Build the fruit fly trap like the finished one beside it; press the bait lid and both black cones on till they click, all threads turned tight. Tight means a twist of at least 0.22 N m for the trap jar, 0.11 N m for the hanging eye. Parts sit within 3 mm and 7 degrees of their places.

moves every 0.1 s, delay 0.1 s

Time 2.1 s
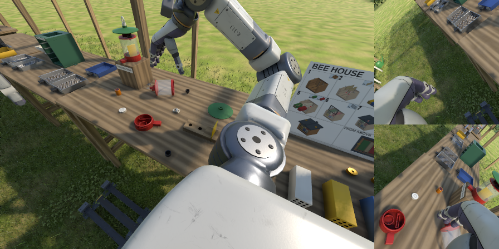C546 R483550365500600500412500548096t515488623i521606624m504606625r487607622l472604602e571550353 L407538309500600500588500452096t515512623i521394624m504394625r487393622l472396602e405515221

hold
R500498500 L500498500
R500493500e500493500 L500493500e500493500
R500486500e501485500 L500486500e500485500
R500479500e500479500 L500479500e500479500
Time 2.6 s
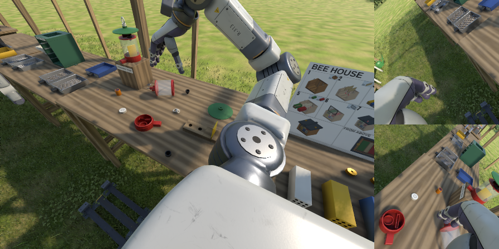C546 R483550365500600500412500548096t515488623i521606624m504606625r487607622l472604602e571550353 L408538309500600500588500452096t515512623i521394624m504394625r487393622l472396602e405515221

R500474499e498478502 L500474499e501477500
R500473500e497478502 L500474500e501476500
R500476500e498477501 L500476500e501476500
R500478500e500478500 L500478501e500478500
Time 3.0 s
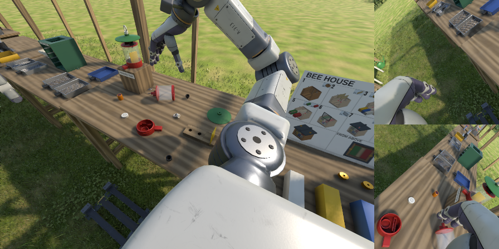C546 R483549365500600500412500548096t515488623i521606624m504606625r487607622l472604602e570551354 L407537309500600500588500452096t515512623i521394624m504394625r487393622l472396602e405515221

R500479500e500478500 L500478500e500478500
R500478500e500478500 L501478500e500478500
R500479500e501478500 L500479500e500479500
R500479500e501479500 L500480500e500480500
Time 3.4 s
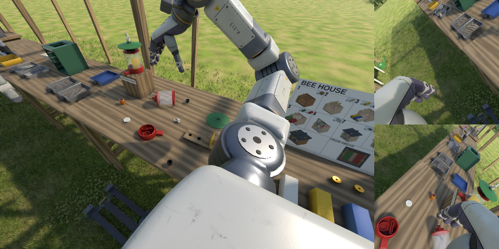C546 R483548365500600500412500548096t515488623i521606624m504606625r487607622l472604602e570550354 L408537309500600500588500452096t515512623i521394624m504394625r487393622l472396602e406514221

R500480500e500480500 L500480500e500480500
R500480500e500480500 L500480500e500480500
R500480500e500480500 L500480500e499480500
R500481500e502478499 L500481500e499479500
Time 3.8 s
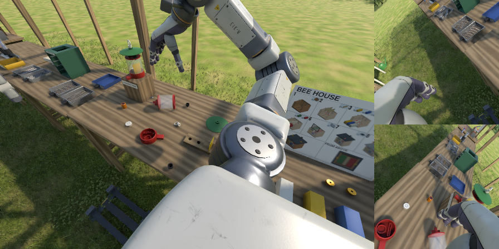C546 R483548365500600500412500548096t515488623i521606624m504606625r487607622l472604602e570551354 L407537309500600500588500452096t515512623i521394624m504394625r487393622l472396602e406515221

R500484500e504478497 L500484500e498481499
R500490500e504485498 L500490500e498487500
R500496500
hold
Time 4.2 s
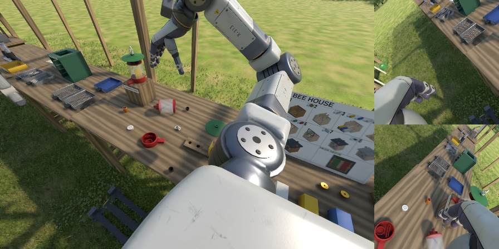C546 R482551365500600500412500548096t515488623i521606624m504606625r487607622l472604602e571550353 L408539309500600500588500452096t515512623i521394624m504394625r487393622l472396602e405515221

hold
hold
hold
hold
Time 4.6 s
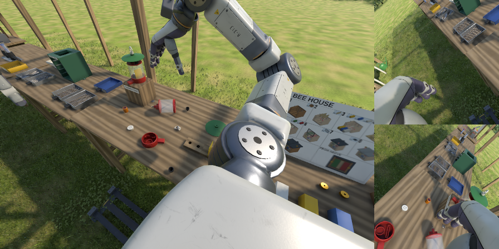C546 R483551365500600500412500548096t515488623i521606624m504606625r487607622l472604602e571550353 L407539309500600500588500452096t515512623i521394624m504394625r487393622l472396602e405515221

B502500495
B505500486
B509500475
B513500464
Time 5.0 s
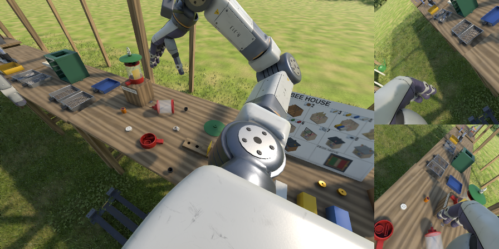C546 R482550366500600500412500548096t515488623i521606624m504606625r487607622l472604602e571550354 L407539309500600500588500452096t515512623i521394624m504394625r487393622l472396602e405515221

B517501453
B521502444
B524502436
B527503429
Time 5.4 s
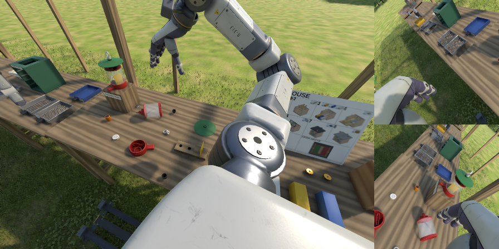C546 R483550365500600500412500548096t515488623i521606624m504606625r487607622l472604602e571550353 L407539309500600500588500452096t515512623i521394624m504394625r487393622l472396602e405515221

B529506424
B530508420
B530509418
B531511416
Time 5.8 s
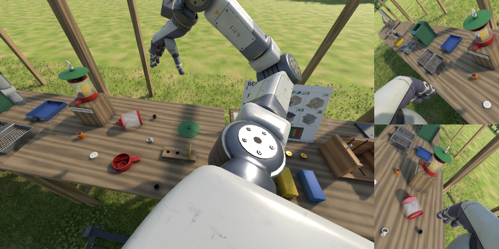C546 R483550365500600500412500548096t515488623i521606624m504606625r487607622l472604602e571550353 L407539309500600500588500452096t515512623i521394624m504394625r487393622l472396602e405515221

B529513418
B528514419
B525515424
B523516428
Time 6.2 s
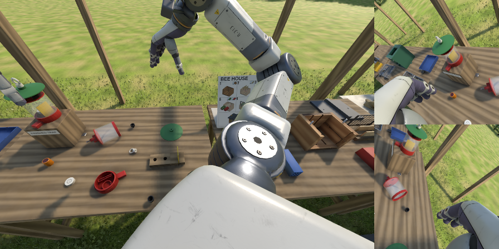C546 R483551365500600500412500548096t515488623i521606624m504606625r487607622l472604602e571550353 L408539309500600500588500452096t515512623i521394624m504394625r487393622l472396602e405515221

B519514435
B516513443
B512512453
B509510463
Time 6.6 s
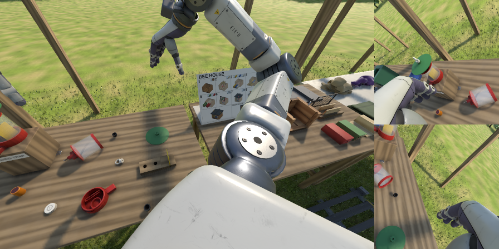C546 R483551365500600500412500548096t515488623i521606624m504606625r487607622l472604602e571550353 L408539309500600500588500452096t515512623i521394624m504394625r487393622l472396602e405515221

B507506474
B504504484
hold
hold
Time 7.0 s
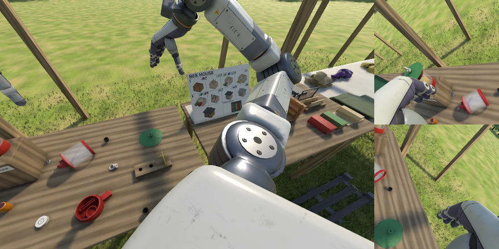C546 R483551365500600500412500548096t515488623i521606624m504606625r487607622l472604602e571550353 L408539309500600500588500452096t515512623i521394624m504394625r487393622l472396602e405515221

hold
hold
hold
hold
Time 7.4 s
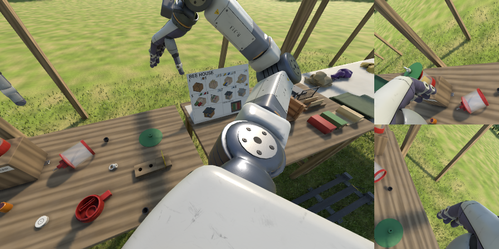C546 R482550365500600500412500548096t515488623i521606624m504606625r487607622l472604602e571550353 L407539309500600500588500452096t515512623i521394624m504394625r487393622l472396602e405515221

L501501501
L503502502501500498500
L506505505503501494500e498503499
L510507508505501491500e497504498
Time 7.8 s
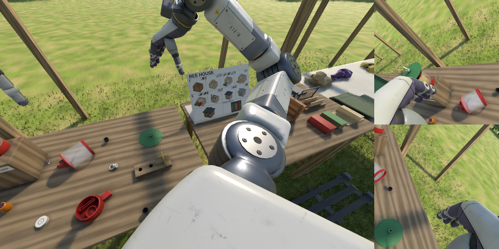C546 R482550365500600500412500548096t515488623i521606624m504606625r487607622l472604602e571550353 L408539310502600501588499452096t515512623i521394624m504394625r487393622l472396602e405516221

L514510511507500487500e496506499
L519511514508500483500e496507499
L523512516509500479500e495508499
L528510517510499475500e494510498
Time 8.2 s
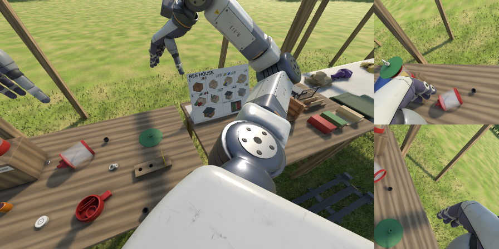C546 R483550365500600500412500548096t515488623i521606624m504606625r487607622l472604602e571550353 L417544316525596513585484450096t515512623i521394624m504394625r487393622l472396602e403518221

L532508518511497471500e493512498
L535504519512495466500e492515498
L536498519512493462500e492516497
L536491519511491457500e492517497
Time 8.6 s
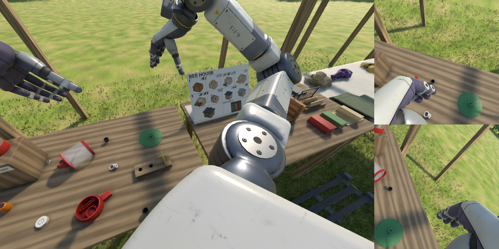C546 R483551365500600500412500548096t515488623i521606624m504606625r487607622l472604602e571550353 L432545325563572530575456450096t515512623i521394624m504394625r487393622l472396602e400524220

L533484519510489453500e492518497
L527476519508487448500e491520495
L517470518505485445500e492521497
L505466518503483441500e492521496
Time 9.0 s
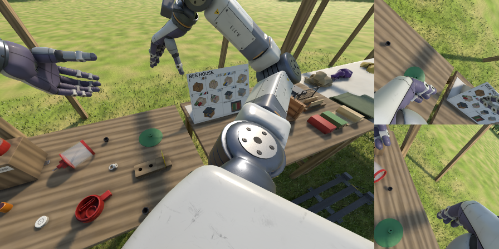C546 R482550365500600500412500548096t515488623i521606624m504606625r487607622l472604602e571550353 L444533334586512550538420453096t515512623i521394624m504394625r487393622l472396602e397531219

L492465518500481438500e492522495
L479467518498480436500e493521496
L468473517495480435500e494521496
L460483517493481435500e496519498
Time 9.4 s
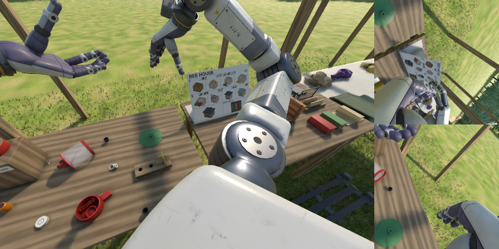C546 R483550365500600500412500548096t515488623i521606624m504606625r487607622l472604602e571550353 L436518342549449570474414456096t515512623i521394624m504394625r487393622l472396602e394539217

L454495517491481435500e497516498
L451510516489480437500
L450524512487479438500
L450538508486479439500
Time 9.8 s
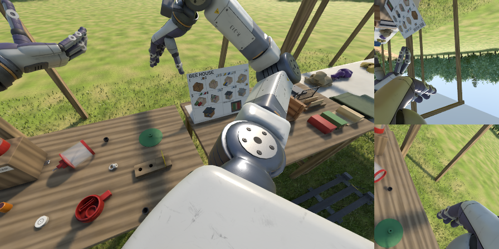C546 R482550365500600500412500548096t515488623i521606624m504606625r487607622l472604602e571550353 L413520348475448581426457449096t515512623i521394624m504394625r487393622l472396602e394544216

L451551502486477440500
L451564496486475440500
L452575487486473439500e498517497
L454579477488471440500e496517492
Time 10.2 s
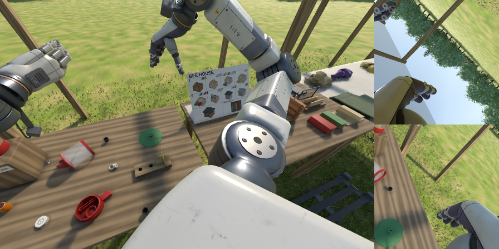C546 R483550365500600500412500548096t515488623i521606624m504606625r487607622l472604602e571550353 L392547346427507568433511427096t515512623i521394624m504394625r487393622l472396602e393550215

L458579468491469442500e496521490
L463575464495468447500e496524488
L470568463497468452500e497522489
L476562462498468458500e497520487
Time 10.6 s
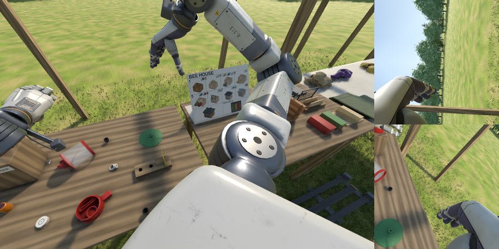C546 R483551365500600500412500548096t515488623i521606624m504606625r487607622l472604602e571550353 L377581330434568533491536407096t515512623i521394624m504394625r487393622l472396602e391560211

L482556463499469462500e498519488
L487551464499470467500e499519488
L491546465499471471500e500519489
L494542467499473475500e500516490
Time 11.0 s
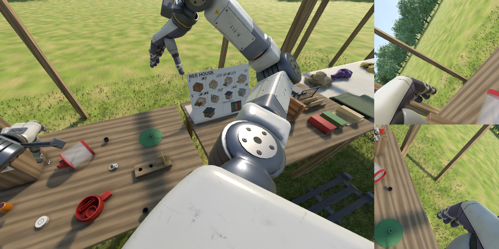C546 R483551365500600500412500548096t515488623i521606624m504606625r487607622l472604602e571550353 L372603314466593511546527415096t515512623i521394624m504394625r487393622l472396602e391568205

L497536470498476479500e500513491
L498531473498478482500e500510492
L499526477498481485500
L500520481498484488500
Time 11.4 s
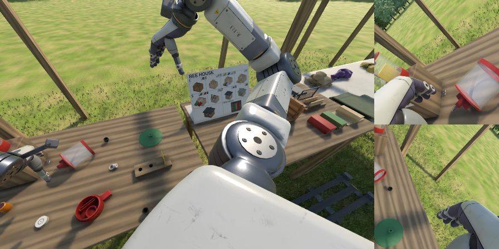C546 R483550365500600500412500548096t515488623i521606624m504606625r487607622l472604602e571550353 L372615304488599503573511433096t515512623i521394624m504394625r487393622l472396602e391571202

L501516485498488491500
L501511489499491494500
L501507493499495497500
L500502497
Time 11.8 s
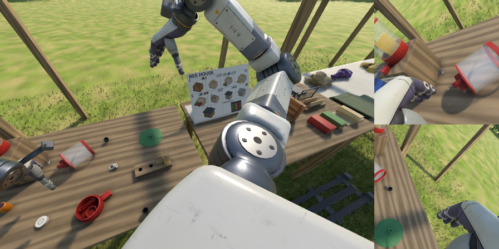C546 R483550365500600500412500548096t515488623i521606624m504606625r487607622l472604602e571550353 L373622298500600500584500446096t515512623i521394624m504394625r487393622l472396602e391575200

hold
L500500500500500500500
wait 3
Li501500500r500505501
Lm501500500r500528499l501515506
Li502500500m502500500r501560477l505546502
Lr502558452l507563477
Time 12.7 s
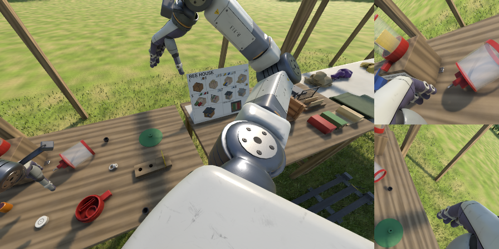C546 R483550365500600500412500548096t515488623i521606624m504606625r487607622l472604602e571550353 L373622297500600500584500446096t515512623i522394624m505394625r487414622l473406607e391575200

Lr505532448l506546454
Lr502506469l504517458
Lr500500489l501500481
Ll500498495
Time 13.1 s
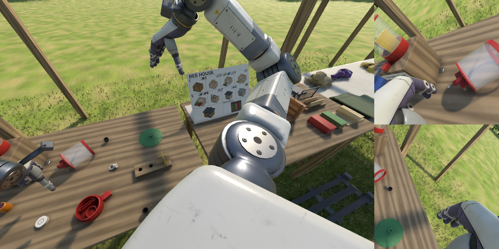C546 R483550365500600500412500548096t515488623i521606624m504606625r487607622l472604602e571550353 L373622297500600500584500446096t515512623i523394624m506394625r490460568l478462563e391575200

L497500499t500491501i500512501m500509500r500500499l500499497
L488500497t500488501i500515501m500512500e498495496
L477501493500501500500t500486501i501513500m500512500
L464501488500502500500t500488500i501511500m500512500
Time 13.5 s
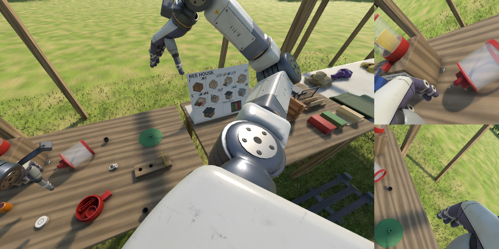C546 R482551365500600500412500548096t515488623i521606624m504606625r487607622l472604602e571550353 L370622296500600500584500446081t515502624i523408625m506404625r490460566l478461560e391574198

L455503485500503500500t500487500i500505500m500512500
L450505484500503500500t500495500i500505500m500510500
L452507485500503500500t500495500i500504500m500505500
L452511484500502500500t500492500i500505500m500503500r500500499
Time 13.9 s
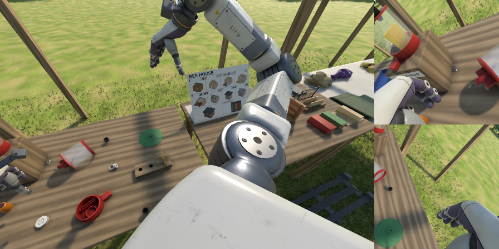C546 R483551365500600500412500548096t515488623i521606624m504606625r487607622l472604602e571550353 L353624291500600500582500442059t515490624i524416625m506417625r490460566l478461559e390574194

L454514485501502500500t500499500i500502500r499500500
L457517486501502500500t500490499i499506500m500506499r500500499
L460519488500503500500t500502500i500499500m501500500r500500501
L464523489i500499500
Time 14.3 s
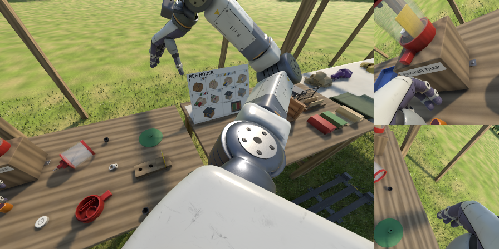C546 R483551365500600500412500548096t515488623i521606624m504606625r487607622l472604602e571550353 L334629284501600500580500440046t515483624i523421625m506422625r490460566l478461559e390575196

L469523490500502501500
L477519493m500499500
L485512495r500500499
L493506498
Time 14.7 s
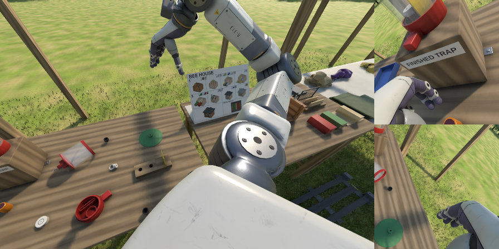C546 R483551365500600500412500548096t515488623i521606624m504606625r487607622l472604602e571550353 L323638280500600500578500438053t515487624i524419625m507419625r490460567l478461559e392578201

hold
hold
L502506501t500496500i500504500m500504500
L503512501t500495500i500505500m500505500
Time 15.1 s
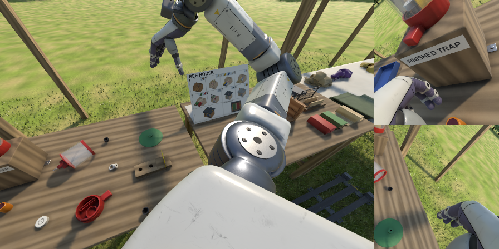C546 R482551365500600500412500548096t515488623i521606624m504606625r487607622l472604602e571550353 L322639280500600500578500438053t515487624i524419625m507419625r490460566l478461559e392578201

L503518501t500495500i500505500m500505500
L501519501t500496500i500505500m500505500
L500517500t500496500i500505500m500505500e503504506
L500514500t500496500i500505500m500505500
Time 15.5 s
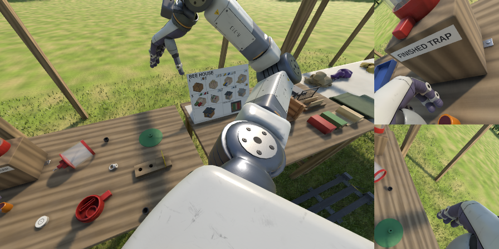C546 R483551365500600500412500548096t515488623i521606624m504606625r487607622l472604602e571550353 L323646280500600500578500438041t515482625i524426625m507426625r490460566l478461559e394581204

L500507500t500496500i500505500m500505500
Lt500495500i500505500m500505500
Lt500495500i500505500m500505500
Lt500495500i500505500m500505500
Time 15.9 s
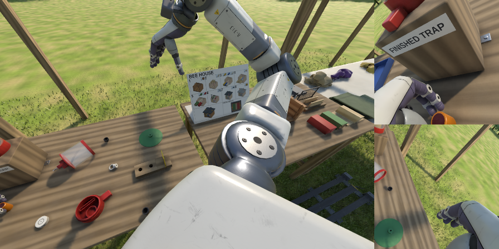C546 R483551365500600500412500548096t515488623i521606624m504606625r487607622l472604602e571550353 L323648280500600500578500438029t515476625i524432625m506432625r490460566l478461559e394582204

Lt500495500i500505500m500505500
Lt499500500i500503500m500500499
Lt500492498i500503499m500503498
Lt501485496i499505498m499506497r500500497l501500498
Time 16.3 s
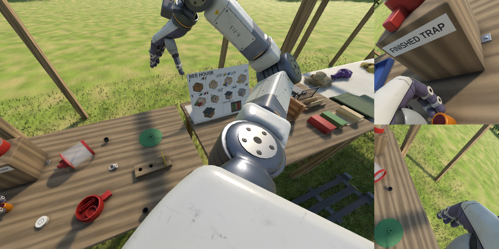C546 R482551365500600500412500548096t515488623i521606624m504606625r487607622l472604602e571550353 L323648280500600500578500438025t515476625i524436626m507434625r490460566l478461559e394582204

Lt502480494i499507497m499508497
Lt502482495i499508497r500500497l501499497
Li499509497m500509497r500500497
Lr500500497l500500498
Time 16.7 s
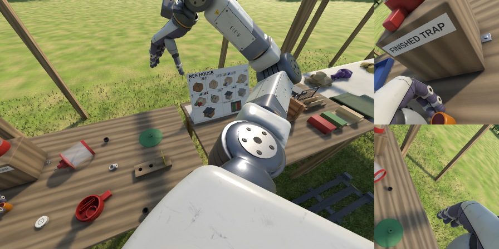C546 R483551365500600500412500548096t515488623i521606624m504606625r487607622l472604602e571550353 L323648280500600500578500438022t515472624i524436625m506435625r490460563l479460556e394582204

Li498509498r500500497l500500498
L501497500500501500500
L503492500500502500500r500499497l500499498
L512487500500508500500
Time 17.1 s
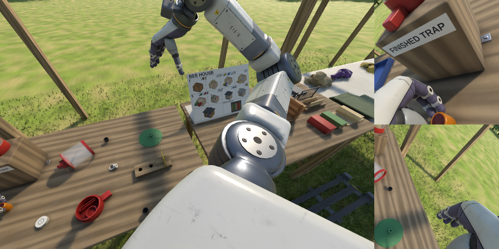C546 R483551365500600500412500548096t515488623i521606624m504606625r487607622l472604602e571550353 L323648280500600500578500437022t515473624i524436625m506435625r490460559l479460554e394581203

L526484499500517500500
L540484498500525500500r500499498l500499498
L549485497500530499500
L554488497500534499500e496499467
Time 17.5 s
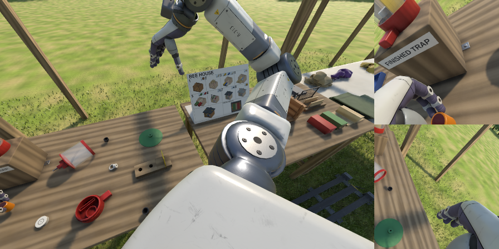C546 R483551365500600500412500548096t515488623i521606624m504606625r487607622l472604602e571550353 L335642280499600500559500420022t515473624i524436625m506435625r490459557l478458552e392581189

L556490498500535499500r499498499
L557492498500534499500
L558493498500534499500
L559495498500535499500
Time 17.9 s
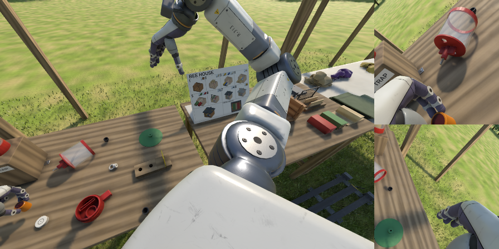C546 R483550365500600500412500548096t515488623i521606624m504606625r487607622l472604602e571550353 L357637279500600500516500401022t515473624i524436625m506435625r490457556l478458551e391581180

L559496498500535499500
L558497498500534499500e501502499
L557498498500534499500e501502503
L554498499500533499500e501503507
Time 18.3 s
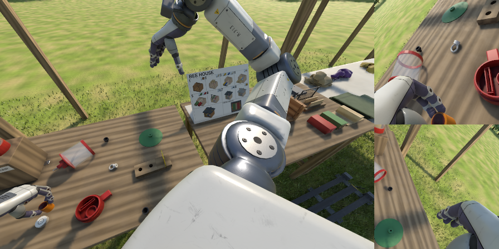C546 R482550365500600500412500548096t515488623i521606624m504606625r487607622l472604602e571550353 L381636279499600500469500405022t515473624i524436625m506435625r490457556l478458551e392583179

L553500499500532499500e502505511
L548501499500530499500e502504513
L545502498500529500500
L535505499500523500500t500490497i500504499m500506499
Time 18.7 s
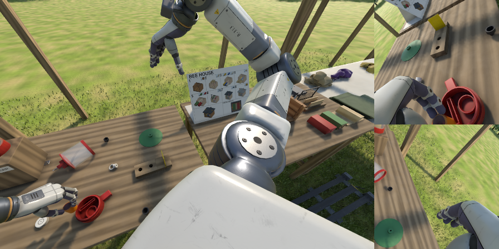C546 R482551365500600500412500548096t515488623i521606624m504606625r487607622l472604602e571550353 L399636279500600500435500424009t516465622i523441624m506439624r490457556l478458551e392584182

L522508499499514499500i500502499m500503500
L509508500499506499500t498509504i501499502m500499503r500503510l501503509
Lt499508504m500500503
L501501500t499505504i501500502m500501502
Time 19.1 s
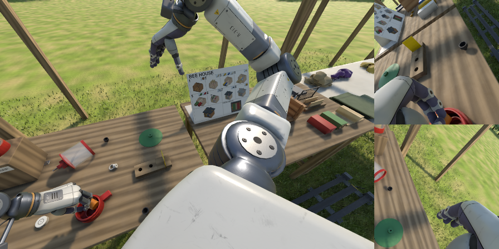C546 R483551365500600500412500548096t515488623i521606624m504606625r487607622l472604602e571550353 L409638278500600500419500441001t515460622i523444624m506444624r490459561l479460556e393586186

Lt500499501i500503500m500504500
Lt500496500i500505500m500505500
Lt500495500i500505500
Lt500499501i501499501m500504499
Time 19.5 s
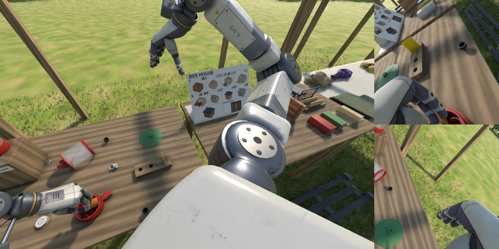C546 R482551365500600500412500548096t515488623i521606624m504606625r487607622l472604602e571550353 L410639278500600500419500441000t515461624i524447625m506448625r490460566l479461560e393586186

Lt499514503i500482504m499509490
Lt499531503i497463503m499514471
Lt501535501i494459499m500507458
Lt501536496i494471496m501499465
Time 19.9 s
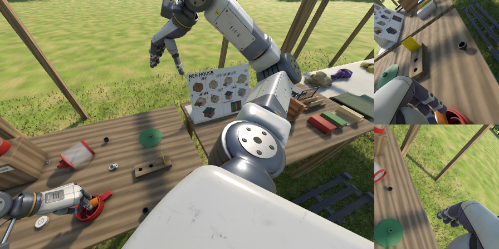C546 R483551365500600500412500548096t515488623i521606624m504606625r487607622l472604602e571550353 L410639278500600500419500441024t514481628i523421630m505462604r490460566l479461560e394586186

Lt501525495i495480495
Li496489496
Lm500498497
Lm500498497
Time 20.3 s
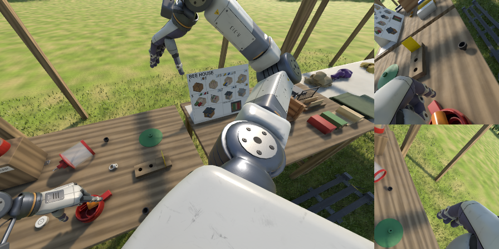C546 R483551365500600500412500548096t515488623i521606624m504606625r487607622l472604602e571550353 L409639278500600500419500441068t515511623i516397625m506458577r490460566l479461560e393586186

hold
hold
L499496500500494498500t500488501i500507500
L498491500499487495500t500483501i500511500
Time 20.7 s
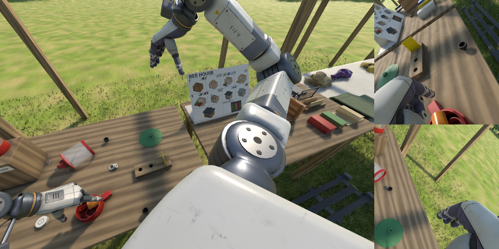C546 R483551365500600500412500548096t515488623i521606624m504606625r487607622l472604602e571550353 L410639278500600500420500440069t515511623i515398625m506456574r490460566l479461560e393586186

L497486500499479491500t500485501i500511500
L496484500498473489500t500486500i500511500
L494485501498469488500t499486500i499513500
L493488501498468487500t500494500i500512500
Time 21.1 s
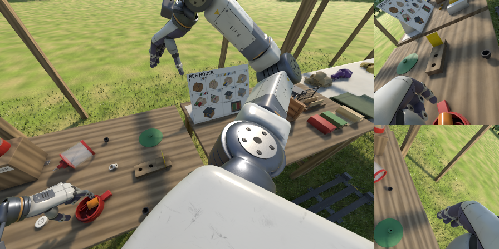C546 R483551365500600500412500548096t515488623i521606624m504606625r487607622l472604602e571550353 L408632279515599500448508415037t515488624i515416626m506456574r490460566l479461560e394586179

L493493500499469487500t500496500i500505500e501499477
L493496500498469487500t500498500i500503500
L492500500498468487500
L493504500498468487500t500499500i500503500
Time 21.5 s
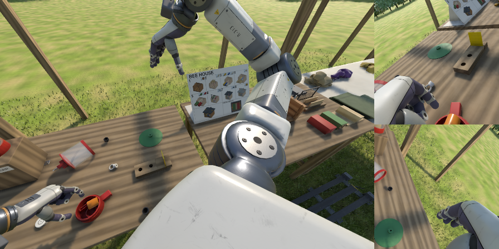C546 R483551365500600500412500548096t515488623i521606624m504606625r487607622l472604602e571550353 L406630279531595509492512401029t515484624i515423625m506456574r490460566l479461560e394586170

L493509500498468487500t501494499i501509499m500500499r500500499l500500498
L494512500498469487500t500497500i500504500m500501500r501500500l500500499
L495517499498469487500t500500501i500498500m500500501r500500501
L496519499498469488500t499502500m500500501r500500501
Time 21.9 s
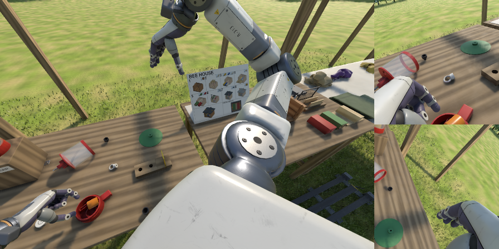C546 R483551365500600500412500548096t515488623i521606624m504606625r487607622l472604602e571550353 L404634279541588523537507407024t515481624i515427625m506457574r490460566l478461559e397589163

L498517499499475490500
L499513499499481493500
L499508500499490496500
hold
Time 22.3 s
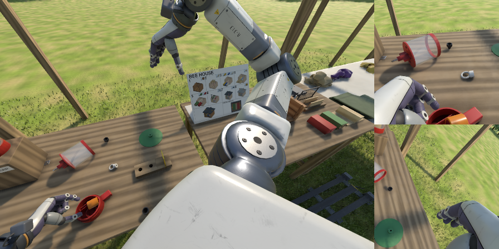C546 R483551365500600500412500548096t515488623i521606624m504606625r487607622l472604602e571550353 L403640279543584533561500421027t515483624i515424625m506457574r490460566l478461559e401595161

L499500501500499500500
L500500500
hold
hold
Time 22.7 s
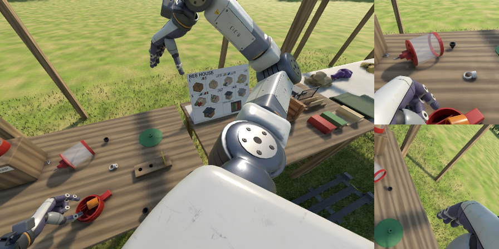C546 R483551365500600500412500548096t515488623i521606624m504606625r487607622l472604602e571550353 L403640280543584534562500421027t515483624i515424625m506457574r490460566l478461559e401595161

L504504502498500503500
L507509505496500505500
L510514507496500505500
L509515507
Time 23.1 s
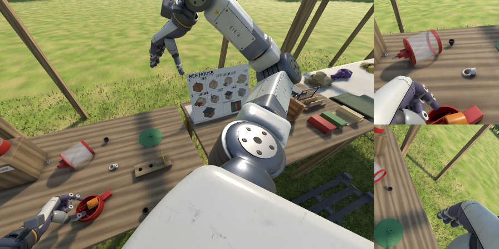C546 R483551365500600500412500548096t515488623i521606624m504606625r487607622l472604602e571550353 L405643281539587530562500421027t515483624i515424625m506457574r490460566l478461559e402597164

L508515505499500501500
L505511503
L502506502
hold
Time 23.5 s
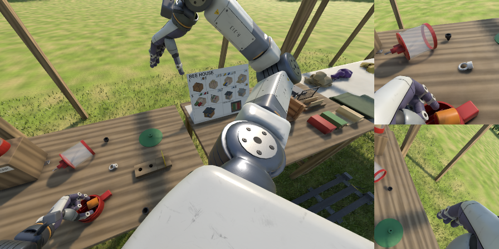C546 R483551365500600500412500548096t515488623i521606624m504606625r487607622l472604602e571550353 L407648283538588529562500421027t515483624i515424625m506457574r490460566l478461559e403600166

L500501500
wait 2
Lt501495500i500505500
hold
Lt500496500
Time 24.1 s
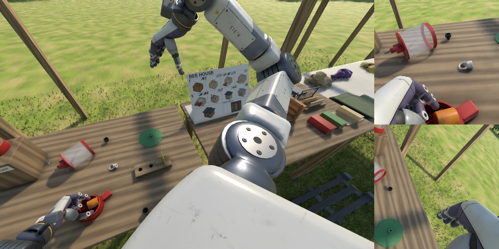C546 R482551365500600500412500548096t515488623i521606624m504606625r487607622l472604602e571550353 L407648283538588529562500421024t515480624i515426625m506457574r490460566l478461559e403601166

Lt500497500i500505500
Lt500497500
Li500505500
Lt500497500i500505500
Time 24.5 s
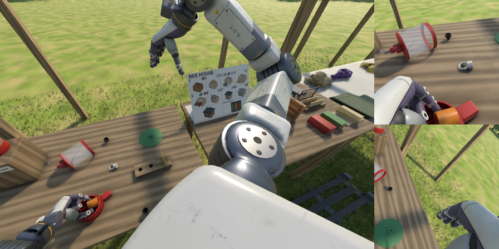C546 R483551365500600500412500548096t515488623i521606624m504606625r487607622l472604602e571550353 L407648283538588529562500421017t515476624i516431625m506457574r490460566l478461559e403601166

Lt500497500i500505500
Lt499500500i500502499
Lt500494499i500507498m500500499r500500499
Lt501487497i502513496m500500497r500500497l501499498
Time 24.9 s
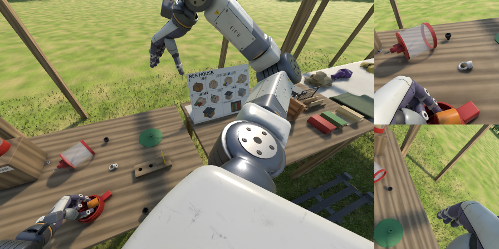C546 R483551365500600500412500548096t515488623i521606624m504606625r487607622l472604602e571550353 L407648283538588530562500421015t515476624i516434626m506457574r490460566l478461559e403601166

Lt502483495i502516495
Lm500500497r500500497l501499497
Lt501484496i502516495m500500497r500500497
Lm500500497l500500498
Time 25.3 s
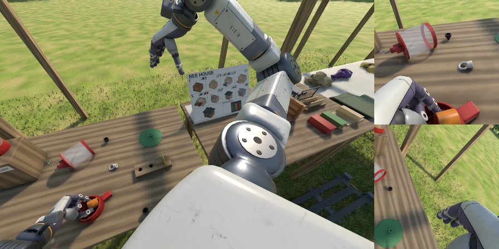C546 R483551365500600500412500548096t515488623i521606624m504606625r487607622l472604602e571550353 L407648283538588529562500421013t515474624i515435625m506456571r490460562l479460556e403601166

Lm500500497r500500497l500500498
Lm500500497l500500498
L500499500m500500497r500499497l500499498
L500494500500500501500
L501488500500502503500m500500497r500499498l500499498
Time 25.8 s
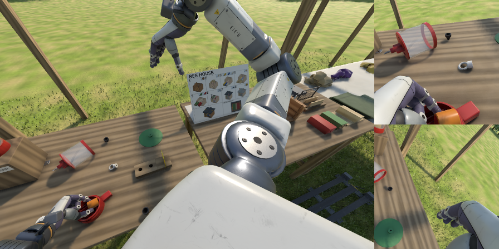C546 R483551365500600500412500548096t515488623i521606624m504606625r487607622l472604602e571550353 L407648283538588529562500421013t515474624i515435625m506456566r490459558l478459553e403600166

L501481500500507509500e492488501
L502476500500512516500e489483502
L503475500500516521500m500499499r499499499
L505477499500519524500
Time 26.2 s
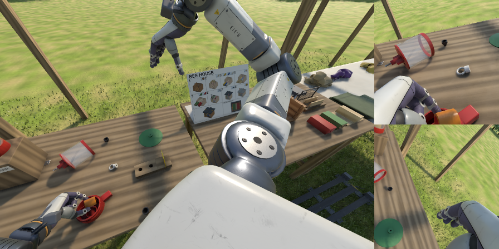C546 R482551365500600500412500548096t515488623i521606624m504606625r487607622l472604602e571550353 L407641283529592526554507416013t515474624i515435625m506456564r490459557l478459551e401597166

L504481498500520526500
L504485497500520526500r500498499
L505489496500520525500
L505492496500520525500
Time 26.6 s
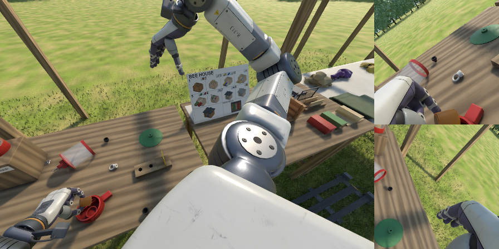C546 R483551365500600500412500548096t515488623i521606624m504606625r487607622l472604602e571550353 L408633281498598521521521404014t515474624i515435625m506455563r490457556l478459551e396589166

L505495496500520525500
L505499495500520525500
L505503495500520525500e496490498
L505505495500520526500
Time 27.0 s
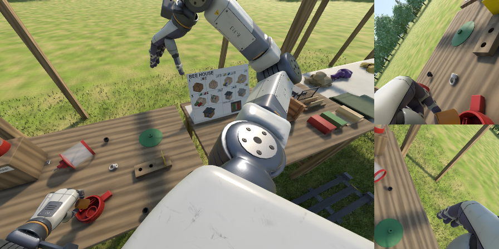C546 R483551365500600500412500548096t515488623i521606624m504606625r487607622l472604602e571550353 L409631280470592525485522403014t515474624i515435625m506455563r490457556l478459551e395585165

L504508496500520526500
L504511496500519525500
L503514496500518523500
L503516497500516520500
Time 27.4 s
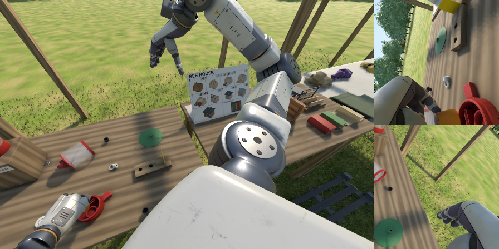C546 R483551365500600500412500548096t515488623i521606624m504606625r487607622l472604602e571550353 L410634279447577536454510412014t515474624i515435625m506455563r490457556l478459551e395584164

L501516498500512514500
L501513499500506507500
L500507500500502503500
L500503500
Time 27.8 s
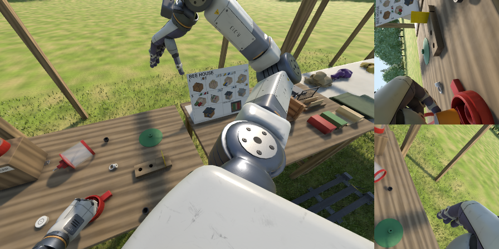C546 R483551365500600500412500548096t515488623i521606624m504606625r487607622l472604602e571550353 L410639278440567544441500420014t515474624i515435625m506455563r490457556l478459551e396586164

hold
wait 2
L500501500
L501503500499500500500
L501504501498500500500
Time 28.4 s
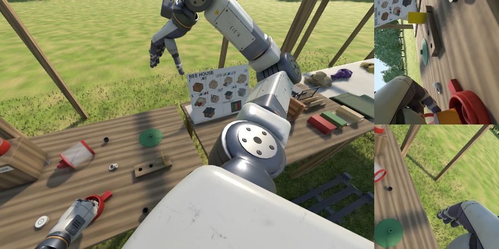C546 R483551365500600500412500548096t515488623i521606624m504606625r487607622l472604602e571550353 L410640278440567544441500420014t515474624i515435625m506455563r490457556l478459551e396586164

L501505501498500500500
L500505501
L500506500499500500500
L500505500
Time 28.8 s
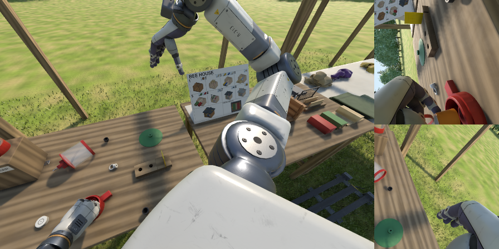C546 R483551365500600500412500548096t515488623i521606624m504606625r487607622l472604602e571550353 L410642278440568542441498420014t515474624i515435625m506455563r490457556l478459551e396587165

L501505500
L500506500
L500506500
L500506500
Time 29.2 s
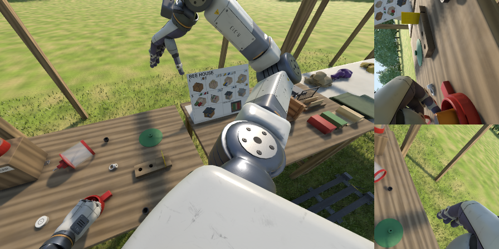C546 R483551365500600500412500548096t515488623i521606624m504606625r487607622l472604602e571550353 L411644278440568542440497420014t515474624i515435625m506455563r490457556l478459551e396588165

L500505500
L500505500
L500505500
L500505500
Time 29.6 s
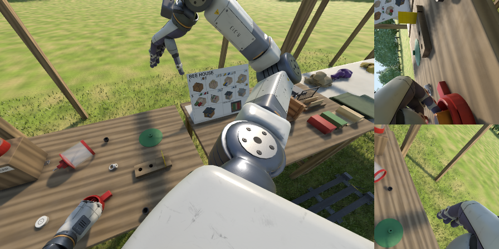C546 R483551365500600500412500548096t515488623i521606624m504606625r487607622l472604602e571550353 L410647278440568542441497420014t515474624i515435625m506455563r490457556l478459551e397590165

L500504500
L500503500
L500502500
L500502500
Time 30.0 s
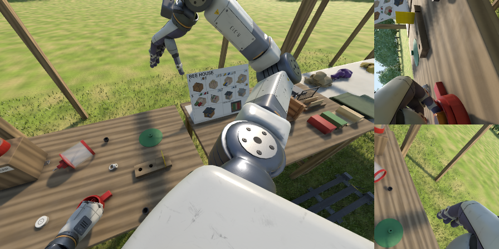C546 R483551365500600500412500548096t515488623i521606624m504606625r487607622l472604602e571550353 L410648278440568542440497420014t515474624i515435625m506455563r490457556l478459551e397590165

L500503500
L500500500
hold
hold
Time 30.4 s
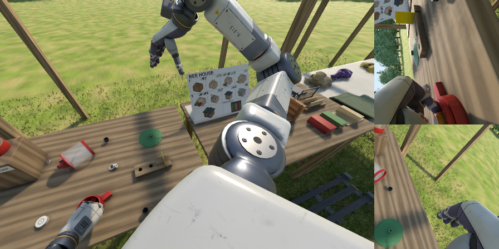C546 R482551365500600500412500548096t515488623i521606624m504606625r487607622l472604602e571550353 L410648278440568542441498420014t515474624i515435625m506455563r490457556l478459551e397590165

hold
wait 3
R499500500
R497501498498500501500
R494503494496500501500
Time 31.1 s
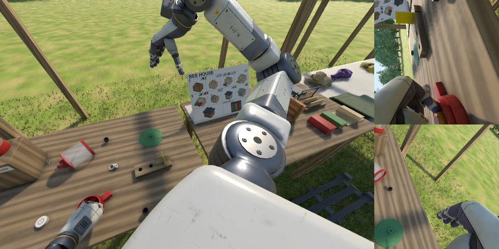C546 R482551365500600499412500548096t515488623i521606624m504606625r487607622l472604602e571550353 L410648278440568542441497420014t515474624i515435625m506455563r490457556l478459551e397590165

R489506490493501502500
R484509485489502503500
R481510481486502503500
R478512476482503503500
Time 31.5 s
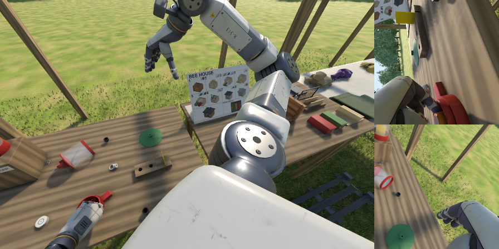C546 R476554359496599485413504549096t515488623i521606624m504606625r487607622l472604602e569550354 L410648278440568542441497420014t515474624i515435625m506455563r490457556l478459551e397590165

R475513471479504503500
R473513466475505502500
R473513462472506501500
R473513459468508499500
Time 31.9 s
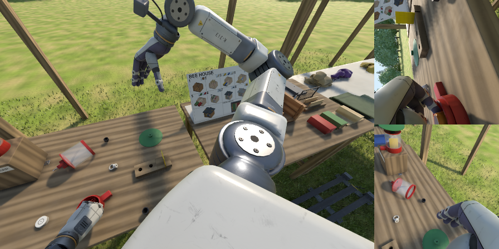C546 R466559344492588453416520551096t515488623i521606624m504606625r487607622l472604602e564550357 L410648278440568542441497420014t515474624i515435625m506455563r490457556l478459551e397590165

R473512456465510497500
R473511453461513494500
R474509452458514490500
R475507453456515486500
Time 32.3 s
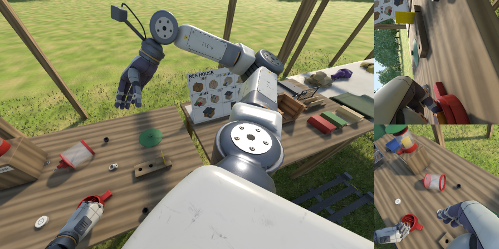C546 R455562323488553416428554545096t515488623i521606624m504606625r487607622l472604602e558551360 L410648278440568542441497420014t515474624i515435625m506455563r490457556l478459551e397590165

R475505454454517481500e481503508
R474502456452518477500e480503507 Le500498500
R472498459449519474500e478505508
R467494463445521470500e475508508
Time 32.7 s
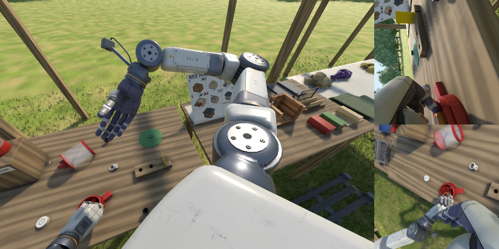C546 R444561305473497404460591508096t515488623i521606624m504606625r487607622l472604602e549553363 L410649278440568542441497420014t515474624i515435625m506455563r490457556l478459551e397591165

R460490469441523466500e471510507
R454490479440525464500e471508507
R450495491442525463500
R448502504445525463500
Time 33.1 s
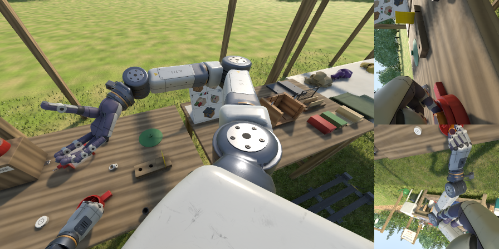C546 R425555296431455443498580440096t515488623i521606624m504606625r487607622l472604602e537556366 L410648278440568542441497420014t515474624i515435625m506455563r490457556l478459551e397590165

R445510515447526463500
R444517524450527463500
R446525530453528465500
R451533531456528466500
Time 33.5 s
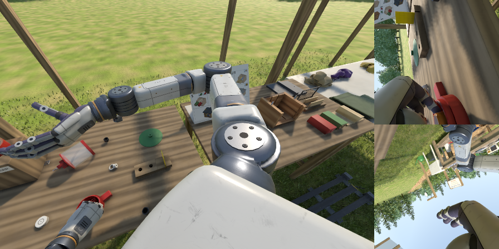C546 R404561304403476494499530404096t515488623i521606624m504606625r487607622l472604602e527560366 L410648278440568542441497420014t515474624i515435625m506455563r490457556l478459551e397590165

R458542528458527465500e466514496
R468548521461525465500
R478553512464524464500
R487554504467522465500e472513493
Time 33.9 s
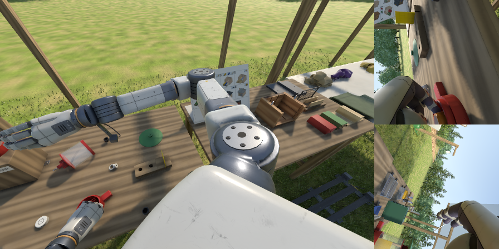C546 R388584315413540529460479411096t515488623i521606624m504606625r487607622l472604602e510566364 L410648278440568542441497420014t515474624i515435625m506455563r490457556l478459551e397590165

R495552496470520466500e474515492 Lt502483496
R502549490473518468500e476515491
R507544485476516470500e478512491
R511538482479514472500e481509492
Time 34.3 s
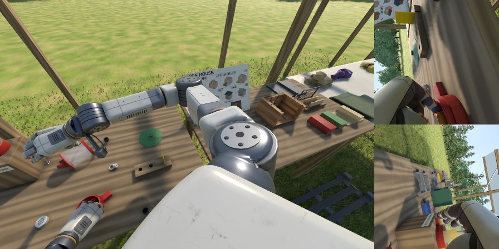C546 R390606312450584523428476435096t515488623i521606624m504606625r487607622l472604602e500572360 L410648278440568542441497420014t515474624i515435625m506455563r490457556l478459551e397590165

R514532480482511473500e482508492
R515526480485509476500e485509492
R514520482488507480500e488508493
R512516484490506483500e490507494
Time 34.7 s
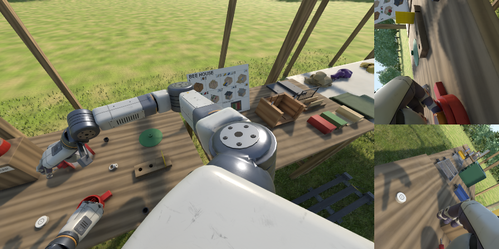C546 R397619303485599507414491449096t515488623i521606624m504606625r487607622l472604602e494576357 L410648278440568542441497420014t515474624i515435625m506455563r490457556l478459551e397590165

R510511488493504487500
R508507491495503491500
R505504495497502495500
hold
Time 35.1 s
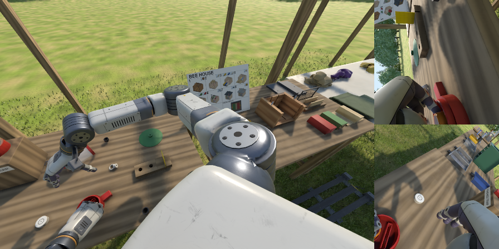C546 R401622299499600500411499454096t515488623i521606624m504606625r487607622l472604602e492577355 L410648278440568542441497420014t515474624i515435625m506455563r490457556l478459551e397590165

R500500500500500499500
hold
hold
hold
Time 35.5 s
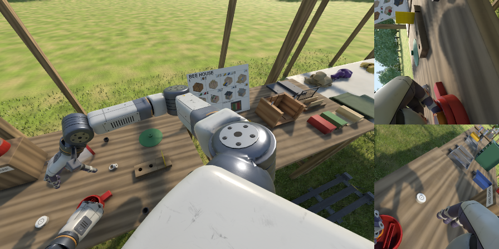C546 R401622299500600500411500454096t515488623i521606624m504606625r487607622l472604602e491577355 L410648278440568542441497420014t515474624i515435625m506455563r490457556l478459551e397590165

hold
Ri501500500r500494501l500499501
Ri502500500m501500500r500467498l502482507
Rm502500500r502439474l505451500
Ri502500500m502500500r502446453l507438474
Rr504471452l505458454
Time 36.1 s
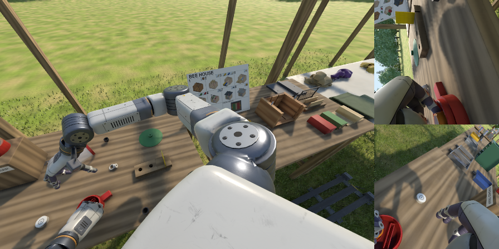C546 R401622299500600500411500454096t515488623i523605624m506606625r489546596l475553601e491577355 L410648278440568542441497420014t515474624i515435625m506455563r490457556l478459551e397590165

Rr502493474l504485462
Rr500499492l500501482
Rr500500495l500501494
R496500497500499500500t500510501i500486501m500489500r500501496l500501496 Lt501491498i501509498
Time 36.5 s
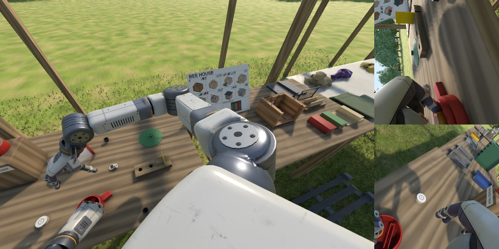C546 R401622299500600500411500454096t515488623i524605624m506606625r490540569l478539562e491577355 L410648278440568542441497420014t515474624i515435625m506455563r490457556l478459551e397590165

R488501491500496500500t500512501i500485501m500488500 L500500500500499500500t500499500i500501500
R477502482500492500500t500514501i500488500m500488500 L500500500500498500500t500502500i500498500
R466504474500488500500t500512500i500491500m500488500 L500501500500498500500t500504500i500496500
R459508468500486500500t500506500i500495500m500490500 L501498499t500504500i500496500
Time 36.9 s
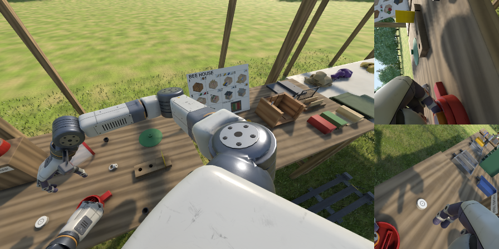C546 R395623294500600500415500447075t515502624i524590625m506593625r490540567l479539559e486578352 L410648278439568541442497419017t515476624i515433625m506455563r490457556l478459551e397591165

R458513466500486501500t500505500i500496500m500495500 L504493496500501500500
R459518467500487501500t500504500r500500499 L510486496500502500500t500501500i500497500m500501505r500502503l500501502
R463524471500488501500t501516499i499492500m500494499r500500497l500500498 L519479497500502500500m500502507r500501503l501502505
R467529474500489501500t500504500i500498500m500497500r500500499l501500500 L530475502m500501507r500502506l500501504
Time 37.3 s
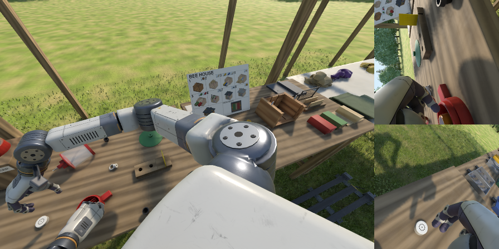C546 R377630279500600500428500430056t515512624i524583625m506584625r490540565l478539559e465581334 L415643277440568542441497419021t514479624i515428625m506457567r490458558l478460553e397589165

R472532478500491501500t500497500i500501500m501500500r500500501l500500501 L540476510m500500506r500501503
R478531483500492500500m500503500 L547482516l500500502
R484525488500494500500i500502500m500502500 L549488518r500500502
R490517493 L544494517m500500502
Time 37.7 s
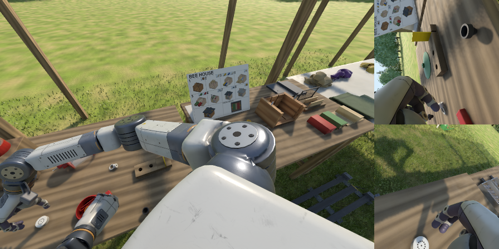C546 R368642271501600499437500422059t515510624i524584625m506584625r490540566l478539560e457586319 L432636283440568542441497420022t514479624i515427625m506457573r490459562l478460557e398595177

R495508496501499501500 L535497513r500500502l501500502
L522499508r500500502
L510499504r500500502
L503500501l500500501
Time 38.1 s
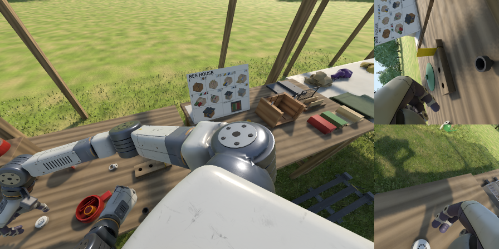C546 R366644270500600500438500422060t515509624i524584625m506585625r490540566l478539560e456586316 L442635287440568542441497420022t514479624i515427625m506457574r490459565l479460559e402601186

Lr500501501
Lr500501501
Rt500505500i500495500m500495500
R500506501t500506500
R500512501i500495500m500495500
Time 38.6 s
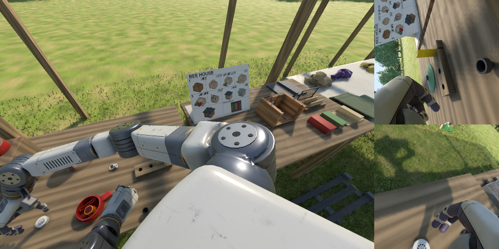C546 R366644270500600500438500422055t515512624i524581626m506582625r490540566l478539560e456586316 L442635287440568542441497420022t514479624i515427625m506457574r490460566l478460559e402601186

R500517500t500504500i500495500m500495500
R499519500t500504500i500495500m500495500
R500518500t500504500i500495500m500495500
R500514499t500504500i500495500m500495500
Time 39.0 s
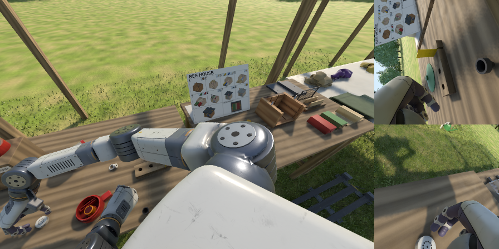C546 R366651270500600500438500422043t515517624i524575626m506576625r490540566l478539560e456590313 L442635287440568542441497420022t514479624i515427625m506457574r490460566l478460559e402601186

R500508500t500504500i500494500m500495500
Rt500504500i500494500m500495500
Rt500504500i500494500m500495500
R500500500t500501500i500497500m500495500
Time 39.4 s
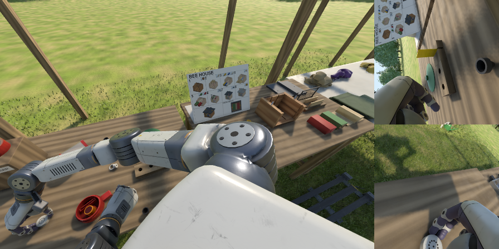C546 R366654270500600500438500422034t515521624i524569626m506570625r490540566l478539560e456590312 L442635287440568542441497420022t514479624i515427625m506457574r490460566l478460559e402601186

Rm500499500
Rt500509499i499496499m500498499r500500499l501500499
Rt501517496i499492498m500495498r500500497l501500497
Rt502522494i499489497m500491497
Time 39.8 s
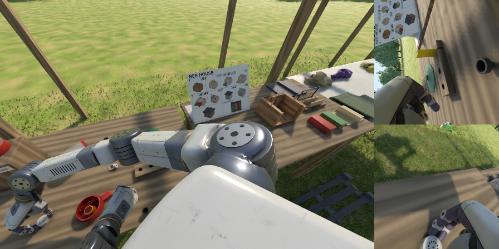C546 R366654270500600500438500422031t515522625i524567626m506568625r490540566l479539559e456590312 L442635287440568542441497420022t514479624i515427625m506457574r490460566l478460559e402601186

Rr500500497l500500497
Rt502521495i498487497m500489497r500500497l500500498
Rm499489496l500500498
Rr500500497l501501498
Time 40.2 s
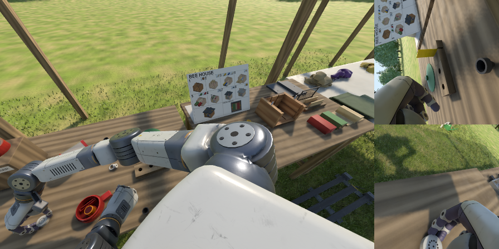C546 R366654270500600500438500422029t515523624i524566626m506567625r491540561l479540555e456590312 L442635287440568542441497420022t514479624i515427625m506457574r490460566l478460559e402601186

hold
R500498500i498488496m500491496r500500497l500501498
R501493501500499500500e500495506
R507486502500496500500m500491497r499501498l500500498e503493514
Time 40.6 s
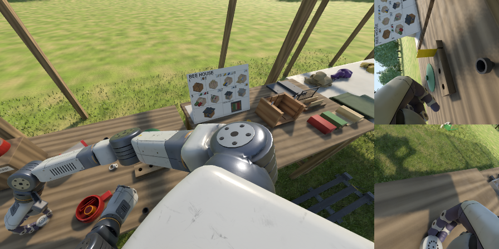C546 R366653270500600500438500422029t515522625i524566626m506567625r491540558l479541553e456590313 L442635287440568542441497420022t514479624i515427625m506457574r490460566l478460559e402601186

R517478503500491500500e508493523
R529475505499485500500e514495529
R538475507499480500500t502522494i499489497r500501499l500501499
R545479509500477500500
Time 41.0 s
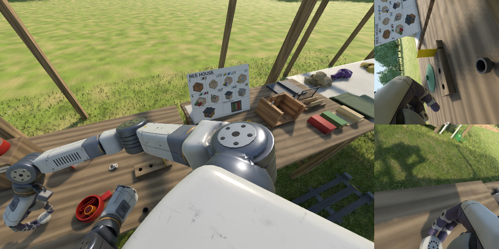C546 R376643272499600500454499411029t515522625i524566626m505567625r490541557l479541552e461587324 L442635287440568542441497420022t514479624i515427625m506457574r490460566l478460559e402601186

R549484509500475499500
R550489509500475499500r500501499
R549493508500475499500
R546497508500476499500
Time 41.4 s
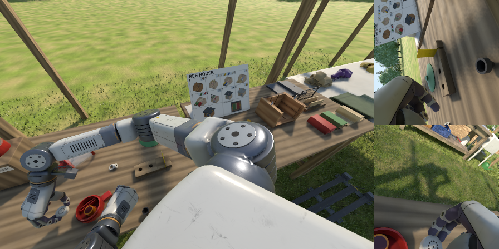C546 R396638276499600500486500401029t515523624i524566626m505567625r490542556l478542551e470588335 L442635287440568542441497420022t514479624i515427625m506457574r490460566l478460559e402601186

R540501507500478499500
R530505505500483499500e511500510
R518508503500490499500
R508507502500496499500
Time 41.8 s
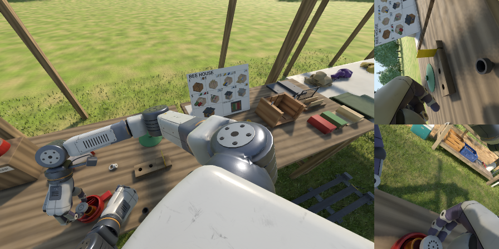C546 R408639279499600500510500400029t515523624i524566626m505567625r490542556l478542551e475588340 L442635287440568542441497420022t514479624i515427625m506457574r490460566l478460559e402601186

R503505500
hold
hold
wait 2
R500502499
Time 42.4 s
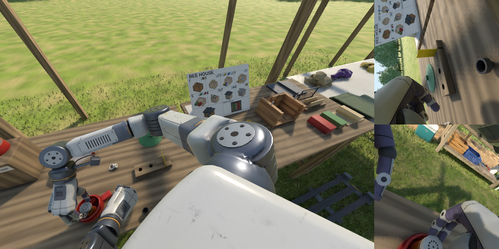C546 R409640279500600500511500401029t515523624i524566626m505567625r490542556l478542551e475588340 L442635287440568542441497420022t514479624i515427625m506457574r490460566l478460559e402601186

R500504499
R501505498
R501504499
R501505499
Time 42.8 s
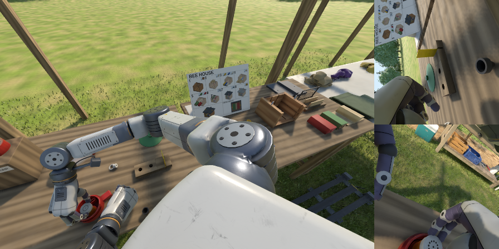C546 R410642278500600500511500401029t515523624i524566626m505567625r490542556l478542551e475589339 L442635287440568542441497420022t514479624i515427625m506457574r490460566l478460559e402601186

R500505500
R500505500i497488496m501492497r500501500
R500504500
R500504500
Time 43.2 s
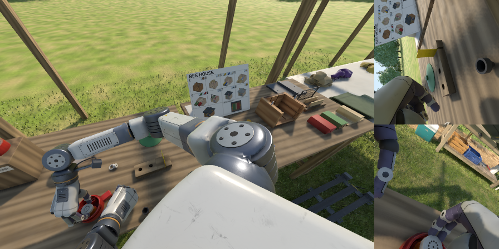C546 R410644278500600500511500401029t515523624i524566626m506567625r490543556l478542551e475590339 L442635287440568542441497420022t514479624i515427625m506457574r490460566l478460559e402601186

R500503500
R500502500
R500502500
R500502500
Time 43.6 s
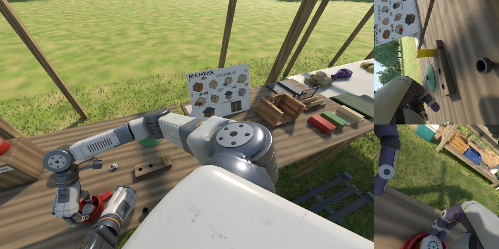C546 R410645278500600500511500401029t515522624i523566625m507567625r490543556l478542551e475591338 L442635287440568542441497420022t514479624i515427625m506457574r490460566l478460559e402601186

R500502500
hold
R500500500
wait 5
R500500501t501513497i499493498m500495498
R500498501t500502500i500499500m500499500
R500495500499499499500t500498500i500502500m500502500
R499491499t500496500i500504500m500504500
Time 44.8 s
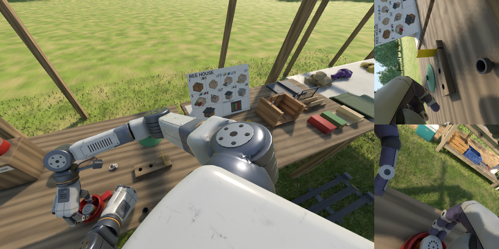C546 R410644278500600500511500401032t515521625i523568626m507568625r490543556l478542551e475590339 L442635287440568542441497420022t514479624i515427625m506457574r490460566l478460559e402601186

R499491498t500496500i500504500m500505500
R500492498m500503500
Rt500501500i500503500m500502500r500498503l501498502
R500498500m500501500r500498506l501498506
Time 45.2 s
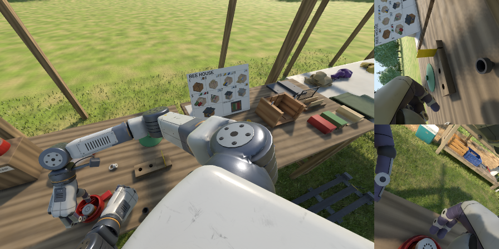C546 R410641278501600499512499401040t515517625i523571626m507573625r490543556l478542551e475589339 L442635287440568542441497420022t514479624i515427625m506457574r490460566l478460559e402601186

Rr500498506l500499504
Rr500500502l500499502
Rr500500502l500500502
Rt500506500i500494500m500495500r500500504l500499504
hold
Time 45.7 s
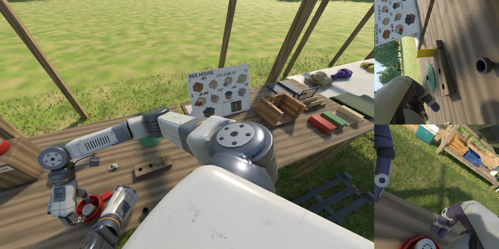C546 R410641278501600499512499401038t515520625i523573626m507573625r490541563l479539557e475589339 L442635287440568542441497420022t514479624i515427625m506457574r490460566l478460559e402601186

Rt500506500i500494500m500495500
Rt500505500i500494500m500495500
Rt500505500i500494500m500495500
Rt500505500i500494500m500495500
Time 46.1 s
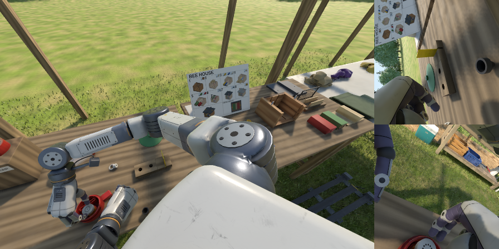C546 R410641278501600499512499401025t515526625i523566626m507567625r490541566l478539560e475589339 L442635287440568542441497420022t514479624i515427625m506457574r490460566l478460559e402601186

Rt500505500i500494500m500495500
Rt500505500i500494500m500495500
Rt500505500i500494500m500495500
Rt500505500i500493500m500495500
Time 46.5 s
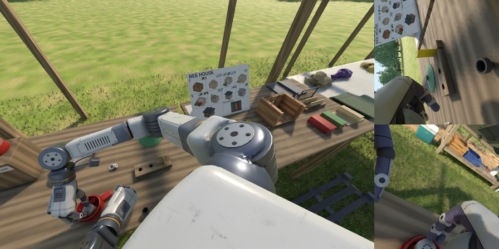C546 R410641278501600499512499401010t515533625i523557626m507560625r490541566l478539560e475589339 L442635287440568542441497420022t514479624i515427625m506457574r490460566l478460559e402601186

Rt500505500i500494500m500495500
Rt499505500m500495500
R500501500t499506500m500495500
R500503500500501500500t500503499i500498499m500498499
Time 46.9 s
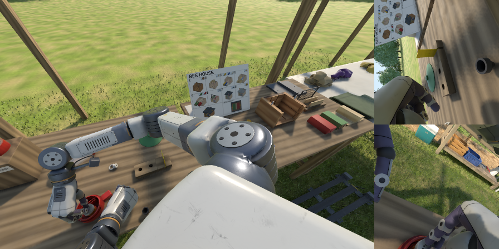C546 R410641278501600499512499401000t515539625i523551626m507553626r490541566l478539560e475589339 L442635287440568542441497420022t514479624i515427625m506457574r490460566l478460559e402601186

R500505499t501508497i499496498m499496498r500500499l501501499
R500506499t501512495i499495497m499495497r500500497l501501497
R500506500t501507498i500499499m500497499
R500507500t502507498r500500497l500500497
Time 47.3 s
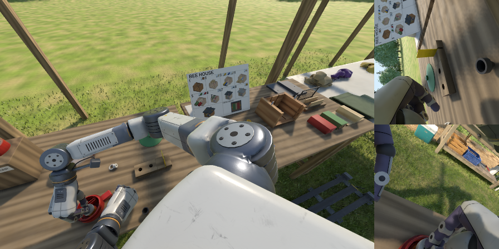C546 R409642278501600499511499401000t514541624i523547625m506550624r490541564l479540558e475590338 L442635287440568542441497420022t514479624i515427625m506457574r490460566l478460559e402601186

R500509500t502513495i499497498m500495498r500500497l500500498
R500511500t502517493i498495497m499493496l500500498
R501513500i499495497r499500497l500501498
R501514500m499494497l501501498
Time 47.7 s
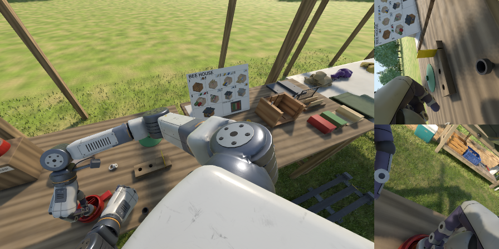C546 R409643278500600499511499401000t514543623i523547625m506550624r491541561l479540555e474590338 L442635287440568542441497420022t514479624i515427625m506457574r490460566l478460559e401601186

R501516500t503515494i498495497r500501497l500501498
R501518501l500501498
R498501501500500500500r500501498
R499501501l500501498
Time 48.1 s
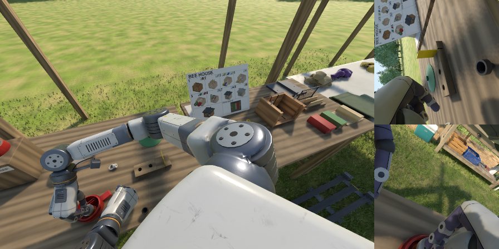C546 R408643278500600499511499401000t514544623i523547625m506550624r490541558l478541552e474590338 L442635287440568542441497420022t514479624i515427625m506457574r490460566l478460559e401601186

Rr499501499
hold
Rr500501499
hold
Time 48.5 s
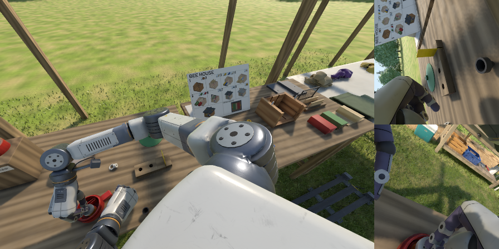C546 R409642278500600499511499401000t513543623i523547624m506550624r490542556l478542551e475590338 L442634287440568542441497420022t514479624i515427625m506457574r490460566l478460559e401601186

R500502500
R501498500500500499500t503510497i499498499m499496498r500501498l500501499
R502494500t501502499i501502500m499500500l500500499
R501493500t501502499i501502500r500500501l501499501
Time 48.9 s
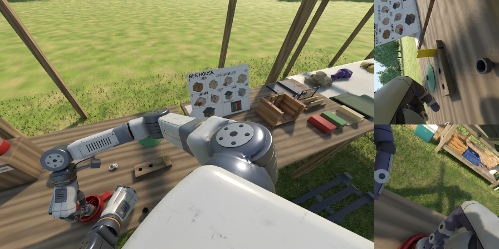C546 R410642278500600499511499401000t513543624i523547624m506550624r490543555l478543550e475590338 L442635287440568542441497420022t514479624i515427625m506457574r490460566l478460559e402601186

R500495500t501502499i501502500r500499504l501498503
Ri501503500l501499504
Rr500499503
Rr500499502l500500502
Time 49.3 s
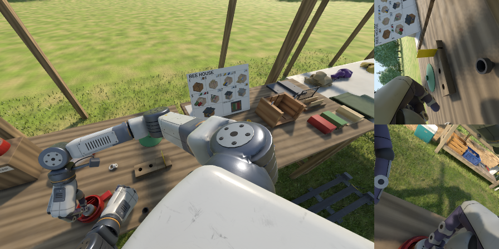C546 R410640278500600499511499401000t513542623i523547625m505551625r490542558l479541553e475590339 L442635287440568542441497420022t514479624i515427625m506457574r490460566l478460559e402601186

R500498500t501502499m500501500l501499501
R500491500t501496500i502509502m500506501r500500502l501499502
R502481502500502500500t500487501i502517502m501513501r500499505l501498503
R505467505500507500500t501483501i502521501m501516501
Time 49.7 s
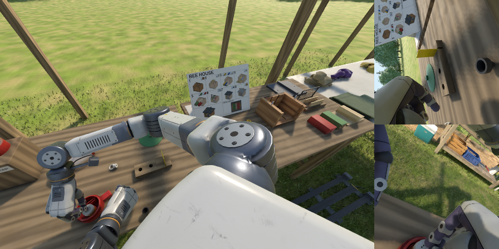C546 R410637278500600499510499400003t514537624i525554627m506557625r490541562l479539556e475588340 L442635287440568542441497420022t514479624i515427625m506457574r490460566l478460559e402601186

R510456509500512500500i501517500r500499503l500499502
R516452513500516500500i499508499m500506500r500500502l500500502e522478526
R522454517500517500500
R527459522500518500500
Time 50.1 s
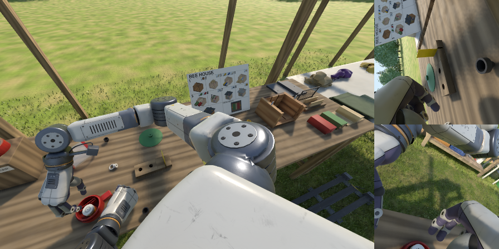C546 R416619283500600500490500401029t514524624i524569626m506569626r490540566l479539559e483581349 L442635287440568542441497420022t514479624i515427625m506457574r490460566l478460559e402601186

R532465527500518500500t501500500
R536472531500518499500t501501500i500499499l500500501
R539478533500518499500
R540485534500518499500
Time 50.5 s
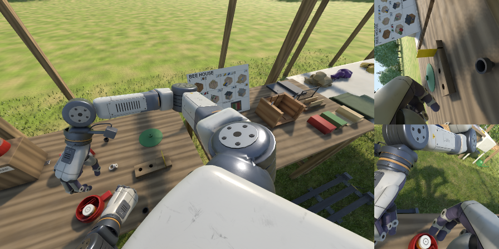C546 R429607295500600500465500406029t515525624i524568625m506569626r490540566l479539560e503575360 L442635287440568542441497420022t514479624i515427625m506457574r490460566l478460559e402601186

R542490535500517500500
R542496535500517500500e568480509
R542501535500517500500
R542506536500518499500
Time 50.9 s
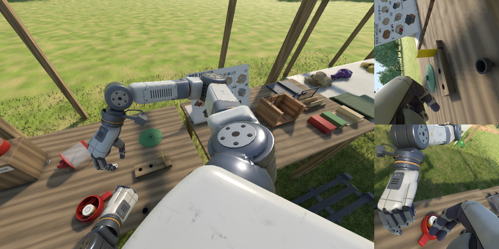C546 R444604308500600500445500416028t515525624i524568625m506569626r490540566l479539560e523569365 L442635287440568542441497420022t514479624i515427625m506457574r490460566l478460559e402601186

R542511535500517499500
R539517532500517500500
R535522529500517500500
R530526525500517500500
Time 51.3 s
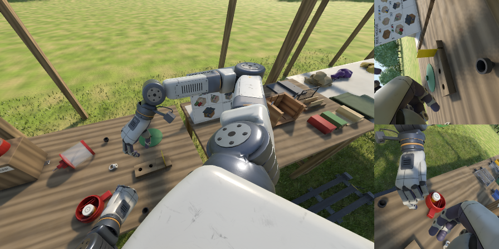C546 R462610323500600500425500434028t515525624i524568625m506569626r490540566l479539560e557556360 L442635287440568542441497420022t514479624i515427625m506457574r490460566l478460559e401601186

R526531523500517499500
R520536518500516500500
R515537514500515500500
R511531509501512500500
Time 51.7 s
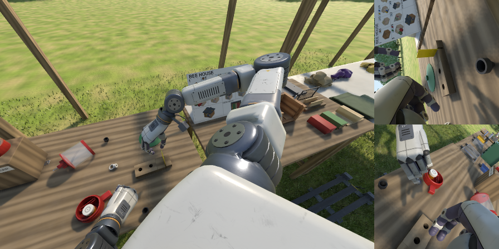C546 R470624331500600500412500453028t515525624i524568625m506569626r490540566l479539560e567549356 L442635287440568542441497420022t514479624i515427625m506457574r490460566l478460559e402601186

R507522506501509500500
R503511502
R501503501
R500500500
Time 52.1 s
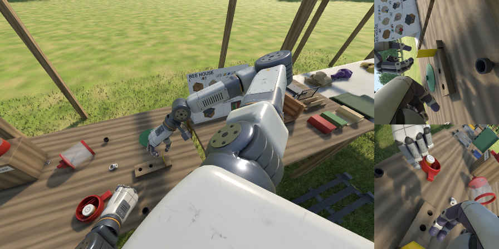C546 R472630333500600500408500461028t515525624i524568625m506569626r490540566l479539560e568548355 L442635287440568542441497420022t514479624i515427625m506457574r490460566l478460559e402601186

hold
Rt500501500m500497499
R500504500t500504500i500497500m500494499
R500509500i500497501
R501514500t500504500m500496500
R501517500t500504500i500496500m500496500
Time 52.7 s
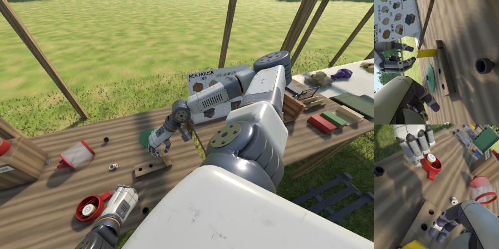C546 R472632333500600500408500460021t515529624i524566625m506563625r490540566l479539560e567549356 L442635287440568542441497420022t514479624i515427625m506457574r490460566l478460559e402601186

R500517500i500494499m500496500
R499513500t500503500i500494500m500496500
R500508500t500503500i500495500m500496500
Rt500504500i500496500m500496500
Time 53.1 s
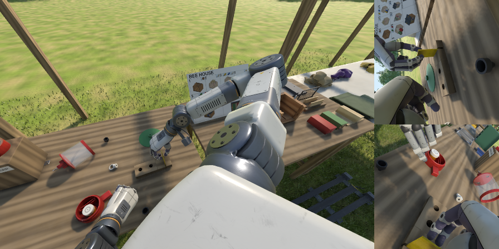C546 R473639333500600500408500461010t515533624i524559625m506558625r490540566l479539560e565552357 L442635287440568542441497420022t514479624i515427625m506457574r490460566l478460559e402601186

Rt500504500i500495500m500496500
R500500500t500504500i500495500m500496500
Rt500504500i499495500m500496500
Rt499504500i499496500m500496500
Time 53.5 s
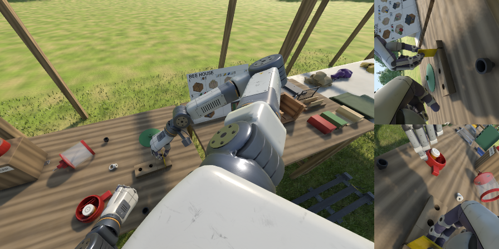C546 R473639333500600500408500461001t515537624i524553626m506553625r490540566l479539560e565552357 L442635287440568542441497420022t514479624i515427625m506457574r490460566l478460559e402601186

Rt500503499i499498499m500499499
Rt501510497i499496498m500497498r500500498l500501498
Rt502516493i498493496m500494496r500500497l501500497
Rt502516494l501500497
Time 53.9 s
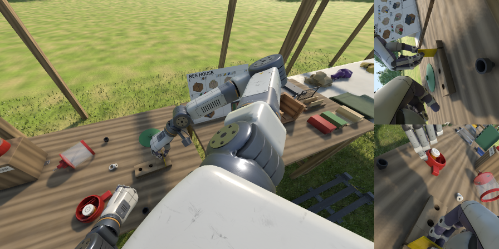C546 R473639333500600500408500461000t515539624i524553625m507553625r490540564l479539558e565552357 L442635287440568542441497420022t514479624i515427625m506457574r490460566l478460559e402601186

Ri498491497m499492496r500500497l501501497
Rr500500497l501500497
Rl500500498
R500499500t501516494r500500497l500500498
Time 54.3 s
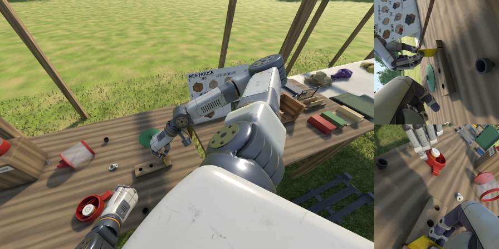C546 R473639333500600500408500461000t515539624i524552625m506552625r491540561l479539555e565552357 L442635287440568542441497420022t514479624i515427625m506457574r490460566l478460559e402601186

R500494500
R499488499i498492497r499501497l500501498
R497482497500497500500
R491480494500492500500
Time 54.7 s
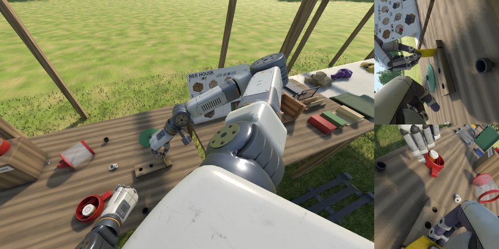C546 R472634332500600500409500459000t515539624i524552626m506552625r490541558l479540552e566551356 L442635287440568542441497420022t514479624i515427625m506457574r490460566l478460559e402601186

R480482488500483500500t502516494r500501499l500501499
R471487481500476499500
R465490477500471499500
R462492475499469500500r500501499l500501499e447537515
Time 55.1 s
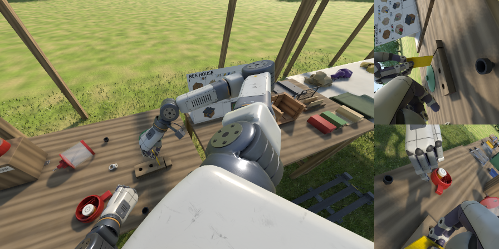C546 R462628325500600501425501434000t515539624i524552626m506552625r490542557l478541551e555560361 L442635287440568542441497420022t514479624i515427625m506457574r490460566l478460559e402601186

R461493474499469500500e440532513
R461494474500469500500e436531508
R461496474501469500500e432527503
R460497473500469500500
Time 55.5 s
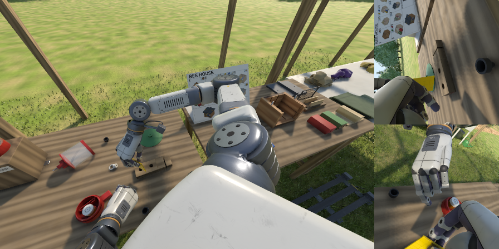C546 R446626314500600500461500408000t515539624i524552626m506552625r490542556l478542551e529573364 L442635287440568542441497420022t514479624i515427625m506457574r490460566l478460559e402601186

R460499473500470500500
R460499473500469500500
R461501473500469500500
R461502473500469500500
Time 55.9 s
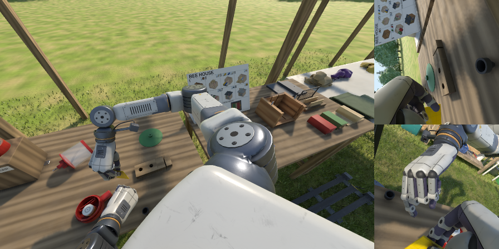C546 R430626303500600500504500400000t515539624i524552626m506552625r490542556l478542551e501580358 L442635287440568542441497420022t514479624i515427625m506457574r490460566l478460559e402601186

R461503473500469500500
R461503474500469501500
R462505475500470501500
R464506476501470501500e443491457
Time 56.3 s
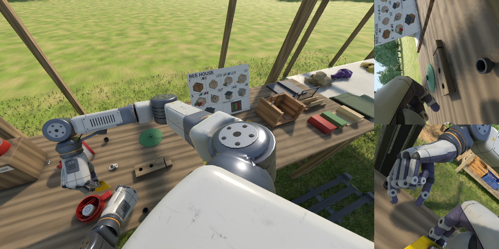C546 R415627292500600499546500411000t515539624i524552626m506552625r490542556l478542551e475581343 L442635287440568542441497420022t514479624i515427625m506457574r490460566l478460559e402601186

R467508478501472500500
R473510482501477500500
R483511488500485500500
R492509495500493501500
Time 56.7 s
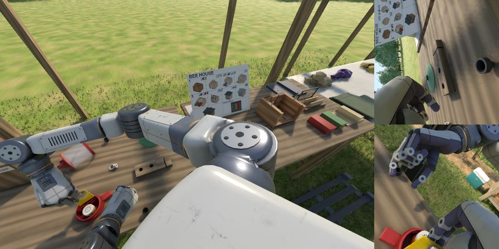C546 R404631285500600500572500431000t515539624i524552626m506552625r490542556l478542551e459578327 L442635287440568542441497420022t514479624i515427625m506457574r490460566l478460559e402601186

R498505499
hold
hold
hold
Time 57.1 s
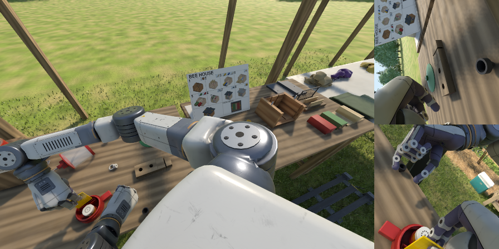C546 R403632284499600500573500432000t515539624i524552626m506552625r490542556l478542551e458579325 L442635287440568542441497420022t514479624i515427625m506457574r490460566l478460559e402601186

R500501500
R500503500500501498500
R501505500501501496500
R501506498501501495500
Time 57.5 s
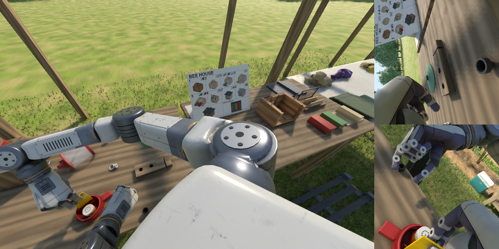C546 R404633284502600500573499431000t515539624i524552626m506552625r490542556l478542551e457579324 L442635287440568542441497420022t514479624i515427625m506457574r490460566l478460559e402601186

R500506498500501496500
R500505499500501498500
R500505500
R500505501
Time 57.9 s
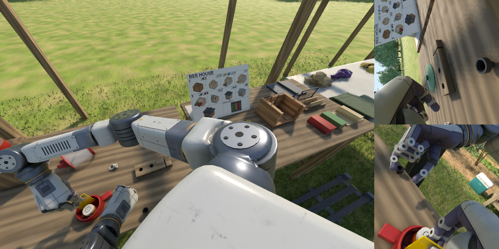C546 R404636284505600501572496431000t515539624i524552626m506552625r490542556l478542551e456580322 L442635287440568542441497420022t514479624i515427625m506457574r490460566l478460559e402601186

R500505501
R500505500
R500505500
R500504500
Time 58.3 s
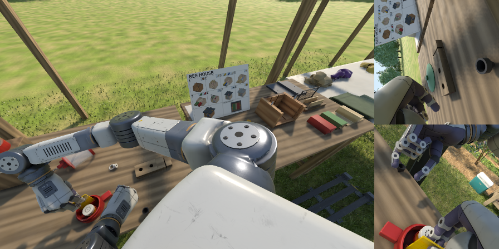C546 R404638284506600501572496431000t515539624i524552626m506552625r490542556l478542551e456581322 L442635287440568542441497420022t514479624i515427625m506457574r490460566l478460559e402601186

R500503500
R500502500
R500502500
R500502500m499494497r500501500
R500503500
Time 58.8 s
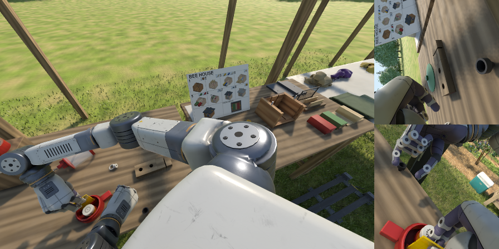C546 R404639284505600501572497431000t515539624i524552626m506552625r490543556l478542551e456581321 L442635287440568542441497420022t514479624i515427625m506457574r490460566l478460559e402601186

R500500500
hold
hold
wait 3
Lt500502500i500497500m500499500
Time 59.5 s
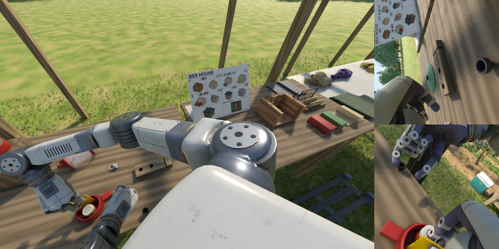C546 R404638284505600501572497431000t515539624i524552626m505552625r490543556l478542551e456581321 L442635287440568542441497420022t514479624i515427625m506457574r490460566l478460559e402601186

Lt500513502i500484499m499496511r500500504l501501501
Lt499533498i500464493m498478532r499493526l501502513
Lt499545489i503458488m496439538r495460547l497484538
Lt499541483i504465486m498426522r493423537l492443541
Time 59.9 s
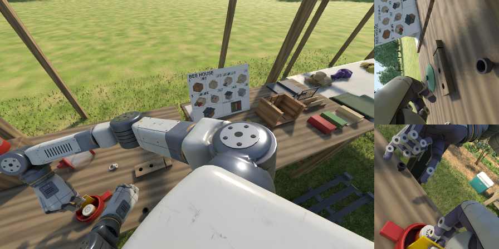C546 R404638284505600501572497431000t515539624i524552626m505552625r490543556l478542551e456581321 L442635287440568542441497420063t514501625i515401622m505445599r491458584l479463568e402601186

Lt501526484i504478488m500437500r498424512l490417511
Li504488492m501468492r501454494l493433485
Lt501505495r504482492l498468479
Lr502490494
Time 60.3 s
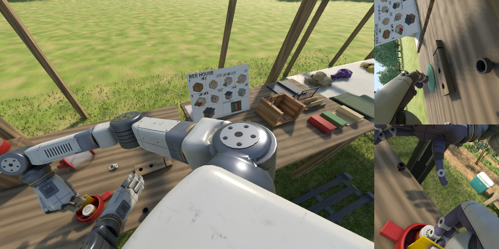C546 R404638284505600501572497431000t515539624i524552626m505552625r490543556l478542551e456581321 L442635287440568542441497420096t515536607i521371607m504371609r486376608l469378587e402601186

Rt501509497i499495498m500497499 Lt500493506i500511509m500510509r502501503l503505505
R500500500500499500500t500501500i500499500m500499500 Lt501492508i500503503m500502502r500502503l502503504
R500501500500498500500t500498500i500502500m500502500 Lt500495503i500502501m500501500r500505505l502504504
R500501500500498500500t500496500i500504500m500504500 Lt500498501i500505503m500505503r500505504l501503503
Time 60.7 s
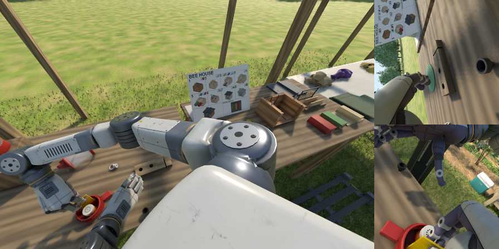C546 R404638284505600501573497431001t515537624i524553626m505553625r490543556l478542551e456581321 L442635287440568542441497420096t515530613i521375611m504374612r487375610l471381590e402601186

R500497500t500491500i500512500m500510500r500499502l500499501 Lt500499501i500505504m500505504
R499489500500501500500t500491500i500512499m500510500r500498503l500498504 Lr500503502
R500479502500505500500t500495500i500508499r500497505l501497504 Lt500498501i500502502m500502502
R501468505500510500500t500499500i500502500m501503500r500499506l501499505 Lt500497501
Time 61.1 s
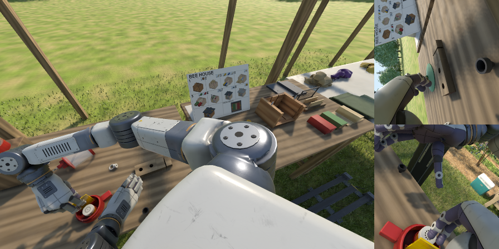C546 R404634284505600501572497430020t515529624i524564625m505563625r490541559l478540554e456580323 L442635287440568542441497420096t515528614i521380615m504379616r487380613l472383593e402601186

R504461509500518500500r500499504e513480530 Lt500498500i500502501
R506459514501527500500r500500504l500500503e522478539 Lt500492503i500505502m500504501
R509459519501533500500e532482544 Lt500499501i501500500m500501500
R510462520500536500500l500500502 Lt501501500i500498499
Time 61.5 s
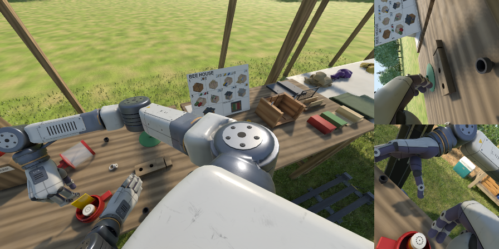C546 R406618289505600500544498410020t515529624i524564625m506564625r490540565l478539558e464573337 L442635287440568542441497420096t515522616i521384617m504382618r487380613l472383593e402601186

R510466520500536500500r500500501 Lm500498500
R509468521501537500500
R509472521501537500500
R510476521500537500500
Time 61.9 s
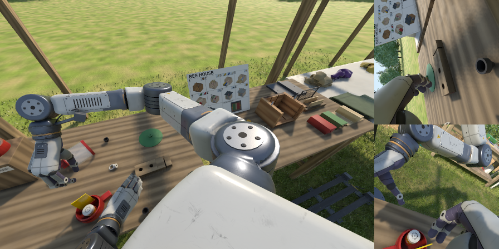C546 R409605297504600499494499400020t515529624i524564625m506564625r490540566l478540559e480569351 L442635287440568542441497420096t515525615i521381616m504380618r487380613l472383593e402601186

R511480521500536500500
R510482521501536501500
R510485521501536500500 L497497502500498498500
R510487521501536500500 L490490505501493494500
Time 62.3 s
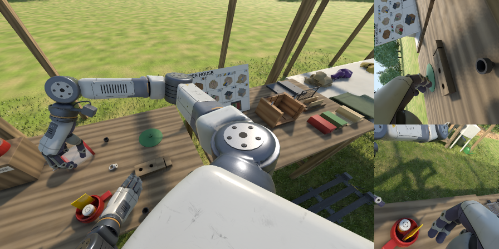C546 R413597306503600498446500416020t515529624i524564625m506564625r490540566l478540559e496565360 L442635287440569542441498419096t515525615i521381616m504380618r487380613l472383593e402601186

R510489521501537500500 L480481511502487488500
R510491521501537501500 L469473518503481482500
R510493521500537500500 L460471523503478479500
R509495521500536500500 L455474525503477478500
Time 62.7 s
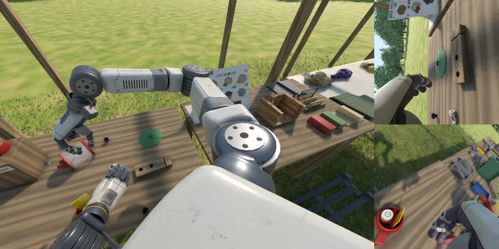C546 R417594315501600498411501454020t515529624i524564625m506564625r490540566l478540559e509562364 L431626293449580531463512408096t515525615i521381616m504380618r487380613l472383593e400599187

R509496520501537500500 L452479526503478479500e496492510
R509497520501537500500 L450483527504478479500e497492512
R509498520501537500500 L449487527504479480500
R509499519501536500500 L450492526503479481500
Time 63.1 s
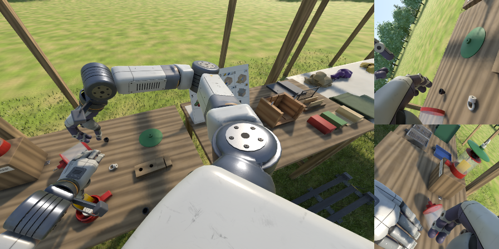C546 R421592324501600499400501504020t515529624i524564625m506564625r490540566l478540559e515559366 L411619303466592522498523403096t515525615i521381616m504380618r487380613l472383593e399597192

R508499517501533500500e498495500 L449495527503480481500
R506500514501527500500e496496500 L449499527503480481500
R504500509500518500500e497497500 L448502527504479481500
R501500503500508500500 L450506526503479481500
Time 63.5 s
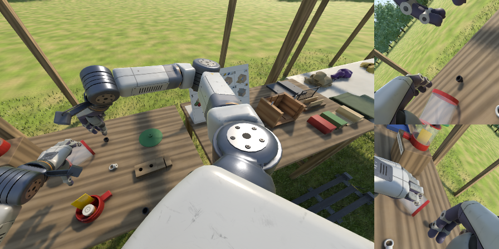C546 R424592329500600500409500541020t515529624i524564625m506564625r490540566l478540559e515558366 L391618313487597519533523408096t515525615i521381616m504380618r487380613l472383593e400596201

R500500501 L452510524503479482500
L455512523503480482500
R500500500500500500500 L458516521503480482500
R500500500 L460520520503479481500
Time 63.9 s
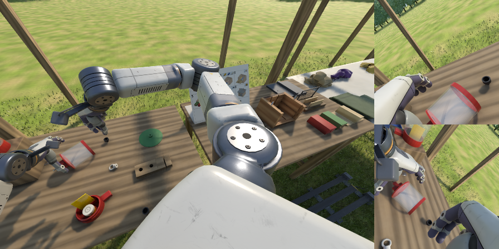C546 R424592329500600500410500543020t515529624i524564625m506564625r490540566l478540559e514558366 L373623322508597523562513423096t515525615i521381616m504380618r487380613l472383593e403594213

L465521516503480483500
L474519512503483486500
L483514508502488491500
hold
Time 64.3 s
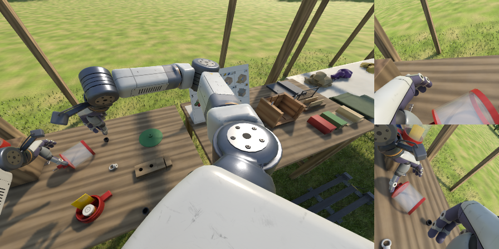C546 R424592329500600500410500543020t515529624i524564625m506564625r490540566l478540559e515558365 L362630328522593530580500440096t515525615i521381616m504380618r487380613l472383593e407590223

L498501501
hold
L500501500500500500500
hold
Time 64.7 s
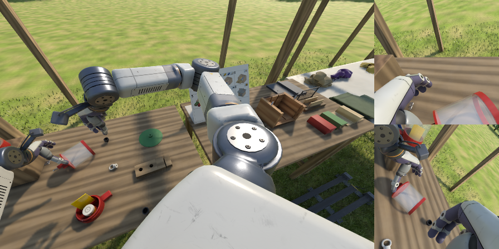C546 R424592330500600500410500543020t515529624i524564625m506564625r490540566l478540559e514558366 L362630328522593531581500441096t515525615i521381616m504380618r487380613l472383593e407590224

hold
L502506502t500499501i500504503m500506503r500505503l500504504
L504513505500501500500t500495503e501497503
L505520507i500505503m500505503r500505503l500505504e501496506
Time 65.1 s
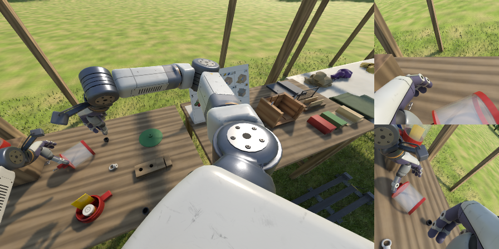C546 R424592330500600500410500543020t515529624i524564625m506564625r490540566l478540559e514558366 L362633329523592531580500441096t515524616i521384618m504385620r487384616l472387596e408590225

L505521508i500505503m500504503r500504503l500505504e502495507
L506522507i500505503m500504503r500504503l500504503e504497509
L505520507t500499501i500504503m500505503r500504503l500504503e505496509
L504518505t500498502i500505503m500505503r500505503l500507504e505498509
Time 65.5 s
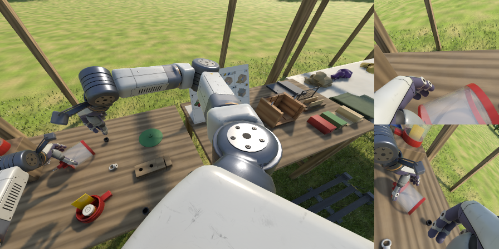C546 R424592330500600500410500543020t515529624i524564625m506564625r490540566l478540559e515558366 L364642332523592531580500440096t515520619i521389621m504390623r488388619l472392600e409588228

L503514504t500497502i500506503m500505502r500505502l500506504e505499508
L501508502t500494503i500506503m500505501r500506501
L501503501t500494503i500505502m500505500r500505501
Lt500495502i500504501m500505500r500506500l500501501
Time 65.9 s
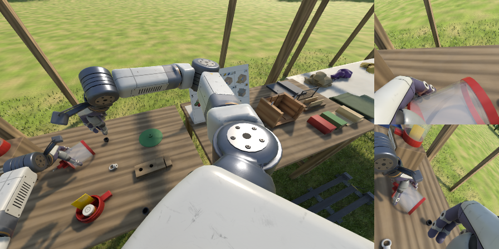C546 R424592329500600500410500543020t515529624i524564625m506564625r490540566l478540559e515558365 L365645333523592531580500440096t515515621i521395625m504396625r488395621l472397603e411588230

Lt500495502i501500500m500505500r500506500l500503502
L500500500t500496501i500499499m500505500r500505500
Lt500497501m500505500r500506500l500503502
Lt500502499i500499500m500505500r500506500l500504502
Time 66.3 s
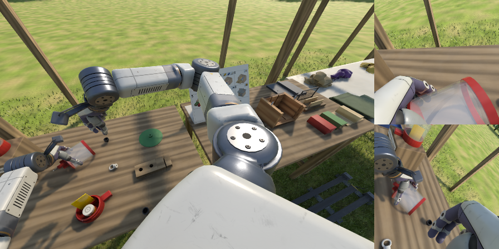C546 R424592330500600500410500543020t515529624i524564625m506564625r490540566l478540559e514558366 L365645333523592531580500440095t515510624i521397625m504402625r488402621l472401605e411588230

Lt500490502i500506501m500502500r500501500
Lt500479504i500511503m500502500r500502500
Lt500472504i500514503m500504500r500503501
Lt499476503m500507500r500505501
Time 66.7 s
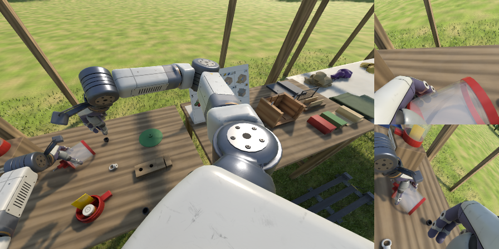C546 R424592330500600500410500543020t515529624i524564625m506564625r490540566l478540559e514558366 L365645333523592531580500440089t516505625i521400626m504402625r487402621l472405607e411588231

Li499513502m500509500
Lt499478502r500505501
L500497500
L500492500
L500482499500501502500e488492491
L502473498500503504500e483489485
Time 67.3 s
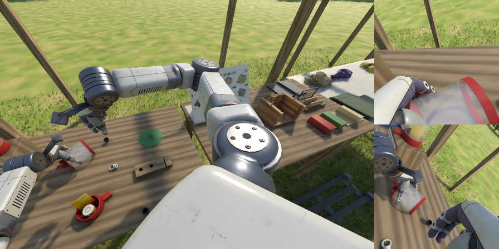C546 R424592329500600500410500543020t515529624i524564625m506564625r490540566l478540559e515558365 L365643333523592531580500440089t516506625i520401626m504402625r487403622l472405607e409587229

L505464493499507509500
L511459489499511514500
L514456485499515519500
L517458482499517521500
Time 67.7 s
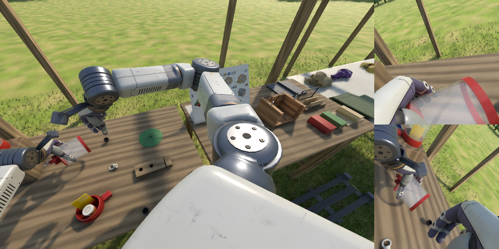C546 R424592329500600500410500543020t515529624i524564625m506564625r490540566l478540559e515558365 L367631331514595528574509434089t516506625i520401626m504403625r487403622l472405607e402584221

L519463479499517521500t498478502r501504500
L521466477499517521500
L522472476499517521500
L522475475499518522500
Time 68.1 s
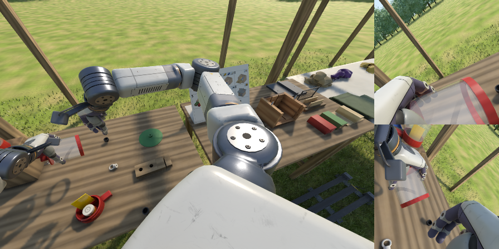C546 R424592330500600500410500543020t515529624i524564625m506564625r490540566l478540559e515558366 L375614321488596526548528417089t515506624i521401626m504403625r487403621l472405607e394580204

L523480473499518522500
L523483473499517522500
L523487472499517521500
L523490472499517521500
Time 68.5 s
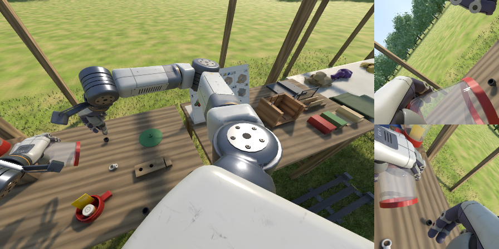C546 R424592330500600500410500543020t515529624i524564625m506564625r490540566l478540559e515558366 L383606311465589530516537408089t515506624i521401626m504403625r487403621l472405607e390577191

L523494471499517521500
L524498471499517522500
L522502472499517522500
L522504473499517522500
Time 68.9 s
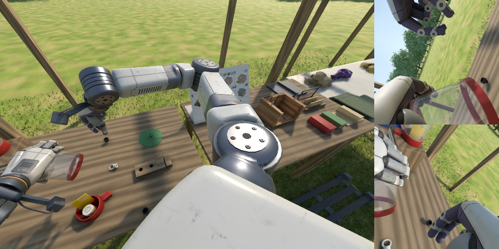C546 R424592330500600500410500543020t515529624i524564625m506564625r490540566l478540559e515558366 L392603300448576539483535408089t515506624i521401626m504403625r487403621l472405607e390576177

L520506474499517521500e501494471
L519509475499516521500
L517512476499516522500
L517515477498517522500
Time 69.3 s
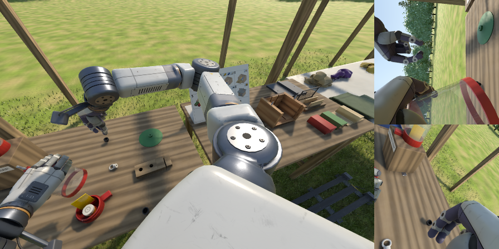C546 R424592330500600500410500543020t515529624i524564625m506564625r490540566l478540559e515558366 L400605290437558551452523415089t515506624i521401626m504403625r487403621l472405607e391575166

L514516480499516521500
L512518483499515519500
L509519487499512515500
L505516492499507509500
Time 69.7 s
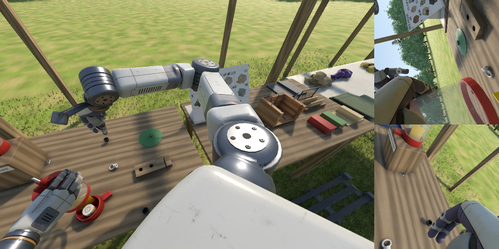C546 R424592330500600500410500543020t515529624i524564625m506564625r490540566l478540559e515558366 L406611283435543563432507427089t515506624i521401626m504403625r487403621l472405607e393576159

L502511497499503504500
L500505500
hold
hold
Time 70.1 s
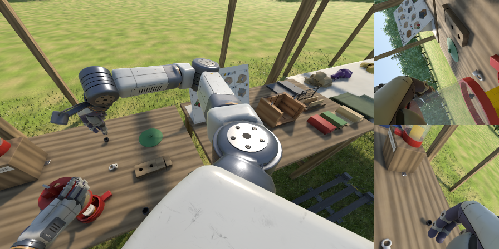C546 R424592330500600500410500543020t515529624i524564625m506564625r490540566l478540559e515558366 L407615281436538567427499431088t515506624i521401626m504403625r487403621l472405607e394578157

hold
L500503500501498500500
L500507501501496500500
L500515501501495499500
L500520501500495499500t499479503i500511502r500505501
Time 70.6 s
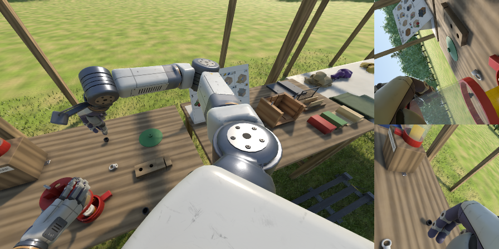C546 R424592330500600500410500543020t515529624i524564625m506564625r490540566l478540559e514558366 L407617281434537565430500429088t515506624i521401626m504403625r487403621l472405607e396582157

L501525501500497500500
L501525501
L500521500
L500515499e504507500
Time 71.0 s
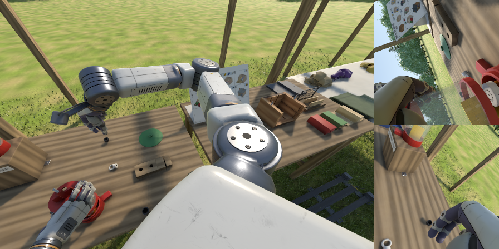C546 R424592329500600500410500543020t515529624i524564625m506564625r490540566l478540559e515558366 L407627282432537563432501426089t515506625i521401626m504403625r487403622l472405607e400590157

Le502503501
L501502500
hold
hold
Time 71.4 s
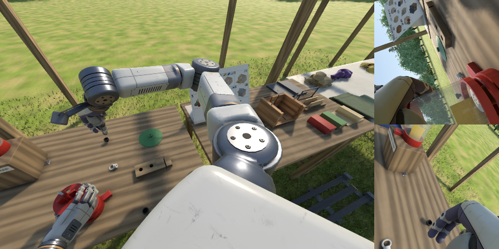C546 R424592329500600500410500543020t515529624i524564625m506564625r490540566l478540559e514558366 L407630282432537563432501426089t515506625i521401626m504403625r487403622l472405607e400591157

L500500500
L500502500
L500504500
L500505500
L500505500500499500500
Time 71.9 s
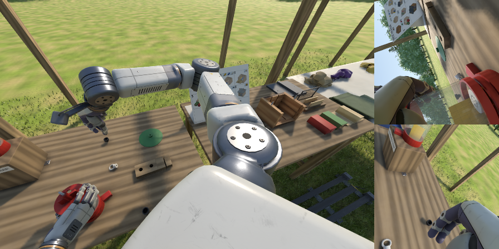C546 R424592330500600500410500543020t515529624i524564625m506564625r490540566l478540559e515558366 L407631282432537563432501426089t515506625i521401626m504403625r487403622l472405607e400592157

L500504500m501508501r500504500
L500503500
L500502500t500479502
L500502499
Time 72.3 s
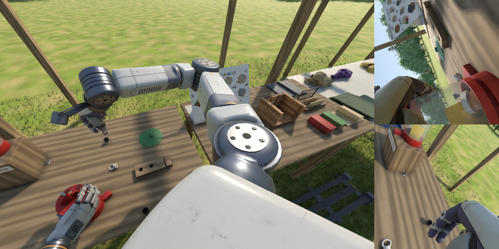C546 R424592330500600500410500543020t515529624i524564625m506564625r490540566l478540559e515558366 L407633282431537563433501426089t515506625i521401626m504402626r487403621l472405607e401593157

L500503499
L500500500
hold
hold
hold
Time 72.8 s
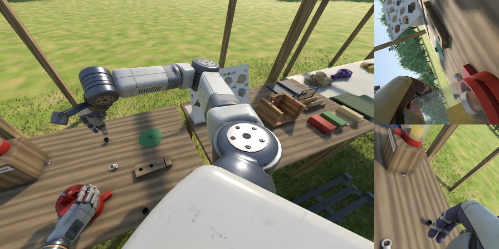C546 R424592330500600500410500543020t515529624i524564625m506564625r490540566l478540559e514558366 L407633282431537563433501426089t515506624i521401626m504403626r487403621l472405607e401593157

hold
Lr501505501
R496500503499501501500t500489500i500511500m500511500 Lt500489502i500506501m500504500r500503500
R487500508496502503500t500486500i500514500m500514500 L500500500500499500500t500499500i500501500m500501500r500501500
R476503512492504506500 Lt500502500i500498500m500498500r500498500l500498499
R466507514486506510500 L500500500500498500500t500503499i500496499m500496500r500496500l500496498
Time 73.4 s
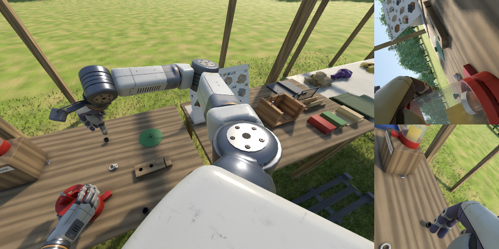C546 R420592331497600496410499544042t515518624i524575626m506576625r490540566l478540559e514558366 L407633282431537562433501425091t515508624i521401626m504402626r487403621l472405607e401593158

R466515507481508513500 L500500500500498500500t500506498i500492497m500489498r500487498l500491495
R478526491479509514500 L500500500500498500500t498516492i500483491m500483494r500483494l499482489
R494535477481509514500 L502498497500501500500t500513493i500487492r500486494l499484490
R506540468484507512500 L506494491500506500500t500507496i500493496
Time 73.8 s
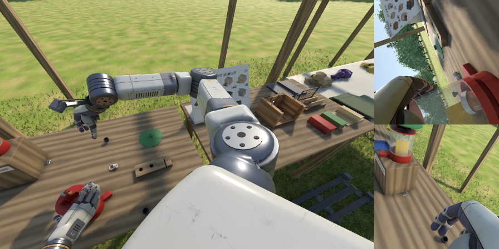C546 R409602328477593470417498556048t515515624i524578625m506578625r490540566l478540559e516568364 L407633281430538561435501424096t514522618i521385619m504386621r487386617l472390598e402594157

R512541467487506510500e519524496 L509490483500511500500
R514542468490505507500 L513485475500514500500t502499500
R514541471492504506500 L515481471499515500500t502500500
R514540473493503505500 L514477474496515499500t500500499
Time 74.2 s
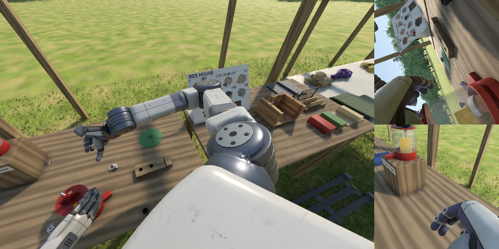C546 R413616317466585459421498562048t515515624i524578625m506578625r490540566l478540559e521575363 L412628274440537571424501435096t516522617i521384618m504384620r487383615l471386596e401588151

R513535478494502504500 L510477483493514498500t499500500
R510528485495502503500 L503479494490512497500
R506521490497501502500 L498483502488509497500
R505519491498501502500 L495484505487507498500
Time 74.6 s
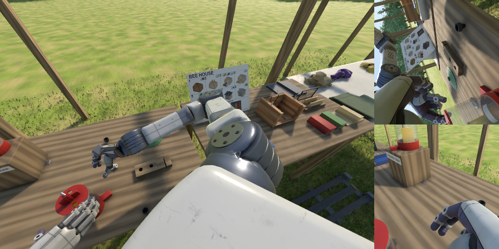C546 R417630308460579454424499565048t515515624i524578625m506578625r490540566l478540559e526587359 L416619269456548576413497452096t515522617i521384618m504384620r487383615l471386595e393561150

R506519490498501502500 L495484505487507498500
R507522489497502502500e505512494 L495483506485509497500
R508524488497502502500 L494483508482510496500
R508526488497501502500 L492483511480510496500
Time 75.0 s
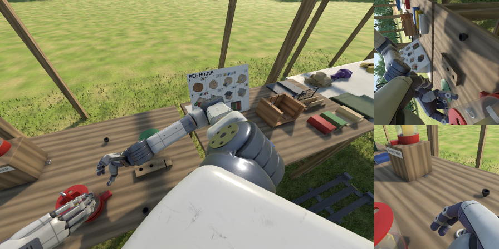C546 R420638304456576452425499566048t515515624i524578625m506578625r490540566l478540559e528592357 L414613271468565569407492464096t515522617i521384618m504384620r487383615l471386595e391530167

R508525488497501502500 L490483514476512496500e527421572
R507521490497501502500 L490483516472515495500e531441574
R505513494 L489487516470516495500e527467570
L490491516469516495500e518493564
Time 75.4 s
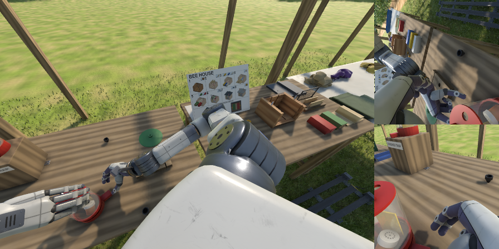C546 R423647300454573450426500567048t515515624i524578625m506578625r490540566l478540559e531598353 L410608276485588546401490486096t515522617i521384618m504384620r487383615l471386595e400506195

L490494517469516495500e509514559
R499500500 L491497517470516494500e503531555
L492499514475513495500e501535545
L495499510482509497500e501530533
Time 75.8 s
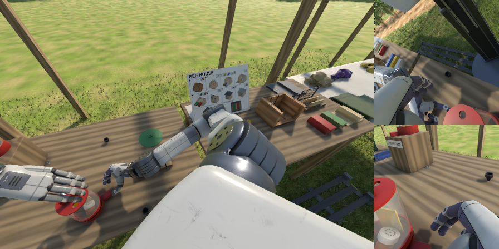C546 R423647300454573450426500567048t515515624i524578625m506578625r490540566l478540559e531598353 L407606281499600509401498511096t515522617i521384618m504384620r487383615l471386595e403515217

L497499504490505499500e501517518
hold
hold
hold
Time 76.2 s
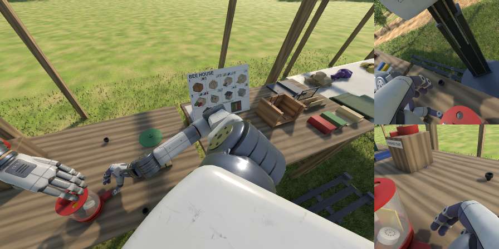C546 R423647300454573450426500567048t515515624i524578625m506578625r490540566l478540559e531598353 L406606281500600500401500515096t515522617i521384618m504384620r487383615l471386595e403520222

hold
R497504498t500505500i500495500m500496500 L500509501t500495503i500505503m500506503r500504503l501505504e495509499
R494508495500501500500 L499518501e491519498
R491512492t500505500i500495500m500496500 L499526501i500505503r500504503e488527498
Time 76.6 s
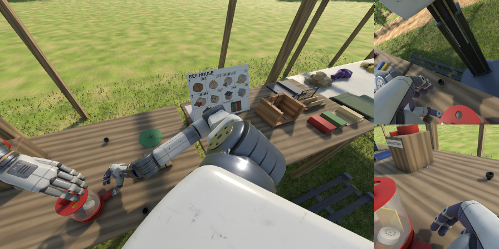C546 R421648299454573450426500567041t515518624i524575626m506575625r490540566l478540559e530600352 L406610282500600500401500515096t515519620i521388620m504388622r487386617l472390598e401523221

R490512492t500504500i500494500m500496500 L498529501r500503502e487531497
R492511493t500504500i500495500m500496500 L499529500t500497501e488531497
R495509494t500504500i500494500m500496500 L500528500t500499500e491529497
R498505496t500504500i500494500m500496500 L501523500500500500500e493526498
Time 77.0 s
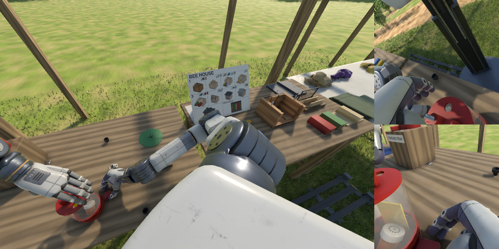C546 R419653296454573450426500568031t515523624i524568626m506571625r490540566l478540559e527604349 L406621282500600500401500515096t515516621i521390622m504389623r487389619l472391599e397535220

Rt500504500i500494500m500496500 L501518500t500501500e494523497
Rt500504500i500494500m500496500 L500510500e497512498
Rt500504500i500499500m500496500
Rt500499500m500496500
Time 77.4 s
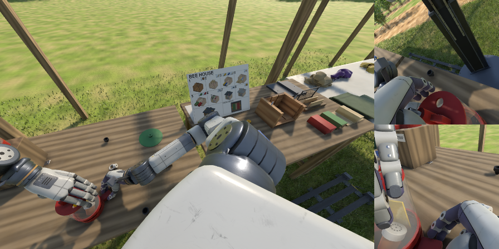C546 R418653295454573450426500568023t515526625i524564626m506566625r490540566l478540559e527604349 L406626282500600500401500515096t515517621i521390622m504389623r487389619l472391599e395541219

Rm500496500
Rt500505499i499495499m500499500
Rt501517496i499491498m499496498r500500498l501500499
Rt502525492i498488496m499492496r500500497l501500497
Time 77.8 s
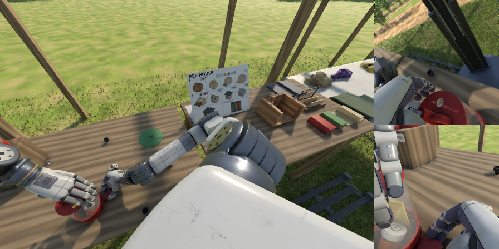C546 R418653295454573450426500568022t515527624i524563626m506564625r490540565l479540559e527604349 L406626282500600500401500515096t515517621i521390622m504389623r487389619l472391599e395541220

Rt502527490i498486495m499489495 L500500500500501500500t500488504i500510504m500511503r500513502l500512507
Rt503526491r500500497l500500498 L500500500500502500500i500511504e499504499
Rr500500497l500500498 L500500500500503500500i500510503m500510502r500509501l500510505e498508499
Ri497489496m500488495l500500498 L500500500500504500500t500495500i500507500m500505500r500506500l500504502e499507501
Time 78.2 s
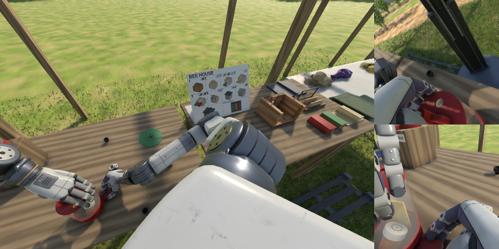C546 R418653295453573450426499568018t514529624i524560625m506564625r490540562l479540556e527604349 L406626282500600500401500517093t515507624i521399625m504399625r487400621l472402606e395542220

Rr500500497l501501498 L499501500500506500500t500507498i501500500m500504500e500507501
L500501500500509500500t500507498i500501500m500499500r500504500l500501501e500511503
Rr500501497l500501498 L500501500500513500500t500499500i500504501m500501500
L499501500500518500500t500489502i500508501m500503500
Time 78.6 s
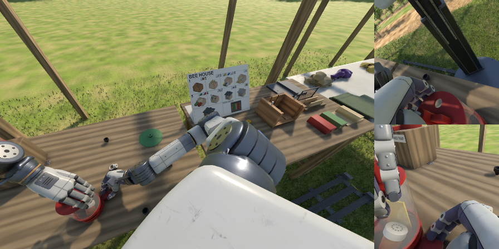C546 R418653295453573450426499568018t514529624i524560625m506564625r491540559l479541554e527604349 L406626282500600500404500527096t515512623i521401625m504401625r487405621l472405607e395545220

L499501501500526500500t500485503i500509502m500504500
Rr499501499l500501498 L499501501500534500500
L500502501500543500500t500485504i500515501m501510500r500507500l500505502e514509524
L500502500499550500500e510519517
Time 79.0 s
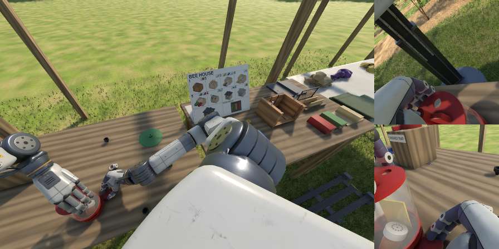C546 R418653295453573450426499568018t514529624i524560625m506564625r490542557l478542551e527604349 L406626282501600501428500569089t515507624i521403626m504403625r487408621l472406608e400548229

Rr500501499e500500500 L500502500499555501500t500484503e507526510
L500503500500556501500i499511501m500506500r500502500e503528504
L500503500500557500500e500527498
L500503501500556500500
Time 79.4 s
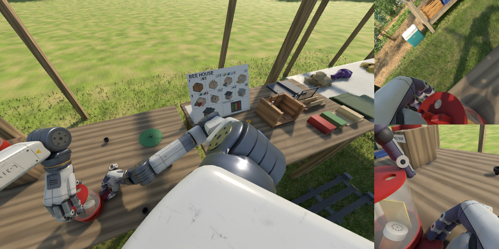C546 R418653295453573450426499568018t514529624i524560625m506564625r490542556l478542551e527604349 L406626282500600501497499600090t516509624i521404625m503404625r487411621l472410609e401558230

L500502502500557500500e498487499
L500502501500557501500e497467497
L500502500499557501500
L501503500499557500500
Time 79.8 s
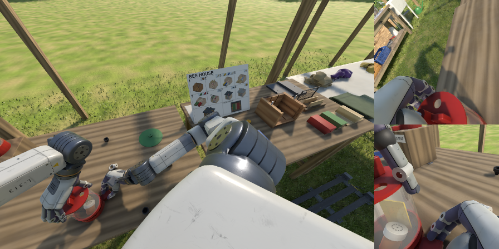C546 R418653295453573450426499568018t514529624i524560625m506564625r490542556l478542551e527604349 L406627282500600501570500572090t516509624i521404625m503404625r487410621l472410609e399549228

L500503500499556500500e488482478
L500502500500557500500
Rt505525491i498490497m500487495r500501500 L501502499500557500500
L501503499500557500500t498483503i500513501m501507500e482496459
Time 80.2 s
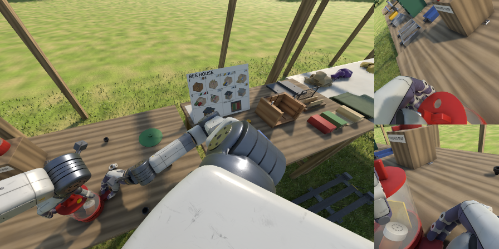C546 R418652295453573450426499568018t514529624i524560625m506564625r490543556l478542551e527604349 L406626282500600500600500500090t516509624i521403625m503404625r487410621l472410609e394541218

L501503499500556500500
L500502499500557500500
L501502498500557500500
L501503498500557500500
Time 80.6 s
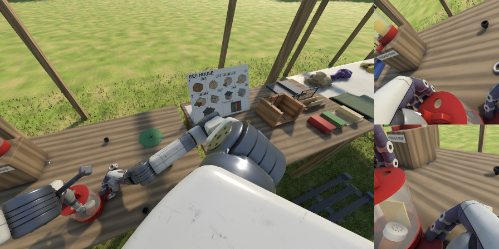C546 R418653295453573450426499568018t514529624i524559625m507564625r490543556l478542551e527604349 L406627282500600499571500429090t516509624i522404625m504404625r487410621l472410609e389538200

L500503498500553499500e496490468
L500503498500545499500e499491481
L499502498501534499500e500493489
L499502499501523499500e501494496
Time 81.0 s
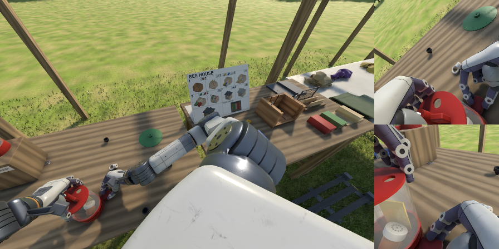C546 R418653295453573450426499568018t515529624i524559625m507564625r490543556l478542551e527604349 L406627282499600499514499401090t515508624i522403625m504404625r487410621l472410609e389534192

L499502499501513499500
hold
hold
Rt506525491m499487494
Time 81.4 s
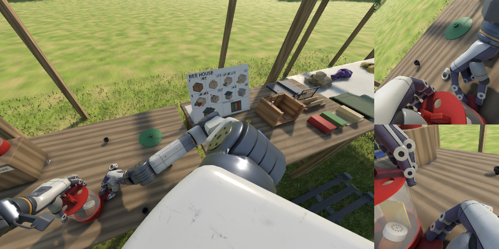C546 R418653295453573450426499568018t515529624i524559625m507564625r490543556l478542551e527604348 L406627282499600500502500400090t515508624i522403625m504404625r487410621l472410609e389531192

hold
L499500500500500500500
hold
Lt498484503i498513501r501502501
hold
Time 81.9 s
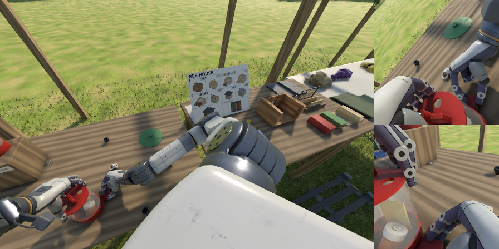C546 R418653295453573450426499568018t515529624i524559625m506564625r490543556l478542551e527604349 L406627282499600500501500400090t515509624i521404625m504404625r487410622l472410609e389531193

L500500500500500500500
Li499513501r501501500
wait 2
Lt499484503i499512501
L499501499501498499500t500493502i500506501m500503500r500501500
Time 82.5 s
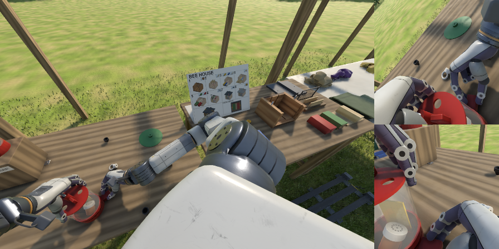C546 R418653295453573450426499568018t515529624i524559625m506564625r490543556l478542551e527604349 L406627282498600499501499400090t514509624i521404625m504404625r488410622l472410609e389531193

L498502499501497498500t500501500i500499500m500499500r500499500
L498502499501495499500t500502499i500498500m500498500r500498500l500498499
L499501499500492499500t500503499i499496500m500496500r500496500l500496498
L500501499500484500500t500508495i499487496m500486497r500485499l499485493
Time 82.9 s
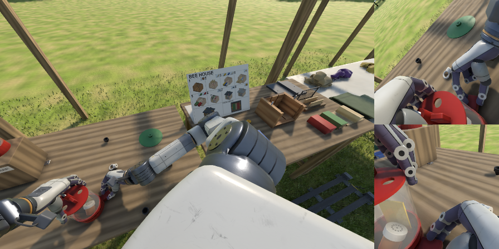C546 R418653295453573450426499568018t515529624i524559625m506564625r490543556l478542551e527604349 L406627282500600500508500400096t514512623i521400625m504401625r488407622l473411609e388534191

L500500500500475500500t501508496i500486495m500486497r500483497l499481490
L500500501500462500500t501504498i500490496m500491498r500485497
L499499501500451500500i500498499m500498499r500493498e499525517
L500499501500445500500t500499501i500502501
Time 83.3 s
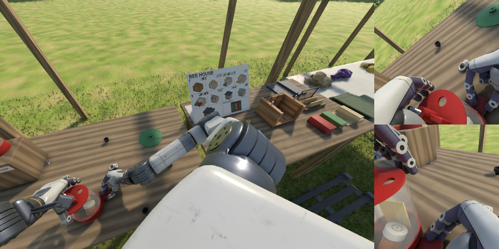C546 R418653296453573450426499568018t515529624i524559625m506564625r490543556l478542551e527604349 L406627282501600499554499416096t515518620i521387620m504388623r488389619l472395602e387545192

Rt506525491m499486493 L500499502500444501500l500497498
L501500501500445501500
L501501501500444501500
L500501500499444500500l499496497
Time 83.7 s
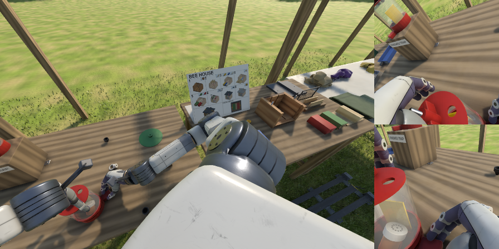C546 R418653295453573450426499568018t515529624i524559625m506564625r490543556l478542551e527604349 L406627282500600501598500479096t515518621i521389621m504388622r488388619l473394601e390552208

L501501501499444500500e517516541
L501501500499444499500l499497498e519505540
L501501501499444500500e520485540
Re498500500 L500500501499445500500e520480534
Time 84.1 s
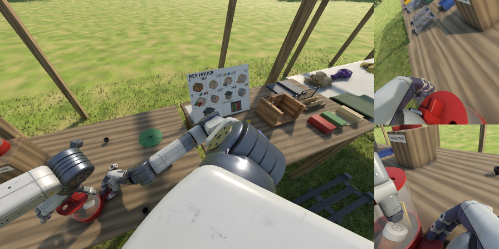C546 R418653295453573450426499568018t515529624i524559625m506564625r490543556l478542551e527605348 L406628282500600500584500554096t515518621i521389621m504388622r488388619l472392600e397555224

L501500501500444500500
L500499501500444499500e508523511
L499501500500444499500
L499501499500444500500
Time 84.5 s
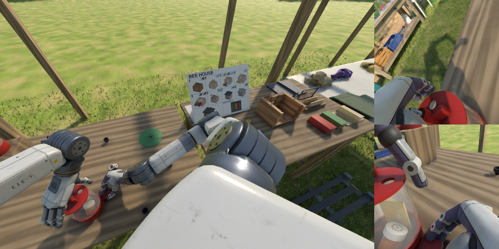C546 R418653295453573450426499568018t515529624i524559625m506564625r490543556l478542551e527604349 L406627282500600500520500598096t515518621i521389621m504388622r488388619l472391599e401559230

L500500500500445500500e500507500
L500500500499445500500e497492496
L499500501500445500500
L499500500500444500500e486500478
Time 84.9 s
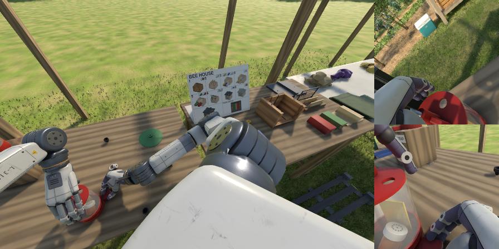C546 R418653295453573450426499568018t515529624i524559625m506564625r490543556l478542551e527604348 L406627282500600500446500584096t515518621i521389621m504388622r488388619l472391599e400559228

L498501499501445500500
L498500499501452500500
L500500500500462500500e486507469
L500500500500473500500
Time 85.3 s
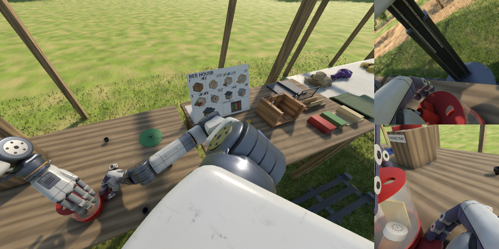C546 R418653296453573450426499568018t515529624i524559625m506564625r490543556l478542551e527604349 L406626282500600500405500531096t515518621i521389621m504388622r488388619l472391599e394561217

L500501500500482500500
L499500500501490500500
hold
hold
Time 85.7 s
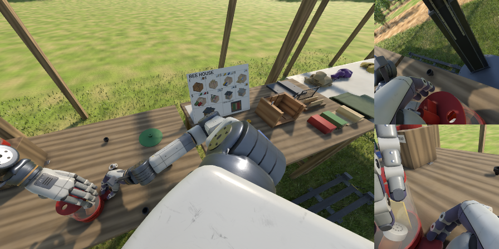C546 R418652295453573450426499568018t515529624i524559625m506564625r490543556l478542551e527604349 L406626282500600500401500514096t515518621i521389621m504388622r488388619l472391599e392562212

hold
L500500501500502500500t500495502i500507503m500505503r500506503l500508505
L500500500500503500500t500487504i500513504m500511503r500512503l500513507
L500500500500504500500i500512503m500512502r500511502
L499501500500505500500i500508501m500511501
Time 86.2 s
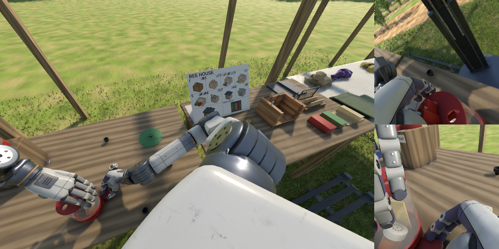C546 R418652295453573450426499568018t515529624i524559625m506564625r490543556l478542551e527604349 L406626282500600500401500517096t515510623i521399625m504396625r488397622l472403606e392561212

L499501501500508500500t500506498m500506500r500505500
L500501501500511500500m501500500r500507500l500499500
L500501501500516500500t500498500i500504501m501500500
L499502500499521500500t500490502i500507501m500502500
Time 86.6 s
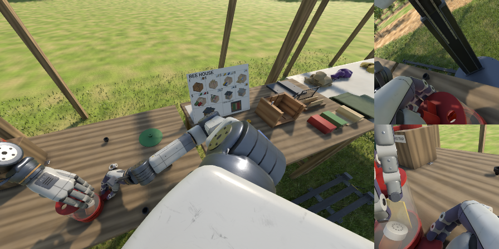C546 R418652295453573450426499568018t515529624i524559625m506564625r490543556l478542551e527604349 L406626282500600500404500529095t515512622i521402625m504402625r488405622l473407608e393561216

L499502500499530500500t500486503i500509502m500504500
L499502500500538500500
L500502500500547500500t500484504i500516501m500510500r500507500l500506502
L500502500500553500500
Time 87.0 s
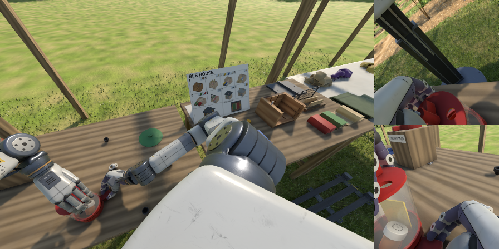C546 R418652295453573450426499568018t515529624i524559625m506564625r490543556l478542551e527604349 L406627282501600500427500568089t515507624i520403625m504403625r488407622l473407608e398560226

L500502501500557501500l500504501e512498519
L500503501500557500500t500481504i500513500m500506500r500501500e507505510
L500503501500557500500
L500503501500557500500
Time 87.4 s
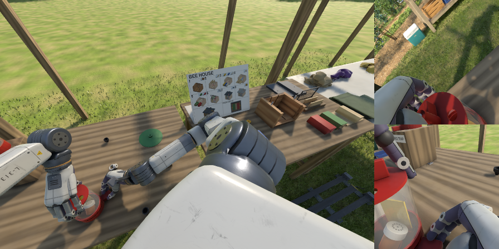C546 R418653295453573450426499568018t515529624i524559625m506564625r490543556l478542551e527605349 L406627282500600500496500600091t516511623i521405625m504405625r488411622l473412609e401560230

L501503501500558501500e497472498
L501503501499557501500e497465496
L501503500499557500500
L501503500499557500500e489480481
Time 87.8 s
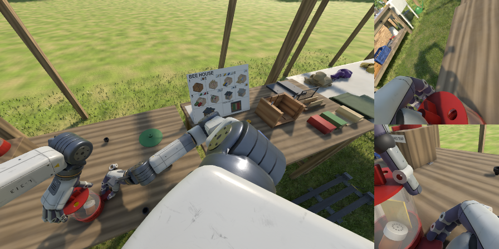C546 R418653296453573450426499568018t515529624i524559625m506564625r490543556l478542551e527604349 L405627282499600501568500573091t516510624i521404625m504404625r487411622l472412609e399548228

L501503500499558500500
L501503500499558500500t498481504r500501500
L502503500500557500500e483494463
L502503500500556500500
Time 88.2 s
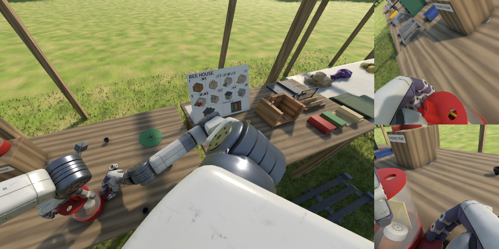C546 R418653296453573450426499568018t515529624i524559625m506564625r490543556l478542551e527604349 L405628282500600500599500511091t516511623i521404625m504404625r487411622l472412609e395543220

L501503499500557500500
L501503499501558501500
L502503498501557500500
L501503498501556500500
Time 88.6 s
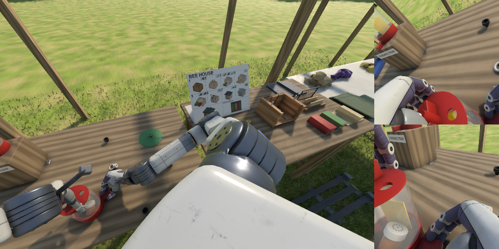C546 R418653295453573450426499568018t515529624i524559625m506564625r490543556l478542551e527604349 L406628282500600499571500429091t515511623i521404625m504404625r487410622l472412609e389537199

L501503498501549500500e497493474
L501503498501540499500e497499480
L500503498501528499500e498501488
L500503498501519499500e499500494
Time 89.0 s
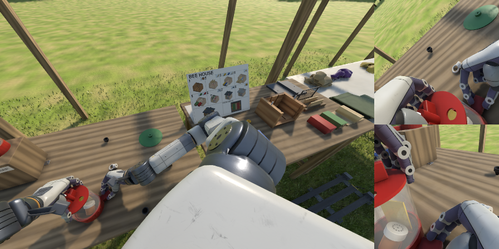C546 R418653295453573450426499567018t515529624i524559625m506564625r490543556l478542551e527604349 L406628282499600499515499401091t515510624i521404625m504404625r487410622l472412609e388534192

L500502499501510499500
hold
hold
hold
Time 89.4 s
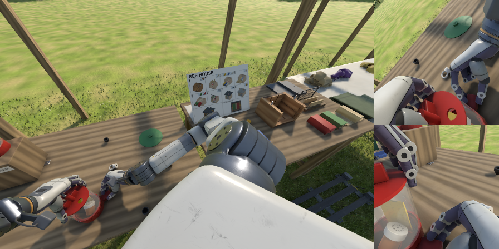C546 R418653295453573450426499567018t515529624i524559625m506564625r490543556l478542551e527604349 L406628282499600499502499400091t515510624i521404625m504404625r487410622l472412609e389533192

L499500500500500500500
hold
hold
L500501500
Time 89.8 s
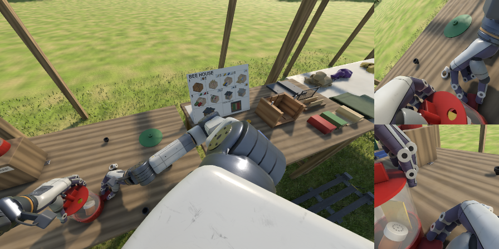C546 R418653295453573450426499567018t515529624i524559625m506564625r490543556l478542551e527604349 L406628282498600498502498400091t515510624i521404625m504404625r487410622l472412609e389532193

L499500500500500500500
hold
hold
hold
Rt504526491m500486493 Lt500483504i499515501m501508500
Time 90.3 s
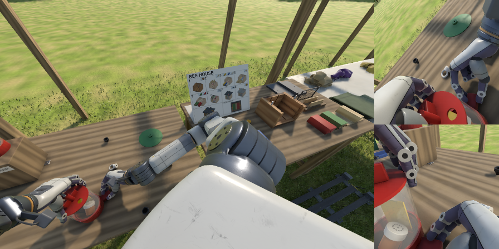C546 R418653295453573450426499567018t515529624i524559625m506564625r490543556l478542551e527604349 L406627282498600497502498400091t515510624i521404625m504404625r487410622l472412609e389532194

L500501499501499499500t500491502i499508501m500504500r500501500
L501502499502497498500t500499500i501500500m499500500r499500500
L501502498503495498500t500502499i500498500m500498500r500498500l500498500
L500502498502494498500t500504499i500496500m500496500r500495500l500496499
L500501499501489499500t500509496i500487498m500487499r501483500l500487495
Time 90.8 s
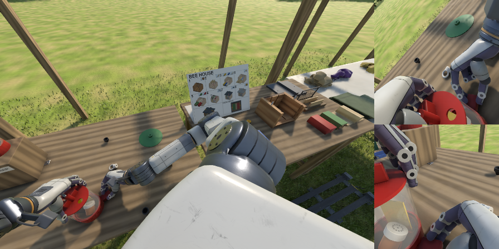C546 R418653295453573450426499568018t515529624i524559625m506564625r490543556l478542551e527604349 L406628282499600500506500400094t515511623i521401624m504402625r487409622l472410609e388536190

L501500500500480500500i500484495m500484496r500480497l500485492
L501499500500468500500t500502498i500490496m500490497l500487493
L500499501500456500500i500499499m500498499l500492495e498525510
L500499501500448500500i500500499
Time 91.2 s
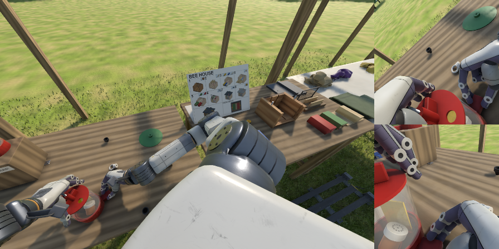C546 R418653295453573450426499568018t515529624i524559625m506564625r490543556l478542551e527604349 L406628282500600500531500405096t515519620i521388622m504387622r487390619l473398604e387543189

L500500502500444500500i500499499l499497498
L500500501500444500500l499497498
L500501501499444500500i500497498
L501501500499444500500
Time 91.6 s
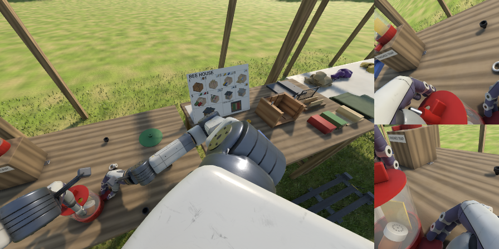C546 R418653295453573450426499568018t515529624i524559625m506564625r490543556l478542551e527604349 L406627282500600501592500461096t515517620i521393624m504389623r487388619l473397603e389553205

L501501500499444500500
L501501500499444500500e519507542
L501501500498444500500e520486542
L500500501499444500500e521474540
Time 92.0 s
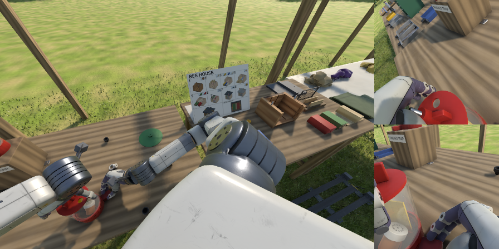C546 R418653295453573450426499568018t515529624i524559625m506564625r490543556l478542551e527605349 L406628282500600501593500538096t515517620i521393624m504389623r487388619l473397603e396556222

L500499501500444500500i500496497
L500498502500444500500
L500502500499445499500i500496498e507534507
L499501500500444500500
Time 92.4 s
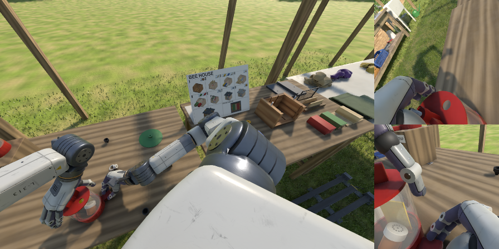C546 R418654296453573450426499568018t514529624i524559625m506564625r490543556l478542551e527605348 L406628282500600500539500592096t515517620i521393624m504389623r487388619l473397603e401559230

Rt506526491 L499502499500445500500e501520499
L499500500500445500500e498496498
L499500500500445500500e493490491
L499499500500444500500
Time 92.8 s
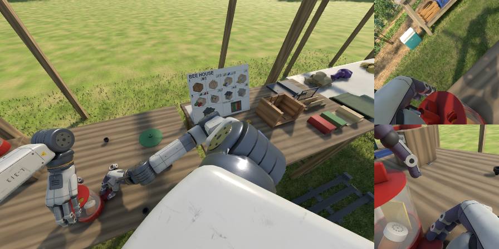C546 R418653295453573450426499568018t515529624i524559625m506564625r490543556l478542551e527605349 L406628282500600500462500593096t515517620i521393624m504389623r487388619l473397603e400561229

L499500499500445500500
L498501499500449500500
L499501499501457500500
L500500500501467500500
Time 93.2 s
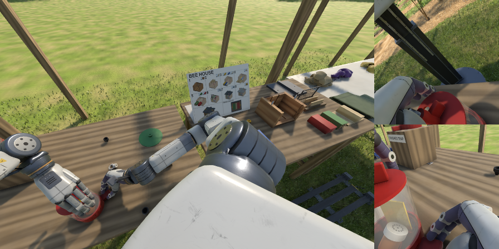C546 R418652296453573450426499568018t515529624i524559625m506564625r490543556l478542551e527604349 L406627282500600499410500543096t515517620i521393624m504389623r487388619l473397603e394563217

L500500500500477500500
L500500501500486500500
hold
hold
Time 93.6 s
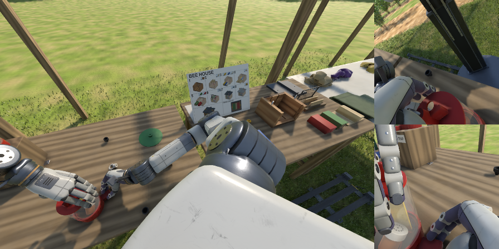C546 R418652296453573450426499568018t515529624i524559625m506564625r490543556l478542551e527604349 L406627282500600500401500514096t515517620i521393624m504389623r487388619l473396603e392563212

hold
L499501500500501500500t500490505i500513502m500512503r500512503l499505503
L499501500500502500500
L500501500500504500500t500490504i500510501m500511502l499504502
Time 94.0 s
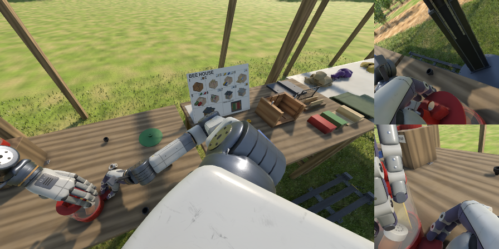C546 R418652295453573450426499568018t515529624i524559625m506564625r490543556l478542551e527604349 L406627282500600500401500515096t515511623i520402626m504398625r487397621l472400605e392563212

L499500500500506500500t500498500i501496500r500507501l500504502
L499501500500508500500t500503499m500504499
L500502500500511500500t499497501i500502501m500499500r500506500l500504502
L500502500500516500500t499489503i500511501m500501500l500502501
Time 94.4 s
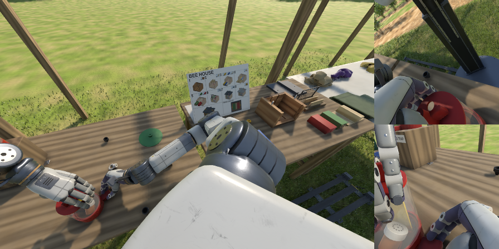C546 R418652295453573450426499568018t515529624i524559625m506564625r490543556l478542551e527604349 L406627282500600500403500523096t516512623i521398625m504402625r487404622l472404607e392563213

L499502501500521500500t499481504i499513501m500503500
L500503501500530500500t500476504i500513501m500506500
L501504501500538500500
L501504501499545500500i500514501m500507500r500501500l500501500
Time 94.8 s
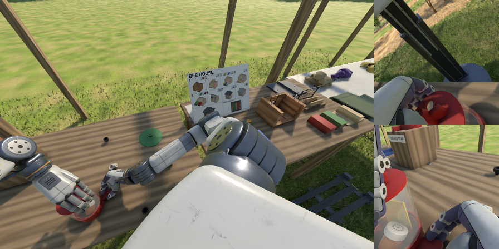C546 R418652296453573450426499568018t515529624i524559625m506564625r490543556l478542551e527604349 L406628282500600501421499561090t516507624i521402625m504402625r487406622l472406607e397562223

L501504501499549500500
L501504500499551500500e512498518
L501504500500551500500e508501512
L501504500499551500500e504503504
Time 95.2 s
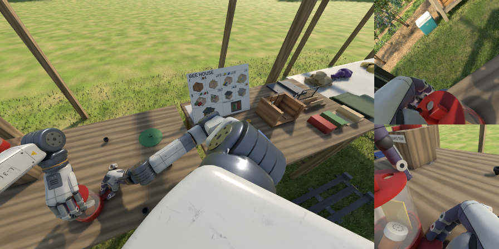C546 R418653295453573450426499568018t515529624i524559625m506564625r490543556l478542551e527604348 L406628282500600500478500597089t516507625i521403625m504402625r487407622l472407607e401561230

L501504500499551500500e500500499
L501504500500551500500e497490498
L501504500500551500500e496470497
L501504499500551500500e496468497
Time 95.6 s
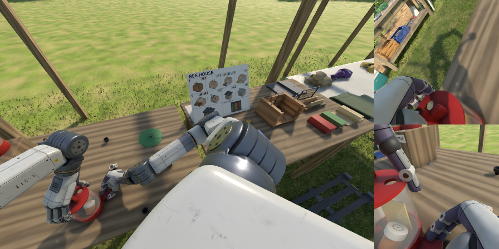C546 R418653295453573450426499568018t515529624i524559625m506564625r490543556l478542551e527604349 L406629282500600501547499588089t517507625i521402625m504402625r487407622l472407607e400556230

L501504499499551500500e494472491
L500504499499551500500t497480503i499514502e491482485
L500504499499550500500e488487479
L500504498500544500500e488490478
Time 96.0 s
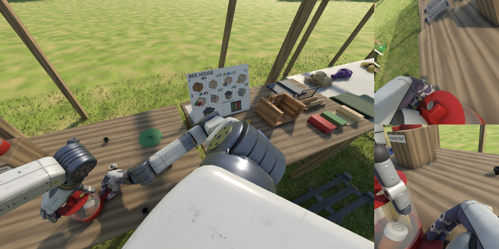C546 R418652295453573450426499568018t515529624i524559625m506564625r490543556l478542551e527604349 L406628282500600500593500537090t516507624i521403625m504402625r487407622l472407607e397546224

L500504498500536500500e490490480
L500504498500528500500e492492483
L500504498499522500500e493495485
L500504498499519500500e492502484
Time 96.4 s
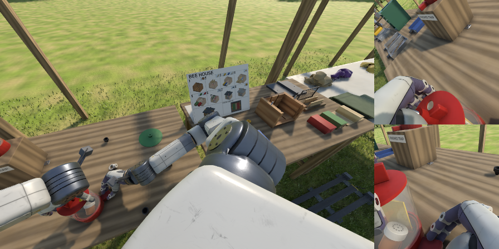C546 R418653295453573450426499568018t515529624i524559625m506564625r490543556l478542551e527604349 L406629282500600500600500495090t516507624i521403625m504402625r487407622l472407607e394543217

L500504498500519500500e492508483
L500504498500519500500e492506482
L500504498500519500500
L500504498500519500500
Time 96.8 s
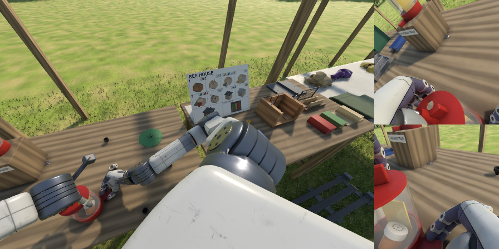C546 R418653295453573450426499568018t515529624i524559625m506564625r490543556l478542551e527604349 L406629282499600500596501472090t516507625i521402625m504402625r487407622l472407607e392544212

L499504498500519499500
L499504498500519499500
L499504498500519500500
L499504499500519500500
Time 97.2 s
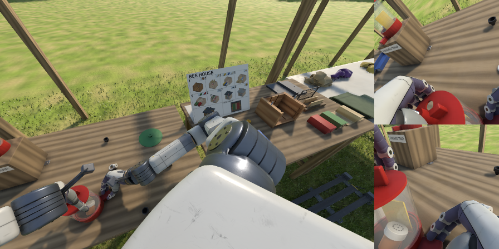C546 R418653295453573450426499568018t515529624i524559625m506564625r490543556l478542551e527604349 L406629282500600500584500446090t517507625i521402625m504402625r487407622l472407607e389542205

L500504499500519500500
L500504499500514499500
L500504499500510499500t495481503m502506501
L500504499501508499500
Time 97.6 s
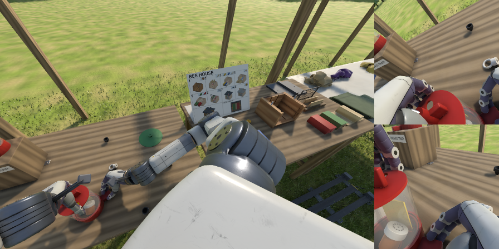C546 R418653295453573450426499568018t516528624i524559625m506563624r490543556l478542551e527604349 L406629282500600500572500431090t518507625i520402625m503402625r487407622l472407607e389540201

R499501501500500500500 L499501500500498500500
hold
L500501501
hold
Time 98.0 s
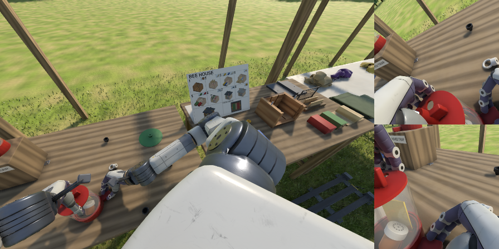C546 R418653295453572450426498568018t516528624i524559625m506563624r490543556l478542551e527605348 L406628282499600499574500432091t515508624i521402625m505402626r487407622l472407607e389540201

hold
R500500501500499499500t502514496i498495499m500493497 L499502500500499500500t499490502i499507501m500504500
Rt501500500i500500501m500499500 Lt500501500i500501500m500501500
R499501501500498499500t500498500i500502500m500502500 L499501500500498500500t500502499i500498500m500498500r500498500l500498499
R500500501t500496500i500505500m500504500 Lt500503499i500496500m500495500r500495500l500496499
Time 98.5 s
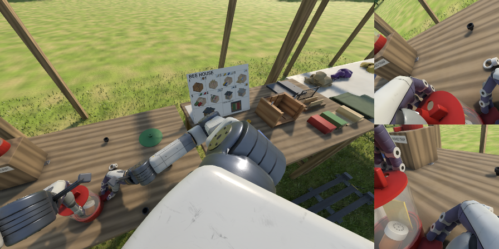C546 R418652295453573449425499566021t516526625i524559625m506565625r490543556l478542551e527604349 L406628282499600499575500434094t515510624i521401625m505401626r487407622l472406607e389540201

R503496503500500499500t500491500i501515500m500511500r500499502l500499501 L500501500501498500500t500508495i500489497m500487497r500486499l500489495
R506490506500502499500t500487499i501523499m500515500r500500504l501497503 L500499500t500513493i500483493m500486495r500481495l501485491
R506481512501502499500t500491499i499517499m500510500r500499504l501498505 L501491500500501500500t500508496i500489495r500485495
R505477519502501498500t500496500i499506500r500497504l500499503 L501480500500504500500i500496498m499496498l500494496
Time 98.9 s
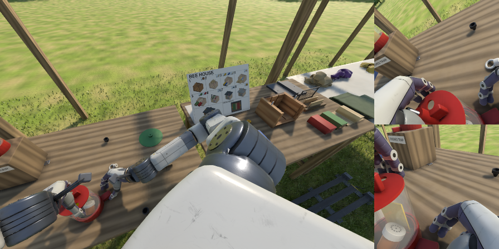C546 R420649298454574450426499568049t515515624i525580625m506579625r490542560l479539554e529601351 L406627282499600500576500434096t515521618i522385619m505387621r487388618l473393601e389540201

R495477530506499495500i499499501r500497504l500500502 L500468500
R484481539509499492500r500498504l500500503 L499460498l499496497
R475484546512498490500r500500502e475471516 L496457492
R473489549512498489500r500500502l500500503e472473513 L491462481
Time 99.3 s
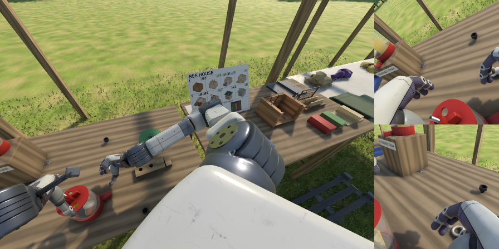C546 R417642310460581457426499567050t515514625i524579626m506579625r490539564l479539557e526593356 L406615282499600500574500432096t515520619i521386620m504386621r487386617l472390598e390533198

R472491550513499489500e471476510 L485473468
R472493549513499489500r500501501 L480485457l499498498
R472495548513499489500r500501501 L479498453500501499500e501500443
R472498549512499489500 L479508456e502506447
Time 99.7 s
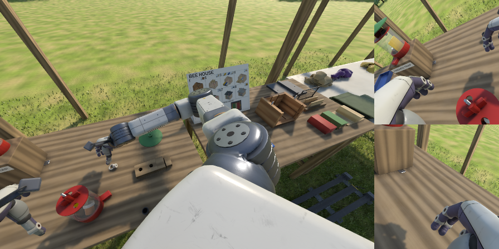C546 R404638334476594474424498565050t515514625i524579626m506579625r490540566l478539559e512582360 L399605265500600500573500432096t515520619i521386620m504386621r487386617l472391599e391526175

R473500548512499489500 L484513466
R474501547512499489500 L490512478l499496497
R475503545512499490500 L495508489500500500500
R478504541511499491500 Ll499497498
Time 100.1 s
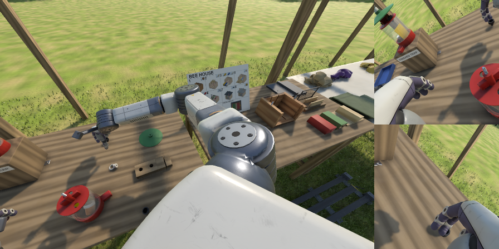C546 R394639353491599490422499563050t515514625i524579626m506579625r490540566l478539559e499578358 L394610255500600500573500432096t515520619i521386620m504386621r487386617l472389598e392529163

R482504533509499492500 Ll500499499
R487503524507499494500
R493502513
R498501505502500499500
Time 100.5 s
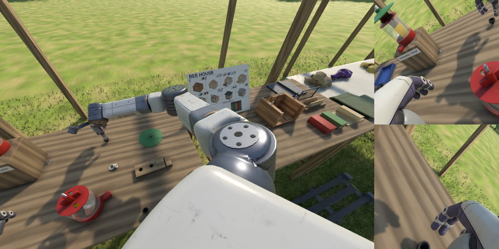C546 R388640364499600499421500562050t515514625i524579626m506579625r490540566l478539559e490577355 L394610255500600500573500432096t515520619i521386620m504386621r487386617l472388597e392530163

R500500501
hold
hold
R499507500t500505500i500495500m500496501
R499513500
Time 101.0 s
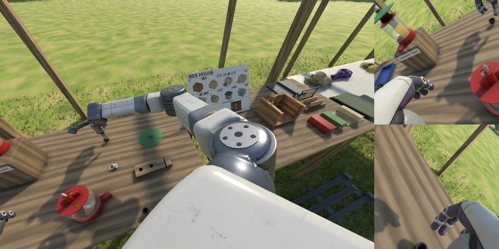C546 R388641364500600500422500562049t515514625i524579626m506579625r490540566l478539559e489577354 L394610255500600500573500432096t515520619i521386620m504386621r487386617l472388597e392530163

R499519500t499505500i500495500m500495500e497506496
R499519500t499504500i500494500m500494500e496505496
R499518500t500504500i500494500m500494500
R500514500t500505500i500494500m500495500
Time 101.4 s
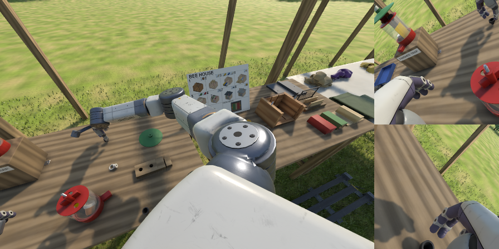C546 R387648364500600500422500562036t515520625i524571626m506572626r490540566l478539559e488580352 L394610255500600500573500432096t515520619i521386620m504386621r487386617l472388597e392530163

Rt500505500i500494500m500494500
R500503500t500505500i500494500m500494500
Rt500505500i500494500m500495500
R500500500t500505500i500494500m500494500
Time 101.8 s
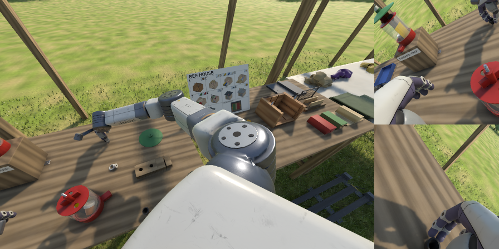C546 R387651364500600500422500562023t515526625i524564626m506565626r490540566l478539559e488581352 L394610255500600500573500432096t515520619i521386620m504386621r487386617l472388597e392530163

Rt500503500i500494500m500494500
Rt500505499i500497499m500498499
Rt501512497i499496498m500497498r500500498l501500499
Rt502519494i498494497m500494496r500500497l501500497
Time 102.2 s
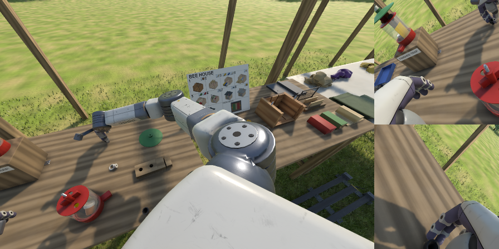C546 R387651364500600500422500562019t515527625i524560626m506562626r490540566l478539559e488581352 L394610255500600500573500432096t515520619i521386620m504386621r487386617l472388597e392530163

Rt502519494i498492497m500492496
Rt502518494i498490497m499490496r500500497l501500497
Rr500500497
Rl500500498
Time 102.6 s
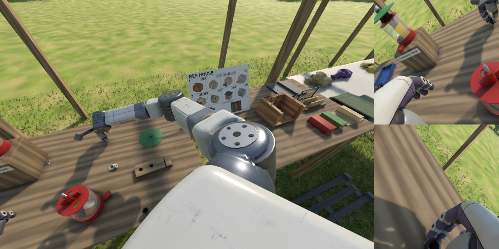C546 R387651364500600500422500562017t515530624i524561626m506562625r491540562l479539556e488581352 L394610255500600500573500432096t515520619i521386620m504386621r487386617l472388597e392530163

Rr500500497l500500498
R500497499
R500490498500499500500r499501497l500501498
R501479492500495500500
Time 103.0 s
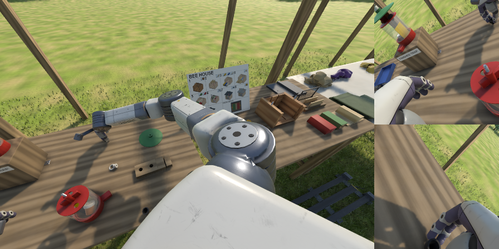C546 R387650364500600500422500562017t515529624i524560626m505562625r491540559l479539553e488580352 L394610255500600500573500432096t515520619i521386620m504386621r487386617l472388597e392530163

R502467484500489500500
R503459475500484500500r500501499l500501499
R503455468500480500500e512478512
R504458463500477500500e512477511
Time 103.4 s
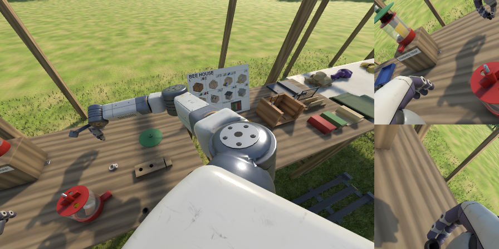C546 R388638358499600500414499551017t515529624i524560626m505562625r490541557l479541552e491576356 L394610255500600500573500432096t515520619i521386620m504386621r487386617l472388597e392530163

R505460459500475500500t501518495m500491497r500501499l500501499
R505462455499473500500
R505466453499472500500
R505471451499471500500
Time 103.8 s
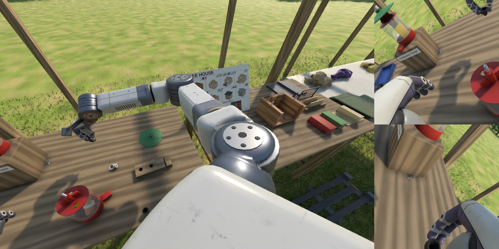C546 R391620340499600500401499514017t514529624i524560626m506562626r490542556l478542551e495566360 L394610255500600500573500432096t515520619i521386620m504386621r487386617l472388597e392529163

R505476448500469499500
R505481446500468499500
R505485445499467500500
R505490447499468500500
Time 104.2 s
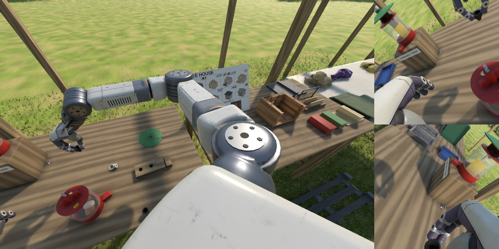C546 R393611318499600500404499471017t514529624i524560626m506562626r490542556l478542551e491564358 L394610255500600500573500432096t515520619i521386620m504386621r487386617l472388597e392529163

R506494449500469500500e480499491
R505497452500471500500
R505500454499472500500
R506507462499477499500
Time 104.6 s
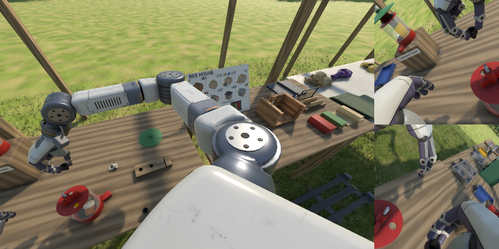C546 R396608298499600500425499434017t514529624i524560626m506562626r490542556l478542551e483565354 L394610255500600500573500432096t515520619i521386620m504386621r487386617l472388597e392530163

R507514474500485500500
R507518486500493500500
R506518493
R504512497
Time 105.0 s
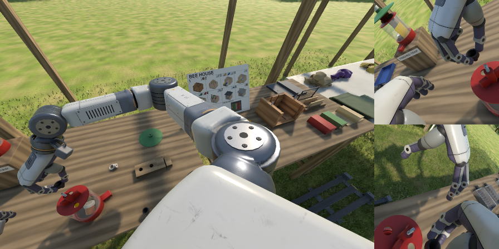C546 R399613288500600499439499421017t514529624i524560626m506562626r490542556l478542551e481568352 L394610255500600500573500432096t515520619i521386620m504386621r487386617l472388597e392530163

hold
R500501500500500500500
hold
hold
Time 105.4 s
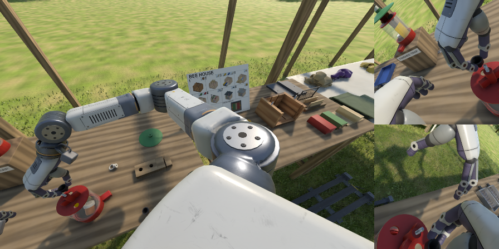C546 R399616288500600499439499421017t514529624i524560626m506562626r490542556l478542551e481570352 L394610255500600500573500432096t515520619i521386620m504386621r487386617l472388597e392530163

hold
R501502499
R502504498
R502505497
R502504497
R502504497
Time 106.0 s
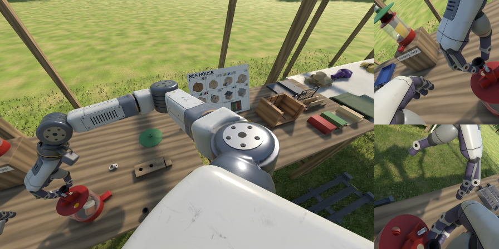C546 R400617287500600499439499421017t514529624i524560626m506562626r490542556l478542551e482571352 L394610255500600500573500432096t515520619i521386620m504386621r487386617l472388597e392530163

R502505497
R502505498
R501505499
R500506500
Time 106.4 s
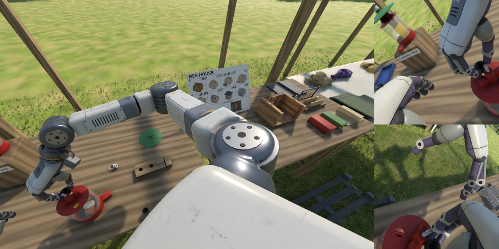C546 R401619286500600499439499421017t514529624i524560626m506562626r490542556l478542551e482572352 L394610255500600500573500432096t515520619i521386620m504386621r487386617l472388597e392530163

R500506500
R500506500
R500506500
R500505500
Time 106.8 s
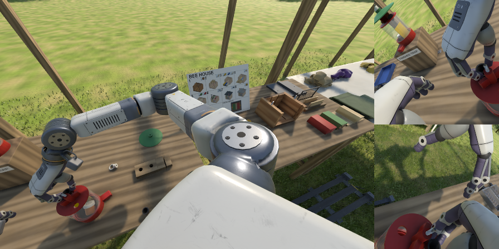C546 R401622286500600499439499421017t514529624i524560626m506562626r490542556l478542551e482573351 L394610255500600500573500432096t515520619i521386620m504386621r487386617l472388597e392530163

R500503500
R500502500
R500502500t503518495m500490496r500501500
R500502500
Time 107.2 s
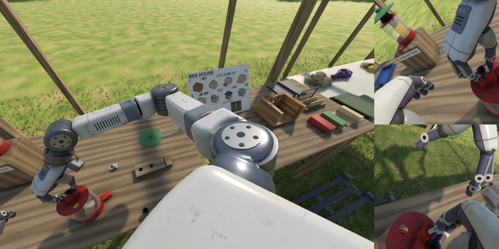C546 R401623286500600499439499421017t515529624i523560626m506562626r490543556l478542551e482574351 L394610255500600500573500432096t515520619i521386620m504386621r487386617l472388597e392530163

R500503500
R500500500
hold
hold
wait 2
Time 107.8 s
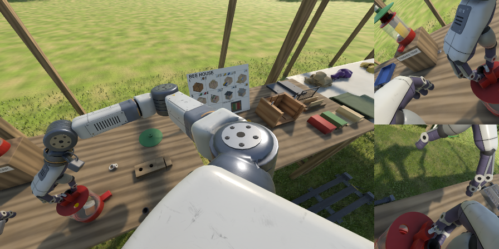C546 R401623286500600499439499421017t515529624i523560626m506561626r490543556l478542551e482574351 L394610255500600500573500432096t515520619i521386620m504386621r487386617l472388597e392530163

hold
R500500500t502516495i499492497m500492496
R500498500t501507498i499496499m500496498
R500494500t500499500i500501500m500501500
R500491501501500500500t500498500i500503500m500503500
R500490502t500496500i500505500m500505500
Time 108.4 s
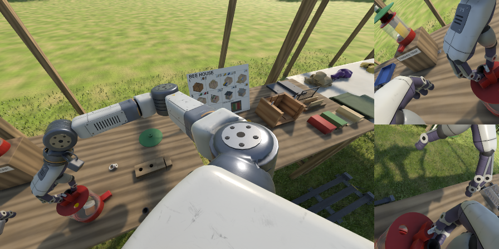C546 R401621286500600499439499421020t515527625i524561626m506563626r490543556l478542551e482573352 L394610255500600500573500432096t515520619i521386620m504386621r487386617l472388597e392530163

R500492503t500496500i500508500m500507500r500499502l500499501
Rt500498500i500506500m500505500r500500504l501498505
R500499501t500501500i500503500m500502500r500499504l500498504
Rr500497504l501498504
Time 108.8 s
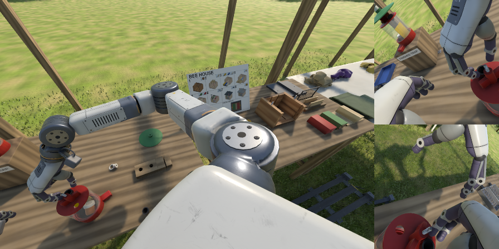C546 R401619287500600500439500421030t515524625i524569626m506569626r490542559l478540554e482572352 L394610255500600500573500432096t515520619i521386620m504386621r487386617l472388597e392530163

Rm500499500r500498504l501498503
Rr500499505l501499503
Rt500506500i500494500m500495500l500500503
Rm500495500
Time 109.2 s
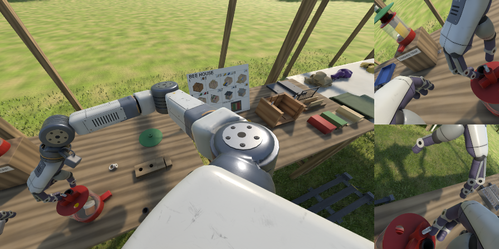C546 R401619287500600500439500421028t515525625i524569626m506568626r490540565l479538558e482572352 L394610255500600500573500432096t515520619i521386620m504386621r487386617l472388597e392530163

Rt500505500i500494500m500494500
Rt500505500i500494500m500494500
Rt500505500i500494500m500494500
Rt500505500i500494500m500494500
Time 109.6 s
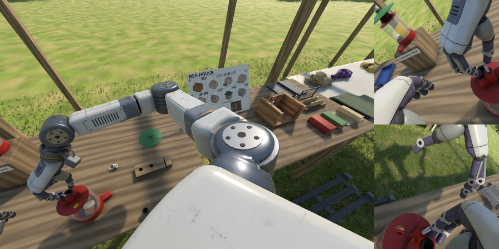C546 R401619287500600500439500421013t515532625i524560626m506560626r490540566l479539559e482572352 L394610255500600500573500432096t515520619i521386620m504386621r487386617l472388597e392530163

Rt500505500i500493500m500494500
Rt500505500i500493500m500494500
Rt500505499m500495499
Rt500505500
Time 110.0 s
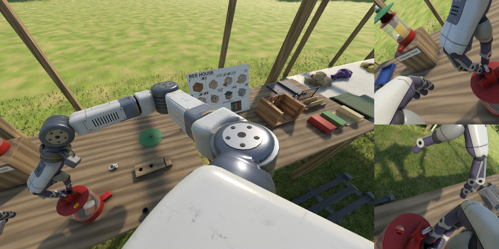C546 R401619287500600500439500421000t515538625i524553626m506553626r490540566l479539559e482572352 L394610255500600500573500432096t515520619i521386620m504386621r487386617l472388597e392530163

R500501500t500504499i499496499m500498499
R500503500t501510497i498494498m500495498r500500498l500501498
R500505500t501515494i498492497m500492497r500500497l501500497
R500506500t501507497i499496498m500496498l501501497
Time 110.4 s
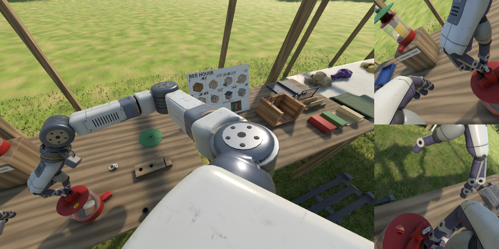C546 R401619287500600500439500421000t515542624i523550626m506550625r490540565l478539558e482572352 L394610255500600500573500432096t515520619i521386620m504386621r487386617l472388597e392530163

R500506500t500502499i500499499m500499499r500500497l501501498
R501507500t500505498i499498499m499498499r500500497l500501498
R501509500t501512496i498494498m499495498
R500511501t502516494i498492497m499492496r500501497l500500498
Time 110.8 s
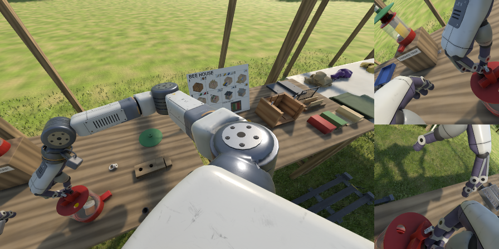C546 R400620287499600500439499421000t515542624i524550625m506550625r490540561l479540555e482573352 L394610255500600500573500432096t515520619i521386620m504386621r487386617l472388597e391530163

R500513501l500500498
R500515501r500501497l500501498
R501517501l500501498
R501518501
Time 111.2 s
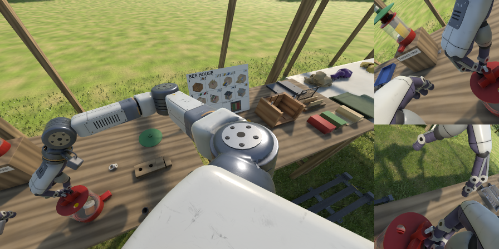C546 R400621287498600500439499421000t515543624i524548625m506548624r491541558l479541552e481573352 L394610255500600500573500432096t515520619i521386620m504386621r487386617l472388597e391530163

R498501501500500500500r499501499l500501499
hold
hold
Rr500501499
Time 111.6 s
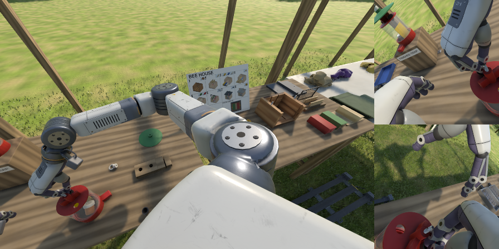C546 R400620286498600499439499421000t515543623i524548625m506548624r490542557l478542551e483573352 L394610255500600500573500432096t515520619i521386620m504386621r487386617l472388597e392529163

hold
hold
R499501500
R499497500
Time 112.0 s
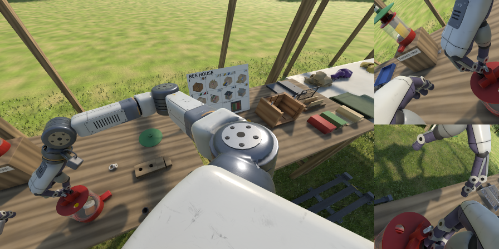C546 R400620287498600500439499421000t515543623i524549625m506548624r490543556l478542551e482573352 L394609255500600500573500432096t515520619i521386620m504386621r487386617l472388597e391529163

R500493500
R500493500
R500496500
hold
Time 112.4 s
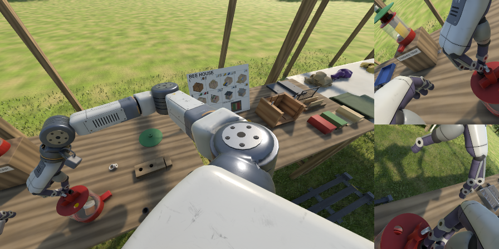C546 R400619287498600500439499421000t515544623i524549625m506548624r490543556l478542551e482572352 L394610255500600500573500432096t515520619i521386620m504386621r487386617l472388597e392529163

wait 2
Li500501500
Lt500498501i500503501m501501500r500508503l500502501
Lt500495503i501505503m501504502r500535501l500517508
Rt502514494i497494497m499495497 Lt500493504i502506504m502506504r502565479l505555504
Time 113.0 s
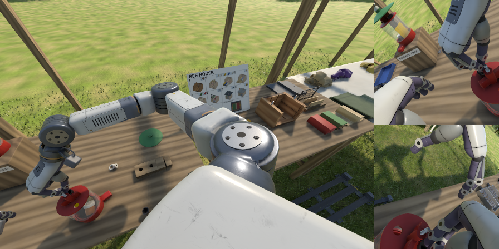C546 R400618287498600500439499421000t515544623i524549625m506548624r490543556l478542551e482572352 L394610255500600500573500432096t515520619i521388620m504386621r487391619l472390598e392530163

Lt500494503i502506503m502506504r503561455l507568476
Ri498494497 Lt500496502r500534452l506548456
Rt502513494 Lr501509474l501516463
Rt502512494 Lm500501500r501501493l501502486
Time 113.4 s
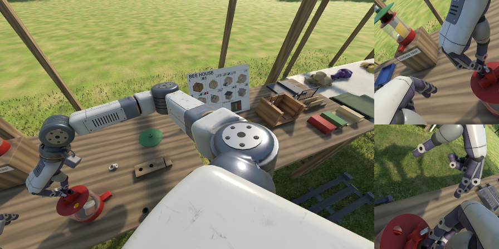C546 R400618287498600500439499421000t515545623i524550625m505549624r490543556l478542551e482572352 L394610255500600500573500432096t515513623i524395624m506393625r489460573l479461570e392530163

Ri498494497 Lr500499497l501500498
R499497501t501508496i499497499m500498499 L502500501500496500500t500487501i500516501m500512500r500500496l501500496
R497491502t500492500i501510502m500511502r500498503l500500502 L507500502500490500500t500486501m500512500
R496482506t499475501i502524502m500525502r500499505l501497505 L513501505500482500500t500486501i500514500m500512500
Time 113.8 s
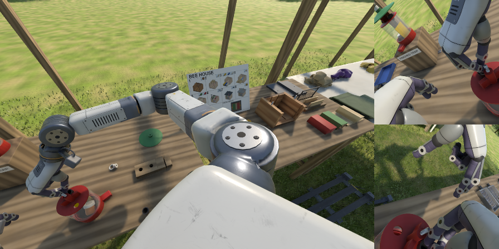C546 R400618287498600500439499421000t515545622i525550625m504549624r490543556l478542551e482572352 L394610255500600500576500434090t515507624i524404625m506400625r490460567l479461561e391530165

R497474511500501500500t499469502i500528501m500527502r500498506l501497507 L519501507500473500500i500512500m500512500
R503475522500503500500t500477501m501520500 L524501509500467500500i500506500m500512500
R514483533500506499500i498509499r500500502l500500504e525488516 L526501510499465500500t500498498i500506500m500512500e499498562
R525493543500508499500t500497500i499502499m501503499r500500502l500500502e539492520 L526501510499464500500t500491499i500504500m500505500e504500564
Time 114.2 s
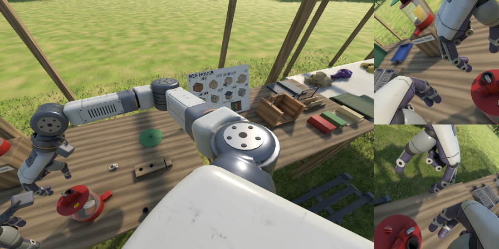C546 R400608293498600500437499422048t515515624i525578627m505578626r490540563l479539558e486567355 L402610258500600501595500468064t515496625i524417625m506416625r490460566l479461559e389530185

R531499548500509500500r500500502e548495521 L526501510499465500500t500499500i500501500m500501500
R532503549500509500500t500501501r500500502 L527502509499465500500t500494500i500505500m500503499r500500499
R532505549500509500500r500500502 L527503509500465500500t500496500i500501500m500502500e516499555
R531507548500509499500i499499500m501499500 L526504509500465500500e519498551
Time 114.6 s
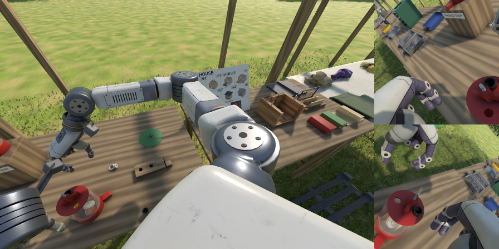C546 R411608312498600500428499431050t515514624i525579626m506579625r490541565l479539560e505566363 L413611262500600500599500517053t515490624i524422625m506421625r490460566l479461559e393531208

R531509548500509499500 L525505510500465500500t500497500i500501500m500501500e518503544
R531512548500509499500 L527506510500464500500t500490499i500505500m500506499r500499498l500500498e519503540
R530515547500509499500 L526507510500465500500t500499500i500499500m500499500r500500501l500500501e519503535
R530518546500509500500 L527508510500465500500t500501500i500498500m500498500r500500501l500500501e515514530
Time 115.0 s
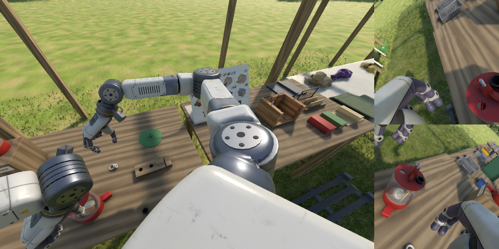C546 R424612332499600500419499441048t515515625i524578626m507578625r490540566l479539560e524565365 L424613266499600500579500562042t515482624i524424625m506424625r490460565l479461558e400532225

R529520545500508500500 L527510509500465499500e506534521
R527522542500507500500 L526511509500465499500e500550513
R525525539500507499500 L525513509500465499500e500557509
R523527536500507499500 L526515509500464500500e503547507
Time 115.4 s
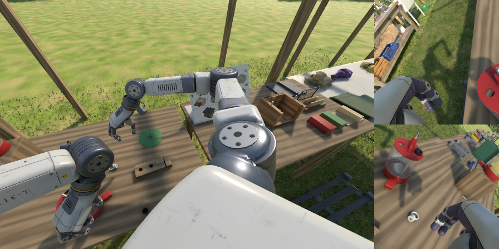C546 R435621350499600499413499450048t515515625i524578626m507578625r490540566l479539560e537564365 L434617270500600500540500592048t515485624i524422625m506421625r490460566l479461560e402549232

R521527534500507499500 L526516509500465500500e505540505
R521529532500506500500 L526517509500465500500e506539503
R521531532501506500500 L526519509500465500500
R518530526501505500500 L525522509501465500500
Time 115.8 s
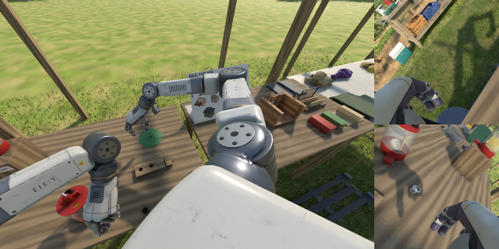C546 R444632364500600499409500458048t515515625i524578626m507578625r490540566l479539560e543565364 L445623274500600499491501600048t515485624i524422625m506421625r490460566l479461560e404565233

R513524521500505500500 L525524509501465500500
R508515513500503500500 L525526509500465500500e504537491
R504507506 L524528508500465500500e505540489
L521527507500468500500
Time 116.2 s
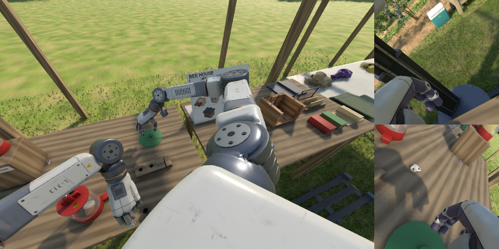C546 R448641372500600500407500463048t515515625i524578626m507578625r490540566l479539560e544566363 L455633278500600499445501584048t515485624i524422625m506421625r490460566l479461560e406578231

L516521506501475500500e502522490
L510513504501485500500e502518492
L505505502501494500500
hold
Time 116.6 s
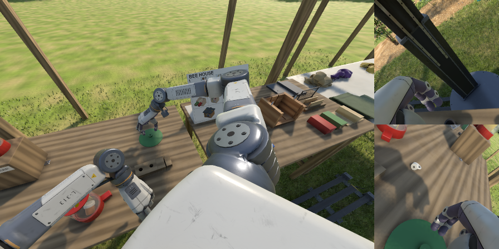C546 R449641372500600500407500463048t515515625i524578626m507578625r490540566l479539560e544566363 L461641280500600499422500563048t515485624i524422625m506421625r490460566l479461560e407585229

L500500500
hold
L499501499t500495500i500505500m500504500
L500506500
L501513500t500495500i500505500m500504500
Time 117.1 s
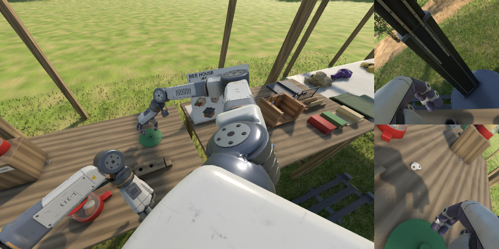C546 R449641372500600500407500463048t515515625i524578626m507578625r490540566l479539560e544566363 L461642280500600500422500563042t515482624i524425625m506424625r490460566l479461560e407585228

L501518500t500496500i500504500m500504500e507515497
L501519500t500496500i500504500m500504500e509521495
L500517500i500504500m500504500e507517496
L500513500t500496500i500504500m500504500
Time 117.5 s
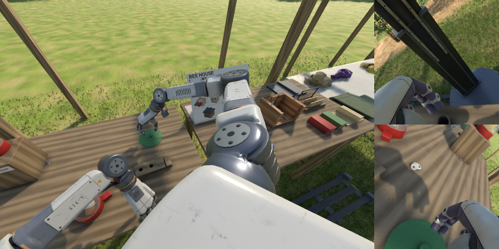C546 R449641372500600500407500463048t515515625i524578626m507578625r490540566l479539560e544566363 L462649280500600500422500563033t515477624i524430625m506429625r490460566l479461560e410592227

L500507500t500496500i500504500m500504500
Lt500496500i500504500m500504500
L500501500t500496500i500504500m500504500
Lt500496500i500504500m500504500
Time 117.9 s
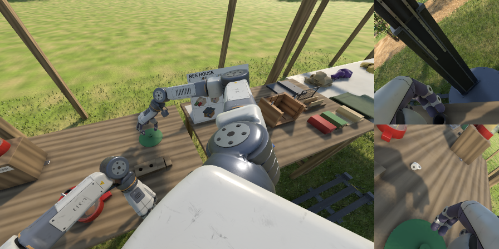C546 R449641372500600500407500463048t515515625i524578626m507578625r490540566l479539560e544566363 L462651280500600500422500563023t515473624i524435625m506434625r490460566l479461560e411592227

Lt500496500i500504500m500504500
Lt500501500m500504500
Lt500496499i500501500m500501500
Lt501489497i499504499m500503499r500499498l500500498
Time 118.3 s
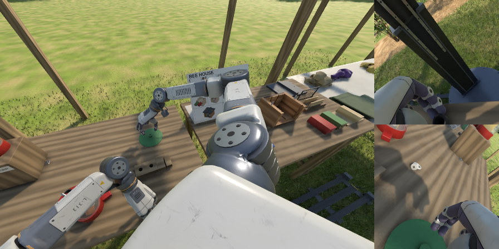C546 R449641372500600500407500463048t515515625i524578626m507578625r490540566l479539560e544566363 L462651280500600500422500563020t515473625i524438626m506437625r490460566l479461560e411592227

Lt501482495i499506498m500505498r500500497l501500497
Lt501483495i499507497m500507497r500500497
Lt501483495i499509497m500509496r500500497l501499497
L500497500r500500497
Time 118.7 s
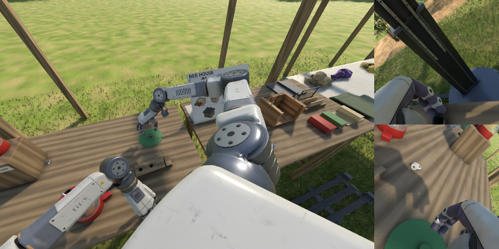C546 R449641372500600500407500463048t515515625i524578626m507578625r490540566l479539560e544566363 L462651280500600500422500563017t515469624i524438625m506436625r490460563l479461556e411592227

L499491500r500500497l500500498
L496481500500504500500t502483495m499508497r500500497l500500498
L490469499500510500500
L485460499500516500500r500499497l500499498
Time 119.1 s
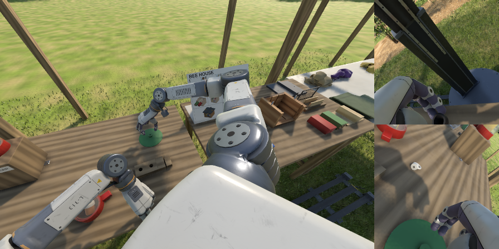C546 R449641372500600500407500463048t515515625i524578626m507578625r490540566l479539560e544566363 L460643280500600500426500568017t515469624i524438625m506437625r490460559l479460554e409588228

L479454498500521500500e491464512
L475455498499525500500e490457511
L472456497499528500500r500499499l500499499e491452511
L471461497499529500500e492453507
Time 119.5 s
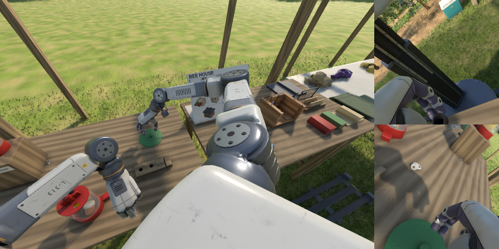C546 R449641372500600500407500463048t515515625i524578626m507578625r490540566l479539560e544566363 L450625279500600500453500588017t515469624i524438625m506437625r490459557l478459552e405572232

L469465497500530500500e493458503
L467472496500530500500r499499499l500500499e495459502
L466478496500531501500e496463500
L466483497500531501500e495466495
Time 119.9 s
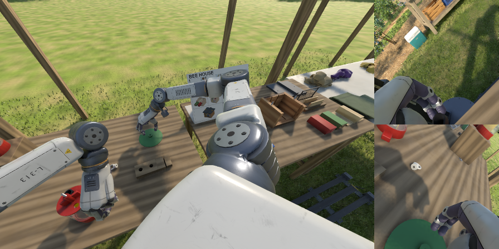C546 R449641372500600500407500463048t515515625i524578626m507578625r490540566l479539560e544566363 L439614277500600500488500599017t515469624i524438625m506437625r490458556l478458551e403560233

L468487497499531500500e496470494
L468491497499531500500e496468492
L468494497500531500500e498460491
L470498497500530500500e501456491
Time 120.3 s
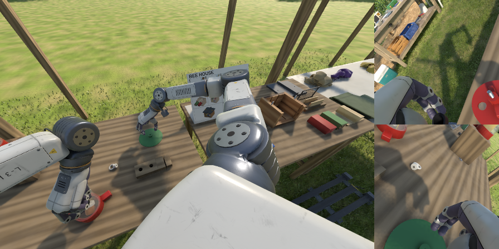C546 R449641372500600500407500463048t515515625i524578626m507578625r490540566l479539560e544566363 L424609275500600500536500593017t515469624i524438625m506437625r490458556l478458551e401542229

L473501497500528501500e502461490
L478507500500521500500e500482493
L484514503500512500500
L490518504500505500500
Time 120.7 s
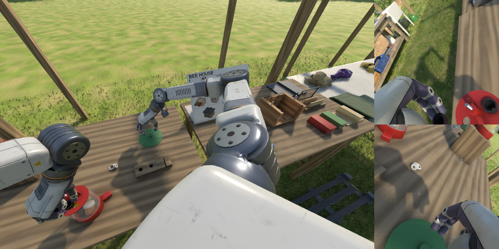C546 R449641372500600500407500463048t515515625i524578626m507578625r490540566l479539560e544566363 L414612275500600500563500578017t515469624i524438625m506437625r490458556l478458551e401533227

L494516504
L497510503
L500505501
hold
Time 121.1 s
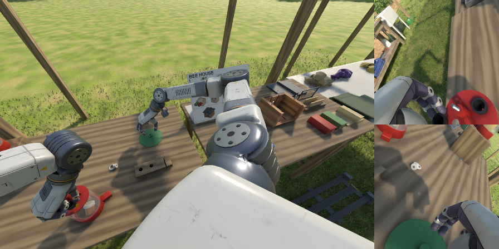C546 R449641372500600500407500463048t515515625i524578626m507578625r490540566l479539560e544566363 L413616276500600500564500577017t515469624i524438625m506437625r490458556l478458551e401536227

L500500500
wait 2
L499501501
L498502502
L498503502
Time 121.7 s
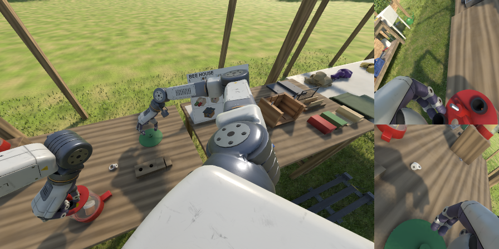C546 R449641372500600500407500463048t515515625i524578626m507578625r490540566l479539560e544566363 L412617277500600500564500577017t515469624i524438625m506437625r490458556l478458551e401536228

L497504502t503484495i498509497m500509496r500499500
L497504502
L498503502
L498503502
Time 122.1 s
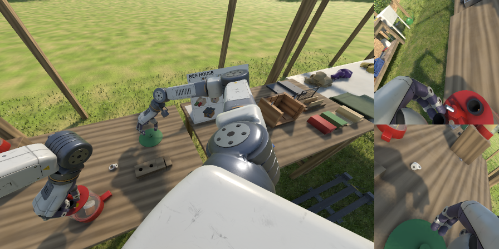C546 R449641372500600500407500463048t515515625i524578626m507578625r490540566l479539560e544566363 L411618277500600500564500577017t516470624i524438625m506437625r490457556l478458551e401537228

L498504502
L499505501
L500505501
L500505500
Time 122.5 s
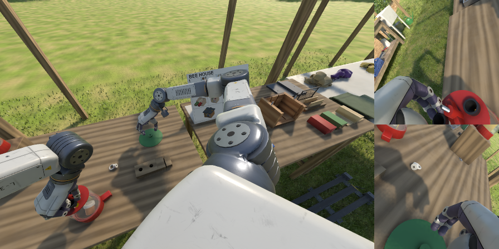C546 R449641372500600500407500463048t515515625i524578626m507578625r490540566l479539560e544566363 L411620278500600500564500577017t516470624i524438625m506437625r490457556l478458551e401538229

L500505500
L500506500
L500506500
L500505500
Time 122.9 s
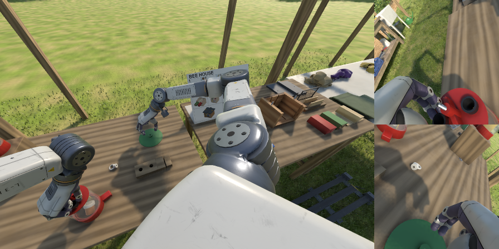C546 R449641372500600500407500463048t515515625i524578626m507578625r490540566l479539560e544566363 L411622278500600500564500577017t516470624i524438625m506437625r490457556l478458551e401540229

L500503500
L500502500
L500502500e498507499
L500503500
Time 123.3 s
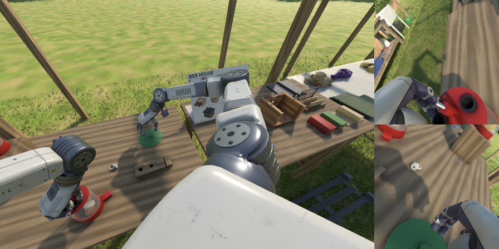C546 R449641372500600500407500463048t515515625i524578626m507578625r490540566l479539560e544566363 L411623278500600500564500577017t516470624i524438625m506437625r490457556l478458551e401541229

L500500500e501498501
Lt500484495m500508497e502494501
hold
hold
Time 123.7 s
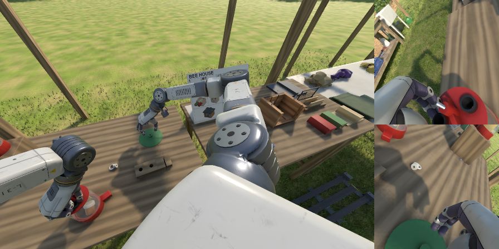C546 R449641372500600500407500463048t515515625i524578626m507578625r490540566l479539560e544566363 L411623278500600500564500577017t516470624i524438625m506437625r490457556l478458551e401540229

hold
hold
Lt501491498i499505499m500505499
L500498500t500499500i500501500m500501500
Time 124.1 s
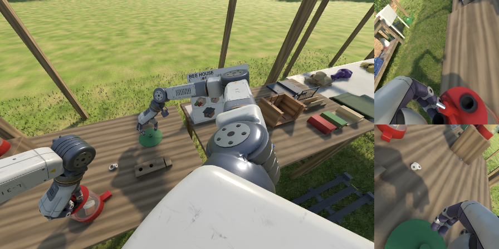C546 R449641372500600500407500463048t515515625i524578626m507578625r490540566l479539560e544566363 L411623278500600500564500577017t516470624i524438625m507437625r490457556l478458551e401540229

L500494500t500502500i500498500m500498500
L500491500t500504500i500496500m500496500
L501491501
L502492501m500498500
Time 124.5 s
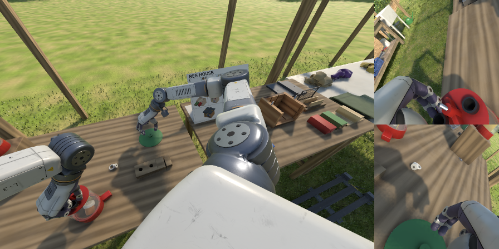C546 R449641372500600500407500463048t515515625i524578626m507578625r490540566l479539560e544566363 L411620278500600500564500577025t515474624i524434625m507433625r490457556l478458551e401538229

Li500498500r500502503l501501504
Li500498500r500501503l500501503
L500500500m500499500r500502506l501502506
Lr500500504l500501503
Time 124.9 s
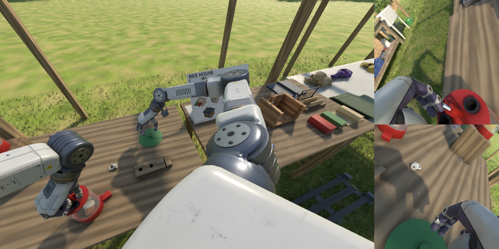C546 R449641372500600500407500463048t515515625i524578626m507578625r490540566l479539560e544566363 L411619278500600500564500577027t515474624i524432626m507432625r490459560l478460555e401538229

Lr500500504l500500503
Lt500495500i500506500m500505500r500501504l501500503
hold
Lt500495500i500506500m500505500
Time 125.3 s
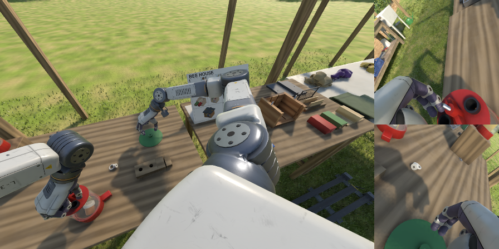C546 R449641372500600500407500463048t515515625i524578626m507578625r490540566l479539560e544566363 L411619278500600500564500577020t515471624i524436626m507435625r490460565l479461559e401538229

Lt500496500i500506500m500505500
Lt500496500i500506500m500505500
Lt499496500i500506500m500505500
Lt499496500i500506500m500506500
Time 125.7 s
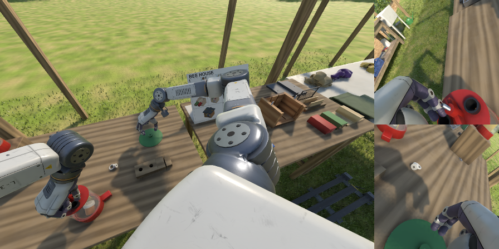C546 R449641372500600500407500463048t515515625i524578626m507578625r490540566l479539560e544566363 L411619278500600500564500577009t515466624i524443626m507441625r490460566l479461559e401538229

Lt500495500i500506500m500506500
Lt500495500m500506500
Lt500495500m500504500
L500501500t500495500
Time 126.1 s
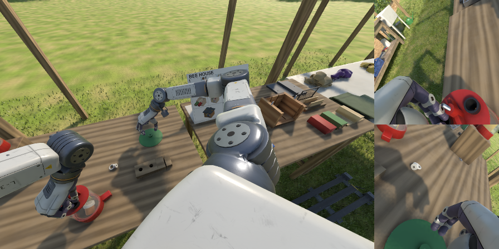C546 R449641372500600500407500463048t515515625i524578626m507578625r490540566l479539560e544566363 L411619278500600500564500577000t515461625i524449626m507448626r490460566l479461559e401538229

L500503500t500496499i499503499m499503499
L501505500t501491497i498505498m499505498r500500498l500500498
L501506500t501493497r500500497e498510500
L500506500t500497499i500501499m500502499r500500497l500500497
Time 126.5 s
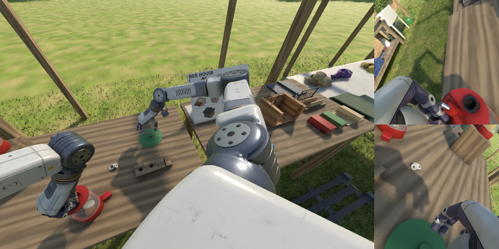C546 R449641372500600500407500463048t515515625i524578626m507578625r490540566l479539560e544566363 L411620278500600500564500577000t515458624i523450625m506450625r490460564l479461558e401539229

L499507500t501495498i500503499m500503498r500500497
L500509500t501488496i499506498m500506497l501499498
L500511500t502483493i498508497m499507496r500500497l501499498
L500513500l501499498
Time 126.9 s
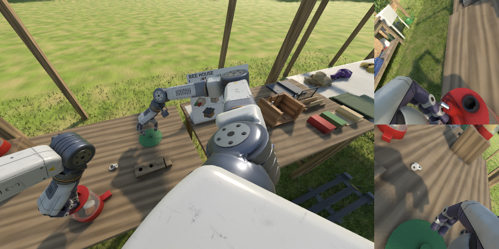C546 R448641372500600500407500463048t515515625i524578626m507578625r490540566l479539560e544566364 L411621279499600501563500577000t515458624i524452625m506451624r490460561l479460555e400541229

L500515500r500499497l500500498
L499517500l500500498
L498501501t502485494r500499498l500500498
Lr500499498l500499498
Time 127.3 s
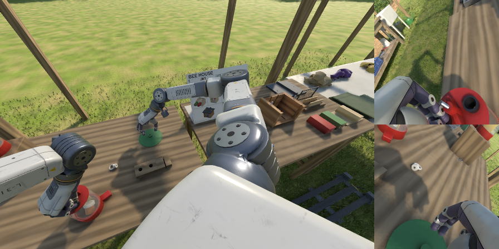C546 R448641372500600500407500463048t515515625i524578626m507578625r490540566l479539560e543566364 L411621279499600501563500577000t515457623i524451625m505451624r490459558l479460552e400541229

hold
Lr500499499l500499499
Lr500499499
hold
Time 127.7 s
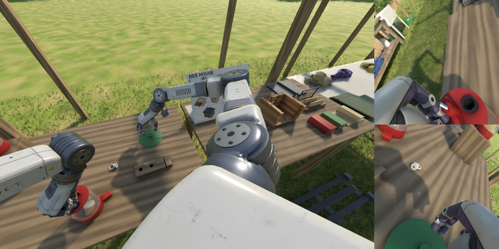C546 R449641372500600500407500463048t515515625i524578626m507578625r490540566l479539560e544566363 L411620278500600500564500577000t515456623i524452625m505451624r490458556l478458551e400540229

L500501500r499499499
L501497499
L501494499
L500490500
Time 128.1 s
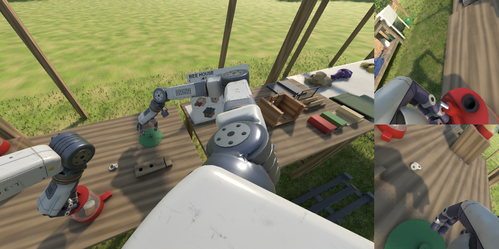C546 R449641372500600500407500463048t515515625i524578626m507578625r490540566l479539560e544566363 L412619278500600500564500577000t515456623i524452625m505451624r490457556l478458551e401540228

L500489500
hold
hold
hold
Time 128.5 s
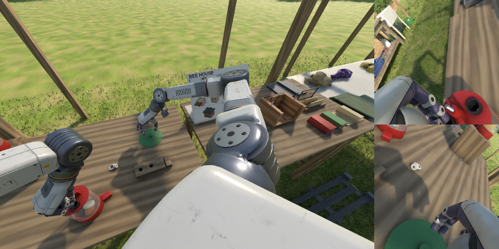C546 R449641372500600500407500463048t515515625i524578626m507578625r490540566l479539560e544566363 L411617278500600500564500577000t515456623i524452625m505451624r489457556l478458551e401538228

R499504501t500505500i500494500m500495500 L501494499t502484493m500507496
R498508502 L503487497t501492497i498503498m501503498r500499498l500499499
R497513503t500505500i500494500m500495500 L505476494500502500500t500499500i499500500m501500501r500499499e501480494
R497515503t500505500i500494500m500495500 L504468489499505500500t500499499r500500501l501501501e503466490
R498516502t500504500i500494500m500495500 L499461481500512500500t500499499m499501500r500501503l501502503e500459478
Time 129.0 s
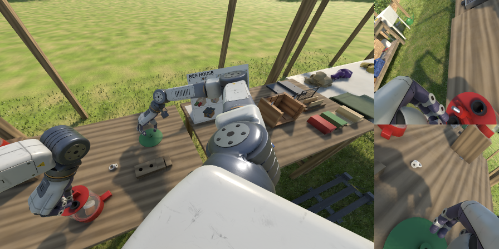C546 R448645373500600500407500463037t515520625i524572626m507573625r490540566l479539560e542568363 L413610276500600500565500576000t515458624i524450625m506450625r490457555l478457550e401530225

R500515501t500505500i500494500m500495500 L492461473500521500500m499501499r500502504l501502503
R500512499t500505500i500494500m500495500 L486467465500528500500r500501503l501501503
R499509499t500505500i500494500m500495500 L482475460500533500500e493464441
Rt500506500i500494500m500495500 L481484458499534500500r500500501e494469434
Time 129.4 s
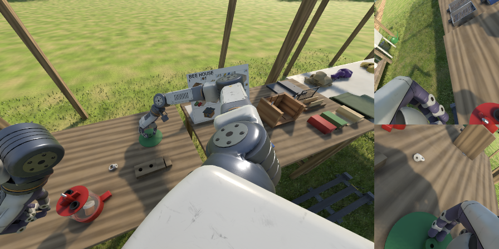C546 R447650373500600500407500463024t515526625i524564626m507566625r490540566l479539560e540571363 L409596265500600500585500553000t515459624i524450625m505450625r490458559l479460554e398516206

Rt500506500i500493500m500495500 L482490460499534500500r500500501e494483431
Rt500501500i500493500m500495500 L486496468499528500500t501497499e492499439
Rt500503499i500496499m500499500 L490498478500520500500e493508454
Rt501511497i499495498m500497498r500500499l500500499 L494500489500511500500e495508474
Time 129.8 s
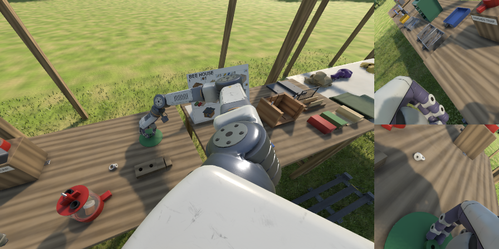C546 R447650373500600500407500463017t515528625i524559627m507562626r490540566l479539560e540571363 L404592251500600500599500515000t515458623i524450625m505450625r490458560l479460554e396512187

Rt502520494i498493497m499495497r500500497l501500497 Lm501501499e497505491
Rt502524492i498490496m499492496
Ri498489496r500500497l501501497
Rm500491497r500500497l501500497
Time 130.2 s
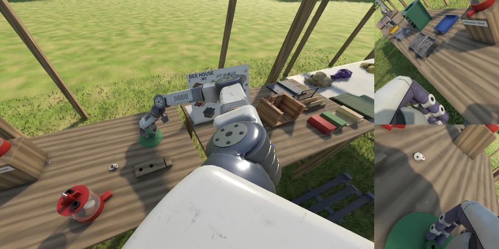C546 R447651373500600500407500463015t515530624i524559626m506561625r490540564l479539557e540571363 L402592248500600500600500506000t515458623i524450626m506450625r490458560l479460554e395514179

R500498499i497489496m500491496l500500498
R500493498r500500497l500500498
R497482494500498500500
R493470487500496500500r500501497l500501498
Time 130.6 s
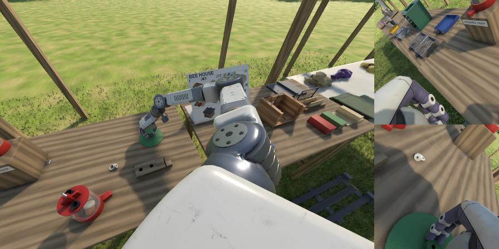C546 R448649372500600500407500463014t515530624i524559626m506561625r490540560l479539554e541570363 L402592248500600500600500506000t515458623i524450626m506450625r490458560l479460554e395514179

R488460478500494500500
R486458472500493500500
R484457468500492500500t503521493r499501498l500501498
R484460466500491500500 L500500500
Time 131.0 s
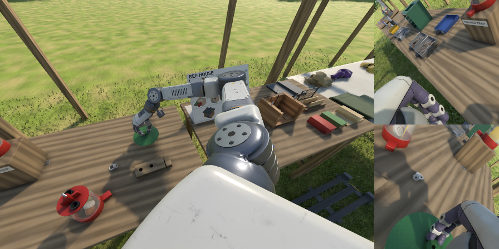C546 R443634363500600500411500455014t515530624i524559626m506561625r490541558l479540552e541566364 L402592248500600500600500506000t515458623i524450626m506450625r490458560l479460554e395514180

R482462464500491500500
R481464462500490500500r500502499l500501500e482495504
R480467460499490500500e478495504
R480470458499490500500
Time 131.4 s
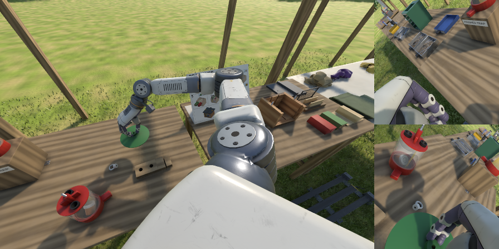C546 R437620350500600500416500445014t515530624i524559626m506561625r490542556l478541551e537564365 L402592248500600500600500506000t515458623i524450626m506450625r490458560l479460554e395514179

R479473456500490500500
R478477455500489500500
R477480454499489500500
R477483452499488500500
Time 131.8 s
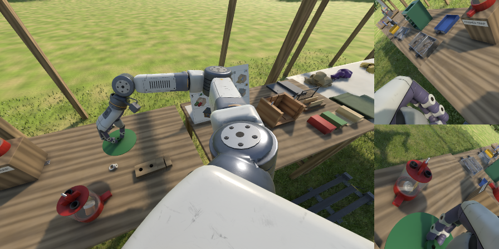C546 R428608330500600500427500432014t515530624i524559626m506561625r490543556l478542551e521564365 L402592248500600500600500506000t515458623i524450626m506450625r490458560l479460554e395514180

R477486451500488500500e457499496
R477488451500489500500e457498494
R478491454500489500500e457500491
R478494455499489500500e456500488
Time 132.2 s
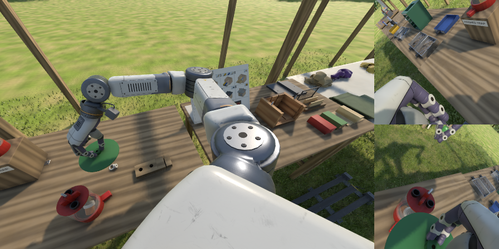C546 R419602310500600500439500421014t515530624i524559626m506561625r490543556l478542551e503564363 L402592248500600500600500506000t515458623i524450626m506450625r490458560l479460554e395514180

R479496457499489500500
R480498458500490500500
R481499460500490501500
R482501463500490501500
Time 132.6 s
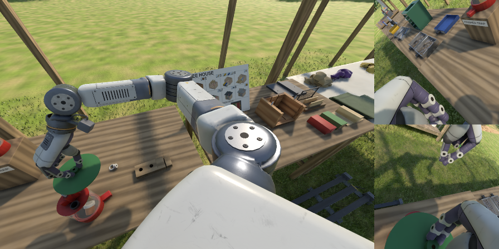C546 R411601292501600500451500413014t515530624i524559626m506561625r490543556l478542551e487565356 L402592248500600500600500506000t515458623i524450626m506450625r490458560l479460554e395514180

R486505472500492500500
R492508483
R497507493
R500504499499500501500
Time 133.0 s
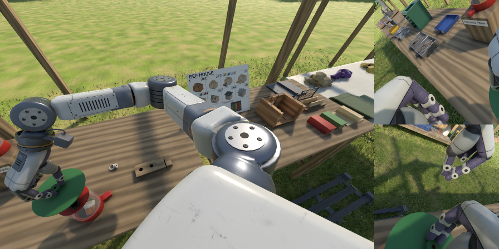C546 R406603282501600500460500409014t515530624i524559626m506561625r490543556l478542551e479566351 L402592248500600500600500506000t515458623i524450626m506450625r490458560l479460554e395514180

hold
hold
hold
hold
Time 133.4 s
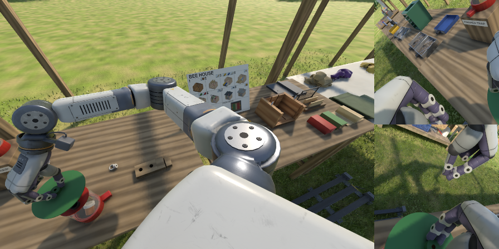C546 R406603282500600499460499408014t515530624i524559626m506561625r490543556l478542551e479567351 L402592248500600500600500506000t515458623i524450626m506450625r490458560l479460554e395514179

R500502500
R500504500499500500500
R500505499498500499500
R499505499497500499500
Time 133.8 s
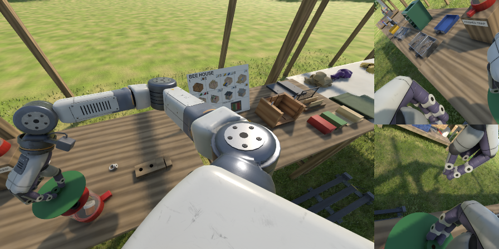C546 R406605282500600498460498408014t515530624i524559626m506561625r490543556l478542551e480568351 L402592248500600500600500506000t515458623i524450626m506450625r490458560l479460554e395514180

R499505499
R500506500
R501506500
R501506500
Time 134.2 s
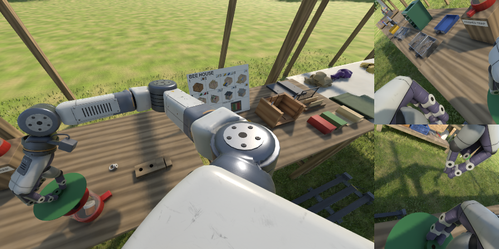C546 R406607282501600496460497409014t515530624i524559626m506561625r490543556l478542551e480570351 L402592248500600500600500506000t515458623i524450626m506450625r490458560l479460554e395514180

R500506500
R500506500
R500505500
R500505500
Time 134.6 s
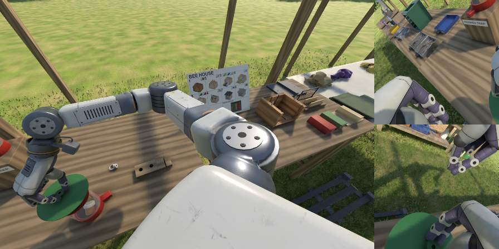C546 R406609282501600496460497409014t515530624i524559626m506561625r490543556l478542551e480571351 L402592248500600500600500506000t515458623i524450626m506450625r490458560l479460554e395514180

R500506500
R500506500
R500506500e501499501
R500505500
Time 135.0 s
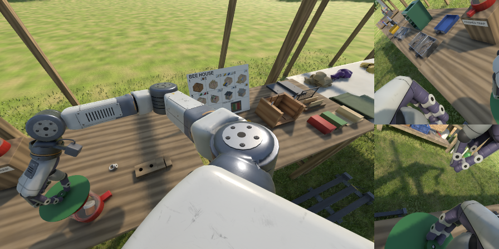C546 R406612282501600496460497409014t515530624i524559626m506561625r490543556l478542551e481572351 L402592248500600500600500506000t515458623i524450626m506450625r490458560l479460554e395514180

R500504500
R500503500
R500503500
R500502500
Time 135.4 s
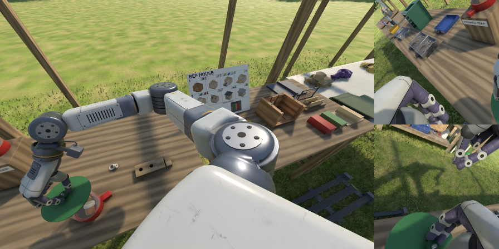C546 R406613282501600496460497409014t515530624i524559626m506561625r490543556l478542551e481572351 L402592248500600500600500506000t515458623i524450626m506450625r490458560l479460554e395514180

R500503500
R500500500
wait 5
R500500500500499500500t501511497i499494498m500495498
R500500500500498500500t499500500i500499500m500499500
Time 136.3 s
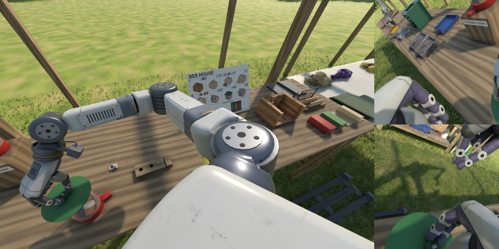C546 R406613282501600496460497409014t515530624i524559626m506561625r490543556l478542551e481572351 L402592248500600500600500506000t515458623i524450626m506450625r490458560l479460554e395514180

R500500500500498500500t500498500i500502500m500502500
R500499500t500496500i500504500m500504500
R500495500t500491499i501514499m500511499r500499502l500499501
R500489500500502500500t500489500i499516499m500512500r500496504l501498505
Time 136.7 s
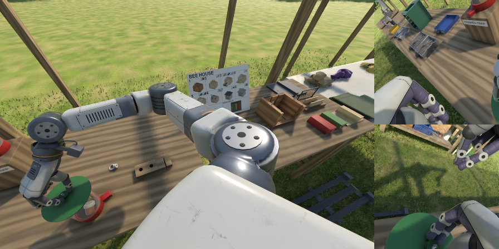C546 R406613282501600496462497408022t515526624i524562626m506565625r490543556l478542551e480572351 L402592248500600500600500506000t515458623i524450626m506450625r490458560l479460554e395514180

R500481500t500494500i499511499m500508500r500499505l500499503
R500475500i499503500r500499503l501499505
R500477500r500501504l501499504
R500484499
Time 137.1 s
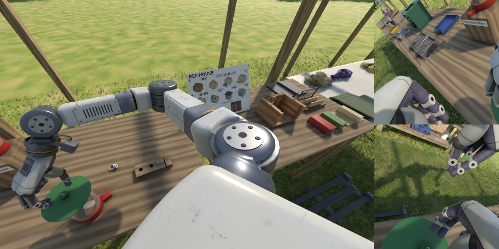C546 R406605282500600496460497408041t515519624i523575625m506574625r490541561l478540556e480568351 L402592248500600500600500506000t515458623i524450626m506450625r490458560l479460554e395514179

R500492500r500500503l500499502
Rr500500502
Rl500500501
Rr500499501
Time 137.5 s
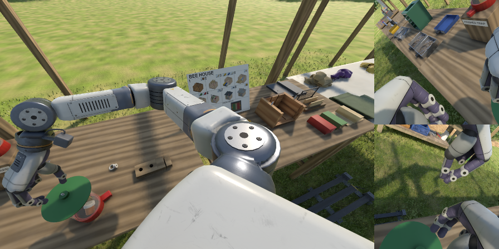C546 R406602282501600496460497408041t515519624i523574625m506574625r490540565l478539559e479567351 L402592248500600500600500506000t515458623i524450626m506450625r490458560l479460554e395514179

Rr500499501
Ri500502500m500499500
Rt500493501i499509501m499491496
Rt500482501i496520501m499476479
Rt501474499i495525499m500471460
Rt501477498i494521497m500481460
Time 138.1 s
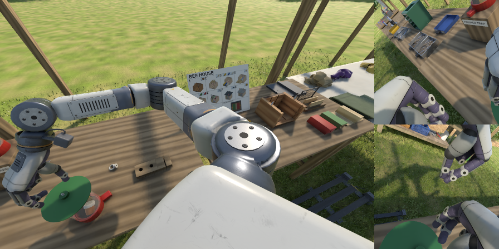C546 R406602282501600496460497408055t515502625i520594627m505550602r490540566l478539559e479567351 L402592248500600500600500506000t515458623i524450626m506450625r490458560l479460554e395514179

Ri498511497m500494474
Rt500494499i497504499m501500489
Rm500500495
hold
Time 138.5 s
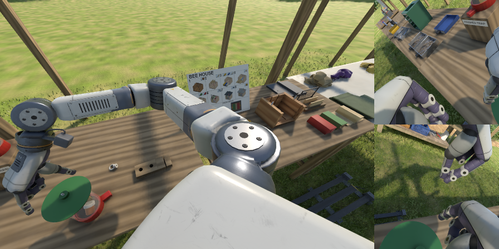C546 R406602282501600496460497408072t515488623i515606624m506544575r490540566l478539559e479567351 L402592248500600500600500506000t515458623i524450626m506450625r490458560l479460554e395514179

Rm500500499
hold
Rt500505501i500494501 L500499500
R500494505500497499500t500514502i500482502 L503492502
R501487513500494498500t500515501 L507481506
R503482527500489496500i500487500 L514468512500501500500
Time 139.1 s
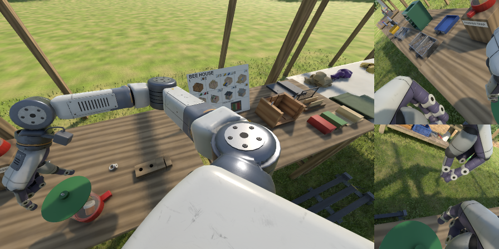C546 R406599284502600496464497407053t515498624i515590626m506544574r490540566l478539559e479566351 L404589249500600500600500506000t515458623i524450626m506450625r490458560l479460554e396512180

R505482539500485493500t500505500i500489500 L520459517
R506491546500483492500i500489500e498490500 L526458522
R506506548500484493500t500502498i500495500 L531462526500501500500
R505521546500485494500t500508499i500496500 L535472529500502500500e520477534
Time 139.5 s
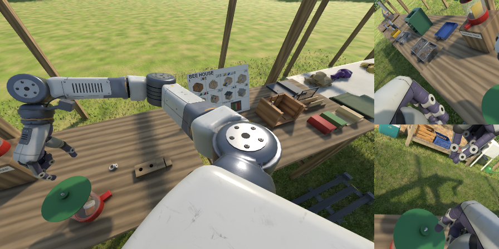C546 R408596301512599498484499401041t515505625i515578626m506544574r490540566l478539559e478563352 L413572258499600500600501505000t515458623i524450626m506450625r490458560l479460554e402503188

R504531541500487494500t500511500 L537480531
R504538534501489495500t500501500 L533489527500501499500
R504542528501491496500t500505500i500492499m500500499r500500499l501500499 L524496520500501499500
R502542522501492496500i499500500m501500500r500500501l501500500 L512499510
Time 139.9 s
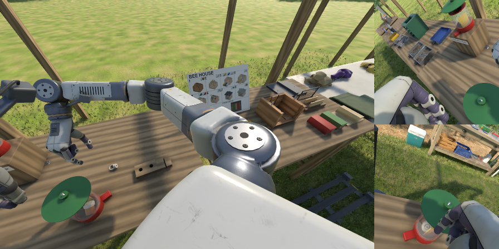C546 R410610316519598500500500400032t515512625i515575625m506544574r490540565l479539559e476568349 L426567268500600500600500503000t515458623i524450626m506450625r490458560l479460554e408498201

R501543517501493497500i500502500m500500501r500500501 L504500503
R501543514501493497500t500503500m500500501e492511490
R502543512501494498500
R501543511500495498500
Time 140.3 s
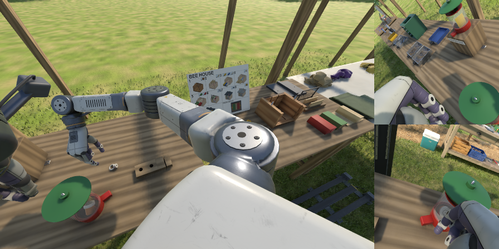C546 R411628323523597503510500401028t515517624i515576625m506544575r490540566l479539559e473573345 L427567270500600500600500503000t515458623i524450626m506450625r490458560l479460554e409497203

R501543510500495498500
R501536508500496498500
R501527505501497499500
R500515503
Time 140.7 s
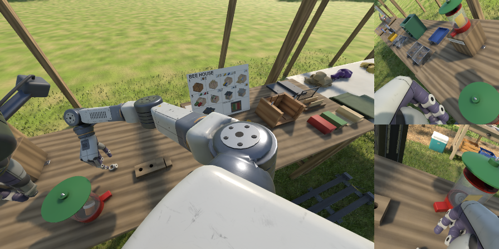C546 R411643326525597504516500401028t515517624i515576625m506544575r490540566l479539560e469579339 L427567270500600500600500503000t515458623i524450626m506450625r490458560l479460554e409497203

R500506501
R500500501500500500500
hold
hold
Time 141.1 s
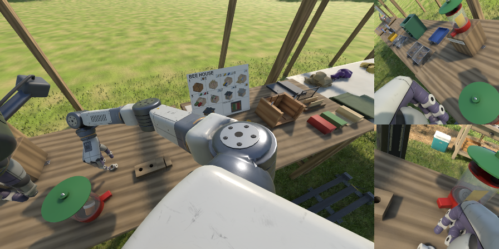C546 R411644326525597504516500401028t515517624i515576625m506544575r490540566l479539560e468580338 L427567270500600500600500503000t515458623i524450626m506450625r490458560l479460554e409497203

R501506500500499500500t500505500i500495500
R503512500500498500500
R505517500t500505500i500495500
R505518500500499500500t500504500i500495500
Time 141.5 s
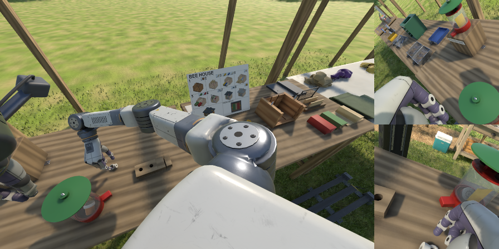C546 R412647326525597504518500402022t516521624i515572625m506544575r490540566l479539560e468581337 L427567270500600500600500503000t515458623i524450626m506450625r490458560l479460554e409497203

R505517500t499504500i499495500
R503513500t499504500i499495500
R502508501t500505500i500495500
Rt500505500i500494500
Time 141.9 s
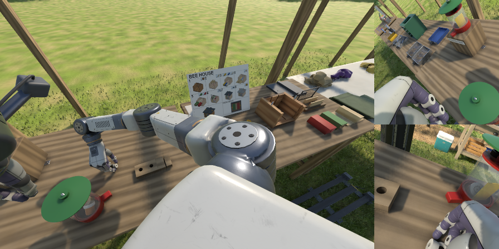C546 R414654326525597504518500402013t515527625i515566626m506544575r490540566l479539560e469584336 L427567270500600500600500503000t515458623i524450626m506450625r490458560l479460554e409497203

Rt500505500i501494500
R500500500t500505500i501494500
Rt500505500i501494500
Rt500505498i500495498m500500499r500500499
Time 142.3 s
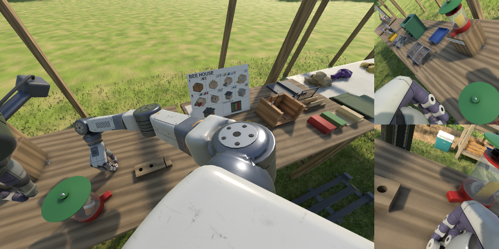C546 R414654326525597505518500402007t515530625i516561626m506544575r490540566l479539560e469584336 L427567270500600500600500503000t515458623i524450626m506450625r490458560l479460554e409497203

Rt501511496i502489496m500500497r500500497l500500498
Rt502518494i503484494
Rt501515495i502487495m500500497r500500497l501500497
Rt501508498i501492497m500500497r500500497
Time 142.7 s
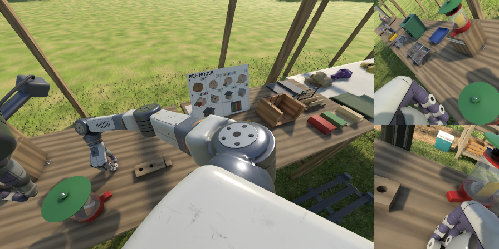C546 R414654326525597505518500402004t515532624i516559625m506544572r490540563l479539557e469584336 L427567270500600500600500503000t515458623i524450626m506450625r490458560l479460554e409497203

Rt500506499i500494498m500500497r500500497l501500498
R500496500m500500497r500500497l500500498
R500490499500500501500m500500497r500500497l500500498
R500479496500501506500t501507498m500500497l500500498e516491521
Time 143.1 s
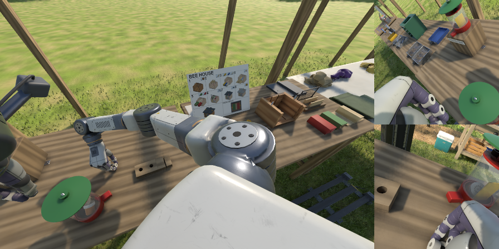C546 R414652326525597505518500402005t515531624i516560625m507544568r490540560l479539554e469584337 L427567270500600500600500503000t515458623i524450626m506450625r490458560l479460554e409497203

R500466491500501512500e529485532
R501455487499502517500t501508498i501492498m500500497r500501498l500501498
R501449483499502522500t501509497i502490497
R501451480499503524500t501511497i502489496m500501498
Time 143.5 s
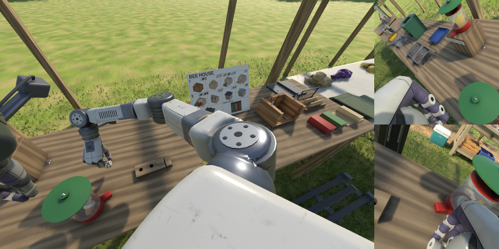C546 R413636321503600504516503401005t515532624i516560625m507544565r491541558l479540552e483578350 L427567270500600500600500503000t515458623i524450626m506450625r490458560l479460554e409498203

R500454478499502526500t501512496i502487495m500501498r499501499l500501499
R500460477498502526500t501514496i502486495e537494518
R500465476498502527500t502516495i503485495r499501499l500501499e536495515
R500470476498503527500r500502499
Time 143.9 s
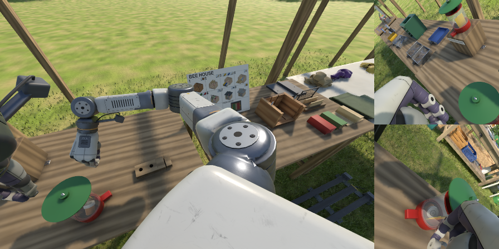C546 R412619312467594503510506401004t515532624i516559625m507545563r490541556l478541551e499575359 L427567270500600500600500503000t515458623i524450626m506450625r490458560l479460554e409498203

R499475476499503527500i502485494
R499480475499502527500t502515495
R499484475499502527500
R499488476498502527500
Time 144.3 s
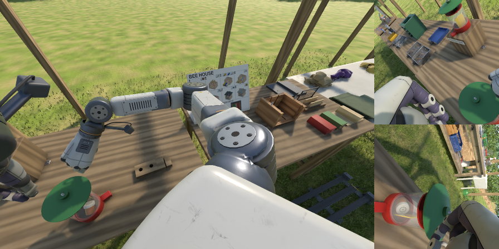C546 R410609303434575503504508400004t516533624i516559625m507545563r490543556l478542551e510577361 L427567270500600500600500503000t515458623i524450626m506450625r490458560l479460554e409498203

R498491476499502528500
R498494476499503528500
R498497476499503528500
R498499476499502527500
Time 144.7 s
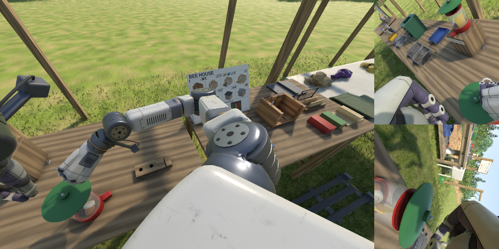C546 R409606294413550505498506400004t516533624i516559625m507545563r490543556l478542551e516582360 L427567270500600500600500503000t515458623i524450626m506450625r490458560l479460554e409498203

R497501476499502528500t501513496i502487495
R497503478499502527500t501511497i502488496
R497506481499502524500t501513496i502487495
R497508485500502519500t501511497i502488496
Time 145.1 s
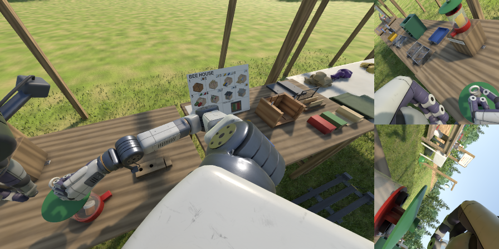C546 R407605284401511507493501400004t516533624i516559625m507545563r490543556l478542551e524602350 L427567270500600500600500503000t515458623i524450626m506450625r490458560l479460554e409498203

R498510491500502512500t500506498i501493498
R500508496t500505499i501494499
R500505499500500502500i501494498
Rm500500501
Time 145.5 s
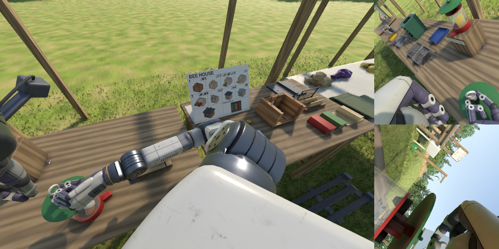C546 R407608281400500508492500400006t515531624i516559625m507545563r490543556l478542551e526609345 L427567270500600500600500503000t515458623i524450626m506450625r490458560l479460554e409498203

Rt501508498i501493498r500500501l500500501
hold
hold
R499501501
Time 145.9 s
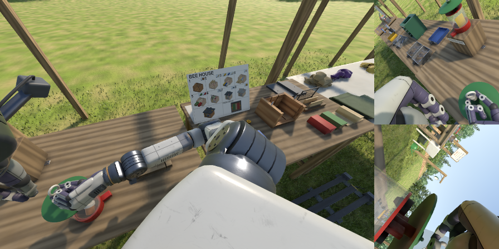C546 R407608281400499508492500400005t516532624i516560625m507545563r490543557l478542552e526609345 L427567270500600500600500503000t515458623i524450626m506450625r490458560l479460554e409498203

R498503501499500500500
R498504500498500501500
R498505500498500501500
R499505500
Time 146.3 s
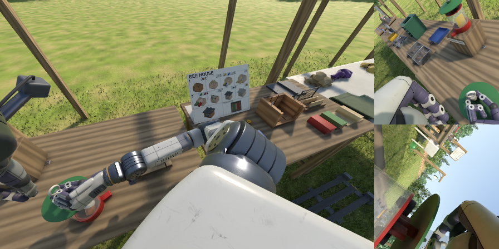C546 R406609282400499508492498400005t516532624i516560625m507545563r490543557l478542552e526609344 L427567270500600500600500503000t515458623i524450626m506450625r490458560l479460554e409497203

R500505500
R500505500
R500505500
R500504500
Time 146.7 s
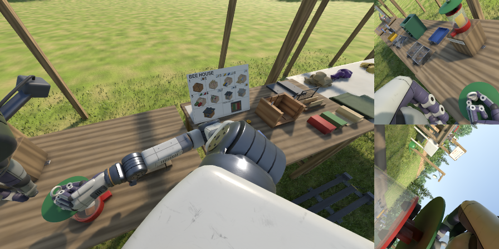C546 R406611282400499508492498400005t516532624i516560625m507545563r490543557l478542552e526610344 L427567270500600500600500503000t515458623i524450626m506450625r490458560l479460554e409498203

R500503500
R500502500
R500502500
R500503500
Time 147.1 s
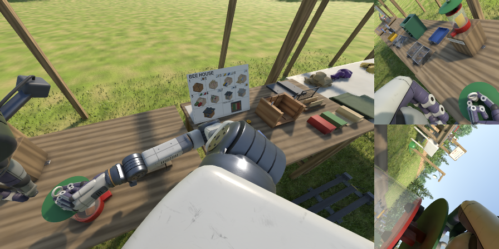C546 R406612282400498508492498400005t515532624i516560625m507545563r490543557l478542552e526610344 L427567270500600500600500503000t515458623i524450626m506450625r490458560l479460554e409498203

R500500500
Ri501491497
Rr500500499
Rm500500499l500500499
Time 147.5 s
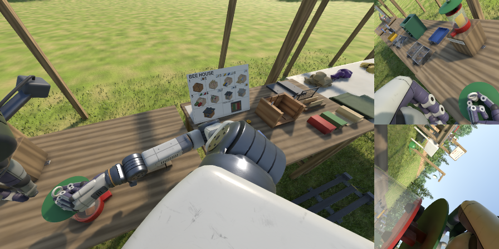C546 R406612282400499508492498400005t515532624i516559625m507545563r490543557l478542552e526610344 L427567270500600500600500503000t515458623i524450626m506450625r490458560l479460554e409497203

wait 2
Ri501492498
R500500500500499500500t500503499i500497499
R500500500500498500500t500499500i500501500
R501500500t500497500i500503500
R505499499500500500500t500496500i499504500
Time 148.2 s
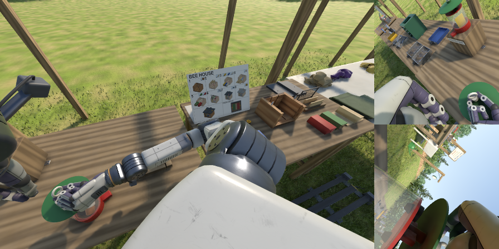C546 R406612282400499507493498400007t515531624i516561625m507545563r490543556l478542551e525608346 L427567270500600500600500503000t515458623i524450626m506450625r490458560l479460554e409498203

R511499498500502500500t500487500i499514500m500500502r500498502l500499501
R517498498t500484500i500517500m500499507r500498506l501498505
R522498498t500489500i500513500m500500506r500500505l501499504
R519497499m499500506r500499503l501499503
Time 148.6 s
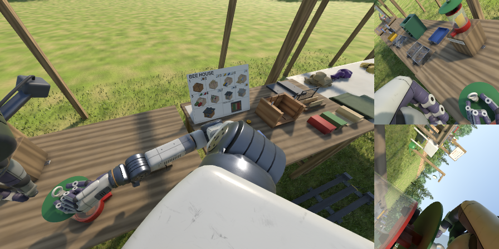C546 R411611281400499508492498400028t515517624i515576625m507544567r490541560l478540554e532610344 L427567270500600500600500503000t515458623i524450626m506450625r490458560l479460554e409498203

R514498499m499500505r500500502l500500502
R507499499m500499505r500500503
Rr500501503l500500502
Rr500500502
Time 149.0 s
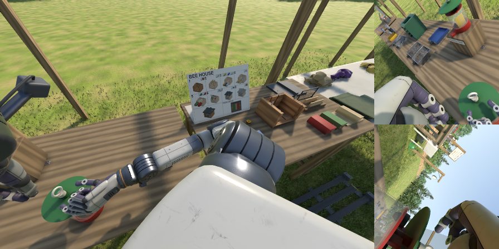C546 R416611281400499508492498400032t515515624i515579625m506544573r490541563l478540557e536610343 L427567270500600500600500503000t515458623i524450626m506450625r490458560l479460554e409498203

Rr500500502l500500502
Rr500499501
Rt500498501i500503500m500500501
Rt500487501i501517498m499504512r500499505l501500502
Rt499469497i503534492m498525534r498509529l501498515
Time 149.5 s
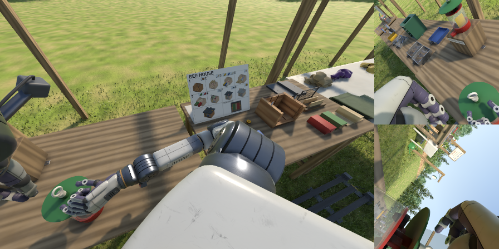C546 R416611281400499508492498400034t515513625i515581625m506544575r490540566l478540559e536610343 L427567270500600500600500503000t515458623i524450626m506450625r490458560l479460554e409498203

Rt500459486i505542484m497564537r496547548l497520541
Rt500464482i505529487m499578519r495575536l492562539
Rt499479485i503518489m500556501r499573510l490584507
Rt500491492m500525494r502542493l491562484
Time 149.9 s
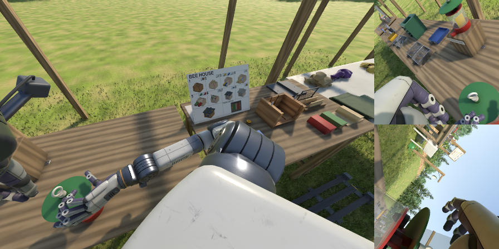C546 R416611281400499508492498400096t515469611i520624611m504614615r486598616l473579606e536610343 L427567270500600500600500503000t515458623i524450626m506450625r490458560l479460554e409498203

Rm500510495r502518492l498527480
Rr501510494
R496496503497500497500t500508507i500489509m500497504r500499503l504496504 L499500500500496500500t500499500i500499500m500499500l500500501
R489488508494501492500t500509508i500495504m500497503r500497504l502499502 L498500501500490500500t500510501i502489501m500488501r500500502l500500502
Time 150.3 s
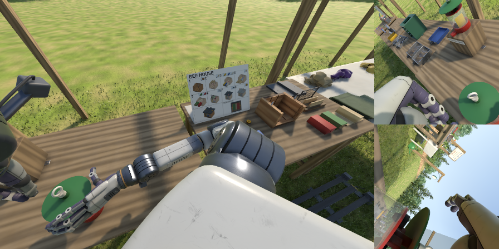C546 R416611281400499508492498400096t515463606i521630607m504629608r488627606l469622588e536610343 L427567270500600500600500503000t515458623i524450626m506450625r490458560l479460554e409498203

R480477514489502485500t500504502i500498501m500498501r500495505l501498502 L496500503500480500500t500521501i502479501m501481501r500501505l500501504
R472467519484502479500t501500500i500496503m500495504r500496503l500498502 L494501505500471500500t500524501i500477500m500476501l500501504
R468463523480503475500t500501501m500496504r500496503e458478519 L492501505500466500500i499483499r500501503e517492521
R468465524479503473500m500496504e456475517 L491501505500465500500e521489519
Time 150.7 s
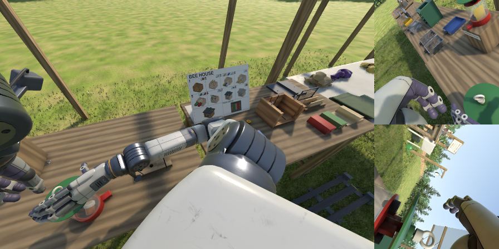C546 R407602287403523509487483402096t516470612i521622614m504624614r488622612l471618592e523603350 L425567271500600500594500533036t515479625i525428626m507428626r490459565l478461559e413496210

R470468522478503472500t500503502m500496503 L491500505500464500500r500500501e517493519
R473472520478503472500t500503502m500497502 L492501504500464500500i499499500e509502519
R475476519478503472500t500501500i500498501m500499500 L492503505500464500500e504507518
R477481519478503472500t500506503i500495503m500497501 L491504505500464500500e498513516
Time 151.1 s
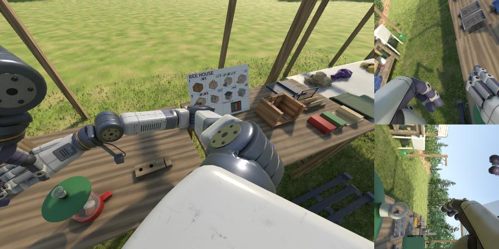C546 R396591295421561500472463412096t515474615i521619616m504620617r488620613l471617593e506592354 L422568272500600500566500575046t515484625i524423625m507423626r490460566l478461559e418496218

R481487517478503472500t500501500i501500500m500500501 L491504505500465500500e491519514
R483492516478503472500m500500501 L491505505500464500500e486524511
R486498513479503473500 L491506505500464500500e484525509
R488503512479503473500m500500499 L491507505500464500500e487521507
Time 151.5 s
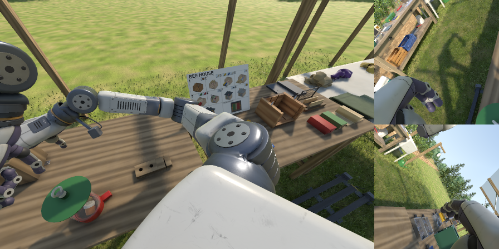C546 R389587301450584480451454426096t516476615i521618616m504619618r488620613l471617593e494586353 L418569275499600500521500598046t515484625i523423626m507423626r490460566l478461559e413504223

R492510511479503472500 L492509505500464500500
R495516509479503472500 L492510505500465500500
R498521507479503472500 L492511505500464500500
R500527505478503472500 L491512505501464500500
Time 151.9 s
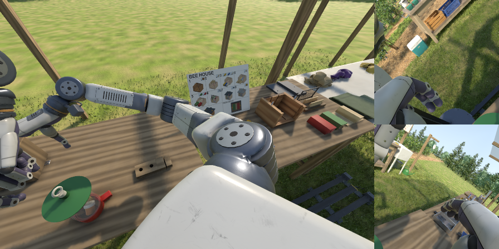C546 R387590304480589459433457440096t515475615i521619616m504619617r488620613l471617593e488585350 L416572276500600500477500597046t515484625i523423626m507423626r490460566l478461559e411509224

R503534503478503472500 L491515505501464500500
R505539500479503473500 L491516505500464500500e490509492
R508542498480503474500 L491518505500464500500e489508490
R511545496481503475500 L492519505500464500500e487509486
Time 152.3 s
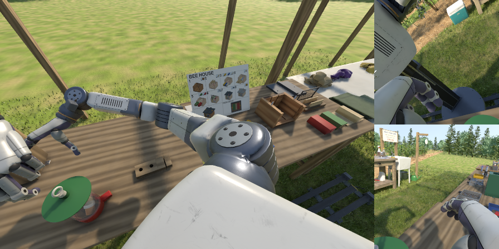C546 R390604304514571431415473455096t515475615i521619616m504619617r488620613l471617593e483591344 L412579279500600499428500569046t515484625i523423626m507423626r490460566l478461559e405515221

R512546495482502476500 L492522504501464500500e481516481
R512547493484502478500 L492524504501464500500e477523477
R511542493486502482500 L491526504501464500500e478523475
R509533495490502486500 L492528504500465500500
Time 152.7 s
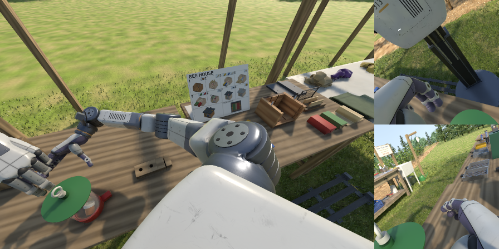C546 R396622301531544416408493462096t515475615i521619616m504619617r488620613l471617593e482599338 L408588281500600500403500524046t515484625i523423626m507423626r490460566l478461559e397523213

R506520497493501491500 L494526503500468500500
R503508499 L496520503500475500500
L497513502501484500500
L499506501501493500500
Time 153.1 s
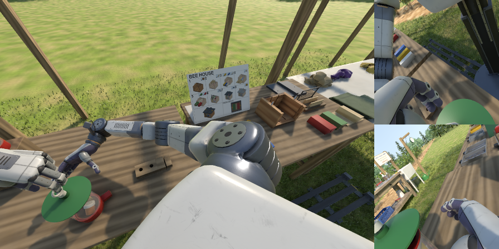C546 R398629300534533412407500464096t515475615i521619616m504619617r488620613l471617593e482601336 L406597282500600499401500486046t515484625i523423626m507423626r490460566l478461559e394525207

hold
L500500500
hold
R501500499t500502502i500495504m500496504r500495503l500495504 L500501500t500499500m500501500
R502502494t500504503m500496503 L500505500t500492499i500504500m500504499r500500499
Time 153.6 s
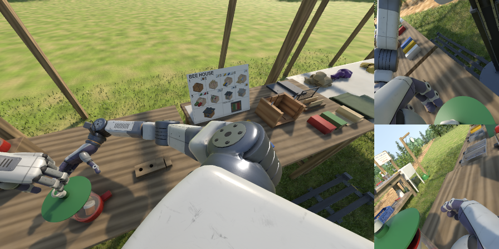C546 R398629300534534412407500464096t515475615i521619616m504619617r488620613l471616593e482601336 L405599282500600500402500480046t515484625i523423626m507423626r490460566l478461559e394526206

R504505489i500494504m500495504r500495503l500495504 L501510500t500496500m500503500r500501500
R507507483i500492504m500494503r499496503l500495504 L501514500t500490498i500505499m500506498r500500499l501500499
R508508479t500502501i500492504m500495503l500495504 L501516500t500501500i500501500m500501500r500500501l501500500
R509508478t500502501i500493503m500495503r500496503l501495503e511508500 L500516500m500499500
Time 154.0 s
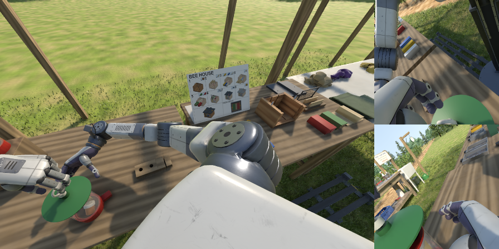C546 R400631295534534412407500464096t515479618i521610622m504612622r487614618l471609599e486604335 L406603282500600500402500480033t515476624i523428625m506428625r490460565l479461559e393528206

R508508479t500503502i500495503m500495503r500495503l501494504e510506501 L500515500
R507507481m500495502r500495503e509507499 L500512500
R507508481t500505503i500497501m500494501r500494502 L500510500
R505506485t500506503i500495501m500495500r500494501l500498501 L500506500
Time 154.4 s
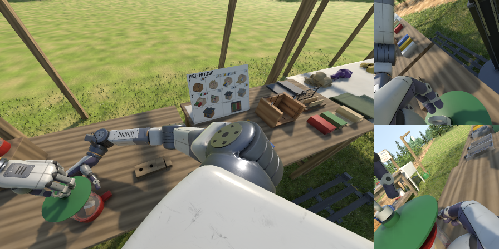C546 R403634286534534412407500464096t515482620i521603625m504606625r487608621l472603603e490608335 L406609282500600500402500480038t515480624i523427625m507426625r490460566l479461559e393531207

R504504488t500506503i500497500m500495500r500495500l500497502
R503502493t500506502i500504499m500495500r500495500
Rt500501500m500495500r500495500l500499500
Rm500495500r500495500l500496502
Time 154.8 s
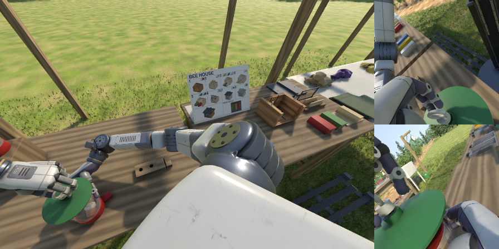C546 R405636282534534412407500464096t516488623i521600626m504599625r487601622l472599605e491609335 L406610282500600500402500480038t515480624i523427625m507426625r490460566l479461559e392531207

Rm500495500r500495500l500495502
Rm500495500r500495500l500495502
Rm500495500r500495500
Rt500511503i500498501m500499500r500499500l500502500
R500500500t500521504i499493502m500497500
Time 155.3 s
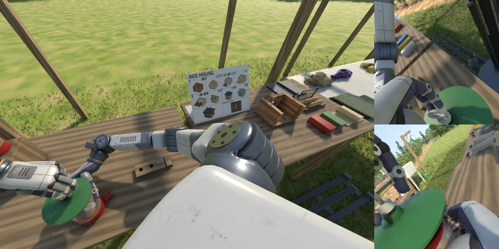C546 R405636282534534412407500464096t515488623i521604625m504593625r488593622l473593608e491609335 L406610282500600500402500480038t515480624i523427625m507426625r490460566l479461559e393531207

Rt500530504i499488503m500494500
Rt500528502i499488502m500488499r500495500
Ri500489502m500487499
Rr500494500 L500500498t500488500i500512500m500512500
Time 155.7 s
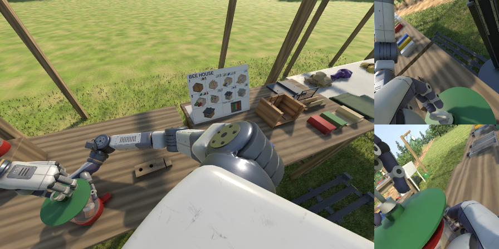C546 R405636282534534412407500464087t516495625i520598626m504596625r487594621l473594608e491609335 L406610282500600500402500480038t515480624i523427625m507426625r490460566l479461559e392531207

Ri500492502r500496501 L501501496500502500500
Rr500497501 L501501495500505500500t500488500i500513500m500512500
L501501496500510500500t500496500
Rt499526502r500495500 L501501497500518500500t500502500i500501499m500505500e501510511
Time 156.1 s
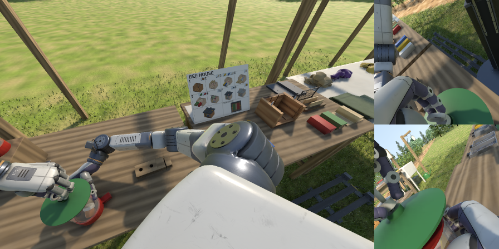C546 R405636282534534412407500464088t516494625i521599626m504596625r487594622l473594608e491609335 L406610281500600500401500485015t515469625i524438626m507439625r490460566l479461559e392532207

L500501499500529500500t501496498i499504498m500501499r500500499
L500501500500540500500t502490497i499505498m500501498r500500497l500500498
L500500500499550500500
L500500500499554501500m500502499r500500497l501500497
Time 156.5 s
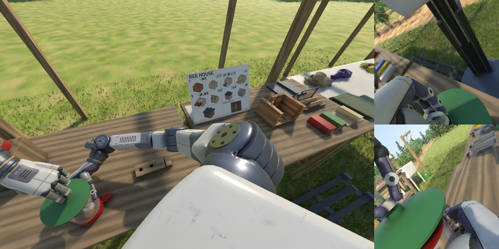C546 R405636282534534412407500464088t516494625i521599626m504595625r487593622l473594607e491609335 L406610280500600501405500530013t515468624i524439625m506441624r490460565l479461558e396536218

Rt498526502r501497500 L500500500500556501500i499506499r500500497
L500500500500557500500r500500497l501499498e515503525
L500500499499557500500i499506498r500500497l500500498e508511515
L499501500499556500500e503512507
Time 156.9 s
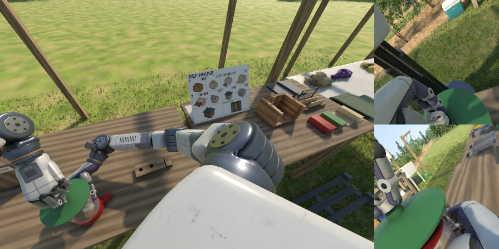C546 R405635282534534412407500464088t516494625i521599626m504595625r488594621l473594607e491609335 L406610280500600500455500589012t515468624i524439626m506441624r490460561l479460555e401539229

L499501500500555500500r500500497l500500498
L499501500500556501500t501492498l500499498
Rt497525502i501491502m501488500 L500500500500556501500r500499498l500499498
L499500501500557500500t501490497i499506498r500499498
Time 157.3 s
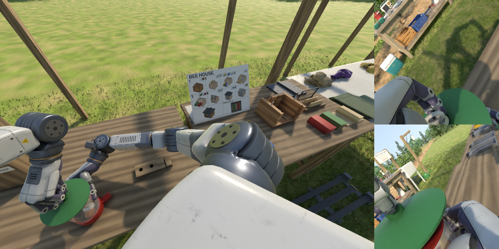C546 R405636282534534412407500464088t516494625i521599626m504596625r488594621l473594607e491609335 L406610280500600500531500595012t515468624i524440625m506441624r490460558l479460553e401536229

L498501500500557500500t501489497m500503499l500499499
L498501500500556500500t501488496i499507498r499499499l500499499
L499501500500557500500e487489471
L499501501500557500500r500498499
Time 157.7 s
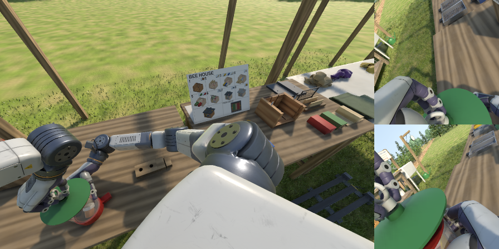C546 R405636283534534412407500464088t516494625i521599626m504596625r488594621l473594607e491609335 L406610280500600500585500553012t514468624i524440625m506442624r490459557l478459551e399531223

L499501501500556500500t502488497
L499501501500556500500
L500501500500556499500
L500501500500556499500
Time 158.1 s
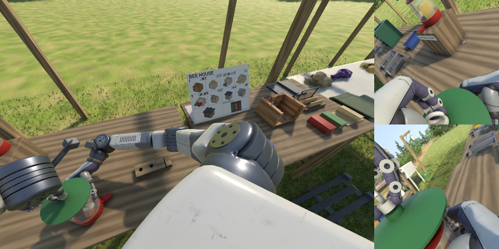C546 R405635283534534412407500464088t515494624i521598627m505595625r488594621l473594607e491609335 L406610280500600500594500466011t514467624i524440625m506442624r490457556l478459551e393527203

L500501500501557499500e491498451
L500501501501552500500
L500501501501544500500
L500501502500534500500
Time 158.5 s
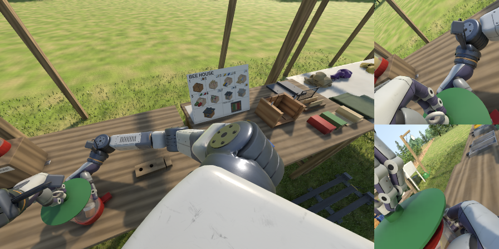C546 R405636283534534412407500464088t515494624i521598627m505595625r488593621l473594607e491609335 L406611280500600500546500411011t514467624i524440625m506442624r490457556l478459551e391525187

L500501501500524499500
L501500501500514499500t503490497m500501500
Lt503488496m500502499
hold
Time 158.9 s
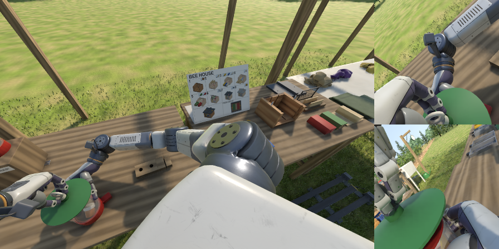C546 R405636282534534412407500464088t515494624i521598627m505595625r488593621l473594607e491609335 L406610280500600500517500401012t515468624i524440625m506442624r490457556l478459551e391523185

L500501501500500500500
hold
hold
L501501501500499500500t502491498i499505499m500501500
Rt499525502r499497501 L501501501500496500500t501497499i500502499
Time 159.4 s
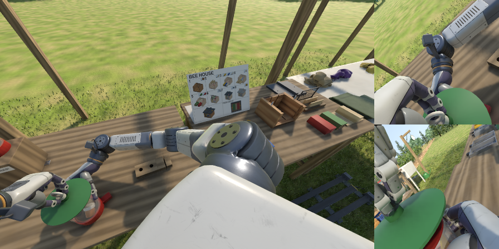C546 R405636282534534412407500464088t515493624i521598627m505595625r488593621l473594607e491609335 L406611280500600500517500401012t515468624i524440626m507442624r490457556l478459551e391523185

L501501500500487500500t500501500i500499500m500499500
L501501500500476500500t500503500i500496500m500497500
Ri500493501m500489500r500495500 L501501501500462500500t500504500i500494500m500495500e499509518
L500500501500451500500t501510500i500489500m500488500r500500503l500500503
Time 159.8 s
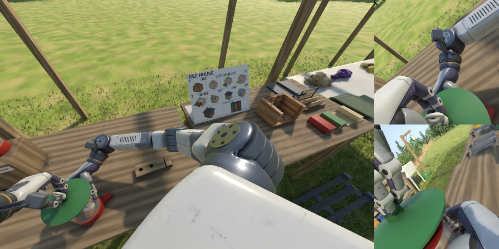C546 R405636282534534412407500464088t515493624i521598627m504595625r487593622l473594607e491609335 L406611280501600500546499411018t515471624i524436625m507439624r490457556l478459551e391526188

L500499502500445501500t500507500i500492500m500489501r500501504l500501503
Rr500499500 L500499501500443501500t500504500m500493501r500502507l501502506
L500499501500443501500r500501504e513502552
L500499501499443501500r499499503l500500503
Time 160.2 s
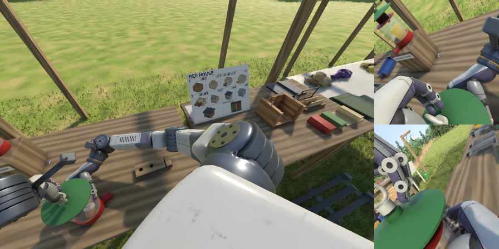C546 R405635282534534412407500464088t515492624i521598627m504594626r487592622l473594607e491609335 L406611280501600501595499468034t515478624i524429625m507428625r490459562l479461557e393528205

L500499501499443501500r500500502l500500502
L500500500499444501500r500500502
L500500500500445501500
L501500500500445500500r500501501l500500501e512513528
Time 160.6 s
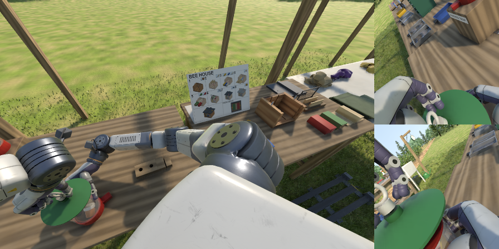C546 R405635282534534412407500464088t515492624i521598627m504594626r487592622l473594607e491609335 L406611280500600501590499545034t515478624i524428625m507428625r490459565l479461559e398533221

L500500500499445500500r500501501e514506526
L500499501499445500500
L500500500500445500500
L500501499500445500500
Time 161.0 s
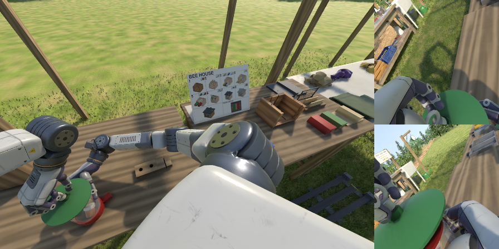C546 R405636282534534412407500464088t515492624i521598627m504594626r487592622l473594607e491609334 L406610280500600500532500595034t515478624i524428625m507428625r490460566l478461559e401537229

Rt500525503i499493502m499490500r500498500 L499500499500445500500
L500500500500445500500e495512496
L500500500500445500500
L499500500500446500500
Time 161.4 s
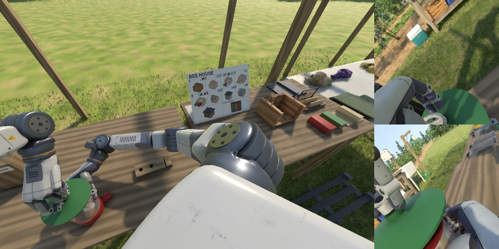C546 R405635282534534412407500464088t515493624i521597627m504595626r487593622l473594607e491609335 L406610280500600500457500590034t515478624i524428625m507428625r490460566l478461559e399542227

L499500499500445500500
Rt500524502r501496501 L499500499500446500500
L499500499500445500500
L500500500500446500500
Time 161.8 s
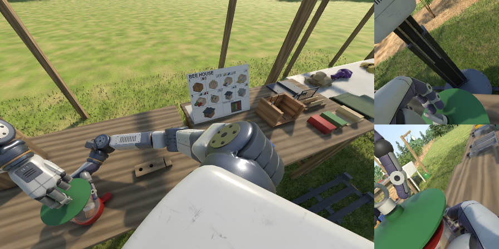C546 R405635282534534412407500464087t515493624i521597627m504595626r488593622l473594607e491609335 L406610280499600499406500534034t515478624i524428625m507428625r490460566l478461559e393545215

L500500500501453500500
L500500500501463500500
L500500499501478500500
hold
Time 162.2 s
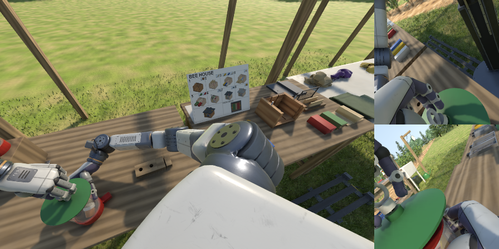C546 R405635283534534412407500464087t515493624i521597627m504595626r488593622l473594607e491609335 L406610280500600500402500481034t515478624i524428625m507428625r490460566l478461559e389543202

hold
hold
L500500500500501500500t500489500i500512500m500512500
L500499500500503500500
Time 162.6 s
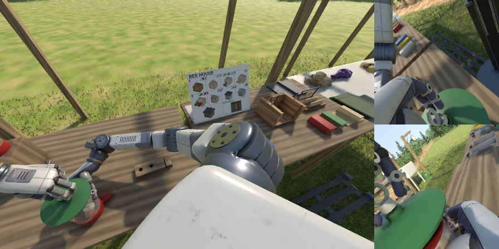C546 R405635282534534412407500464087t516493624i521597627m504595626r488593622l473594607e491609335 L406610280500600500402500480033t515477624i524429626m507429625r490460566l478461559e389543201

L501499500500507500500t500489500i499512500m500512500
L501499500500513500500t500497500
L500500500500524500500t500499499i499502499m500501499
L499500501500535500500t501493497i499503498m499502498r500500499l501500499
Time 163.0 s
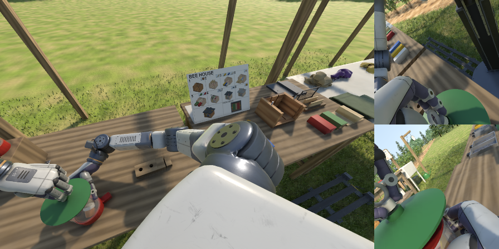C546 R405635282534534412407500464087t516494624i521597627m504595626r488593622l473594607e491609335 L406610280500600500400500499014t515470625i524440626m507440626r490460566l478461559e390544206

Rt498524502m501488499r500496500 L500501501500546500500t501488496i499505497m499504497r500500497l501500497
L500500501499553500500i499506498
L501500500499556500500t500489497i499508498m500505498r500500497l501500497
L500500500500556501500r500500497l501500498
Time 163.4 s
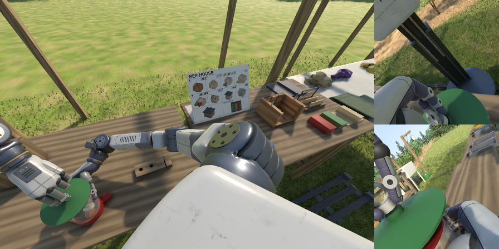C546 R405635282534534412407500464087t515494624i521597627m504595626r488593622l473594607e491609335 L406610280500600500423500563012t516467624i524440626m506441625r490460562l479461556e396546221

L500499500500557501500l500500498
L500499500500557501500r500500497l500500498e515481521
L500500500499557500500e510484511
L500500500500557500500t499489497r500499497l500499498
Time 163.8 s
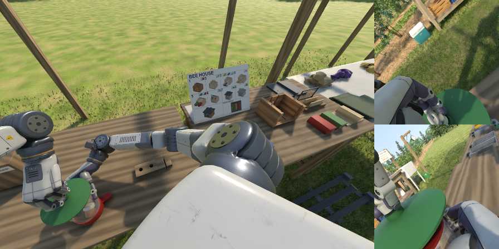C546 R405636282534534412407500464087t515494624i521598627m504595626r487593622l473594607e491609334 L406610280500600500491500600012t515468624i524440626m506441625r491460559l479460554e401541229

L500500500500557500500e502483498
L499499500500556500500e504470496
L500500500500556500500r499499499l500499499
L500500500500557500500
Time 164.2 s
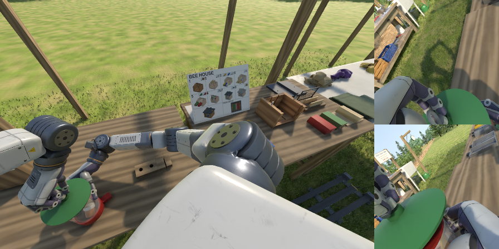C546 R405635282534534412407500464087t515494624i521598627m504595626r487593622l473594607e491609335 L406610280500600500565500576012t515468624i524440626m506441625r490459557l479459552e402531227

L500500499500557500500
L499500500500556500500r500499499l500499499
L499500500500556500500
L500500500500556500500
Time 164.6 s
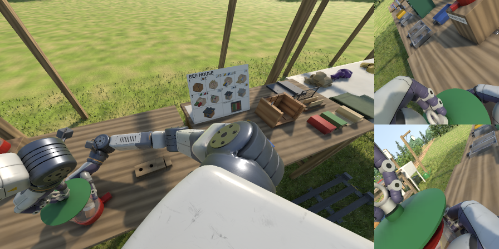C546 R405635282534534412407500464087t515494624i521598627m504595626r487593622l473594607e491609335 L406610280500600500600500506012t514468624i524441626m506441625r490458556l478458551e397525216

L500500500500556500500
L499500500500557500500
L499500500500557500500
L500500500501556499500
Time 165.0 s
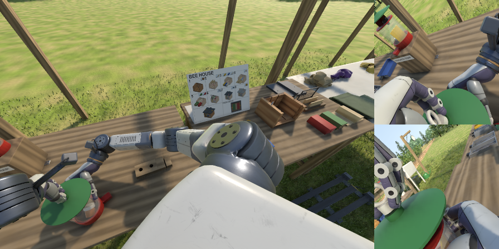C546 R405635282534534412407500464087t515494624i521597627m504595626r487593622l473594607e491609335 L406610280500600499580500440012t514468624i524441626m506441625r490458556l478458551e393524202

L500500500501548499500e497496466
L499500500501539499500
L499499501500528500500
L499499501500518500500e501497495
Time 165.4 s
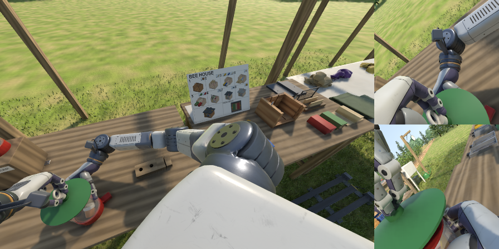C546 R405635282534534412407500464087t515494624i521597627m504595626r487593622l473594607e491609335 L406610280500600500525500403012t514468624i524441626m506441625r490458556l478458551e392521187

L500500501500509500500
hold
hold
Ri501493501m500488500r500495500
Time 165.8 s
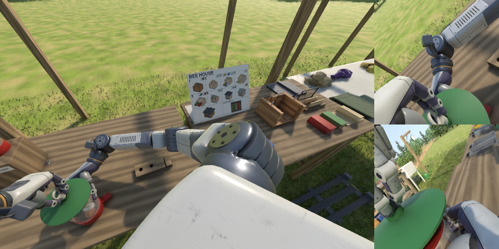C546 R405635282534534412407500464087t515494624i521597627m504595626r487593622l473594607e491609335 L406610280500600500517500401012t514468624i524441626m506441625r490458556l478458551e392521186

hold
Lt500494499i499503499m500502500
L500500500500498500500t501500500i500501500m500501500
L500500500500492500500t500502500i500498500m500498500
L500500500500482500500t500504500i500496500m500496500
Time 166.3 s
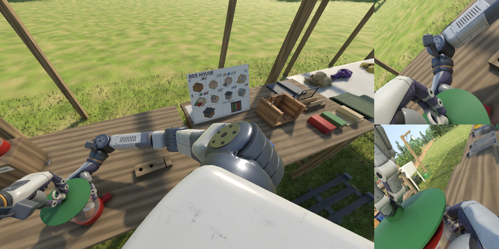C546 R405635282534534412407500464087t515494624i521597627m504595626r487593622l473594607e491609335 L406610280500600500522500402015t515470624i524440626m506441625r490458556l478458551e392522186

L500500500500469500500t500509500i500488500m500488500r500501502l500501501
L500500500500456500500t500509500r500503503l501502505
L500500501500448500500t500504500i500493500r500501506l500501503e503505537
L500500501500446500500r500501504l501502505
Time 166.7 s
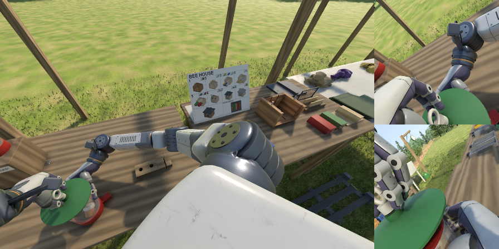C546 R405635282534534412407500464087t515494624i521597627m504595626r487593622l473594607e491609335 L406610280501600500570500428034t514478624i524428626m506429625r490460560l478460554e391526194

L500500501500445501500t501499500r500500503l501501504
L500501500499444500500i500501500r500500502e514504550
L500501500499444500500r500500502l500500502
L500500500499444500500r500500502
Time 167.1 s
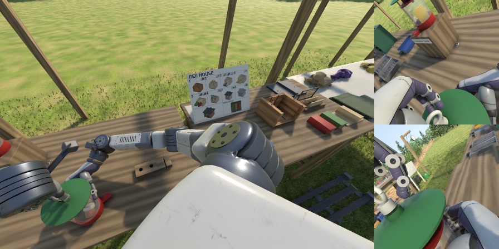C546 R405636282534534412407500464087t515494624i521597627m504595626r487593622l473594607e491609335 L406610280500600501600500498034t515477624i524429626m506429625r490460563l479461558e395528213

L501500500499445500500r500500502l500500501
L500500500499444500500r500500502
L500501500499444500500
L500501500499445500500e510511520
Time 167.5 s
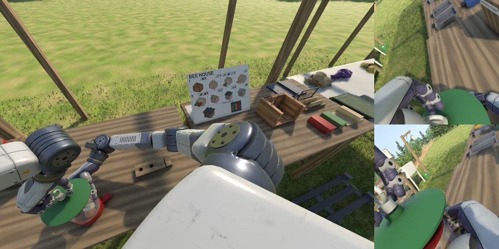C546 R405636282534534412407500464087t515494624i521597627m504595626r487593622l473594607e491609335 L406610280500600500573500569033t515477624i524429626m506429625r490460566l479461559e400534225

L500500500500445500500
L500499500500446500500
L500501500500446500500
L499501500500446500500e498509500
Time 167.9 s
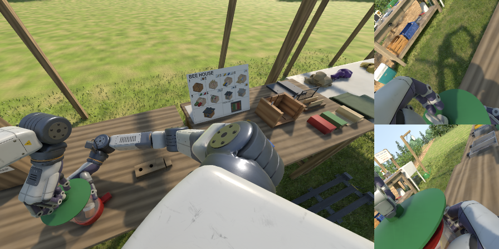C546 R405636282534534412407500464087t515494624i521597627m504595626r487593622l473594607e491609335 L407610280500600500504500600033t515477624i524429626m506429625r490460566l479461559e401540229

L499500500500445500500
L499499500500445500500
L500500499500445500500
L500501499500446500500
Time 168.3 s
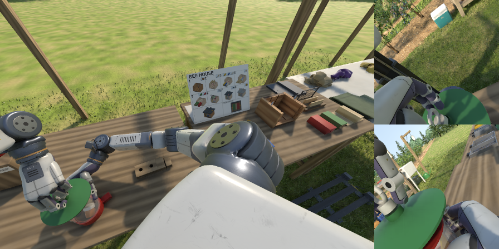C546 R405636282534534412407500464087t515494624i521597627m504595626r487593622l473594607e491609335 L406610280500600500433500574033t515477624i524429626m506429625r490460566l479461559e398543224

L499501499501445500500
L500500500501446500500
L500499500501448500500
L500499499500456500500
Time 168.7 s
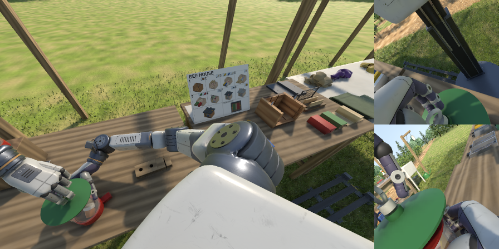C546 R405636282534534412407500464087t515494624i521597627m504595626r487593622l473594607e491609335 L407610280500600499400500507033t515477624i524429626m506429625r490460566l479461559e391544209

L500500499500470500500
L500500500501486500500
hold
hold
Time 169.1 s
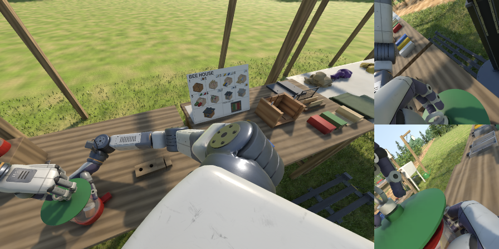C546 R405636282534534412407500464087t515494624i521597627m504595626r487593622l473594607e491609335 L406610280500600500402500480033t515477624i524429626m506429625r490460566l479461559e389542201

hold
L500501499500501500500t500494500i500508500m500506500
Rt500524502i499495501r500496501 L500500499500503500500t500488500i500514500m500512500
L500500500500507500500t500488500m500512500
L500500501500513500500t500493500i500507499m500506500
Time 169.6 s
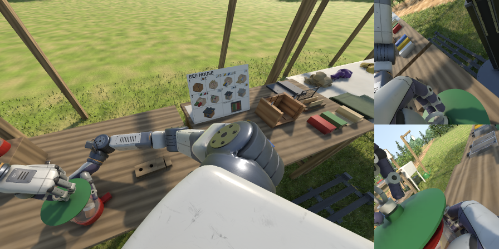C546 R405636282534534412407500464087t515494624i521597627m504595626r487593622l473594607e491609335 L406610280500600500402500482017t515470624i524439626m506437626r490460566l479461559e389543202

L500501501500524500500t500500499m500501500
L500501500500535500500t500495498i499506498m500501499r500500499l500500499
L500501500500546500500t500489497i498507498m500504498r500500497l500500497
L500500501500553500500t501487496i498507497m500505497l501500497
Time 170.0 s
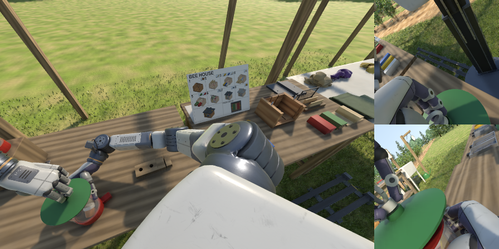C546 R405636282534534412407500464087t516494624i521597627m504595626r487593622l473594607e491609335 L406610280500600500402500520012t516468624i524442626m506440625r490460565l478461559e392545213

L500500501499556501500i499507498r500500497
L500500501499557501500t500487496i499508498m500505498r500500497l501499498
L500499500500558501500l500500498
L500500500500557500500r500500497l500500498e513488518
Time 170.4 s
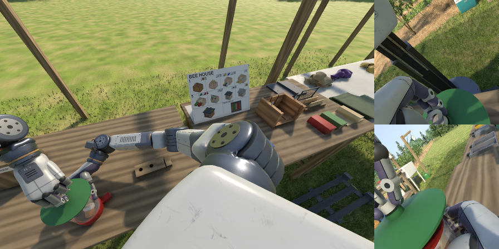C546 R405636282534534412407500464087t516494624i521597627m504595626r487593622l473594607e491609334 L406611280500600500436500577011t516467624i524442626m506441625r490460562l479460556e397545224

L500500500499557500500i498508497l500500498
L500500500499557501500r500499497l500499498
L500500500500557501500
L500500500500558500500
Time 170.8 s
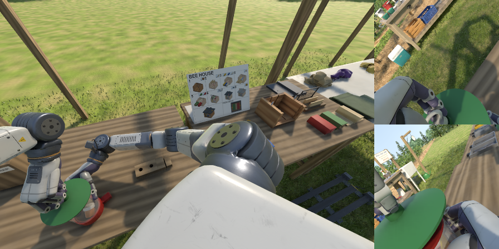C546 R405635282534534412407500464087t516494624i521597627m504595626r487593622l473594607e491609334 L406610280500600500521500598010t515467624i524442626m506441625r490460558l479460553e401538229

L500500500500557500500r500499499l500499498
L500500500500556500500e495478483
Rt498524502i500494502 L500500500500556500500
L500500500500557500500r499499499
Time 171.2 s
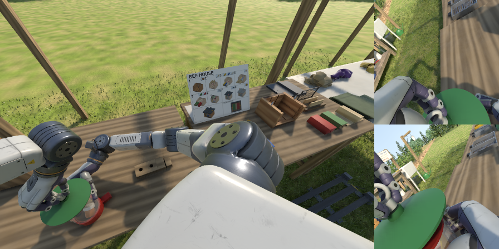C546 R405636282534534412407500464087t516494624i521597627m504595626r487593622l473594607e491609335 L406611280500600500585500553010t515467624i524442626m506441625r490459557l478459551e399530222

L500500499500557500500
L499500500500557500500
L499500500500556500500
L499500500500556500500
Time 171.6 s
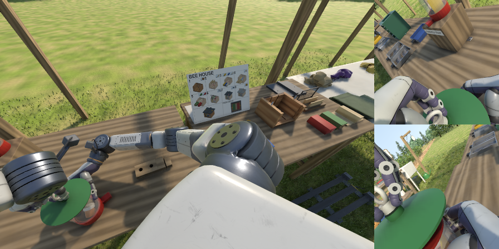C546 R405636282534534412407500464087t515494624i521598627m504595626r487593622l473594607e491609335 L406611280500600500597500476010t515467624i524442626m506441625r490458556l478458551e394525206

L499500499500556499500e489497450
L499500500500555499500
L499500500501549500500
L499500500501540500500e501491479
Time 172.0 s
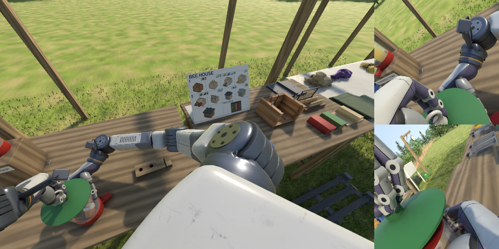C546 R405636282534534412407500464087t515494624i521598627m504595626r487593622l473594607e491609335 L407611280500600499552499414010t515467624i524442626m506441625r490458556l478458551e391524189

L499500501501528499500
L499500501500518499500e502495495
L499500501500509500500
hold
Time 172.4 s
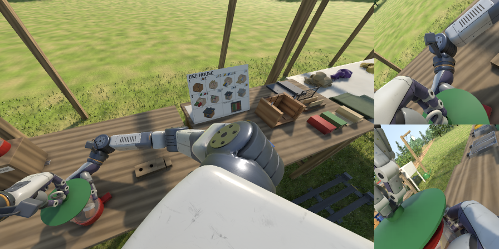C546 R405635282534534412407500464087t515494624i521598627m504595626r487593622l473594607e491609335 L406610280500600500518500402010t515467624i524442626m506441625r490458556l478458551e392522186

hold
hold
L500500500500499500500t501494498i499504499m500503499
L500500500500496500500t501500500i500501500m500501500
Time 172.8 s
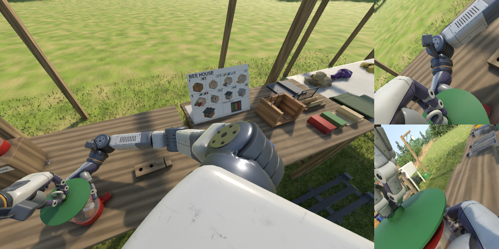C546 R405635282534534412407500464087t515494624i521598627m504595626r487593622l473594607e491609335 L406610280500600500517500402011t515468624i524442626m506441625r490458556l478458551e392522186

L500500500500487500500t500502500i500498500m500498500
L500500500500476500500t500503500i500496500m500495500
L500500500500462500500t500510500i501486500m500489500r500501502l500501501
L500501500500451500500t500511500i500485499m500490500r501503503l501503503e501507530
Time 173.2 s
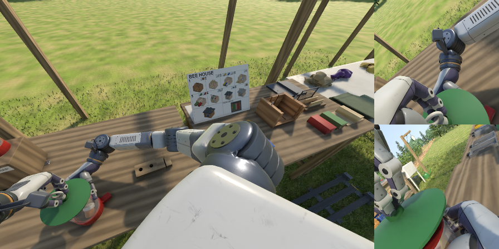C546 R405635282534534412407500464087t515494624i521598627m504595626r487593622l473594607e491609335 L406610280500600500547500412022t515473624i525436626m506435625r490458557l478459551e391525188

L500500501500446500500t500506500i499491499r500501506l501502505
L500500502500445500500t500501500i499498500r500500504
L500500501499445500500r500501503l500500502
L500501500499444500500t500499500i500501500r500500502l500500502
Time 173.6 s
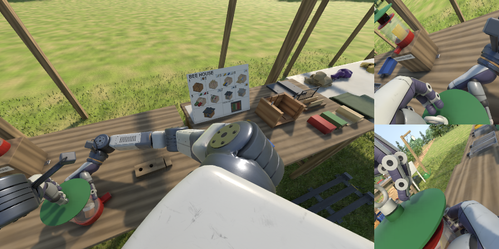C546 R405635282534534412407500464087t515494624i521598627m504595626r487593622l473594607e491609335 L406610280501600501595500469035t515479624i524428626m506429625r490460562l479461556e393527205

L500500500499444500500i500501500r500500502e516506546
L500501500499444500500r500500502
L500500500499445500500r500500502l500500502
L501501500499445500500r500500502
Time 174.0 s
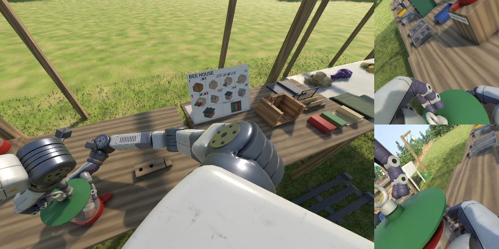C546 R405636282534534412407500464087t515494624i521598627m504595626r487593622l473594607e491609334 L406611280500600501590500544034t515478624i524429626m506429625r490460565l478461558e398532221

L500500500499444500500e513509525
L500501500500444500500l501500501
L500499500500445500500
L500500500500445500500
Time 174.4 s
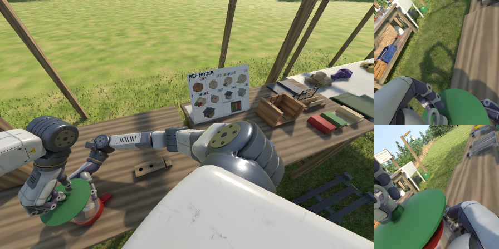C546 R405635282534534412407500464087t515494624i521598627m504595626r487593622l473594607e491609335 L406610280500600500532500595034t515478624i524429626m506429625r490460566l479461559e401537229

L499500500500445500500
L499501500500445500500e495511496
L499501499500445500500
L499500500500446500500
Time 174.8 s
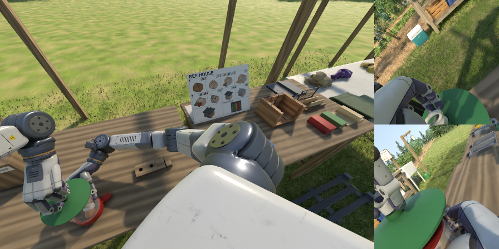C546 R405636282534534412407500464087t515494624i521598627m504595626r487593623l473594607e491609335 L406611280500600500465500594034t515478624i524429626m506429625r490460566l479461559e401542229

L500500499500445500500
L499500499500445500500
L499500499501445500500
L500500500501447500500
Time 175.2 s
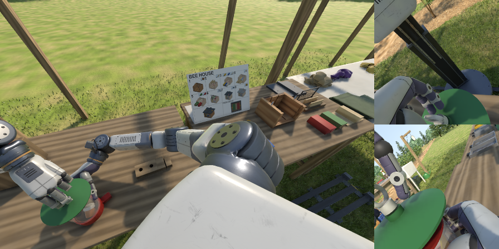C546 R405636282534534412407500464087t515494624i521598627m504595626r487593623l473594607e491609335 L406611280500600499406500533034t515478624i524429626m506429625r490460566l479461559e393544215

L500500500501453500500
L500500500501462500500
L500500500501478500500
hold
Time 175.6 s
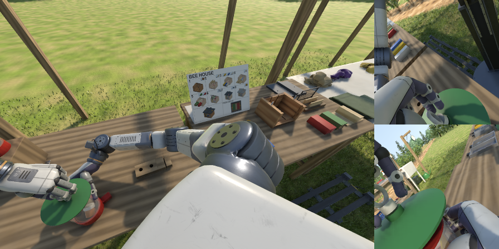C546 R405636283534534412407500464087t515494624i521598627m504595626r487593623l473594607e491609335 L406611280500600500402500481034t515478624i524429626m506429625r490460566l479461559e389543202

L500500500500499500500
hold
hold
L500500499500501500500t500488500i500513500m500512500
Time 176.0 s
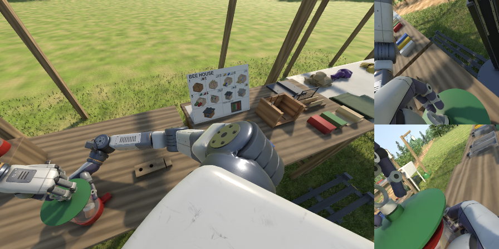C546 R405636282534534412407500464087t515494624i521598627m504595626r487593623l473594607e491609335 L406610280500600500402500479034t515478624i524429626m506429625r490460566l479461559e389543201

L500500500500503500500
L500500500500508500500t500488500m500512500
L500500500500513500500t500496500i500505499
L500501500500524500500t500498499i499503499m500500499
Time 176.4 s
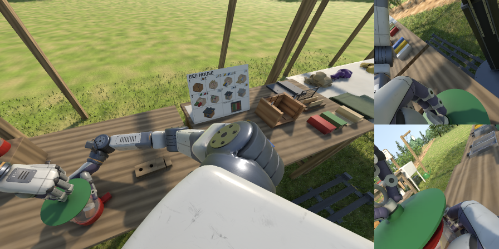C546 R405636282534534412407500464087t515494624i521598627m504595626r487593623l473594607e491609335 L406610280500600500401500489013t515468625i524440626m506441626r490460566l479461559e389543203

L500501500500535500500t500493497i499505498m500502498r500499498l500500498
L500501501500546500500t501491496r500500497
L500500501500552500500t501491497i499505498m500503498r500500497l501500497
L500500500499556500500t501490497i499506498m500504498r500500497
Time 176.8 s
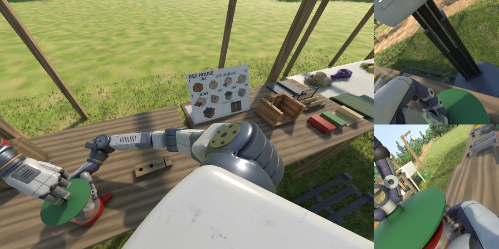C546 R405636282534534412407500464087t515494624i521598627m504595626r487593623l473594607e491609335 L406611280500600501412500547011t516467624i524441625m506440625r490460563l479461557e394545217

L500500500499556501500t500489497r500500497l501499497
L500500500500557501500r500500497
L500500500500556500500r500500497l500500498e514484519
L500500499500557500500i498506498r500500497l500500498
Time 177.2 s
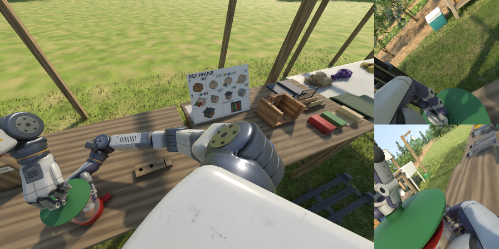C546 R405636282534534412407500464087t515494624i521598627m504595626r487593623l473594607e491609334 L406611280500600501462500592011t515467624i524441625m506440624r490460560l479460554e398544226

L500500500500557500500
L500500500500557500500
L499500500500557500500r499499498l500499499e504472496
L499500500500557500500
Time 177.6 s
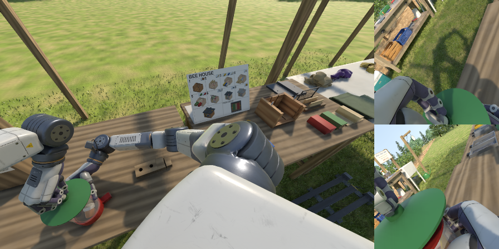C546 R405636282534534412407500464087t515494624i521598627m504595626r487593623l473594607e491609335 L406611280500600501549499587011t515467624i524441625m506440624r490460558l479460552e402534228

L500500500500557500500
L500500500500556500500r500498499l500499499e489489476
L499500500500556500500
L499500500500556500500
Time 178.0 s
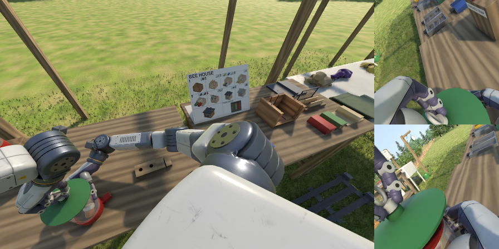C546 R405636282534534412407500464087t515494624i521598627m504595626r487593623l473594607e491609335 L406611280500600500597500526011t515467624i524441625m506440625r490458556l478458551e399527219

L499500500500556500500
L500500500500557500500
L499500500501556500500e487495451
L499500500501556500500
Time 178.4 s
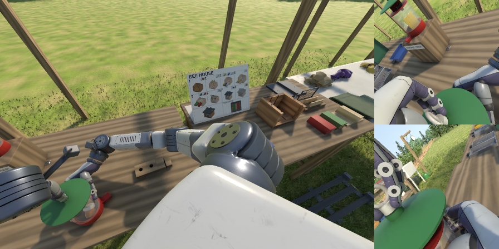C546 R405635282534534412407500464087t515494624i521598627m504595626r487593623l473594607e491609335 L406611280500600500586500449011t515467624i524441625m506440625r490458556l478458551e393524202

L499500500500555500500
L499500500500549500500
L499500501501540499500
L499500501501528499500
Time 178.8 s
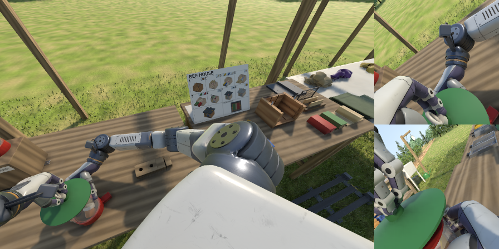C546 R405635282534534412407500464087t515494624i521598627m504595626r487593623l473594607e491609335 L407611280500600500534500406011t515467624i524441625m506440625r490458556l478458551e392522188

L499500501500518499500e499500493
L499500501500509500500
hold
hold
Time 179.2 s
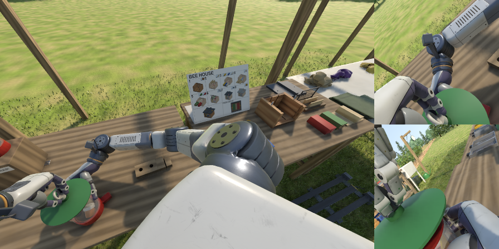C546 R405636282534534412407500464087t515494624i521598627m504595626r487593623l473594607e491609335 L406611280500600500518500402011t515467624i524441625m506440625r490458556l478458551e391523186

L500500500500500500500
hold
Rt500524502i500492502m500488500r501496500
L499500500500499500500t500495498i500503499m500502499
L499500501500498500500t499500500i500501500m500501500
L500500500500492500500t500502500i500498500m500498500
L500500500500483500500t500504500i500495500m500495500
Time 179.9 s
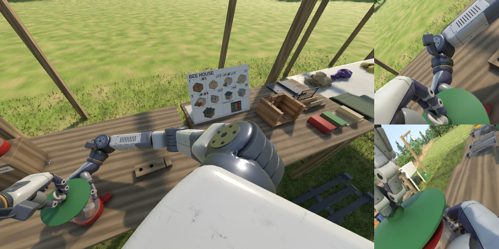C546 R405636282534534412407500464088t515494624i521598627m504595626r488593622l473594607e491609335 L406611280500600500520500402013t515469624i524441625m506440625r490458556l478458551e391523186

L500501500500469500500t500509500i500488500m500489500r500501502l500501501
L500501500500456500500t500509500i499488499m500490500r500503503l501503503e500507524
L500500501500448500500t500505500i500493500r500501506l501502505
L501499501500445500500r500501504l500501503
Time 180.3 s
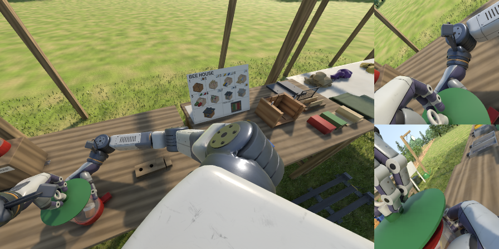C546 R405636283534534412407500464088t515493624i521598627m504595626r488593622l473594607e491609335 L406611280501600500563500422033t515477624i524429625m506430625r490460559l479461553e391526194

L501500501499444500500m500500501r500500503l500500502
L500500500499444500500i500501500r500500502l500499503
L500500500499444501500r500500502
L501501500499445500500r500500502l500500502e515510543
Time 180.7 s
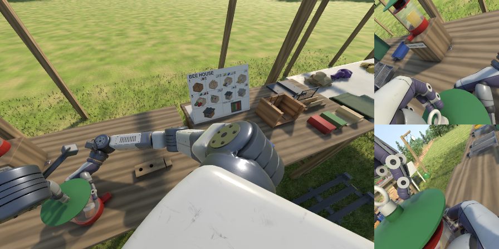C546 R405636282534534412407500464088t515494624i521598627m504595626r488593622l473594607e491609335 L406611280501600501599500488034t515478624i524428625m506429626r490460563l478460557e395530212

L501501500499445500500r500500502l500500501
L501500500499444500500r500500502
L501501500499445500500l501500501e514508527
L500501500500445500500e513504522
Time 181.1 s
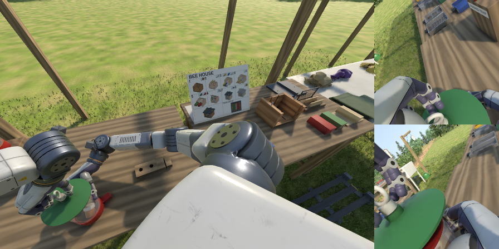C546 R405636282534534412407500464088t515494624i521598627m504595626r488593622l473594607e491609334 L406611280500600500579500561034t515478624i524429625m506429626r490460565l478460559e400534225

L500500501500445500500
L500499500500445500500e500523508
L500500500500446500500e498519503
L499501499500445500500
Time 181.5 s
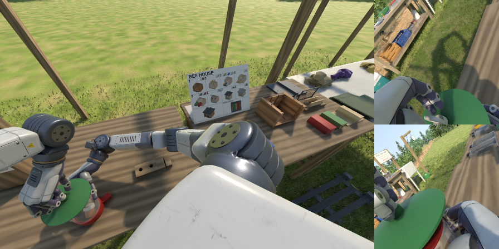C546 R405635282534534412407500464088t515493624i521598627m504595626r488593622l473594607e491609335 L406610280500600500512500599034t515478624i524429625m506429626r490460566l479460559e401540229

L499500500500445500500
L499500500500445500500
L499500500500445500500e486506477
L500500499501446500500
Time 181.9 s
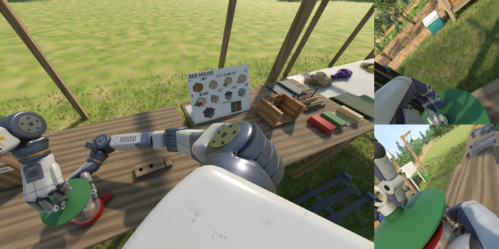C546 R405636282534534412407500464088t515493624i521598627m504595626r488593622l473594607e491609335 L406611280500600500440500580034t515478624i524429625m506429626r490460566l479460559e397544224

L500500499501445500500
L500501499500445500500
L500500500500449500500
L500500500501457500500
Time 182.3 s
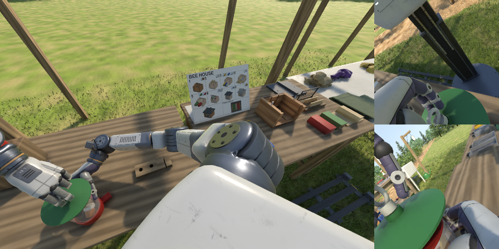C546 R405636282534534412407500464088t515493624i521598627m504595626r488593622l473594607e491609335 L406611280500600499401500515034t515478624i524429625m506429626r490460566l479460559e391545209

L500500500501469500500
L500500499
hold
L500500500500500500500
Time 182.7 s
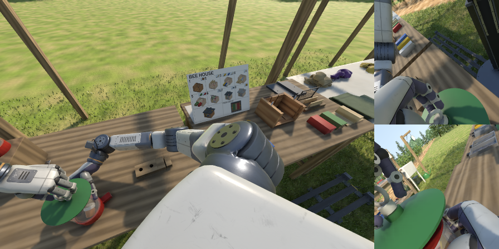C546 R405636283534534412407500464088t515493624i521598627m504595626r488593622l473594607e491609335 L406611280500600500402500479034t515478624i524429625m506429626r490460566l479460559e389544201

hold
hold
L500500500500502500500t500495500i500506500m500507499
L500500500500503500500t500489500i500512500m500513499
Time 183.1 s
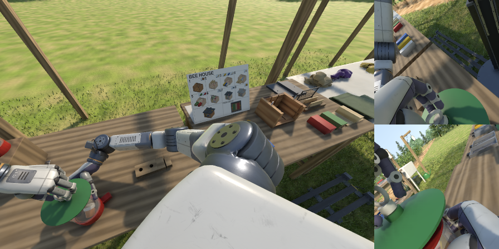C546 R405636282534534412407500464088t515493624i521598627m504595626r488593622l473594607e491609335 L406611280500600500402500479033t515477624i524429625m506429626r490460566l479460559e389544201

L501500501500507500500t500489500i500512500m500512500
L500500500500513500500t500490500i500505500m500505500
L500500500500524500500t500501500i500504500m500498500
L500501500500535500500t500498499i499502499m500502499
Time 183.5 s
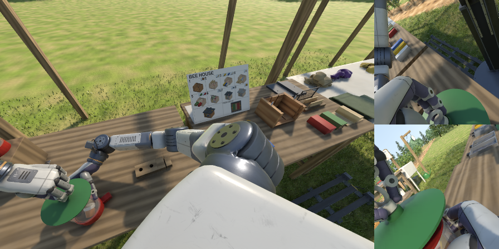C546 R405636282534534412407500464088t515493624i521598627m504595626r488593622l473594607e491609335 L406611280500600500400500493013t515468625i524439626m506439626r490460566l479460559e390545206

L500501501500546500500t501494497i499505498m500506497r500500497l500500498
L500501501500552500500t501489496i499505498m499508497
L500500501500556500500r500500497l501500497
L500500500500557501500i499505498r500500497
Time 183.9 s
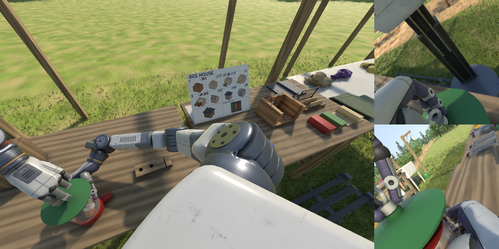C546 R405636282534534412407500464088t515493624i521598627m504595626r488593622l473594607e491609335 L406611280500600500416500555012t516467623i524441625m506440625r490460563l479460557e395546221

L500500500500557501500t499490497i499506498r500500497l501500498
L500500500500557501500r500500497l500500498e514484519
L500500500499556501500i499505499r500500497l500500498
L500500500499557501500
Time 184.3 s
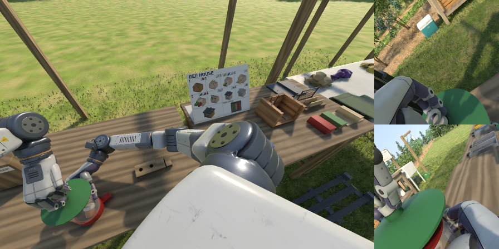C546 R405636282534534412407500464088t515493624i521598627m504595626r488593622l473594607e491609335 L406611280500600501481499598011t516467623i524441625m505440625r490460560l479460555e401541229

L500500500500557500500t499490497r500499498l500499498
L500500500500556500500e503474496
Rt500525502r499497500 L500500500500557500500
L500500500499557500500r499499499l500499498
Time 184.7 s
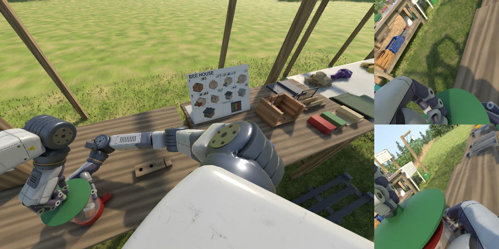C546 R405636282534534412407500464088t515493624i521598627m504595626r488593622l473594607e491609335 L406611280500600501549499587011t515468624i524441625m505440625r491460558l479459553e402535228

L500500500500556500500e489487475
L499500500500556500500
L499500499500556500500t499489497m501506498r500499499
L499500500500557500500
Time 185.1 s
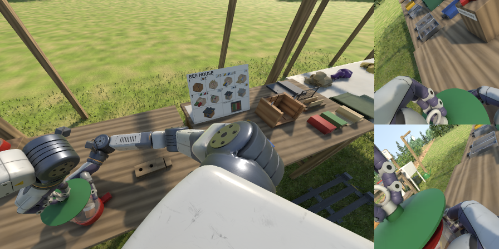C546 R405635282534534412407500464088t515493624i521598627m504595626r487593622l473594607e491609335 L406611280500600500599500517011t515468624i524442625m506441625r490459557l478458551e397526216

L500500500500557500500
L500500500500556500500
L499501499500556499500e489497450
L499501499500555499500
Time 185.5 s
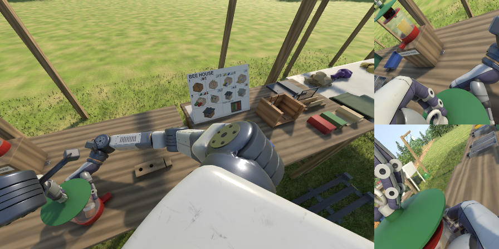C546 R405635282534534412407500464088t515493624i521598627m504595626r487593622l473594607e491609335 L407611280500600500586500449012t515468624i524442625m507440625r490458556l478458551e393524202

L499500500501548499500
L499501500501539499500
L498501501501527499500
L499500500500518500500e499501493
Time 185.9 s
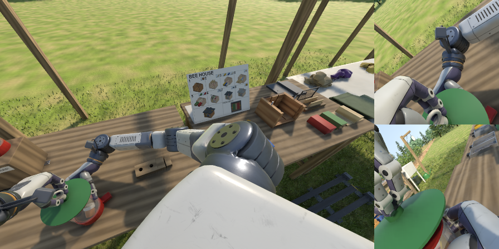C546 R405635282534534412407500464088t515493624i521598627m504594626r487593622l473594607e491609335 L407611280500600500529500404012t515468624i524442625m507440625r490458556l478458551e392522187

L499500500500509500500
Lt498493498i499502499m499504498r500499499
hold
Rm500490499r500496500
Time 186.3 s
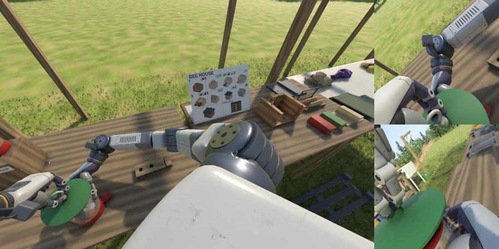C546 R405636282534534412407500464088t515493624i521598627m504594626r487593622l473594607e491609335 L407611280500600500518500402012t515468624i524441625m506440625r490457556l478458551e391523186

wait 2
L499500500500499500500t499495498m500503499
L499501500500496500500t500498500i500501500m500501500
L500501500500487500500t500501500i500499500m500499500
L500501500499476500500t500503500i500496500m500496500
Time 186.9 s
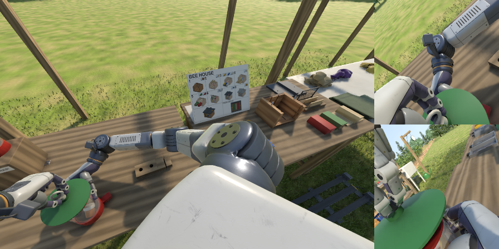C546 R405636282534534412407500464088t516493624i521598627m504594626r487592622l473594607e491609335 L406611280500600500522500402013t515469624i524441625m506440625r490457556l478458551e391524186

L499501500499461500500t500505500i500494500m500495500
L500500501500450500500t500509500i500488500m500488500r500502504l500501503
L501500501501443500500t500506500i500489500m500492500r500501503e506503544
L501500501500442501500i500494500r500502506l501502506
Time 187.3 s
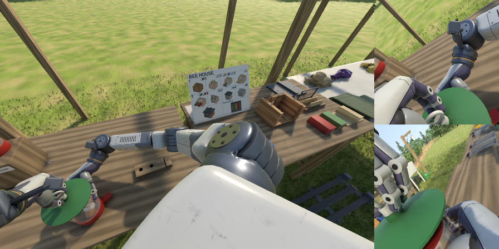C546 R405636282534534412407500464088t515493624i521597627m504594626r487592622l473594607e491609335 L406611280501600500571499430030t515476624i524431625m506431625r490458558l478459552e391528196

L500500501499442501500i500499500r500501504l500501503
L501500501499442500500i500501500
L501500500499441500500r500500502l500500502
L501500500499442500500r500500502
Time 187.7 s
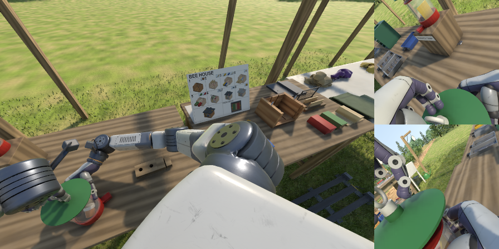C546 R405635282534534412407500464088t515493624i521597627m504594626r487592622l473594607e491609335 L406611280500600501600500504034t514478624i524428625m506429625r490460562l478460556e396531215

L501500500499442500500r500500502
L500501500499442500500r500500502l501500502e516505530
L500501501500442500500r500500502
Rt499525503r501497500 L500499501500441500500
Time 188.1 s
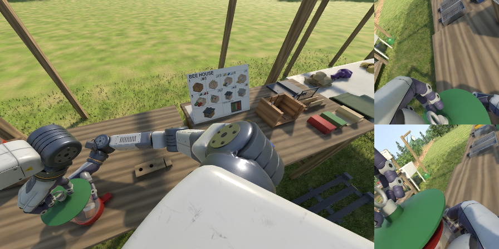C546 R405636282534534412407500464088t515493624i521597627m504594626r487592622l473594607e491609335 L406611280500600500566500575034t514478624i524428625m506429625r490460565l479461559e401535227

L501501500500442500500e502518508
L499500500500442500500
L499500500500443500500
L499500499500443500500
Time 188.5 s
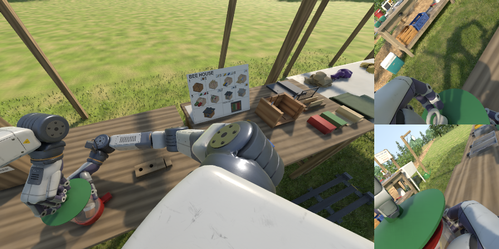C546 R405635282534534412407500464088t515493624i521597627m504594626r488592622l473594607e491609335 L407611280500600500489500599034t514478624i524428625m506429625r490460566l479461559e400542229

L500501499500443500500
L500500500500442500500e485504474
L499500500500442500500e482504466
L499500500501444500500
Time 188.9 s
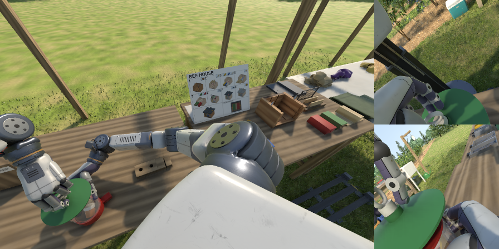C546 R405635282534534412407500464088t515493624i521597627m504594626r488592622l473594607e491609335 L407610280500600499420500560034t514478624i524428625m506429625r490460566l479461559e395545219

L500500499501452500500
L500500499501462500500
L500500500500477500500
L500500500
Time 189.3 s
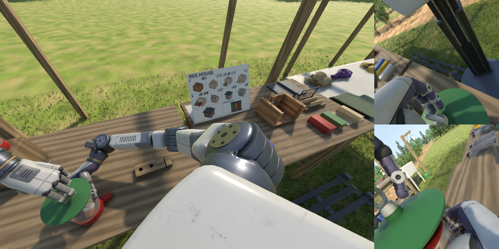C546 R405635283534534412407500464088t515493624i521597627m504594626r488592622l473594607e491609335 L406610280500600500400500502034t514478624i524428625m506429625r490460566l479461559e390545207

hold
hold
L500500500501501500500t501489500i500511500m500511500
L500500500501503500500
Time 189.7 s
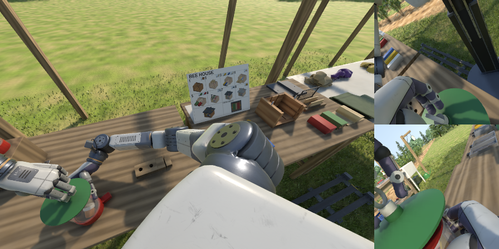C546 R405635282534534412407500464088t515493624i521597627m504594626r488592622l473594607e491609335 L406610280500600499400500499033t514477624i524429625m506429625r490460566l479461559e390545206

L500501500500507500500t500489500i500512500m500512500
L501501500500513500500t500498500i500506500m500505500
L500501500500524500500i500502499m500501499
L500501500500535500500t501490496i499505497m500503497r500500498l500500499
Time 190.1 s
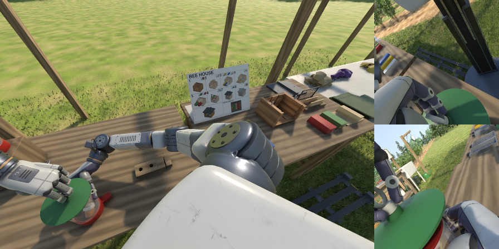C546 R405635282534534412407500464088t515493624i521597627m504594626r488592622l473594607e491609335 L407610280500600500401500512014t515469625i524440626m506441626r490460566l479461559e391545210

L499500500500543500500t502481493i498509496m500506496r500500497l500500497
L500500500500548501500t502480492i498510496m500508496
L500500500499550501500t501481493i498511497m500508497r500500497l501500497
L500499500499550501500r500500497
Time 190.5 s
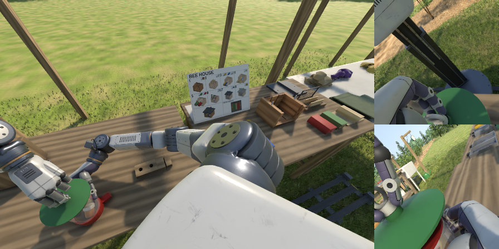C546 R405635282534534412407500464088t515493624i521597627m504594626r488592622l473594607e491609335 L407611280500600501421500561010t516466623i524440625m506441624r490460563l479461557e395546220

L500500500500551500500r500500497l501499498e514486521
L500500500500551500500r500500497l500500498
L499500500500551500500
L500500500500550500500r500499497l500500498
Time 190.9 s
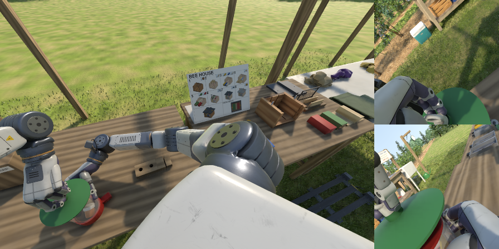C546 R405635282534534412407500464088t515493624i521597627m504594626r488592622l473594607e491609335 L407611280500600500489500599010t516466623i524441625m506441624r491460559l479460554e401541229

L499500500500550501500e503480499
L500500500500549500500e502477496
L500500500500543500500r499499499l500499499
L500500500500535500500
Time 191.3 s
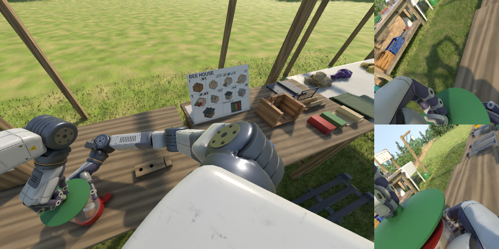C546 R405636282534534412407500464088t515493624i521598627m504595626r488593622l473594607e491609335 L407611280500600500555500584010t516466623i524441625m506441624r491459557l479460552e402533228

L499500500500528500500
L499500500500525500500r500499499l500499499
L500500500500524500500
L500500501501523500500e494497488
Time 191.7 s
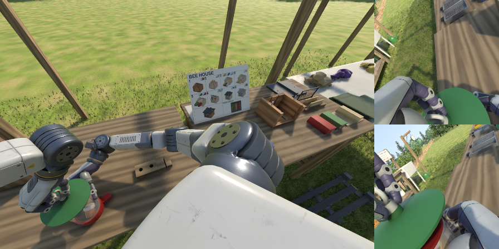C546 R405636282534534412407500464088t515493624i521598627m504595626r488593622l473594607e491609335 L407611280500600500584500555010t516466623i524441625m506441624r490458556l478459551e400530224

L499500501501523500500
L499500500500523499500
L499500500500523500500
L500500501500522500500
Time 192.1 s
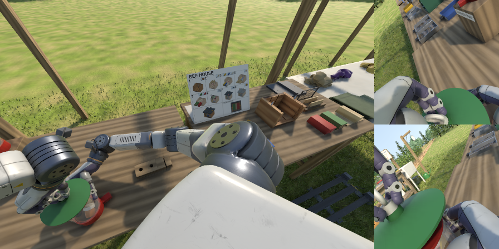C546 R405635283534534412407500464088t516493624i521598627m504595626r488593622l473594607e491609335 L407611280500600500597500525010t516466624i524441625m506442624r490458556l478458551e398528219

L500500501500523500500
L500500500500523500500
L500500500501523500500
L500500500501523499500
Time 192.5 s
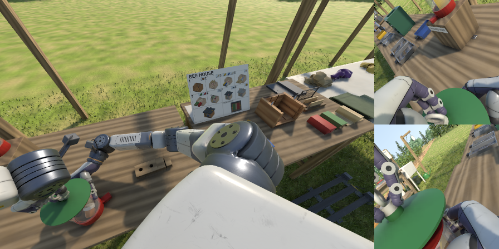C546 R405635283534534412407500464088t515493624i521598627m504595626r488593622l473594607e491609335 L407611280499600500600500493010t517467624i524441625m506442624r490458556l478458551e396526212

L500500501500523499500
L500500501500523500500
L500500501500518500500t497481493i498511496m500506498r500499500
L500500500501512500500
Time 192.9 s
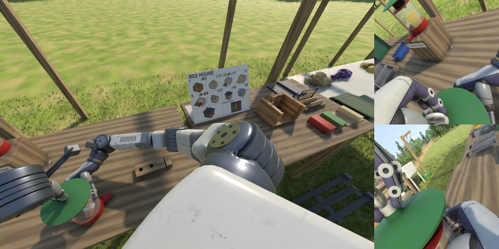C546 R405635283534534412407500464088t515493624i521598627m504594626r488593622l473594607e491609335 L406611280500600500593500462010t519466624i524440626m506443624r490458556l478458551e394525205

L500500501500508500500
L500500501500508499500
L500500501500508499500
R500500500 L500500500500499500500t495481493m500505498
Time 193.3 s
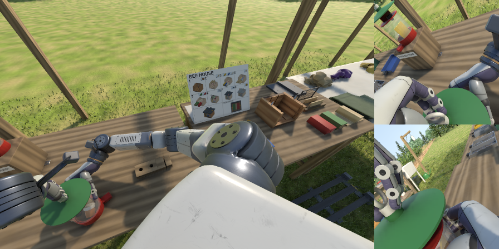C546 R405635283534534412407500464088t515493624i521597627m504594626r488592622l473594607e491609335 L406611280500600500587500451010t519467624i524441625m506443624r490457556l478458551e393525201

hold
hold
hold
hold
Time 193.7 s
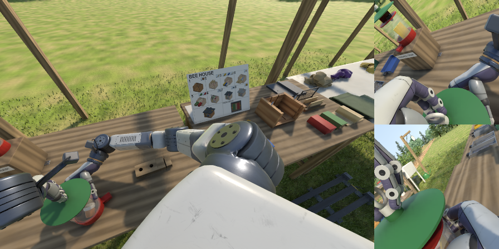C546 R405635283534534412407500464088t515493624i521598627m504594626r488592622l473594607e491609335 L406611280499600499588500453010t518467624i524441625m506443624r490457556l478458551e393525202

L500500500500497500500t496484494i498509496m500504498
L500500500500493500500t498494498i499503499m500501499
L500499501500492500500t500501500i500499500m500499500
L500496501500492500500t500503500i500497500m500497500
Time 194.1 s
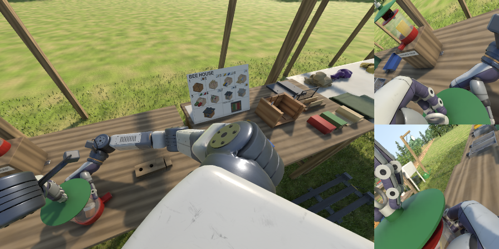C546 R405635283534534412407500464088t515493624i521598627m504594626r488592622l473594607e491609335 L407611280499600500591500459011t518467624i524440625m506442624r490457556l478458551e394525205

L500487500500495500500t500504500i500495500m500495500
L500477500t499515500i500484500m500482500r500500503l500501501
L500471499t498515500i500485500m500483500r500500504l501502505
L500472499t498510501m500488501r500504505l500501504
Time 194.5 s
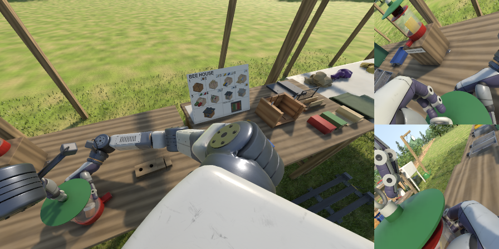C546 R405635283534534412407500464088t515493624i521597627m504594626r488593622l473594607e491609335 L406605280499600500593500464033t517477624i524429626m506430625r490457558l478459551e395521203

L500482500i499497500r500502505l500501503
Lt499500500r500500503l501502503
L500500500r500499503l501502503
Rt499525502m501489500r499497501 Lr500500502
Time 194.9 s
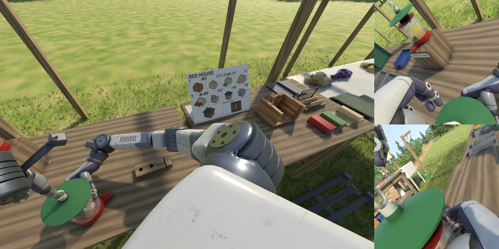C546 R405635283534534412407500464088t515493624i521597627m504594626r488593622l473594607e491609335 L406598280499600500593500464046t515484625i524423625m506422626r490459563l479461557e395518202

Lr500501503l500500501
Rt500512502i500496501m500495500r500498500l500501500 L499497497500501500500r500501501l500499501
R500500500500499500500t500499500i500501500m499500500r501500499l500501500 L497490493500503500500r500501501
Rt500498500i500502500m500502500r501502500l500502499 L493482486500505500500l500499501
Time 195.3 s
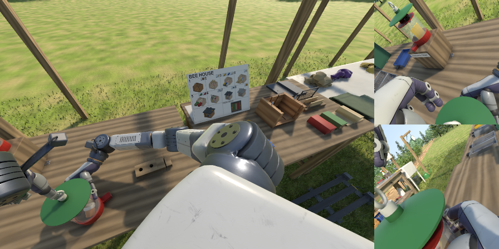C546 R405635282534534412407500464089t515492624i521598627m504595626r487593622l473594607e491609334 L406598279499600499593500463046t515483624i524423625m506422626r490460566l479461558e395518199

R500500500500498500500t500497499i500504498m500504500r500505500l500503499 L489475477500508500500
R500500499500498500500t500494498i500515494m500516497r500516498l500510495 L486472470500512499500
R499500499500498500500t498485492i500518491m500521493r500521494l500518489 L483475464500514499500e500495437
R498499503500500500500t500488493i500512494m500516493r500518493l500514491 L482482461500514499500e502502435
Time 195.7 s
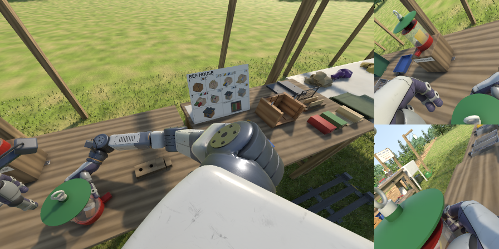C546 R405635282536534413408500461096t515486622i521608623m504606625r488604621l473601604e489608334 L402588269500600499587500451046t515483624i524423625m506422626r490460566l479461559e395514179

R496496510500502500500i500505497 L482489461501514500500e505509436
R494493519500503500500t501499499l499505496 L485494468501513500500
R491489528t501500500i500501499 L489498476500510500500
R490486533500501500500 L493499486499506500500
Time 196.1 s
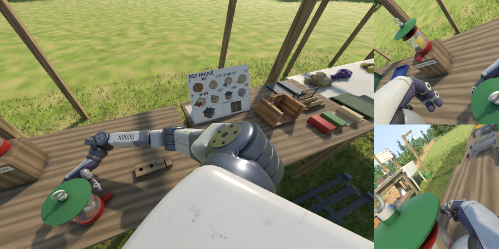C546 R403634286535534413407500463096t515477617i521616618m504617619r487618615l473612597e489607335 L396584256500600501578500437046t515483624i524423625m506422626r490460566l479461559e397517161

R490483534501501500500t500499500
R497477529503502500500 L499500500
R507468521505503500500
R517460514507504500500e529484529
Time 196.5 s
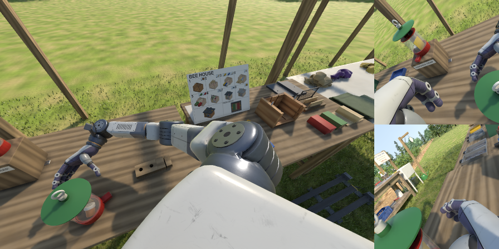C546 R400627299533535412406501465096t515477617i521616617m504617619r487618615l472614595e486602338 L395583252500600500574500433046t515483624i524423625m506422626r490460566l479461559e398519155

R524455510509505499500
R528455510510506499500
R532458510511506499500
R536461512513507500500
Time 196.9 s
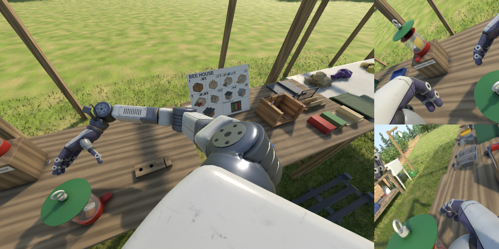C546 R409608305526547416404506473096t515476617i521617617m504617619r487618615l472614595e504592353 L394583252500600500574500433046t515483624i524423625m506422626r490460566l479461559e398520155

R539465513514507500500
R543471514515508499500
R545477514516509499500
R545484514516509499500
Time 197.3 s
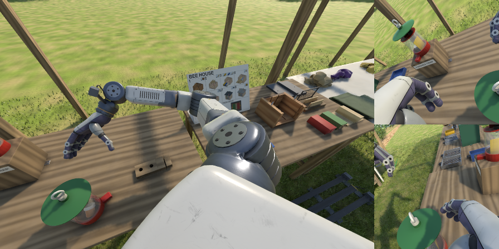C546 R425596311517564425402510486096t515476617i521617617m504617619r487618615l472614595e524579362 L394583252500600500574500433046t515483624i524423625m506422626r490460566l479461559e398520155

R544489514516508499500
R538495512514507499500
R529497509511506499500
R517499506507503499500
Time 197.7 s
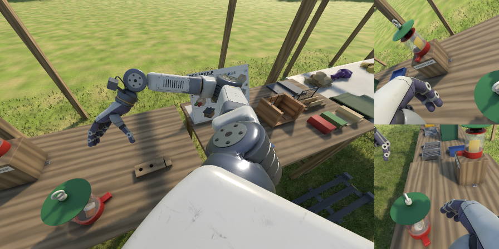C546 R442592317509579439401512501096t515476617i521617617m504617619r487618615l472614595e542567363 L394583252500600500574500433046t515483624i524423625m506422626r490460566l479461559e398520155

R507500503503501500500
hold
R499500500
hold
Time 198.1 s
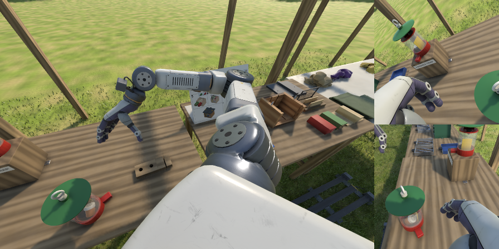C546 R445592318508581442401512503096t515476617i521617617m504617619r487618615l472614595e545566363 L394583252500600500574500433046t515483624i524423625m506422626r490460566l479461559e398519155

hold
Rt500501500i500499501r500498501
Rt500504503i501495504m501497502r499481503l500493505
Rt500508505i502492506m502493505r500442493l502464511
Rt500510505i502491505m502490506r502428463l506433493
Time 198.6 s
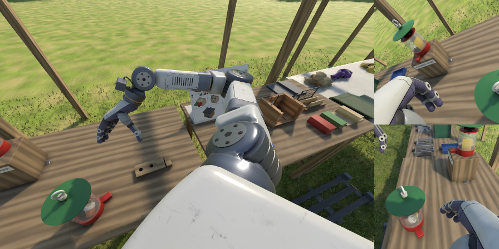C546 R445592318508581442401512503096t515479619i522614620m504616620r487604618l472608600e545566363 L394583252500600500574500433046t515483624i524423625m506422626r490460566l479461559e398519155

Rr503449450l507437461
Rr502482462l503467456
hold
Rr501500495l501500493
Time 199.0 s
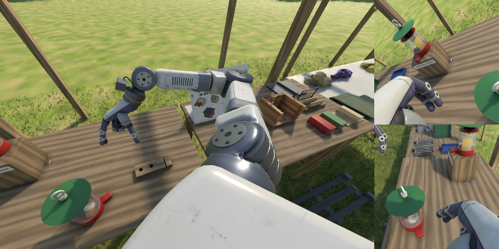C546 R445592318508581442401512503096t515488623i523607624m506607625r490540569l478539566e545566363 L394583253500600500574500433046t515483624i524423625m506422626r490460566l479461559e398519155

Rr500500498l501500498
Rl501500498
hold
Rl500500498 Lt500501500i500498500
Lt500511501i500486499m500494500r500500503l500500501
Lt497529498i500468494m500477497r498494523l501501511
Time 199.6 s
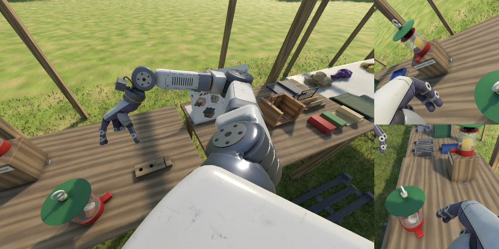C546 R445592318508581442401512503096t515488623i523607624m506607625r490540566l479539560e545566363 L394583252500600500574500433047t515484624i524422625m506422626r490460566l479461559e398519155

Lt500543488i498461488m499465492r496465546l498487536
Lt500538484i497467486m498461486r496425539l493447542
Lt500524485i498477487r499422515l489420516
Lt501510491i499488492m499483490l491432489
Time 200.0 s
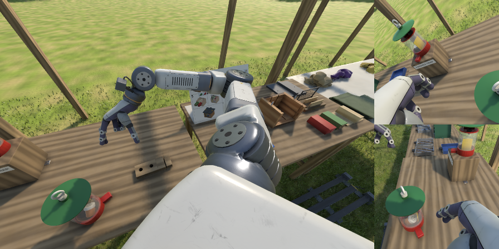C546 R445592318508581442401512503096t515488623i523607624m506607625r490540566l479539560e545566363 L394583252500600500574500433096t515525616i522382615m505387618r487426614l476446598e398519155

Lt501504495r502481493l497465479
Lm500495497r500490494l501489489
Ll501495494
hold
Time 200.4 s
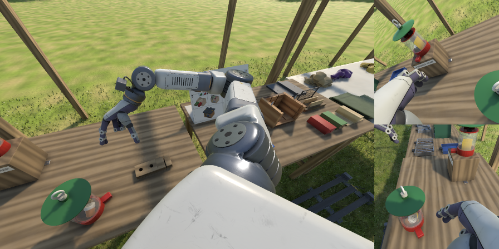C546 R445592318508581442401512503096t515488623i523607624m506607625r490540566l479539560e545566363 L394583252500600500574500433096t515536606i521370607m504370608r488372606l469376585e398519155

hold
R491500506500502500500t500517501i500483501m500488500 L500500500498495497500t500493508i500506505m500505505r500504504l502504505
R480501512499506501500e487504502 L499500501496488493500t500490509r500510508
R465502519499510502500t500515501i501486501m500488500 L498501503493481488500i500505505m500506505r500505504l502504505
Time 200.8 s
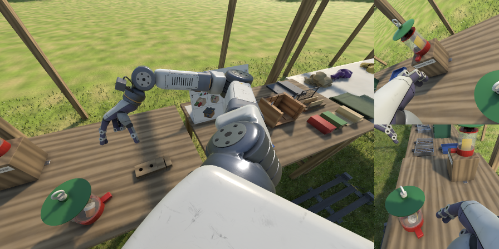C546 R442592320507581442401512505086t515497624i523596625m506600625r490540566l479539560e542567364 L394583252503600498577497436096t515533610i521373610m504372611r487372607l470377586e397518157

R456505522499514504500t500513500i501487500m500488500 L497502503490475485500t500498501i500505504m500506504r500505504l501505505
R454512513498519505500t500508500i500489500m500488500 L498502503488473484500i500505503m500505503
R458521501497523506500t500506500i500496500m500488500 L498502502488472483500t500501499
R471533486498523506500t500504500i500497500m500495500 L498502501489472483500t500499501i500501501e499495529
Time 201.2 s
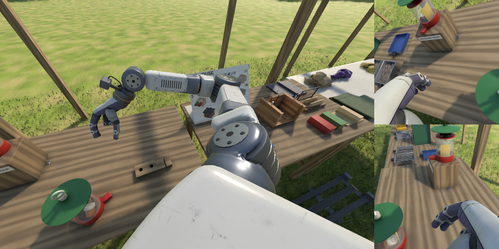C546 R425596326490579440404508526056t515512624i524580625m506585625r490540566l479539560e533573363 L395584253526596490591472468096t515528614i521380615m504379616r487379612l471383592e396515169

R484540475498521505500m500495500 L498503500489472484500t500501499i500501500
R495545469498517504500t500505500i500496500m500498500r500500499l500500499 L498505500488471484500t500495503i500504502m500502501
R501545469499514504500t500501500i500499500 L499507501488472484500t500499500i501500500m500499500
R505544472499511504500t500508499i499496499m500496499r500500499 L498508501489472483500t500495503i500502502m500501501
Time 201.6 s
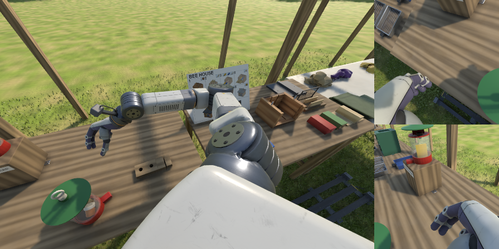C546 R418611316470576443414503550047t515516624i524578625m506579625r490540566l478539559e532583360 L395585253552585492585449511096t515526615i521382616m504380617r487379613l471383592e394516179

R506543474499509503500t500499500i500501500m500499500r500500501l501500500 L498509500489472483500t500489505i500506503m500504501
R507542477499508502500r500500501 L498511499489472483500t500502499i500499499m499500500
R507543477499508502500e506534479 L499513499488472484500i500496498e495514513
R507543479500507502500 L500515499488472484500e495514511
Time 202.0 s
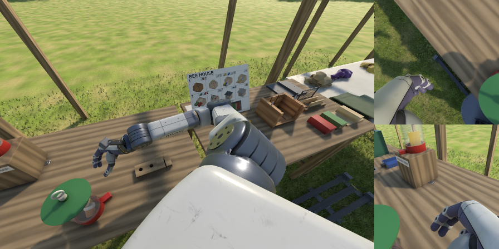C546 R420629306460574446421501561046t515516624i524578625m506578625r490540566l479539559e535597353 L395588254572570505559436550096t515522617i521384617m504381617r487379613l471383592e392522185

R507542481500506502500 L500516499489472483500m500499500
R506535484500505501500 L500518499489472483500
R504525487500504501500 L500521498489472483500
R502513493500503500500 L500523498489472484500
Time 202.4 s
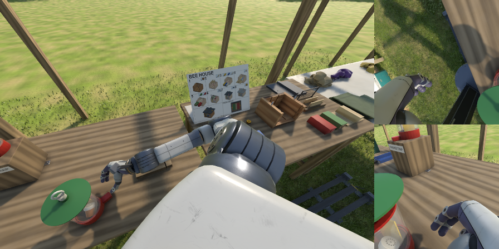C546 R423643299454573449426500567047t515516624i524578625m506578625r490540566l479539559e537606346 L395594254580555523523436573096t516526615i521380615m504380617r487379613l471383592e390528186

R501505498500501500500 L501525498489472484500
L502528498489472483500e495525493
L502531499489472483500
L502534498489471483500
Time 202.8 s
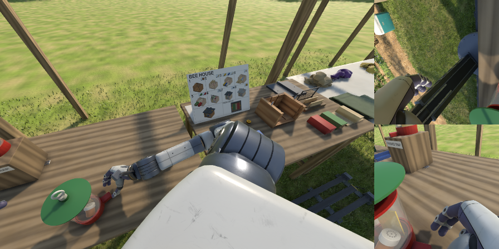C546 R423647298453573450427500569047t515516624i524578625m506578625r490540566l479539559e538609343 L396605255576540550472451582096t516526615i521380615m504380617r487379613l471383592e387541184

L502536498489472484500
L503539498489472484500
L503541499489473484500e501538482
L503544499489473484500
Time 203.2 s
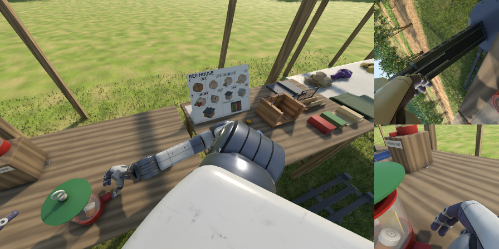C546 R423647298453573450427500568047t515516624i524578625m506578625r490540566l479539559e538609343 L396620255560534572432474569096t516527615i521380615m504380617r487379613l471383592e386555178

L503543499490475485500
L502536499492479488500
L502526499494485492500
L501514500497492496500
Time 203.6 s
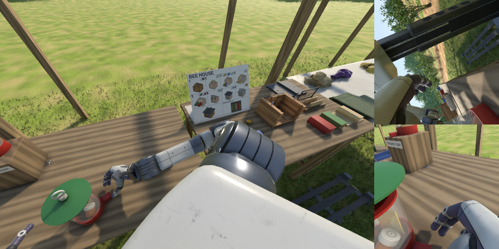C546 R423647298453573450427500568047t515516624i524578625m506578625r490540566l479539559e538609343 L397636255541534585410498544096t516527615i521380615m504380617r487379613l471383592e388567173

hold
hold
hold
hold
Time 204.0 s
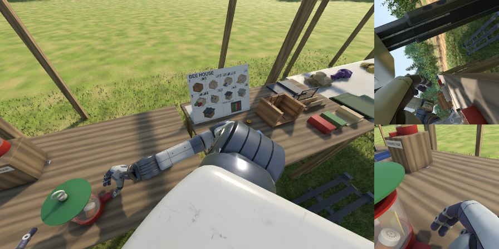C546 R423647298453573450427500568047t515516624i524578625m506578625r490540566l479539559e538609343 L397638255538534586408500540096t516526615i521380615m504380617r487379613l471383592e388568172

R497504497t500505500i500495500m500495500 L503501505t500497502i500505504m500505504r500505504l500504504
R494508495 L505502511t500495503l501508507
R492512492t500505500i500495500m500495500 L508503518i500506504m500506504r500505504l501504503
R492512492t500504500i500495500m500495500 L509503521500499500500i500506503m500506503r500506503l500505504
R493511493t500504500i500495500m500495500 L511504522t500498501
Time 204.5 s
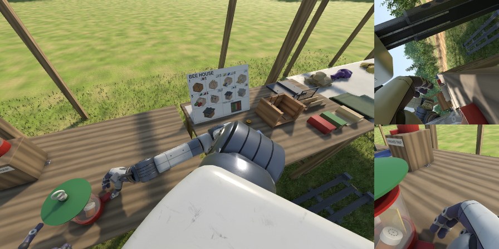C546 R421650295453573450427500568037t515521624i524573625m506572625r490540566l479539559e536613340 L399639260538534586409500540096t515522617i521386620m504386621r487384617l472390598e388569176

R495509494t500504500i500495500m500495500 L511504522t500498501r500503502e500503517
R497505496t500504500i500495500m501495500 L510504522t500497502i500501501r500501501
Rt500504500i500495500m501495500 L510504523t500497502
Rt500505500i500495500m500495500 L510505522t500497501i500503501m500501500
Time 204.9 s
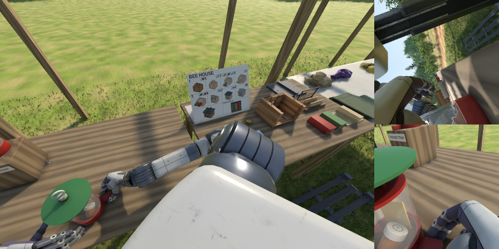C546 R419653293453573450427500568026t515525624i524566625m506566625r490540566l479539559e534615338 L403640270537534586408500540096t515519619i521389622m504389623r488388619l471392600e388571183

Rt500505500i500495500m500501500 L510504521t500498501i500501500m501500500l500499499
Rt500501500i500499500m500499500 L508503518
Rt501510497i499495498m500494497r500500498l500500499 L506502514
Rt501520494i498491497m499488496r500500497l500500497 L503501508i500499500l500497498
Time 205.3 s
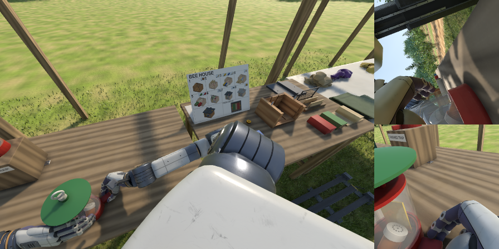C546 R419653293453573450427500568023t515527625i524564626m507566626r490540566l479539559e534615338 L406642277537534586408500540096t515517620i521391622m504389623r488388619l472393600e389573188

Rt502526491i498488496m499486495r500500497 Lm499500500l500498499
Rm499487495r500500497l501500497
Rt503526491i498488496m499486494r500500497
Ri498492497r500500497l501501498
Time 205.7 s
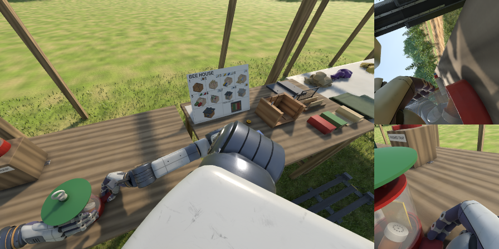C546 R419653293453573450427500568018t514529624i524560624m506564626r490540562l479539556e534615338 L407642279537534586408500540096t515516621i521389622m504389623r488388619l472391599e389574190

Rr500500497l500500498
Lt500496502i500507503m500506502r500507502l500507505
Rm500485494r500501497l500500498 Lt500489504i500513504m500512503r500513502l500512507
Lt500489503i500512503m500511502
Lt500491502i500508501r500507501l500497498
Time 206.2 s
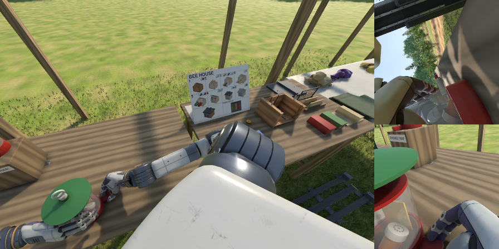C546 R419653293453573450427499568018t514529624i523560624m506564626r490540559l479539553e534615338 L407642279537534586408500540096t515512623i521396625m504395625r488395621l472398603e389574189

Rr500501499l500501499 Lt500504499i500505500m500505500r500505500
L500501500i500499500m501500500r500506500l501501500
Lt500496501i500503501m500501500r500504500l500502501
Rt504525491m499485493r499501499l500501499 Lt500484503i500508501m500503500l500502501
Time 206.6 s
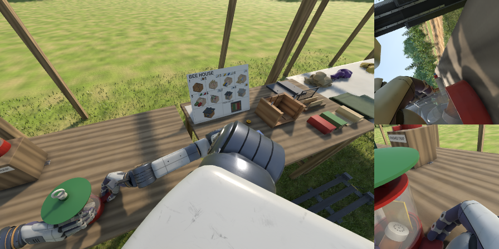C546 R419653293453573450427499569018t515529624i523560624m506564626r490541557l478541552e534615338 L407642279537534586408500540095t515513623i521403626m504402625r488405621l472399604e389574189

Lt500478503i500511501m500505500l500502501
Lt500481503r500504500l500503501
L500501501t500476504i500515500m500509500
Lr500504500
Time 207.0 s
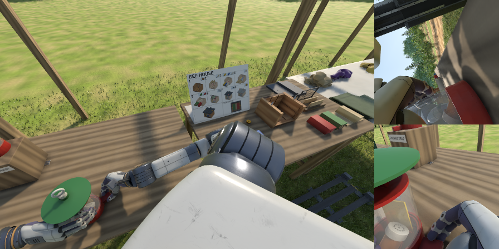C546 R419653293453573450427499568018t515529624i523560624m505564626r490542556l478541551e534615338 L407642279537534586408500540089t516510623i521406626m504406625r487407621l472401605e389574189

Lt499475504m500507500r500504500l501502501
Ll501502501
hold
Ll501500500
L500501501500498500500
L500501501500495500500
L501501500500493499500
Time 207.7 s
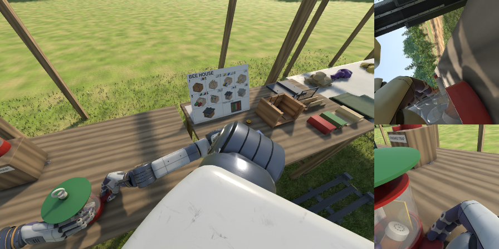C546 R419653293453573450427499568018t515529624i523560624m505564626r490542556l478541551e534615338 L407642279536534587408499538088t515510624i521406625m504406625r487407621l472401605e389574188

L501501500499490499500
L501500500499487500500
Rm500483492r500501499 L500500500500486500500e499497479
L500500500500486500500t502476504i499516501r501505501l500501500
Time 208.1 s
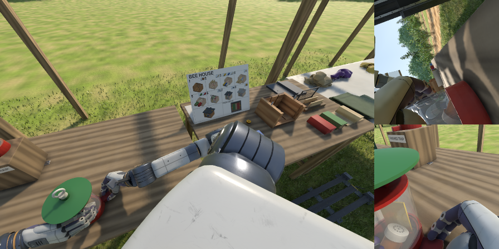C546 R419653294453573450427499568018t514530624i523560624m505566626r490542556l478541551e534615338 L408642279524535591403500525088t515509624i521406625m504406625r487406621l472401605e389573181

L499500500500488500500
L499500501500491500500
L499501501500493500500r500504500l500502501
L499501501500494499500
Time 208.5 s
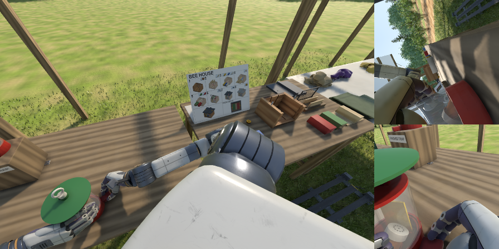C546 R419653294453573450427499568018t514530624i523560624m506565626r490543556l478541551e534615338 L407642279511534593401500512089t516510624i521406625m504406625r488407622l472401605e389573175

L499501500500495499500
L499501501499494499500
L500501501499491500500
L500501501500488500500
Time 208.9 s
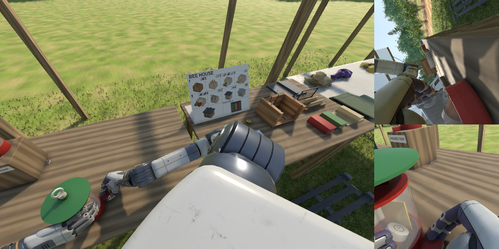C546 R419653294453573450427499568018t514530624i523560624m506565626r490543556l478541551e534615338 L407642279505535594400500505089t516510624i521406625m504406625r487406621l472402605e389573172

L500502501500488499500
L500501501500490499500
L500501501500494499500
Lt499476504
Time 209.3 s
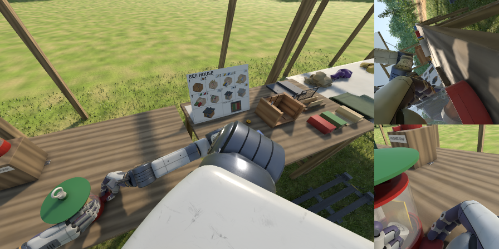C546 R419653294453573450427499568018t515530624i523560624m506565626r490543556l478541551e534615338 L408642280491534593400500490089t516510624i520406625m504406625r487407621l472402605e391576167

L499501501500499499500
hold
hold
L498501501500499500500t500488503i500508501m500504500r500502500l501500500
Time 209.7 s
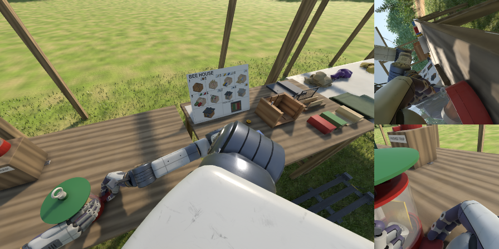C546 R419653294452573450427499568018t515530624i523560624m506565626r490543556l478541551e534615338 L408642279490535593401500489089t515510624i520406625m504406625r487407621l472402605e391576167

L499501501t501500500i500499500m500500501r500500501l500499500
L499501501500498499500t500502499i500498500m500498500r500498500l500498499
L499501501500498499500t500504498i500496500m500496500r500496500l500497498
L499501501500498499500t500509495i500487498m500483497r500487499l499488492
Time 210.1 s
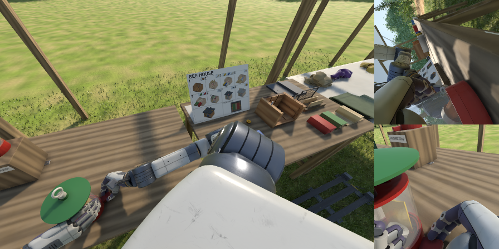C546 R419653293452573450427499568018t515530624i523560624m506565626r490543556l478541551e534615338 L407642279488535593401500487095t515513623i521403625m504403626r487404622l472399604e391576166

L500500499500498500500t503515491i500480492m500479493r500480495l499483487
L500499492500501500500t497509494i500485492r501484494l499483486
L501497483501503500500t499502499r500490495l500491493
L502495471500503500500t500498501l500498498
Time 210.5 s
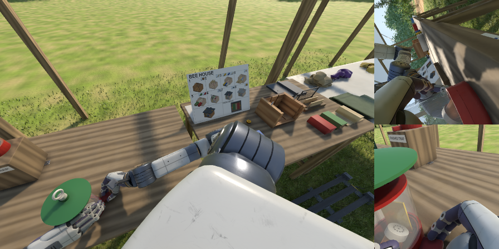C546 R419653293453573450427499568018t514530624i523560624m506565626r490543556l478541551e535615338 L408641276488534593401500488096t514525616i521385619m504383619r488384616l472384593e392575163

L504493462t502499501r500498499l500501501
Ri499492498m500482492 L505492458t501500500e508486464
L505493459t499500500l500501501e509486467
L503494467t499500500
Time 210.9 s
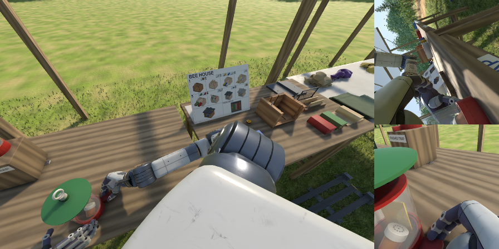C546 R419653294453573450427499569018t515530624i524560625m507565626r490543556l478541551e535615338 L410639260489535593401500489096t516523617i521383617m504382619r487382615l472385594e395570150

L502495476
L501498487
hold
hold
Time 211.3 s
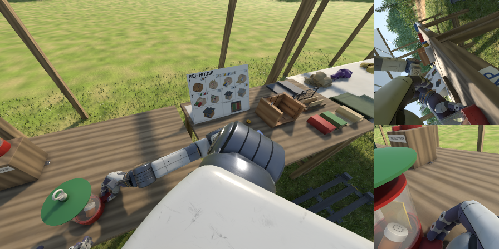C546 R419653294452573450427499569018t515530624i524560625m507565626r490543556l478541551e535615338 L410637253489535593401500489096t515523617i521383617m504382619r487382615l472385594e397568144

L500500501
R500501500
Li501501501
Lt500498502i501503503m501502501r500508503l500502501
Lt500494504i502507505m502506503r500536502l501520511
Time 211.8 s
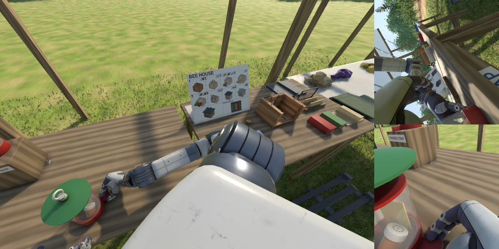C546 R419653294452573450427499569018t515530624i524560625m507565626r490543556l478541551e535615338 L411637254490535593401500489096t515523617i521384618m504382619r487382615l472385595e397568144

Lt500491505i502509505m502509505r501571477l505555506
Lt500491504i502508504m502509505r502563456l507570479
Lr501535453l505549457
Lr501509475l502518463
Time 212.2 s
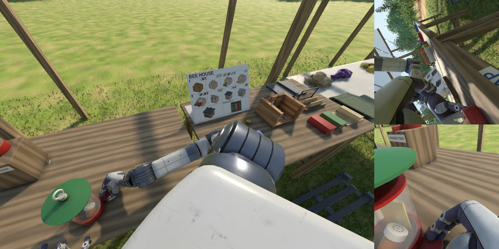C546 R419653293452573450427499569018t515530624i524560625m507565626r490543556l478541551e535615338 L411637254490535593401500489096t515514622i524393623m506392624r489457584l478454590e397568144

Lr501501490l500501481
Rt505524491i498493498m498482491 Lr500500496l501500494
Lr500500498l501501497
Lr500500499l501500499
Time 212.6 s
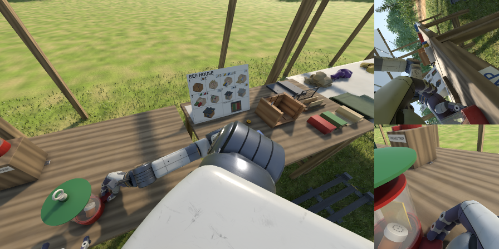C546 R419653293452573450427499569018t515530624i524560625m506565625r490543556l478541551e535615338 L411637254490535593401500489096t515512623i524394624m507394625r490460567l479461560e397568144

L500499500500501500500t500490502i500508502m500507501r500500499l500500499
L499492499497506500500t500483501i500517501m500513500
L498483497492513501500t500484501i500515501m500512500
L497472496487521503500t500488500i500511500m500512500
L497465495483526504500t500487500i500512500m500512500e486458527
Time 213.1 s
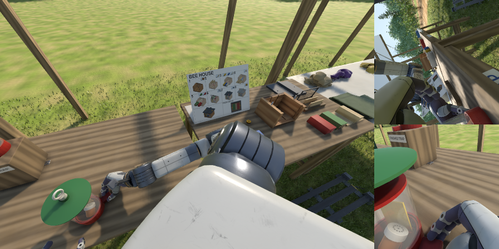C546 R419653294452573450427499568018t515529624i524560625m506565625r490543556l478541551e535615338 L411633253500541591400499501072t515496624i524410625m506406625r490460566l479461560e394559148

L497461494480529505500t500493500i500511500m500512500e488463531
L497463494480530505500t500495500i500505500m500511500e489467537
L497467498482531508500t500497500i500504500m500505500
L498471503485532511500t500497500m500504500
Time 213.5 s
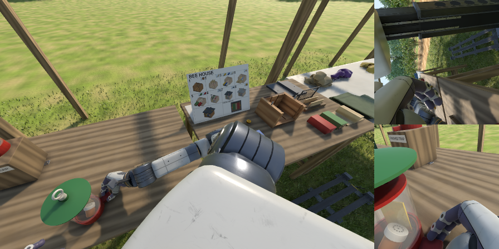C546 R419653294453573450427499568018t515529624i524560625m506565625r490543556l478541551e535615338 L411619249530563571409498541050t515487624i524421626m506421625r490460566l479461560e389544162

L499476506487532513500t500497500
L499477507488532514500t500496500i500503500m500504500
L499478507489532514500t500499500i500501500m500501500e506469554
L500478507489532514500
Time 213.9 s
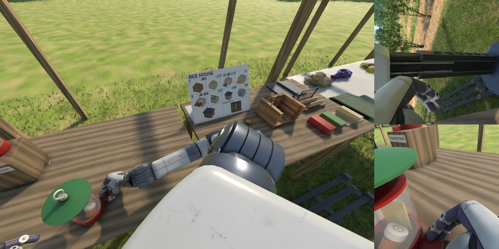C546 R419653293452573450427499568018t515529624i524560625m506565625r490543556l478541551e535615337 L411611250542579545432494573044t515483624i524424626m506424625r490460566l479461560e388535177

L501480508490532514500i500499500m500499500
L501481509492533515500
L500483512495535515500
L500485516499537515500e519477537
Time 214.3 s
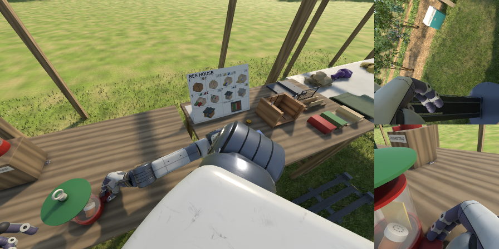C546 R419653293452573450427499568018t515529624i524560625m506565625r490543556l478541551e535615338 L410601252537592511479497598044t515483624i524424626m506424625r490460566l479461560e394521201

L500488520503540514500e520477532
L500490521505541514500e519479524
L500490521505541513500e518481518
L500490521506541513500e517481512
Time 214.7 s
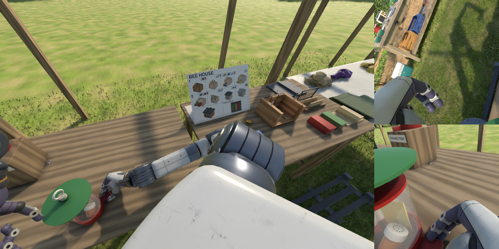C546 R419653293452573450427499568018t515529624i524560625m506565625r490543556l478541551e535615338 L410597259519598498536495593044t515483624i524424626m506424625r490460566l479461560e402513212

L499492520506542512500e514482507
L499494520505542511500
L498498519504543507500
L498504518503543503500
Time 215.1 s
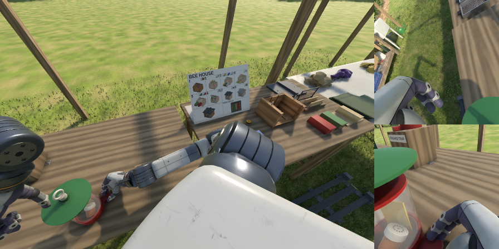C546 R419653293452573450427499568018t515529624i524560625m506565625r490543556l478541551e535615338 L408594268502600499582499557044t515483624i524424626m506424625r490460566l479461560e406507214

L498507517502544501500
L498508517501544500500e485512481
L497509517500544500500e481517477
L497509516500543500500
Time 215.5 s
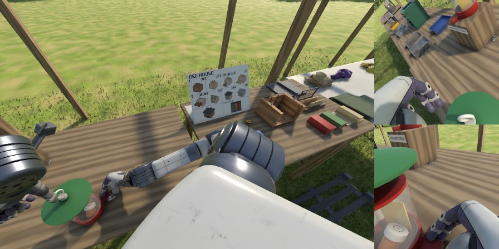C546 R419653293452573450427499568018t515529624i524560625m506565625r490543556l478541551e535615338 L408596275500600500600500498044t515483624i524424626m506424625r490460566l479461560e401511207

L497508513501536500500
L498506509501526500500
L498503505501514500500
L499501502
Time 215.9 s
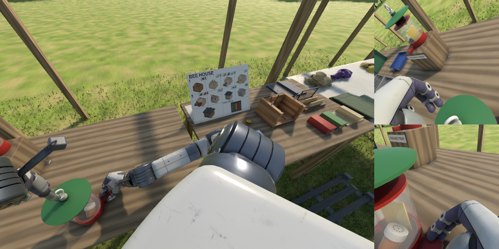C546 R419653294452573450427499568018t515529624i524560625m506565625r490543556l478541551e535615338 L407599280500600500588500453044t515483624i524424626m506424625r490460566l479461560e397514200

hold
hold
L500505500t500497500i500502500m500501500
L500510500t500490499i499505499m500505499r500499498l500500498
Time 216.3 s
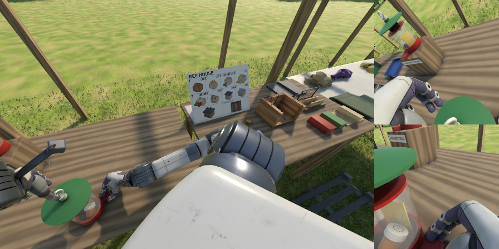C546 R419653293452573450427499568018t515529624i524560625m506565625r490543556l478541551e535615338 L407599280500600500588500452044t515483624i524424626m506424625r490460566l479461560e397514200

L501515500t500496500i500503500m500502500r500499500l501500500
L500517501t501489498i500506499m500506499r500500498l500500499
L500518500t500503500i500499500m500499500r500500501l500500501
L500516500i500498500
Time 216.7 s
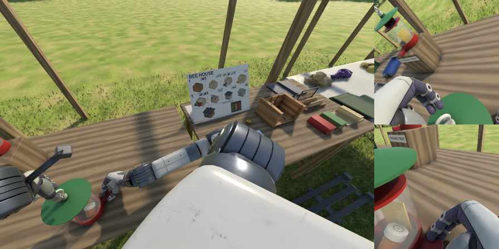C546 R419653293452573450427499568018t515529624i524560625m506564625r490543556l478541551e535615338 L407606280500600500588500452029t516474623i524430625m506429625r490460565l478461559e396518202

L500514500m500497501
L500511500
hold
Rt506525491m499482491
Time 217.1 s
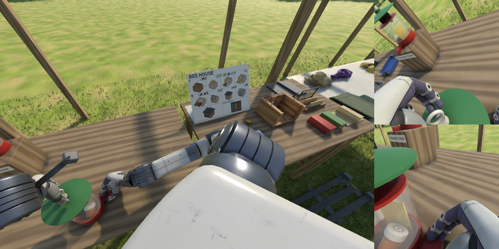C546 R419653293452573450427499568018t515529624i524560625m506564625r490543556l478541551e535615338 L407610280500600500588500452038t515479624i524427625m506426625r490460566l478461560e395521204

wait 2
L499501501t500489500i500511500m500512499
L499501501500499500500m500513499
L499501500500498500500t500489500i500512500m500512500
L500500500500496500500t500491500i500505500m500504500
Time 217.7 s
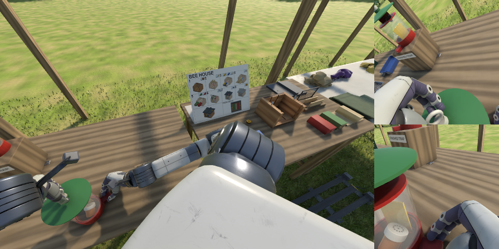C546 R419653293452573450427499568018t515529624i524560625m506564625r490543556l478541551e535615338 L407611280500600500588500453018t515470624i524436625m506437625r490460566l478461560e395521204

L500500500500493500500t500498500i500505500m500504500
L500500501500488500500t500500499i499502499m500501499
L500500501500479500500t501495497i499504498m500504498r500500498l501500498e501511515
L500500501500470500500t502489497i499505498m499505498r500500497
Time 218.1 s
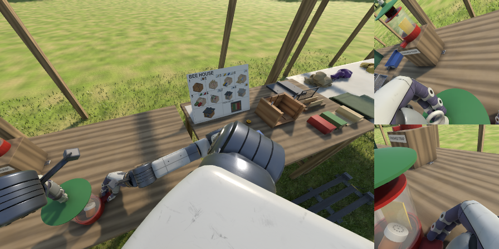C546 R419653294452573450427499568018t515529624i524560625m506564625r490543556l478541551e535615338 L407611280500600501594500465014t514469624i524439626m507440625r490460566l478461560e395523208

L500500500500459499500t502493498i500503499m500502499l501500497
L500499500499451500500t503493498i499504499m500503499r500500497
L500500501499448500500t504492498r500500497l501500498
L499500501499447500500t504493498r500500497l500500498e513510530
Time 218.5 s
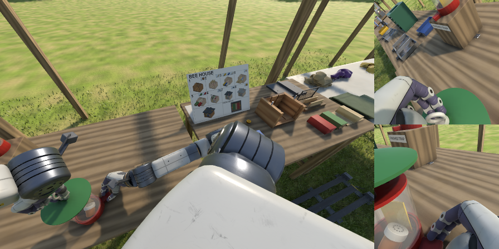C546 R419653293452573450427499568018t515529624i524560625m506564625r490543556l478541551e535615338 L407610280500600500597500524012t513467623i524439625m506441625r490460562l479461556e399528221

L499500500500447500500t504495499m500502500r500500497l500500498
L499500500500447500500t504493498m500502499l500500498
L500500500500447500500t504494499r500499497l500499498e502524513
L499500500500447500500t505493498l500499498e498528507
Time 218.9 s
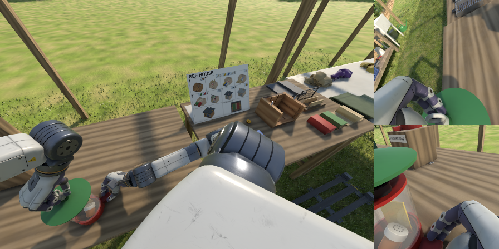C546 R419653293452573450427499568018t515529624i524560625m506564625r490543556l478541551e534615338 L407610280500600500555500584012t513468624i524440625m507441625r490460559l479460554e402535229

L499500500500447500500t505494499l500499498
L499500499500447500500t503493498r500499499e498511501
L500500499500447500500i499503499l500499499
L500499500500447500500t503492498r500499499e492505489
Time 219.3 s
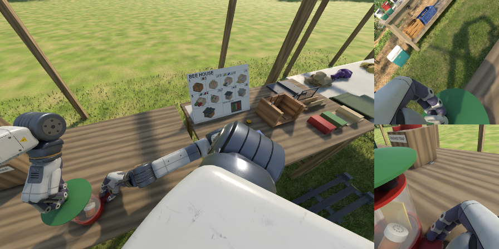C546 R419653293453573450427499568018t515529624i524560625m506564625r490543556l478541551e535615338 L407610280500600500493500600012t515468624i523441625m507440625r490459557l478459552e401541229

L499500500500447500500t503491498i499504499m499504499r499499499
L499500500500447500500t503491497r499499499
L500500499500447500500t503491497i499505498m500505498
L500500499501446500500
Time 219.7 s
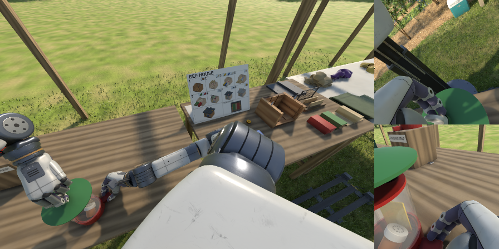C546 R419653293453573450427499568018t515529624i524560625m506565625r490543556l478541551e535615338 L407610280500600500421500561011t515467623i523440625m506440625r490458556l478458551e395544220

L500500500501446500500
L499500500500447500500
L499500500500447500500
L500500500501448500500
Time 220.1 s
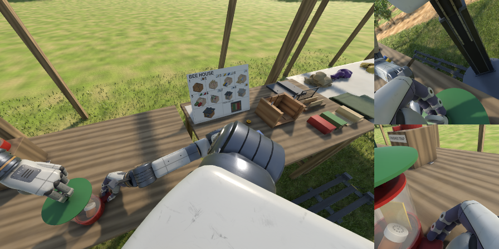C546 R419653294453573450427499568018t515529624i524560625m506565625r490543556l478541551e535615338 L407610280500600499400500491011t515467623i524441625m507441625r490457556l478458551e389542203

L500500499501453500500
L500500499501462500500
L500500500500472500500
L500500501500482500500
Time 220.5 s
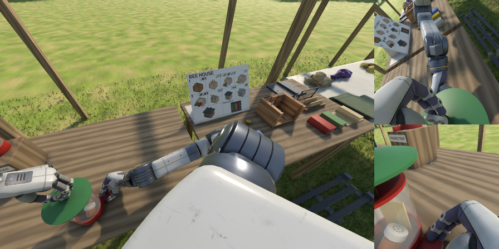C546 R419653294453573450427499568018t515529624i524560625m506565625r490543556l478541551e535615338 L407610280500600500424500435011t515467623i524441625m507441625r490457556l478458551e388537190

L500500501500491500500t503495499i499502499m499502499
L500500500
Lt503494498i499503499m500503499
Lt503492498
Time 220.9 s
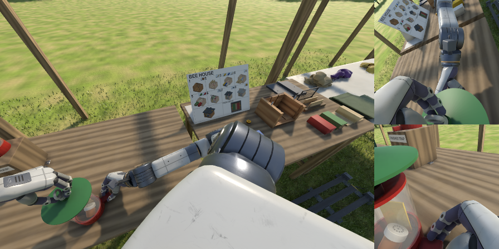C546 R419653293453573450427499568018t515529624i524560625m506565625r490543556l478541551e535615338 L407610280500600500432500427012t515467623i523440625m506440625r490457556l478458551e388535188

Lt503491498i499504499m500504499
Lt502496499i500502499m500502499
L500500500500501500500t500501500i500500499m499500500
L500500500500508500500t500503500i500498500m500498500
L500500501500518500500t500504500i500496500m500496500
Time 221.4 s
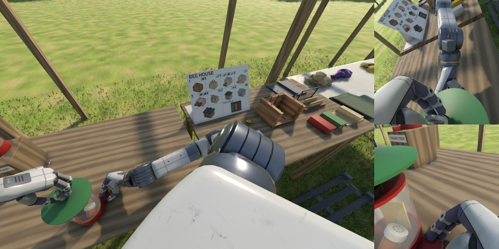C546 R419653293453573450427499568018t515529624i524560625m506565625r490543556l478541551e535615338 L407610280500600500429500429014t515469624i524439624m506439625r490457556l478458551e388536189

L500500501500531500500t500508500i500491501m500490500r500501502l500501501
L499501501500545500500m500490500r501503503l501503503
L499501500500555500500m500494500r500502506l501502505
Ri499495498m499481490 L500501501500559500500i500498500r500501504l501501503
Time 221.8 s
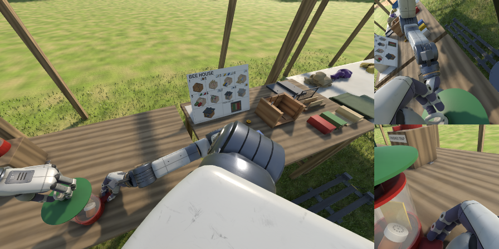C546 R419653294453573450427499568018t515529624i524560625m506564625r490543556l478541551e535615338 L407610280500600500402500479031t515476624i524431625m506429625r490460560l479461554e389543201

L500500501500558500500t500501501r500500503l500500502
L500500501499558501500i500499500r500500502l500499503
L500500500499559501500r500500502e521497545
L500500500499559501500r500500502l501500502
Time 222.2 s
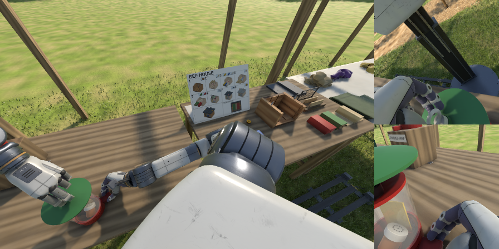C546 R419653293453573450427499568018t515529624i524560624m507564625r490543556l478541551e535615338 L407610280500600501418500557033t515477625i524429625m506429625r490460563l478460558e395545220

L500500500499559501500r500500502l500500501
L500500500500558501500r500500502l500500501e515487522
L499500500500559501500l500500501
L499500500500559501500
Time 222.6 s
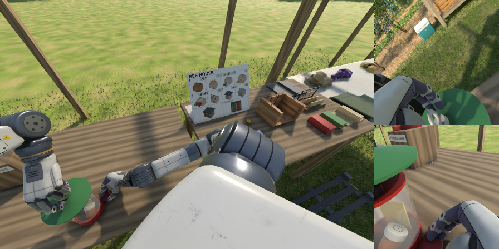C546 R419653293453573450427499568018t515529624i524560624m507564625r490543556l478541551e535615338 L407610280500600501486499599033t515477625i524429625m506429625r490460565l478460559e401540229

L499500500499558500500
L500500500499558500500
L500500500500559500500
L500500500500559500500
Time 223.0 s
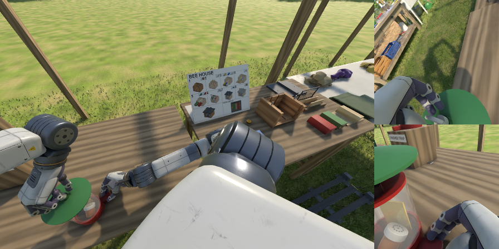C546 R419653293453573450427499568018t515529624i524560624m507564625r490543556l478541551e535615338 L407610280500600500564500577033t515477625i524429625m506429625r490460566l478461559e401534227

L500500500500557500500
L500500500500558500500
L500500500500558500500
L499500500500558500500e486486458
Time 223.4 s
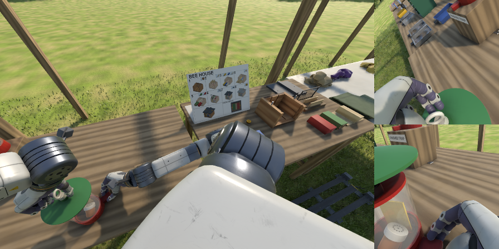C546 R419653293453573450427499568018t515529624i524560624m507564625r490543556l478541551e535615338 L407610280500600500600500506033t515477625i524429625m506429625r490460566l478461559e397527215

L499500500500553500500
L499500500500544500500
L500500500500530500500
L500500500501514500500
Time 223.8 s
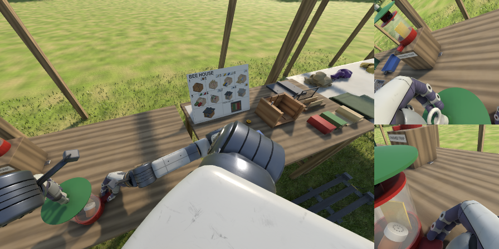C546 R419653294453573450427499568018t516529624i524560624m507564625r490543556l478541551e535615338 L407610280500600499584500446033t515477625i524429625m506429625r490460566l478461559e393525201

L500500501
L500501501500500499500
L499500501
hold
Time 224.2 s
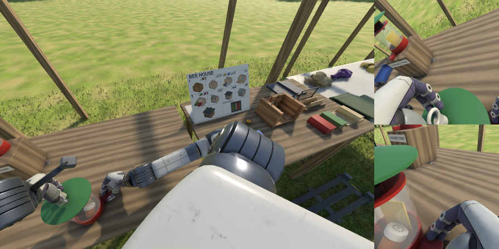C546 R419653293453573450427499568018t516529624i524560624m507564625r490543556l478541551e535615338 L407610280500600500582500443033t515477625i524429625m506429625r490460566l478461559e392525199

Lt500493500i500506500m500505500
Lt500487500i500512500m500511500
L499500501500499500500t500487500i500512500m500511500
L500501501500498500500t500495500i500506500m500504500
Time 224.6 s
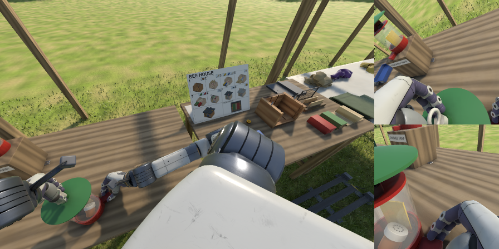C546 R419653293453573450427499568018t516529624i524560624m507564625r490543556l478541551e535615338 L407610280500600500582500443014t515468625i524439626m506439625r490460566l478461559e392525199

L500501501500496500500t500500499i500500499m500504500
L500501501500493500500t501493498i499503499m500501500
L500501501500488500500t502488496i499506498m500503498r500499498l501500498
L500500501500479500500t502486496i499507498m500503498r500500497
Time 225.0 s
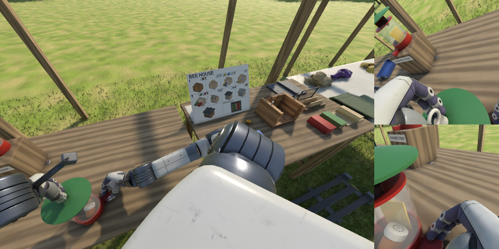C546 R419653294453573450427499568018t516529624i524560624m507564625r490543556l478541551e535615338 L407610281500600500588500452012t514467625i524439625m506439625r490460565l479461559e393525202

L500500501500469500500t503489497i499506498m500504498r500500497l501500497
L500500501500458500500r500500497e512503536
L500500501499449500500m500505498r500500497l500500498
L499500500499444500500t505488497m500506498r500500497l500500498
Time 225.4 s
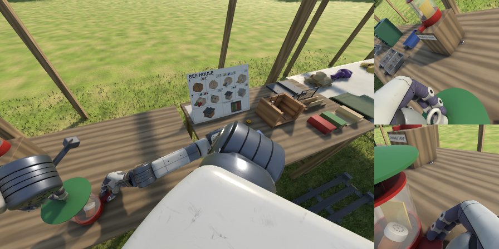C546 R419653294453573450427499568018t516529624i524560624m507564625r490543556l478541551e535615338 L407610281500600501600500506012t513467624i524440625m506439625r490460561l479460556e397527215

L500500500499444500500t505487496i499507498r500500497l500500498
L499500500500444500500t504486496l500499498
L500500500500444500500r500499498l500499498e510514523
L500500500500444500500i498508498r500499498l500499498
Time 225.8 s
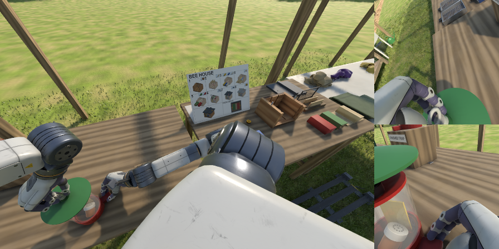C546 R419653293453573450427499568018t516529624i524560624m507564625r490543556l478541551e535615338 L407610280500600501566499575011t515466624i525439626m506440625r490460558l478460553e401534227

L500499501500445500500l500499498e502523511
L499499500500445500500
L499500499500444500500r499499499l500499499e497514499
L499499499500443500500e498499498
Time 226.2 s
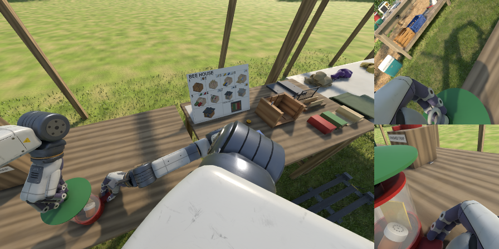C546 R419653293453573450427499568018t516529624i524560624m507564625r490543556l478541551e535615338 L407610280500600500494500600011t515466625i524439626m506440625r490459557l478458551e401541229

L500499500500444500500
L500499500500444500500r500498499
L499499500500444500500
L499499500500443500500
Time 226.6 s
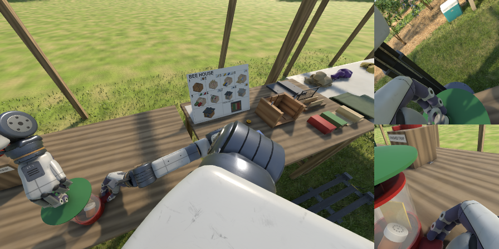C546 R419653293453573450427499568018t515529624i524560624m507564625r490543556l478541551e535615338 L407610281500600500425500566011t515466625i524439626m506440625r490457556l478458551e397542223

L500499499501443500500
L500499499501444500500
L500499499501445500500
L500499500500444500500
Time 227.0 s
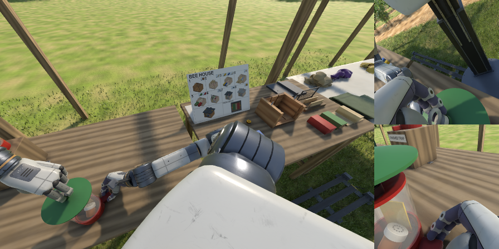C546 R419653294453573450427499568018t515529624i524560624m507564625r490543556l478541551e535615338 L407610281500600500400500492011t515466625i524439626m506440625r490457556l478458551e390542205

L501498500500446500500
L501498500501452500500
L501499500501461500500
L501499500501472500500
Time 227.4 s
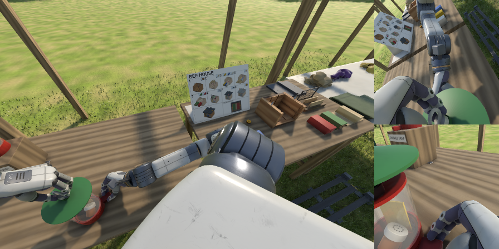C546 R419653294453573450427499568018t515529624i524560624m507564625r490543556l478541551e535615338 L407609281500600499423500436011t515466625i524439626m506440625r490457556l478458551e388537192

L500499500500482500500
L500499500500490500500
hold
Rt506526490i498495499
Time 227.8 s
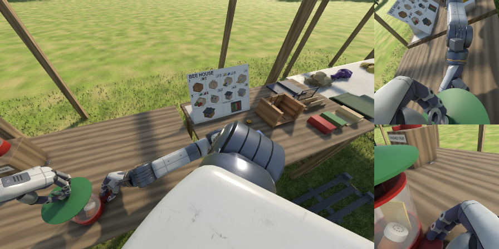C546 R419653294453573450427499568018t515529624i524560624m507564625r490543556l478541551e535615338 L407609281501600500441500419011t515466625i524439626m506440625r490457556l478458551e389531187

hold
hold
L500499500500502501500t501493498i499504499m500503499
L500499500500504501500t499500500i500501500m500501500
L501499500500513500500t500502500i500498500m500498500
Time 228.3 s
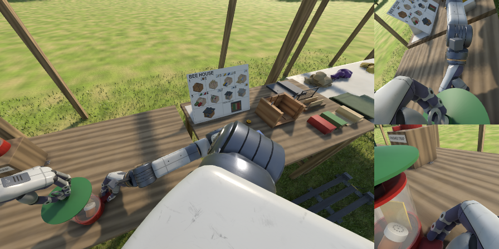C546 R419653294453573450427499568018t515529624i524560625m507564625r490543556l478541551e535615338 L407609280500600500439500421012t515467625i524439626m506440625r490457556l478458551e389531188

L501499500500524500500t500504500i500496500m500495500
L500501500500537500500t501509499i500489499m500489499r500501502l500501501
L499501501500548500500t501510499m500491500r500504503l501502505
L499501501499553500500t500506499i499494499r500501505l500501503
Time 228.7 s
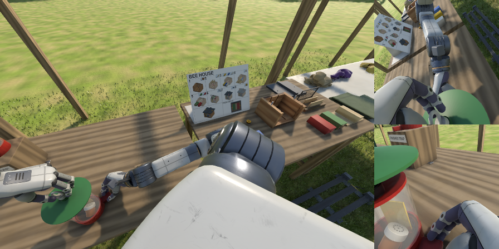C546 R419653294453573450427499568018t515529624i524560625m507564625r490543556l478541551e535615338 L407609281499600500409500458030t515476624i524430625m506431625r490459557l478459553e388540196

L500500501499554500500t500502500i499499500r500501503l501501505
L501501500499554500500t500499500r500499505l501501504
L500501500499554500500
L499501500500555500500r500499503l500501502e519499544
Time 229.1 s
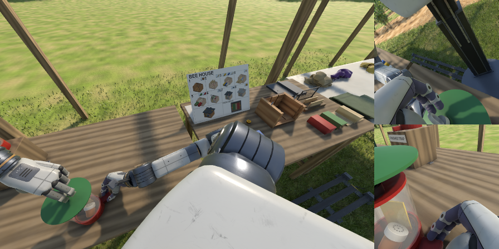C546 R419653293452573450427499568018t515529624i524560625m507564625r490543556l478541551e535615338 L407609280500600500405500533033t515477624i523429625m506429625r490459563l479461558e393544215

L499500501500554501500r500500502
L500500500500555501500l500500501
L500500500499555501500r500501501
L499500500499555501500r500501501
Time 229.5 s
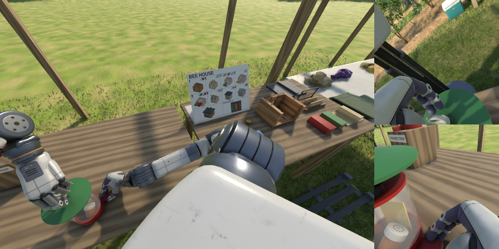C546 R419653293452573450427499568018t515529624i524560625m507564625r490543556l478541551e535615338 L407609280501600501454500589033t515477624i523429625m506429625r490459565l478461559e399542227

L499501500500554501500
L499500500500555501500
L500500500500554501500
L500500500500554500500e496492492
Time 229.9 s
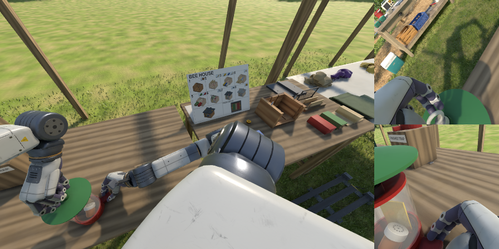C546 R419653293452573450427499568018t515529624i524560625m507564625r490543556l478541551e535615338 L407609280500600500520500598033t515477624i523429625m506429625r490460566l478461559e401539230

L500501500500555500500
L499500500500554500500
L499500500500553500500
L499500500500554500500
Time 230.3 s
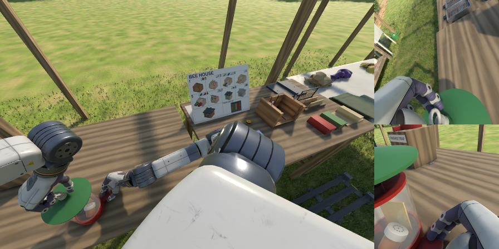C546 R419653293452573450427499568018t515529624i524560625m507564625r490543556l478541551e535615338 L407609280500600500587500549033t515477624i523429625m506429625r490460566l478461559e398533222

L500500500500555500500
L500500500500554500500
L500500500500553500500
L500500500500547500500
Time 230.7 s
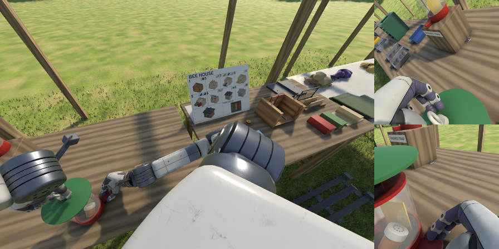C546 R419653293452573450427499568018t515529624i524560625m507564625r490543556l478541551e535615338 L407609281500600500597500475033t515477624i523429625m506429625r490460566l478461559e393528208

L499500500500537500500
L499500500500522500500
hold
hold
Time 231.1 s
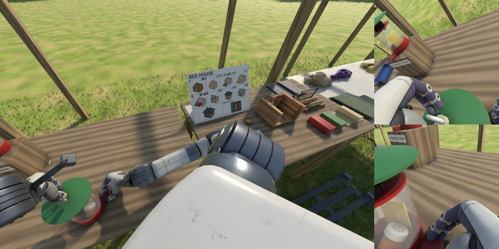C546 R419653294452573450427499568018t515529624i524560625m507564625r490543556l478541551e535615338 L407609280500600500582500443033t515477624i523429625m506429625r490460566l478461559e391528199

hold
hold
L500494500t500507500i500493500m500493500
L500487501t500511500i500489500m500489500
L500478501e504484494
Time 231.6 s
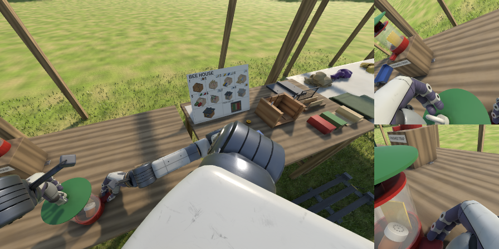C546 R419653293452573450427499568018t515529624i524560625m507564625r490543556l478541551e535615338 L407609280500600500582500443036t515479624i523428625m506427625r490460566l478461559e391527198

L499474500e505482492
L500476500e504485492
L500482500e503490495
L500490500e502494497
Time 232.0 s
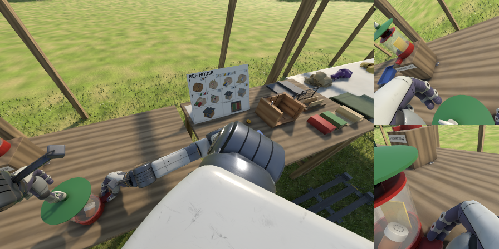C546 R419653294452573450427499568018t515529624i524560625m507564625r490543556l478541551e535615338 L407598280500600500582500443055t515488624i523418625m506418625r490460566l478461559e393520196

Le500498498
hold
hold
hold
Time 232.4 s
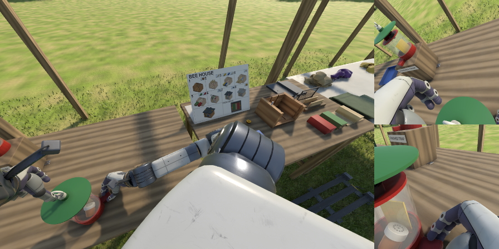C546 R419653293452573450427499568018t515529624i524560625m507564625r490543556l478541551e535615338 L407596280500600500582500443055t515488624i523418625m506418625r490460566l478461559e393520195

hold
L499501501
hold
hold
hold
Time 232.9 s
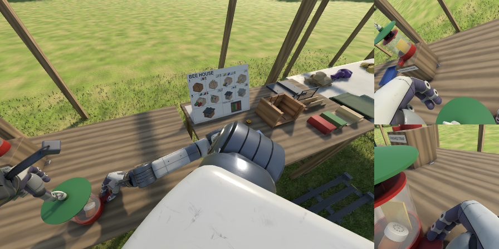C546 R419653293452573450427499568018t516529624i524560625m507564625r490543556l478541551e535615338 L407597281500600500582500443055t515488624i523418625m506418625r490460566l478461559e393520195

Lt500502501i500497500
Lt500513501i500485498m500491500r500501505l501500501
Lt499529496i499468492m499479497r498491529l501501515
Lt500539487i498462486m498462489r496457547l497480541
Lt500533483i498468484m498465486r494419534l492437538
Lt499519487r496427511l489417507
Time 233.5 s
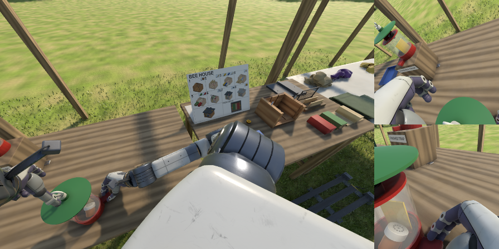C546 R419653293452573450427499568018t516529624i524560625m507564625r490543556l478541551e535615338 L407597281500600500582500443096t515523618i522382615m505388619r487436609l478454592e393520195

Lt500508492m499488492r502453491l493437483
Lr503480491l498473481
Lt501501498l500492491
L498499499500496500500t500493506i500506505m500504504r501504504l503503503
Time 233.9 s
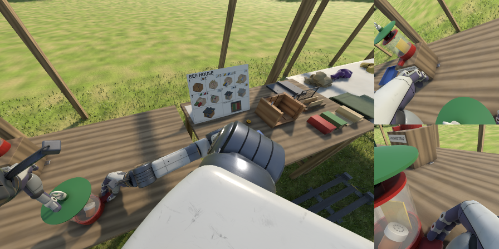C546 R419653293452573450427499568018t516529624i524560625m507564625r490543556l478541551e535615338 L407597281500600500582500443096t515536607i521370607m504370609r487371606l469377586e393520195

L497498497500488500500t500490508r500506505l503505506
L495497495500476500500t500494505i500506505m500505504r500507505l502506507
Ri499496499 L493495492500465500500i500506504m500505504r500505503
L492494491500458500500m500505504e510492524
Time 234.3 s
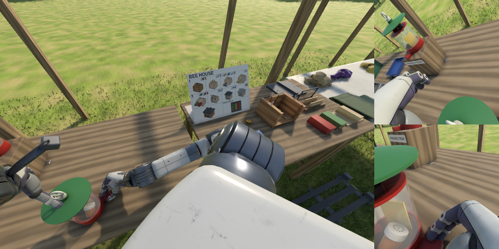C546 R419653294452573450427499568018t516529624i524560625m507564625r490543556l478541551e535615338 L406596279500600500593500464096t515528613i521377613m504375613r487377611l471381591e395519200

L492493490500456500500t500500501e510493524
L492493489500455500500t500498501e509496523
L492493489499455500500t500501500i500499500
L491494489499455500500t500498501i500502502m500502501
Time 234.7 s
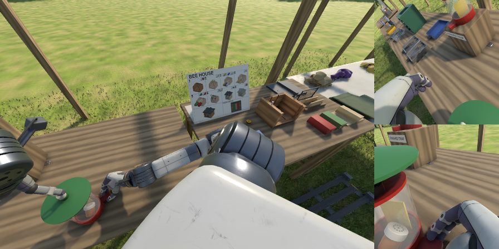C546 R419653293452573450427499568018t516529624i524560625m507564625r490543556l478541551e535615338 L403593275500600501599500517096t515528614i521380615m504380617r488379612l471382592e398517207

L491495489499456500500i500500501m501500500
L491499488500456500500t500498501m500499500e504503511
L490503487500455500500e506497510
L490505486500455500500e503500506
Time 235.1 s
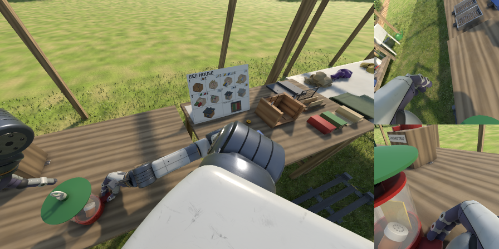C546 R419653293452573450427499568018t516529624i524560625m507564625r490543556l478541551e535615338 L399591269500600501563500577096t515526615i521380616m504380617r488379612l471382592e400517214

L489507486500456500500e497507501
L489509486500456500500
L489509485500455500500
L489509485500456499500
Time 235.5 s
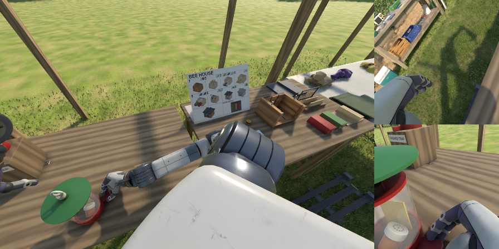C546 R419653293452573450427499568018t516529624i524560625m507564625r490543556l478541551e535615338 L395594264499600501505500600096t515526615i521380616m504379617r488379612l471382592e398521212

L489509485500457499500
L489512486502459496500
L491517488506465491500
L492525489512473485500e484522463
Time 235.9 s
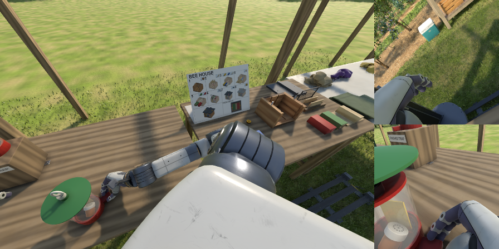C546 R419653293452573450427499568018t516529624i524560625m507564625r490543556l478541551e535615338 L391598258503600503448499586096t515526615i521380616m504379617r488379612l471382592e392528203

L493532491518479480500
L493536492521483478500
L494538493523485477500
L496539496524489477500
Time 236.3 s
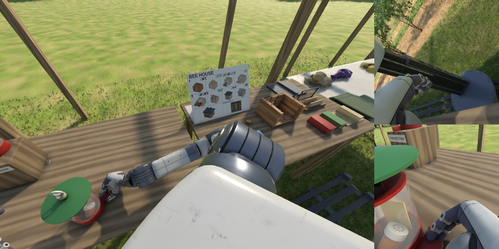C546 R419653294452573450427499568018t516529624i524560625m507564625r490543556l478541551e535615338 L389611255525592531425498566096t515526615i521380616m504379617r488379612l471382592e387543187

L500542499526493477500
L502544502528496478500
L503545504528499479500
L503542505526500481500
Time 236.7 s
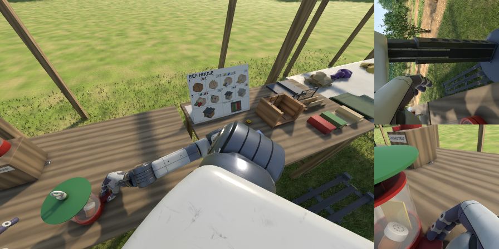C546 R419653294452573450427499568018t516529624i524560625m507564625r490543556l478541551e535615338 L390627256545563564419500558096t515526615i521380616m504379617r488379612l471382592e387566180

L504533505521500485500
L503520504514500491500
L502510501506500496500
L500502501
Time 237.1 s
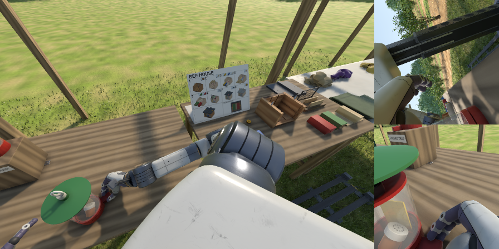C546 R419653293452573450427499568018t516529624i524560625m507564625r490543556l478541551e535615338 L392637258554536576419500558096t515526615i521380616m504379617r488379612l471382592e390578183

L499500500500500500500
hold
hold
L504501507t500498502i500508505m500506504r500505504l500505504
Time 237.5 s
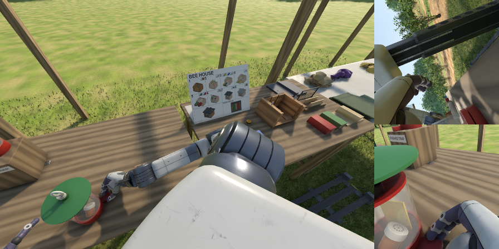C546 R419653294452573450427499568018t516529624i524560625m507564625r490543556l478541551e535615338 L392638258555534577419500558096t515526615i521380616m504379617r488379612l471382592e391579184

Rt504526490 L509502513t500495503r500509507
L514504520i500508504m500506503r500504503l500505504e501500511
L516504522i500504502m500505503r500505503l500504503
L517505524m500504502l500504503
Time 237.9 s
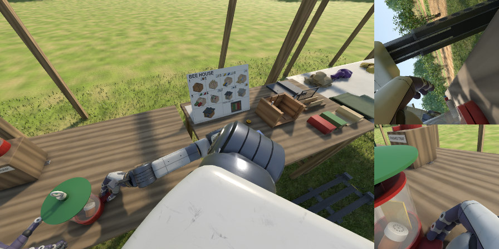C546 R419653294452573450427499568018t516529624i524560625m507564625r490543556l478541551e535615338 L396639265555534576419500558096t515521618i521389621m504386621r488386617l472389597e391580188

L518505524t500498501
L518505524t500497502
L517504523t500496502
L514504521t500497501i500502501m500502501
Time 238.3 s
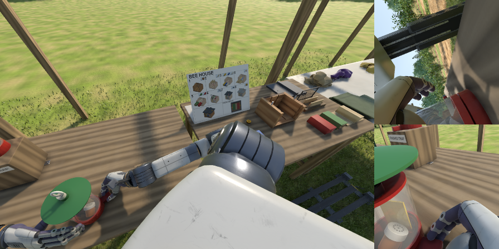C546 R419653294452573450427499568018t515529624i524560625m507564625r490543556l478541551e535615338 L403641275555534576419500558096t515518620i521390622m504389623r488388619l472391599e392582194

L512504517i499500500m500500501
L506503509i500499500
L502501503i500499499
hold
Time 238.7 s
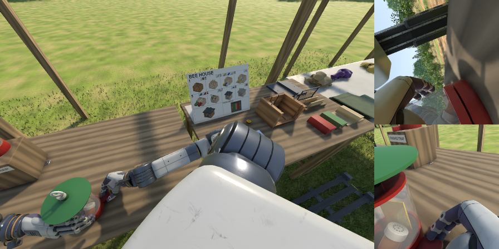C546 R419653293452573450427499568018t515529624i524560625m507564625r490543556l478541551e535615338 L407642279555534576419500558096t515516620i521389622m504389624r488389619l471391599e393583197

Lm500500499
hold
Lt500491504i500509504m500513502r500512503l501510506
Lm500512502
L500500500500499500500t500491503i500509503m500510502
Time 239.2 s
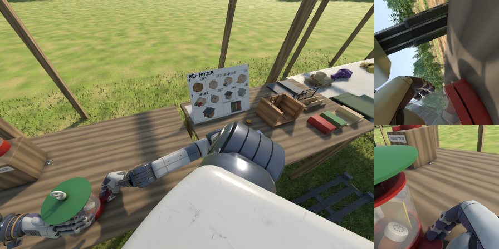C546 R419653294452573450427499568018t515529624i524560625m507564625r490543556l478541551e535615338 L407642280555534576419500558096t515513622i521394623m504396624r488395621l472397602e393583197

Lt500494501i500509501m500506500r500505500l500494497
L500501500500497500500t500505498m500505500r500504500
L500501500499496500500t500505498i500501500m500500501r500506500l500496498
L500500499499492500500t500498501i500501501m500500501l500503502
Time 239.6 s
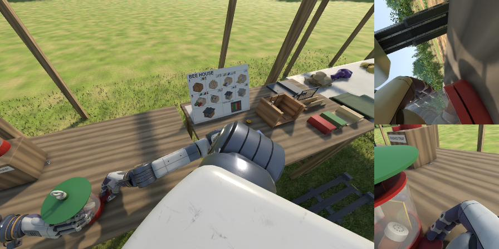C546 R419653294452573450427499568018t515529624i524560625m507564625r490543556l478541551e535615338 L407642279552534578417499556092t515511623i521403625m504403625r488403622l472393601e393583194

L501500500500489500500t500489503i500505502m500503501r500501500l500502501
L502500499500483500500t500485504i500508502m500505500r500502500l500501501
L503500499500478500500i500508501r500503500l500501501e497498460
L504500499500475500500t500484503i500512500m500508499
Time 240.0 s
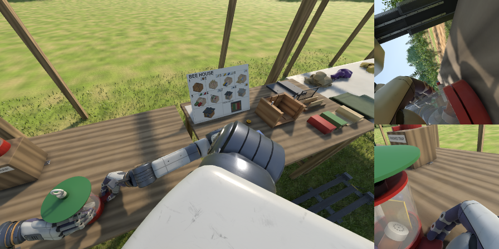C546 R419653294452573450427499568018t516530624i524560625m507564625r490543556l478541551e535615338 L407642280537535586408500540090t515509624i521403626m504404626r488404621l472396603e392583182

L504501500501474500500
L504501501501473499500i500510500r500504500l500501501
L504501501500473499500
L503500501500474500500
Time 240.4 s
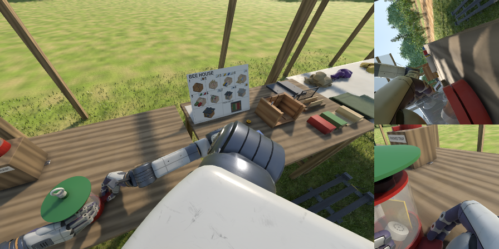C546 R419653294452573450427499568018t516530624i524560625m507564625r490543556l478541551e535615338 L407642280503534594400500504089t514509624i521405625m504405625r488405621l472398604e394584166

L503500502500474500500t502483504l500498499
L503500502500473500500
L503500502500473499500
L503500503501474499500
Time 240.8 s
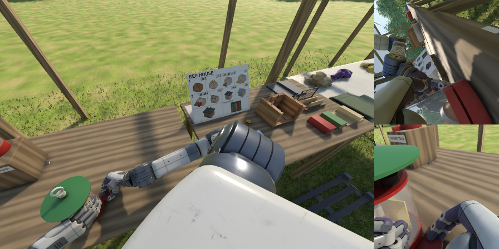C546 R419653294452573450427499568018t516530624i524560625m507564625r490543556l478541551e535615338 L407642280469535588406499467092t514511623i521404625m504404625r488405621l472397603e400590156

L503501503501474499500
L503501503500474500500t503482504m500506500r500504501l500501500
L502500504500473500500
L501500505501473500500i499510501m500507500l500498499
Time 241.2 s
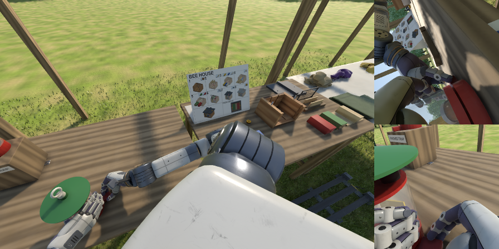C546 R419653294452573450427499568018t516530624i524560625m507564625r490543556l478541551e535615338 L408642280442535574421499439091t514511623i521404625m504404625r488404621l472397603e408600152

L501500504501473500500l499496498
L501500504501475500500
L500500504501478500500r500504501l500501501
L499500503501484500500
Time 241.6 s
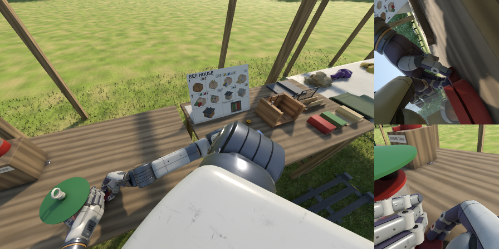C546 R419653294452573450427499568018t516530624i524560625m507564625r490543556l478541551e534615338 L407642281418534546451499413090t515509624i521404625m505404625r488404621l472395602e426620158

L499500501501491499500
L499500501501496499500t503484503i499511501r500503500
L499500501501498500500
L499500501501498500500
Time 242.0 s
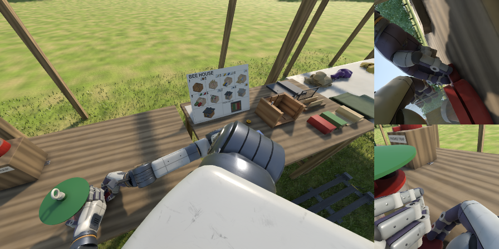C546 R419653294452573450427499568018t516530624i524560625m507564625r490543556l478541551e535615338 L407642281413535535462499407089t515509624i521404625m505404625r488404622l472396602e430623160

L499500500501497500500
hold
hold
L499500501t501489502i499508501m499506500
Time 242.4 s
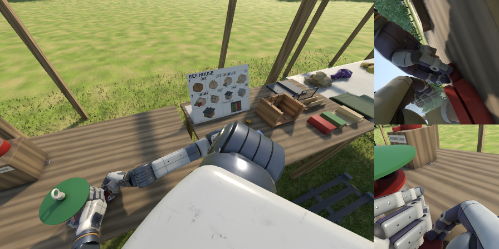C546 R419653293452572450427499568018t516530624i524560625m507564625r490543556l478541551e534615338 L407642281412534533465499406089t516508624i521404625m505404625r488404621l472396602e432624161

L499500501501501499500t500496501i500503500m500502500r500501500
L499500501501503499500t500501500i500499500m500499500r500499500l500499499
L499500500501505500500t501503500i500496500m500496500r500496500l500497498
L499500499500509500500t501503499i500495500m500495500r500495500l500494496
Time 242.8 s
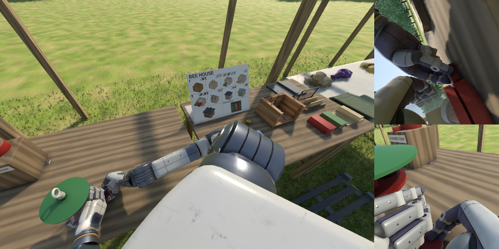C546 R419653294452573450427499569018t516530624i524560625m507564625r490543556l478541551e535615338 L407642281413534536462499408095t515512623i522402625m505402625r488402621l472395601e430623160

L499501498500515500500t500511494i500486496m500486497r500486498l500491493
L498501497500524500500i500489496l500494496
L498501496500530499500t499503498i499493497m499493498l499500500
L497500496500533499500t500497502r499498499l500504503
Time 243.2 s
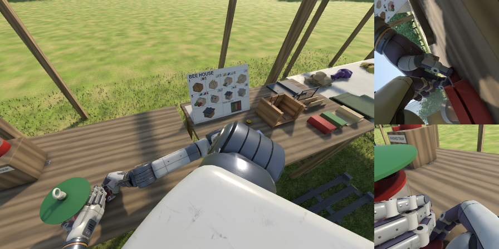C546 R419653294452573450427499569018t516530624i524560625m507564625r490543556l478541551e535615338 L408642281428534560436499423096t515521618i521390621m504389623r488389620l472387596e418611153

L496500496500535499500t500496502
L495500496500535500500
L494500497500535500500
L495501498499535499500
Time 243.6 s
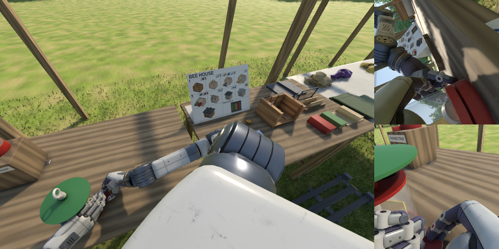C546 R419653294452573450427499569018t516529624i524560625m507564625r490543556l478541551e535615338 L408642280463533587408499461096t515517620i521389621m504389623r487388619l472391599e400590156

L494501498499535499500e478473533
L494501499499535500500
L495502499499535500500
L495501501499535500500
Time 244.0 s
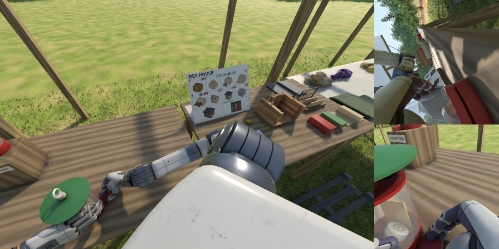C546 R419653294452573450427499569018t516530624i524560625m507564625r490543556l478541551e535615338 L407641280508534594400500509096t515517620i521389621m504389623r487388619l472391599e392581170

L495501501499534500500
L496500503500531500500
L497501503500525500500
L499502502499518500500
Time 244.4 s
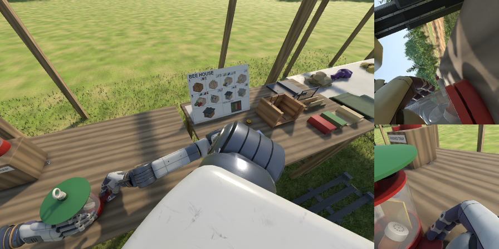C546 R419653293452573450427499569018t516529624i524560625m507564625r490543556l478541551e535615338 L406641279546534582413500549096t515517620i521389621m504389623r487388619l472391599e392581191

L500501501499512501500
hold
hold
L500501501500500500500
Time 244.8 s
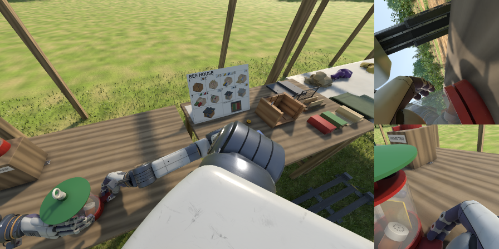C546 R419653293452573450427499569018t516530624i524560625m507564625r490543556l478541551e535615338 L407642279554535576419500558096t515517620i521389621m504389623r487388619l472391599e393582197

hold
hold
Lt500490504i500509505m500511503r500512503l500510506
Li500510504
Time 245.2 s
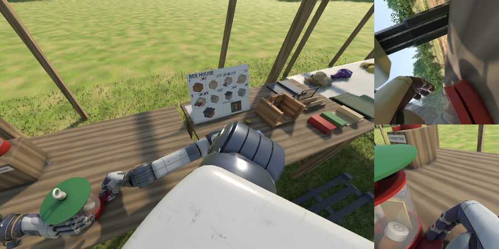C546 R419653294452573450427499569018t516530624i524560625m507564625r490543556l478541551e535615338 L407642280555534576419500558096t515515621i521391622m504392623r487391620l472393600e393582197

L500500500500499500500t500491503i500510503m500510502r500510502l500508505
L500500500500498500500t500505498i500508501m500505500r500505500l500498499
L500500499500497500500i500506500m500505500r500504500l500494496
L501500499500494500500t500502499i500501500m500499500r500505500l501500500
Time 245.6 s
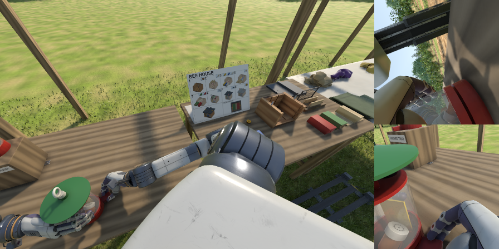C546 R419653294452573450427499569018t516530624i524560625m507564625r490543556l478541551e535615338 L407642279553534578417500556095t515514622i521404625m504403625r487403622l472398603e392582196

L501500500500490500500t500493502i500502501m500501500r500505500l500502501
L502500500500486500500t500490503i500503501m500501500r500501500l500501501
L502501499500481500500e496497465
L504501499500477499500t500489503i500509500m500506500r500502500
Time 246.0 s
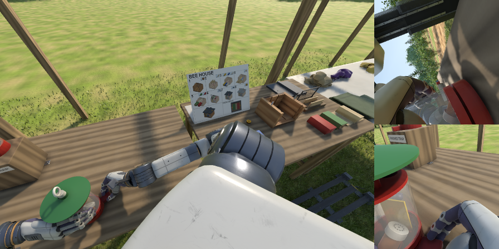C546 R419653294452573450427499569018t516530624i524560625m507564625r490543556l478541551e535615338 L407642280537534586408499540091t515510623i521404626m504404625r487405622l472398604e391581185

L504500499500474499500t500488503m500506500r500501500l500501501
L504500500500474500500t501487503i500509500r500501500
L503500500500474500500t502484504i500509501r500502500
L504500501500474500500t502484504i500510501m500505500l500499500
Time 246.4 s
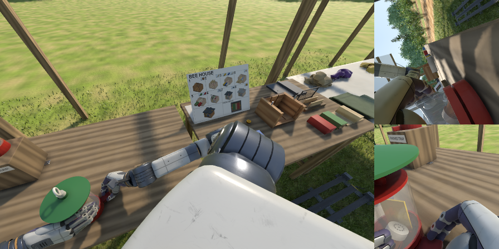C546 R419653294452573450427499569018t516530624i524560625m507564625r490543556l478541551e535615338 L407641280504534594400499505090t514510623i521405625m504405625r487405622l472399604e393582168

Rt503526490m498480489 L504500501500474500500t502482504i500511501
L504500502500474499500
L503501502500474499500l499502501
L503501502500474499500
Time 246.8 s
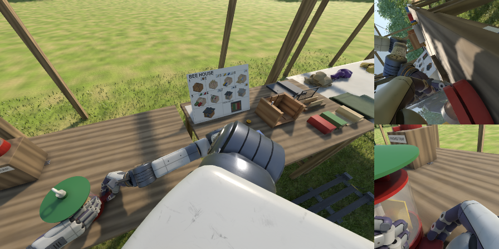C546 R419652294452573450427499568017t515530624i523560625m504564625r490543556l478541551e535615338 L407641280470535589405499469091t514511623i521405625m504405625r487405621l472399604e398587158

L503501503501474500500
L503501503501474499500
L503501503500474499500
L502501504500474499500t503481504i499511501l500502501
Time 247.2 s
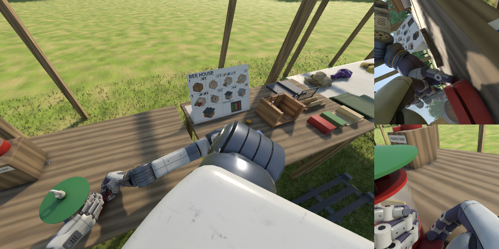C546 R419652294452573450427499568017t515530624i523560625m504564625r490543556l478541551e534615338 L408641281441534573422499437091t515511623i521405625m504405625r487405621l472399604e409601152

L501500504501474499500
L501500504501474499500
L500500504501477499500
L500501503501481499500
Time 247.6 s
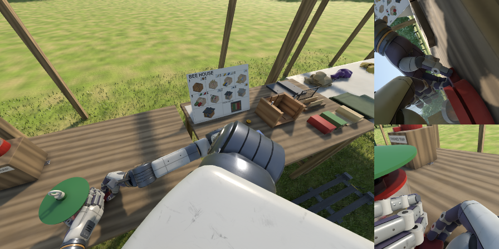C546 R419652294452572450427499568017t515530624i523560625m504564625r490543556l478541551e534615338 L407641281419534548448499414090t515510624i521405625m504405625r487406621l473400605e425618156

L499501502501486499500
L499500501501490499500
Rt503526490m501481490
hold
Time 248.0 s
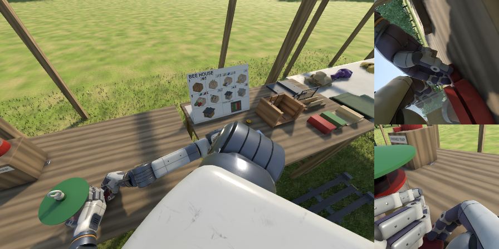C546 R419652293452572450427499568017t515530624i524560625m505564625r490543556l478541551e534615338 L407641281413534536462499408090t516510624i521405625m504405625r487405621l473400604e432624160

hold
Lt501491502i500506501m500503500r500501500l499501500
L499501500501501499500t499500500i500501500m500501500r501500500l500499500
L499501500501503499500t500502499i500498500m500498500r500498500l500498499
L498501499501505500500t500504498i500496500m500495500r500495500l500497498
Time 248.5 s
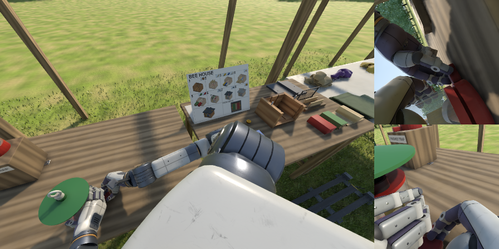C546 R419653293452572450427499568018t515529624i524560625m507564625r490543556l478541551e534615338 L408641281414534537460499408093t515512623i521403625m504404625r488404621l473398604e432624159

L498500499501510500500t501509495i500487497m500484497r500484498l500494496
L498500498500515499500t500509495i500486496l499494496
L498500497500524499500t500503498i500491497m500491498
L498500497500531500500t501498502l498495496
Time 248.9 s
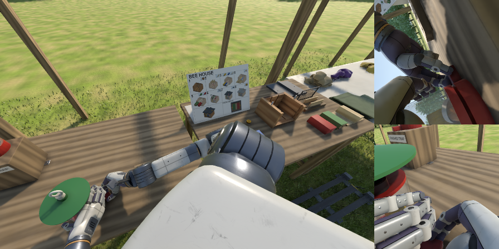C546 R419653293452573450427499569018t515529624i524560625m507564625r490543556l478541551e535615338 L408641281423535553443499418096t516520619i521389622m504389623r488389620l473393601e422616154

L496500496501534500500t501497502l498495497
L495500496501534499500t499498501l499497498
L495500496500534499500
L494500496499535499500
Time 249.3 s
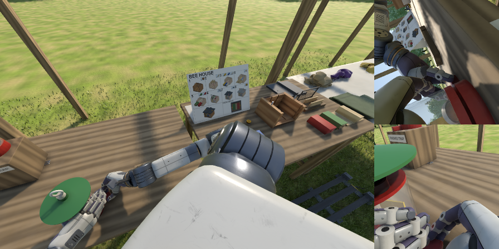C546 R419653294452573450427499569018t515529624i524560625m507564625r490543556l478541551e535615338 L408641281455533583412500452096t515517621i521389622m504389623r488389619l472391599e403594154

L493500496499535499500l500501500
L493500497499534500500
L494500498499534500500l499499499
L494500498499535500500l499500500
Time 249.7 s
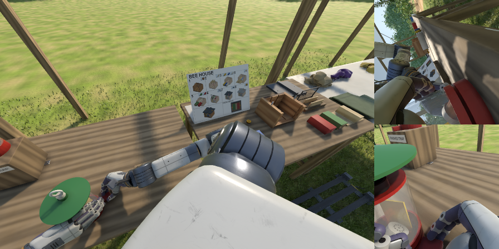C546 R419653294452573450427499569018t515530624i524560625m507564625r490543556l478541551e535615338 L407642280497534594400499497096t515517621i521389622m504389623r488389619l473394601e392580167

L493500499499535499500
L493500500499533499500l500499499
L494499501500530500500l500498498
L496499501500525500500l499495497
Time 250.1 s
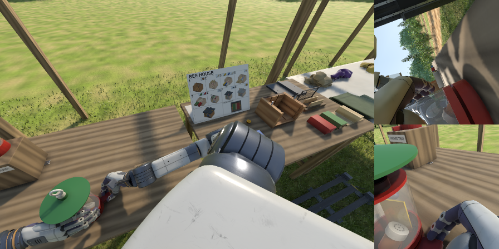C546 R419653293452573450427499569018t515530624i524560625m507564625r490543556l478541551e535615338 L407642280539534586409500542096t515517621i521389622m504389623r488389619l473395602e391579187

L497499500499518500500l499495496
L497499500499512500500l499495496
L498499499500506500500
Ll499498498
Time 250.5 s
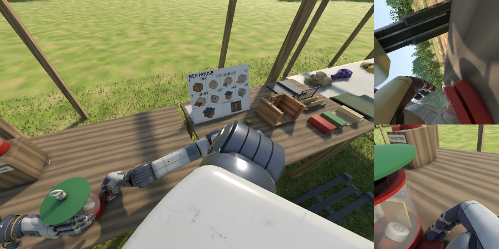C546 R419653293452573450427499569018t515529624i524560625m507564625r490543556l478541551e535615338 L407641280554535577418500558096t515517621i521389622m504389623r488389619l472392600e392580197

L500500500l499497497
Ll499498499
Ll499499499
Lt500489504i500512504m500512502r500513502l500512507
Ll500512507
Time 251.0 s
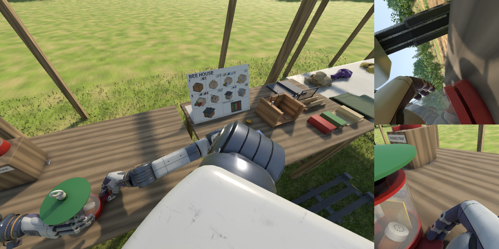C546 R419653294452573450427499569018t515529624i524560625m507564625r490543556l478541551e535615338 L407641280554534577419500558096t515516621i521390622m504389623r488389620l472392600e392580198

Lt500490503i500510503m500510502l500508505
L500500500500499500500t500505498i500507501m500506501r500506500l500495497
L500501500500497500500t500502499i500501500m500501500r500505500l501500500
L500500500499496500500t500495501i500503501m500501500l501499500
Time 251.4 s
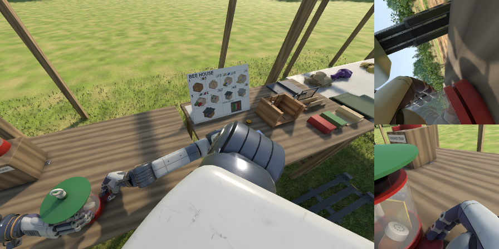C546 R419653294452573450427499569018t515530624i524560625m507564625r490543556l478541551e535615338 L407641279554534577418499557094t515512623i521403626m504403625r488403621l472397603e392580197

L500500499499493500500t500486503i500506501m500503500r500501500l500499499
L501500500500488500500t500485503i500507501m500504500r500502500l500501501
L503500499500483500500t500484504i500511500m500508500r500503501l500502501
L503500499500478500500t500483504i500512500m500508500r500504501
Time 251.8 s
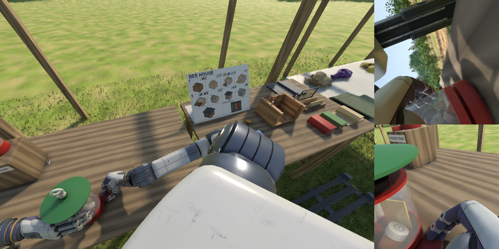C546 R419653294452573450427499569017t515530624i524560625m507564625r490543556l478541551e535615338 L407641280543534583411499546089t515508623i521404626m504404625r488405621l472398604e391579187

L504500499500476499500l500498499
L504500500500475499500r500502500l500495497
L504500501500474500500m500507500l500497498e504501463
L504501501500474500500l500501501e506503466
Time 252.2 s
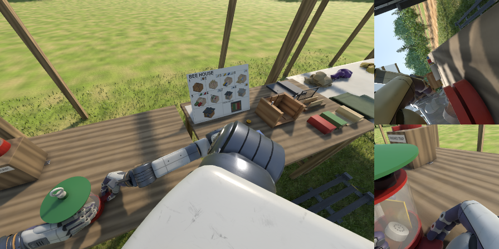C546 R419653294452573450427499569017t515530624i524560625m507564625r490543556l478541551e535615338 L407641280513534593401500514090t515510624i521405625m504404625r488405622l472396603e392580171

L504501501500474500500
L504501501500474499500
L503500502500474499500t502481504r500503500l500498499
Rt504526490 L503500503500474500500
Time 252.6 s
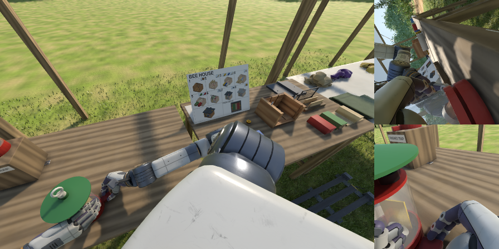C546 R419653294452573450427499569017t515530624i524560625m507564625r490543556l478541551e535615338 L408641280479535591403500478090t514510624i521405625m504404625r488404621l472397603e396584159

L503500503500474500500
L503501503501474500500
L503501503501474500500
L503500504501474500500
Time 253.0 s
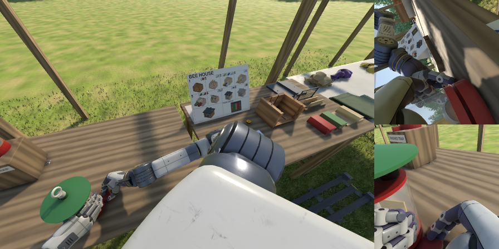C546 R419653294452573450427499569018t515530624i524560625m507564625r490543556l478541551e535615338 L408641280451534580414499448091t515510624i522405625m504404625r488404621l472396602e404595153

L501500504501474500500t503481504i499511501l500501500
L501500505501474500500
L500500504501476500500i499512501l499499499
L500500504501479499500l499497498
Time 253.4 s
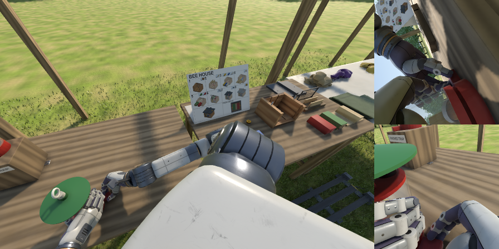C546 R419653294452573450427499569018t515530624i524560625m507564625r490543556l478541551e535615338 L408641281423534554442499419090t515510624i521404625m504404625r488404621l472397602e426619155

L499500503501483499500
L499500503501488500500
L499500502501493500500
hold
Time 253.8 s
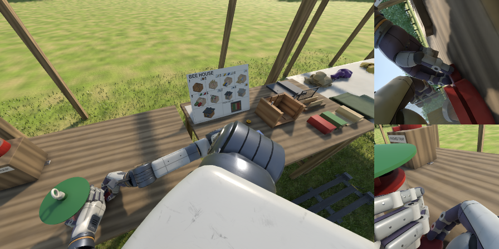C546 R419653294452573450427499568018t516530624i524560625m507564625r490543556l478541551e534615338 L407641281414534537460499408090t515509624i521404625m504404625r488404621l472394601e436626159

L499501501501499500500
hold
hold
Lt502487503i499510501m500506500
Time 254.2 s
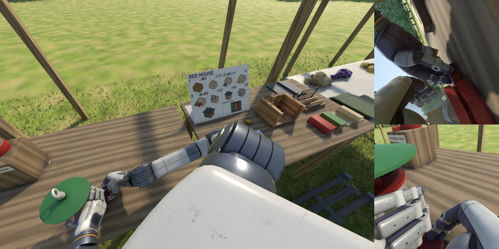C546 R419653294452573450427499569018t515530624i524560625m507564625r490543556l478541551e535615338 L408641281413534536462499408090t515509624i521404625m504404625r488404621l472394601e437627160

L499500500501502500500t501496501i500503500m500502500r500501500
L499500500501503500500t500501499i500499500m500499500r500499500l500499499
L498500500500505500500t500503498i500497500m500497500r500497500l500497498
L499500500500510499500t500506497i500495500m500495500r500495500l500495496
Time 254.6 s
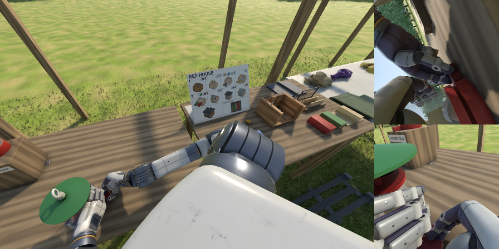C546 R419653293452573450427499568018t516529624i524560625m507564625r490543556l478541551e535615338 L407641281414534538460499408092t515510623i522403625m504402625r488403621l472393600e436626159

L499500498500515499500t500510495i500486496m500486497r500486498l500494496
L499501497501523500500t500505498i500489497m500488498l500498499
L498501497501530500500t499500500m500493498l500503502
L496501496500533500500t500498501i499499499
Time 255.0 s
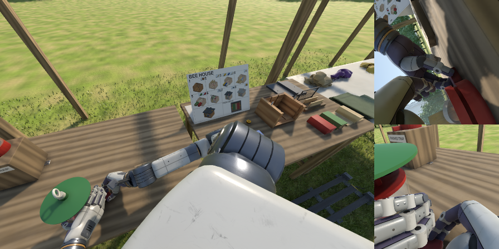C546 R419653294452573450427499569018t515530624i524560625m507564625r490543556l478541551e535615338 L408641281429534562434500425096t515518620i522389622m504389623r488389619l472389597e420613153

L495500496500533499500t500499501
L495500496500532499500
L494500497500533500500l500500501
L494501497499534500500
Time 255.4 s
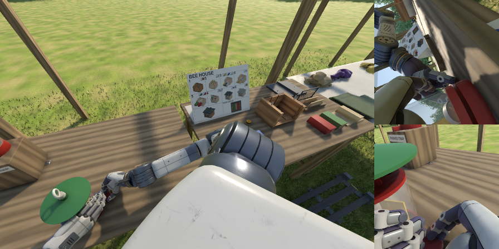C546 R419653294452573450427499569018t515530624i524560625m507564625r490543556l478541551e535615338 L408641280459533585410500456096t515517621i521390621m504389623r488389619l472392599e403593154

L494501498499535500500
L495501499499534500500
L495501500499535500500
L495501500498534500500
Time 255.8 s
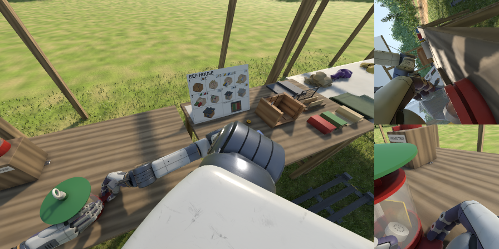C546 R419653294452573450427499569018t515530624i524560625m507564625r490543556l478541551e535615338 L407641280508533594400500508096t515517621i521390621m504389623r488389619l472392600e391577172

L495501501499534500500
L496501502499530500500
L497501502499526500500
L498501502499519501500
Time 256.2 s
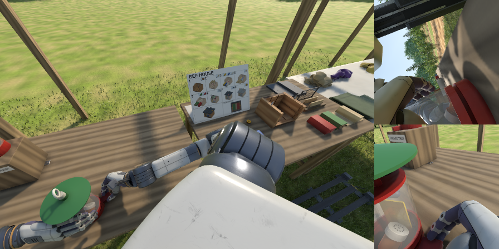C546 R419653293452573450427499569018t515529624i524560625m507564625r490543556l478541551e535615338 L407641279542534584411500545096t515517621i521390621m504389623r488389619l472392600e390577187

L499501502500513501500
hold
L500501500500502500500
hold
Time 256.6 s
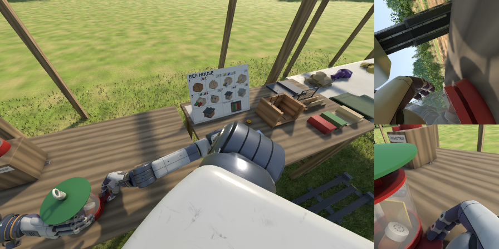C546 R419653294452573450427499569018t515529624i524560625m507564625r490543556l478541551e535615338 L407641279554534576419500558096t515517621i521390621m504389623r488389619l472392600e392578199

hold
Rt505526490 L500500501
hold
Lt500497501i500503502m500504502r500504502l500506504
L500500500t500488503i500510504m500512502r500512502l501512507
Li500510504
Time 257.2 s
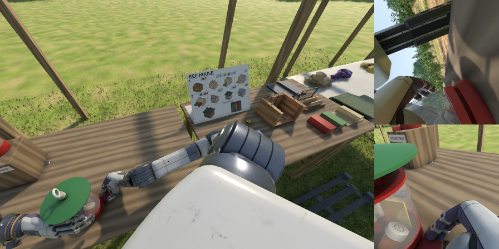C546 R419653294452573450427499568018t516529624i524560625m507564625r490543556l478541551e535615338 L407641279555534576419500558096t515513622i521393623m504394624r488394621l472397603e392578199

L500500500500499500500t500492502i500509502l500498499
L500501500500498500500t500506498i500507500m500506500r500506500
L500501500500497499500
L501500500500495499500t500502499i500500501m500501500r500505500l500501500
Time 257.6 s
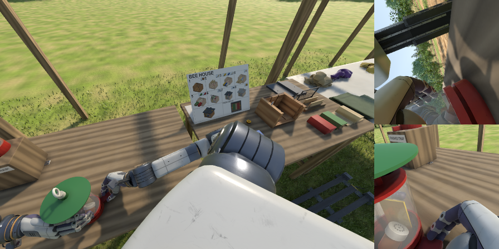C546 R419653293452573450427499568018t516529624i524560625m507564625r490543556l478541551e535615338 L407641279553534577418499557093t515512622i521404625m504403625r488403621l472396603e392578198

L501499500499491500500t500493502i500502501m500500501l500501500
L501499499499487500500t500485504i500507501m500503500r500500501l500499499
L502500499500481500500t500485504i500508501r500502501l500496498
L503501499500477500500m500504500r500504501
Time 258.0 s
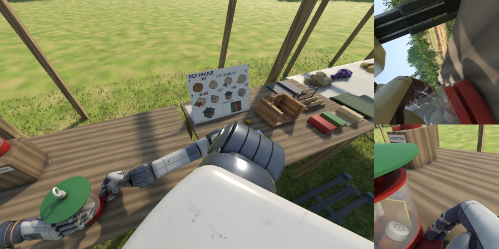C546 R419653293452573450427499568018t516530624i524560625m507564625r490543556l478541551e535615338 L407641280538535586409500541089t515509623i521405626m504405625r488405622l472395602e390577187

L504500499500475500500t500483504i500513500m500510500r500503500
L504500500500474500500t501483504l500502501
L504500501501474500500m500509500
L504500501501474500500i500511501m500508500e507507466
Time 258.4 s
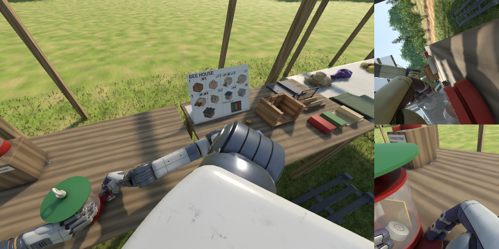C546 R419653294452573450427499568018t516530624i524560625m507564625r490543556l478541551e535615338 L407641280505534594400500506090t514511623i521405625m504405625r488405622l472395602e391578170

L504501501500474500500t502481504l500499499e509510470
L504501502500474499500e512515472
L503500502500474499500e516524474
L503500502500474500500
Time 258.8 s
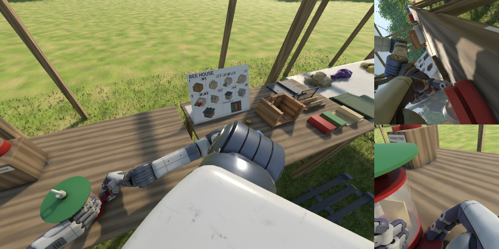C546 R419653294452573450427499568018t516530624i524560625m507564625r490543556l478541551e535615338 L408641280471534589405500469090t515510624i521405625m505405625r488405621l472395601e396584159

L503500503500475500500
L503501503501475500500
L503501503501475500500
L503501503501474500500
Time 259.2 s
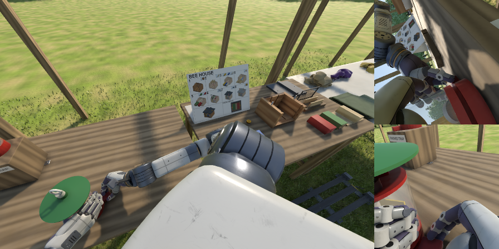C546 R419653294453573450427499568018t516530624i524560625m507564625r490543556l478541551e535615338 L408641280442534574421499438090t515510624i521405625m505405625r488405621l472395601e409602152

L502500504501473500500t502482504i499512501l500499500
L501500504501474500500
L500500504500476500500
L500500504500480500500l500502501
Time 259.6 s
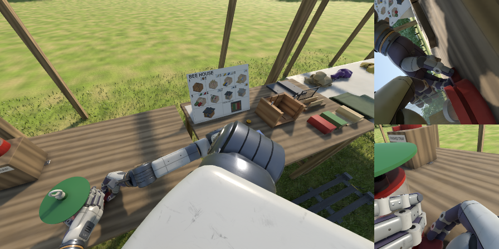C546 R419653294452573450427499568018t516530624i524560625m507564625r490543556l478541551e534615338 L408641281420534549448499415091t515511623i521405625m505405625r488405621l472393601e430621155

L499500503501486500500
L499501502501490500500
Lt502482504l500499499
hold
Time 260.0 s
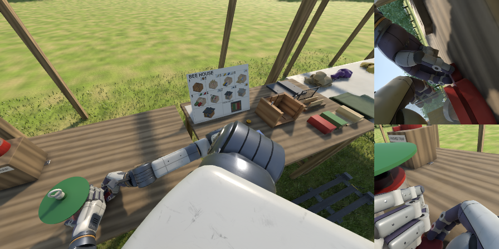C546 R419653294452573450427499568018t516530624i524560625m507564625r490543556l478541551e534615338 L407641281413534536461499408091t515511624i521405625m505405625r488405621l472395602e440628160

hold
Lt502486503i499510501m499507500
L499500500t501495501i500504500m500503500r500501500
L499500500501502499500t500501499i500499500m500499500r500499500
L499500500501505500500t500504498i500497500m500497500r500497500l500497498
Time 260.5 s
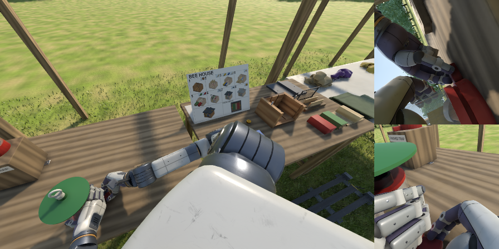C546 R419653293452573450427499568018t516529624i524560625m507564625r490543556l478541551e535615338 L407641281414535537461499408091t516510623i521404625m505404625r488404621l472394601e439628159

L499500499501510500500t500506497i500495500m500495500r500495500l500495497
L499500498500516500500t500510495i500486497m500485498r500486498l500492495
L499500497500524500500t499505498m500487498r500487498l500497498
L498501497500529500500t499500500i500493497m500492498l500502502
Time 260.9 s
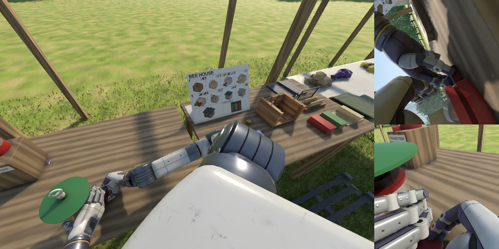C546 R419653294452573450427499568018t516529624i524560625m507564625r490543556l478541551e535615338 L408641281423534554442499419096t515519619i521391623m504391624r488391620l472388597e427619154

L496501496500531499500t501498502i500499499
L496500496500530499500t500499501
L495500497500529499500l500501501
L495501497500529499500
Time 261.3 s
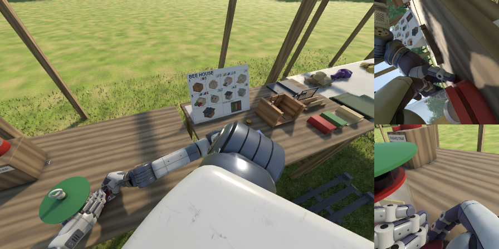C546 R419653294452573450427499569018t516529624i524560625m507564625r490543556l478541551e535615338 L408641281452534581414500449096t515517621i521390622m504389623r488389619l472391599e404595154

L494501497499531500500
L494501498499533500500
L494500499499534500500
L494501499499534500500
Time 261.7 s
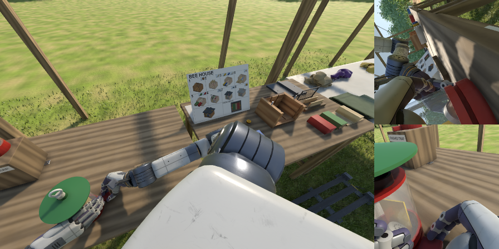C546 R419653294452573450427499569018t516529624i524560625m507564625r490543556l478541551e535615338 L407641280491533594400500490096t515517621i521390622m504389623r488389619l472391599e391577167

L495501499499535500500
L495501500499534500500
L495500502499532500500
L496501502499528500500
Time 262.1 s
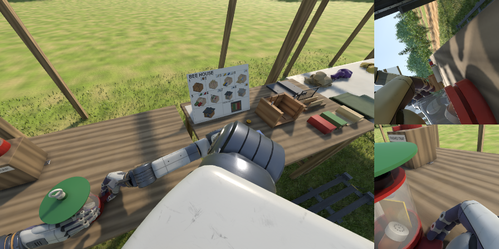C546 R419653294452573450427499569018t516529624i524560625m507564625r490543556l478541551e535615338 L407641279534534588407500536096t515517621i521390622m504389623r488389619l472391599e389574186

L498501502499522500500
L499501502500516500500
L499500501500510501500
L500500501
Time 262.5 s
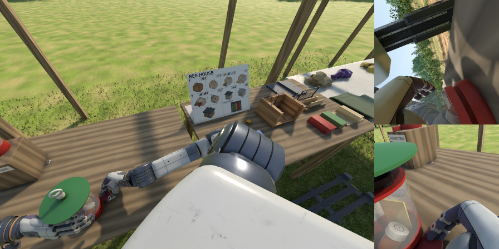C546 R419653293452573450427499568018t516529624i524560625m507564625r490543556l478541551e535615338 L407641279554534577418500557096t515517621i521390622m504389623r488389619l472391599e391576198

hold
L500501500
hold
Lt500497501i500505502m500505502r500506502l500507504
Lt500487503i500512503m500512502r500513502l500512507
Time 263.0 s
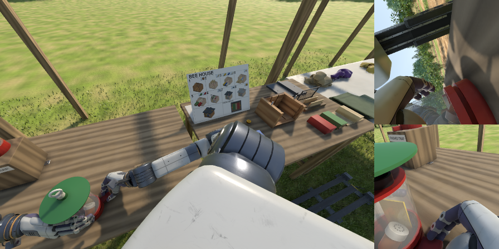C546 R419653293452573450427499568018t516529624i524560625m507564625r490543556l478541551e535615338 L407641279554535576419499558096t515517621i521391622m504390624r488390620l472393601e391576200

Lt500488503i500512503m500512501
L500500500500499500500i500507502m500506501l500501500
Lt500506498i500506500m500506500r499505500l500494496
L500501500500497499500t500499500i500505501m500502500r499506500l501501500
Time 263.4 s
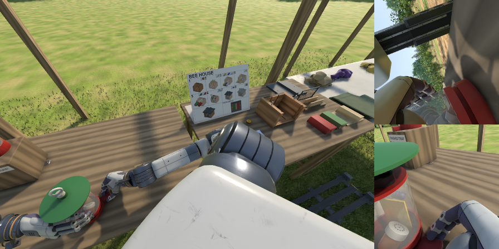C546 R419653294452573450427499568018t516530624i524560625m507564625r490543556l478541551e535615338 L407641279554534577418499558093t515510623i521402625m504401625r488402621l472399604e391576199

L500500500500495499500t500490502i500508501m500504500
L501500500500491500500t500479504i500512502m500505501r500504500l500502501
L501500500499486500500l500502501
L502501500499481500500t500475505i499518500m500510500r500504500l500502501
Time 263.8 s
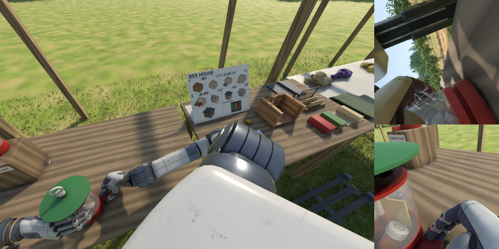C546 R419653294452573450427499568018t516530624i524560625m507564625r490543556l478541551e535615338 L407641279544534583412499547089t515510623i521406626m504406626r487407621l472402606e390575192

L503501500500478500500
L504501500500476500500i500517499e498497462
L504501501500475499500m500508499
L503501501500475499500
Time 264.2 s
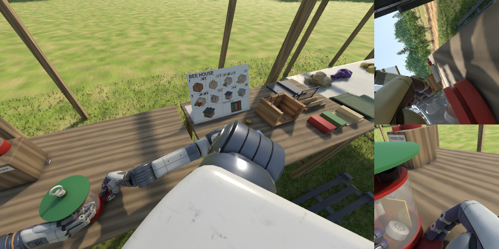C546 R419653294452573450427499568018t516530624i524560625m507564625r490543556l478541551e535615338 L407641280515535593401499516089t515511623i521407625m504407626r487407621l472403606e389574177

L503501501500476499500
L503501501500476500500
L503501502500476500500
Rt503526490i499496499m498481491 L503501502501476499500
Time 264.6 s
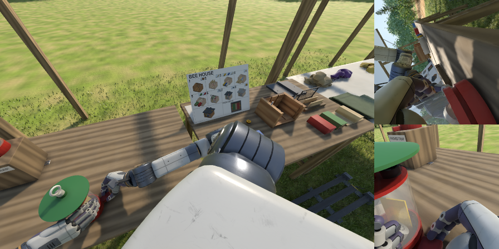C546 R419653294452573450427499568018t516530624i524560625m507564625r490543556l478541551e535615338 L407641280487535593401499487089t514511623i521407625m504407625r487407621l472403606e391577167

L503501502501475499500
L503501502500475499500
L502500503500476499500
L502500503500476500500t503474505l499500500
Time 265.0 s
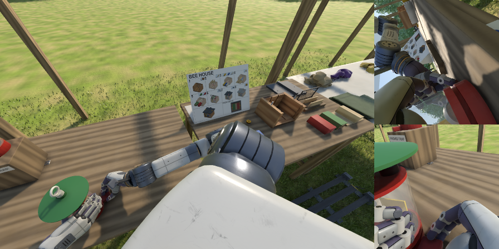C546 R419653294452573450427499568018t516530624i524561625m506564625r490543556l478541551e535615338 L408641281453535581413499450089t514511623i522407625m504407625r487407621l472403606e402593154

L502501503501476500500
L502501503501476499500
L501500503501475499500
L500500504501475499500
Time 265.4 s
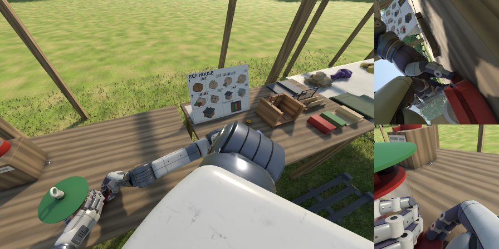C546 R419653294452573450427499568018t516530624i524560625m506564625r490543556l478541551e534615338 L408641281429535561434499424090t515512623i522407625m504407625r487407621l472402606e422615152

L500500504501475500500
L500501503501478500500
L499501503501481499500
L499501502501487499500
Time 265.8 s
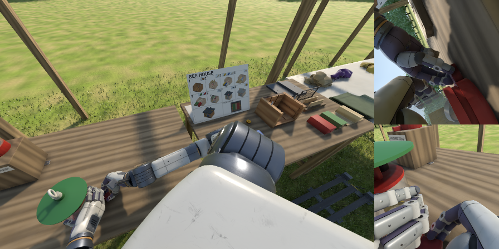C546 R419653293452573450427499568018t516530624i524560625m506565625r490543556l478541551e534615338 L407641281414534539458499409090t516511623i521406625m504406625r487407621l472402606e439627158

hold
L499501501501497500500t501475505l501499500
Rt502526490 L499502500500498500500
L499502501500498500500
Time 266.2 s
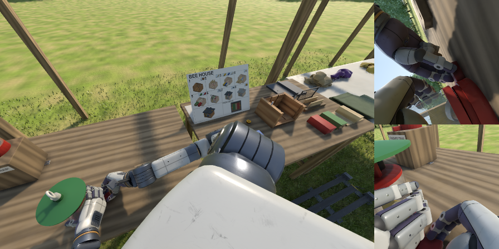C546 R419653294452573450427499569018t516530624i524560625m506565625r490543556l478541551e535615338 L407641281411534530468500405091t516512623i521405625m504405625r487406621l472402606e449632163

L499501501500498500500
Li499519501l500498499
hold
hold
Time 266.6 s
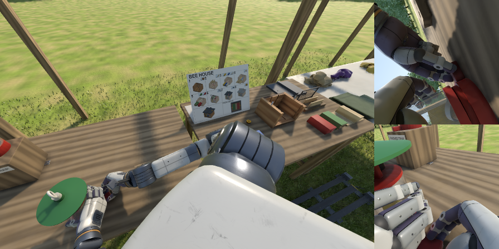C546 R419653293452573450427499569018t515530624i524560625m506565625r490543556l478541551e535615338 L407641281410535528470499405091t515511623i521405625m504405625r487406621l472400605e450632164

Lt500476504l499495498
L499499501
L499497501i499520500m500510500r501505501l499500500
L499496501
L499494501t499477504l500502501
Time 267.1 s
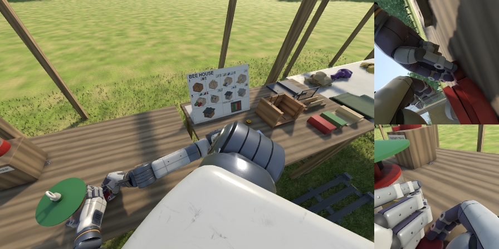C546 R419653293452573450427499569018t515530624i524560625m506565625r490543556l478541551e535615338 L407640281410535528470499405089t516510624i521406625m504406625r487407622l472399604e450632164

L500493501i500518500l501502501
L501494500
L501496500t497476504m500508500r500502500l500502501
hold
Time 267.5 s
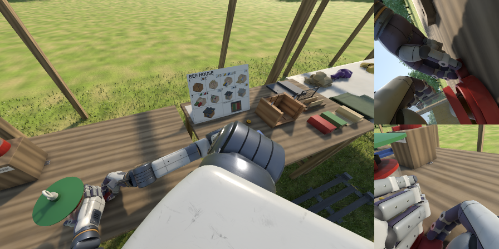C546 R419653294452573450427499569018t515530624i524560625m506565625r490543556l478541551e535615338 L407638281411535528470500405089t516511623i521407625m504407626r487408622l472402606e449632164

hold
hold
R500500500500500500500
hold
hold
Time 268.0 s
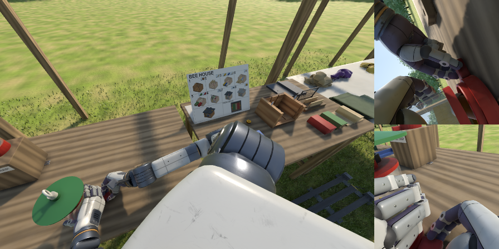C546 R419653294452572450427499569018t515530624i524560625m506565625r490543556l478541551e535615338 L407638281411534528470500405089t516511623i521407625m504407626r487407622l472403606e449632164

hold
R500501500500499499500t502517494i499497499m499487494 L501496500500500501500t497477504m501508499l500501500
Rt500504499i500499500m500497499 L501491501499500503500
R500501500500498499500t500499500i500502500m500501500 L502484501498500504500
Rt500497500i500504500m500504500 L502478501498500505500l500509503
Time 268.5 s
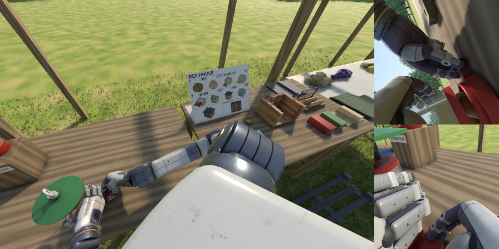C546 R419653294453573450427499568019t515528624i524560625m506565625r490543556l478541551e535615338 L407635281410533528470498405089t515511623i521407625m505406625r487407622l472404606e448632165

R502497502499500499500t500494500i500509501m500506500r500500501l500500501 L501473501
R505492505500502499500t500487500i501518501m500514500r500498504l500499504 L498471500500501502500
R507484508t500490500i500518500m500509500r500497505l500499503 L490474498500506500500t497477504m500508500r501503500l501504501
R509477509502499499500t500495500i499508500m500504500r500498506l501498505 L482481495500511500500
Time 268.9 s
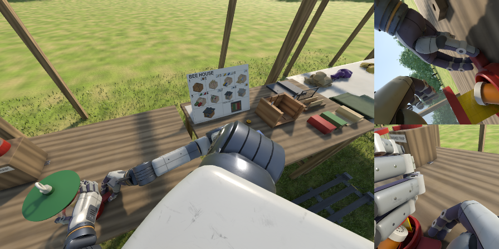C546 R421651295453573450427500568041t515519624i525574626m506576626r490541558l478541553e536613340 L407625281409529529468496405089t516511623i521407625m505407625r487407622l472409608e441630166

R506469508506495497500i499500500l501500503 L474488492500516500500
R503466505512490494500l500501503 L470494491500519500500
R500470501517486491500r500500502l500500502 L467498490500523500500
R498478499519484490500r500500502 L468500490500524500500
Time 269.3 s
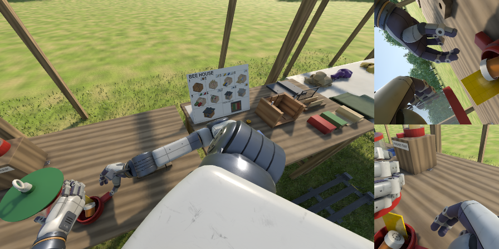C546 R423639298462581455421496561045t515517624i524577625m506577626r490540563l478541557e531604348 L398620279418529549447495415089t516512623i521407625m505407626r488408622l472409608e420613153

R498488498515487492500r500500502e475484513 L473500491500520500500
R499495499509492495500r500500502l501500501 L480500494500515499500t495477504l501503501
R501498500505495497500l501500501 L485501496500512499500
R500498500504496498500 L485501496500511500500
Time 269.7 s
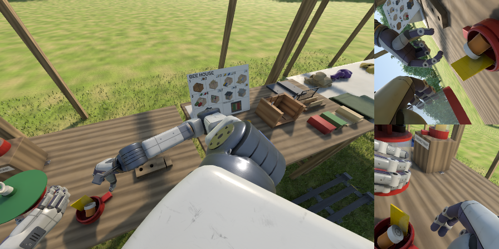C546 R423635298476591467412494547045t515517624i524577625m506577626r490540566l479540559e524600352 L389621277434529569427496432089t516512623i521407625m505407626r488408622l472409608e404589147

R500499499503497498500l500499501 L484501496500511500500
L482500495500512500500
L481500495500512500500
L482500495500512500500
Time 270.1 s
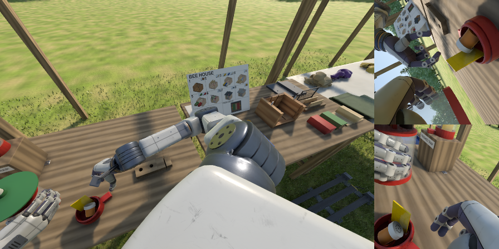C546 R423635298479593469410495544045t515517624i524577625m506577626r490540566l479539560e522599352 L383621275446529579417496444089t515512623i521407625m505407626r488408622l472408608e394566152

L480501495500515500500
L474501493499521500500
L468501492499524500500e491486532
L466501493499525500500e493506533
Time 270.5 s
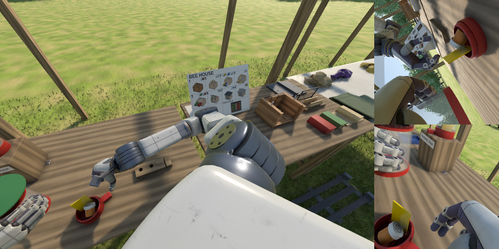C546 R423635298479593469410495544045t515517624i524577625m506577626r490540566l478539560e522599352 L374621273466529590406496466089t515512623i521407625m505407626r488408622l472408608e389555163

L471503494499522500500e495514533
L478501495500517500500
L488501497500511500500t497478504r500503500l501503501
hold
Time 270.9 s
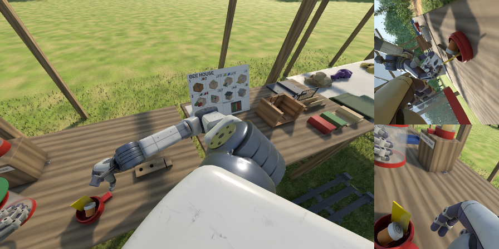C546 R423635298479593469410495544045t515517624i524577625m506577626r490540566l478539560e523599352 L364622270493529595400496494089t515512623i521407625m505407626r488408622l472408608e387560174

hold
R500500500
hold
hold
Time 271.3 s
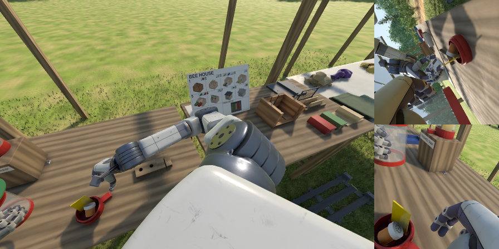C546 R423635298479593469410495544045t515517624i524577625m506577626r490540566l478539560e522599352 L363622270495530595400496496089t515512623i521408625m505407626r488408622l472408608e387560175

hold
Ll501502501
L501499500
hold
L500499500l502498499
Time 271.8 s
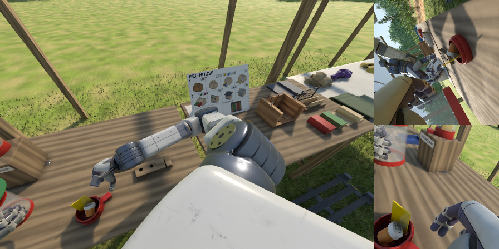C546 R423635298479593469410495544045t515517624i524577625m506577626r490540566l478539560e522599352 L364622270495529595400496496089t516512623i521408625m505408626r488408622l472407608e387560175

hold
hold
Lm500506499l500499499
Rt500496501i499505501m500494497
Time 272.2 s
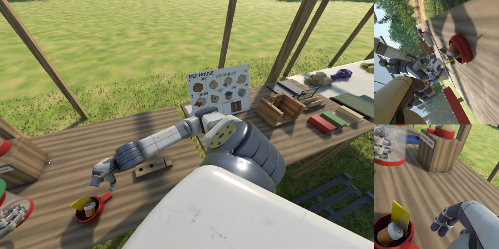C546 R423635298479593469410495544045t515517624i524577625m506577626r490540566l478539560e522599352 L363622270495530595400496496089t515512623i521408625m505407626r488408622l473404607e387560175

Rt500487502i497515502m499481486
Rt500478500i495523499m499470468
Rt500477498i494522497m500476460
Rt500484497i494513497m501488470
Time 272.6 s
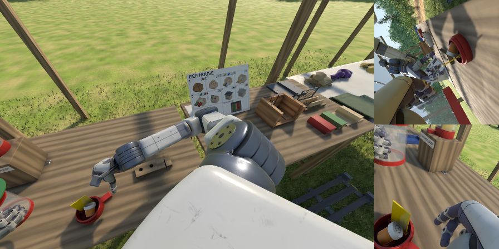C546 R423635298479593469410495544063t515496625i519600625m505547593r490540566l478539560e522599352 L363622270495530595400496496089t515512623i521408625m505407625r488408622l473405607e387560175

Rm501497482
Rm501499491
Ri500501500
hold
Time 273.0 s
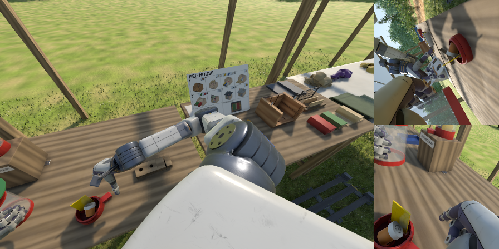C546 R423635298479593469410495544071t515488623i515605624m506544574r490540566l478539560e522599352 L363622270495530595400496496089t515512623i521408625m505407625r488408622l473405607e387560175

hold
R498496496504496500500t500512502i500494502
R495492492509492500500t500517502i500483502 Lt498478504m500506500l499500500
R491488486515486501500i500485501
R488488482519481501500t500510499i500490499
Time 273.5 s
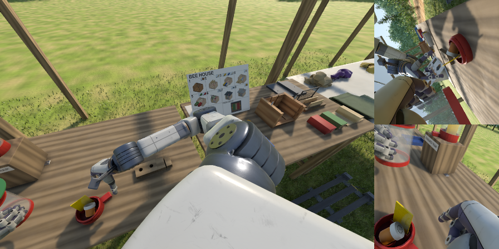C546 R422633296481595475407491537052t515501625i515593626m507544574r490540566l478539560e517599352 L363622270495530595400495496089t516512623i521408625m505407625r488408622l473405607e387560175

R487489478522478501500t500509499i500491499
R487492478523478500500t500511499i500489500 Lr499502500l501501500
R487496477523478500500t500507500i500492500r500500499l500500499
R487500478523478500500t500503500i500496500r500501500e463492494
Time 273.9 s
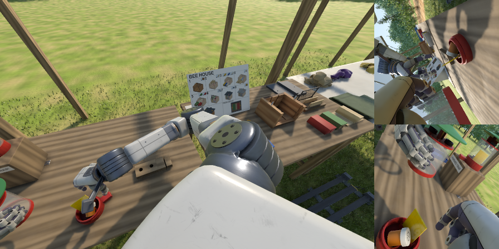C546 R417629288483599500401483503033t515513624i515580625m507544574r490540566l478539560e502597350 L363622270495530595400496496089t516512623i521408625m505408626r487408622l473406607e387560175

R488504478522478501500t500504500i500495500
R489506480521479501500t501514498i501485498m500500497r500501498l501501498
R491507484517483500500t500503500i500496500m499500500r500499500l501500500 Lt495478504r501503500
R494505489512488500500t500497501i500505501m500500501r500499501
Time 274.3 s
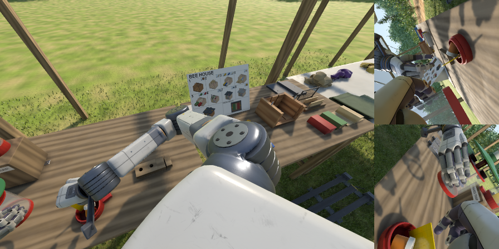C546 R412630281478594524406486469019t515523623i516569624m506544572r490541565l479539558e490595346 L363622270495530595400496496089t517512623i521408625m505408626r487409622l473406607e387559175

R497503494506494500500m500500502
Rl500500501
R501501500500499500500
hold
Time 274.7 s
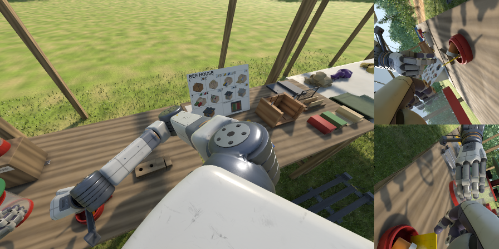C546 R411631279476592530409489460028t515517625i515577626m506544574r490540566l479539559e488594345 L363622270495530595400496496089t517512623i521408625m505408626r487409622l473406607e387559175

R501500500500500500500
R500502501
R499508502 Lt494477504
R498514503
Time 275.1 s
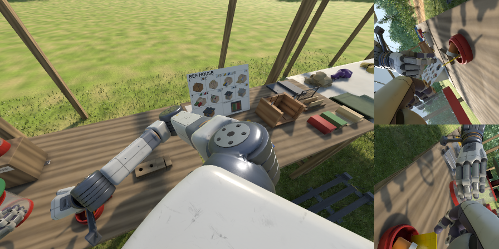C546 R411632279476592530409489460029t515517625i515577626m506544574r490540566l479539560e489595345 L363622270495529595400496496089t517512623i521408625m505408626r487409622l473406607e387560175

R497519504
R497519504
R498518503
R499515502e503503499
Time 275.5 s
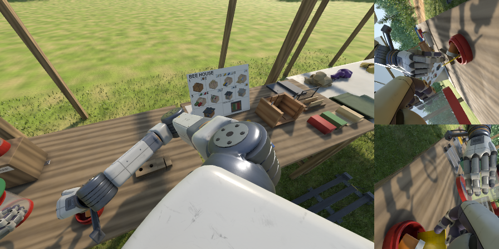C546 R410639280476592530409489460029t515517625i515577626m506544574r490540566l479539560e491597344 L363622270495530595400496496089t516512623i521408625m505408626r487409622l473406607e387559175

R499513501e502502499
R500512501e502503499
R500510500
R500506501
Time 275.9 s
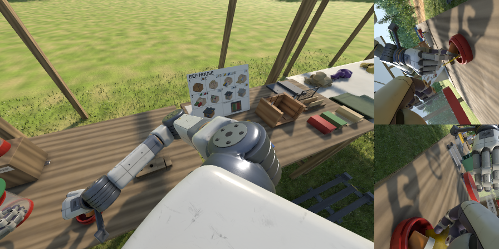C546 R409644281476592530409489460029t515517625i515577626m506544574r490540566l479539560e491598344 L363622270495530595400496496089t516512623i521408625m505408626r487409622l473406607e387560175

hold
R500501500
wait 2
Rt500507500i500494500
R500500500
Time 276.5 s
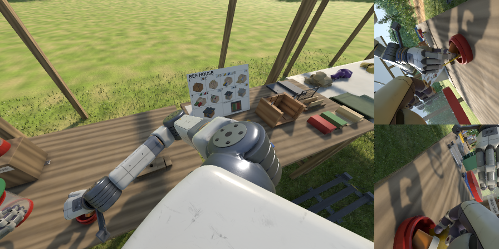C546 R409646281476592530409489460028t515517625i515577626m506544574r490540566l479539560e492599344 L363622270495529595400496496089t516512623i521408625m505408626r487409622l473406607e387559175

Rt500502499i500494499 Lt494477504l499499500
Ri499493499
Rt500501500i500498500
Rt500507499i500495499m500500499r500500499l500500499 Lt497478504l500498499
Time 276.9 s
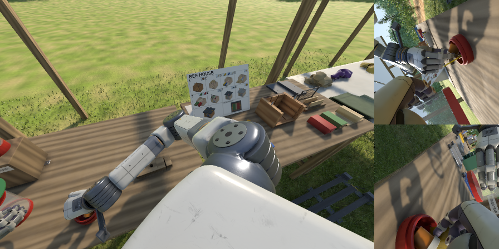C546 R409646281476592530409489460021t515520624i515570625m506544574r490540566l479539560e492599344 L363622270495530595400496496089t513512623i521408625m505408626r487408622l472404607e387559175

Rt501511499i501493499m500500497r500500497l500500498
Rt501508499i501494499l501500497
Rt501508499i501494499m500500497r500500497
Rm500500497r500500497l500501498 Lt499478505
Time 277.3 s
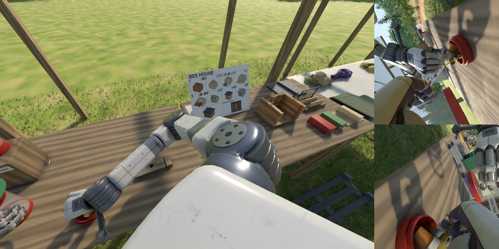C546 R409646281476592530409489460018t515523624i515569625m506544572r490540564l479539557e492599344 L363622270495530595400495496089t513512623i521408625m505407626r487408622l473404606e387559175

Rm500500497r500501498
Rl500501499
R500500500r500501499 Lt499477505i499516501r500502501
R500499500
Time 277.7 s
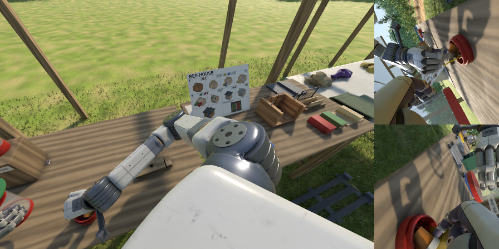C546 R409646281476592530409489460018t515523624i515569625m506544568r490540562l479540555e492599344 L363622270495530595400496496091t514514622i521408625m505407626r487408622l473404606e387559175

R500497500
R500494500 Lt499478504i500518500m500507499r500502500
R500492500i501492498
R500492500
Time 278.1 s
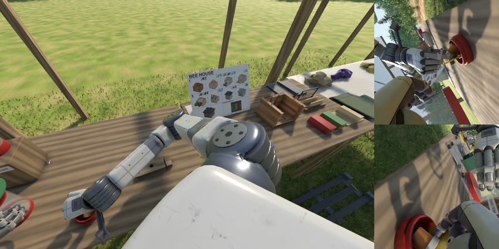C546 R409644281476592530409489460018t515524624i515569625m506544568r490541561l479540555e492598344 L363622270495530595400496496089t515511623i522407625m505407626r487407622l473403606e387559175

R500493500
hold
hold
hold
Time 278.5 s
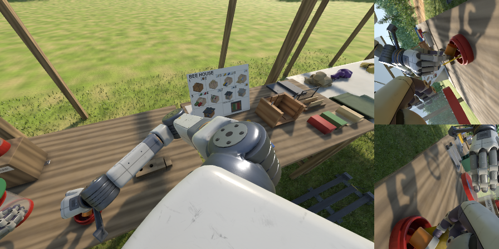C546 R409642281476592530409489460018t515523624i515568625m506544568r490541561l479540555e491597345 L363622270495530595400496496089t515512623i522408625m505407625r487407622l473404606e387559175

hold
R500499499503499501500 Lt500478504i499517500m500507500l499500500
R500499498505499501500
R500498496509498501500
R500498496512497501500
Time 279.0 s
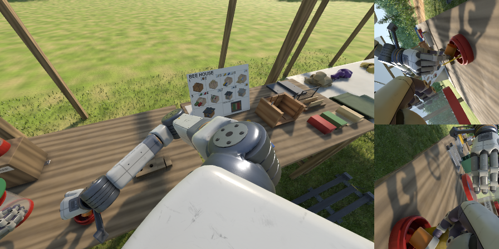C546 R409642281475591534409490459018t515523624i515568625m506544568r490541561l479540555e489598343 L363622270495530595400496496089t516511623i521407625m505407626r487408622l472404607e387559175

R501498495515496502500
R501499495515496502500
R501500495515496502500
R501500496515496502500e484496491
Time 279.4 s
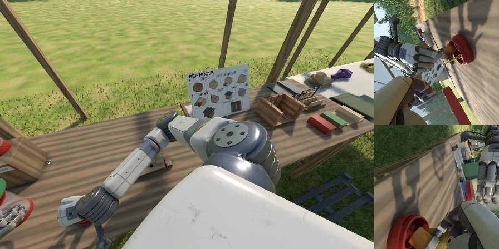C546 R409641279470581550412497453018t515523624i515568625m506544568r490541561l479540555e484598340 L363622270495530595400496496089t516511623i521407625m505407626r487408622l472404607e387559175

R501499495516496502500e484497490
R501500495516496502500e485499489
R501501494515496501500
R501501495515497501500
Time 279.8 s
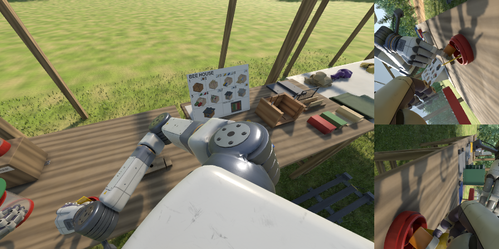C546 R409641278464568564415505448018t515523625i515568625m506544568r490541561l479540555e478597336 L363622270495530595400496496089t516511623i521407625m505407626r487408622l472404607e387560175

R501502495515497502500
R501503495515496502500
R501503495515496502500 Lt498478504r501502500l500501500
R501503496515496502500
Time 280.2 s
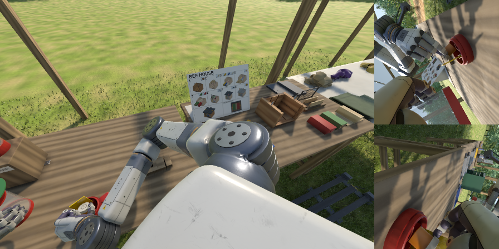C546 R409641276459552575418514445018t515523625i515568625m506544568r490541561l479540555e474598331 L363622270495530595400496496089t516511623i521407625m505407626r487408622l472404607e387559175

R502504495515496502500
R502504496514496501500 Lt497478504l500501500
R501503497511497501500
R501502498508498501500t500508499e493498494
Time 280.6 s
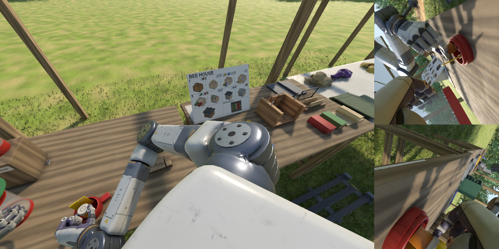C546 R410642275453535581420523444018t515523625i515568625m506544568r490541561l479540555e470598326 L363622270495530595400496496089t517512623i521408625m505408626r488408622l472406608e387560175

hold
hold
R500500499
Lt495478504
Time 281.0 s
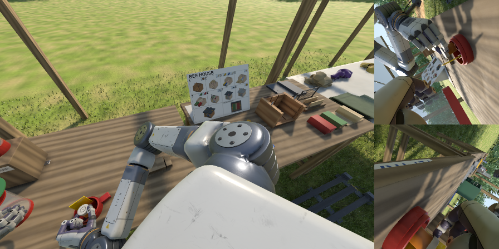C546 R410642275452530583420525445018t515523625i515568625m506544568r490541561l479540555e469598326 L363622270495530595400496496089t517512623i521408625m505408626r488408622l472407608e387559175

hold
R500500500
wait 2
R500501500501500501500
R500502500502500502500
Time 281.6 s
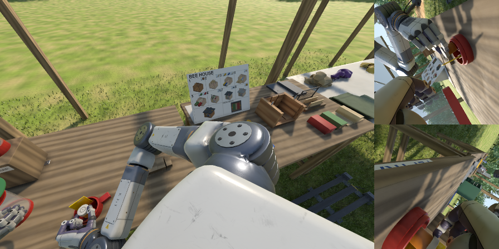C546 R410642275452530582420525445017t515523625i515568625m506544568r490541561l479540555e469598325 L363622270495530595400496496089t516512623i521408625m505408626r488408622l472407608e387559175

R500503499503500502500
R500503499503500501500
R500503499503500501500
R500503500
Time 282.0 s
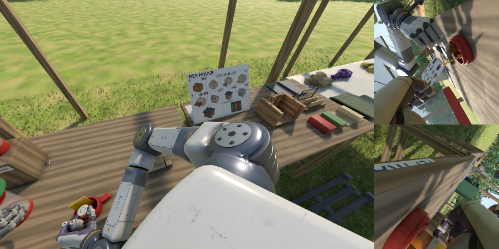C546 R410643274452526584420525446017t515523625i515568625m506544568r490541561l479540555e469599324 L363622270495530595400496496089t516512623i521408625m505408626r488408622l472407608e387559175

R500503500
R500504500
R500504500
R500504500 Lt494477504l501500500
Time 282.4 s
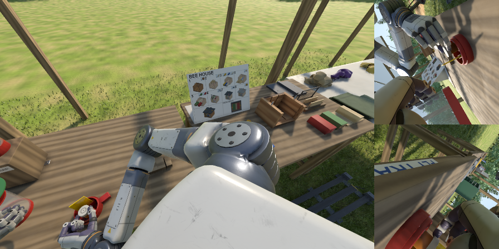C546 R410644274451525584420525446017t515523625i515568625m506544568r490541561l479540555e469600323 L363622270495530595400496496089t516512623i521408625m505408626r488408622l472407608e387559175

R500504500
R501504500
R501503500 Lt497478504r500502500l500499499
R500502500t501509498i500494499
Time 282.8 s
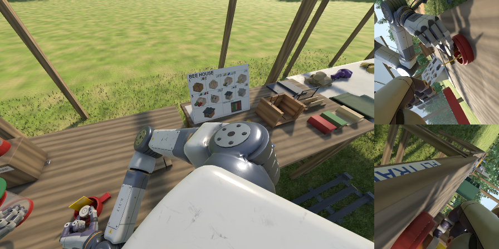C546 R410646274451525584420525446017t515523625i515568625m506544568r490541561l479540555e469600323 L363622270495530595400496496089t514512623i522408625m505408626r488408622l473405607e387559175

R500502500
R500502500
R500502500
R500502500
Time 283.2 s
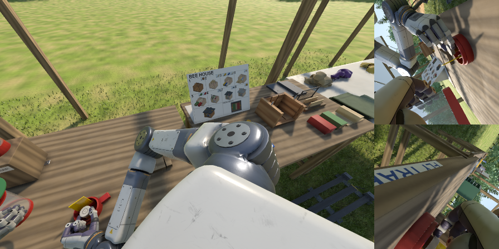C546 R410647275451525584420525446017t515524625i515569625m506544568r490541561l479540555e469601323 L363622270495530595400496496089t514512623i522408625m505408626r488408622l473405607e387559175

Lt498478504
hold
R500500500
hold
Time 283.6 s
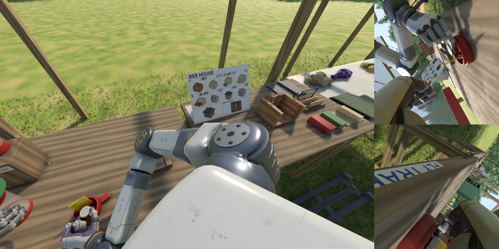C546 R410647274451525584420525446017t515524624i515569625m506544568r490541561l479540555e469601323 L363622270495529595400496496089t515512623i522408625m505408626r488408622l473405607e387559175

Lt499478504l499500500
hold
hold
hold
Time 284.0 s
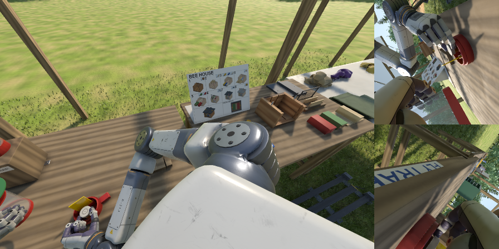C546 R410647274451525584420525446017t515524624i515569625m506544568r490541561l479540555e469601323 L363622270495530595400496496089t516512623i521408625m505408626r488408622l472406607e387559175

hold
hold
hold
R500500500500499500500t500506499
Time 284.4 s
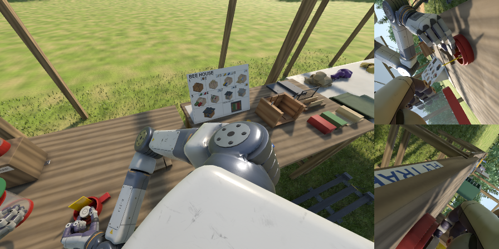C546 R410647274451525584420525446017t515524624i515569625m506544568r490541561l479540555e469601323 L363622270495530595400496496089t516512623i521408625m505408626r488408622l472406607e387559175

Rt500503500i500497500
R500499501t500499500i500501500
R500498500t500498500i500503500
R501497499t500496500i500505500
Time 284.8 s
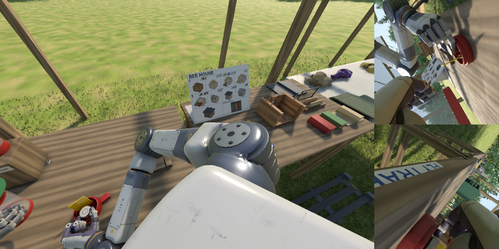C546 R410647275451525583420525445019t515523625i514571626m506544568r490541561l479540555e470601323 L363622270495530595400496496089t516512623i521408625m505408626r488408622l472406607e387559175

R501495498500501501500t500494500i500506500m500500502r500500502l500500502
R502490496t500496500i500503500m500500504l500499502
R504484493m500500505r500499503l500499503e501503498
R505478492r500500502e504506498
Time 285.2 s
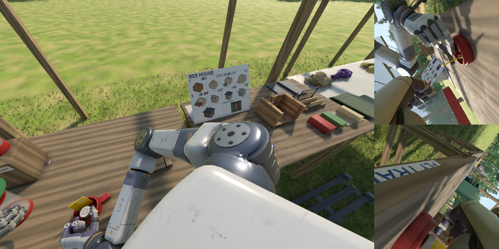C546 R410644273451525584420525446027t515518625i514576626m506544571r490541563l478540557e469601323 L363622270495530595400496496089t516512623i521408625m505408626r488408622l472406607e387559175

R505477492r500500502e503505498
R504480493m500500501r500500502l500500501e501503497 Lt497478504r499502500l501499500
R503486494e501503497
R502493497e501503498
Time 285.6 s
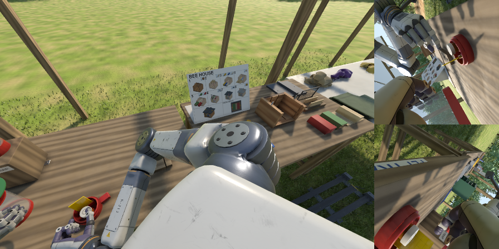C546 R412636270451525584420525446027t515518625i514576626m506543574r490540566l478539559e470603322 L363622270495529595400496496089t515512623i521408625m505408626r487408622l473405607e387559175

Re501502499
Ll499499500
Lt499478504l499507502
Ll499499500
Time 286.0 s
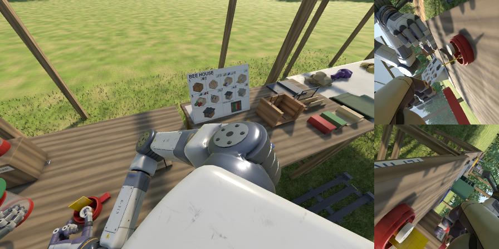C546 R412634270451525584420525446027t515518625i514576626m506543574r490540566l478539559e471603322 L363622270495530595400496496089t514512623i521408625m505408626r487408622l473405607e387559175

R500500500t500499500i501501500m500500501 Ll500501501
Rt500493501i501509501m499501512 Ll501501500
Rt500482501i504520501m498511532 Lr501502500l501500500
Rt500475499i505524499m499540546 Ll500504501
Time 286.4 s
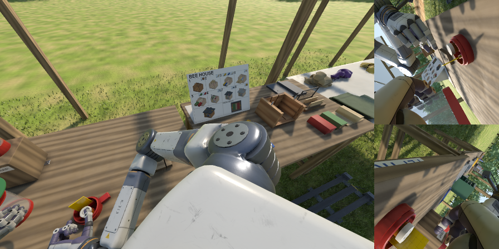C546 R412635270451525584420525446030t515516625i515579626m506543577r490540566l478539559e471603322 L363622270495530595400496496089t515512623i521408625m505408626r487408622l473407608e387559175

Rt501478497i506518498m501559536
Ri506510497m502545516
Ri504504499m501526502
Rm500510500
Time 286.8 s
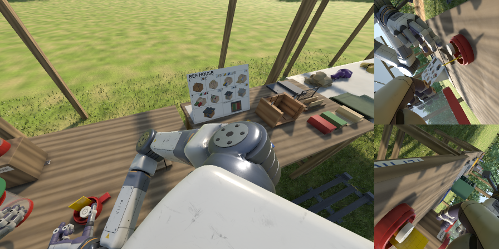C546 R412635270451525584420525446096t515489623i523604625m506599625r490540566l478539559e471603322 L363622270495530595400496496089t515512623i521408625m505408626r487408622l473409608e387559175

Ri500501500
hold
hold
hold
R493495506494503501500t500508502i500496501m500495500
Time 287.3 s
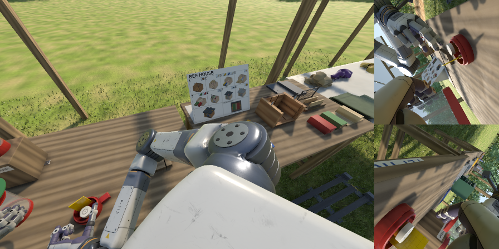C546 R412635270451525584420525446096t515488623i524606624m506606626r490540566l478539559e471603322 L363622270495530595400496496089t515512623i521408625m505408626r487408622l473409608e387559175

R485490514487506502500t500517502i500488501m500488500
R477485524479511504500i500487501
R472482530473513506500t500511500i500489500m500489500
R474481531470515507500t499509500i500489500m500488500e514496519
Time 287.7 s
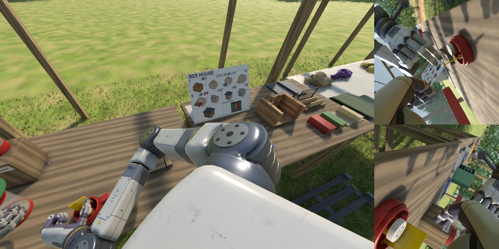C546 R406631276459541582413511451075t516504625i523593626m506595625r490540566l478539559e473602325 L363622270495529595400496496089t515512623i521408625m505408626r487408622l473409608e387559175

R479482530469515507500t499510500i500489500m500488500
R485486527469515507500t500504500i500490500m500489500
R491489526469515507500t500502500i500496500m500495500
R496492524469515507500t500502500i500497500m500496500
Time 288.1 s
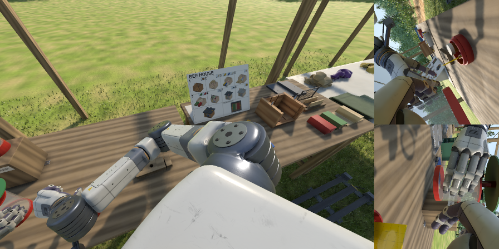C546 R398625289471574561404483476053t515512625i523580626m506580626r490540566l478539559e481603333 L363622270495529595400496496089t515512623i521408625m505408626r487408622l473409608e387560175

R501495522469515507500e525508511
R506499519469515506500t500499500m500499500
R510502517470515506500t501504499i500497499m500497499r500500499
R514507515470515507500t500500499i500499500m501500500r499500500
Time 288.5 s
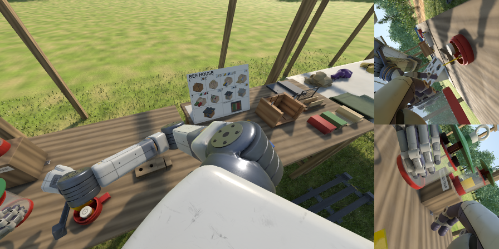C546 R399625295475592529404471507049t515514625i523578625m506578625r490540566l478539559e493607337 L363622270495530595400496496089t515512623i521408625m505408626r487408622l473409608e387560175

R517510513470515507500t500506499i500498499m500497499r500500499l501500500
R521514510469515507500t500499500i500502500m500501500r500500501
R523517508469515506500t500499500e547514500
R526522505469515506500e550513497
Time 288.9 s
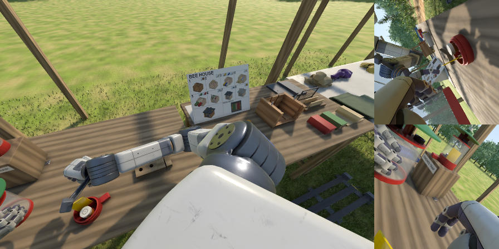C546 R407630299469595494412474539047t515516624i523578625m506577625r490540566l479539559e510614338 L363622270495529595400496496089t515512623i521408625m505408626r487408622l473409608e387560175

R528525503469516506500e554513492
R529530499469516507500e557514486 Lt499478504r500503500l500501500
R529531498470515507500
R525529497475512505500
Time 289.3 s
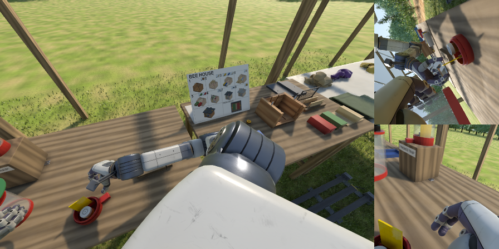C546 R418641298456582462425491566048t515515624i523579625m506578625r490540566l479539559e533619334 L363622270495529595400496496089t515512623i521408625m505408626r487408622l473409608e387560175

R518521497482508503500
R510512498491505502500
hold
hold
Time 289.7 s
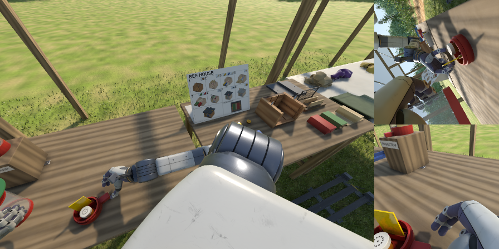C546 R423647297450573453431500573048t515515624i523579625m506578625r490540566l479539559e542620329 L363622270495529595400496496089t515512623i521408625m505408626r487408622l473409608e387560175

hold
hold
R497504498500499500500t500505500i500495500m500495500 L509499502500495500500t499473505i499519500m500507499l500502501
R493508496500498500500 L519499504500489500500t499472505
R491511493500497500500t500505500m500495500 L532498506501483500500t499473505
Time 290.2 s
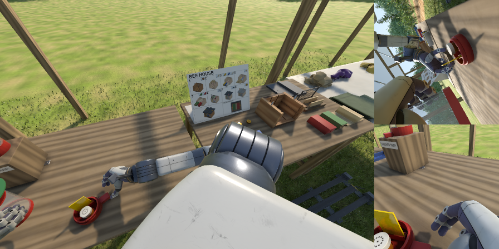C546 R422648296451573453431500572043t515517624i523576625m506575625r490540566l479539559e541621329 L365622270490530595400496491089t516512623i521408625m505408626r487408622l473409608e388558170

R491512492t500504500i500496500m500495500 L540497508501478500500l500501500
R493511493t500503500i500496500m500496500 L544496510501475500500
R495509494t500503500i500496500m500495500 L544497509501476500500
R497505497t500503500i500496500m500495500 L537499507500480500500
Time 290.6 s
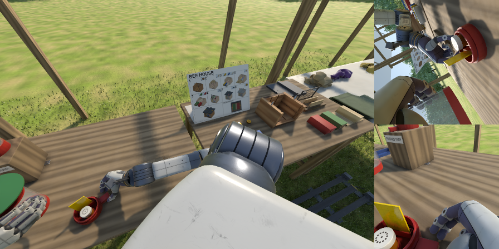C546 R418652294452573452429500570033t515522624i523571625m506569625r490540566l479539559e538623326 L379621275461529588408496461090t516512623i521407625m504407626r487408622l473409608e392563155

Rt500504500i500496500m500496500 L528500506500485500500t497474504i499521499m501509499r500504501l500502501
Ri500496500m500496500 L524500506500488500500
Rt500504500i500496500m500495500 L523500505500488500500
Rt500504500i500496500 L524500505500488500500i499520500r500502500l500501500
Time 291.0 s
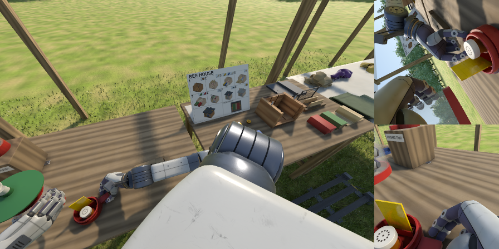C546 R418653293452573452429500570025t515525624i523566625m506565625r490540566l479539559e538624326 L390621277444529577419496442089t516512623i521408625m505408625r487409622l473409608e399581148

Rt500499500i500496500m500501500 L524500505500487501500
Ri500496500 L524499506501486501500e536559506
Rt500505499i500499500m500497499r500500499 L524501507501484500500e538556512
Rt501516497i499496499m500492498r500500498l500500499 L525502508501484500500
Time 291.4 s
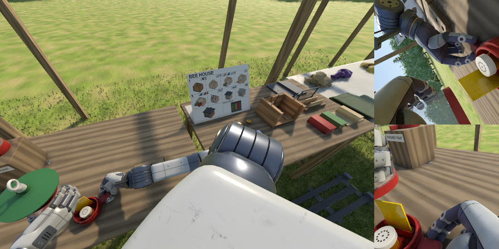C546 R418653293452573452429500570024t515524624i524562626m506565625r490540566l479539559e538624326 L399621279430529565431495428089t515512623i521408625m505408625r487408622l473409608e413605150

Rt502525493i499492497m499488496r500500497l500500497 L522503507500486500500
Rt502525492i498489496m499488495r500500497 L515503504500490500500
Rt501519494i499492497m499490496r500500497l501500497 L508502502500495500500
Rt502521493i499491497m500488495r500500497
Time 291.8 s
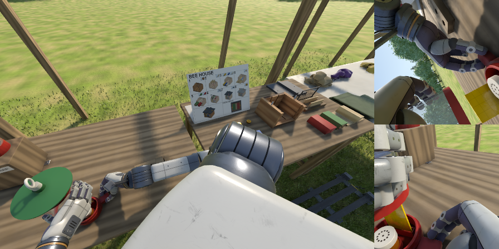C546 R418653293452573452429499570019t515528624i523562625m506563625r490540563l479539557e537624326 L406622281420529552445496417089t515512623i521408625m505408625r487408622l473409608e424618156

Rt503524492i499490497m500487495r500500497l501501498
Rt503525491m499487494r500500497l500500498
Ri498491497l500500498
Ri498493497r500501497l500500498 L500501500
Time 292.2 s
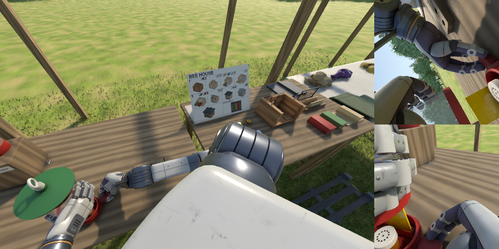C546 R418653293452573452429499570018t515528624i524559624m506564626r490540560l479540554e538624326 L407622281420529552445496417089t515512623i521408625m505408625r487408622l473409608e425618156

L500504500
L500508500
Rm500485494r499501499l500501499 L500513500501500501500
L499518500
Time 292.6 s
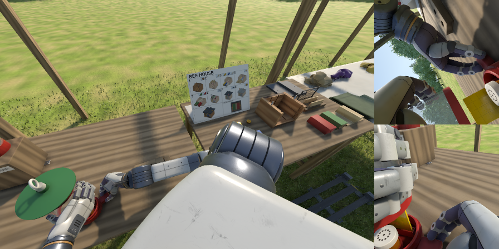C546 R418653293452573452429499570018t515529624i524560624m506564626r490541557l479540552e538624326 L407625281420529552445496417089t515512623i521408625m505408625r487408622l473409608e426619155

L500521500
Rr500501499l500501499 L500521500
L500520500
L500519500m500507500r501502500
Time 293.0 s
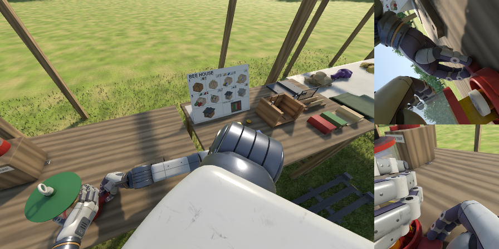C546 R418653293452573452429499570018t515529624i524560624m506564626r490542557l478541551e538624326 L407632281419528552445496417089t515512623i521408625m505408625r487408622l473409608e430621155

L500515501
L500510500
L500504500
hold
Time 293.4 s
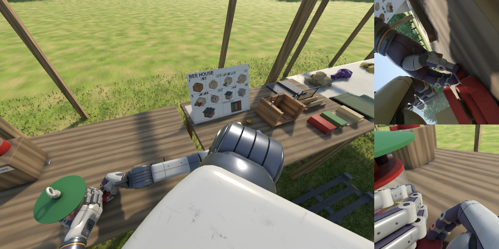C546 R418653293452573452429499570018t515529624i524560624m506564626r490542556l478542551e538624326 L407638281419528552445496417089t515512623i521408625m505408626r488408622l473409608e433623154

hold
hold
L500501500
L499503500
L499505500
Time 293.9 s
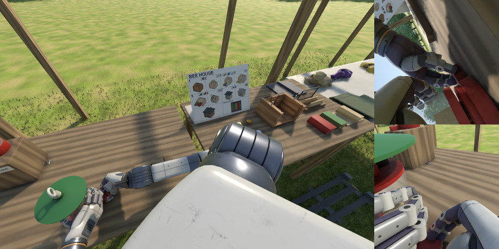C546 R418653293452573452429499570018t515529624i524560624m506564626r490542556l478542551e538624326 L407639281419528552445496417089t515512623i521408625m505408626r488408622l473409608e434623154

L500505500
L500504500
L500503500
L500502501
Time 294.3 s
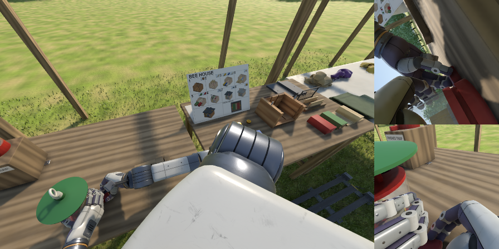C546 R418653293452573452429499570018t515529624i524560624m506564626r490542556l478542551e538624326 L407641281419528552445496417089t515512623i521408625m505408626r488408622l473409608e435624154

hold
R500500500500500500500t504523492m499484493r500501500 L500500500t500474505i500520500m500508499
hold
hold
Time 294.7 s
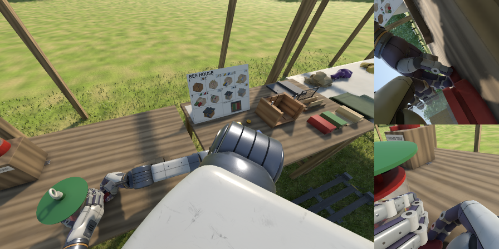C546 R418653293451573452429499570018t515529624i524560624m506564626r490543556l478542551e538624326 L407641281419528552445496417090t515513623i521408625m505408626r488408622l473409608e435624154

hold
Lt500474505r500502500
hold
hold
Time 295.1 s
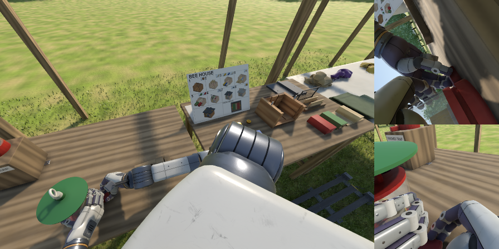C546 R418653293451573452429499570018t515529624i524560624m505564626r490543556l478542551e538624326 L407641281419528552445496417089t515512623i521408625m505407626r487408622l473409608e435624154

L499500501t500476505i499518500m500507500
L499500501500502500500
L500500500500504500500t500478505i499517500
L499500499500507500500
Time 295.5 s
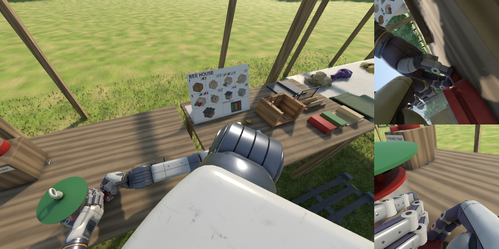C546 R418653293451573452429499570018t515529624i524560624m505564626r490543556l478542551e538624326 L407641281421528554443496418091t515514622i521408625m505407626r487408622l473409608e433622154

L500500499500511500500t500478505m500506499l500501500
L499500498500515500500i500516500
L499501498500521500500t500478505
L498501497500526499500
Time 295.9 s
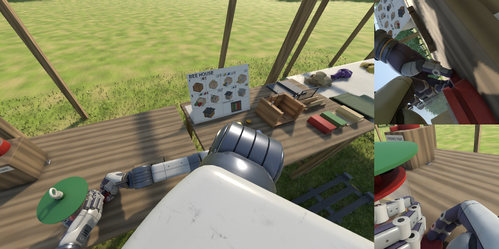C546 R418653293451573453429499571018t515529624i524560624m505564626r490543556l478542551e538624326 L407641281433528569427495431090t515513623i521408625m504408626r487408622l473409608e419611151

L497501497500528499500
L496501497500528499500
L497501497499523500500
L498501498499517500500
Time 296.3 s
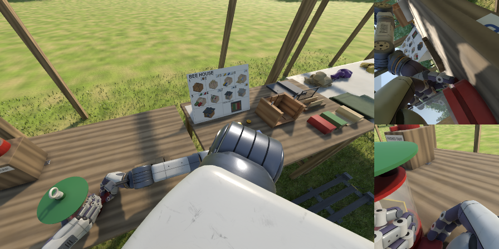C546 R418653293451573452429499571018t515529624i524560624m505564626r490543556l478542551e538624326 L407641280462528588408496462090t515513623i521408625m504408626r487408622l473409608e399588155

L499501500500512500500
L499501500500510500500
L499500500499510500500
L499500500499510500500
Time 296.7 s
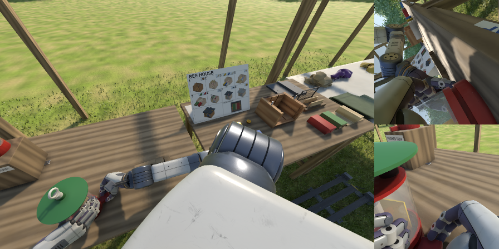C546 R418653293451573453429499571018t515529624i524560624m505564626r490543556l478542551e538624326 L407641279476528593403496476090t515513623i521408625m504408626r487408622l473409608e395582160

L498501500500515500500
Rt504524491i498493498m500484492 L497501499500522500500
L496501500500527500500
L496501500500529500500
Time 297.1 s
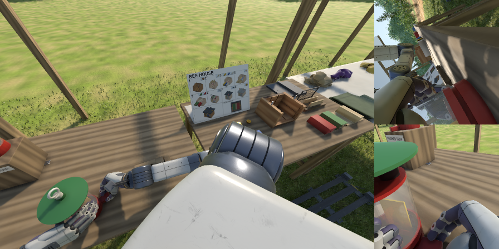C546 R418653293451573452429499571018t515528624i523560624m505563625r490543556l478542551e538624326 L406641279498528596400496499090t515513623i521408625m504408626r487408622l473409608e392579166

L496501501500528500500
L496501501499528500500e498498549
L496501501499526500500e501500549
L497501502500523501500e504503545
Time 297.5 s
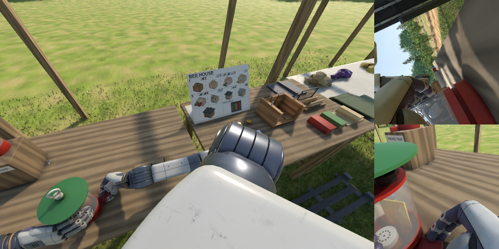C546 R418653293451573452429499570018t514528624i523559624m505563625r490543556l478542551e538624326 L406641278539529588409496541090t515513623i521408625m504408626r487408622l473409608e390576187

L498501502500517500500
L500501501500512500500
L501501501
L501501501
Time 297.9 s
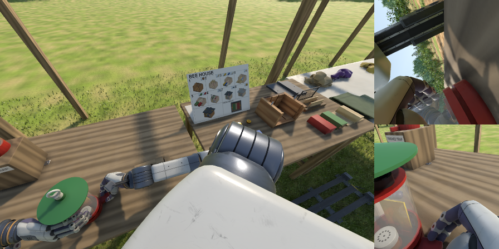C546 R418653293451573452429499570018t514528624i523559624m505563625r490543556l478542551e538624326 L406641278554529579418496557090t515513623i521408625m504408626r487408622l473409608e391578197

L501501501500501500500
hold
hold
L500500500
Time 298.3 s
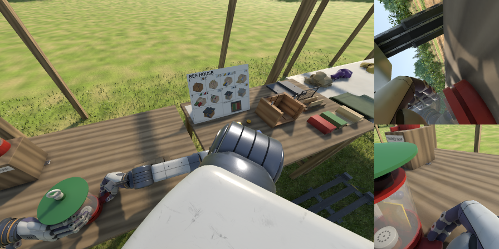C546 R418653293451573452429499570018t514528624i523559624m505563625r490543556l478542551e538624326 L406641278554529579418496558090t515513623i521408625m504408626r487408622l473409608e392578198

hold
hold
hold
L500500500
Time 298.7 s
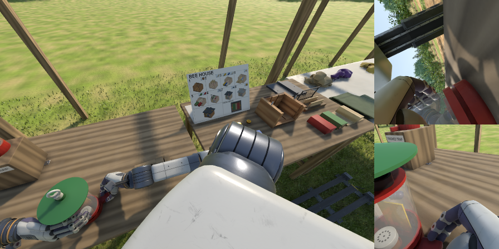C546 R418653293451573452429499570018t514528624i523559624m505563625r490543556l478542551e538624326 L406641278554529579418496558090t515513623i521408625m504408626r487408622l473409608e392578198

Rt505525491i499495498
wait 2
Lt500482504i499513500m500505500r500501500
L501502501500499500500t500493502i500505500m500502500
L502502501500497500500t500501500i500499500m500499500r500499500l500499500
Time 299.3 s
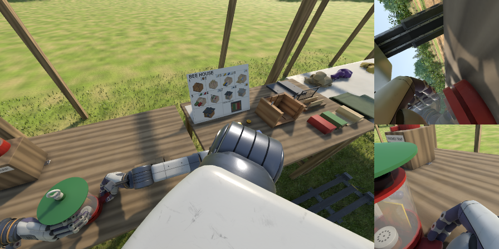C546 R418653293451573452429499570018t514528624i523560624m506563625r490543556l478542551e538624326 L406641278554529579418496557090t515513623i521408625m504407626r487408622l473409608e392578198

L502501500500495500500t500503498i500497500m500497500r500497500
L502501500500491500500t501505497i500496500m500495500r500495500l500495499
L502500500499485500500t501507495i500482496m500483498r500483498l500486494
L504499499499476500500t498507494i500484496m500485497l499485492
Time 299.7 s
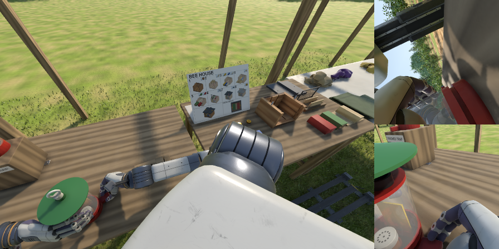C546 R418653293451573452429499570018t514528624i523559624m506563625r490543556l478542551e538624326 L406642279544529585412496547096t515521618i521399625m504399625r487400622l473401605e390577190

L504498499499469500500t498506494i500490497r500489497l500491494
L505499499499466499500t500503498
L505499500499465499500t503498502l499497498e506503449
L505499501499465499500l499498498
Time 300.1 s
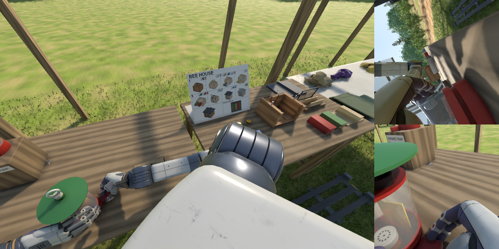C546 R418653293451573452429499570018t515528624i523560624m506563625r490543556l478542551e538624326 L406641279503530595400497503096t515526615i521389622m504389623r487389619l473395602e391577170

L504499502499465499500t500496502
L504500502499466499500t500495503l499497498
L504499502499467499500t501494504l499498498
L504499502499469499500
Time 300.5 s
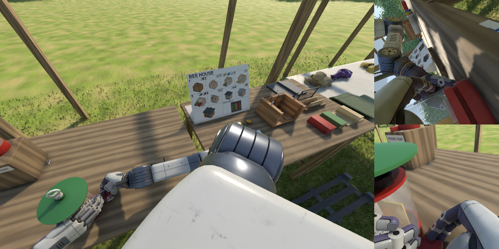C546 R418653293451573452429499570018t515528624i523560624m506563625r490543556l478542551e538624326 L407641280459532586409498458096t516520619i521389622m504389623r487389619l473394601e399589156

L503500503500471499500t499497501l499497498
L503500504500470500500l500498498
L502500504500468500500e571569503
L501499503500467499500l499497498
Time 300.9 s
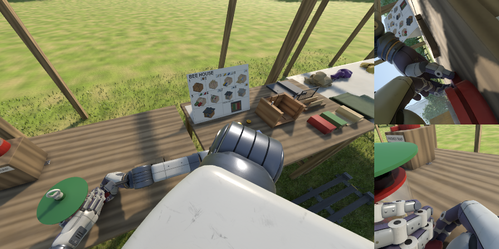C546 R418653293451573452429499570018t515528624i523560624m506563625r490543556l478542551e538624326 L407641281429534562434499425096t515516620i521389622m504389623r487389619l473396602e422614152

L499499503500469499500l499498498
L499500503500474499500
L499501502500482500500l499497498
L500501501500489500500l499497498
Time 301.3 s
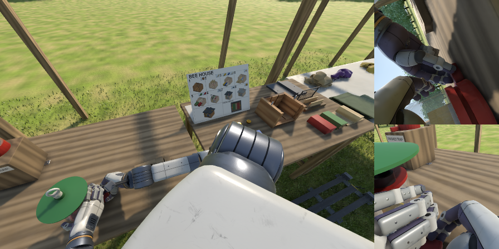C546 R418652293451573452429499570018t515529624i523560624m506563625r490543556l478542551e538624326 L406640281412535533464500407096t515516620i521389622m504389623r487389619l473395602e445630161

Ll499496498
L499500500l499496497
hold
Ll500499499
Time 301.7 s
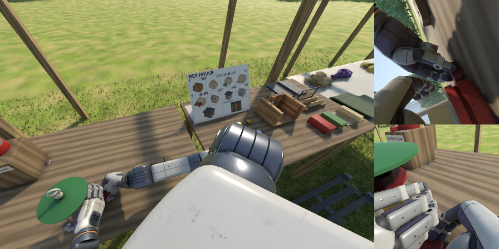C546 R418653293451573452429499570018t515529624i523560624m506563625r490543556l478542551e538624326 L406641281411535530468499405096t515516620i521389622m504389623r487389619l472391599e448632163

Lt500499501i500504502m500503502r500502502l500504503
Lt500490504i500512504m500511503r500510503l500510506
Li500512503m500512502r500511502l500509506
L500501500501501500500t500491503i500509502m500510501r500510501
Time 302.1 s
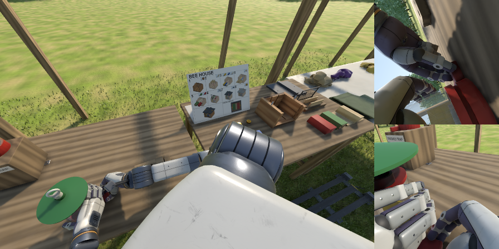C546 R418653293451573452429499570018t515529624i523560624m506563625r490543556l478542551e538624326 L406640281411535530468499405095t515510623i521400625m504399625r487398621l472399604e448632163

Ri498495499m500483491 Lt500501499i500506500r500505500l500495497
L499501499500503500500t500503499i500502500m499500500r500507500l500496498
L499500499500505500500t500496501i500504501m500501500
L499500499500509500500t500488503i500507502m500503500
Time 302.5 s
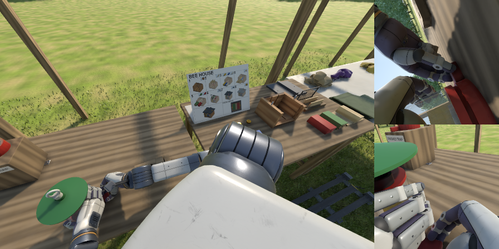C546 R418653293451573452429498570018t515528624i523560624m507563625r490543556l478542551e538624325 L406641280412534534464500407093t515511623i521403625m504402625r487404621l472395602e446630161

L500500498500514500500t500485503i500509501m500504500
L499500497500521500500t500485503i500511501m500508500r501504501l500501501
L499500497500528499500t500481504i500513500
L498500497500529499500l500502501
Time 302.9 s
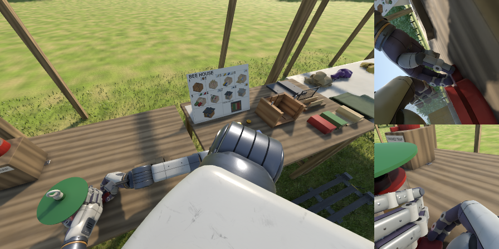C546 R418653293451573452429498570018t515528624i523560624m507563625r490543556l478542551e538624326 L406641281424534556440499420089t515510623i521406626m504405625r487406622l472396602e427619153

L497500497500528499500r500501500
L497501497500523499500l500501501
L497501498500516499500
L499501499500511499500
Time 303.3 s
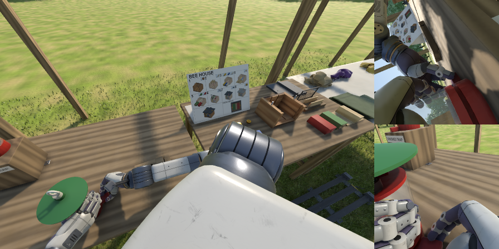C546 R418653293451573452429498570018t515528624i523560624m507563625r490543556l478542551e538624326 L406641280446534577418500442090t515510624i521405625m504405625r487405622l472397603e407598152

L499500499500509500500l499498499
L499500500500509500500
L499500500500508500500
L499500500500508499500
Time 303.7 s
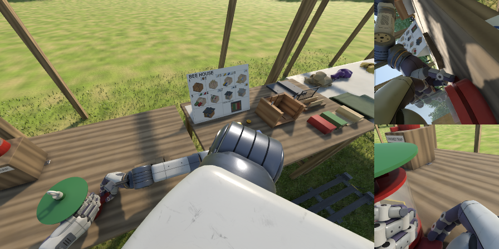C546 R418653293451573452429498570018t515528624i523560624m507563625r490543556l478542551e538624326 L406641280455534583412500453090t515510624i521405625m504404625r487404622l471395602e400590154

L499500500500510499500
L498500500500517500500e483474517
L497500499500525500500
L496501499500530500500
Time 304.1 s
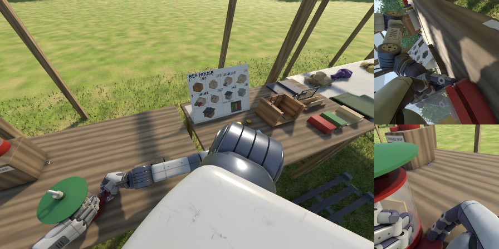C546 R418653293451573452429498570018t515528624i523560624m507563625r490543556l478542551e538624326 L406641280475534591404500474090t515510624i521405625m504404625r487404622l471395602e394580161

L496501499499532500500t501481504l501501501
L496501500499531500500
L496500501499531500500
L496500501500531499500l499499499
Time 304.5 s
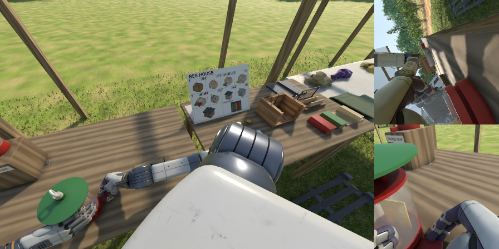C546 R418653293451573452429498570018t515528624i523560624m507563625r490543556l478542551e538624326 L405641279516534593401499517091t515511623i521405625m504404625r487404622l472396602e389573177

L496501502500531499500
L497501502500528500500
Rt506525491i499496499 L498501502500523500500i499513501l500498499
L499500502500516500500
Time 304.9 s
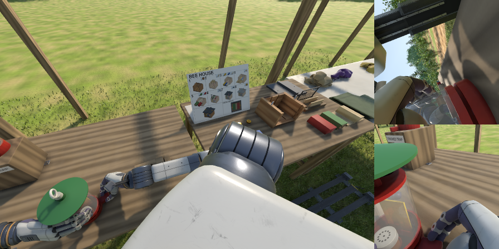C546 R418653293451573452429498570018t515528624i523559624m507563625r490543556l478542551e538624325 L405641279550534580415500553091t515511623i521405625m504404625r487404622l471395601e391575196

L500500501500510500500
L501500501500505500500
hold
hold
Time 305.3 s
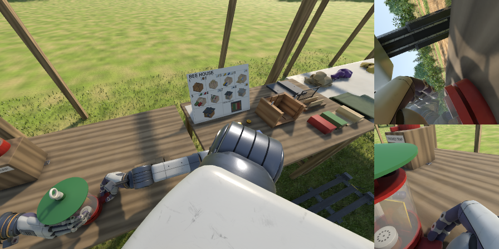C546 R418653293451573452429498570018t515528624i523559624m507563625r490543556l478542551e538624326 L405641279557535574421499561091t516511623i521405625m504404625r487404622l472394601e392576202

L502501500t499484504i500511501m500505500r500502500
L502501500500499499500t500494502i500504501m500502500r500501500
L502501500500497499500t500501500i500499500m500499500r500499500l500499499e498497497
L502500500500495500500t501501500i500497500m500497500r500497500l500497498e496496493
L502500500500491500500t501503499i500495500m500495500r500495500l500495496
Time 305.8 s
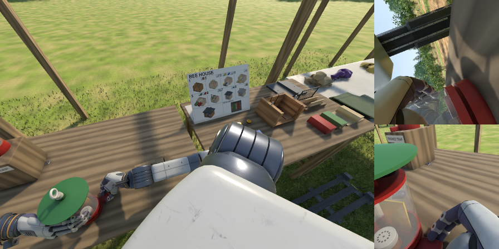C546 R418653293451573452429499570018t515529624i523559624m507564625r490543556l478542551e538624326 L405641279554535576419500558096t515515622i521403625m504402625r487403622l472392600e391575200

L503501499500485500500t501509494i500485496m500486497r500486498l500492493
L503501498500476500500t500510493i500489496m500488497l500496497
L504499498500469500500t499503497i500493497r500492498l500501501
L505499499500464499500t499495503m500498500l500506505
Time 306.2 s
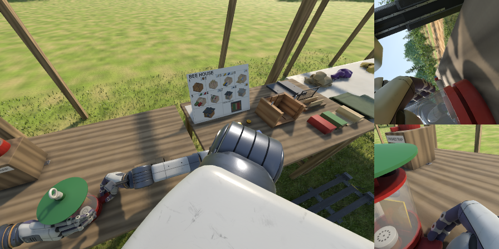C546 R418653293451573452429499570018t515528624i523560624m507563625r490543556l478542551e538624326 L406641279529535589405500531096t516523617i521390622m504389623r487389620l472387596e389574184

L505499500501464499500t498493504e504503444
L505500500501463500500t500496502e508509451
L505500501500464500500e514520455
L505501501500465500500t501500500
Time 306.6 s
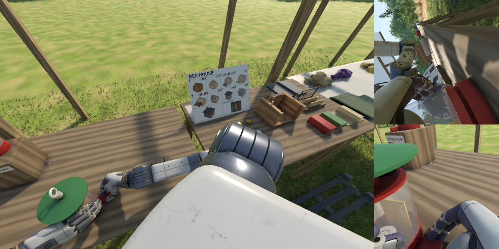C546 R418653293451573452429499570018t515529624i523560624m507563625r490543556l478542551e538624326 L406641280482534592402500481096t515517620i521389621m504389623r487389619l472392600e392578164

L504500502500467500500
L504500502500469500500
L503500502500471500500
L503501503500472501500
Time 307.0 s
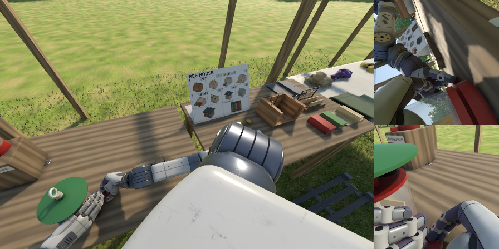C546 R418653293451573452429499570018t515529624i523560624m507563625r490543556l478542551e538624326 L407641280449535579416500446096t515517620i521389621m504389623r487389619l472392600e402592154

L502500504500470501500e568569499
L501500504500467501500e576566511
L500500503501468500500
L500501502501472500500
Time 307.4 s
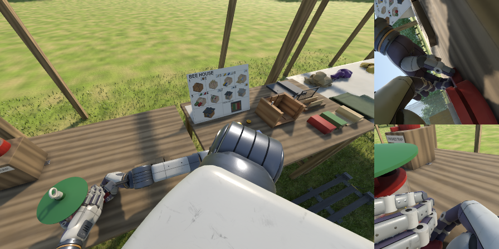C546 R418653293451573452429499570018t515529624i523560624m507563625r490543556l478542551e538624326 L406641281419535547449500414096t515517620i521389621m504389623r487389619l472392600e434624156

L499501501500480500500
L499501501500487501500
L500501501500494501500
hold
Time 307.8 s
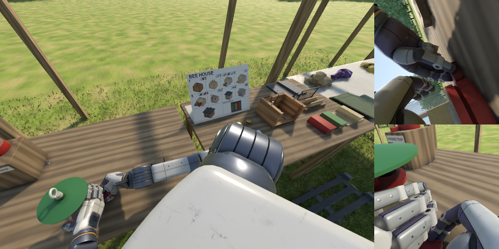C546 R418653293451573452429498570018t515528624i523560624m507563625r490543556l478542551e538624326 L406641281411534531467500405096t515517620i521389621m504389623r487389619l472392600e447631162

hold
hold
L499500500t500489504i500510504m500513502r500513502l500511506
Li500511504
L499500500500501500500i500510503r500509501
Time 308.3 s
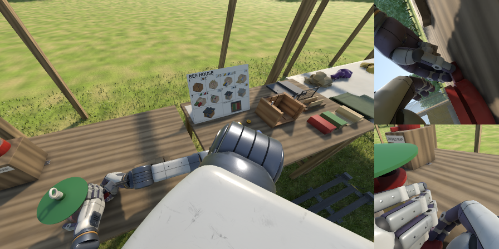C546 R418653293451573452429498570018t515529624i523560624m507563625r490543556l478542551e538624326 L406641280411534530468500405096t515512623i521394624m504396624r487396621l472398603e449632163

Lt500502499i500508501m500506500r500506500l500493496
L499500500500503499500t500507497i500506500m500505500
L500501499500506499500t500499500i500502500m500501500r500505500
L499500498500511500500t500490503i499504502m500502501l500499499
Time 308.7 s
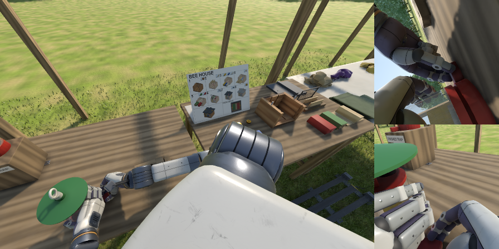C546 R418653293451573452429498570018t515528624i523560624m507563625r490543556l478542551e538624326 L406641281412535533465500406094t515513622i521404625m504404625r487404621l472394601e445630161

L499500497500515500500t500483504i499507502m500503501r500504501
L499500497500522500500
L499501497500528500500t500482504i500513500m500509499
L498501497500529500500i500512500r501503500
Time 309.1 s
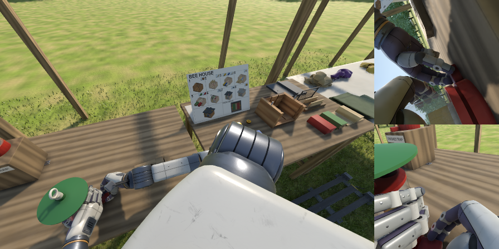C546 R418653293451573452429498570018t515528624i523560624m507563625r490543556l478542551e538624326 L406641281423534553443500418089t516509624i521405626m504404626r487405622l472394600e426618153

L497501496500528499500t500481504i500510500m500507499
L497501497500522499500m500506500
L497500498500515499500
L499500500500510500500
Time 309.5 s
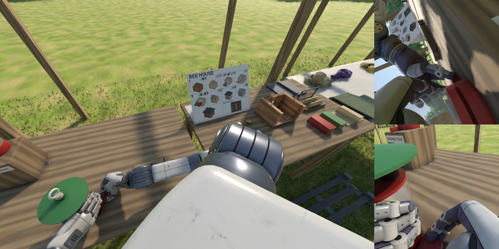C546 R418653293451573452429498570018t515528624i523560624m507563625r490543556l478542551e538624326 L406641280445534576419500442090t515510624i521405625m504404625r487404621l472394600e406598152

L499500500500509500500
L500501500500509500500
L499501500500508499500
L499500500500508499500
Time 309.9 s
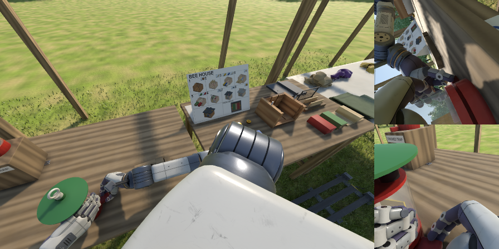C546 R418653293451573452429498570018t515528624i523560624m507563625r490543556l478542551e538624326 L406641280455534583412500452090t515510624i521405625m504404625r487404621l472394600e400589155

L499500500500510500500e488483510
Rt506525491i499497499 L498500500500518500500
L497501499500526500500
L496500499500531500500
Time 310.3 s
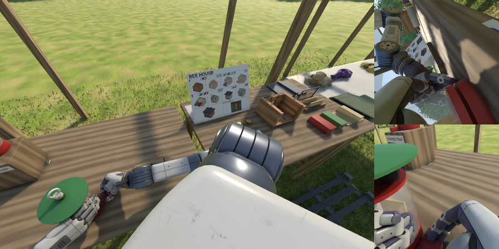C546 R418653293451573452429498570018t515528624i523560624m507563625r490543556l478542551e538624326 L406641280472534590405500470090t515510624i521405625m504404625r487404621l472394600e393579162

L496501499499532500500
L495501500499532500500
L496500500500532500500
L496500501500531500500
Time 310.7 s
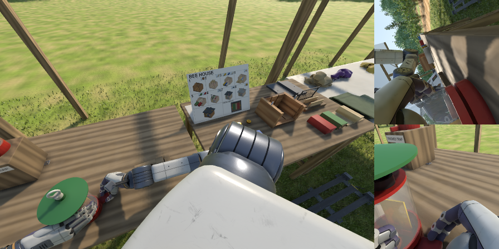C546 R418653293451573452429498570018t515528624i523560624m507563625r490543556l478542551e538624326 L405641279513534593401500514090t515510624i521405625m504404625r487404621l472394600e389573178

L496501502500531500500
L497501503500526500500
L499501502500521500500
L500500502500515500500
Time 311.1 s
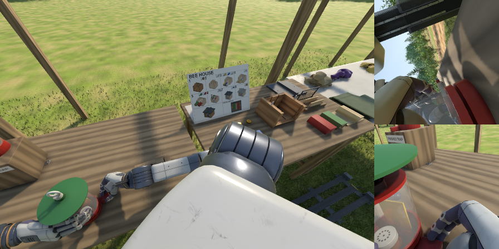C546 R418653293451573452429498570018t515528624i523560624m507563625r490543556l478542551e538624326 L405641279548534581414500551090t515510624i521405625m504404625r487404621l472394600e391575197

L500500501500510500500
hold
Lt499482504i500512501m500508500r499504501
hold
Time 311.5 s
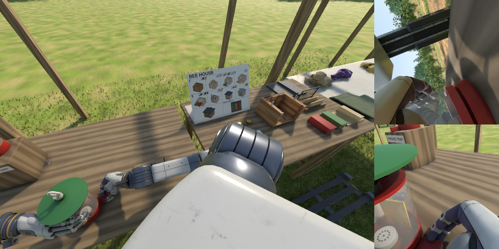C546 R418653293451573452429498570018t515528624i523560624m507563625r490543556l478542551e538624326 L405641279557535574421500561091t516510624i521405625m504404625r487404622l472394600e392576202

hold
Lt499481504i500511501m500507500r500502500
Lt499491502i500505500m500503500r500501500
L501501501500499499500t500501500i500499500m500499500r500499500
L501501500500498499500t500504499i500497500m500497500r500498500l500498498
L501500500500495500500t500505498i500495500m500495500r500495500l500495497
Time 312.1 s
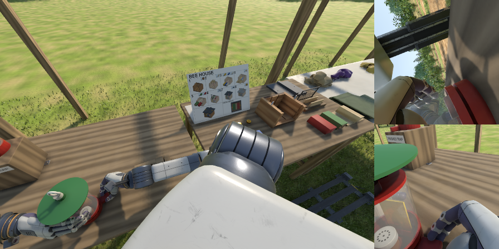C546 R418653293451573452429498570018t515529624i523560624m507563625r490543556l478542551e538624326 L405641279557534575420500560094t515513623i521403625m504403625r487404622l472394600e392577202

L502500500500491500500t501509495i500487497m500486498r500486498l500490492
L502500499500485500500t500509494l500494496
L503500498500476500500t499503498m500492498r501491498l500501500e491491456
L504500498500468500500t500496502i500498499l500506505
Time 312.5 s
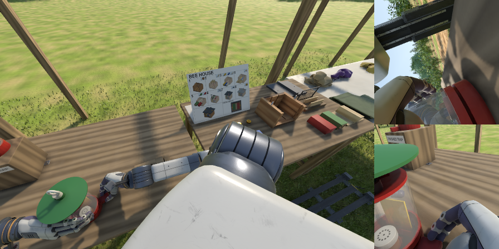C546 R418652293451573452429499570018t516529624i523560624m507563625r490543556l478542551e538624326 L406641279544535583412500547096t516522618i521391623m504390624r487390620l472385594e389575190

L505500499500465500500t500495503
L505499500500464500500
L505499501501464500500
L505499501501464500500
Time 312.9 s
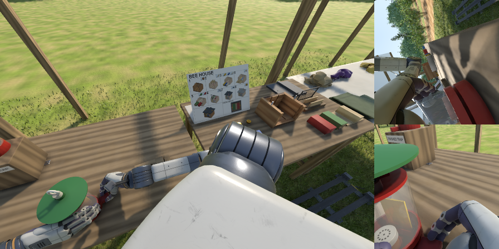C546 R418653293451573452429499570018t516529624i523560624m507563625r490543556l478542551e538624326 L406641280500535594400500500096t515517621i521390622m504389623r488389620l472391599e391576168

L505500502500465500500
L505500502500467500500
L505501502500469500500
L503501502500472500500
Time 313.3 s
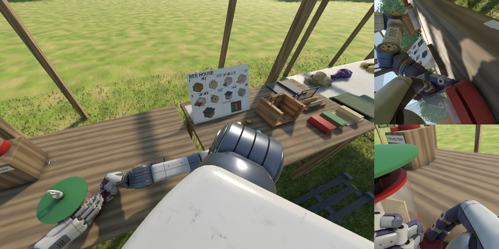C546 R418653293451573452429499570018t516529624i523560624m507563625r490543556l478542551e538624326 L406641280457535583411500454096t515517621i521390622m504389623r488389620l472391599e402593154

L502501503500472500500e554563488
L502500504500469501500
L502500504501466501500
L501500503500469501500e569554519
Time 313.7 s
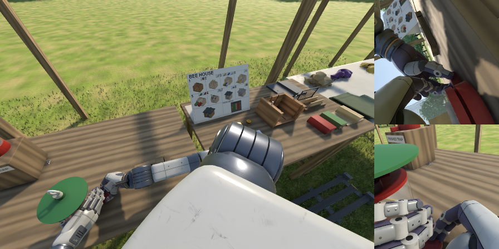C546 R418653293451573452429499570018t516528624i523560624m507563625r490543556l478542551e538624326 L407641281427535559437500422096t515517621i521390622m504389623r488389620l472391599e427618154

L500500502500474500500
L499500502500481500500
L500501502500488500500
L500501501500494501500
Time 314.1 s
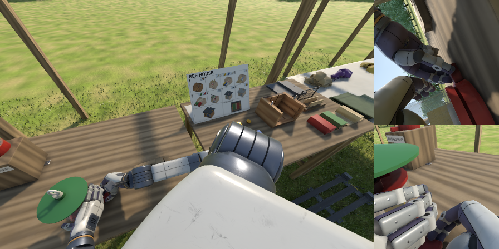C546 R418653293451573452429499570018t516529624i523560624m507563625r490543556l478542551e538624326 L406641280412535533465500406096t515517621i521390622m504389623r488389620l472391599e444630161

hold
hold
Rt504525491i499497500m498482491
Lt500499501i500501501m500502501r500503501l500502501
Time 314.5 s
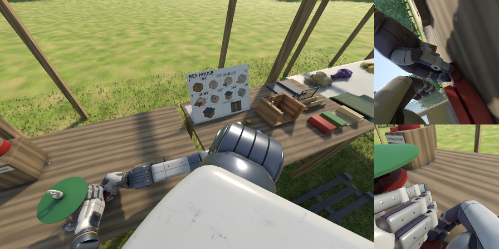C546 R418653293451573452429498570018t516529624i523560624m506563625r490543556l478542551e538624326 L406641280411534530468500405096t515517621i521390622m504389623r488389620l472391599e445631162

Lt500488504i500512503m500512502r500514502l500511507
Li500514503m500512502
Lt500488502m500510501r500507501
L499500500500501500500t500505498i500505500m500506500r500505500l500496498
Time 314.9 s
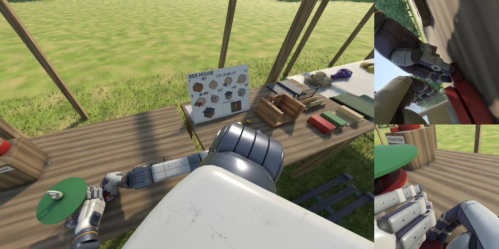C546 R418652293451573452429498570018t515529624i523560625m505563625r490543556l478542551e538624326 L406641281411534530468500405092t516509624i521403625m504401625r488401622l472400605e445631162

L498500500500503499500t499502499m500501500r500506500l500501500
L498500499501504499500t499495501i500505501m500501500
L499501498500508500500t500486503i500508501m500502500r500502500l500502501
R500502501 L499501497500513500500t500484503i500508501m500503500r500503500l500502501
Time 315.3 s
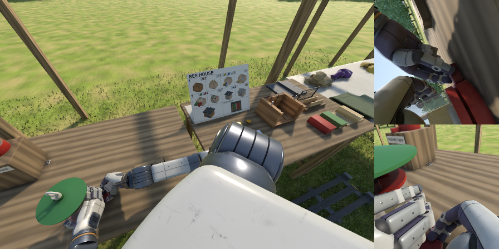C546 R418652293451573452429498570018t515529624i523560625m505563625r490543556l478542551e538624326 L406641281413534536462500408090t515510623i521406625m504404625r488406622l472401605e441629160

L498501497500520500500t500479504i500514500m500509500l500502501
L497501497501526499500
L497501496500530499500t500479504r500503500
L496501496500531499500i499512500m500505500
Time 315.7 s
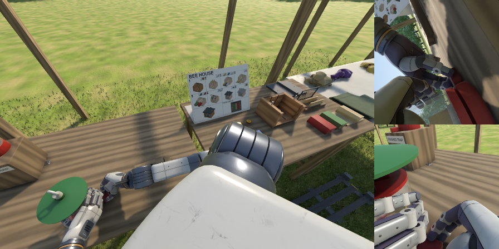C546 R418653293451573452429498570018t515529624i523560625m505563625r490543556l478542551e538624326 L407641281429534562434499425088t515511623i521408625m504407625r488407621l472402606e421614152

L495501496500526499500i499511500
L496501497500517499500m500504500r500503500
L497501499500512499500
L498501499500510499500
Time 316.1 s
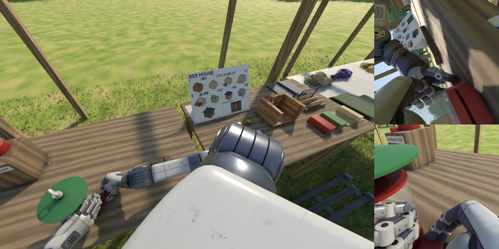C546 R418652293451573452429498570018t515529624i523560625m505563625r490543556l478542551e538624326 L406641280449534579416499446089t515511623i521407625m504407625r487407621l472402606e405596153

Rt503525491 L498501499500509499500
L498501500500509499500
L498501500500509499500
L497500500500515499500
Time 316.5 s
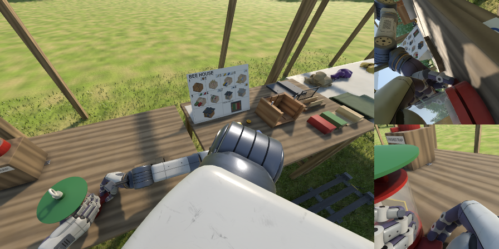C546 R418652293451573452429498570018t515529624i523560625m505563625r490543556l478542551e538624326 L406641280460534585410500457089t515511623i521407625m504407625r487407621l472402606e399588156

L496501499500523500500
L496501500500524500500
L497501500499518499500
L498501500499513499500
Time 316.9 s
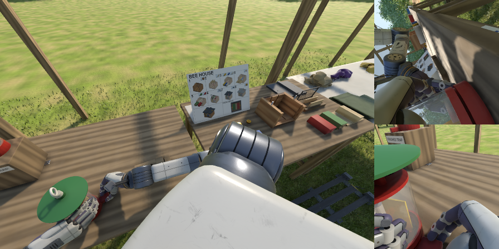C546 R418653293451573452429498571018t515529624i523560625m505563625r490543556l478542551e538624326 L406641279485534593401500484089t515511623i521407625m504407625r487407621l472402606e392578164

L498501500500511499500
L498501501500511500500
L499501501499511500500
L498501501499516500500
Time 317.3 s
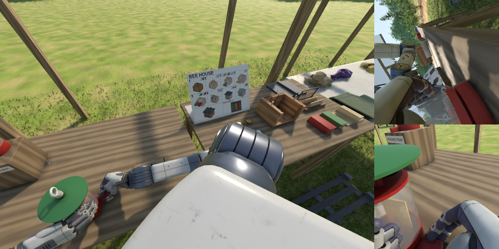C546 R418653293451573452429498571018t515529624i523560625m505563625r490543556l478542551e538624326 L406641279499535594400499500089t515511623i521407625m504407625r487407621l472402606e390575170

L497501501500523499500
L496501501500529499500
L496501502500531499500t501478504i500513501m500505500l499499500
L497501503499529500500
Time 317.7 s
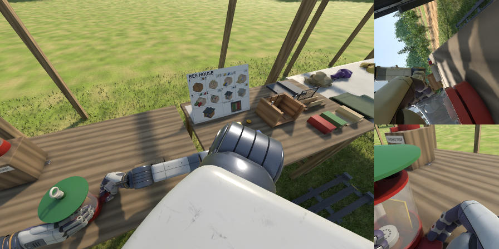C546 R418653293451573453429498571018t515529624i523560625m505563625r490543556l478542551e538624326 L405641279533534588406500535089t515511623i521407625m504407625r487407621l472402606e389575186

L498501503499524500500
L499500503500518500500l500498499
L501500502500512499500
L501500502500507500500
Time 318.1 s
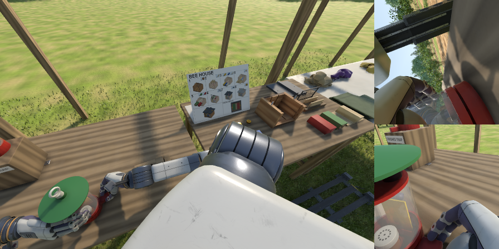C546 R418653293451573452429498571018t515529624i523560625m505563625r490543556l478542551e538624326 L405641279555535576419500559089t516511623i521407625m503407625r487407621l472400605e392577200

hold
hold
L502501501t500480504i500512500
Lt500491502i500506500m500503500r500502500
L502501501500499499500t500500499i500499500m500499500r500499500
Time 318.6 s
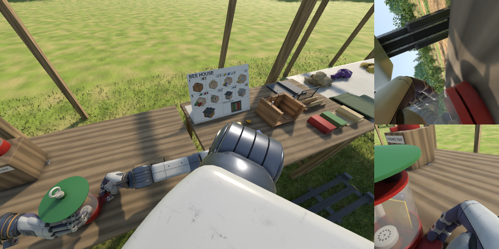C546 R418653293451573452429498571018t515529624i523560625m505563625r490543556l478542551e538624326 L405641279557535575420500561089t516511623i521407625m504406625r487407621l472400605e392577202

L502501501500498499500t500502499i500498500m500497500r500497500l500498499
L502501501500496500500t500504498i500495500m500495500r500495500l500497498
L502500500500491500500t500509495i500485497m500484497r500484498l501496497e494493483
L502500499500485500500t499510494i500485497m500486498r500485498l500494496
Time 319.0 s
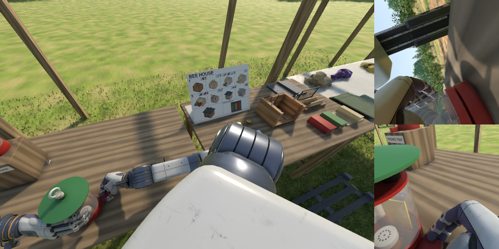C546 R418652293451573452429498570018t515529624i523560625m505563625r490543556l478542551e538624326 L405641279552535578417500555096t516516621i521399625m503399625r487399621l473399604e391576198

L503500498500476500500t500505497i500490497l500494496
L504500499500469500500t502498502
L505499499501465500500t503495504l499496497
Rt503525491i499497499 L505500500501464500500
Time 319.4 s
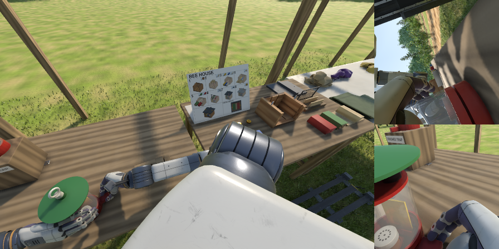C546 R418652293451573452429498570018t515529624i523560625m505563625r490543556l478542551e538624326 L406641280517535592402500519096t517519620i521390622m503390623r487389619l473396602e389575178

L505500500500464500500t500498501
L505500501500464500500t497499500
L505500502501465500500l499496497
L505500502501467500500
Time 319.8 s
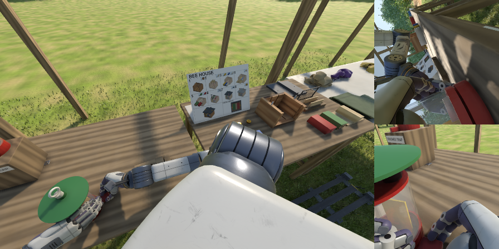C546 R418652293451573452429498570018t514529624i523560625m505563625r490543556l478542551e538624326 L406641280471534589405500469096t515517621i521389622m503390623r487389619l473395602e395583160

L504501502500469500500
L503501502500472500500l499496497
L503501503500473500500
L502500503500471500500
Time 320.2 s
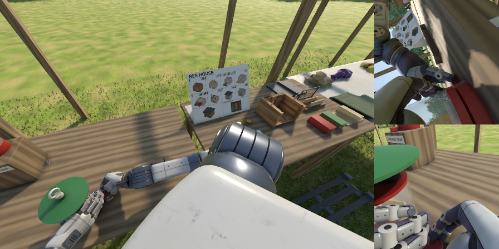C546 R418652293451573452429498570018t514529624i523560624m505563625r490543556l478542551e538624326 L406641281439535571425500434096t515517621i521389622m503390623r487389619l473394601e413605152

L501500504500468501500l499496497
L501501503500469501500
L500501502501473500500
L500501502501480500500
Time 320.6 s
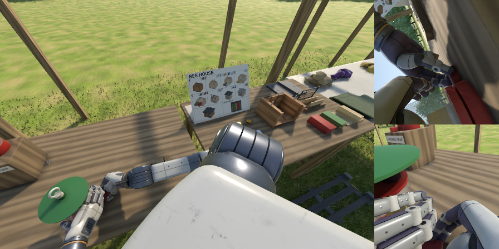C546 R418652293451573452429498570018t514529624i523560624m505563625r490543556l478542551e538624326 L406641281416535541456500410096t515517621i521389622m503390623r487389619l473393600e440628158

L499501502500486500500l499498499
L499501501l499498498
Ll499497498
hold
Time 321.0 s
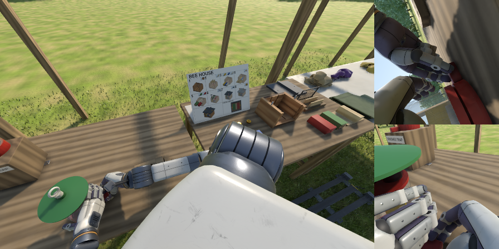C546 R418652293451573452429498570018t514529624i523560625m504563625r490543556l478542551e538624326 L406641280411535530468500405096t515517621i521389622m503390623r487389619l472392600e449632163

hold
Lt500489504i500510504m501511502r500511502l500504503
Lt500488504i500512504m501512502r500512502
Lt500489503i500511503m500510502
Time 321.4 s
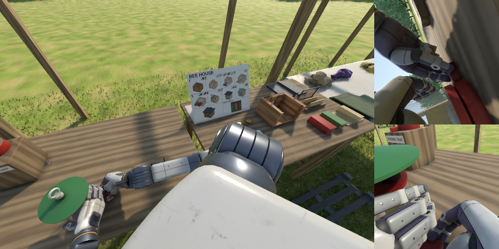C546 R418652293451573452429498570018t514529624i523560624m504563625r490543556l478542551e538624326 L406641281411535530468500405096t515509624i521397625m504398625r487398621l472393601e449632163

L499500500500501500500t500494501i500507501m500506501r500507501
L499500500500503500500t500507498i500505500m500505500
L499500499500506500500t500501500i500502501m500501500r500505500l500502501
L499500498500510500500t500491502i500504501m500501500r500501500
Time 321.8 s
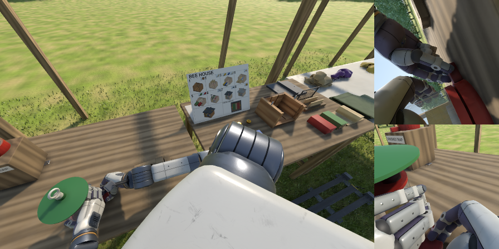C546 R418652293451573452429498570018t514529624i523560624m504563625r490543556l478542551e538624326 L406641281412535534464500407093t515511623i521403626m504403626r487404622l472395602e446631161

L499500497500516500500t500484503i500508502m500503500r500502500
L499501497500523500500t500486502r500503500l500498499
L498501497501528500500t500483503i500513500m500509499
L498501496500528499500r500504500l500499500
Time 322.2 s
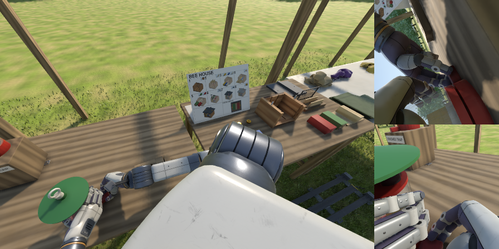C546 R418652293451573453429498571018t514529624i523560624m504563625r490543556l478542551e538624326 L406641281426534558439500421089t515508624i521405626m504404625r487404621l472394601e427618153

L497500496500527499500t500482504m500507500l500502501
L497500497500522499500m500506500r500504500
L497500498500515500500
L498500499500510500500i499511501l500498499
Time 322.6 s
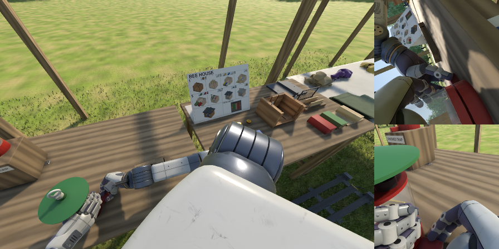C546 R418652293451573452429498570018t514529624i523560624m504563625r490543556l478542551e538624326 L406641280447534577418500443090t515510624i521404625m504404625r487404621l472396602e407598152

L499500499500509499500
L499500500500509499500
L499500500500509500500l500502501
L499500500500508500500
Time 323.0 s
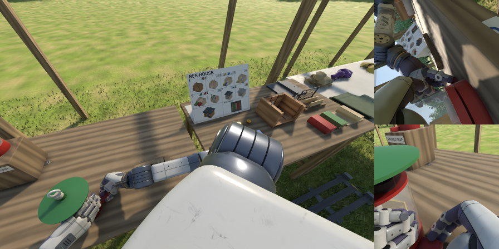C546 R418652293451573452429498570018t514529624i523560624m504563625r490543556l478542551e538624326 L406641280456534583411500454090t515509624i521404625m504404625r487404621l472394601e400589155

L499500500500511499500e489483510
L498500499500519499500t501482503r501505501l500499499
L497501499500527500500
L496501499500531500500
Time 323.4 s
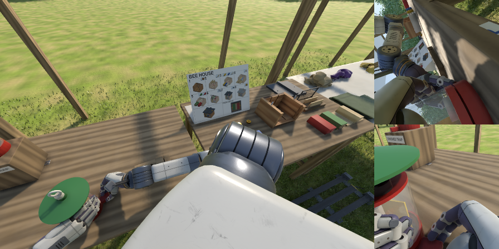C546 R418653293451573452429498570018t514529624i523560624m504563625r490543556l478542551e538624326 L406642280478534591403499477089t515509624i521405625m504404625r487404622l472395601e394581162

L495500499500532499500
L495500500499532499500
L495500500499531500500
Rt503525491i499496499 L496500501500531500500e498496553
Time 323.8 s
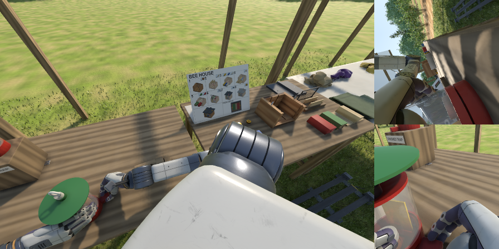C546 R418653293451573452429498570018t514529624i523560624m504563625r490543556l478542551e538624326 L405642279514534593401500516089t515509624i521405625m504404625r488405622l472395601e390576174

L496501501500530499500e503501555
L497501502500526499500
L498500501500520500500t499482503r500503500l500499500
L499500501500514500500
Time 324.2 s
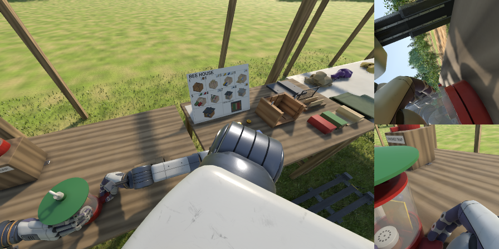C546 R418652293451573452429498570018t514529624i523560624m504563625r490543556l478542551e538624326 L405642279551534579416500554089t515509624i521405625m504405625r487405622l472394601e391576198

L500500501500509500500
Ll500502501
L501500500
hold
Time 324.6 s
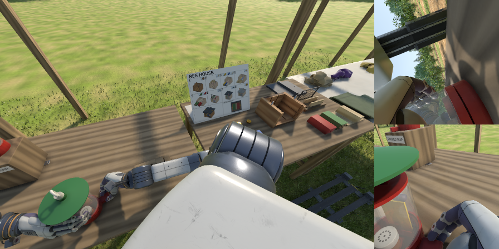C546 R418652293451573452429498570018t514529624i523560624m504563625r490543556l478542551e538624326 L405642279557534575421500561089t515509624i521405625m504405625r487405621l472395602e392577203

Lt499483503i500511501l500499499
Lt499484503i500510501m500506500
Lt499493502i500504501m500503500r500501500
Lt500501500i500499500m500499500r500499500
L500500500500498500500t500502500i500497500m500497500r500497500l500498499
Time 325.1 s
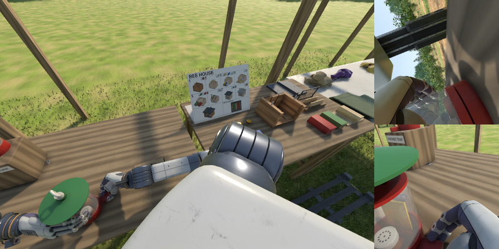C546 R418652293451573452429498570018t513529624i523560624m504563625r490543556l478542551e538624326 L405642279557534575421500561091t515511623i521405625m504404625r487404621l472394601e392577203

L501500500500496500500t500502499i500496500m500495500r500495500l500496498
L501501500499492500500t500506497i500485496m500485498r500486498l499489492
L502501499499487500500t500508494i500488496m500487497l500493494
L503500498500479500500t500507495m500492498l500498498
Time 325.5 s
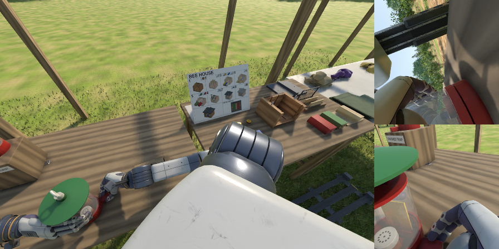C546 R418652293451573452429499570018t513529624i523560624m504564625r490543556l478542551e538624326 L405642279551535579416500554096t515518621i521394623m504393624r487394621l472386596e391576196

L504499498501471500500t500501499l500504503
L505500498501466500500t501497503l500504503
L505500499500464499500t502496502l499502501e502501444
L505499501500464499500t499497501
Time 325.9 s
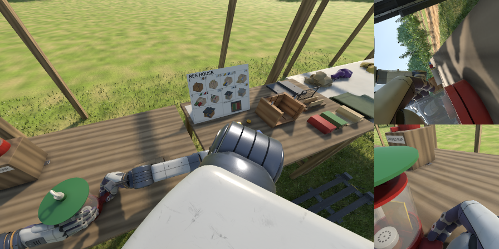C546 R418652293451573452429498570018t513529624i523560624m504564625r490543556l478542551e538624326 L406642280515534593401500516096t516519620i521390621m504389623r487389620l473392600e390575174

L505500502500464500500
L505500502500464500500
L504500502501466500500
L504500502500468500500l499496497
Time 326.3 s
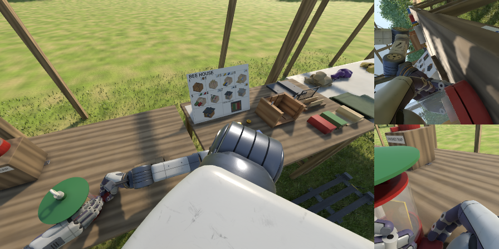C546 R418652293451573452429499570018t514529624i523560624m504563625r490543556l478542551e538624326 L406641280469534589406500467096t515517621i521389621m504389623r487389620l473394601e397586157

L503501502500471500500l500499499
L503501502500473500500l499496497
L502501503500471501500l499496497e562565496
L501500505500468501500
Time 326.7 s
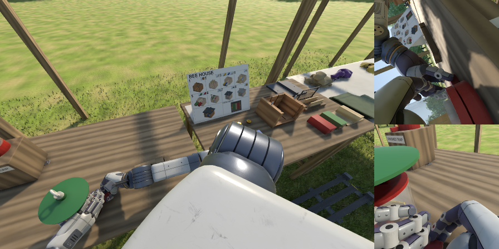C546 R418652293451573452429499570018t514529624i523560624m504564625r490543556l478542551e538624326 L406642280437535570426500433096t515517621i521389621m504389623r487389619l473394601e417610151

L501500505501468500500l499496497e579561519
L501501503501471500500
L500501502500478500500
Rt504525491i499495498m501483491 L499501502500485501500l499496497
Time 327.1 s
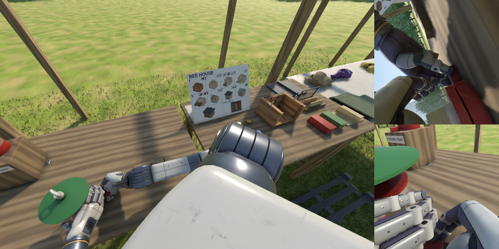C546 R418652293451573452429498570018t514529624i523560625m504563625r490543556l478542551e538624326 L406642280415535539459500409096t515517621i521389621m504389623r487389619l473393600e445630160

L499501502500492501500
Ll498496497
Ll499497498
Ll499498498
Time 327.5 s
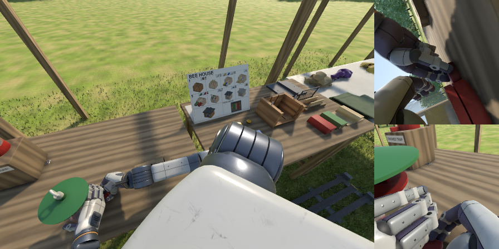C546 R418653293451573452429499570018t514529624i523560624m506564625r490543556l478542551e538624326 L406642280411534530468500405096t515517621i521389621m504389623r487389619l472391599e450632163

Ll499497497
Lt500492504i500507504m500509503r500508502l500510507
Lt500488504i500511504m500512502r500512502
L500500500t500489503i500512503m500511502l501510506
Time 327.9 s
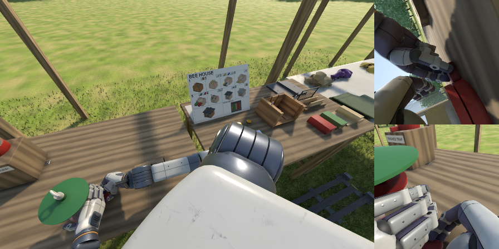C546 R418653293451573452429499570018t514529624i523560624m506564625r490543556l478542551e538624326 L406642281411534530468500405096t515513622i521393623m504394625r487394621l471394601e450632163

L499500499500501499500t500497500i500508501r500506500l501498499
L499500499500502499500t500505499i500505500m500505500r500505500
L499501499500504499500t500501500i500501501m500501500r500505500l500501501
L499500499500506500500t500493502i500504501m500501500l500501501
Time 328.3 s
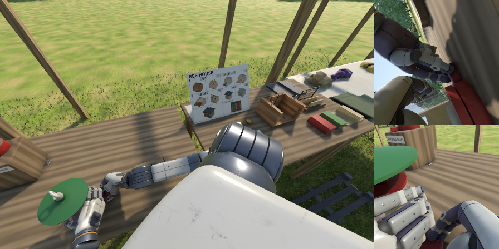C546 R418653293451573452429499570018t514529624i523560624m506563625r490543556l478542551e538624326 L406642281412535531466500406094t515512623i521404625m504403625r487404621l472395602e448631162

L499500498500511500500t500483503i500507501m500503500
L498500498501517500500t499483503i500508501r500503501
L498500497501524500500t498485503i500509501m500504500r500504501l500501501
L498500496500526499500i499509501m500504500
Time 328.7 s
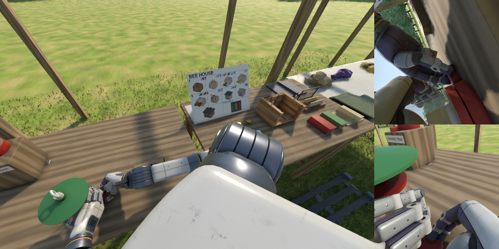C546 R418653293451573452429499570018t514529624i523560624m506563625r490543556l478542551e538624326 L406642281419534547450500413089t516509624i521405626m504404625r487404622l472396603e433623154

L497500497500521499500
L498500498500514499500r501503500l500499499
L499500499500510500500i500509501
L499500499500509500500l499498499
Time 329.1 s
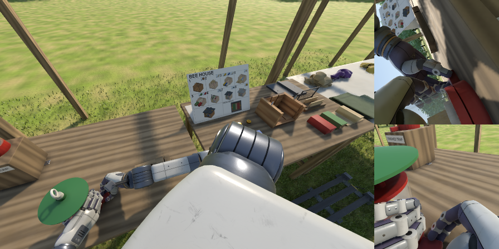C546 R418653293451573452429499570018t514529624i523560624m506563625r490543556l478542551e538624326 L406642280434534566429500429089t515509624i521405626m504404625r487404622l472397603e417609151

L499500499500509500500l499497498
L499500499500509500500
L499500499500510500500l500499500
L499500499500516500500
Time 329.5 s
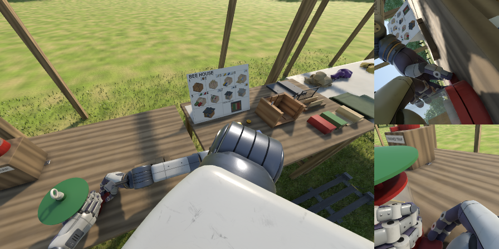C546 R418653293451573452429499571018t514529624i523560624m506563625r490543556l478542551e538624326 L406642280442534574421500439089t515509624i521405626m504404625r488404622l472394601e409601151

L497500499500522500500
L496500499500526499500e464450524
Rt505525491i499495499 L496500498500529499500
L496501498499531500500
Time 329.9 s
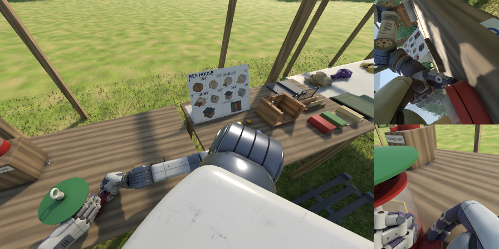C546 R418653293451573452429499571018t514529624i523560624m506563625r490543556l478542551e538624326 L406642280468534588406500465089t515509624i521405626m504404625r488405622l472394601e395583160

L495500499499532500500
L496500500499532500500
L496501500499531500500
L496501501500531500500
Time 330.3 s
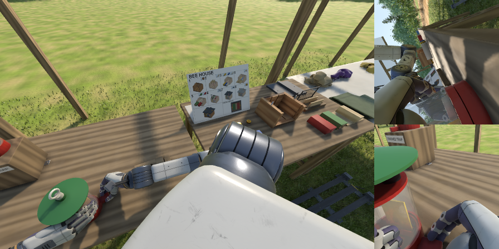C546 R418653293451573452429498571018t515528624i523560624m506563625r490543556l478542551e538624326 L405642279508534594400500509089t516509624i521405626m504404625r488405622l472394601e390575176

L497501502500532500500
L497500502500529500500
L498500502500524500500e507503548
L500500502500518500500
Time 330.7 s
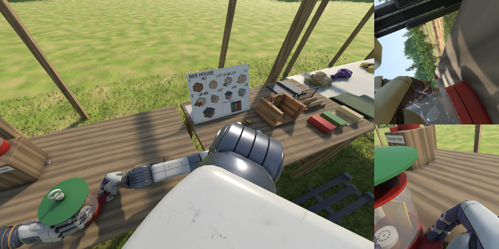C546 R418653293451573452429498570018t515528624i523560624m506563625r490543556l478542551e538624325 L405642279545534582412500548089t516509624i521405626m504404625r488405622l472394601e391576196

L500500501500512500500
L501500501500507500500
hold
hold
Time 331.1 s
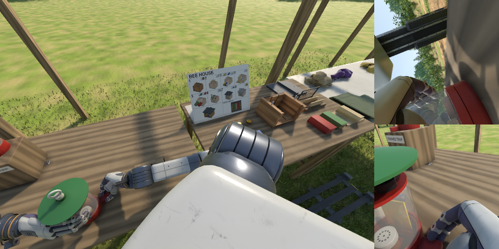C546 R418653293451573452429499570018t515529624i523560624m506563625r490543556l478542551e538624326 L405642279557535574421500561089t516509624i521405626m504404625r488405622l472394601e393577203

Lt497487503i500508501r500503500
L501500500500499500500t499494501i500504500m500501500r500501500
Lt500499500i500499500m500499500r500499500
L502500500500498500500t500501500i500498500m500498500r500498500l500498498
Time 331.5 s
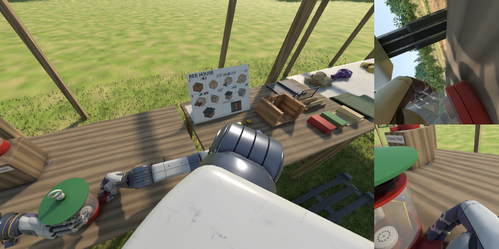C546 R418653293451573452429499570018t515529624i523559624m506564625r490543556l478542551e538624326 L405642279557535575420500561091t516510623i521405626m504404625r488404621l472394601e392577202

L501500500500496500500t500503499i500497501m500495500r500495500l500495497
L502501500500491500500t500507497i500488497m500486498r500487498l500489491
L502501499500485500500t499509495i500489496r500487498l500493495
L503501498500475500500t499506497m500492498r500491498l500499500
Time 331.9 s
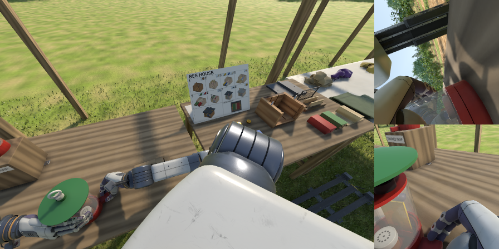C546 R418653293451573452429499570018t515529624i523560624m506564625r490543556l478542551e538624326 L406642279550535579416500554096t516516621i522397625m504394625r488395621l472386595e391576195

L504500498500467500500t499500500i500494497l500506505
L505499498501464500500t500497501l500506505
L506499499501463500500i500495497e504503443
L505499501500463500500
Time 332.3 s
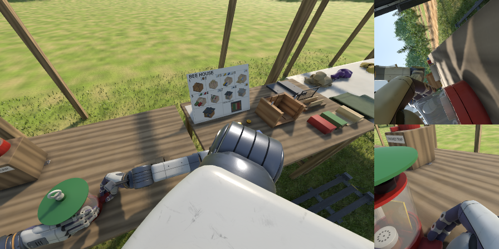C546 R418653293451573452429499570018t515529624i523560624m506564625r490543556l478542551e538624326 L406642280511534593401500511096t515517620i521394624m504389623r488389619l472390599e390576172

L505500502500463500500
L505500501500466500500
L504500501500469500500
L504500502500471500500
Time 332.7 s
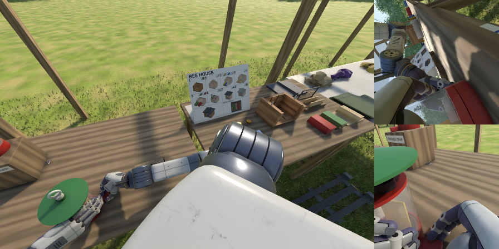C546 R418652293451573452429499570018t515529624i523560624m506564625r490543556l478542551e538624326 L406642280466535587407500463096t515517620i521394624m504389623r488389619l472391599e398587157

L504502502500473500500
L503501502500473500500
L502500503501471501500e565565498
L502500505501466501500
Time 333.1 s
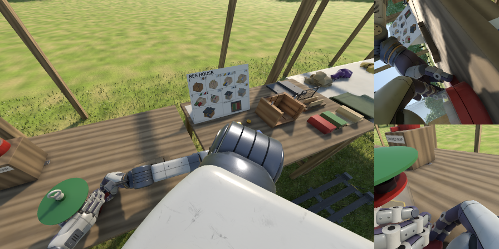C546 R418653293451573452429499570018t515529624i523560624m506563625r490543556l478542551e538624326 L407642281436535568427500431096t515517620i521394624m504389623r488389619l472391599e419612152

L501500504501466500500e585562523
Rt506526491 L500501503500469500500
L500501502500477500500
L500501502500484500500
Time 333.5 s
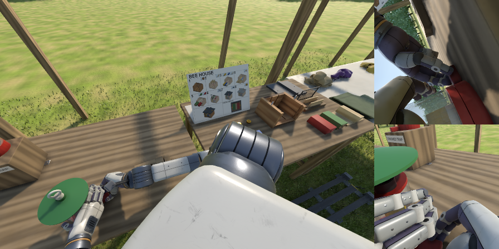C546 R418653293451573452429499570018t515529624i523560624m506564625r490543556l478542551e538624326 L406642281413535535463500407096t515517620i521394624m504389623r488389619l472391599e448631162

L500501501500491501500
hold
hold
hold
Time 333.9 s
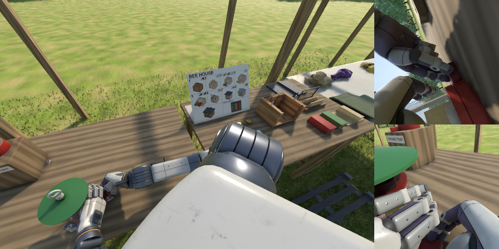C546 R418653293451573452429498570018t515529624i523560624m506563625r490543556l478542551e538624326 L406642281409534525473500404096t515517620i521394624m504389623r488389619l472391599e454634165

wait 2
Lt500496502i500508501m500507502r500507502l500509505
Lt500490504i500512501m500512502r500512502l500512507
L499501500500501500500t500490504i500510501m500511502
L499501500500502500500t500492503i500504500r500507501l500495497
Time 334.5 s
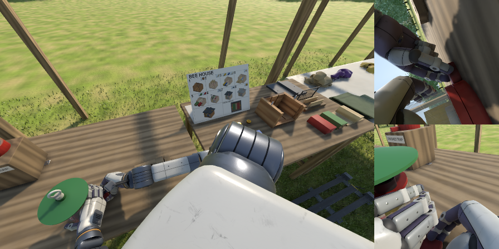C546 R418653293451573452429498570018t515529624i523560624m507563625r490543556l478542551e538624326 L406642281410534526473500404095t515511623i521404625m504398625r488398621l472400605e453633165

L499501499500503499500t500505498i500499500m500505500r500506500
L498501499500506499500t500499500i500503501m500501500r500507500l501501501
L498500499500510500500t500491502i500508501m500502500l500503502
L499500498500515500500t500481504i500513501m500504500l500501501
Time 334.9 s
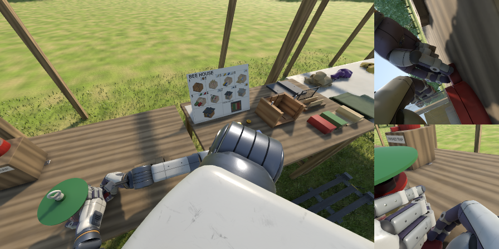C546 R418653293451573452429498570018t515529624i523560624m507563625r490543556l478542551e538624326 L406642281411534531467500406092t515511623i521405626m504403625r488405621l472397603e448631162

L499500497500521500500t500480503r500504501
L498500496500526500500t500476504i500517500m500508500l500501501
L498500496500528500500t500476504l500502501
L498500497500527499500r500503500
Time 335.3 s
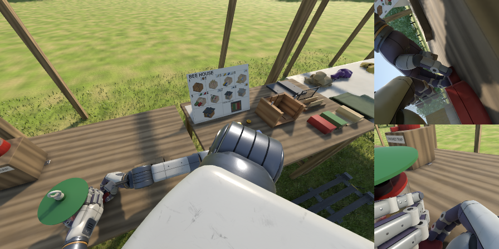C546 R418653293451573452429498570018t515529624i523560624m507563625r490543556l478542551e538624326 L406642281424534556441499420089t516510624i521406626m504405625r487406622l472398604e425617152

L498500498500521499500l500497498
L498500498500514499500
L499501499500510500500
L499500499500509500500l500497498
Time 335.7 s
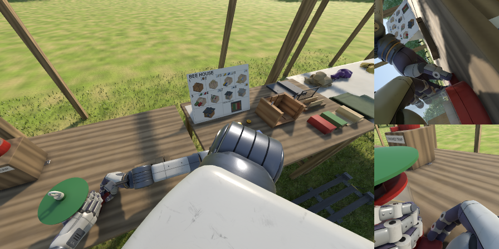C546 R418653293451573452429498570018t515529624i523560624m507563625r490543556l478542551e538624326 L406642280442534574422500438089t515510624i521406625m504405625r487406622l472396602e410602151

L499500500500509500500
L499500500500509499500
L499500499500514499500
L498501499500521500500
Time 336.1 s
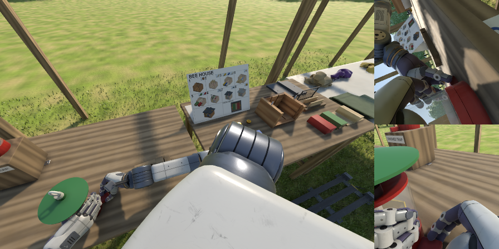C546 R418653293451573452429498570018t515529624i523560624m507563625r490543556l478542551e538624326 L406642280451534580414500448089t515510624i521407625m504406625r487406622l472394601e402592154

L496500499500525500500
L496500499500525500500
L497501499499521500500
L498501499499516500500
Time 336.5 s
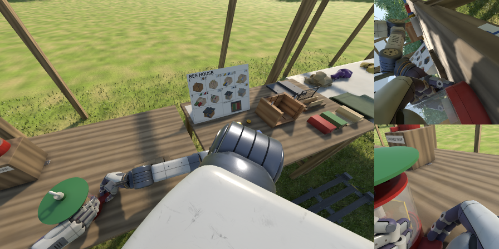C546 R418653293451573452429498570018t515529624i523560624m507563625r490543556l478542551e538624326 L406642279480534592402500479089t515510624i521406625m504405625r487406622l472394601e392577164

L499500500499510500500
hold
hold
L500501500500504500500
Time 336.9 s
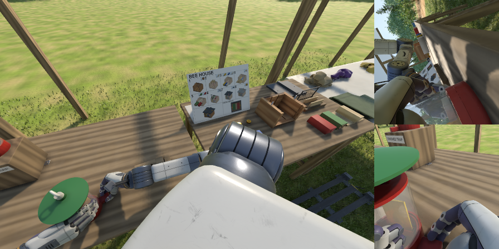C546 R418653293451573452429498570018t515528624i523560624m507563625r490543556l478542551e538624326 L406642279491535593400500491089t516510624i521407625m504406625r487406622l472394601e391575168

L499500500500508500500
L499500501500511500500
L499500501500511500500
L499501500500511500500
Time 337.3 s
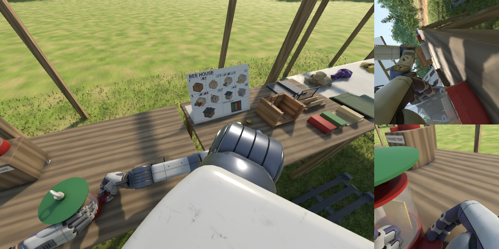C546 R418653293451573452429498570018t515528624i523560624m507563625r490543556l478542551e538624326 L406642279501535594400500501089t516510624i521407625m504406625r487406622l472394601e390574172

L499500500500511500500
L499500501500511500500
Rt504527490i499496499m499484492 L499500501500511500500
L500500501500511499500
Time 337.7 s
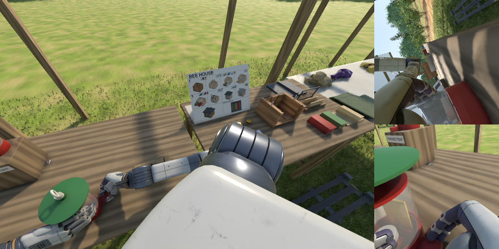C546 R418653293451573452429498571018t516528624i523560624m506563625r490543556l478542551e538624326 L405642279515535593401500516089t516510624i521407625m504406626r487406622l472394601e389573178

L500500500500511500500
L500500501500509500500
L501500501500507500500
L501500500500505499500t498476504i499516500r501503500
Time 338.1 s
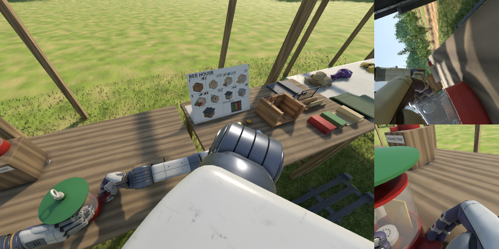C546 R418653293451573452429499571018t516528624i523560624m506563625r490543556l478542551e538624325 L405642279526535590404500527089t516510624i521407625m504406626r487406622l472394601e389574184

L501500500500505500500
L501500500500505500500
L501500500500505500500
L502500501500505499500
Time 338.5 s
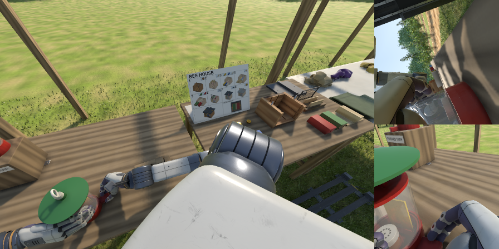C546 R418653293451573452429499571018t516528624i523560624m506563625r490543556l478542551e538624325 L405642279530535589405500532089t515511623i521407625m504406626r488406622l472394601e389574186

R500500500500500500500 L500500500500500500500
hold
hold
L500500500500500500500
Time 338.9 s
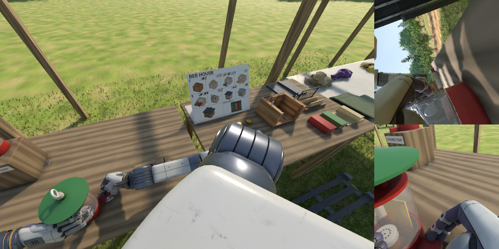C546 R418653293450573453429498571018t516528624i523560624m506563625r490543556l478542551e538624325 L405642279530535589405500532089t515510623i521407625m504406626r488406622l472394601e389574186

hold
hold
L500500500500502500500
L499500500500504500500
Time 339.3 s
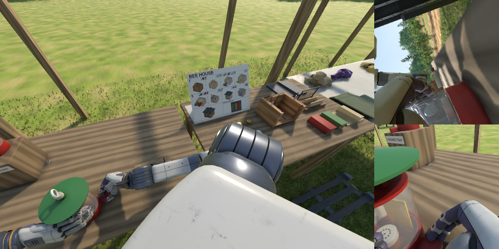C546 R418653293450573453429498571018t516528624i523560624m506563625r490543556l478542551e538624325 L405642279531535589406500533089t515510623i521407625m504406626r488406622l472394601e389574186

L499500500500506500500
L500500500500506500500
hold
hold
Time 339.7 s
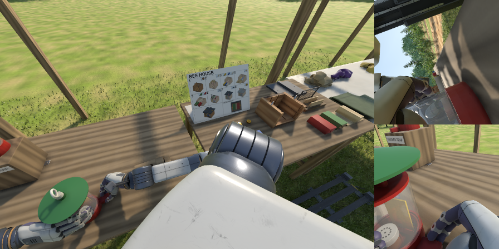C546 R418653293450573453429498571018t516528624i523560624m506562625r490543556l478542551e539624325 L405642279536535587408500538089t515511623i521407625m504406626r488406622l472394601e389574189

hold
hold
Rt502527489i499497499m499486493
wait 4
L501500499500501500500t500488503i500508501m500503500r500502500
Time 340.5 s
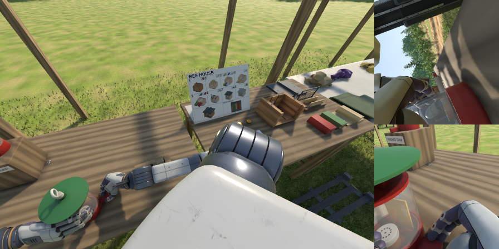C546 R418653293450573453429498571018t516528624i523560624m506563625r490543556l478542551e539624325 L405642279536535587407500538089t515511623i521407625m504406626r488406622l472394601e389574189

L501500499500500500500t500499500i500499500m500501500r500499500
L501500499500499500500t500502499i500498500m500498500r500498500l500498499
Lt500504498i500496500m500495500r500495500l500495497
L500500500500499500500t500508495i500486497m500483497r500484498l500491493
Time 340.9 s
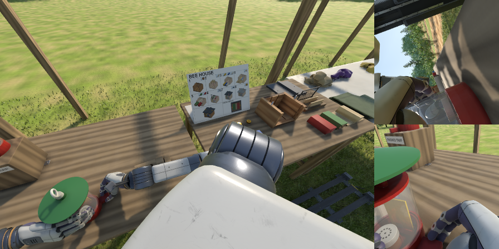C546 R418652293450573453430498571018t515529624i523560624m506564625r490543556l478542551e538624325 L405642279534535587407500537093t515513622i521405625m504405626r488404622l472392600e389574188

L499500499t500515491i500480493m500480494r500481495l499489491
L496498493500501500500t499510494r500485494l500495496
L492497484500503500500t500502499l500500499
L487495474500503500500t502496502l500503503
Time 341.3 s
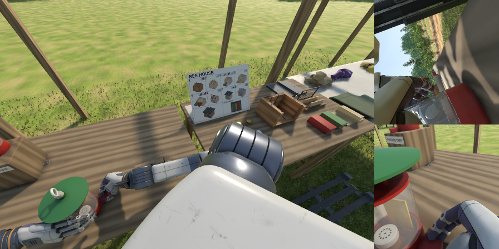C546 R418652293450573453429498571018t515529624i523561624m506564625r490543556l478542551e538624325 L404642277535535587407500537096t515526615i521385619m504385620r487385616l472383593e389574186

Rt502525490i499495499m500483492 L484494466l500502502
L483493461t499499500e497488474
L484493462
L486494469
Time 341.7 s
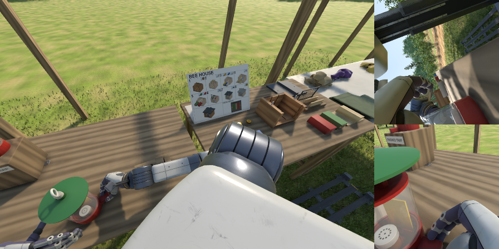C546 R418652293450573453429498571018t515529624i523560624m508564625r490543556l478542551e538624325 L398639263537535586408500539096t516522617i521384618m504384620r487383615l472386595e388569176

L490496478
L495498488
hold
L500500500
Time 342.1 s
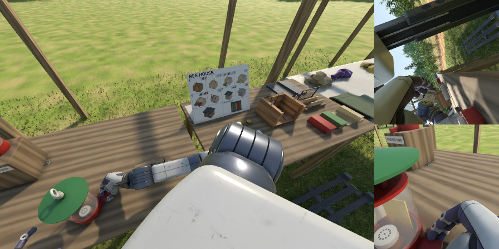C546 R418652293450573453429498571018t515529624i523560625m508564625r490543556l478542551e538624325 L395638255537535586408500539096t515522617i521384618m504384620r487383615l472386595e388568172

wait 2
Li501501500
Lt500498502i501503502m501502501r500509503l500501501
Lt500495504i502506504m502505503r500542501l501521510
Lt500491505i502508505m502508504r501566480l505556506
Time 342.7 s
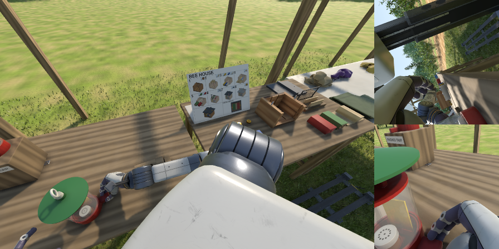C546 R418652293450573453429498571018t515529624i523560625m508564625r490543556l478542551e538624325 L395638255537535586408500539096t515520619i522387620m505386621r487399619l472392600e388568172

Lt500492504i502507504m502508504r502561456l507570477
Lm501505503r503532455l505548455
Lr501509474l503518464
Lr501501492
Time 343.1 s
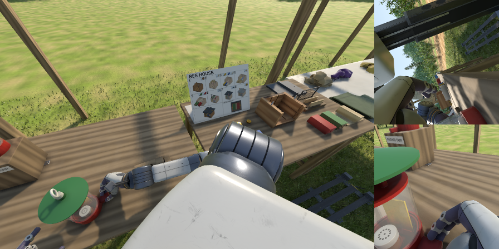C546 R418652293450573453429498571018t515529624i523560625m508564625r490543556l478542551e538624325 L395638255537535586408500539096t515512623i524394624m506393625r490460572l479462566e388568172

Lr500500498l501500497
L499494499497498501500t500484501i500512501m500512500r500500496l500499496
L499483497492495503500l500499496
L499468493485491505500t500486500i500513500m500511499
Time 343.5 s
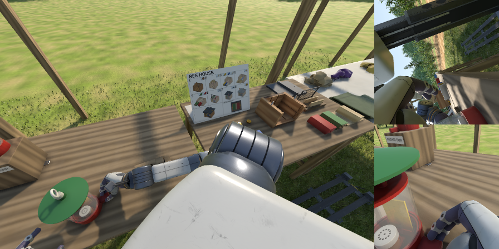C546 R418652293450573453429498571018t515529624i523560624m508564625r490543556l478542551e539624325 L395635255533540586407500536081t515500624i524404626m506403625r490460567l479461561e388565169

L499455490479487507500t500488500i500511500m500512500
L499447492474483507500t500492500i500512500m500512500e506447468
L501449496472482505500t500492500i500512500m500512500e508455476
Rt503525490m498483492 L503455502472481503500t500495500i500505500m500505500e507459490
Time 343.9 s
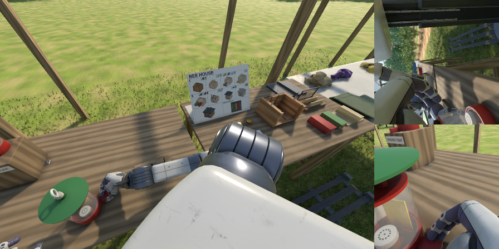C546 R418653293450573453429498571018t515529624i523560625m508564625r490543556l478542551e538624325 L394617251512568572401501515055t515488624i524419625m506417625r490460566l479461560e390545157

L503459506472480501500t500496500i500504500m500505500e505461502
L504463511472479499500t500499500i500501500m500501500e504461513
L505466515471477497500t500493499i500505499m500504499r500500498l500500499e502467523
L508470523472474495500t500497500i500502500m500502500r500500499
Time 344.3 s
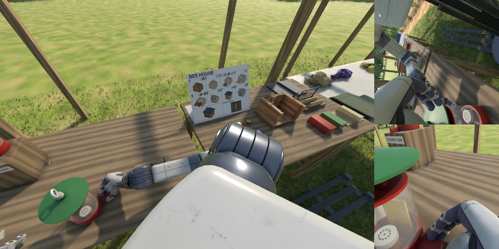C546 R418653293450573453429498571018t515529624i523560625m507564625r490543556l478542551e538624325 L395602254496591541401502485047t515484624i524423625m506421625r490460566l479461559e392529162

L511475533473471493500t501489499i499506499m500506499r500500498l500500498
L513481539476468491500t500502501i500498501m500500501r500500501l500500501e505470548
L514488541480466491500e505480543
L513498537487466493500e505487532
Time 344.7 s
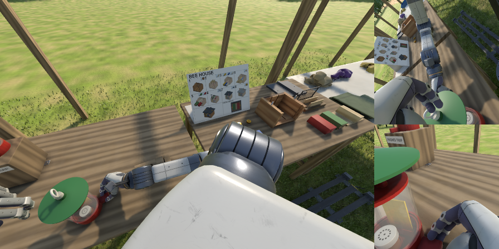C546 R418652293450573453429498571018t515529624i523560625m507564625r490543556l478542551e538624325 L399595265496599509414501450040t515480624i523425625m506424625r490460565l478461559e393519175

L512507534494466496500i500499500e507486525
L511512527498470498500
L509511521500476499500
L506507513501485500500
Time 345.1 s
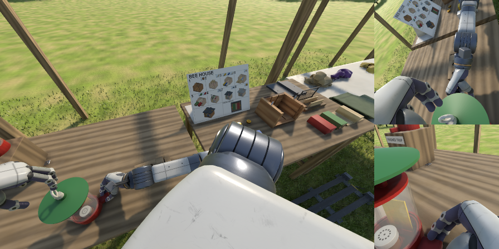C546 R418653293450573453429498571018t515529624i523560625m507564625r490543556l478542551e538624325 L404598279500600499446499416045t515483625i524423626m506423626r490460566l478461560e396512189

L502503506501493500500
L500501501501498500500
hold
Rt504525491i499496499
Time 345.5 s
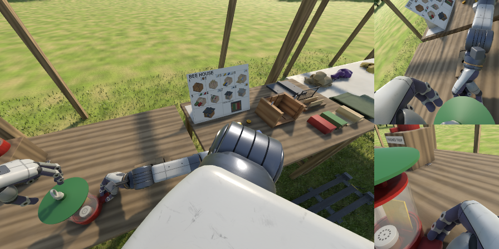C546 R418653293450573453429498571018t515529624i523560625m507564625r490543556l478542551e538624325 L404599281500600500452500412045t515483625i524423626m506423626r490460566l478461560e397511190

L500501500t500496500i500505500m500505500
L500505500t500493499i500503499m500503499r500500499l501500499
L500510500t500497500i500504500m500503500r500499500
L500515500t500492498i500504499m500504499r500500499
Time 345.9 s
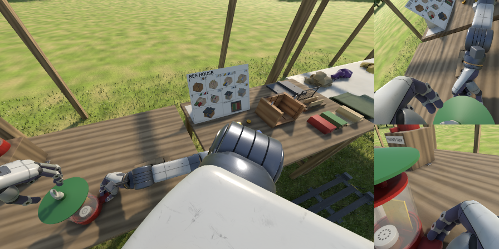C546 R418653293451573453429498571018t515529624i523560625m507564625r490543556l478542551e538624325 L404601281500600500452500412037t515478624i523426625m506426625r490460566l479461559e397512191

L500517501t500501500i500499500m500500501r500500501
L500516501i500499500m500500501l500500501
L500515500m500499500
L500513500
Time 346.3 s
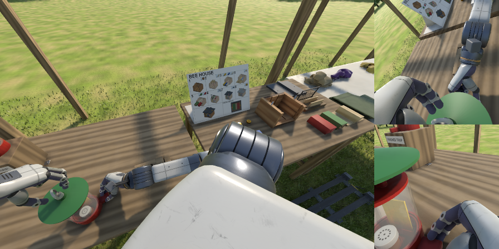C546 R418653293451573453429498571018t515529624i523560625m507564625r490543556l478542551e538624325 L404606281500600500452500412036t515478624i524427625m506427626r490460566l479461560e395515192

L500510500i500501500
L500506500
Lr500500499
hold
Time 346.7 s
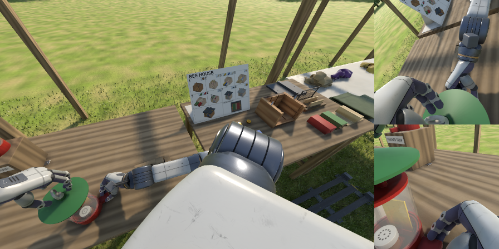C546 R418653293451573453429498571018t515529624i523560625m507564625r490543556l478542551e538624325 L404610281500600500452500412037t515479624i524427625m506427625r490460566l479461560e394517193

hold
L500500500500501500500t500488500i500511500m500512500
L500501500500502500500
L499501500500506500500t500488500i500512500m500512500
L499501500500511500500t500498499i500501499m500501499l500500499
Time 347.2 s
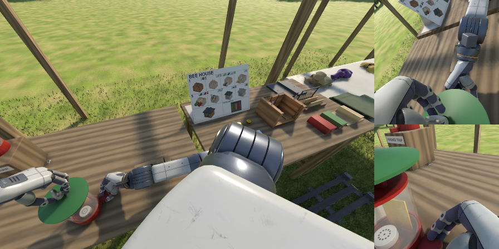C546 R418653293451573453429498571018t516529624i523560625m507564625r490543556l478542551e538624325 L404610281500600500449500414015t515468625i524438625m506438626r490460566l479461560e394518193

L500500500500522500500t501493497i499503499m500502498r500500498l500500498
L500500500500534500500t501484494i499506497m500506496r500500497l500500497
L500500500500545500500t502481493i499508497m499509496r500500497
L500500501500553500500t500490497i499505499m499506498r500500497l501499497
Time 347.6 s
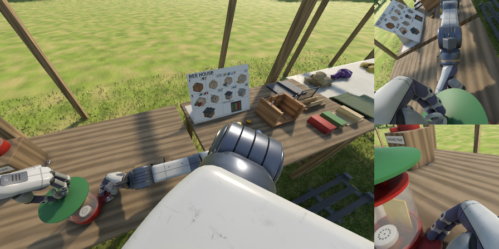C546 R418653293451573453429498571018t516529624i523560625m507564625r490543556l478542551e538624325 L404610281500600500417500444011t516466623i523440624m506439624r490460563l479461557e391528197

L501500501500556500500t500488496i499505498m500507497r500500497
L501500501499557500500t500486495i499506498m500507497r500500497l501499498
L501500500499558501500t500483494i499507498m500508497r500500497l500500498e517510548
L501500500500558501500i499507498l500500498
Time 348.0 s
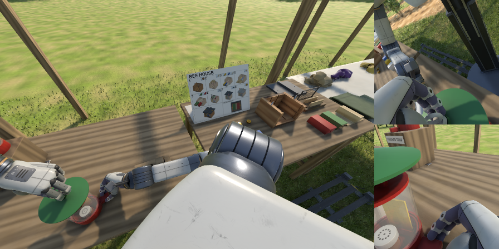C546 R418653293451573453429498571018t515529624i523560625m507564625r490543556l478542551e538624325 L404610281500600501402500521011t516466623i523440624m506439624r490460560l479460554e394536215

L501500500499557500500t500482493i499509497m500509496r500499497l500500498
L501500500499558500500t500481493m500510496l500499498
L501500500499559501500e513509523
L500500500500559501500e505516512
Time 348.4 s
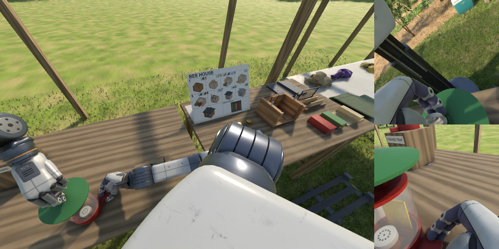C546 R418653293451573453429498571018t515529624i523560625m507564625r490543556l478542551e538624325 L404610281501600500448500585011t516466623i524441624m507439624r490459557l478459552e401539228

L500500500500558501500r499499499l500499499e502512507
L500500501500557501500
L500500501500558501500e499493496
Rt505526490 L500500501500558501500t499481493r500498500
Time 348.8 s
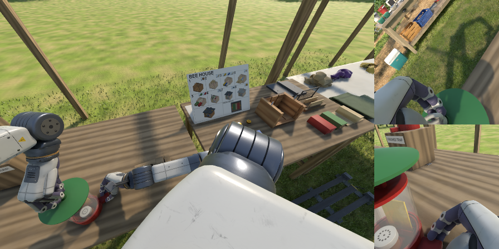C546 R418653293451573452429498571018t515529624i524560625m507564625r490543556l478542551e538624325 L404611281500600500525500597010t516466623i524441624m507439624r490458556l478458551e401540229

L500500500500558500500
L500500499500557500500
L500500499500557500500
L500500500500556500500
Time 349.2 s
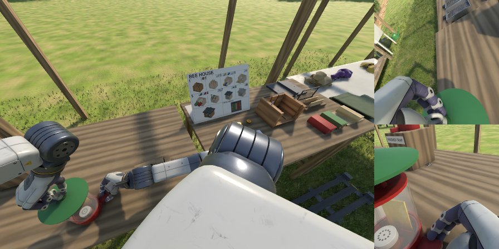C546 R418652293451573452429498571018t516529624i524560625m507564625r490543556l478542551e538624325 L404610281500600500588500548010t515466623i524441624m507439624r490457556l478458551e398534222

L500500500500547500500
L500500500500536500500
L500500500500526500500t499485495i499506498m499508497r500500499
L500500500500520500500t499488497i499505499m499507498
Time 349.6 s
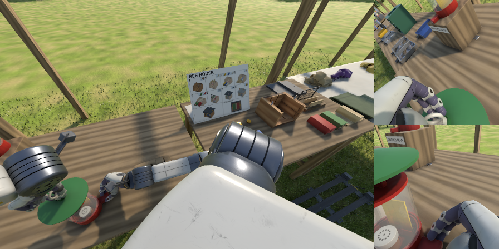C546 R418652293451573453429498571018t516529624i524560625m507564625r490543556l478542551e538624325 L404610281500600500600500495011t515466623i524441624m507439625r490457556l478458551e395530212

L500500500500517500500
L499500500500517500500t499488496
L499500500500517500500i499505498
L499501500501516499500
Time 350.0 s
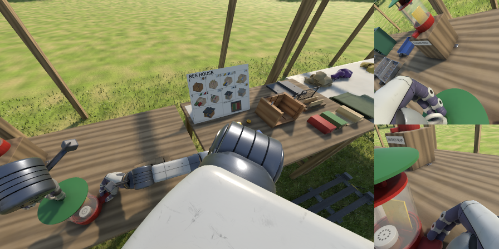C546 R418652293450573453429498571018t516529624i524560625m507564625r490543556l478542551e538624325 L404610281500600499596500471011t515466624i524441625m506439625r490457556l478458551e393529206

L500501500501516499500
L499500499500517500500
L499500500500517500500t499485495i499507498m500507497
L499500500500517500500t498487496i499506498m500506497
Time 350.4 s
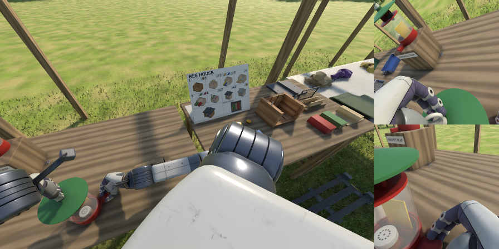C546 R418652293450573452429498571018t516529624i524560625m507564625r490543556l478542551e538624325 L404610281500600500586500449011t516466624i524441625m506440625r490457556l478458551e391528200

L500501500500517500500t498485495i499507498m500507497
L500501500500517500500t498486495i498506497
L499500500500516500500t498484494i498507497m500508497
L499500500500516500500t499482493i498508497m500509496
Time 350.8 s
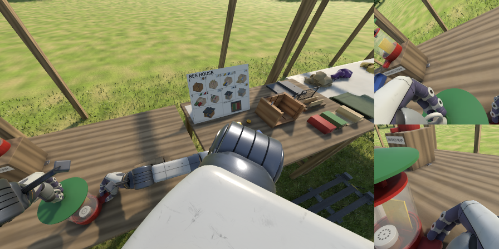C546 R418652293450573453429498571018t516529624i524560625m507564625r490543556l478542551e538624325 L404610281500600500572500430011t516466624i523441624m506440625r490457556l478458551e390529194

L499500500500517500500t499481493i499509497e499497487
L500500500500517500500t498482493
L499500500501517499500
L500500501501516499500
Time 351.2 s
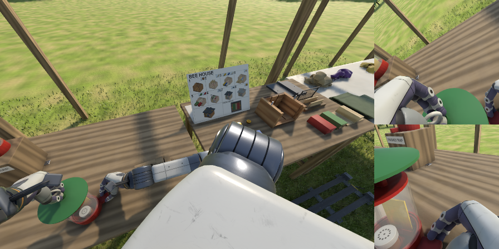C546 R418652293451573453429498571018t516529624i524560625m507564625r490543556l478542551e538624325 L404610281500600500553500415009t517465623i524442624m506440625r490457556l478458551e390528189

L499500500500512500500
L500500500500509500500
L500500501500506500500t495483494
L500500501500506500500
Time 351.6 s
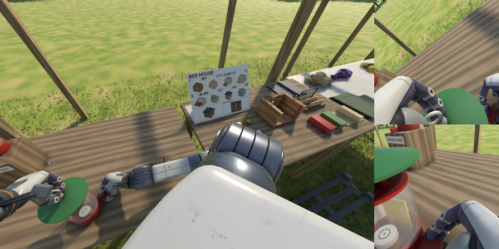C546 R418652293450573453429498571018t516529624i524560625m507564625r490543556l478542551e538624325 L404610281500600500541500409009t518465623i524442624m506440625r490457556l478458551e390528186

L500500500500506500500
L500500500500506500500
L500501500500506500500
L499501500500506500500
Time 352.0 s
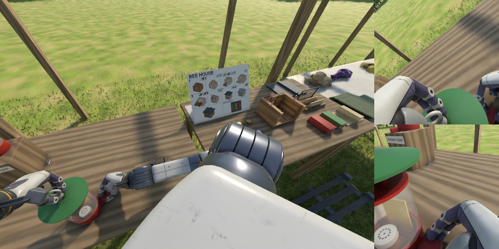C546 R418653293450573453429498571018t516529624i524560625m507564625r490543556l478542551e538624325 L404610281499600500535500406009t518465624i524442624m506440625r490457556l478458551e390527186

L499500500500506499500t493483493
L500500500500506499500
R500500500500500500500 L500500500500500500500
hold
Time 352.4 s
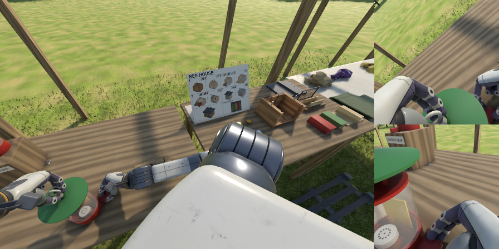C546 R418652293450573453429498571018t516529624i524560625m507564625r490543556l478542551e539624325 L404610281500600500529500404009t517465624i524442624m506439625r490457556l478458551e390527185

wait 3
Rt503523492i500497499m498484492 L500500501500500500500t494485494i498507497
R500500501500498499500t501511497i500499500m499493497 L500500501500499500500t497493498i499503499m500504499
Rt500499500i500501500m501500500 L500500500500498500500t500501500i500499500m500499500
Rt500498500i500503500m501503500 L500499500t500502500i500497500m500497500
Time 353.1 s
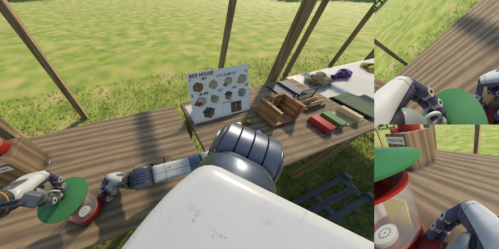C546 R418652293451573452429497570018t517529624i524560625m506564625r490543556l478542551e538624325 L404610281500600500531500405010t517465624i524442624m506439625r490457556l478458551e390527185

R503496502499500500500t500496500i500505500m501504500 L500494500500501500500t500504500i500496500m500495500
R506490505500501500500t500488500i501516501m500512500r500498502l500499501 L499485500500502500500t498513500i501486501m500487500r500501502l500501501
R510482509501501499500t499490500i500515501m499511500r500499504l501498505 L499474499t498518500i500484501m500486500r500502506l501502505
R513475513503499497500i499510500m499507500r500497505l500499504 L499467497500499500500r500501505l500502504
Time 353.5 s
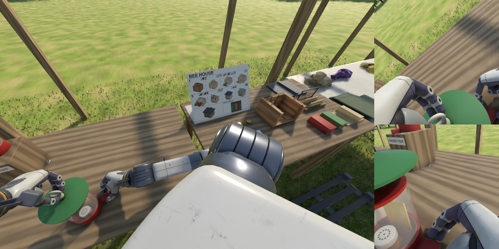C546 R419651294451573452429498570030t516523624i524567625m508570625r490542557l478541551e540623327 L404608281500600500531500405023t517472624i524435625m506432625r490457556l478458551e391525184

R514471521509495493500i499503500r500499506l501498504 L495462489500494500500t499506500r500501503l501502505
R514469528516491488500l500499504 L490461480500489500500r500502504l501501504e511476474
R514473533522488484500r500501503l501499504 L486464469500483500500t500499500l501501504
R515479535525487482500r500500502 L482470461499479499500r500501503l500500502
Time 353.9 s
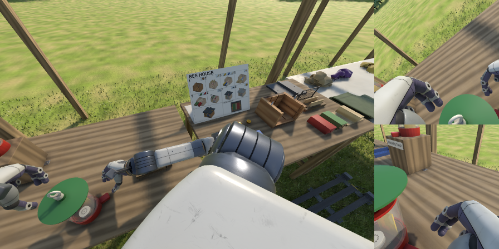C546 R426639304463585462423496564046t515516624i524577625m507577625r490540564l478539557e537610343 L402591275500600500540501409047t515485624i524423625m506422625r490460563l479461558e395515173

R515486537526487481500r500500502 L480479457500476499500r500500502l500500501
R514492535524487482500 L480487457500476500500
R512496529520489485500 L484494465499480500500r500499501e509497473
R509499520515492489500 L489497476499486500500e507497483
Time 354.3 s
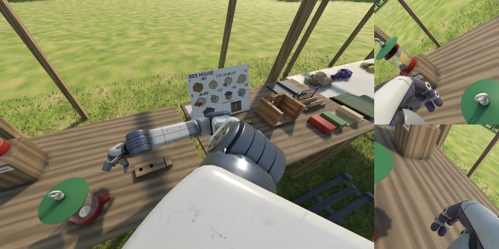C546 R433634320491599490412496547046t515516624i524577625m507577625r490540566l479539559e532599353 L394583258500600501568501426046t515484624i524423625m506422625r490461565l479461559e400513159

R504500511508496494500 L494500488499493500500e504498492
hold
hold
L500500501500500500500
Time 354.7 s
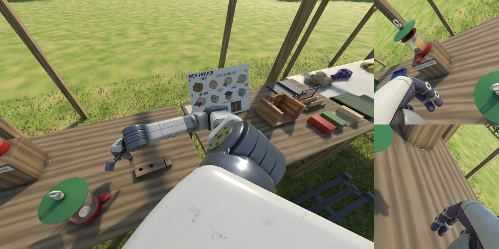C546 R434634324498600500409498542046t515516624i524577625m507577625r490540566l479539559e531597353 L392583253500600500574500433046t515484624i524423625m506422625r490460566l479461559e401512156

hold
hold
hold
hold
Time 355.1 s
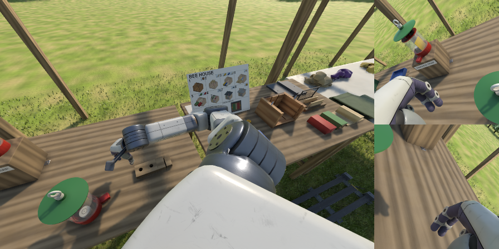C546 R434634324498600500409498542046t515516624i524577625m507577625r490540566l479539559e531597353 L392583253500600500574500433046t515484624i524423625m506422625r490460566l479461559e401512156

hold
hold
hold
hold
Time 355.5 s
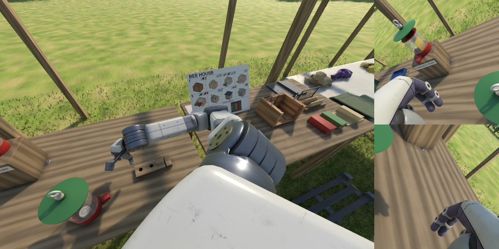C546 R434634324498600500409498542046t515516624i524577625m507577625r490540566l479539559e531597353 L392583253500600500574500433046t515484624i524423625m506422625r490460566l479461559e401512156

done
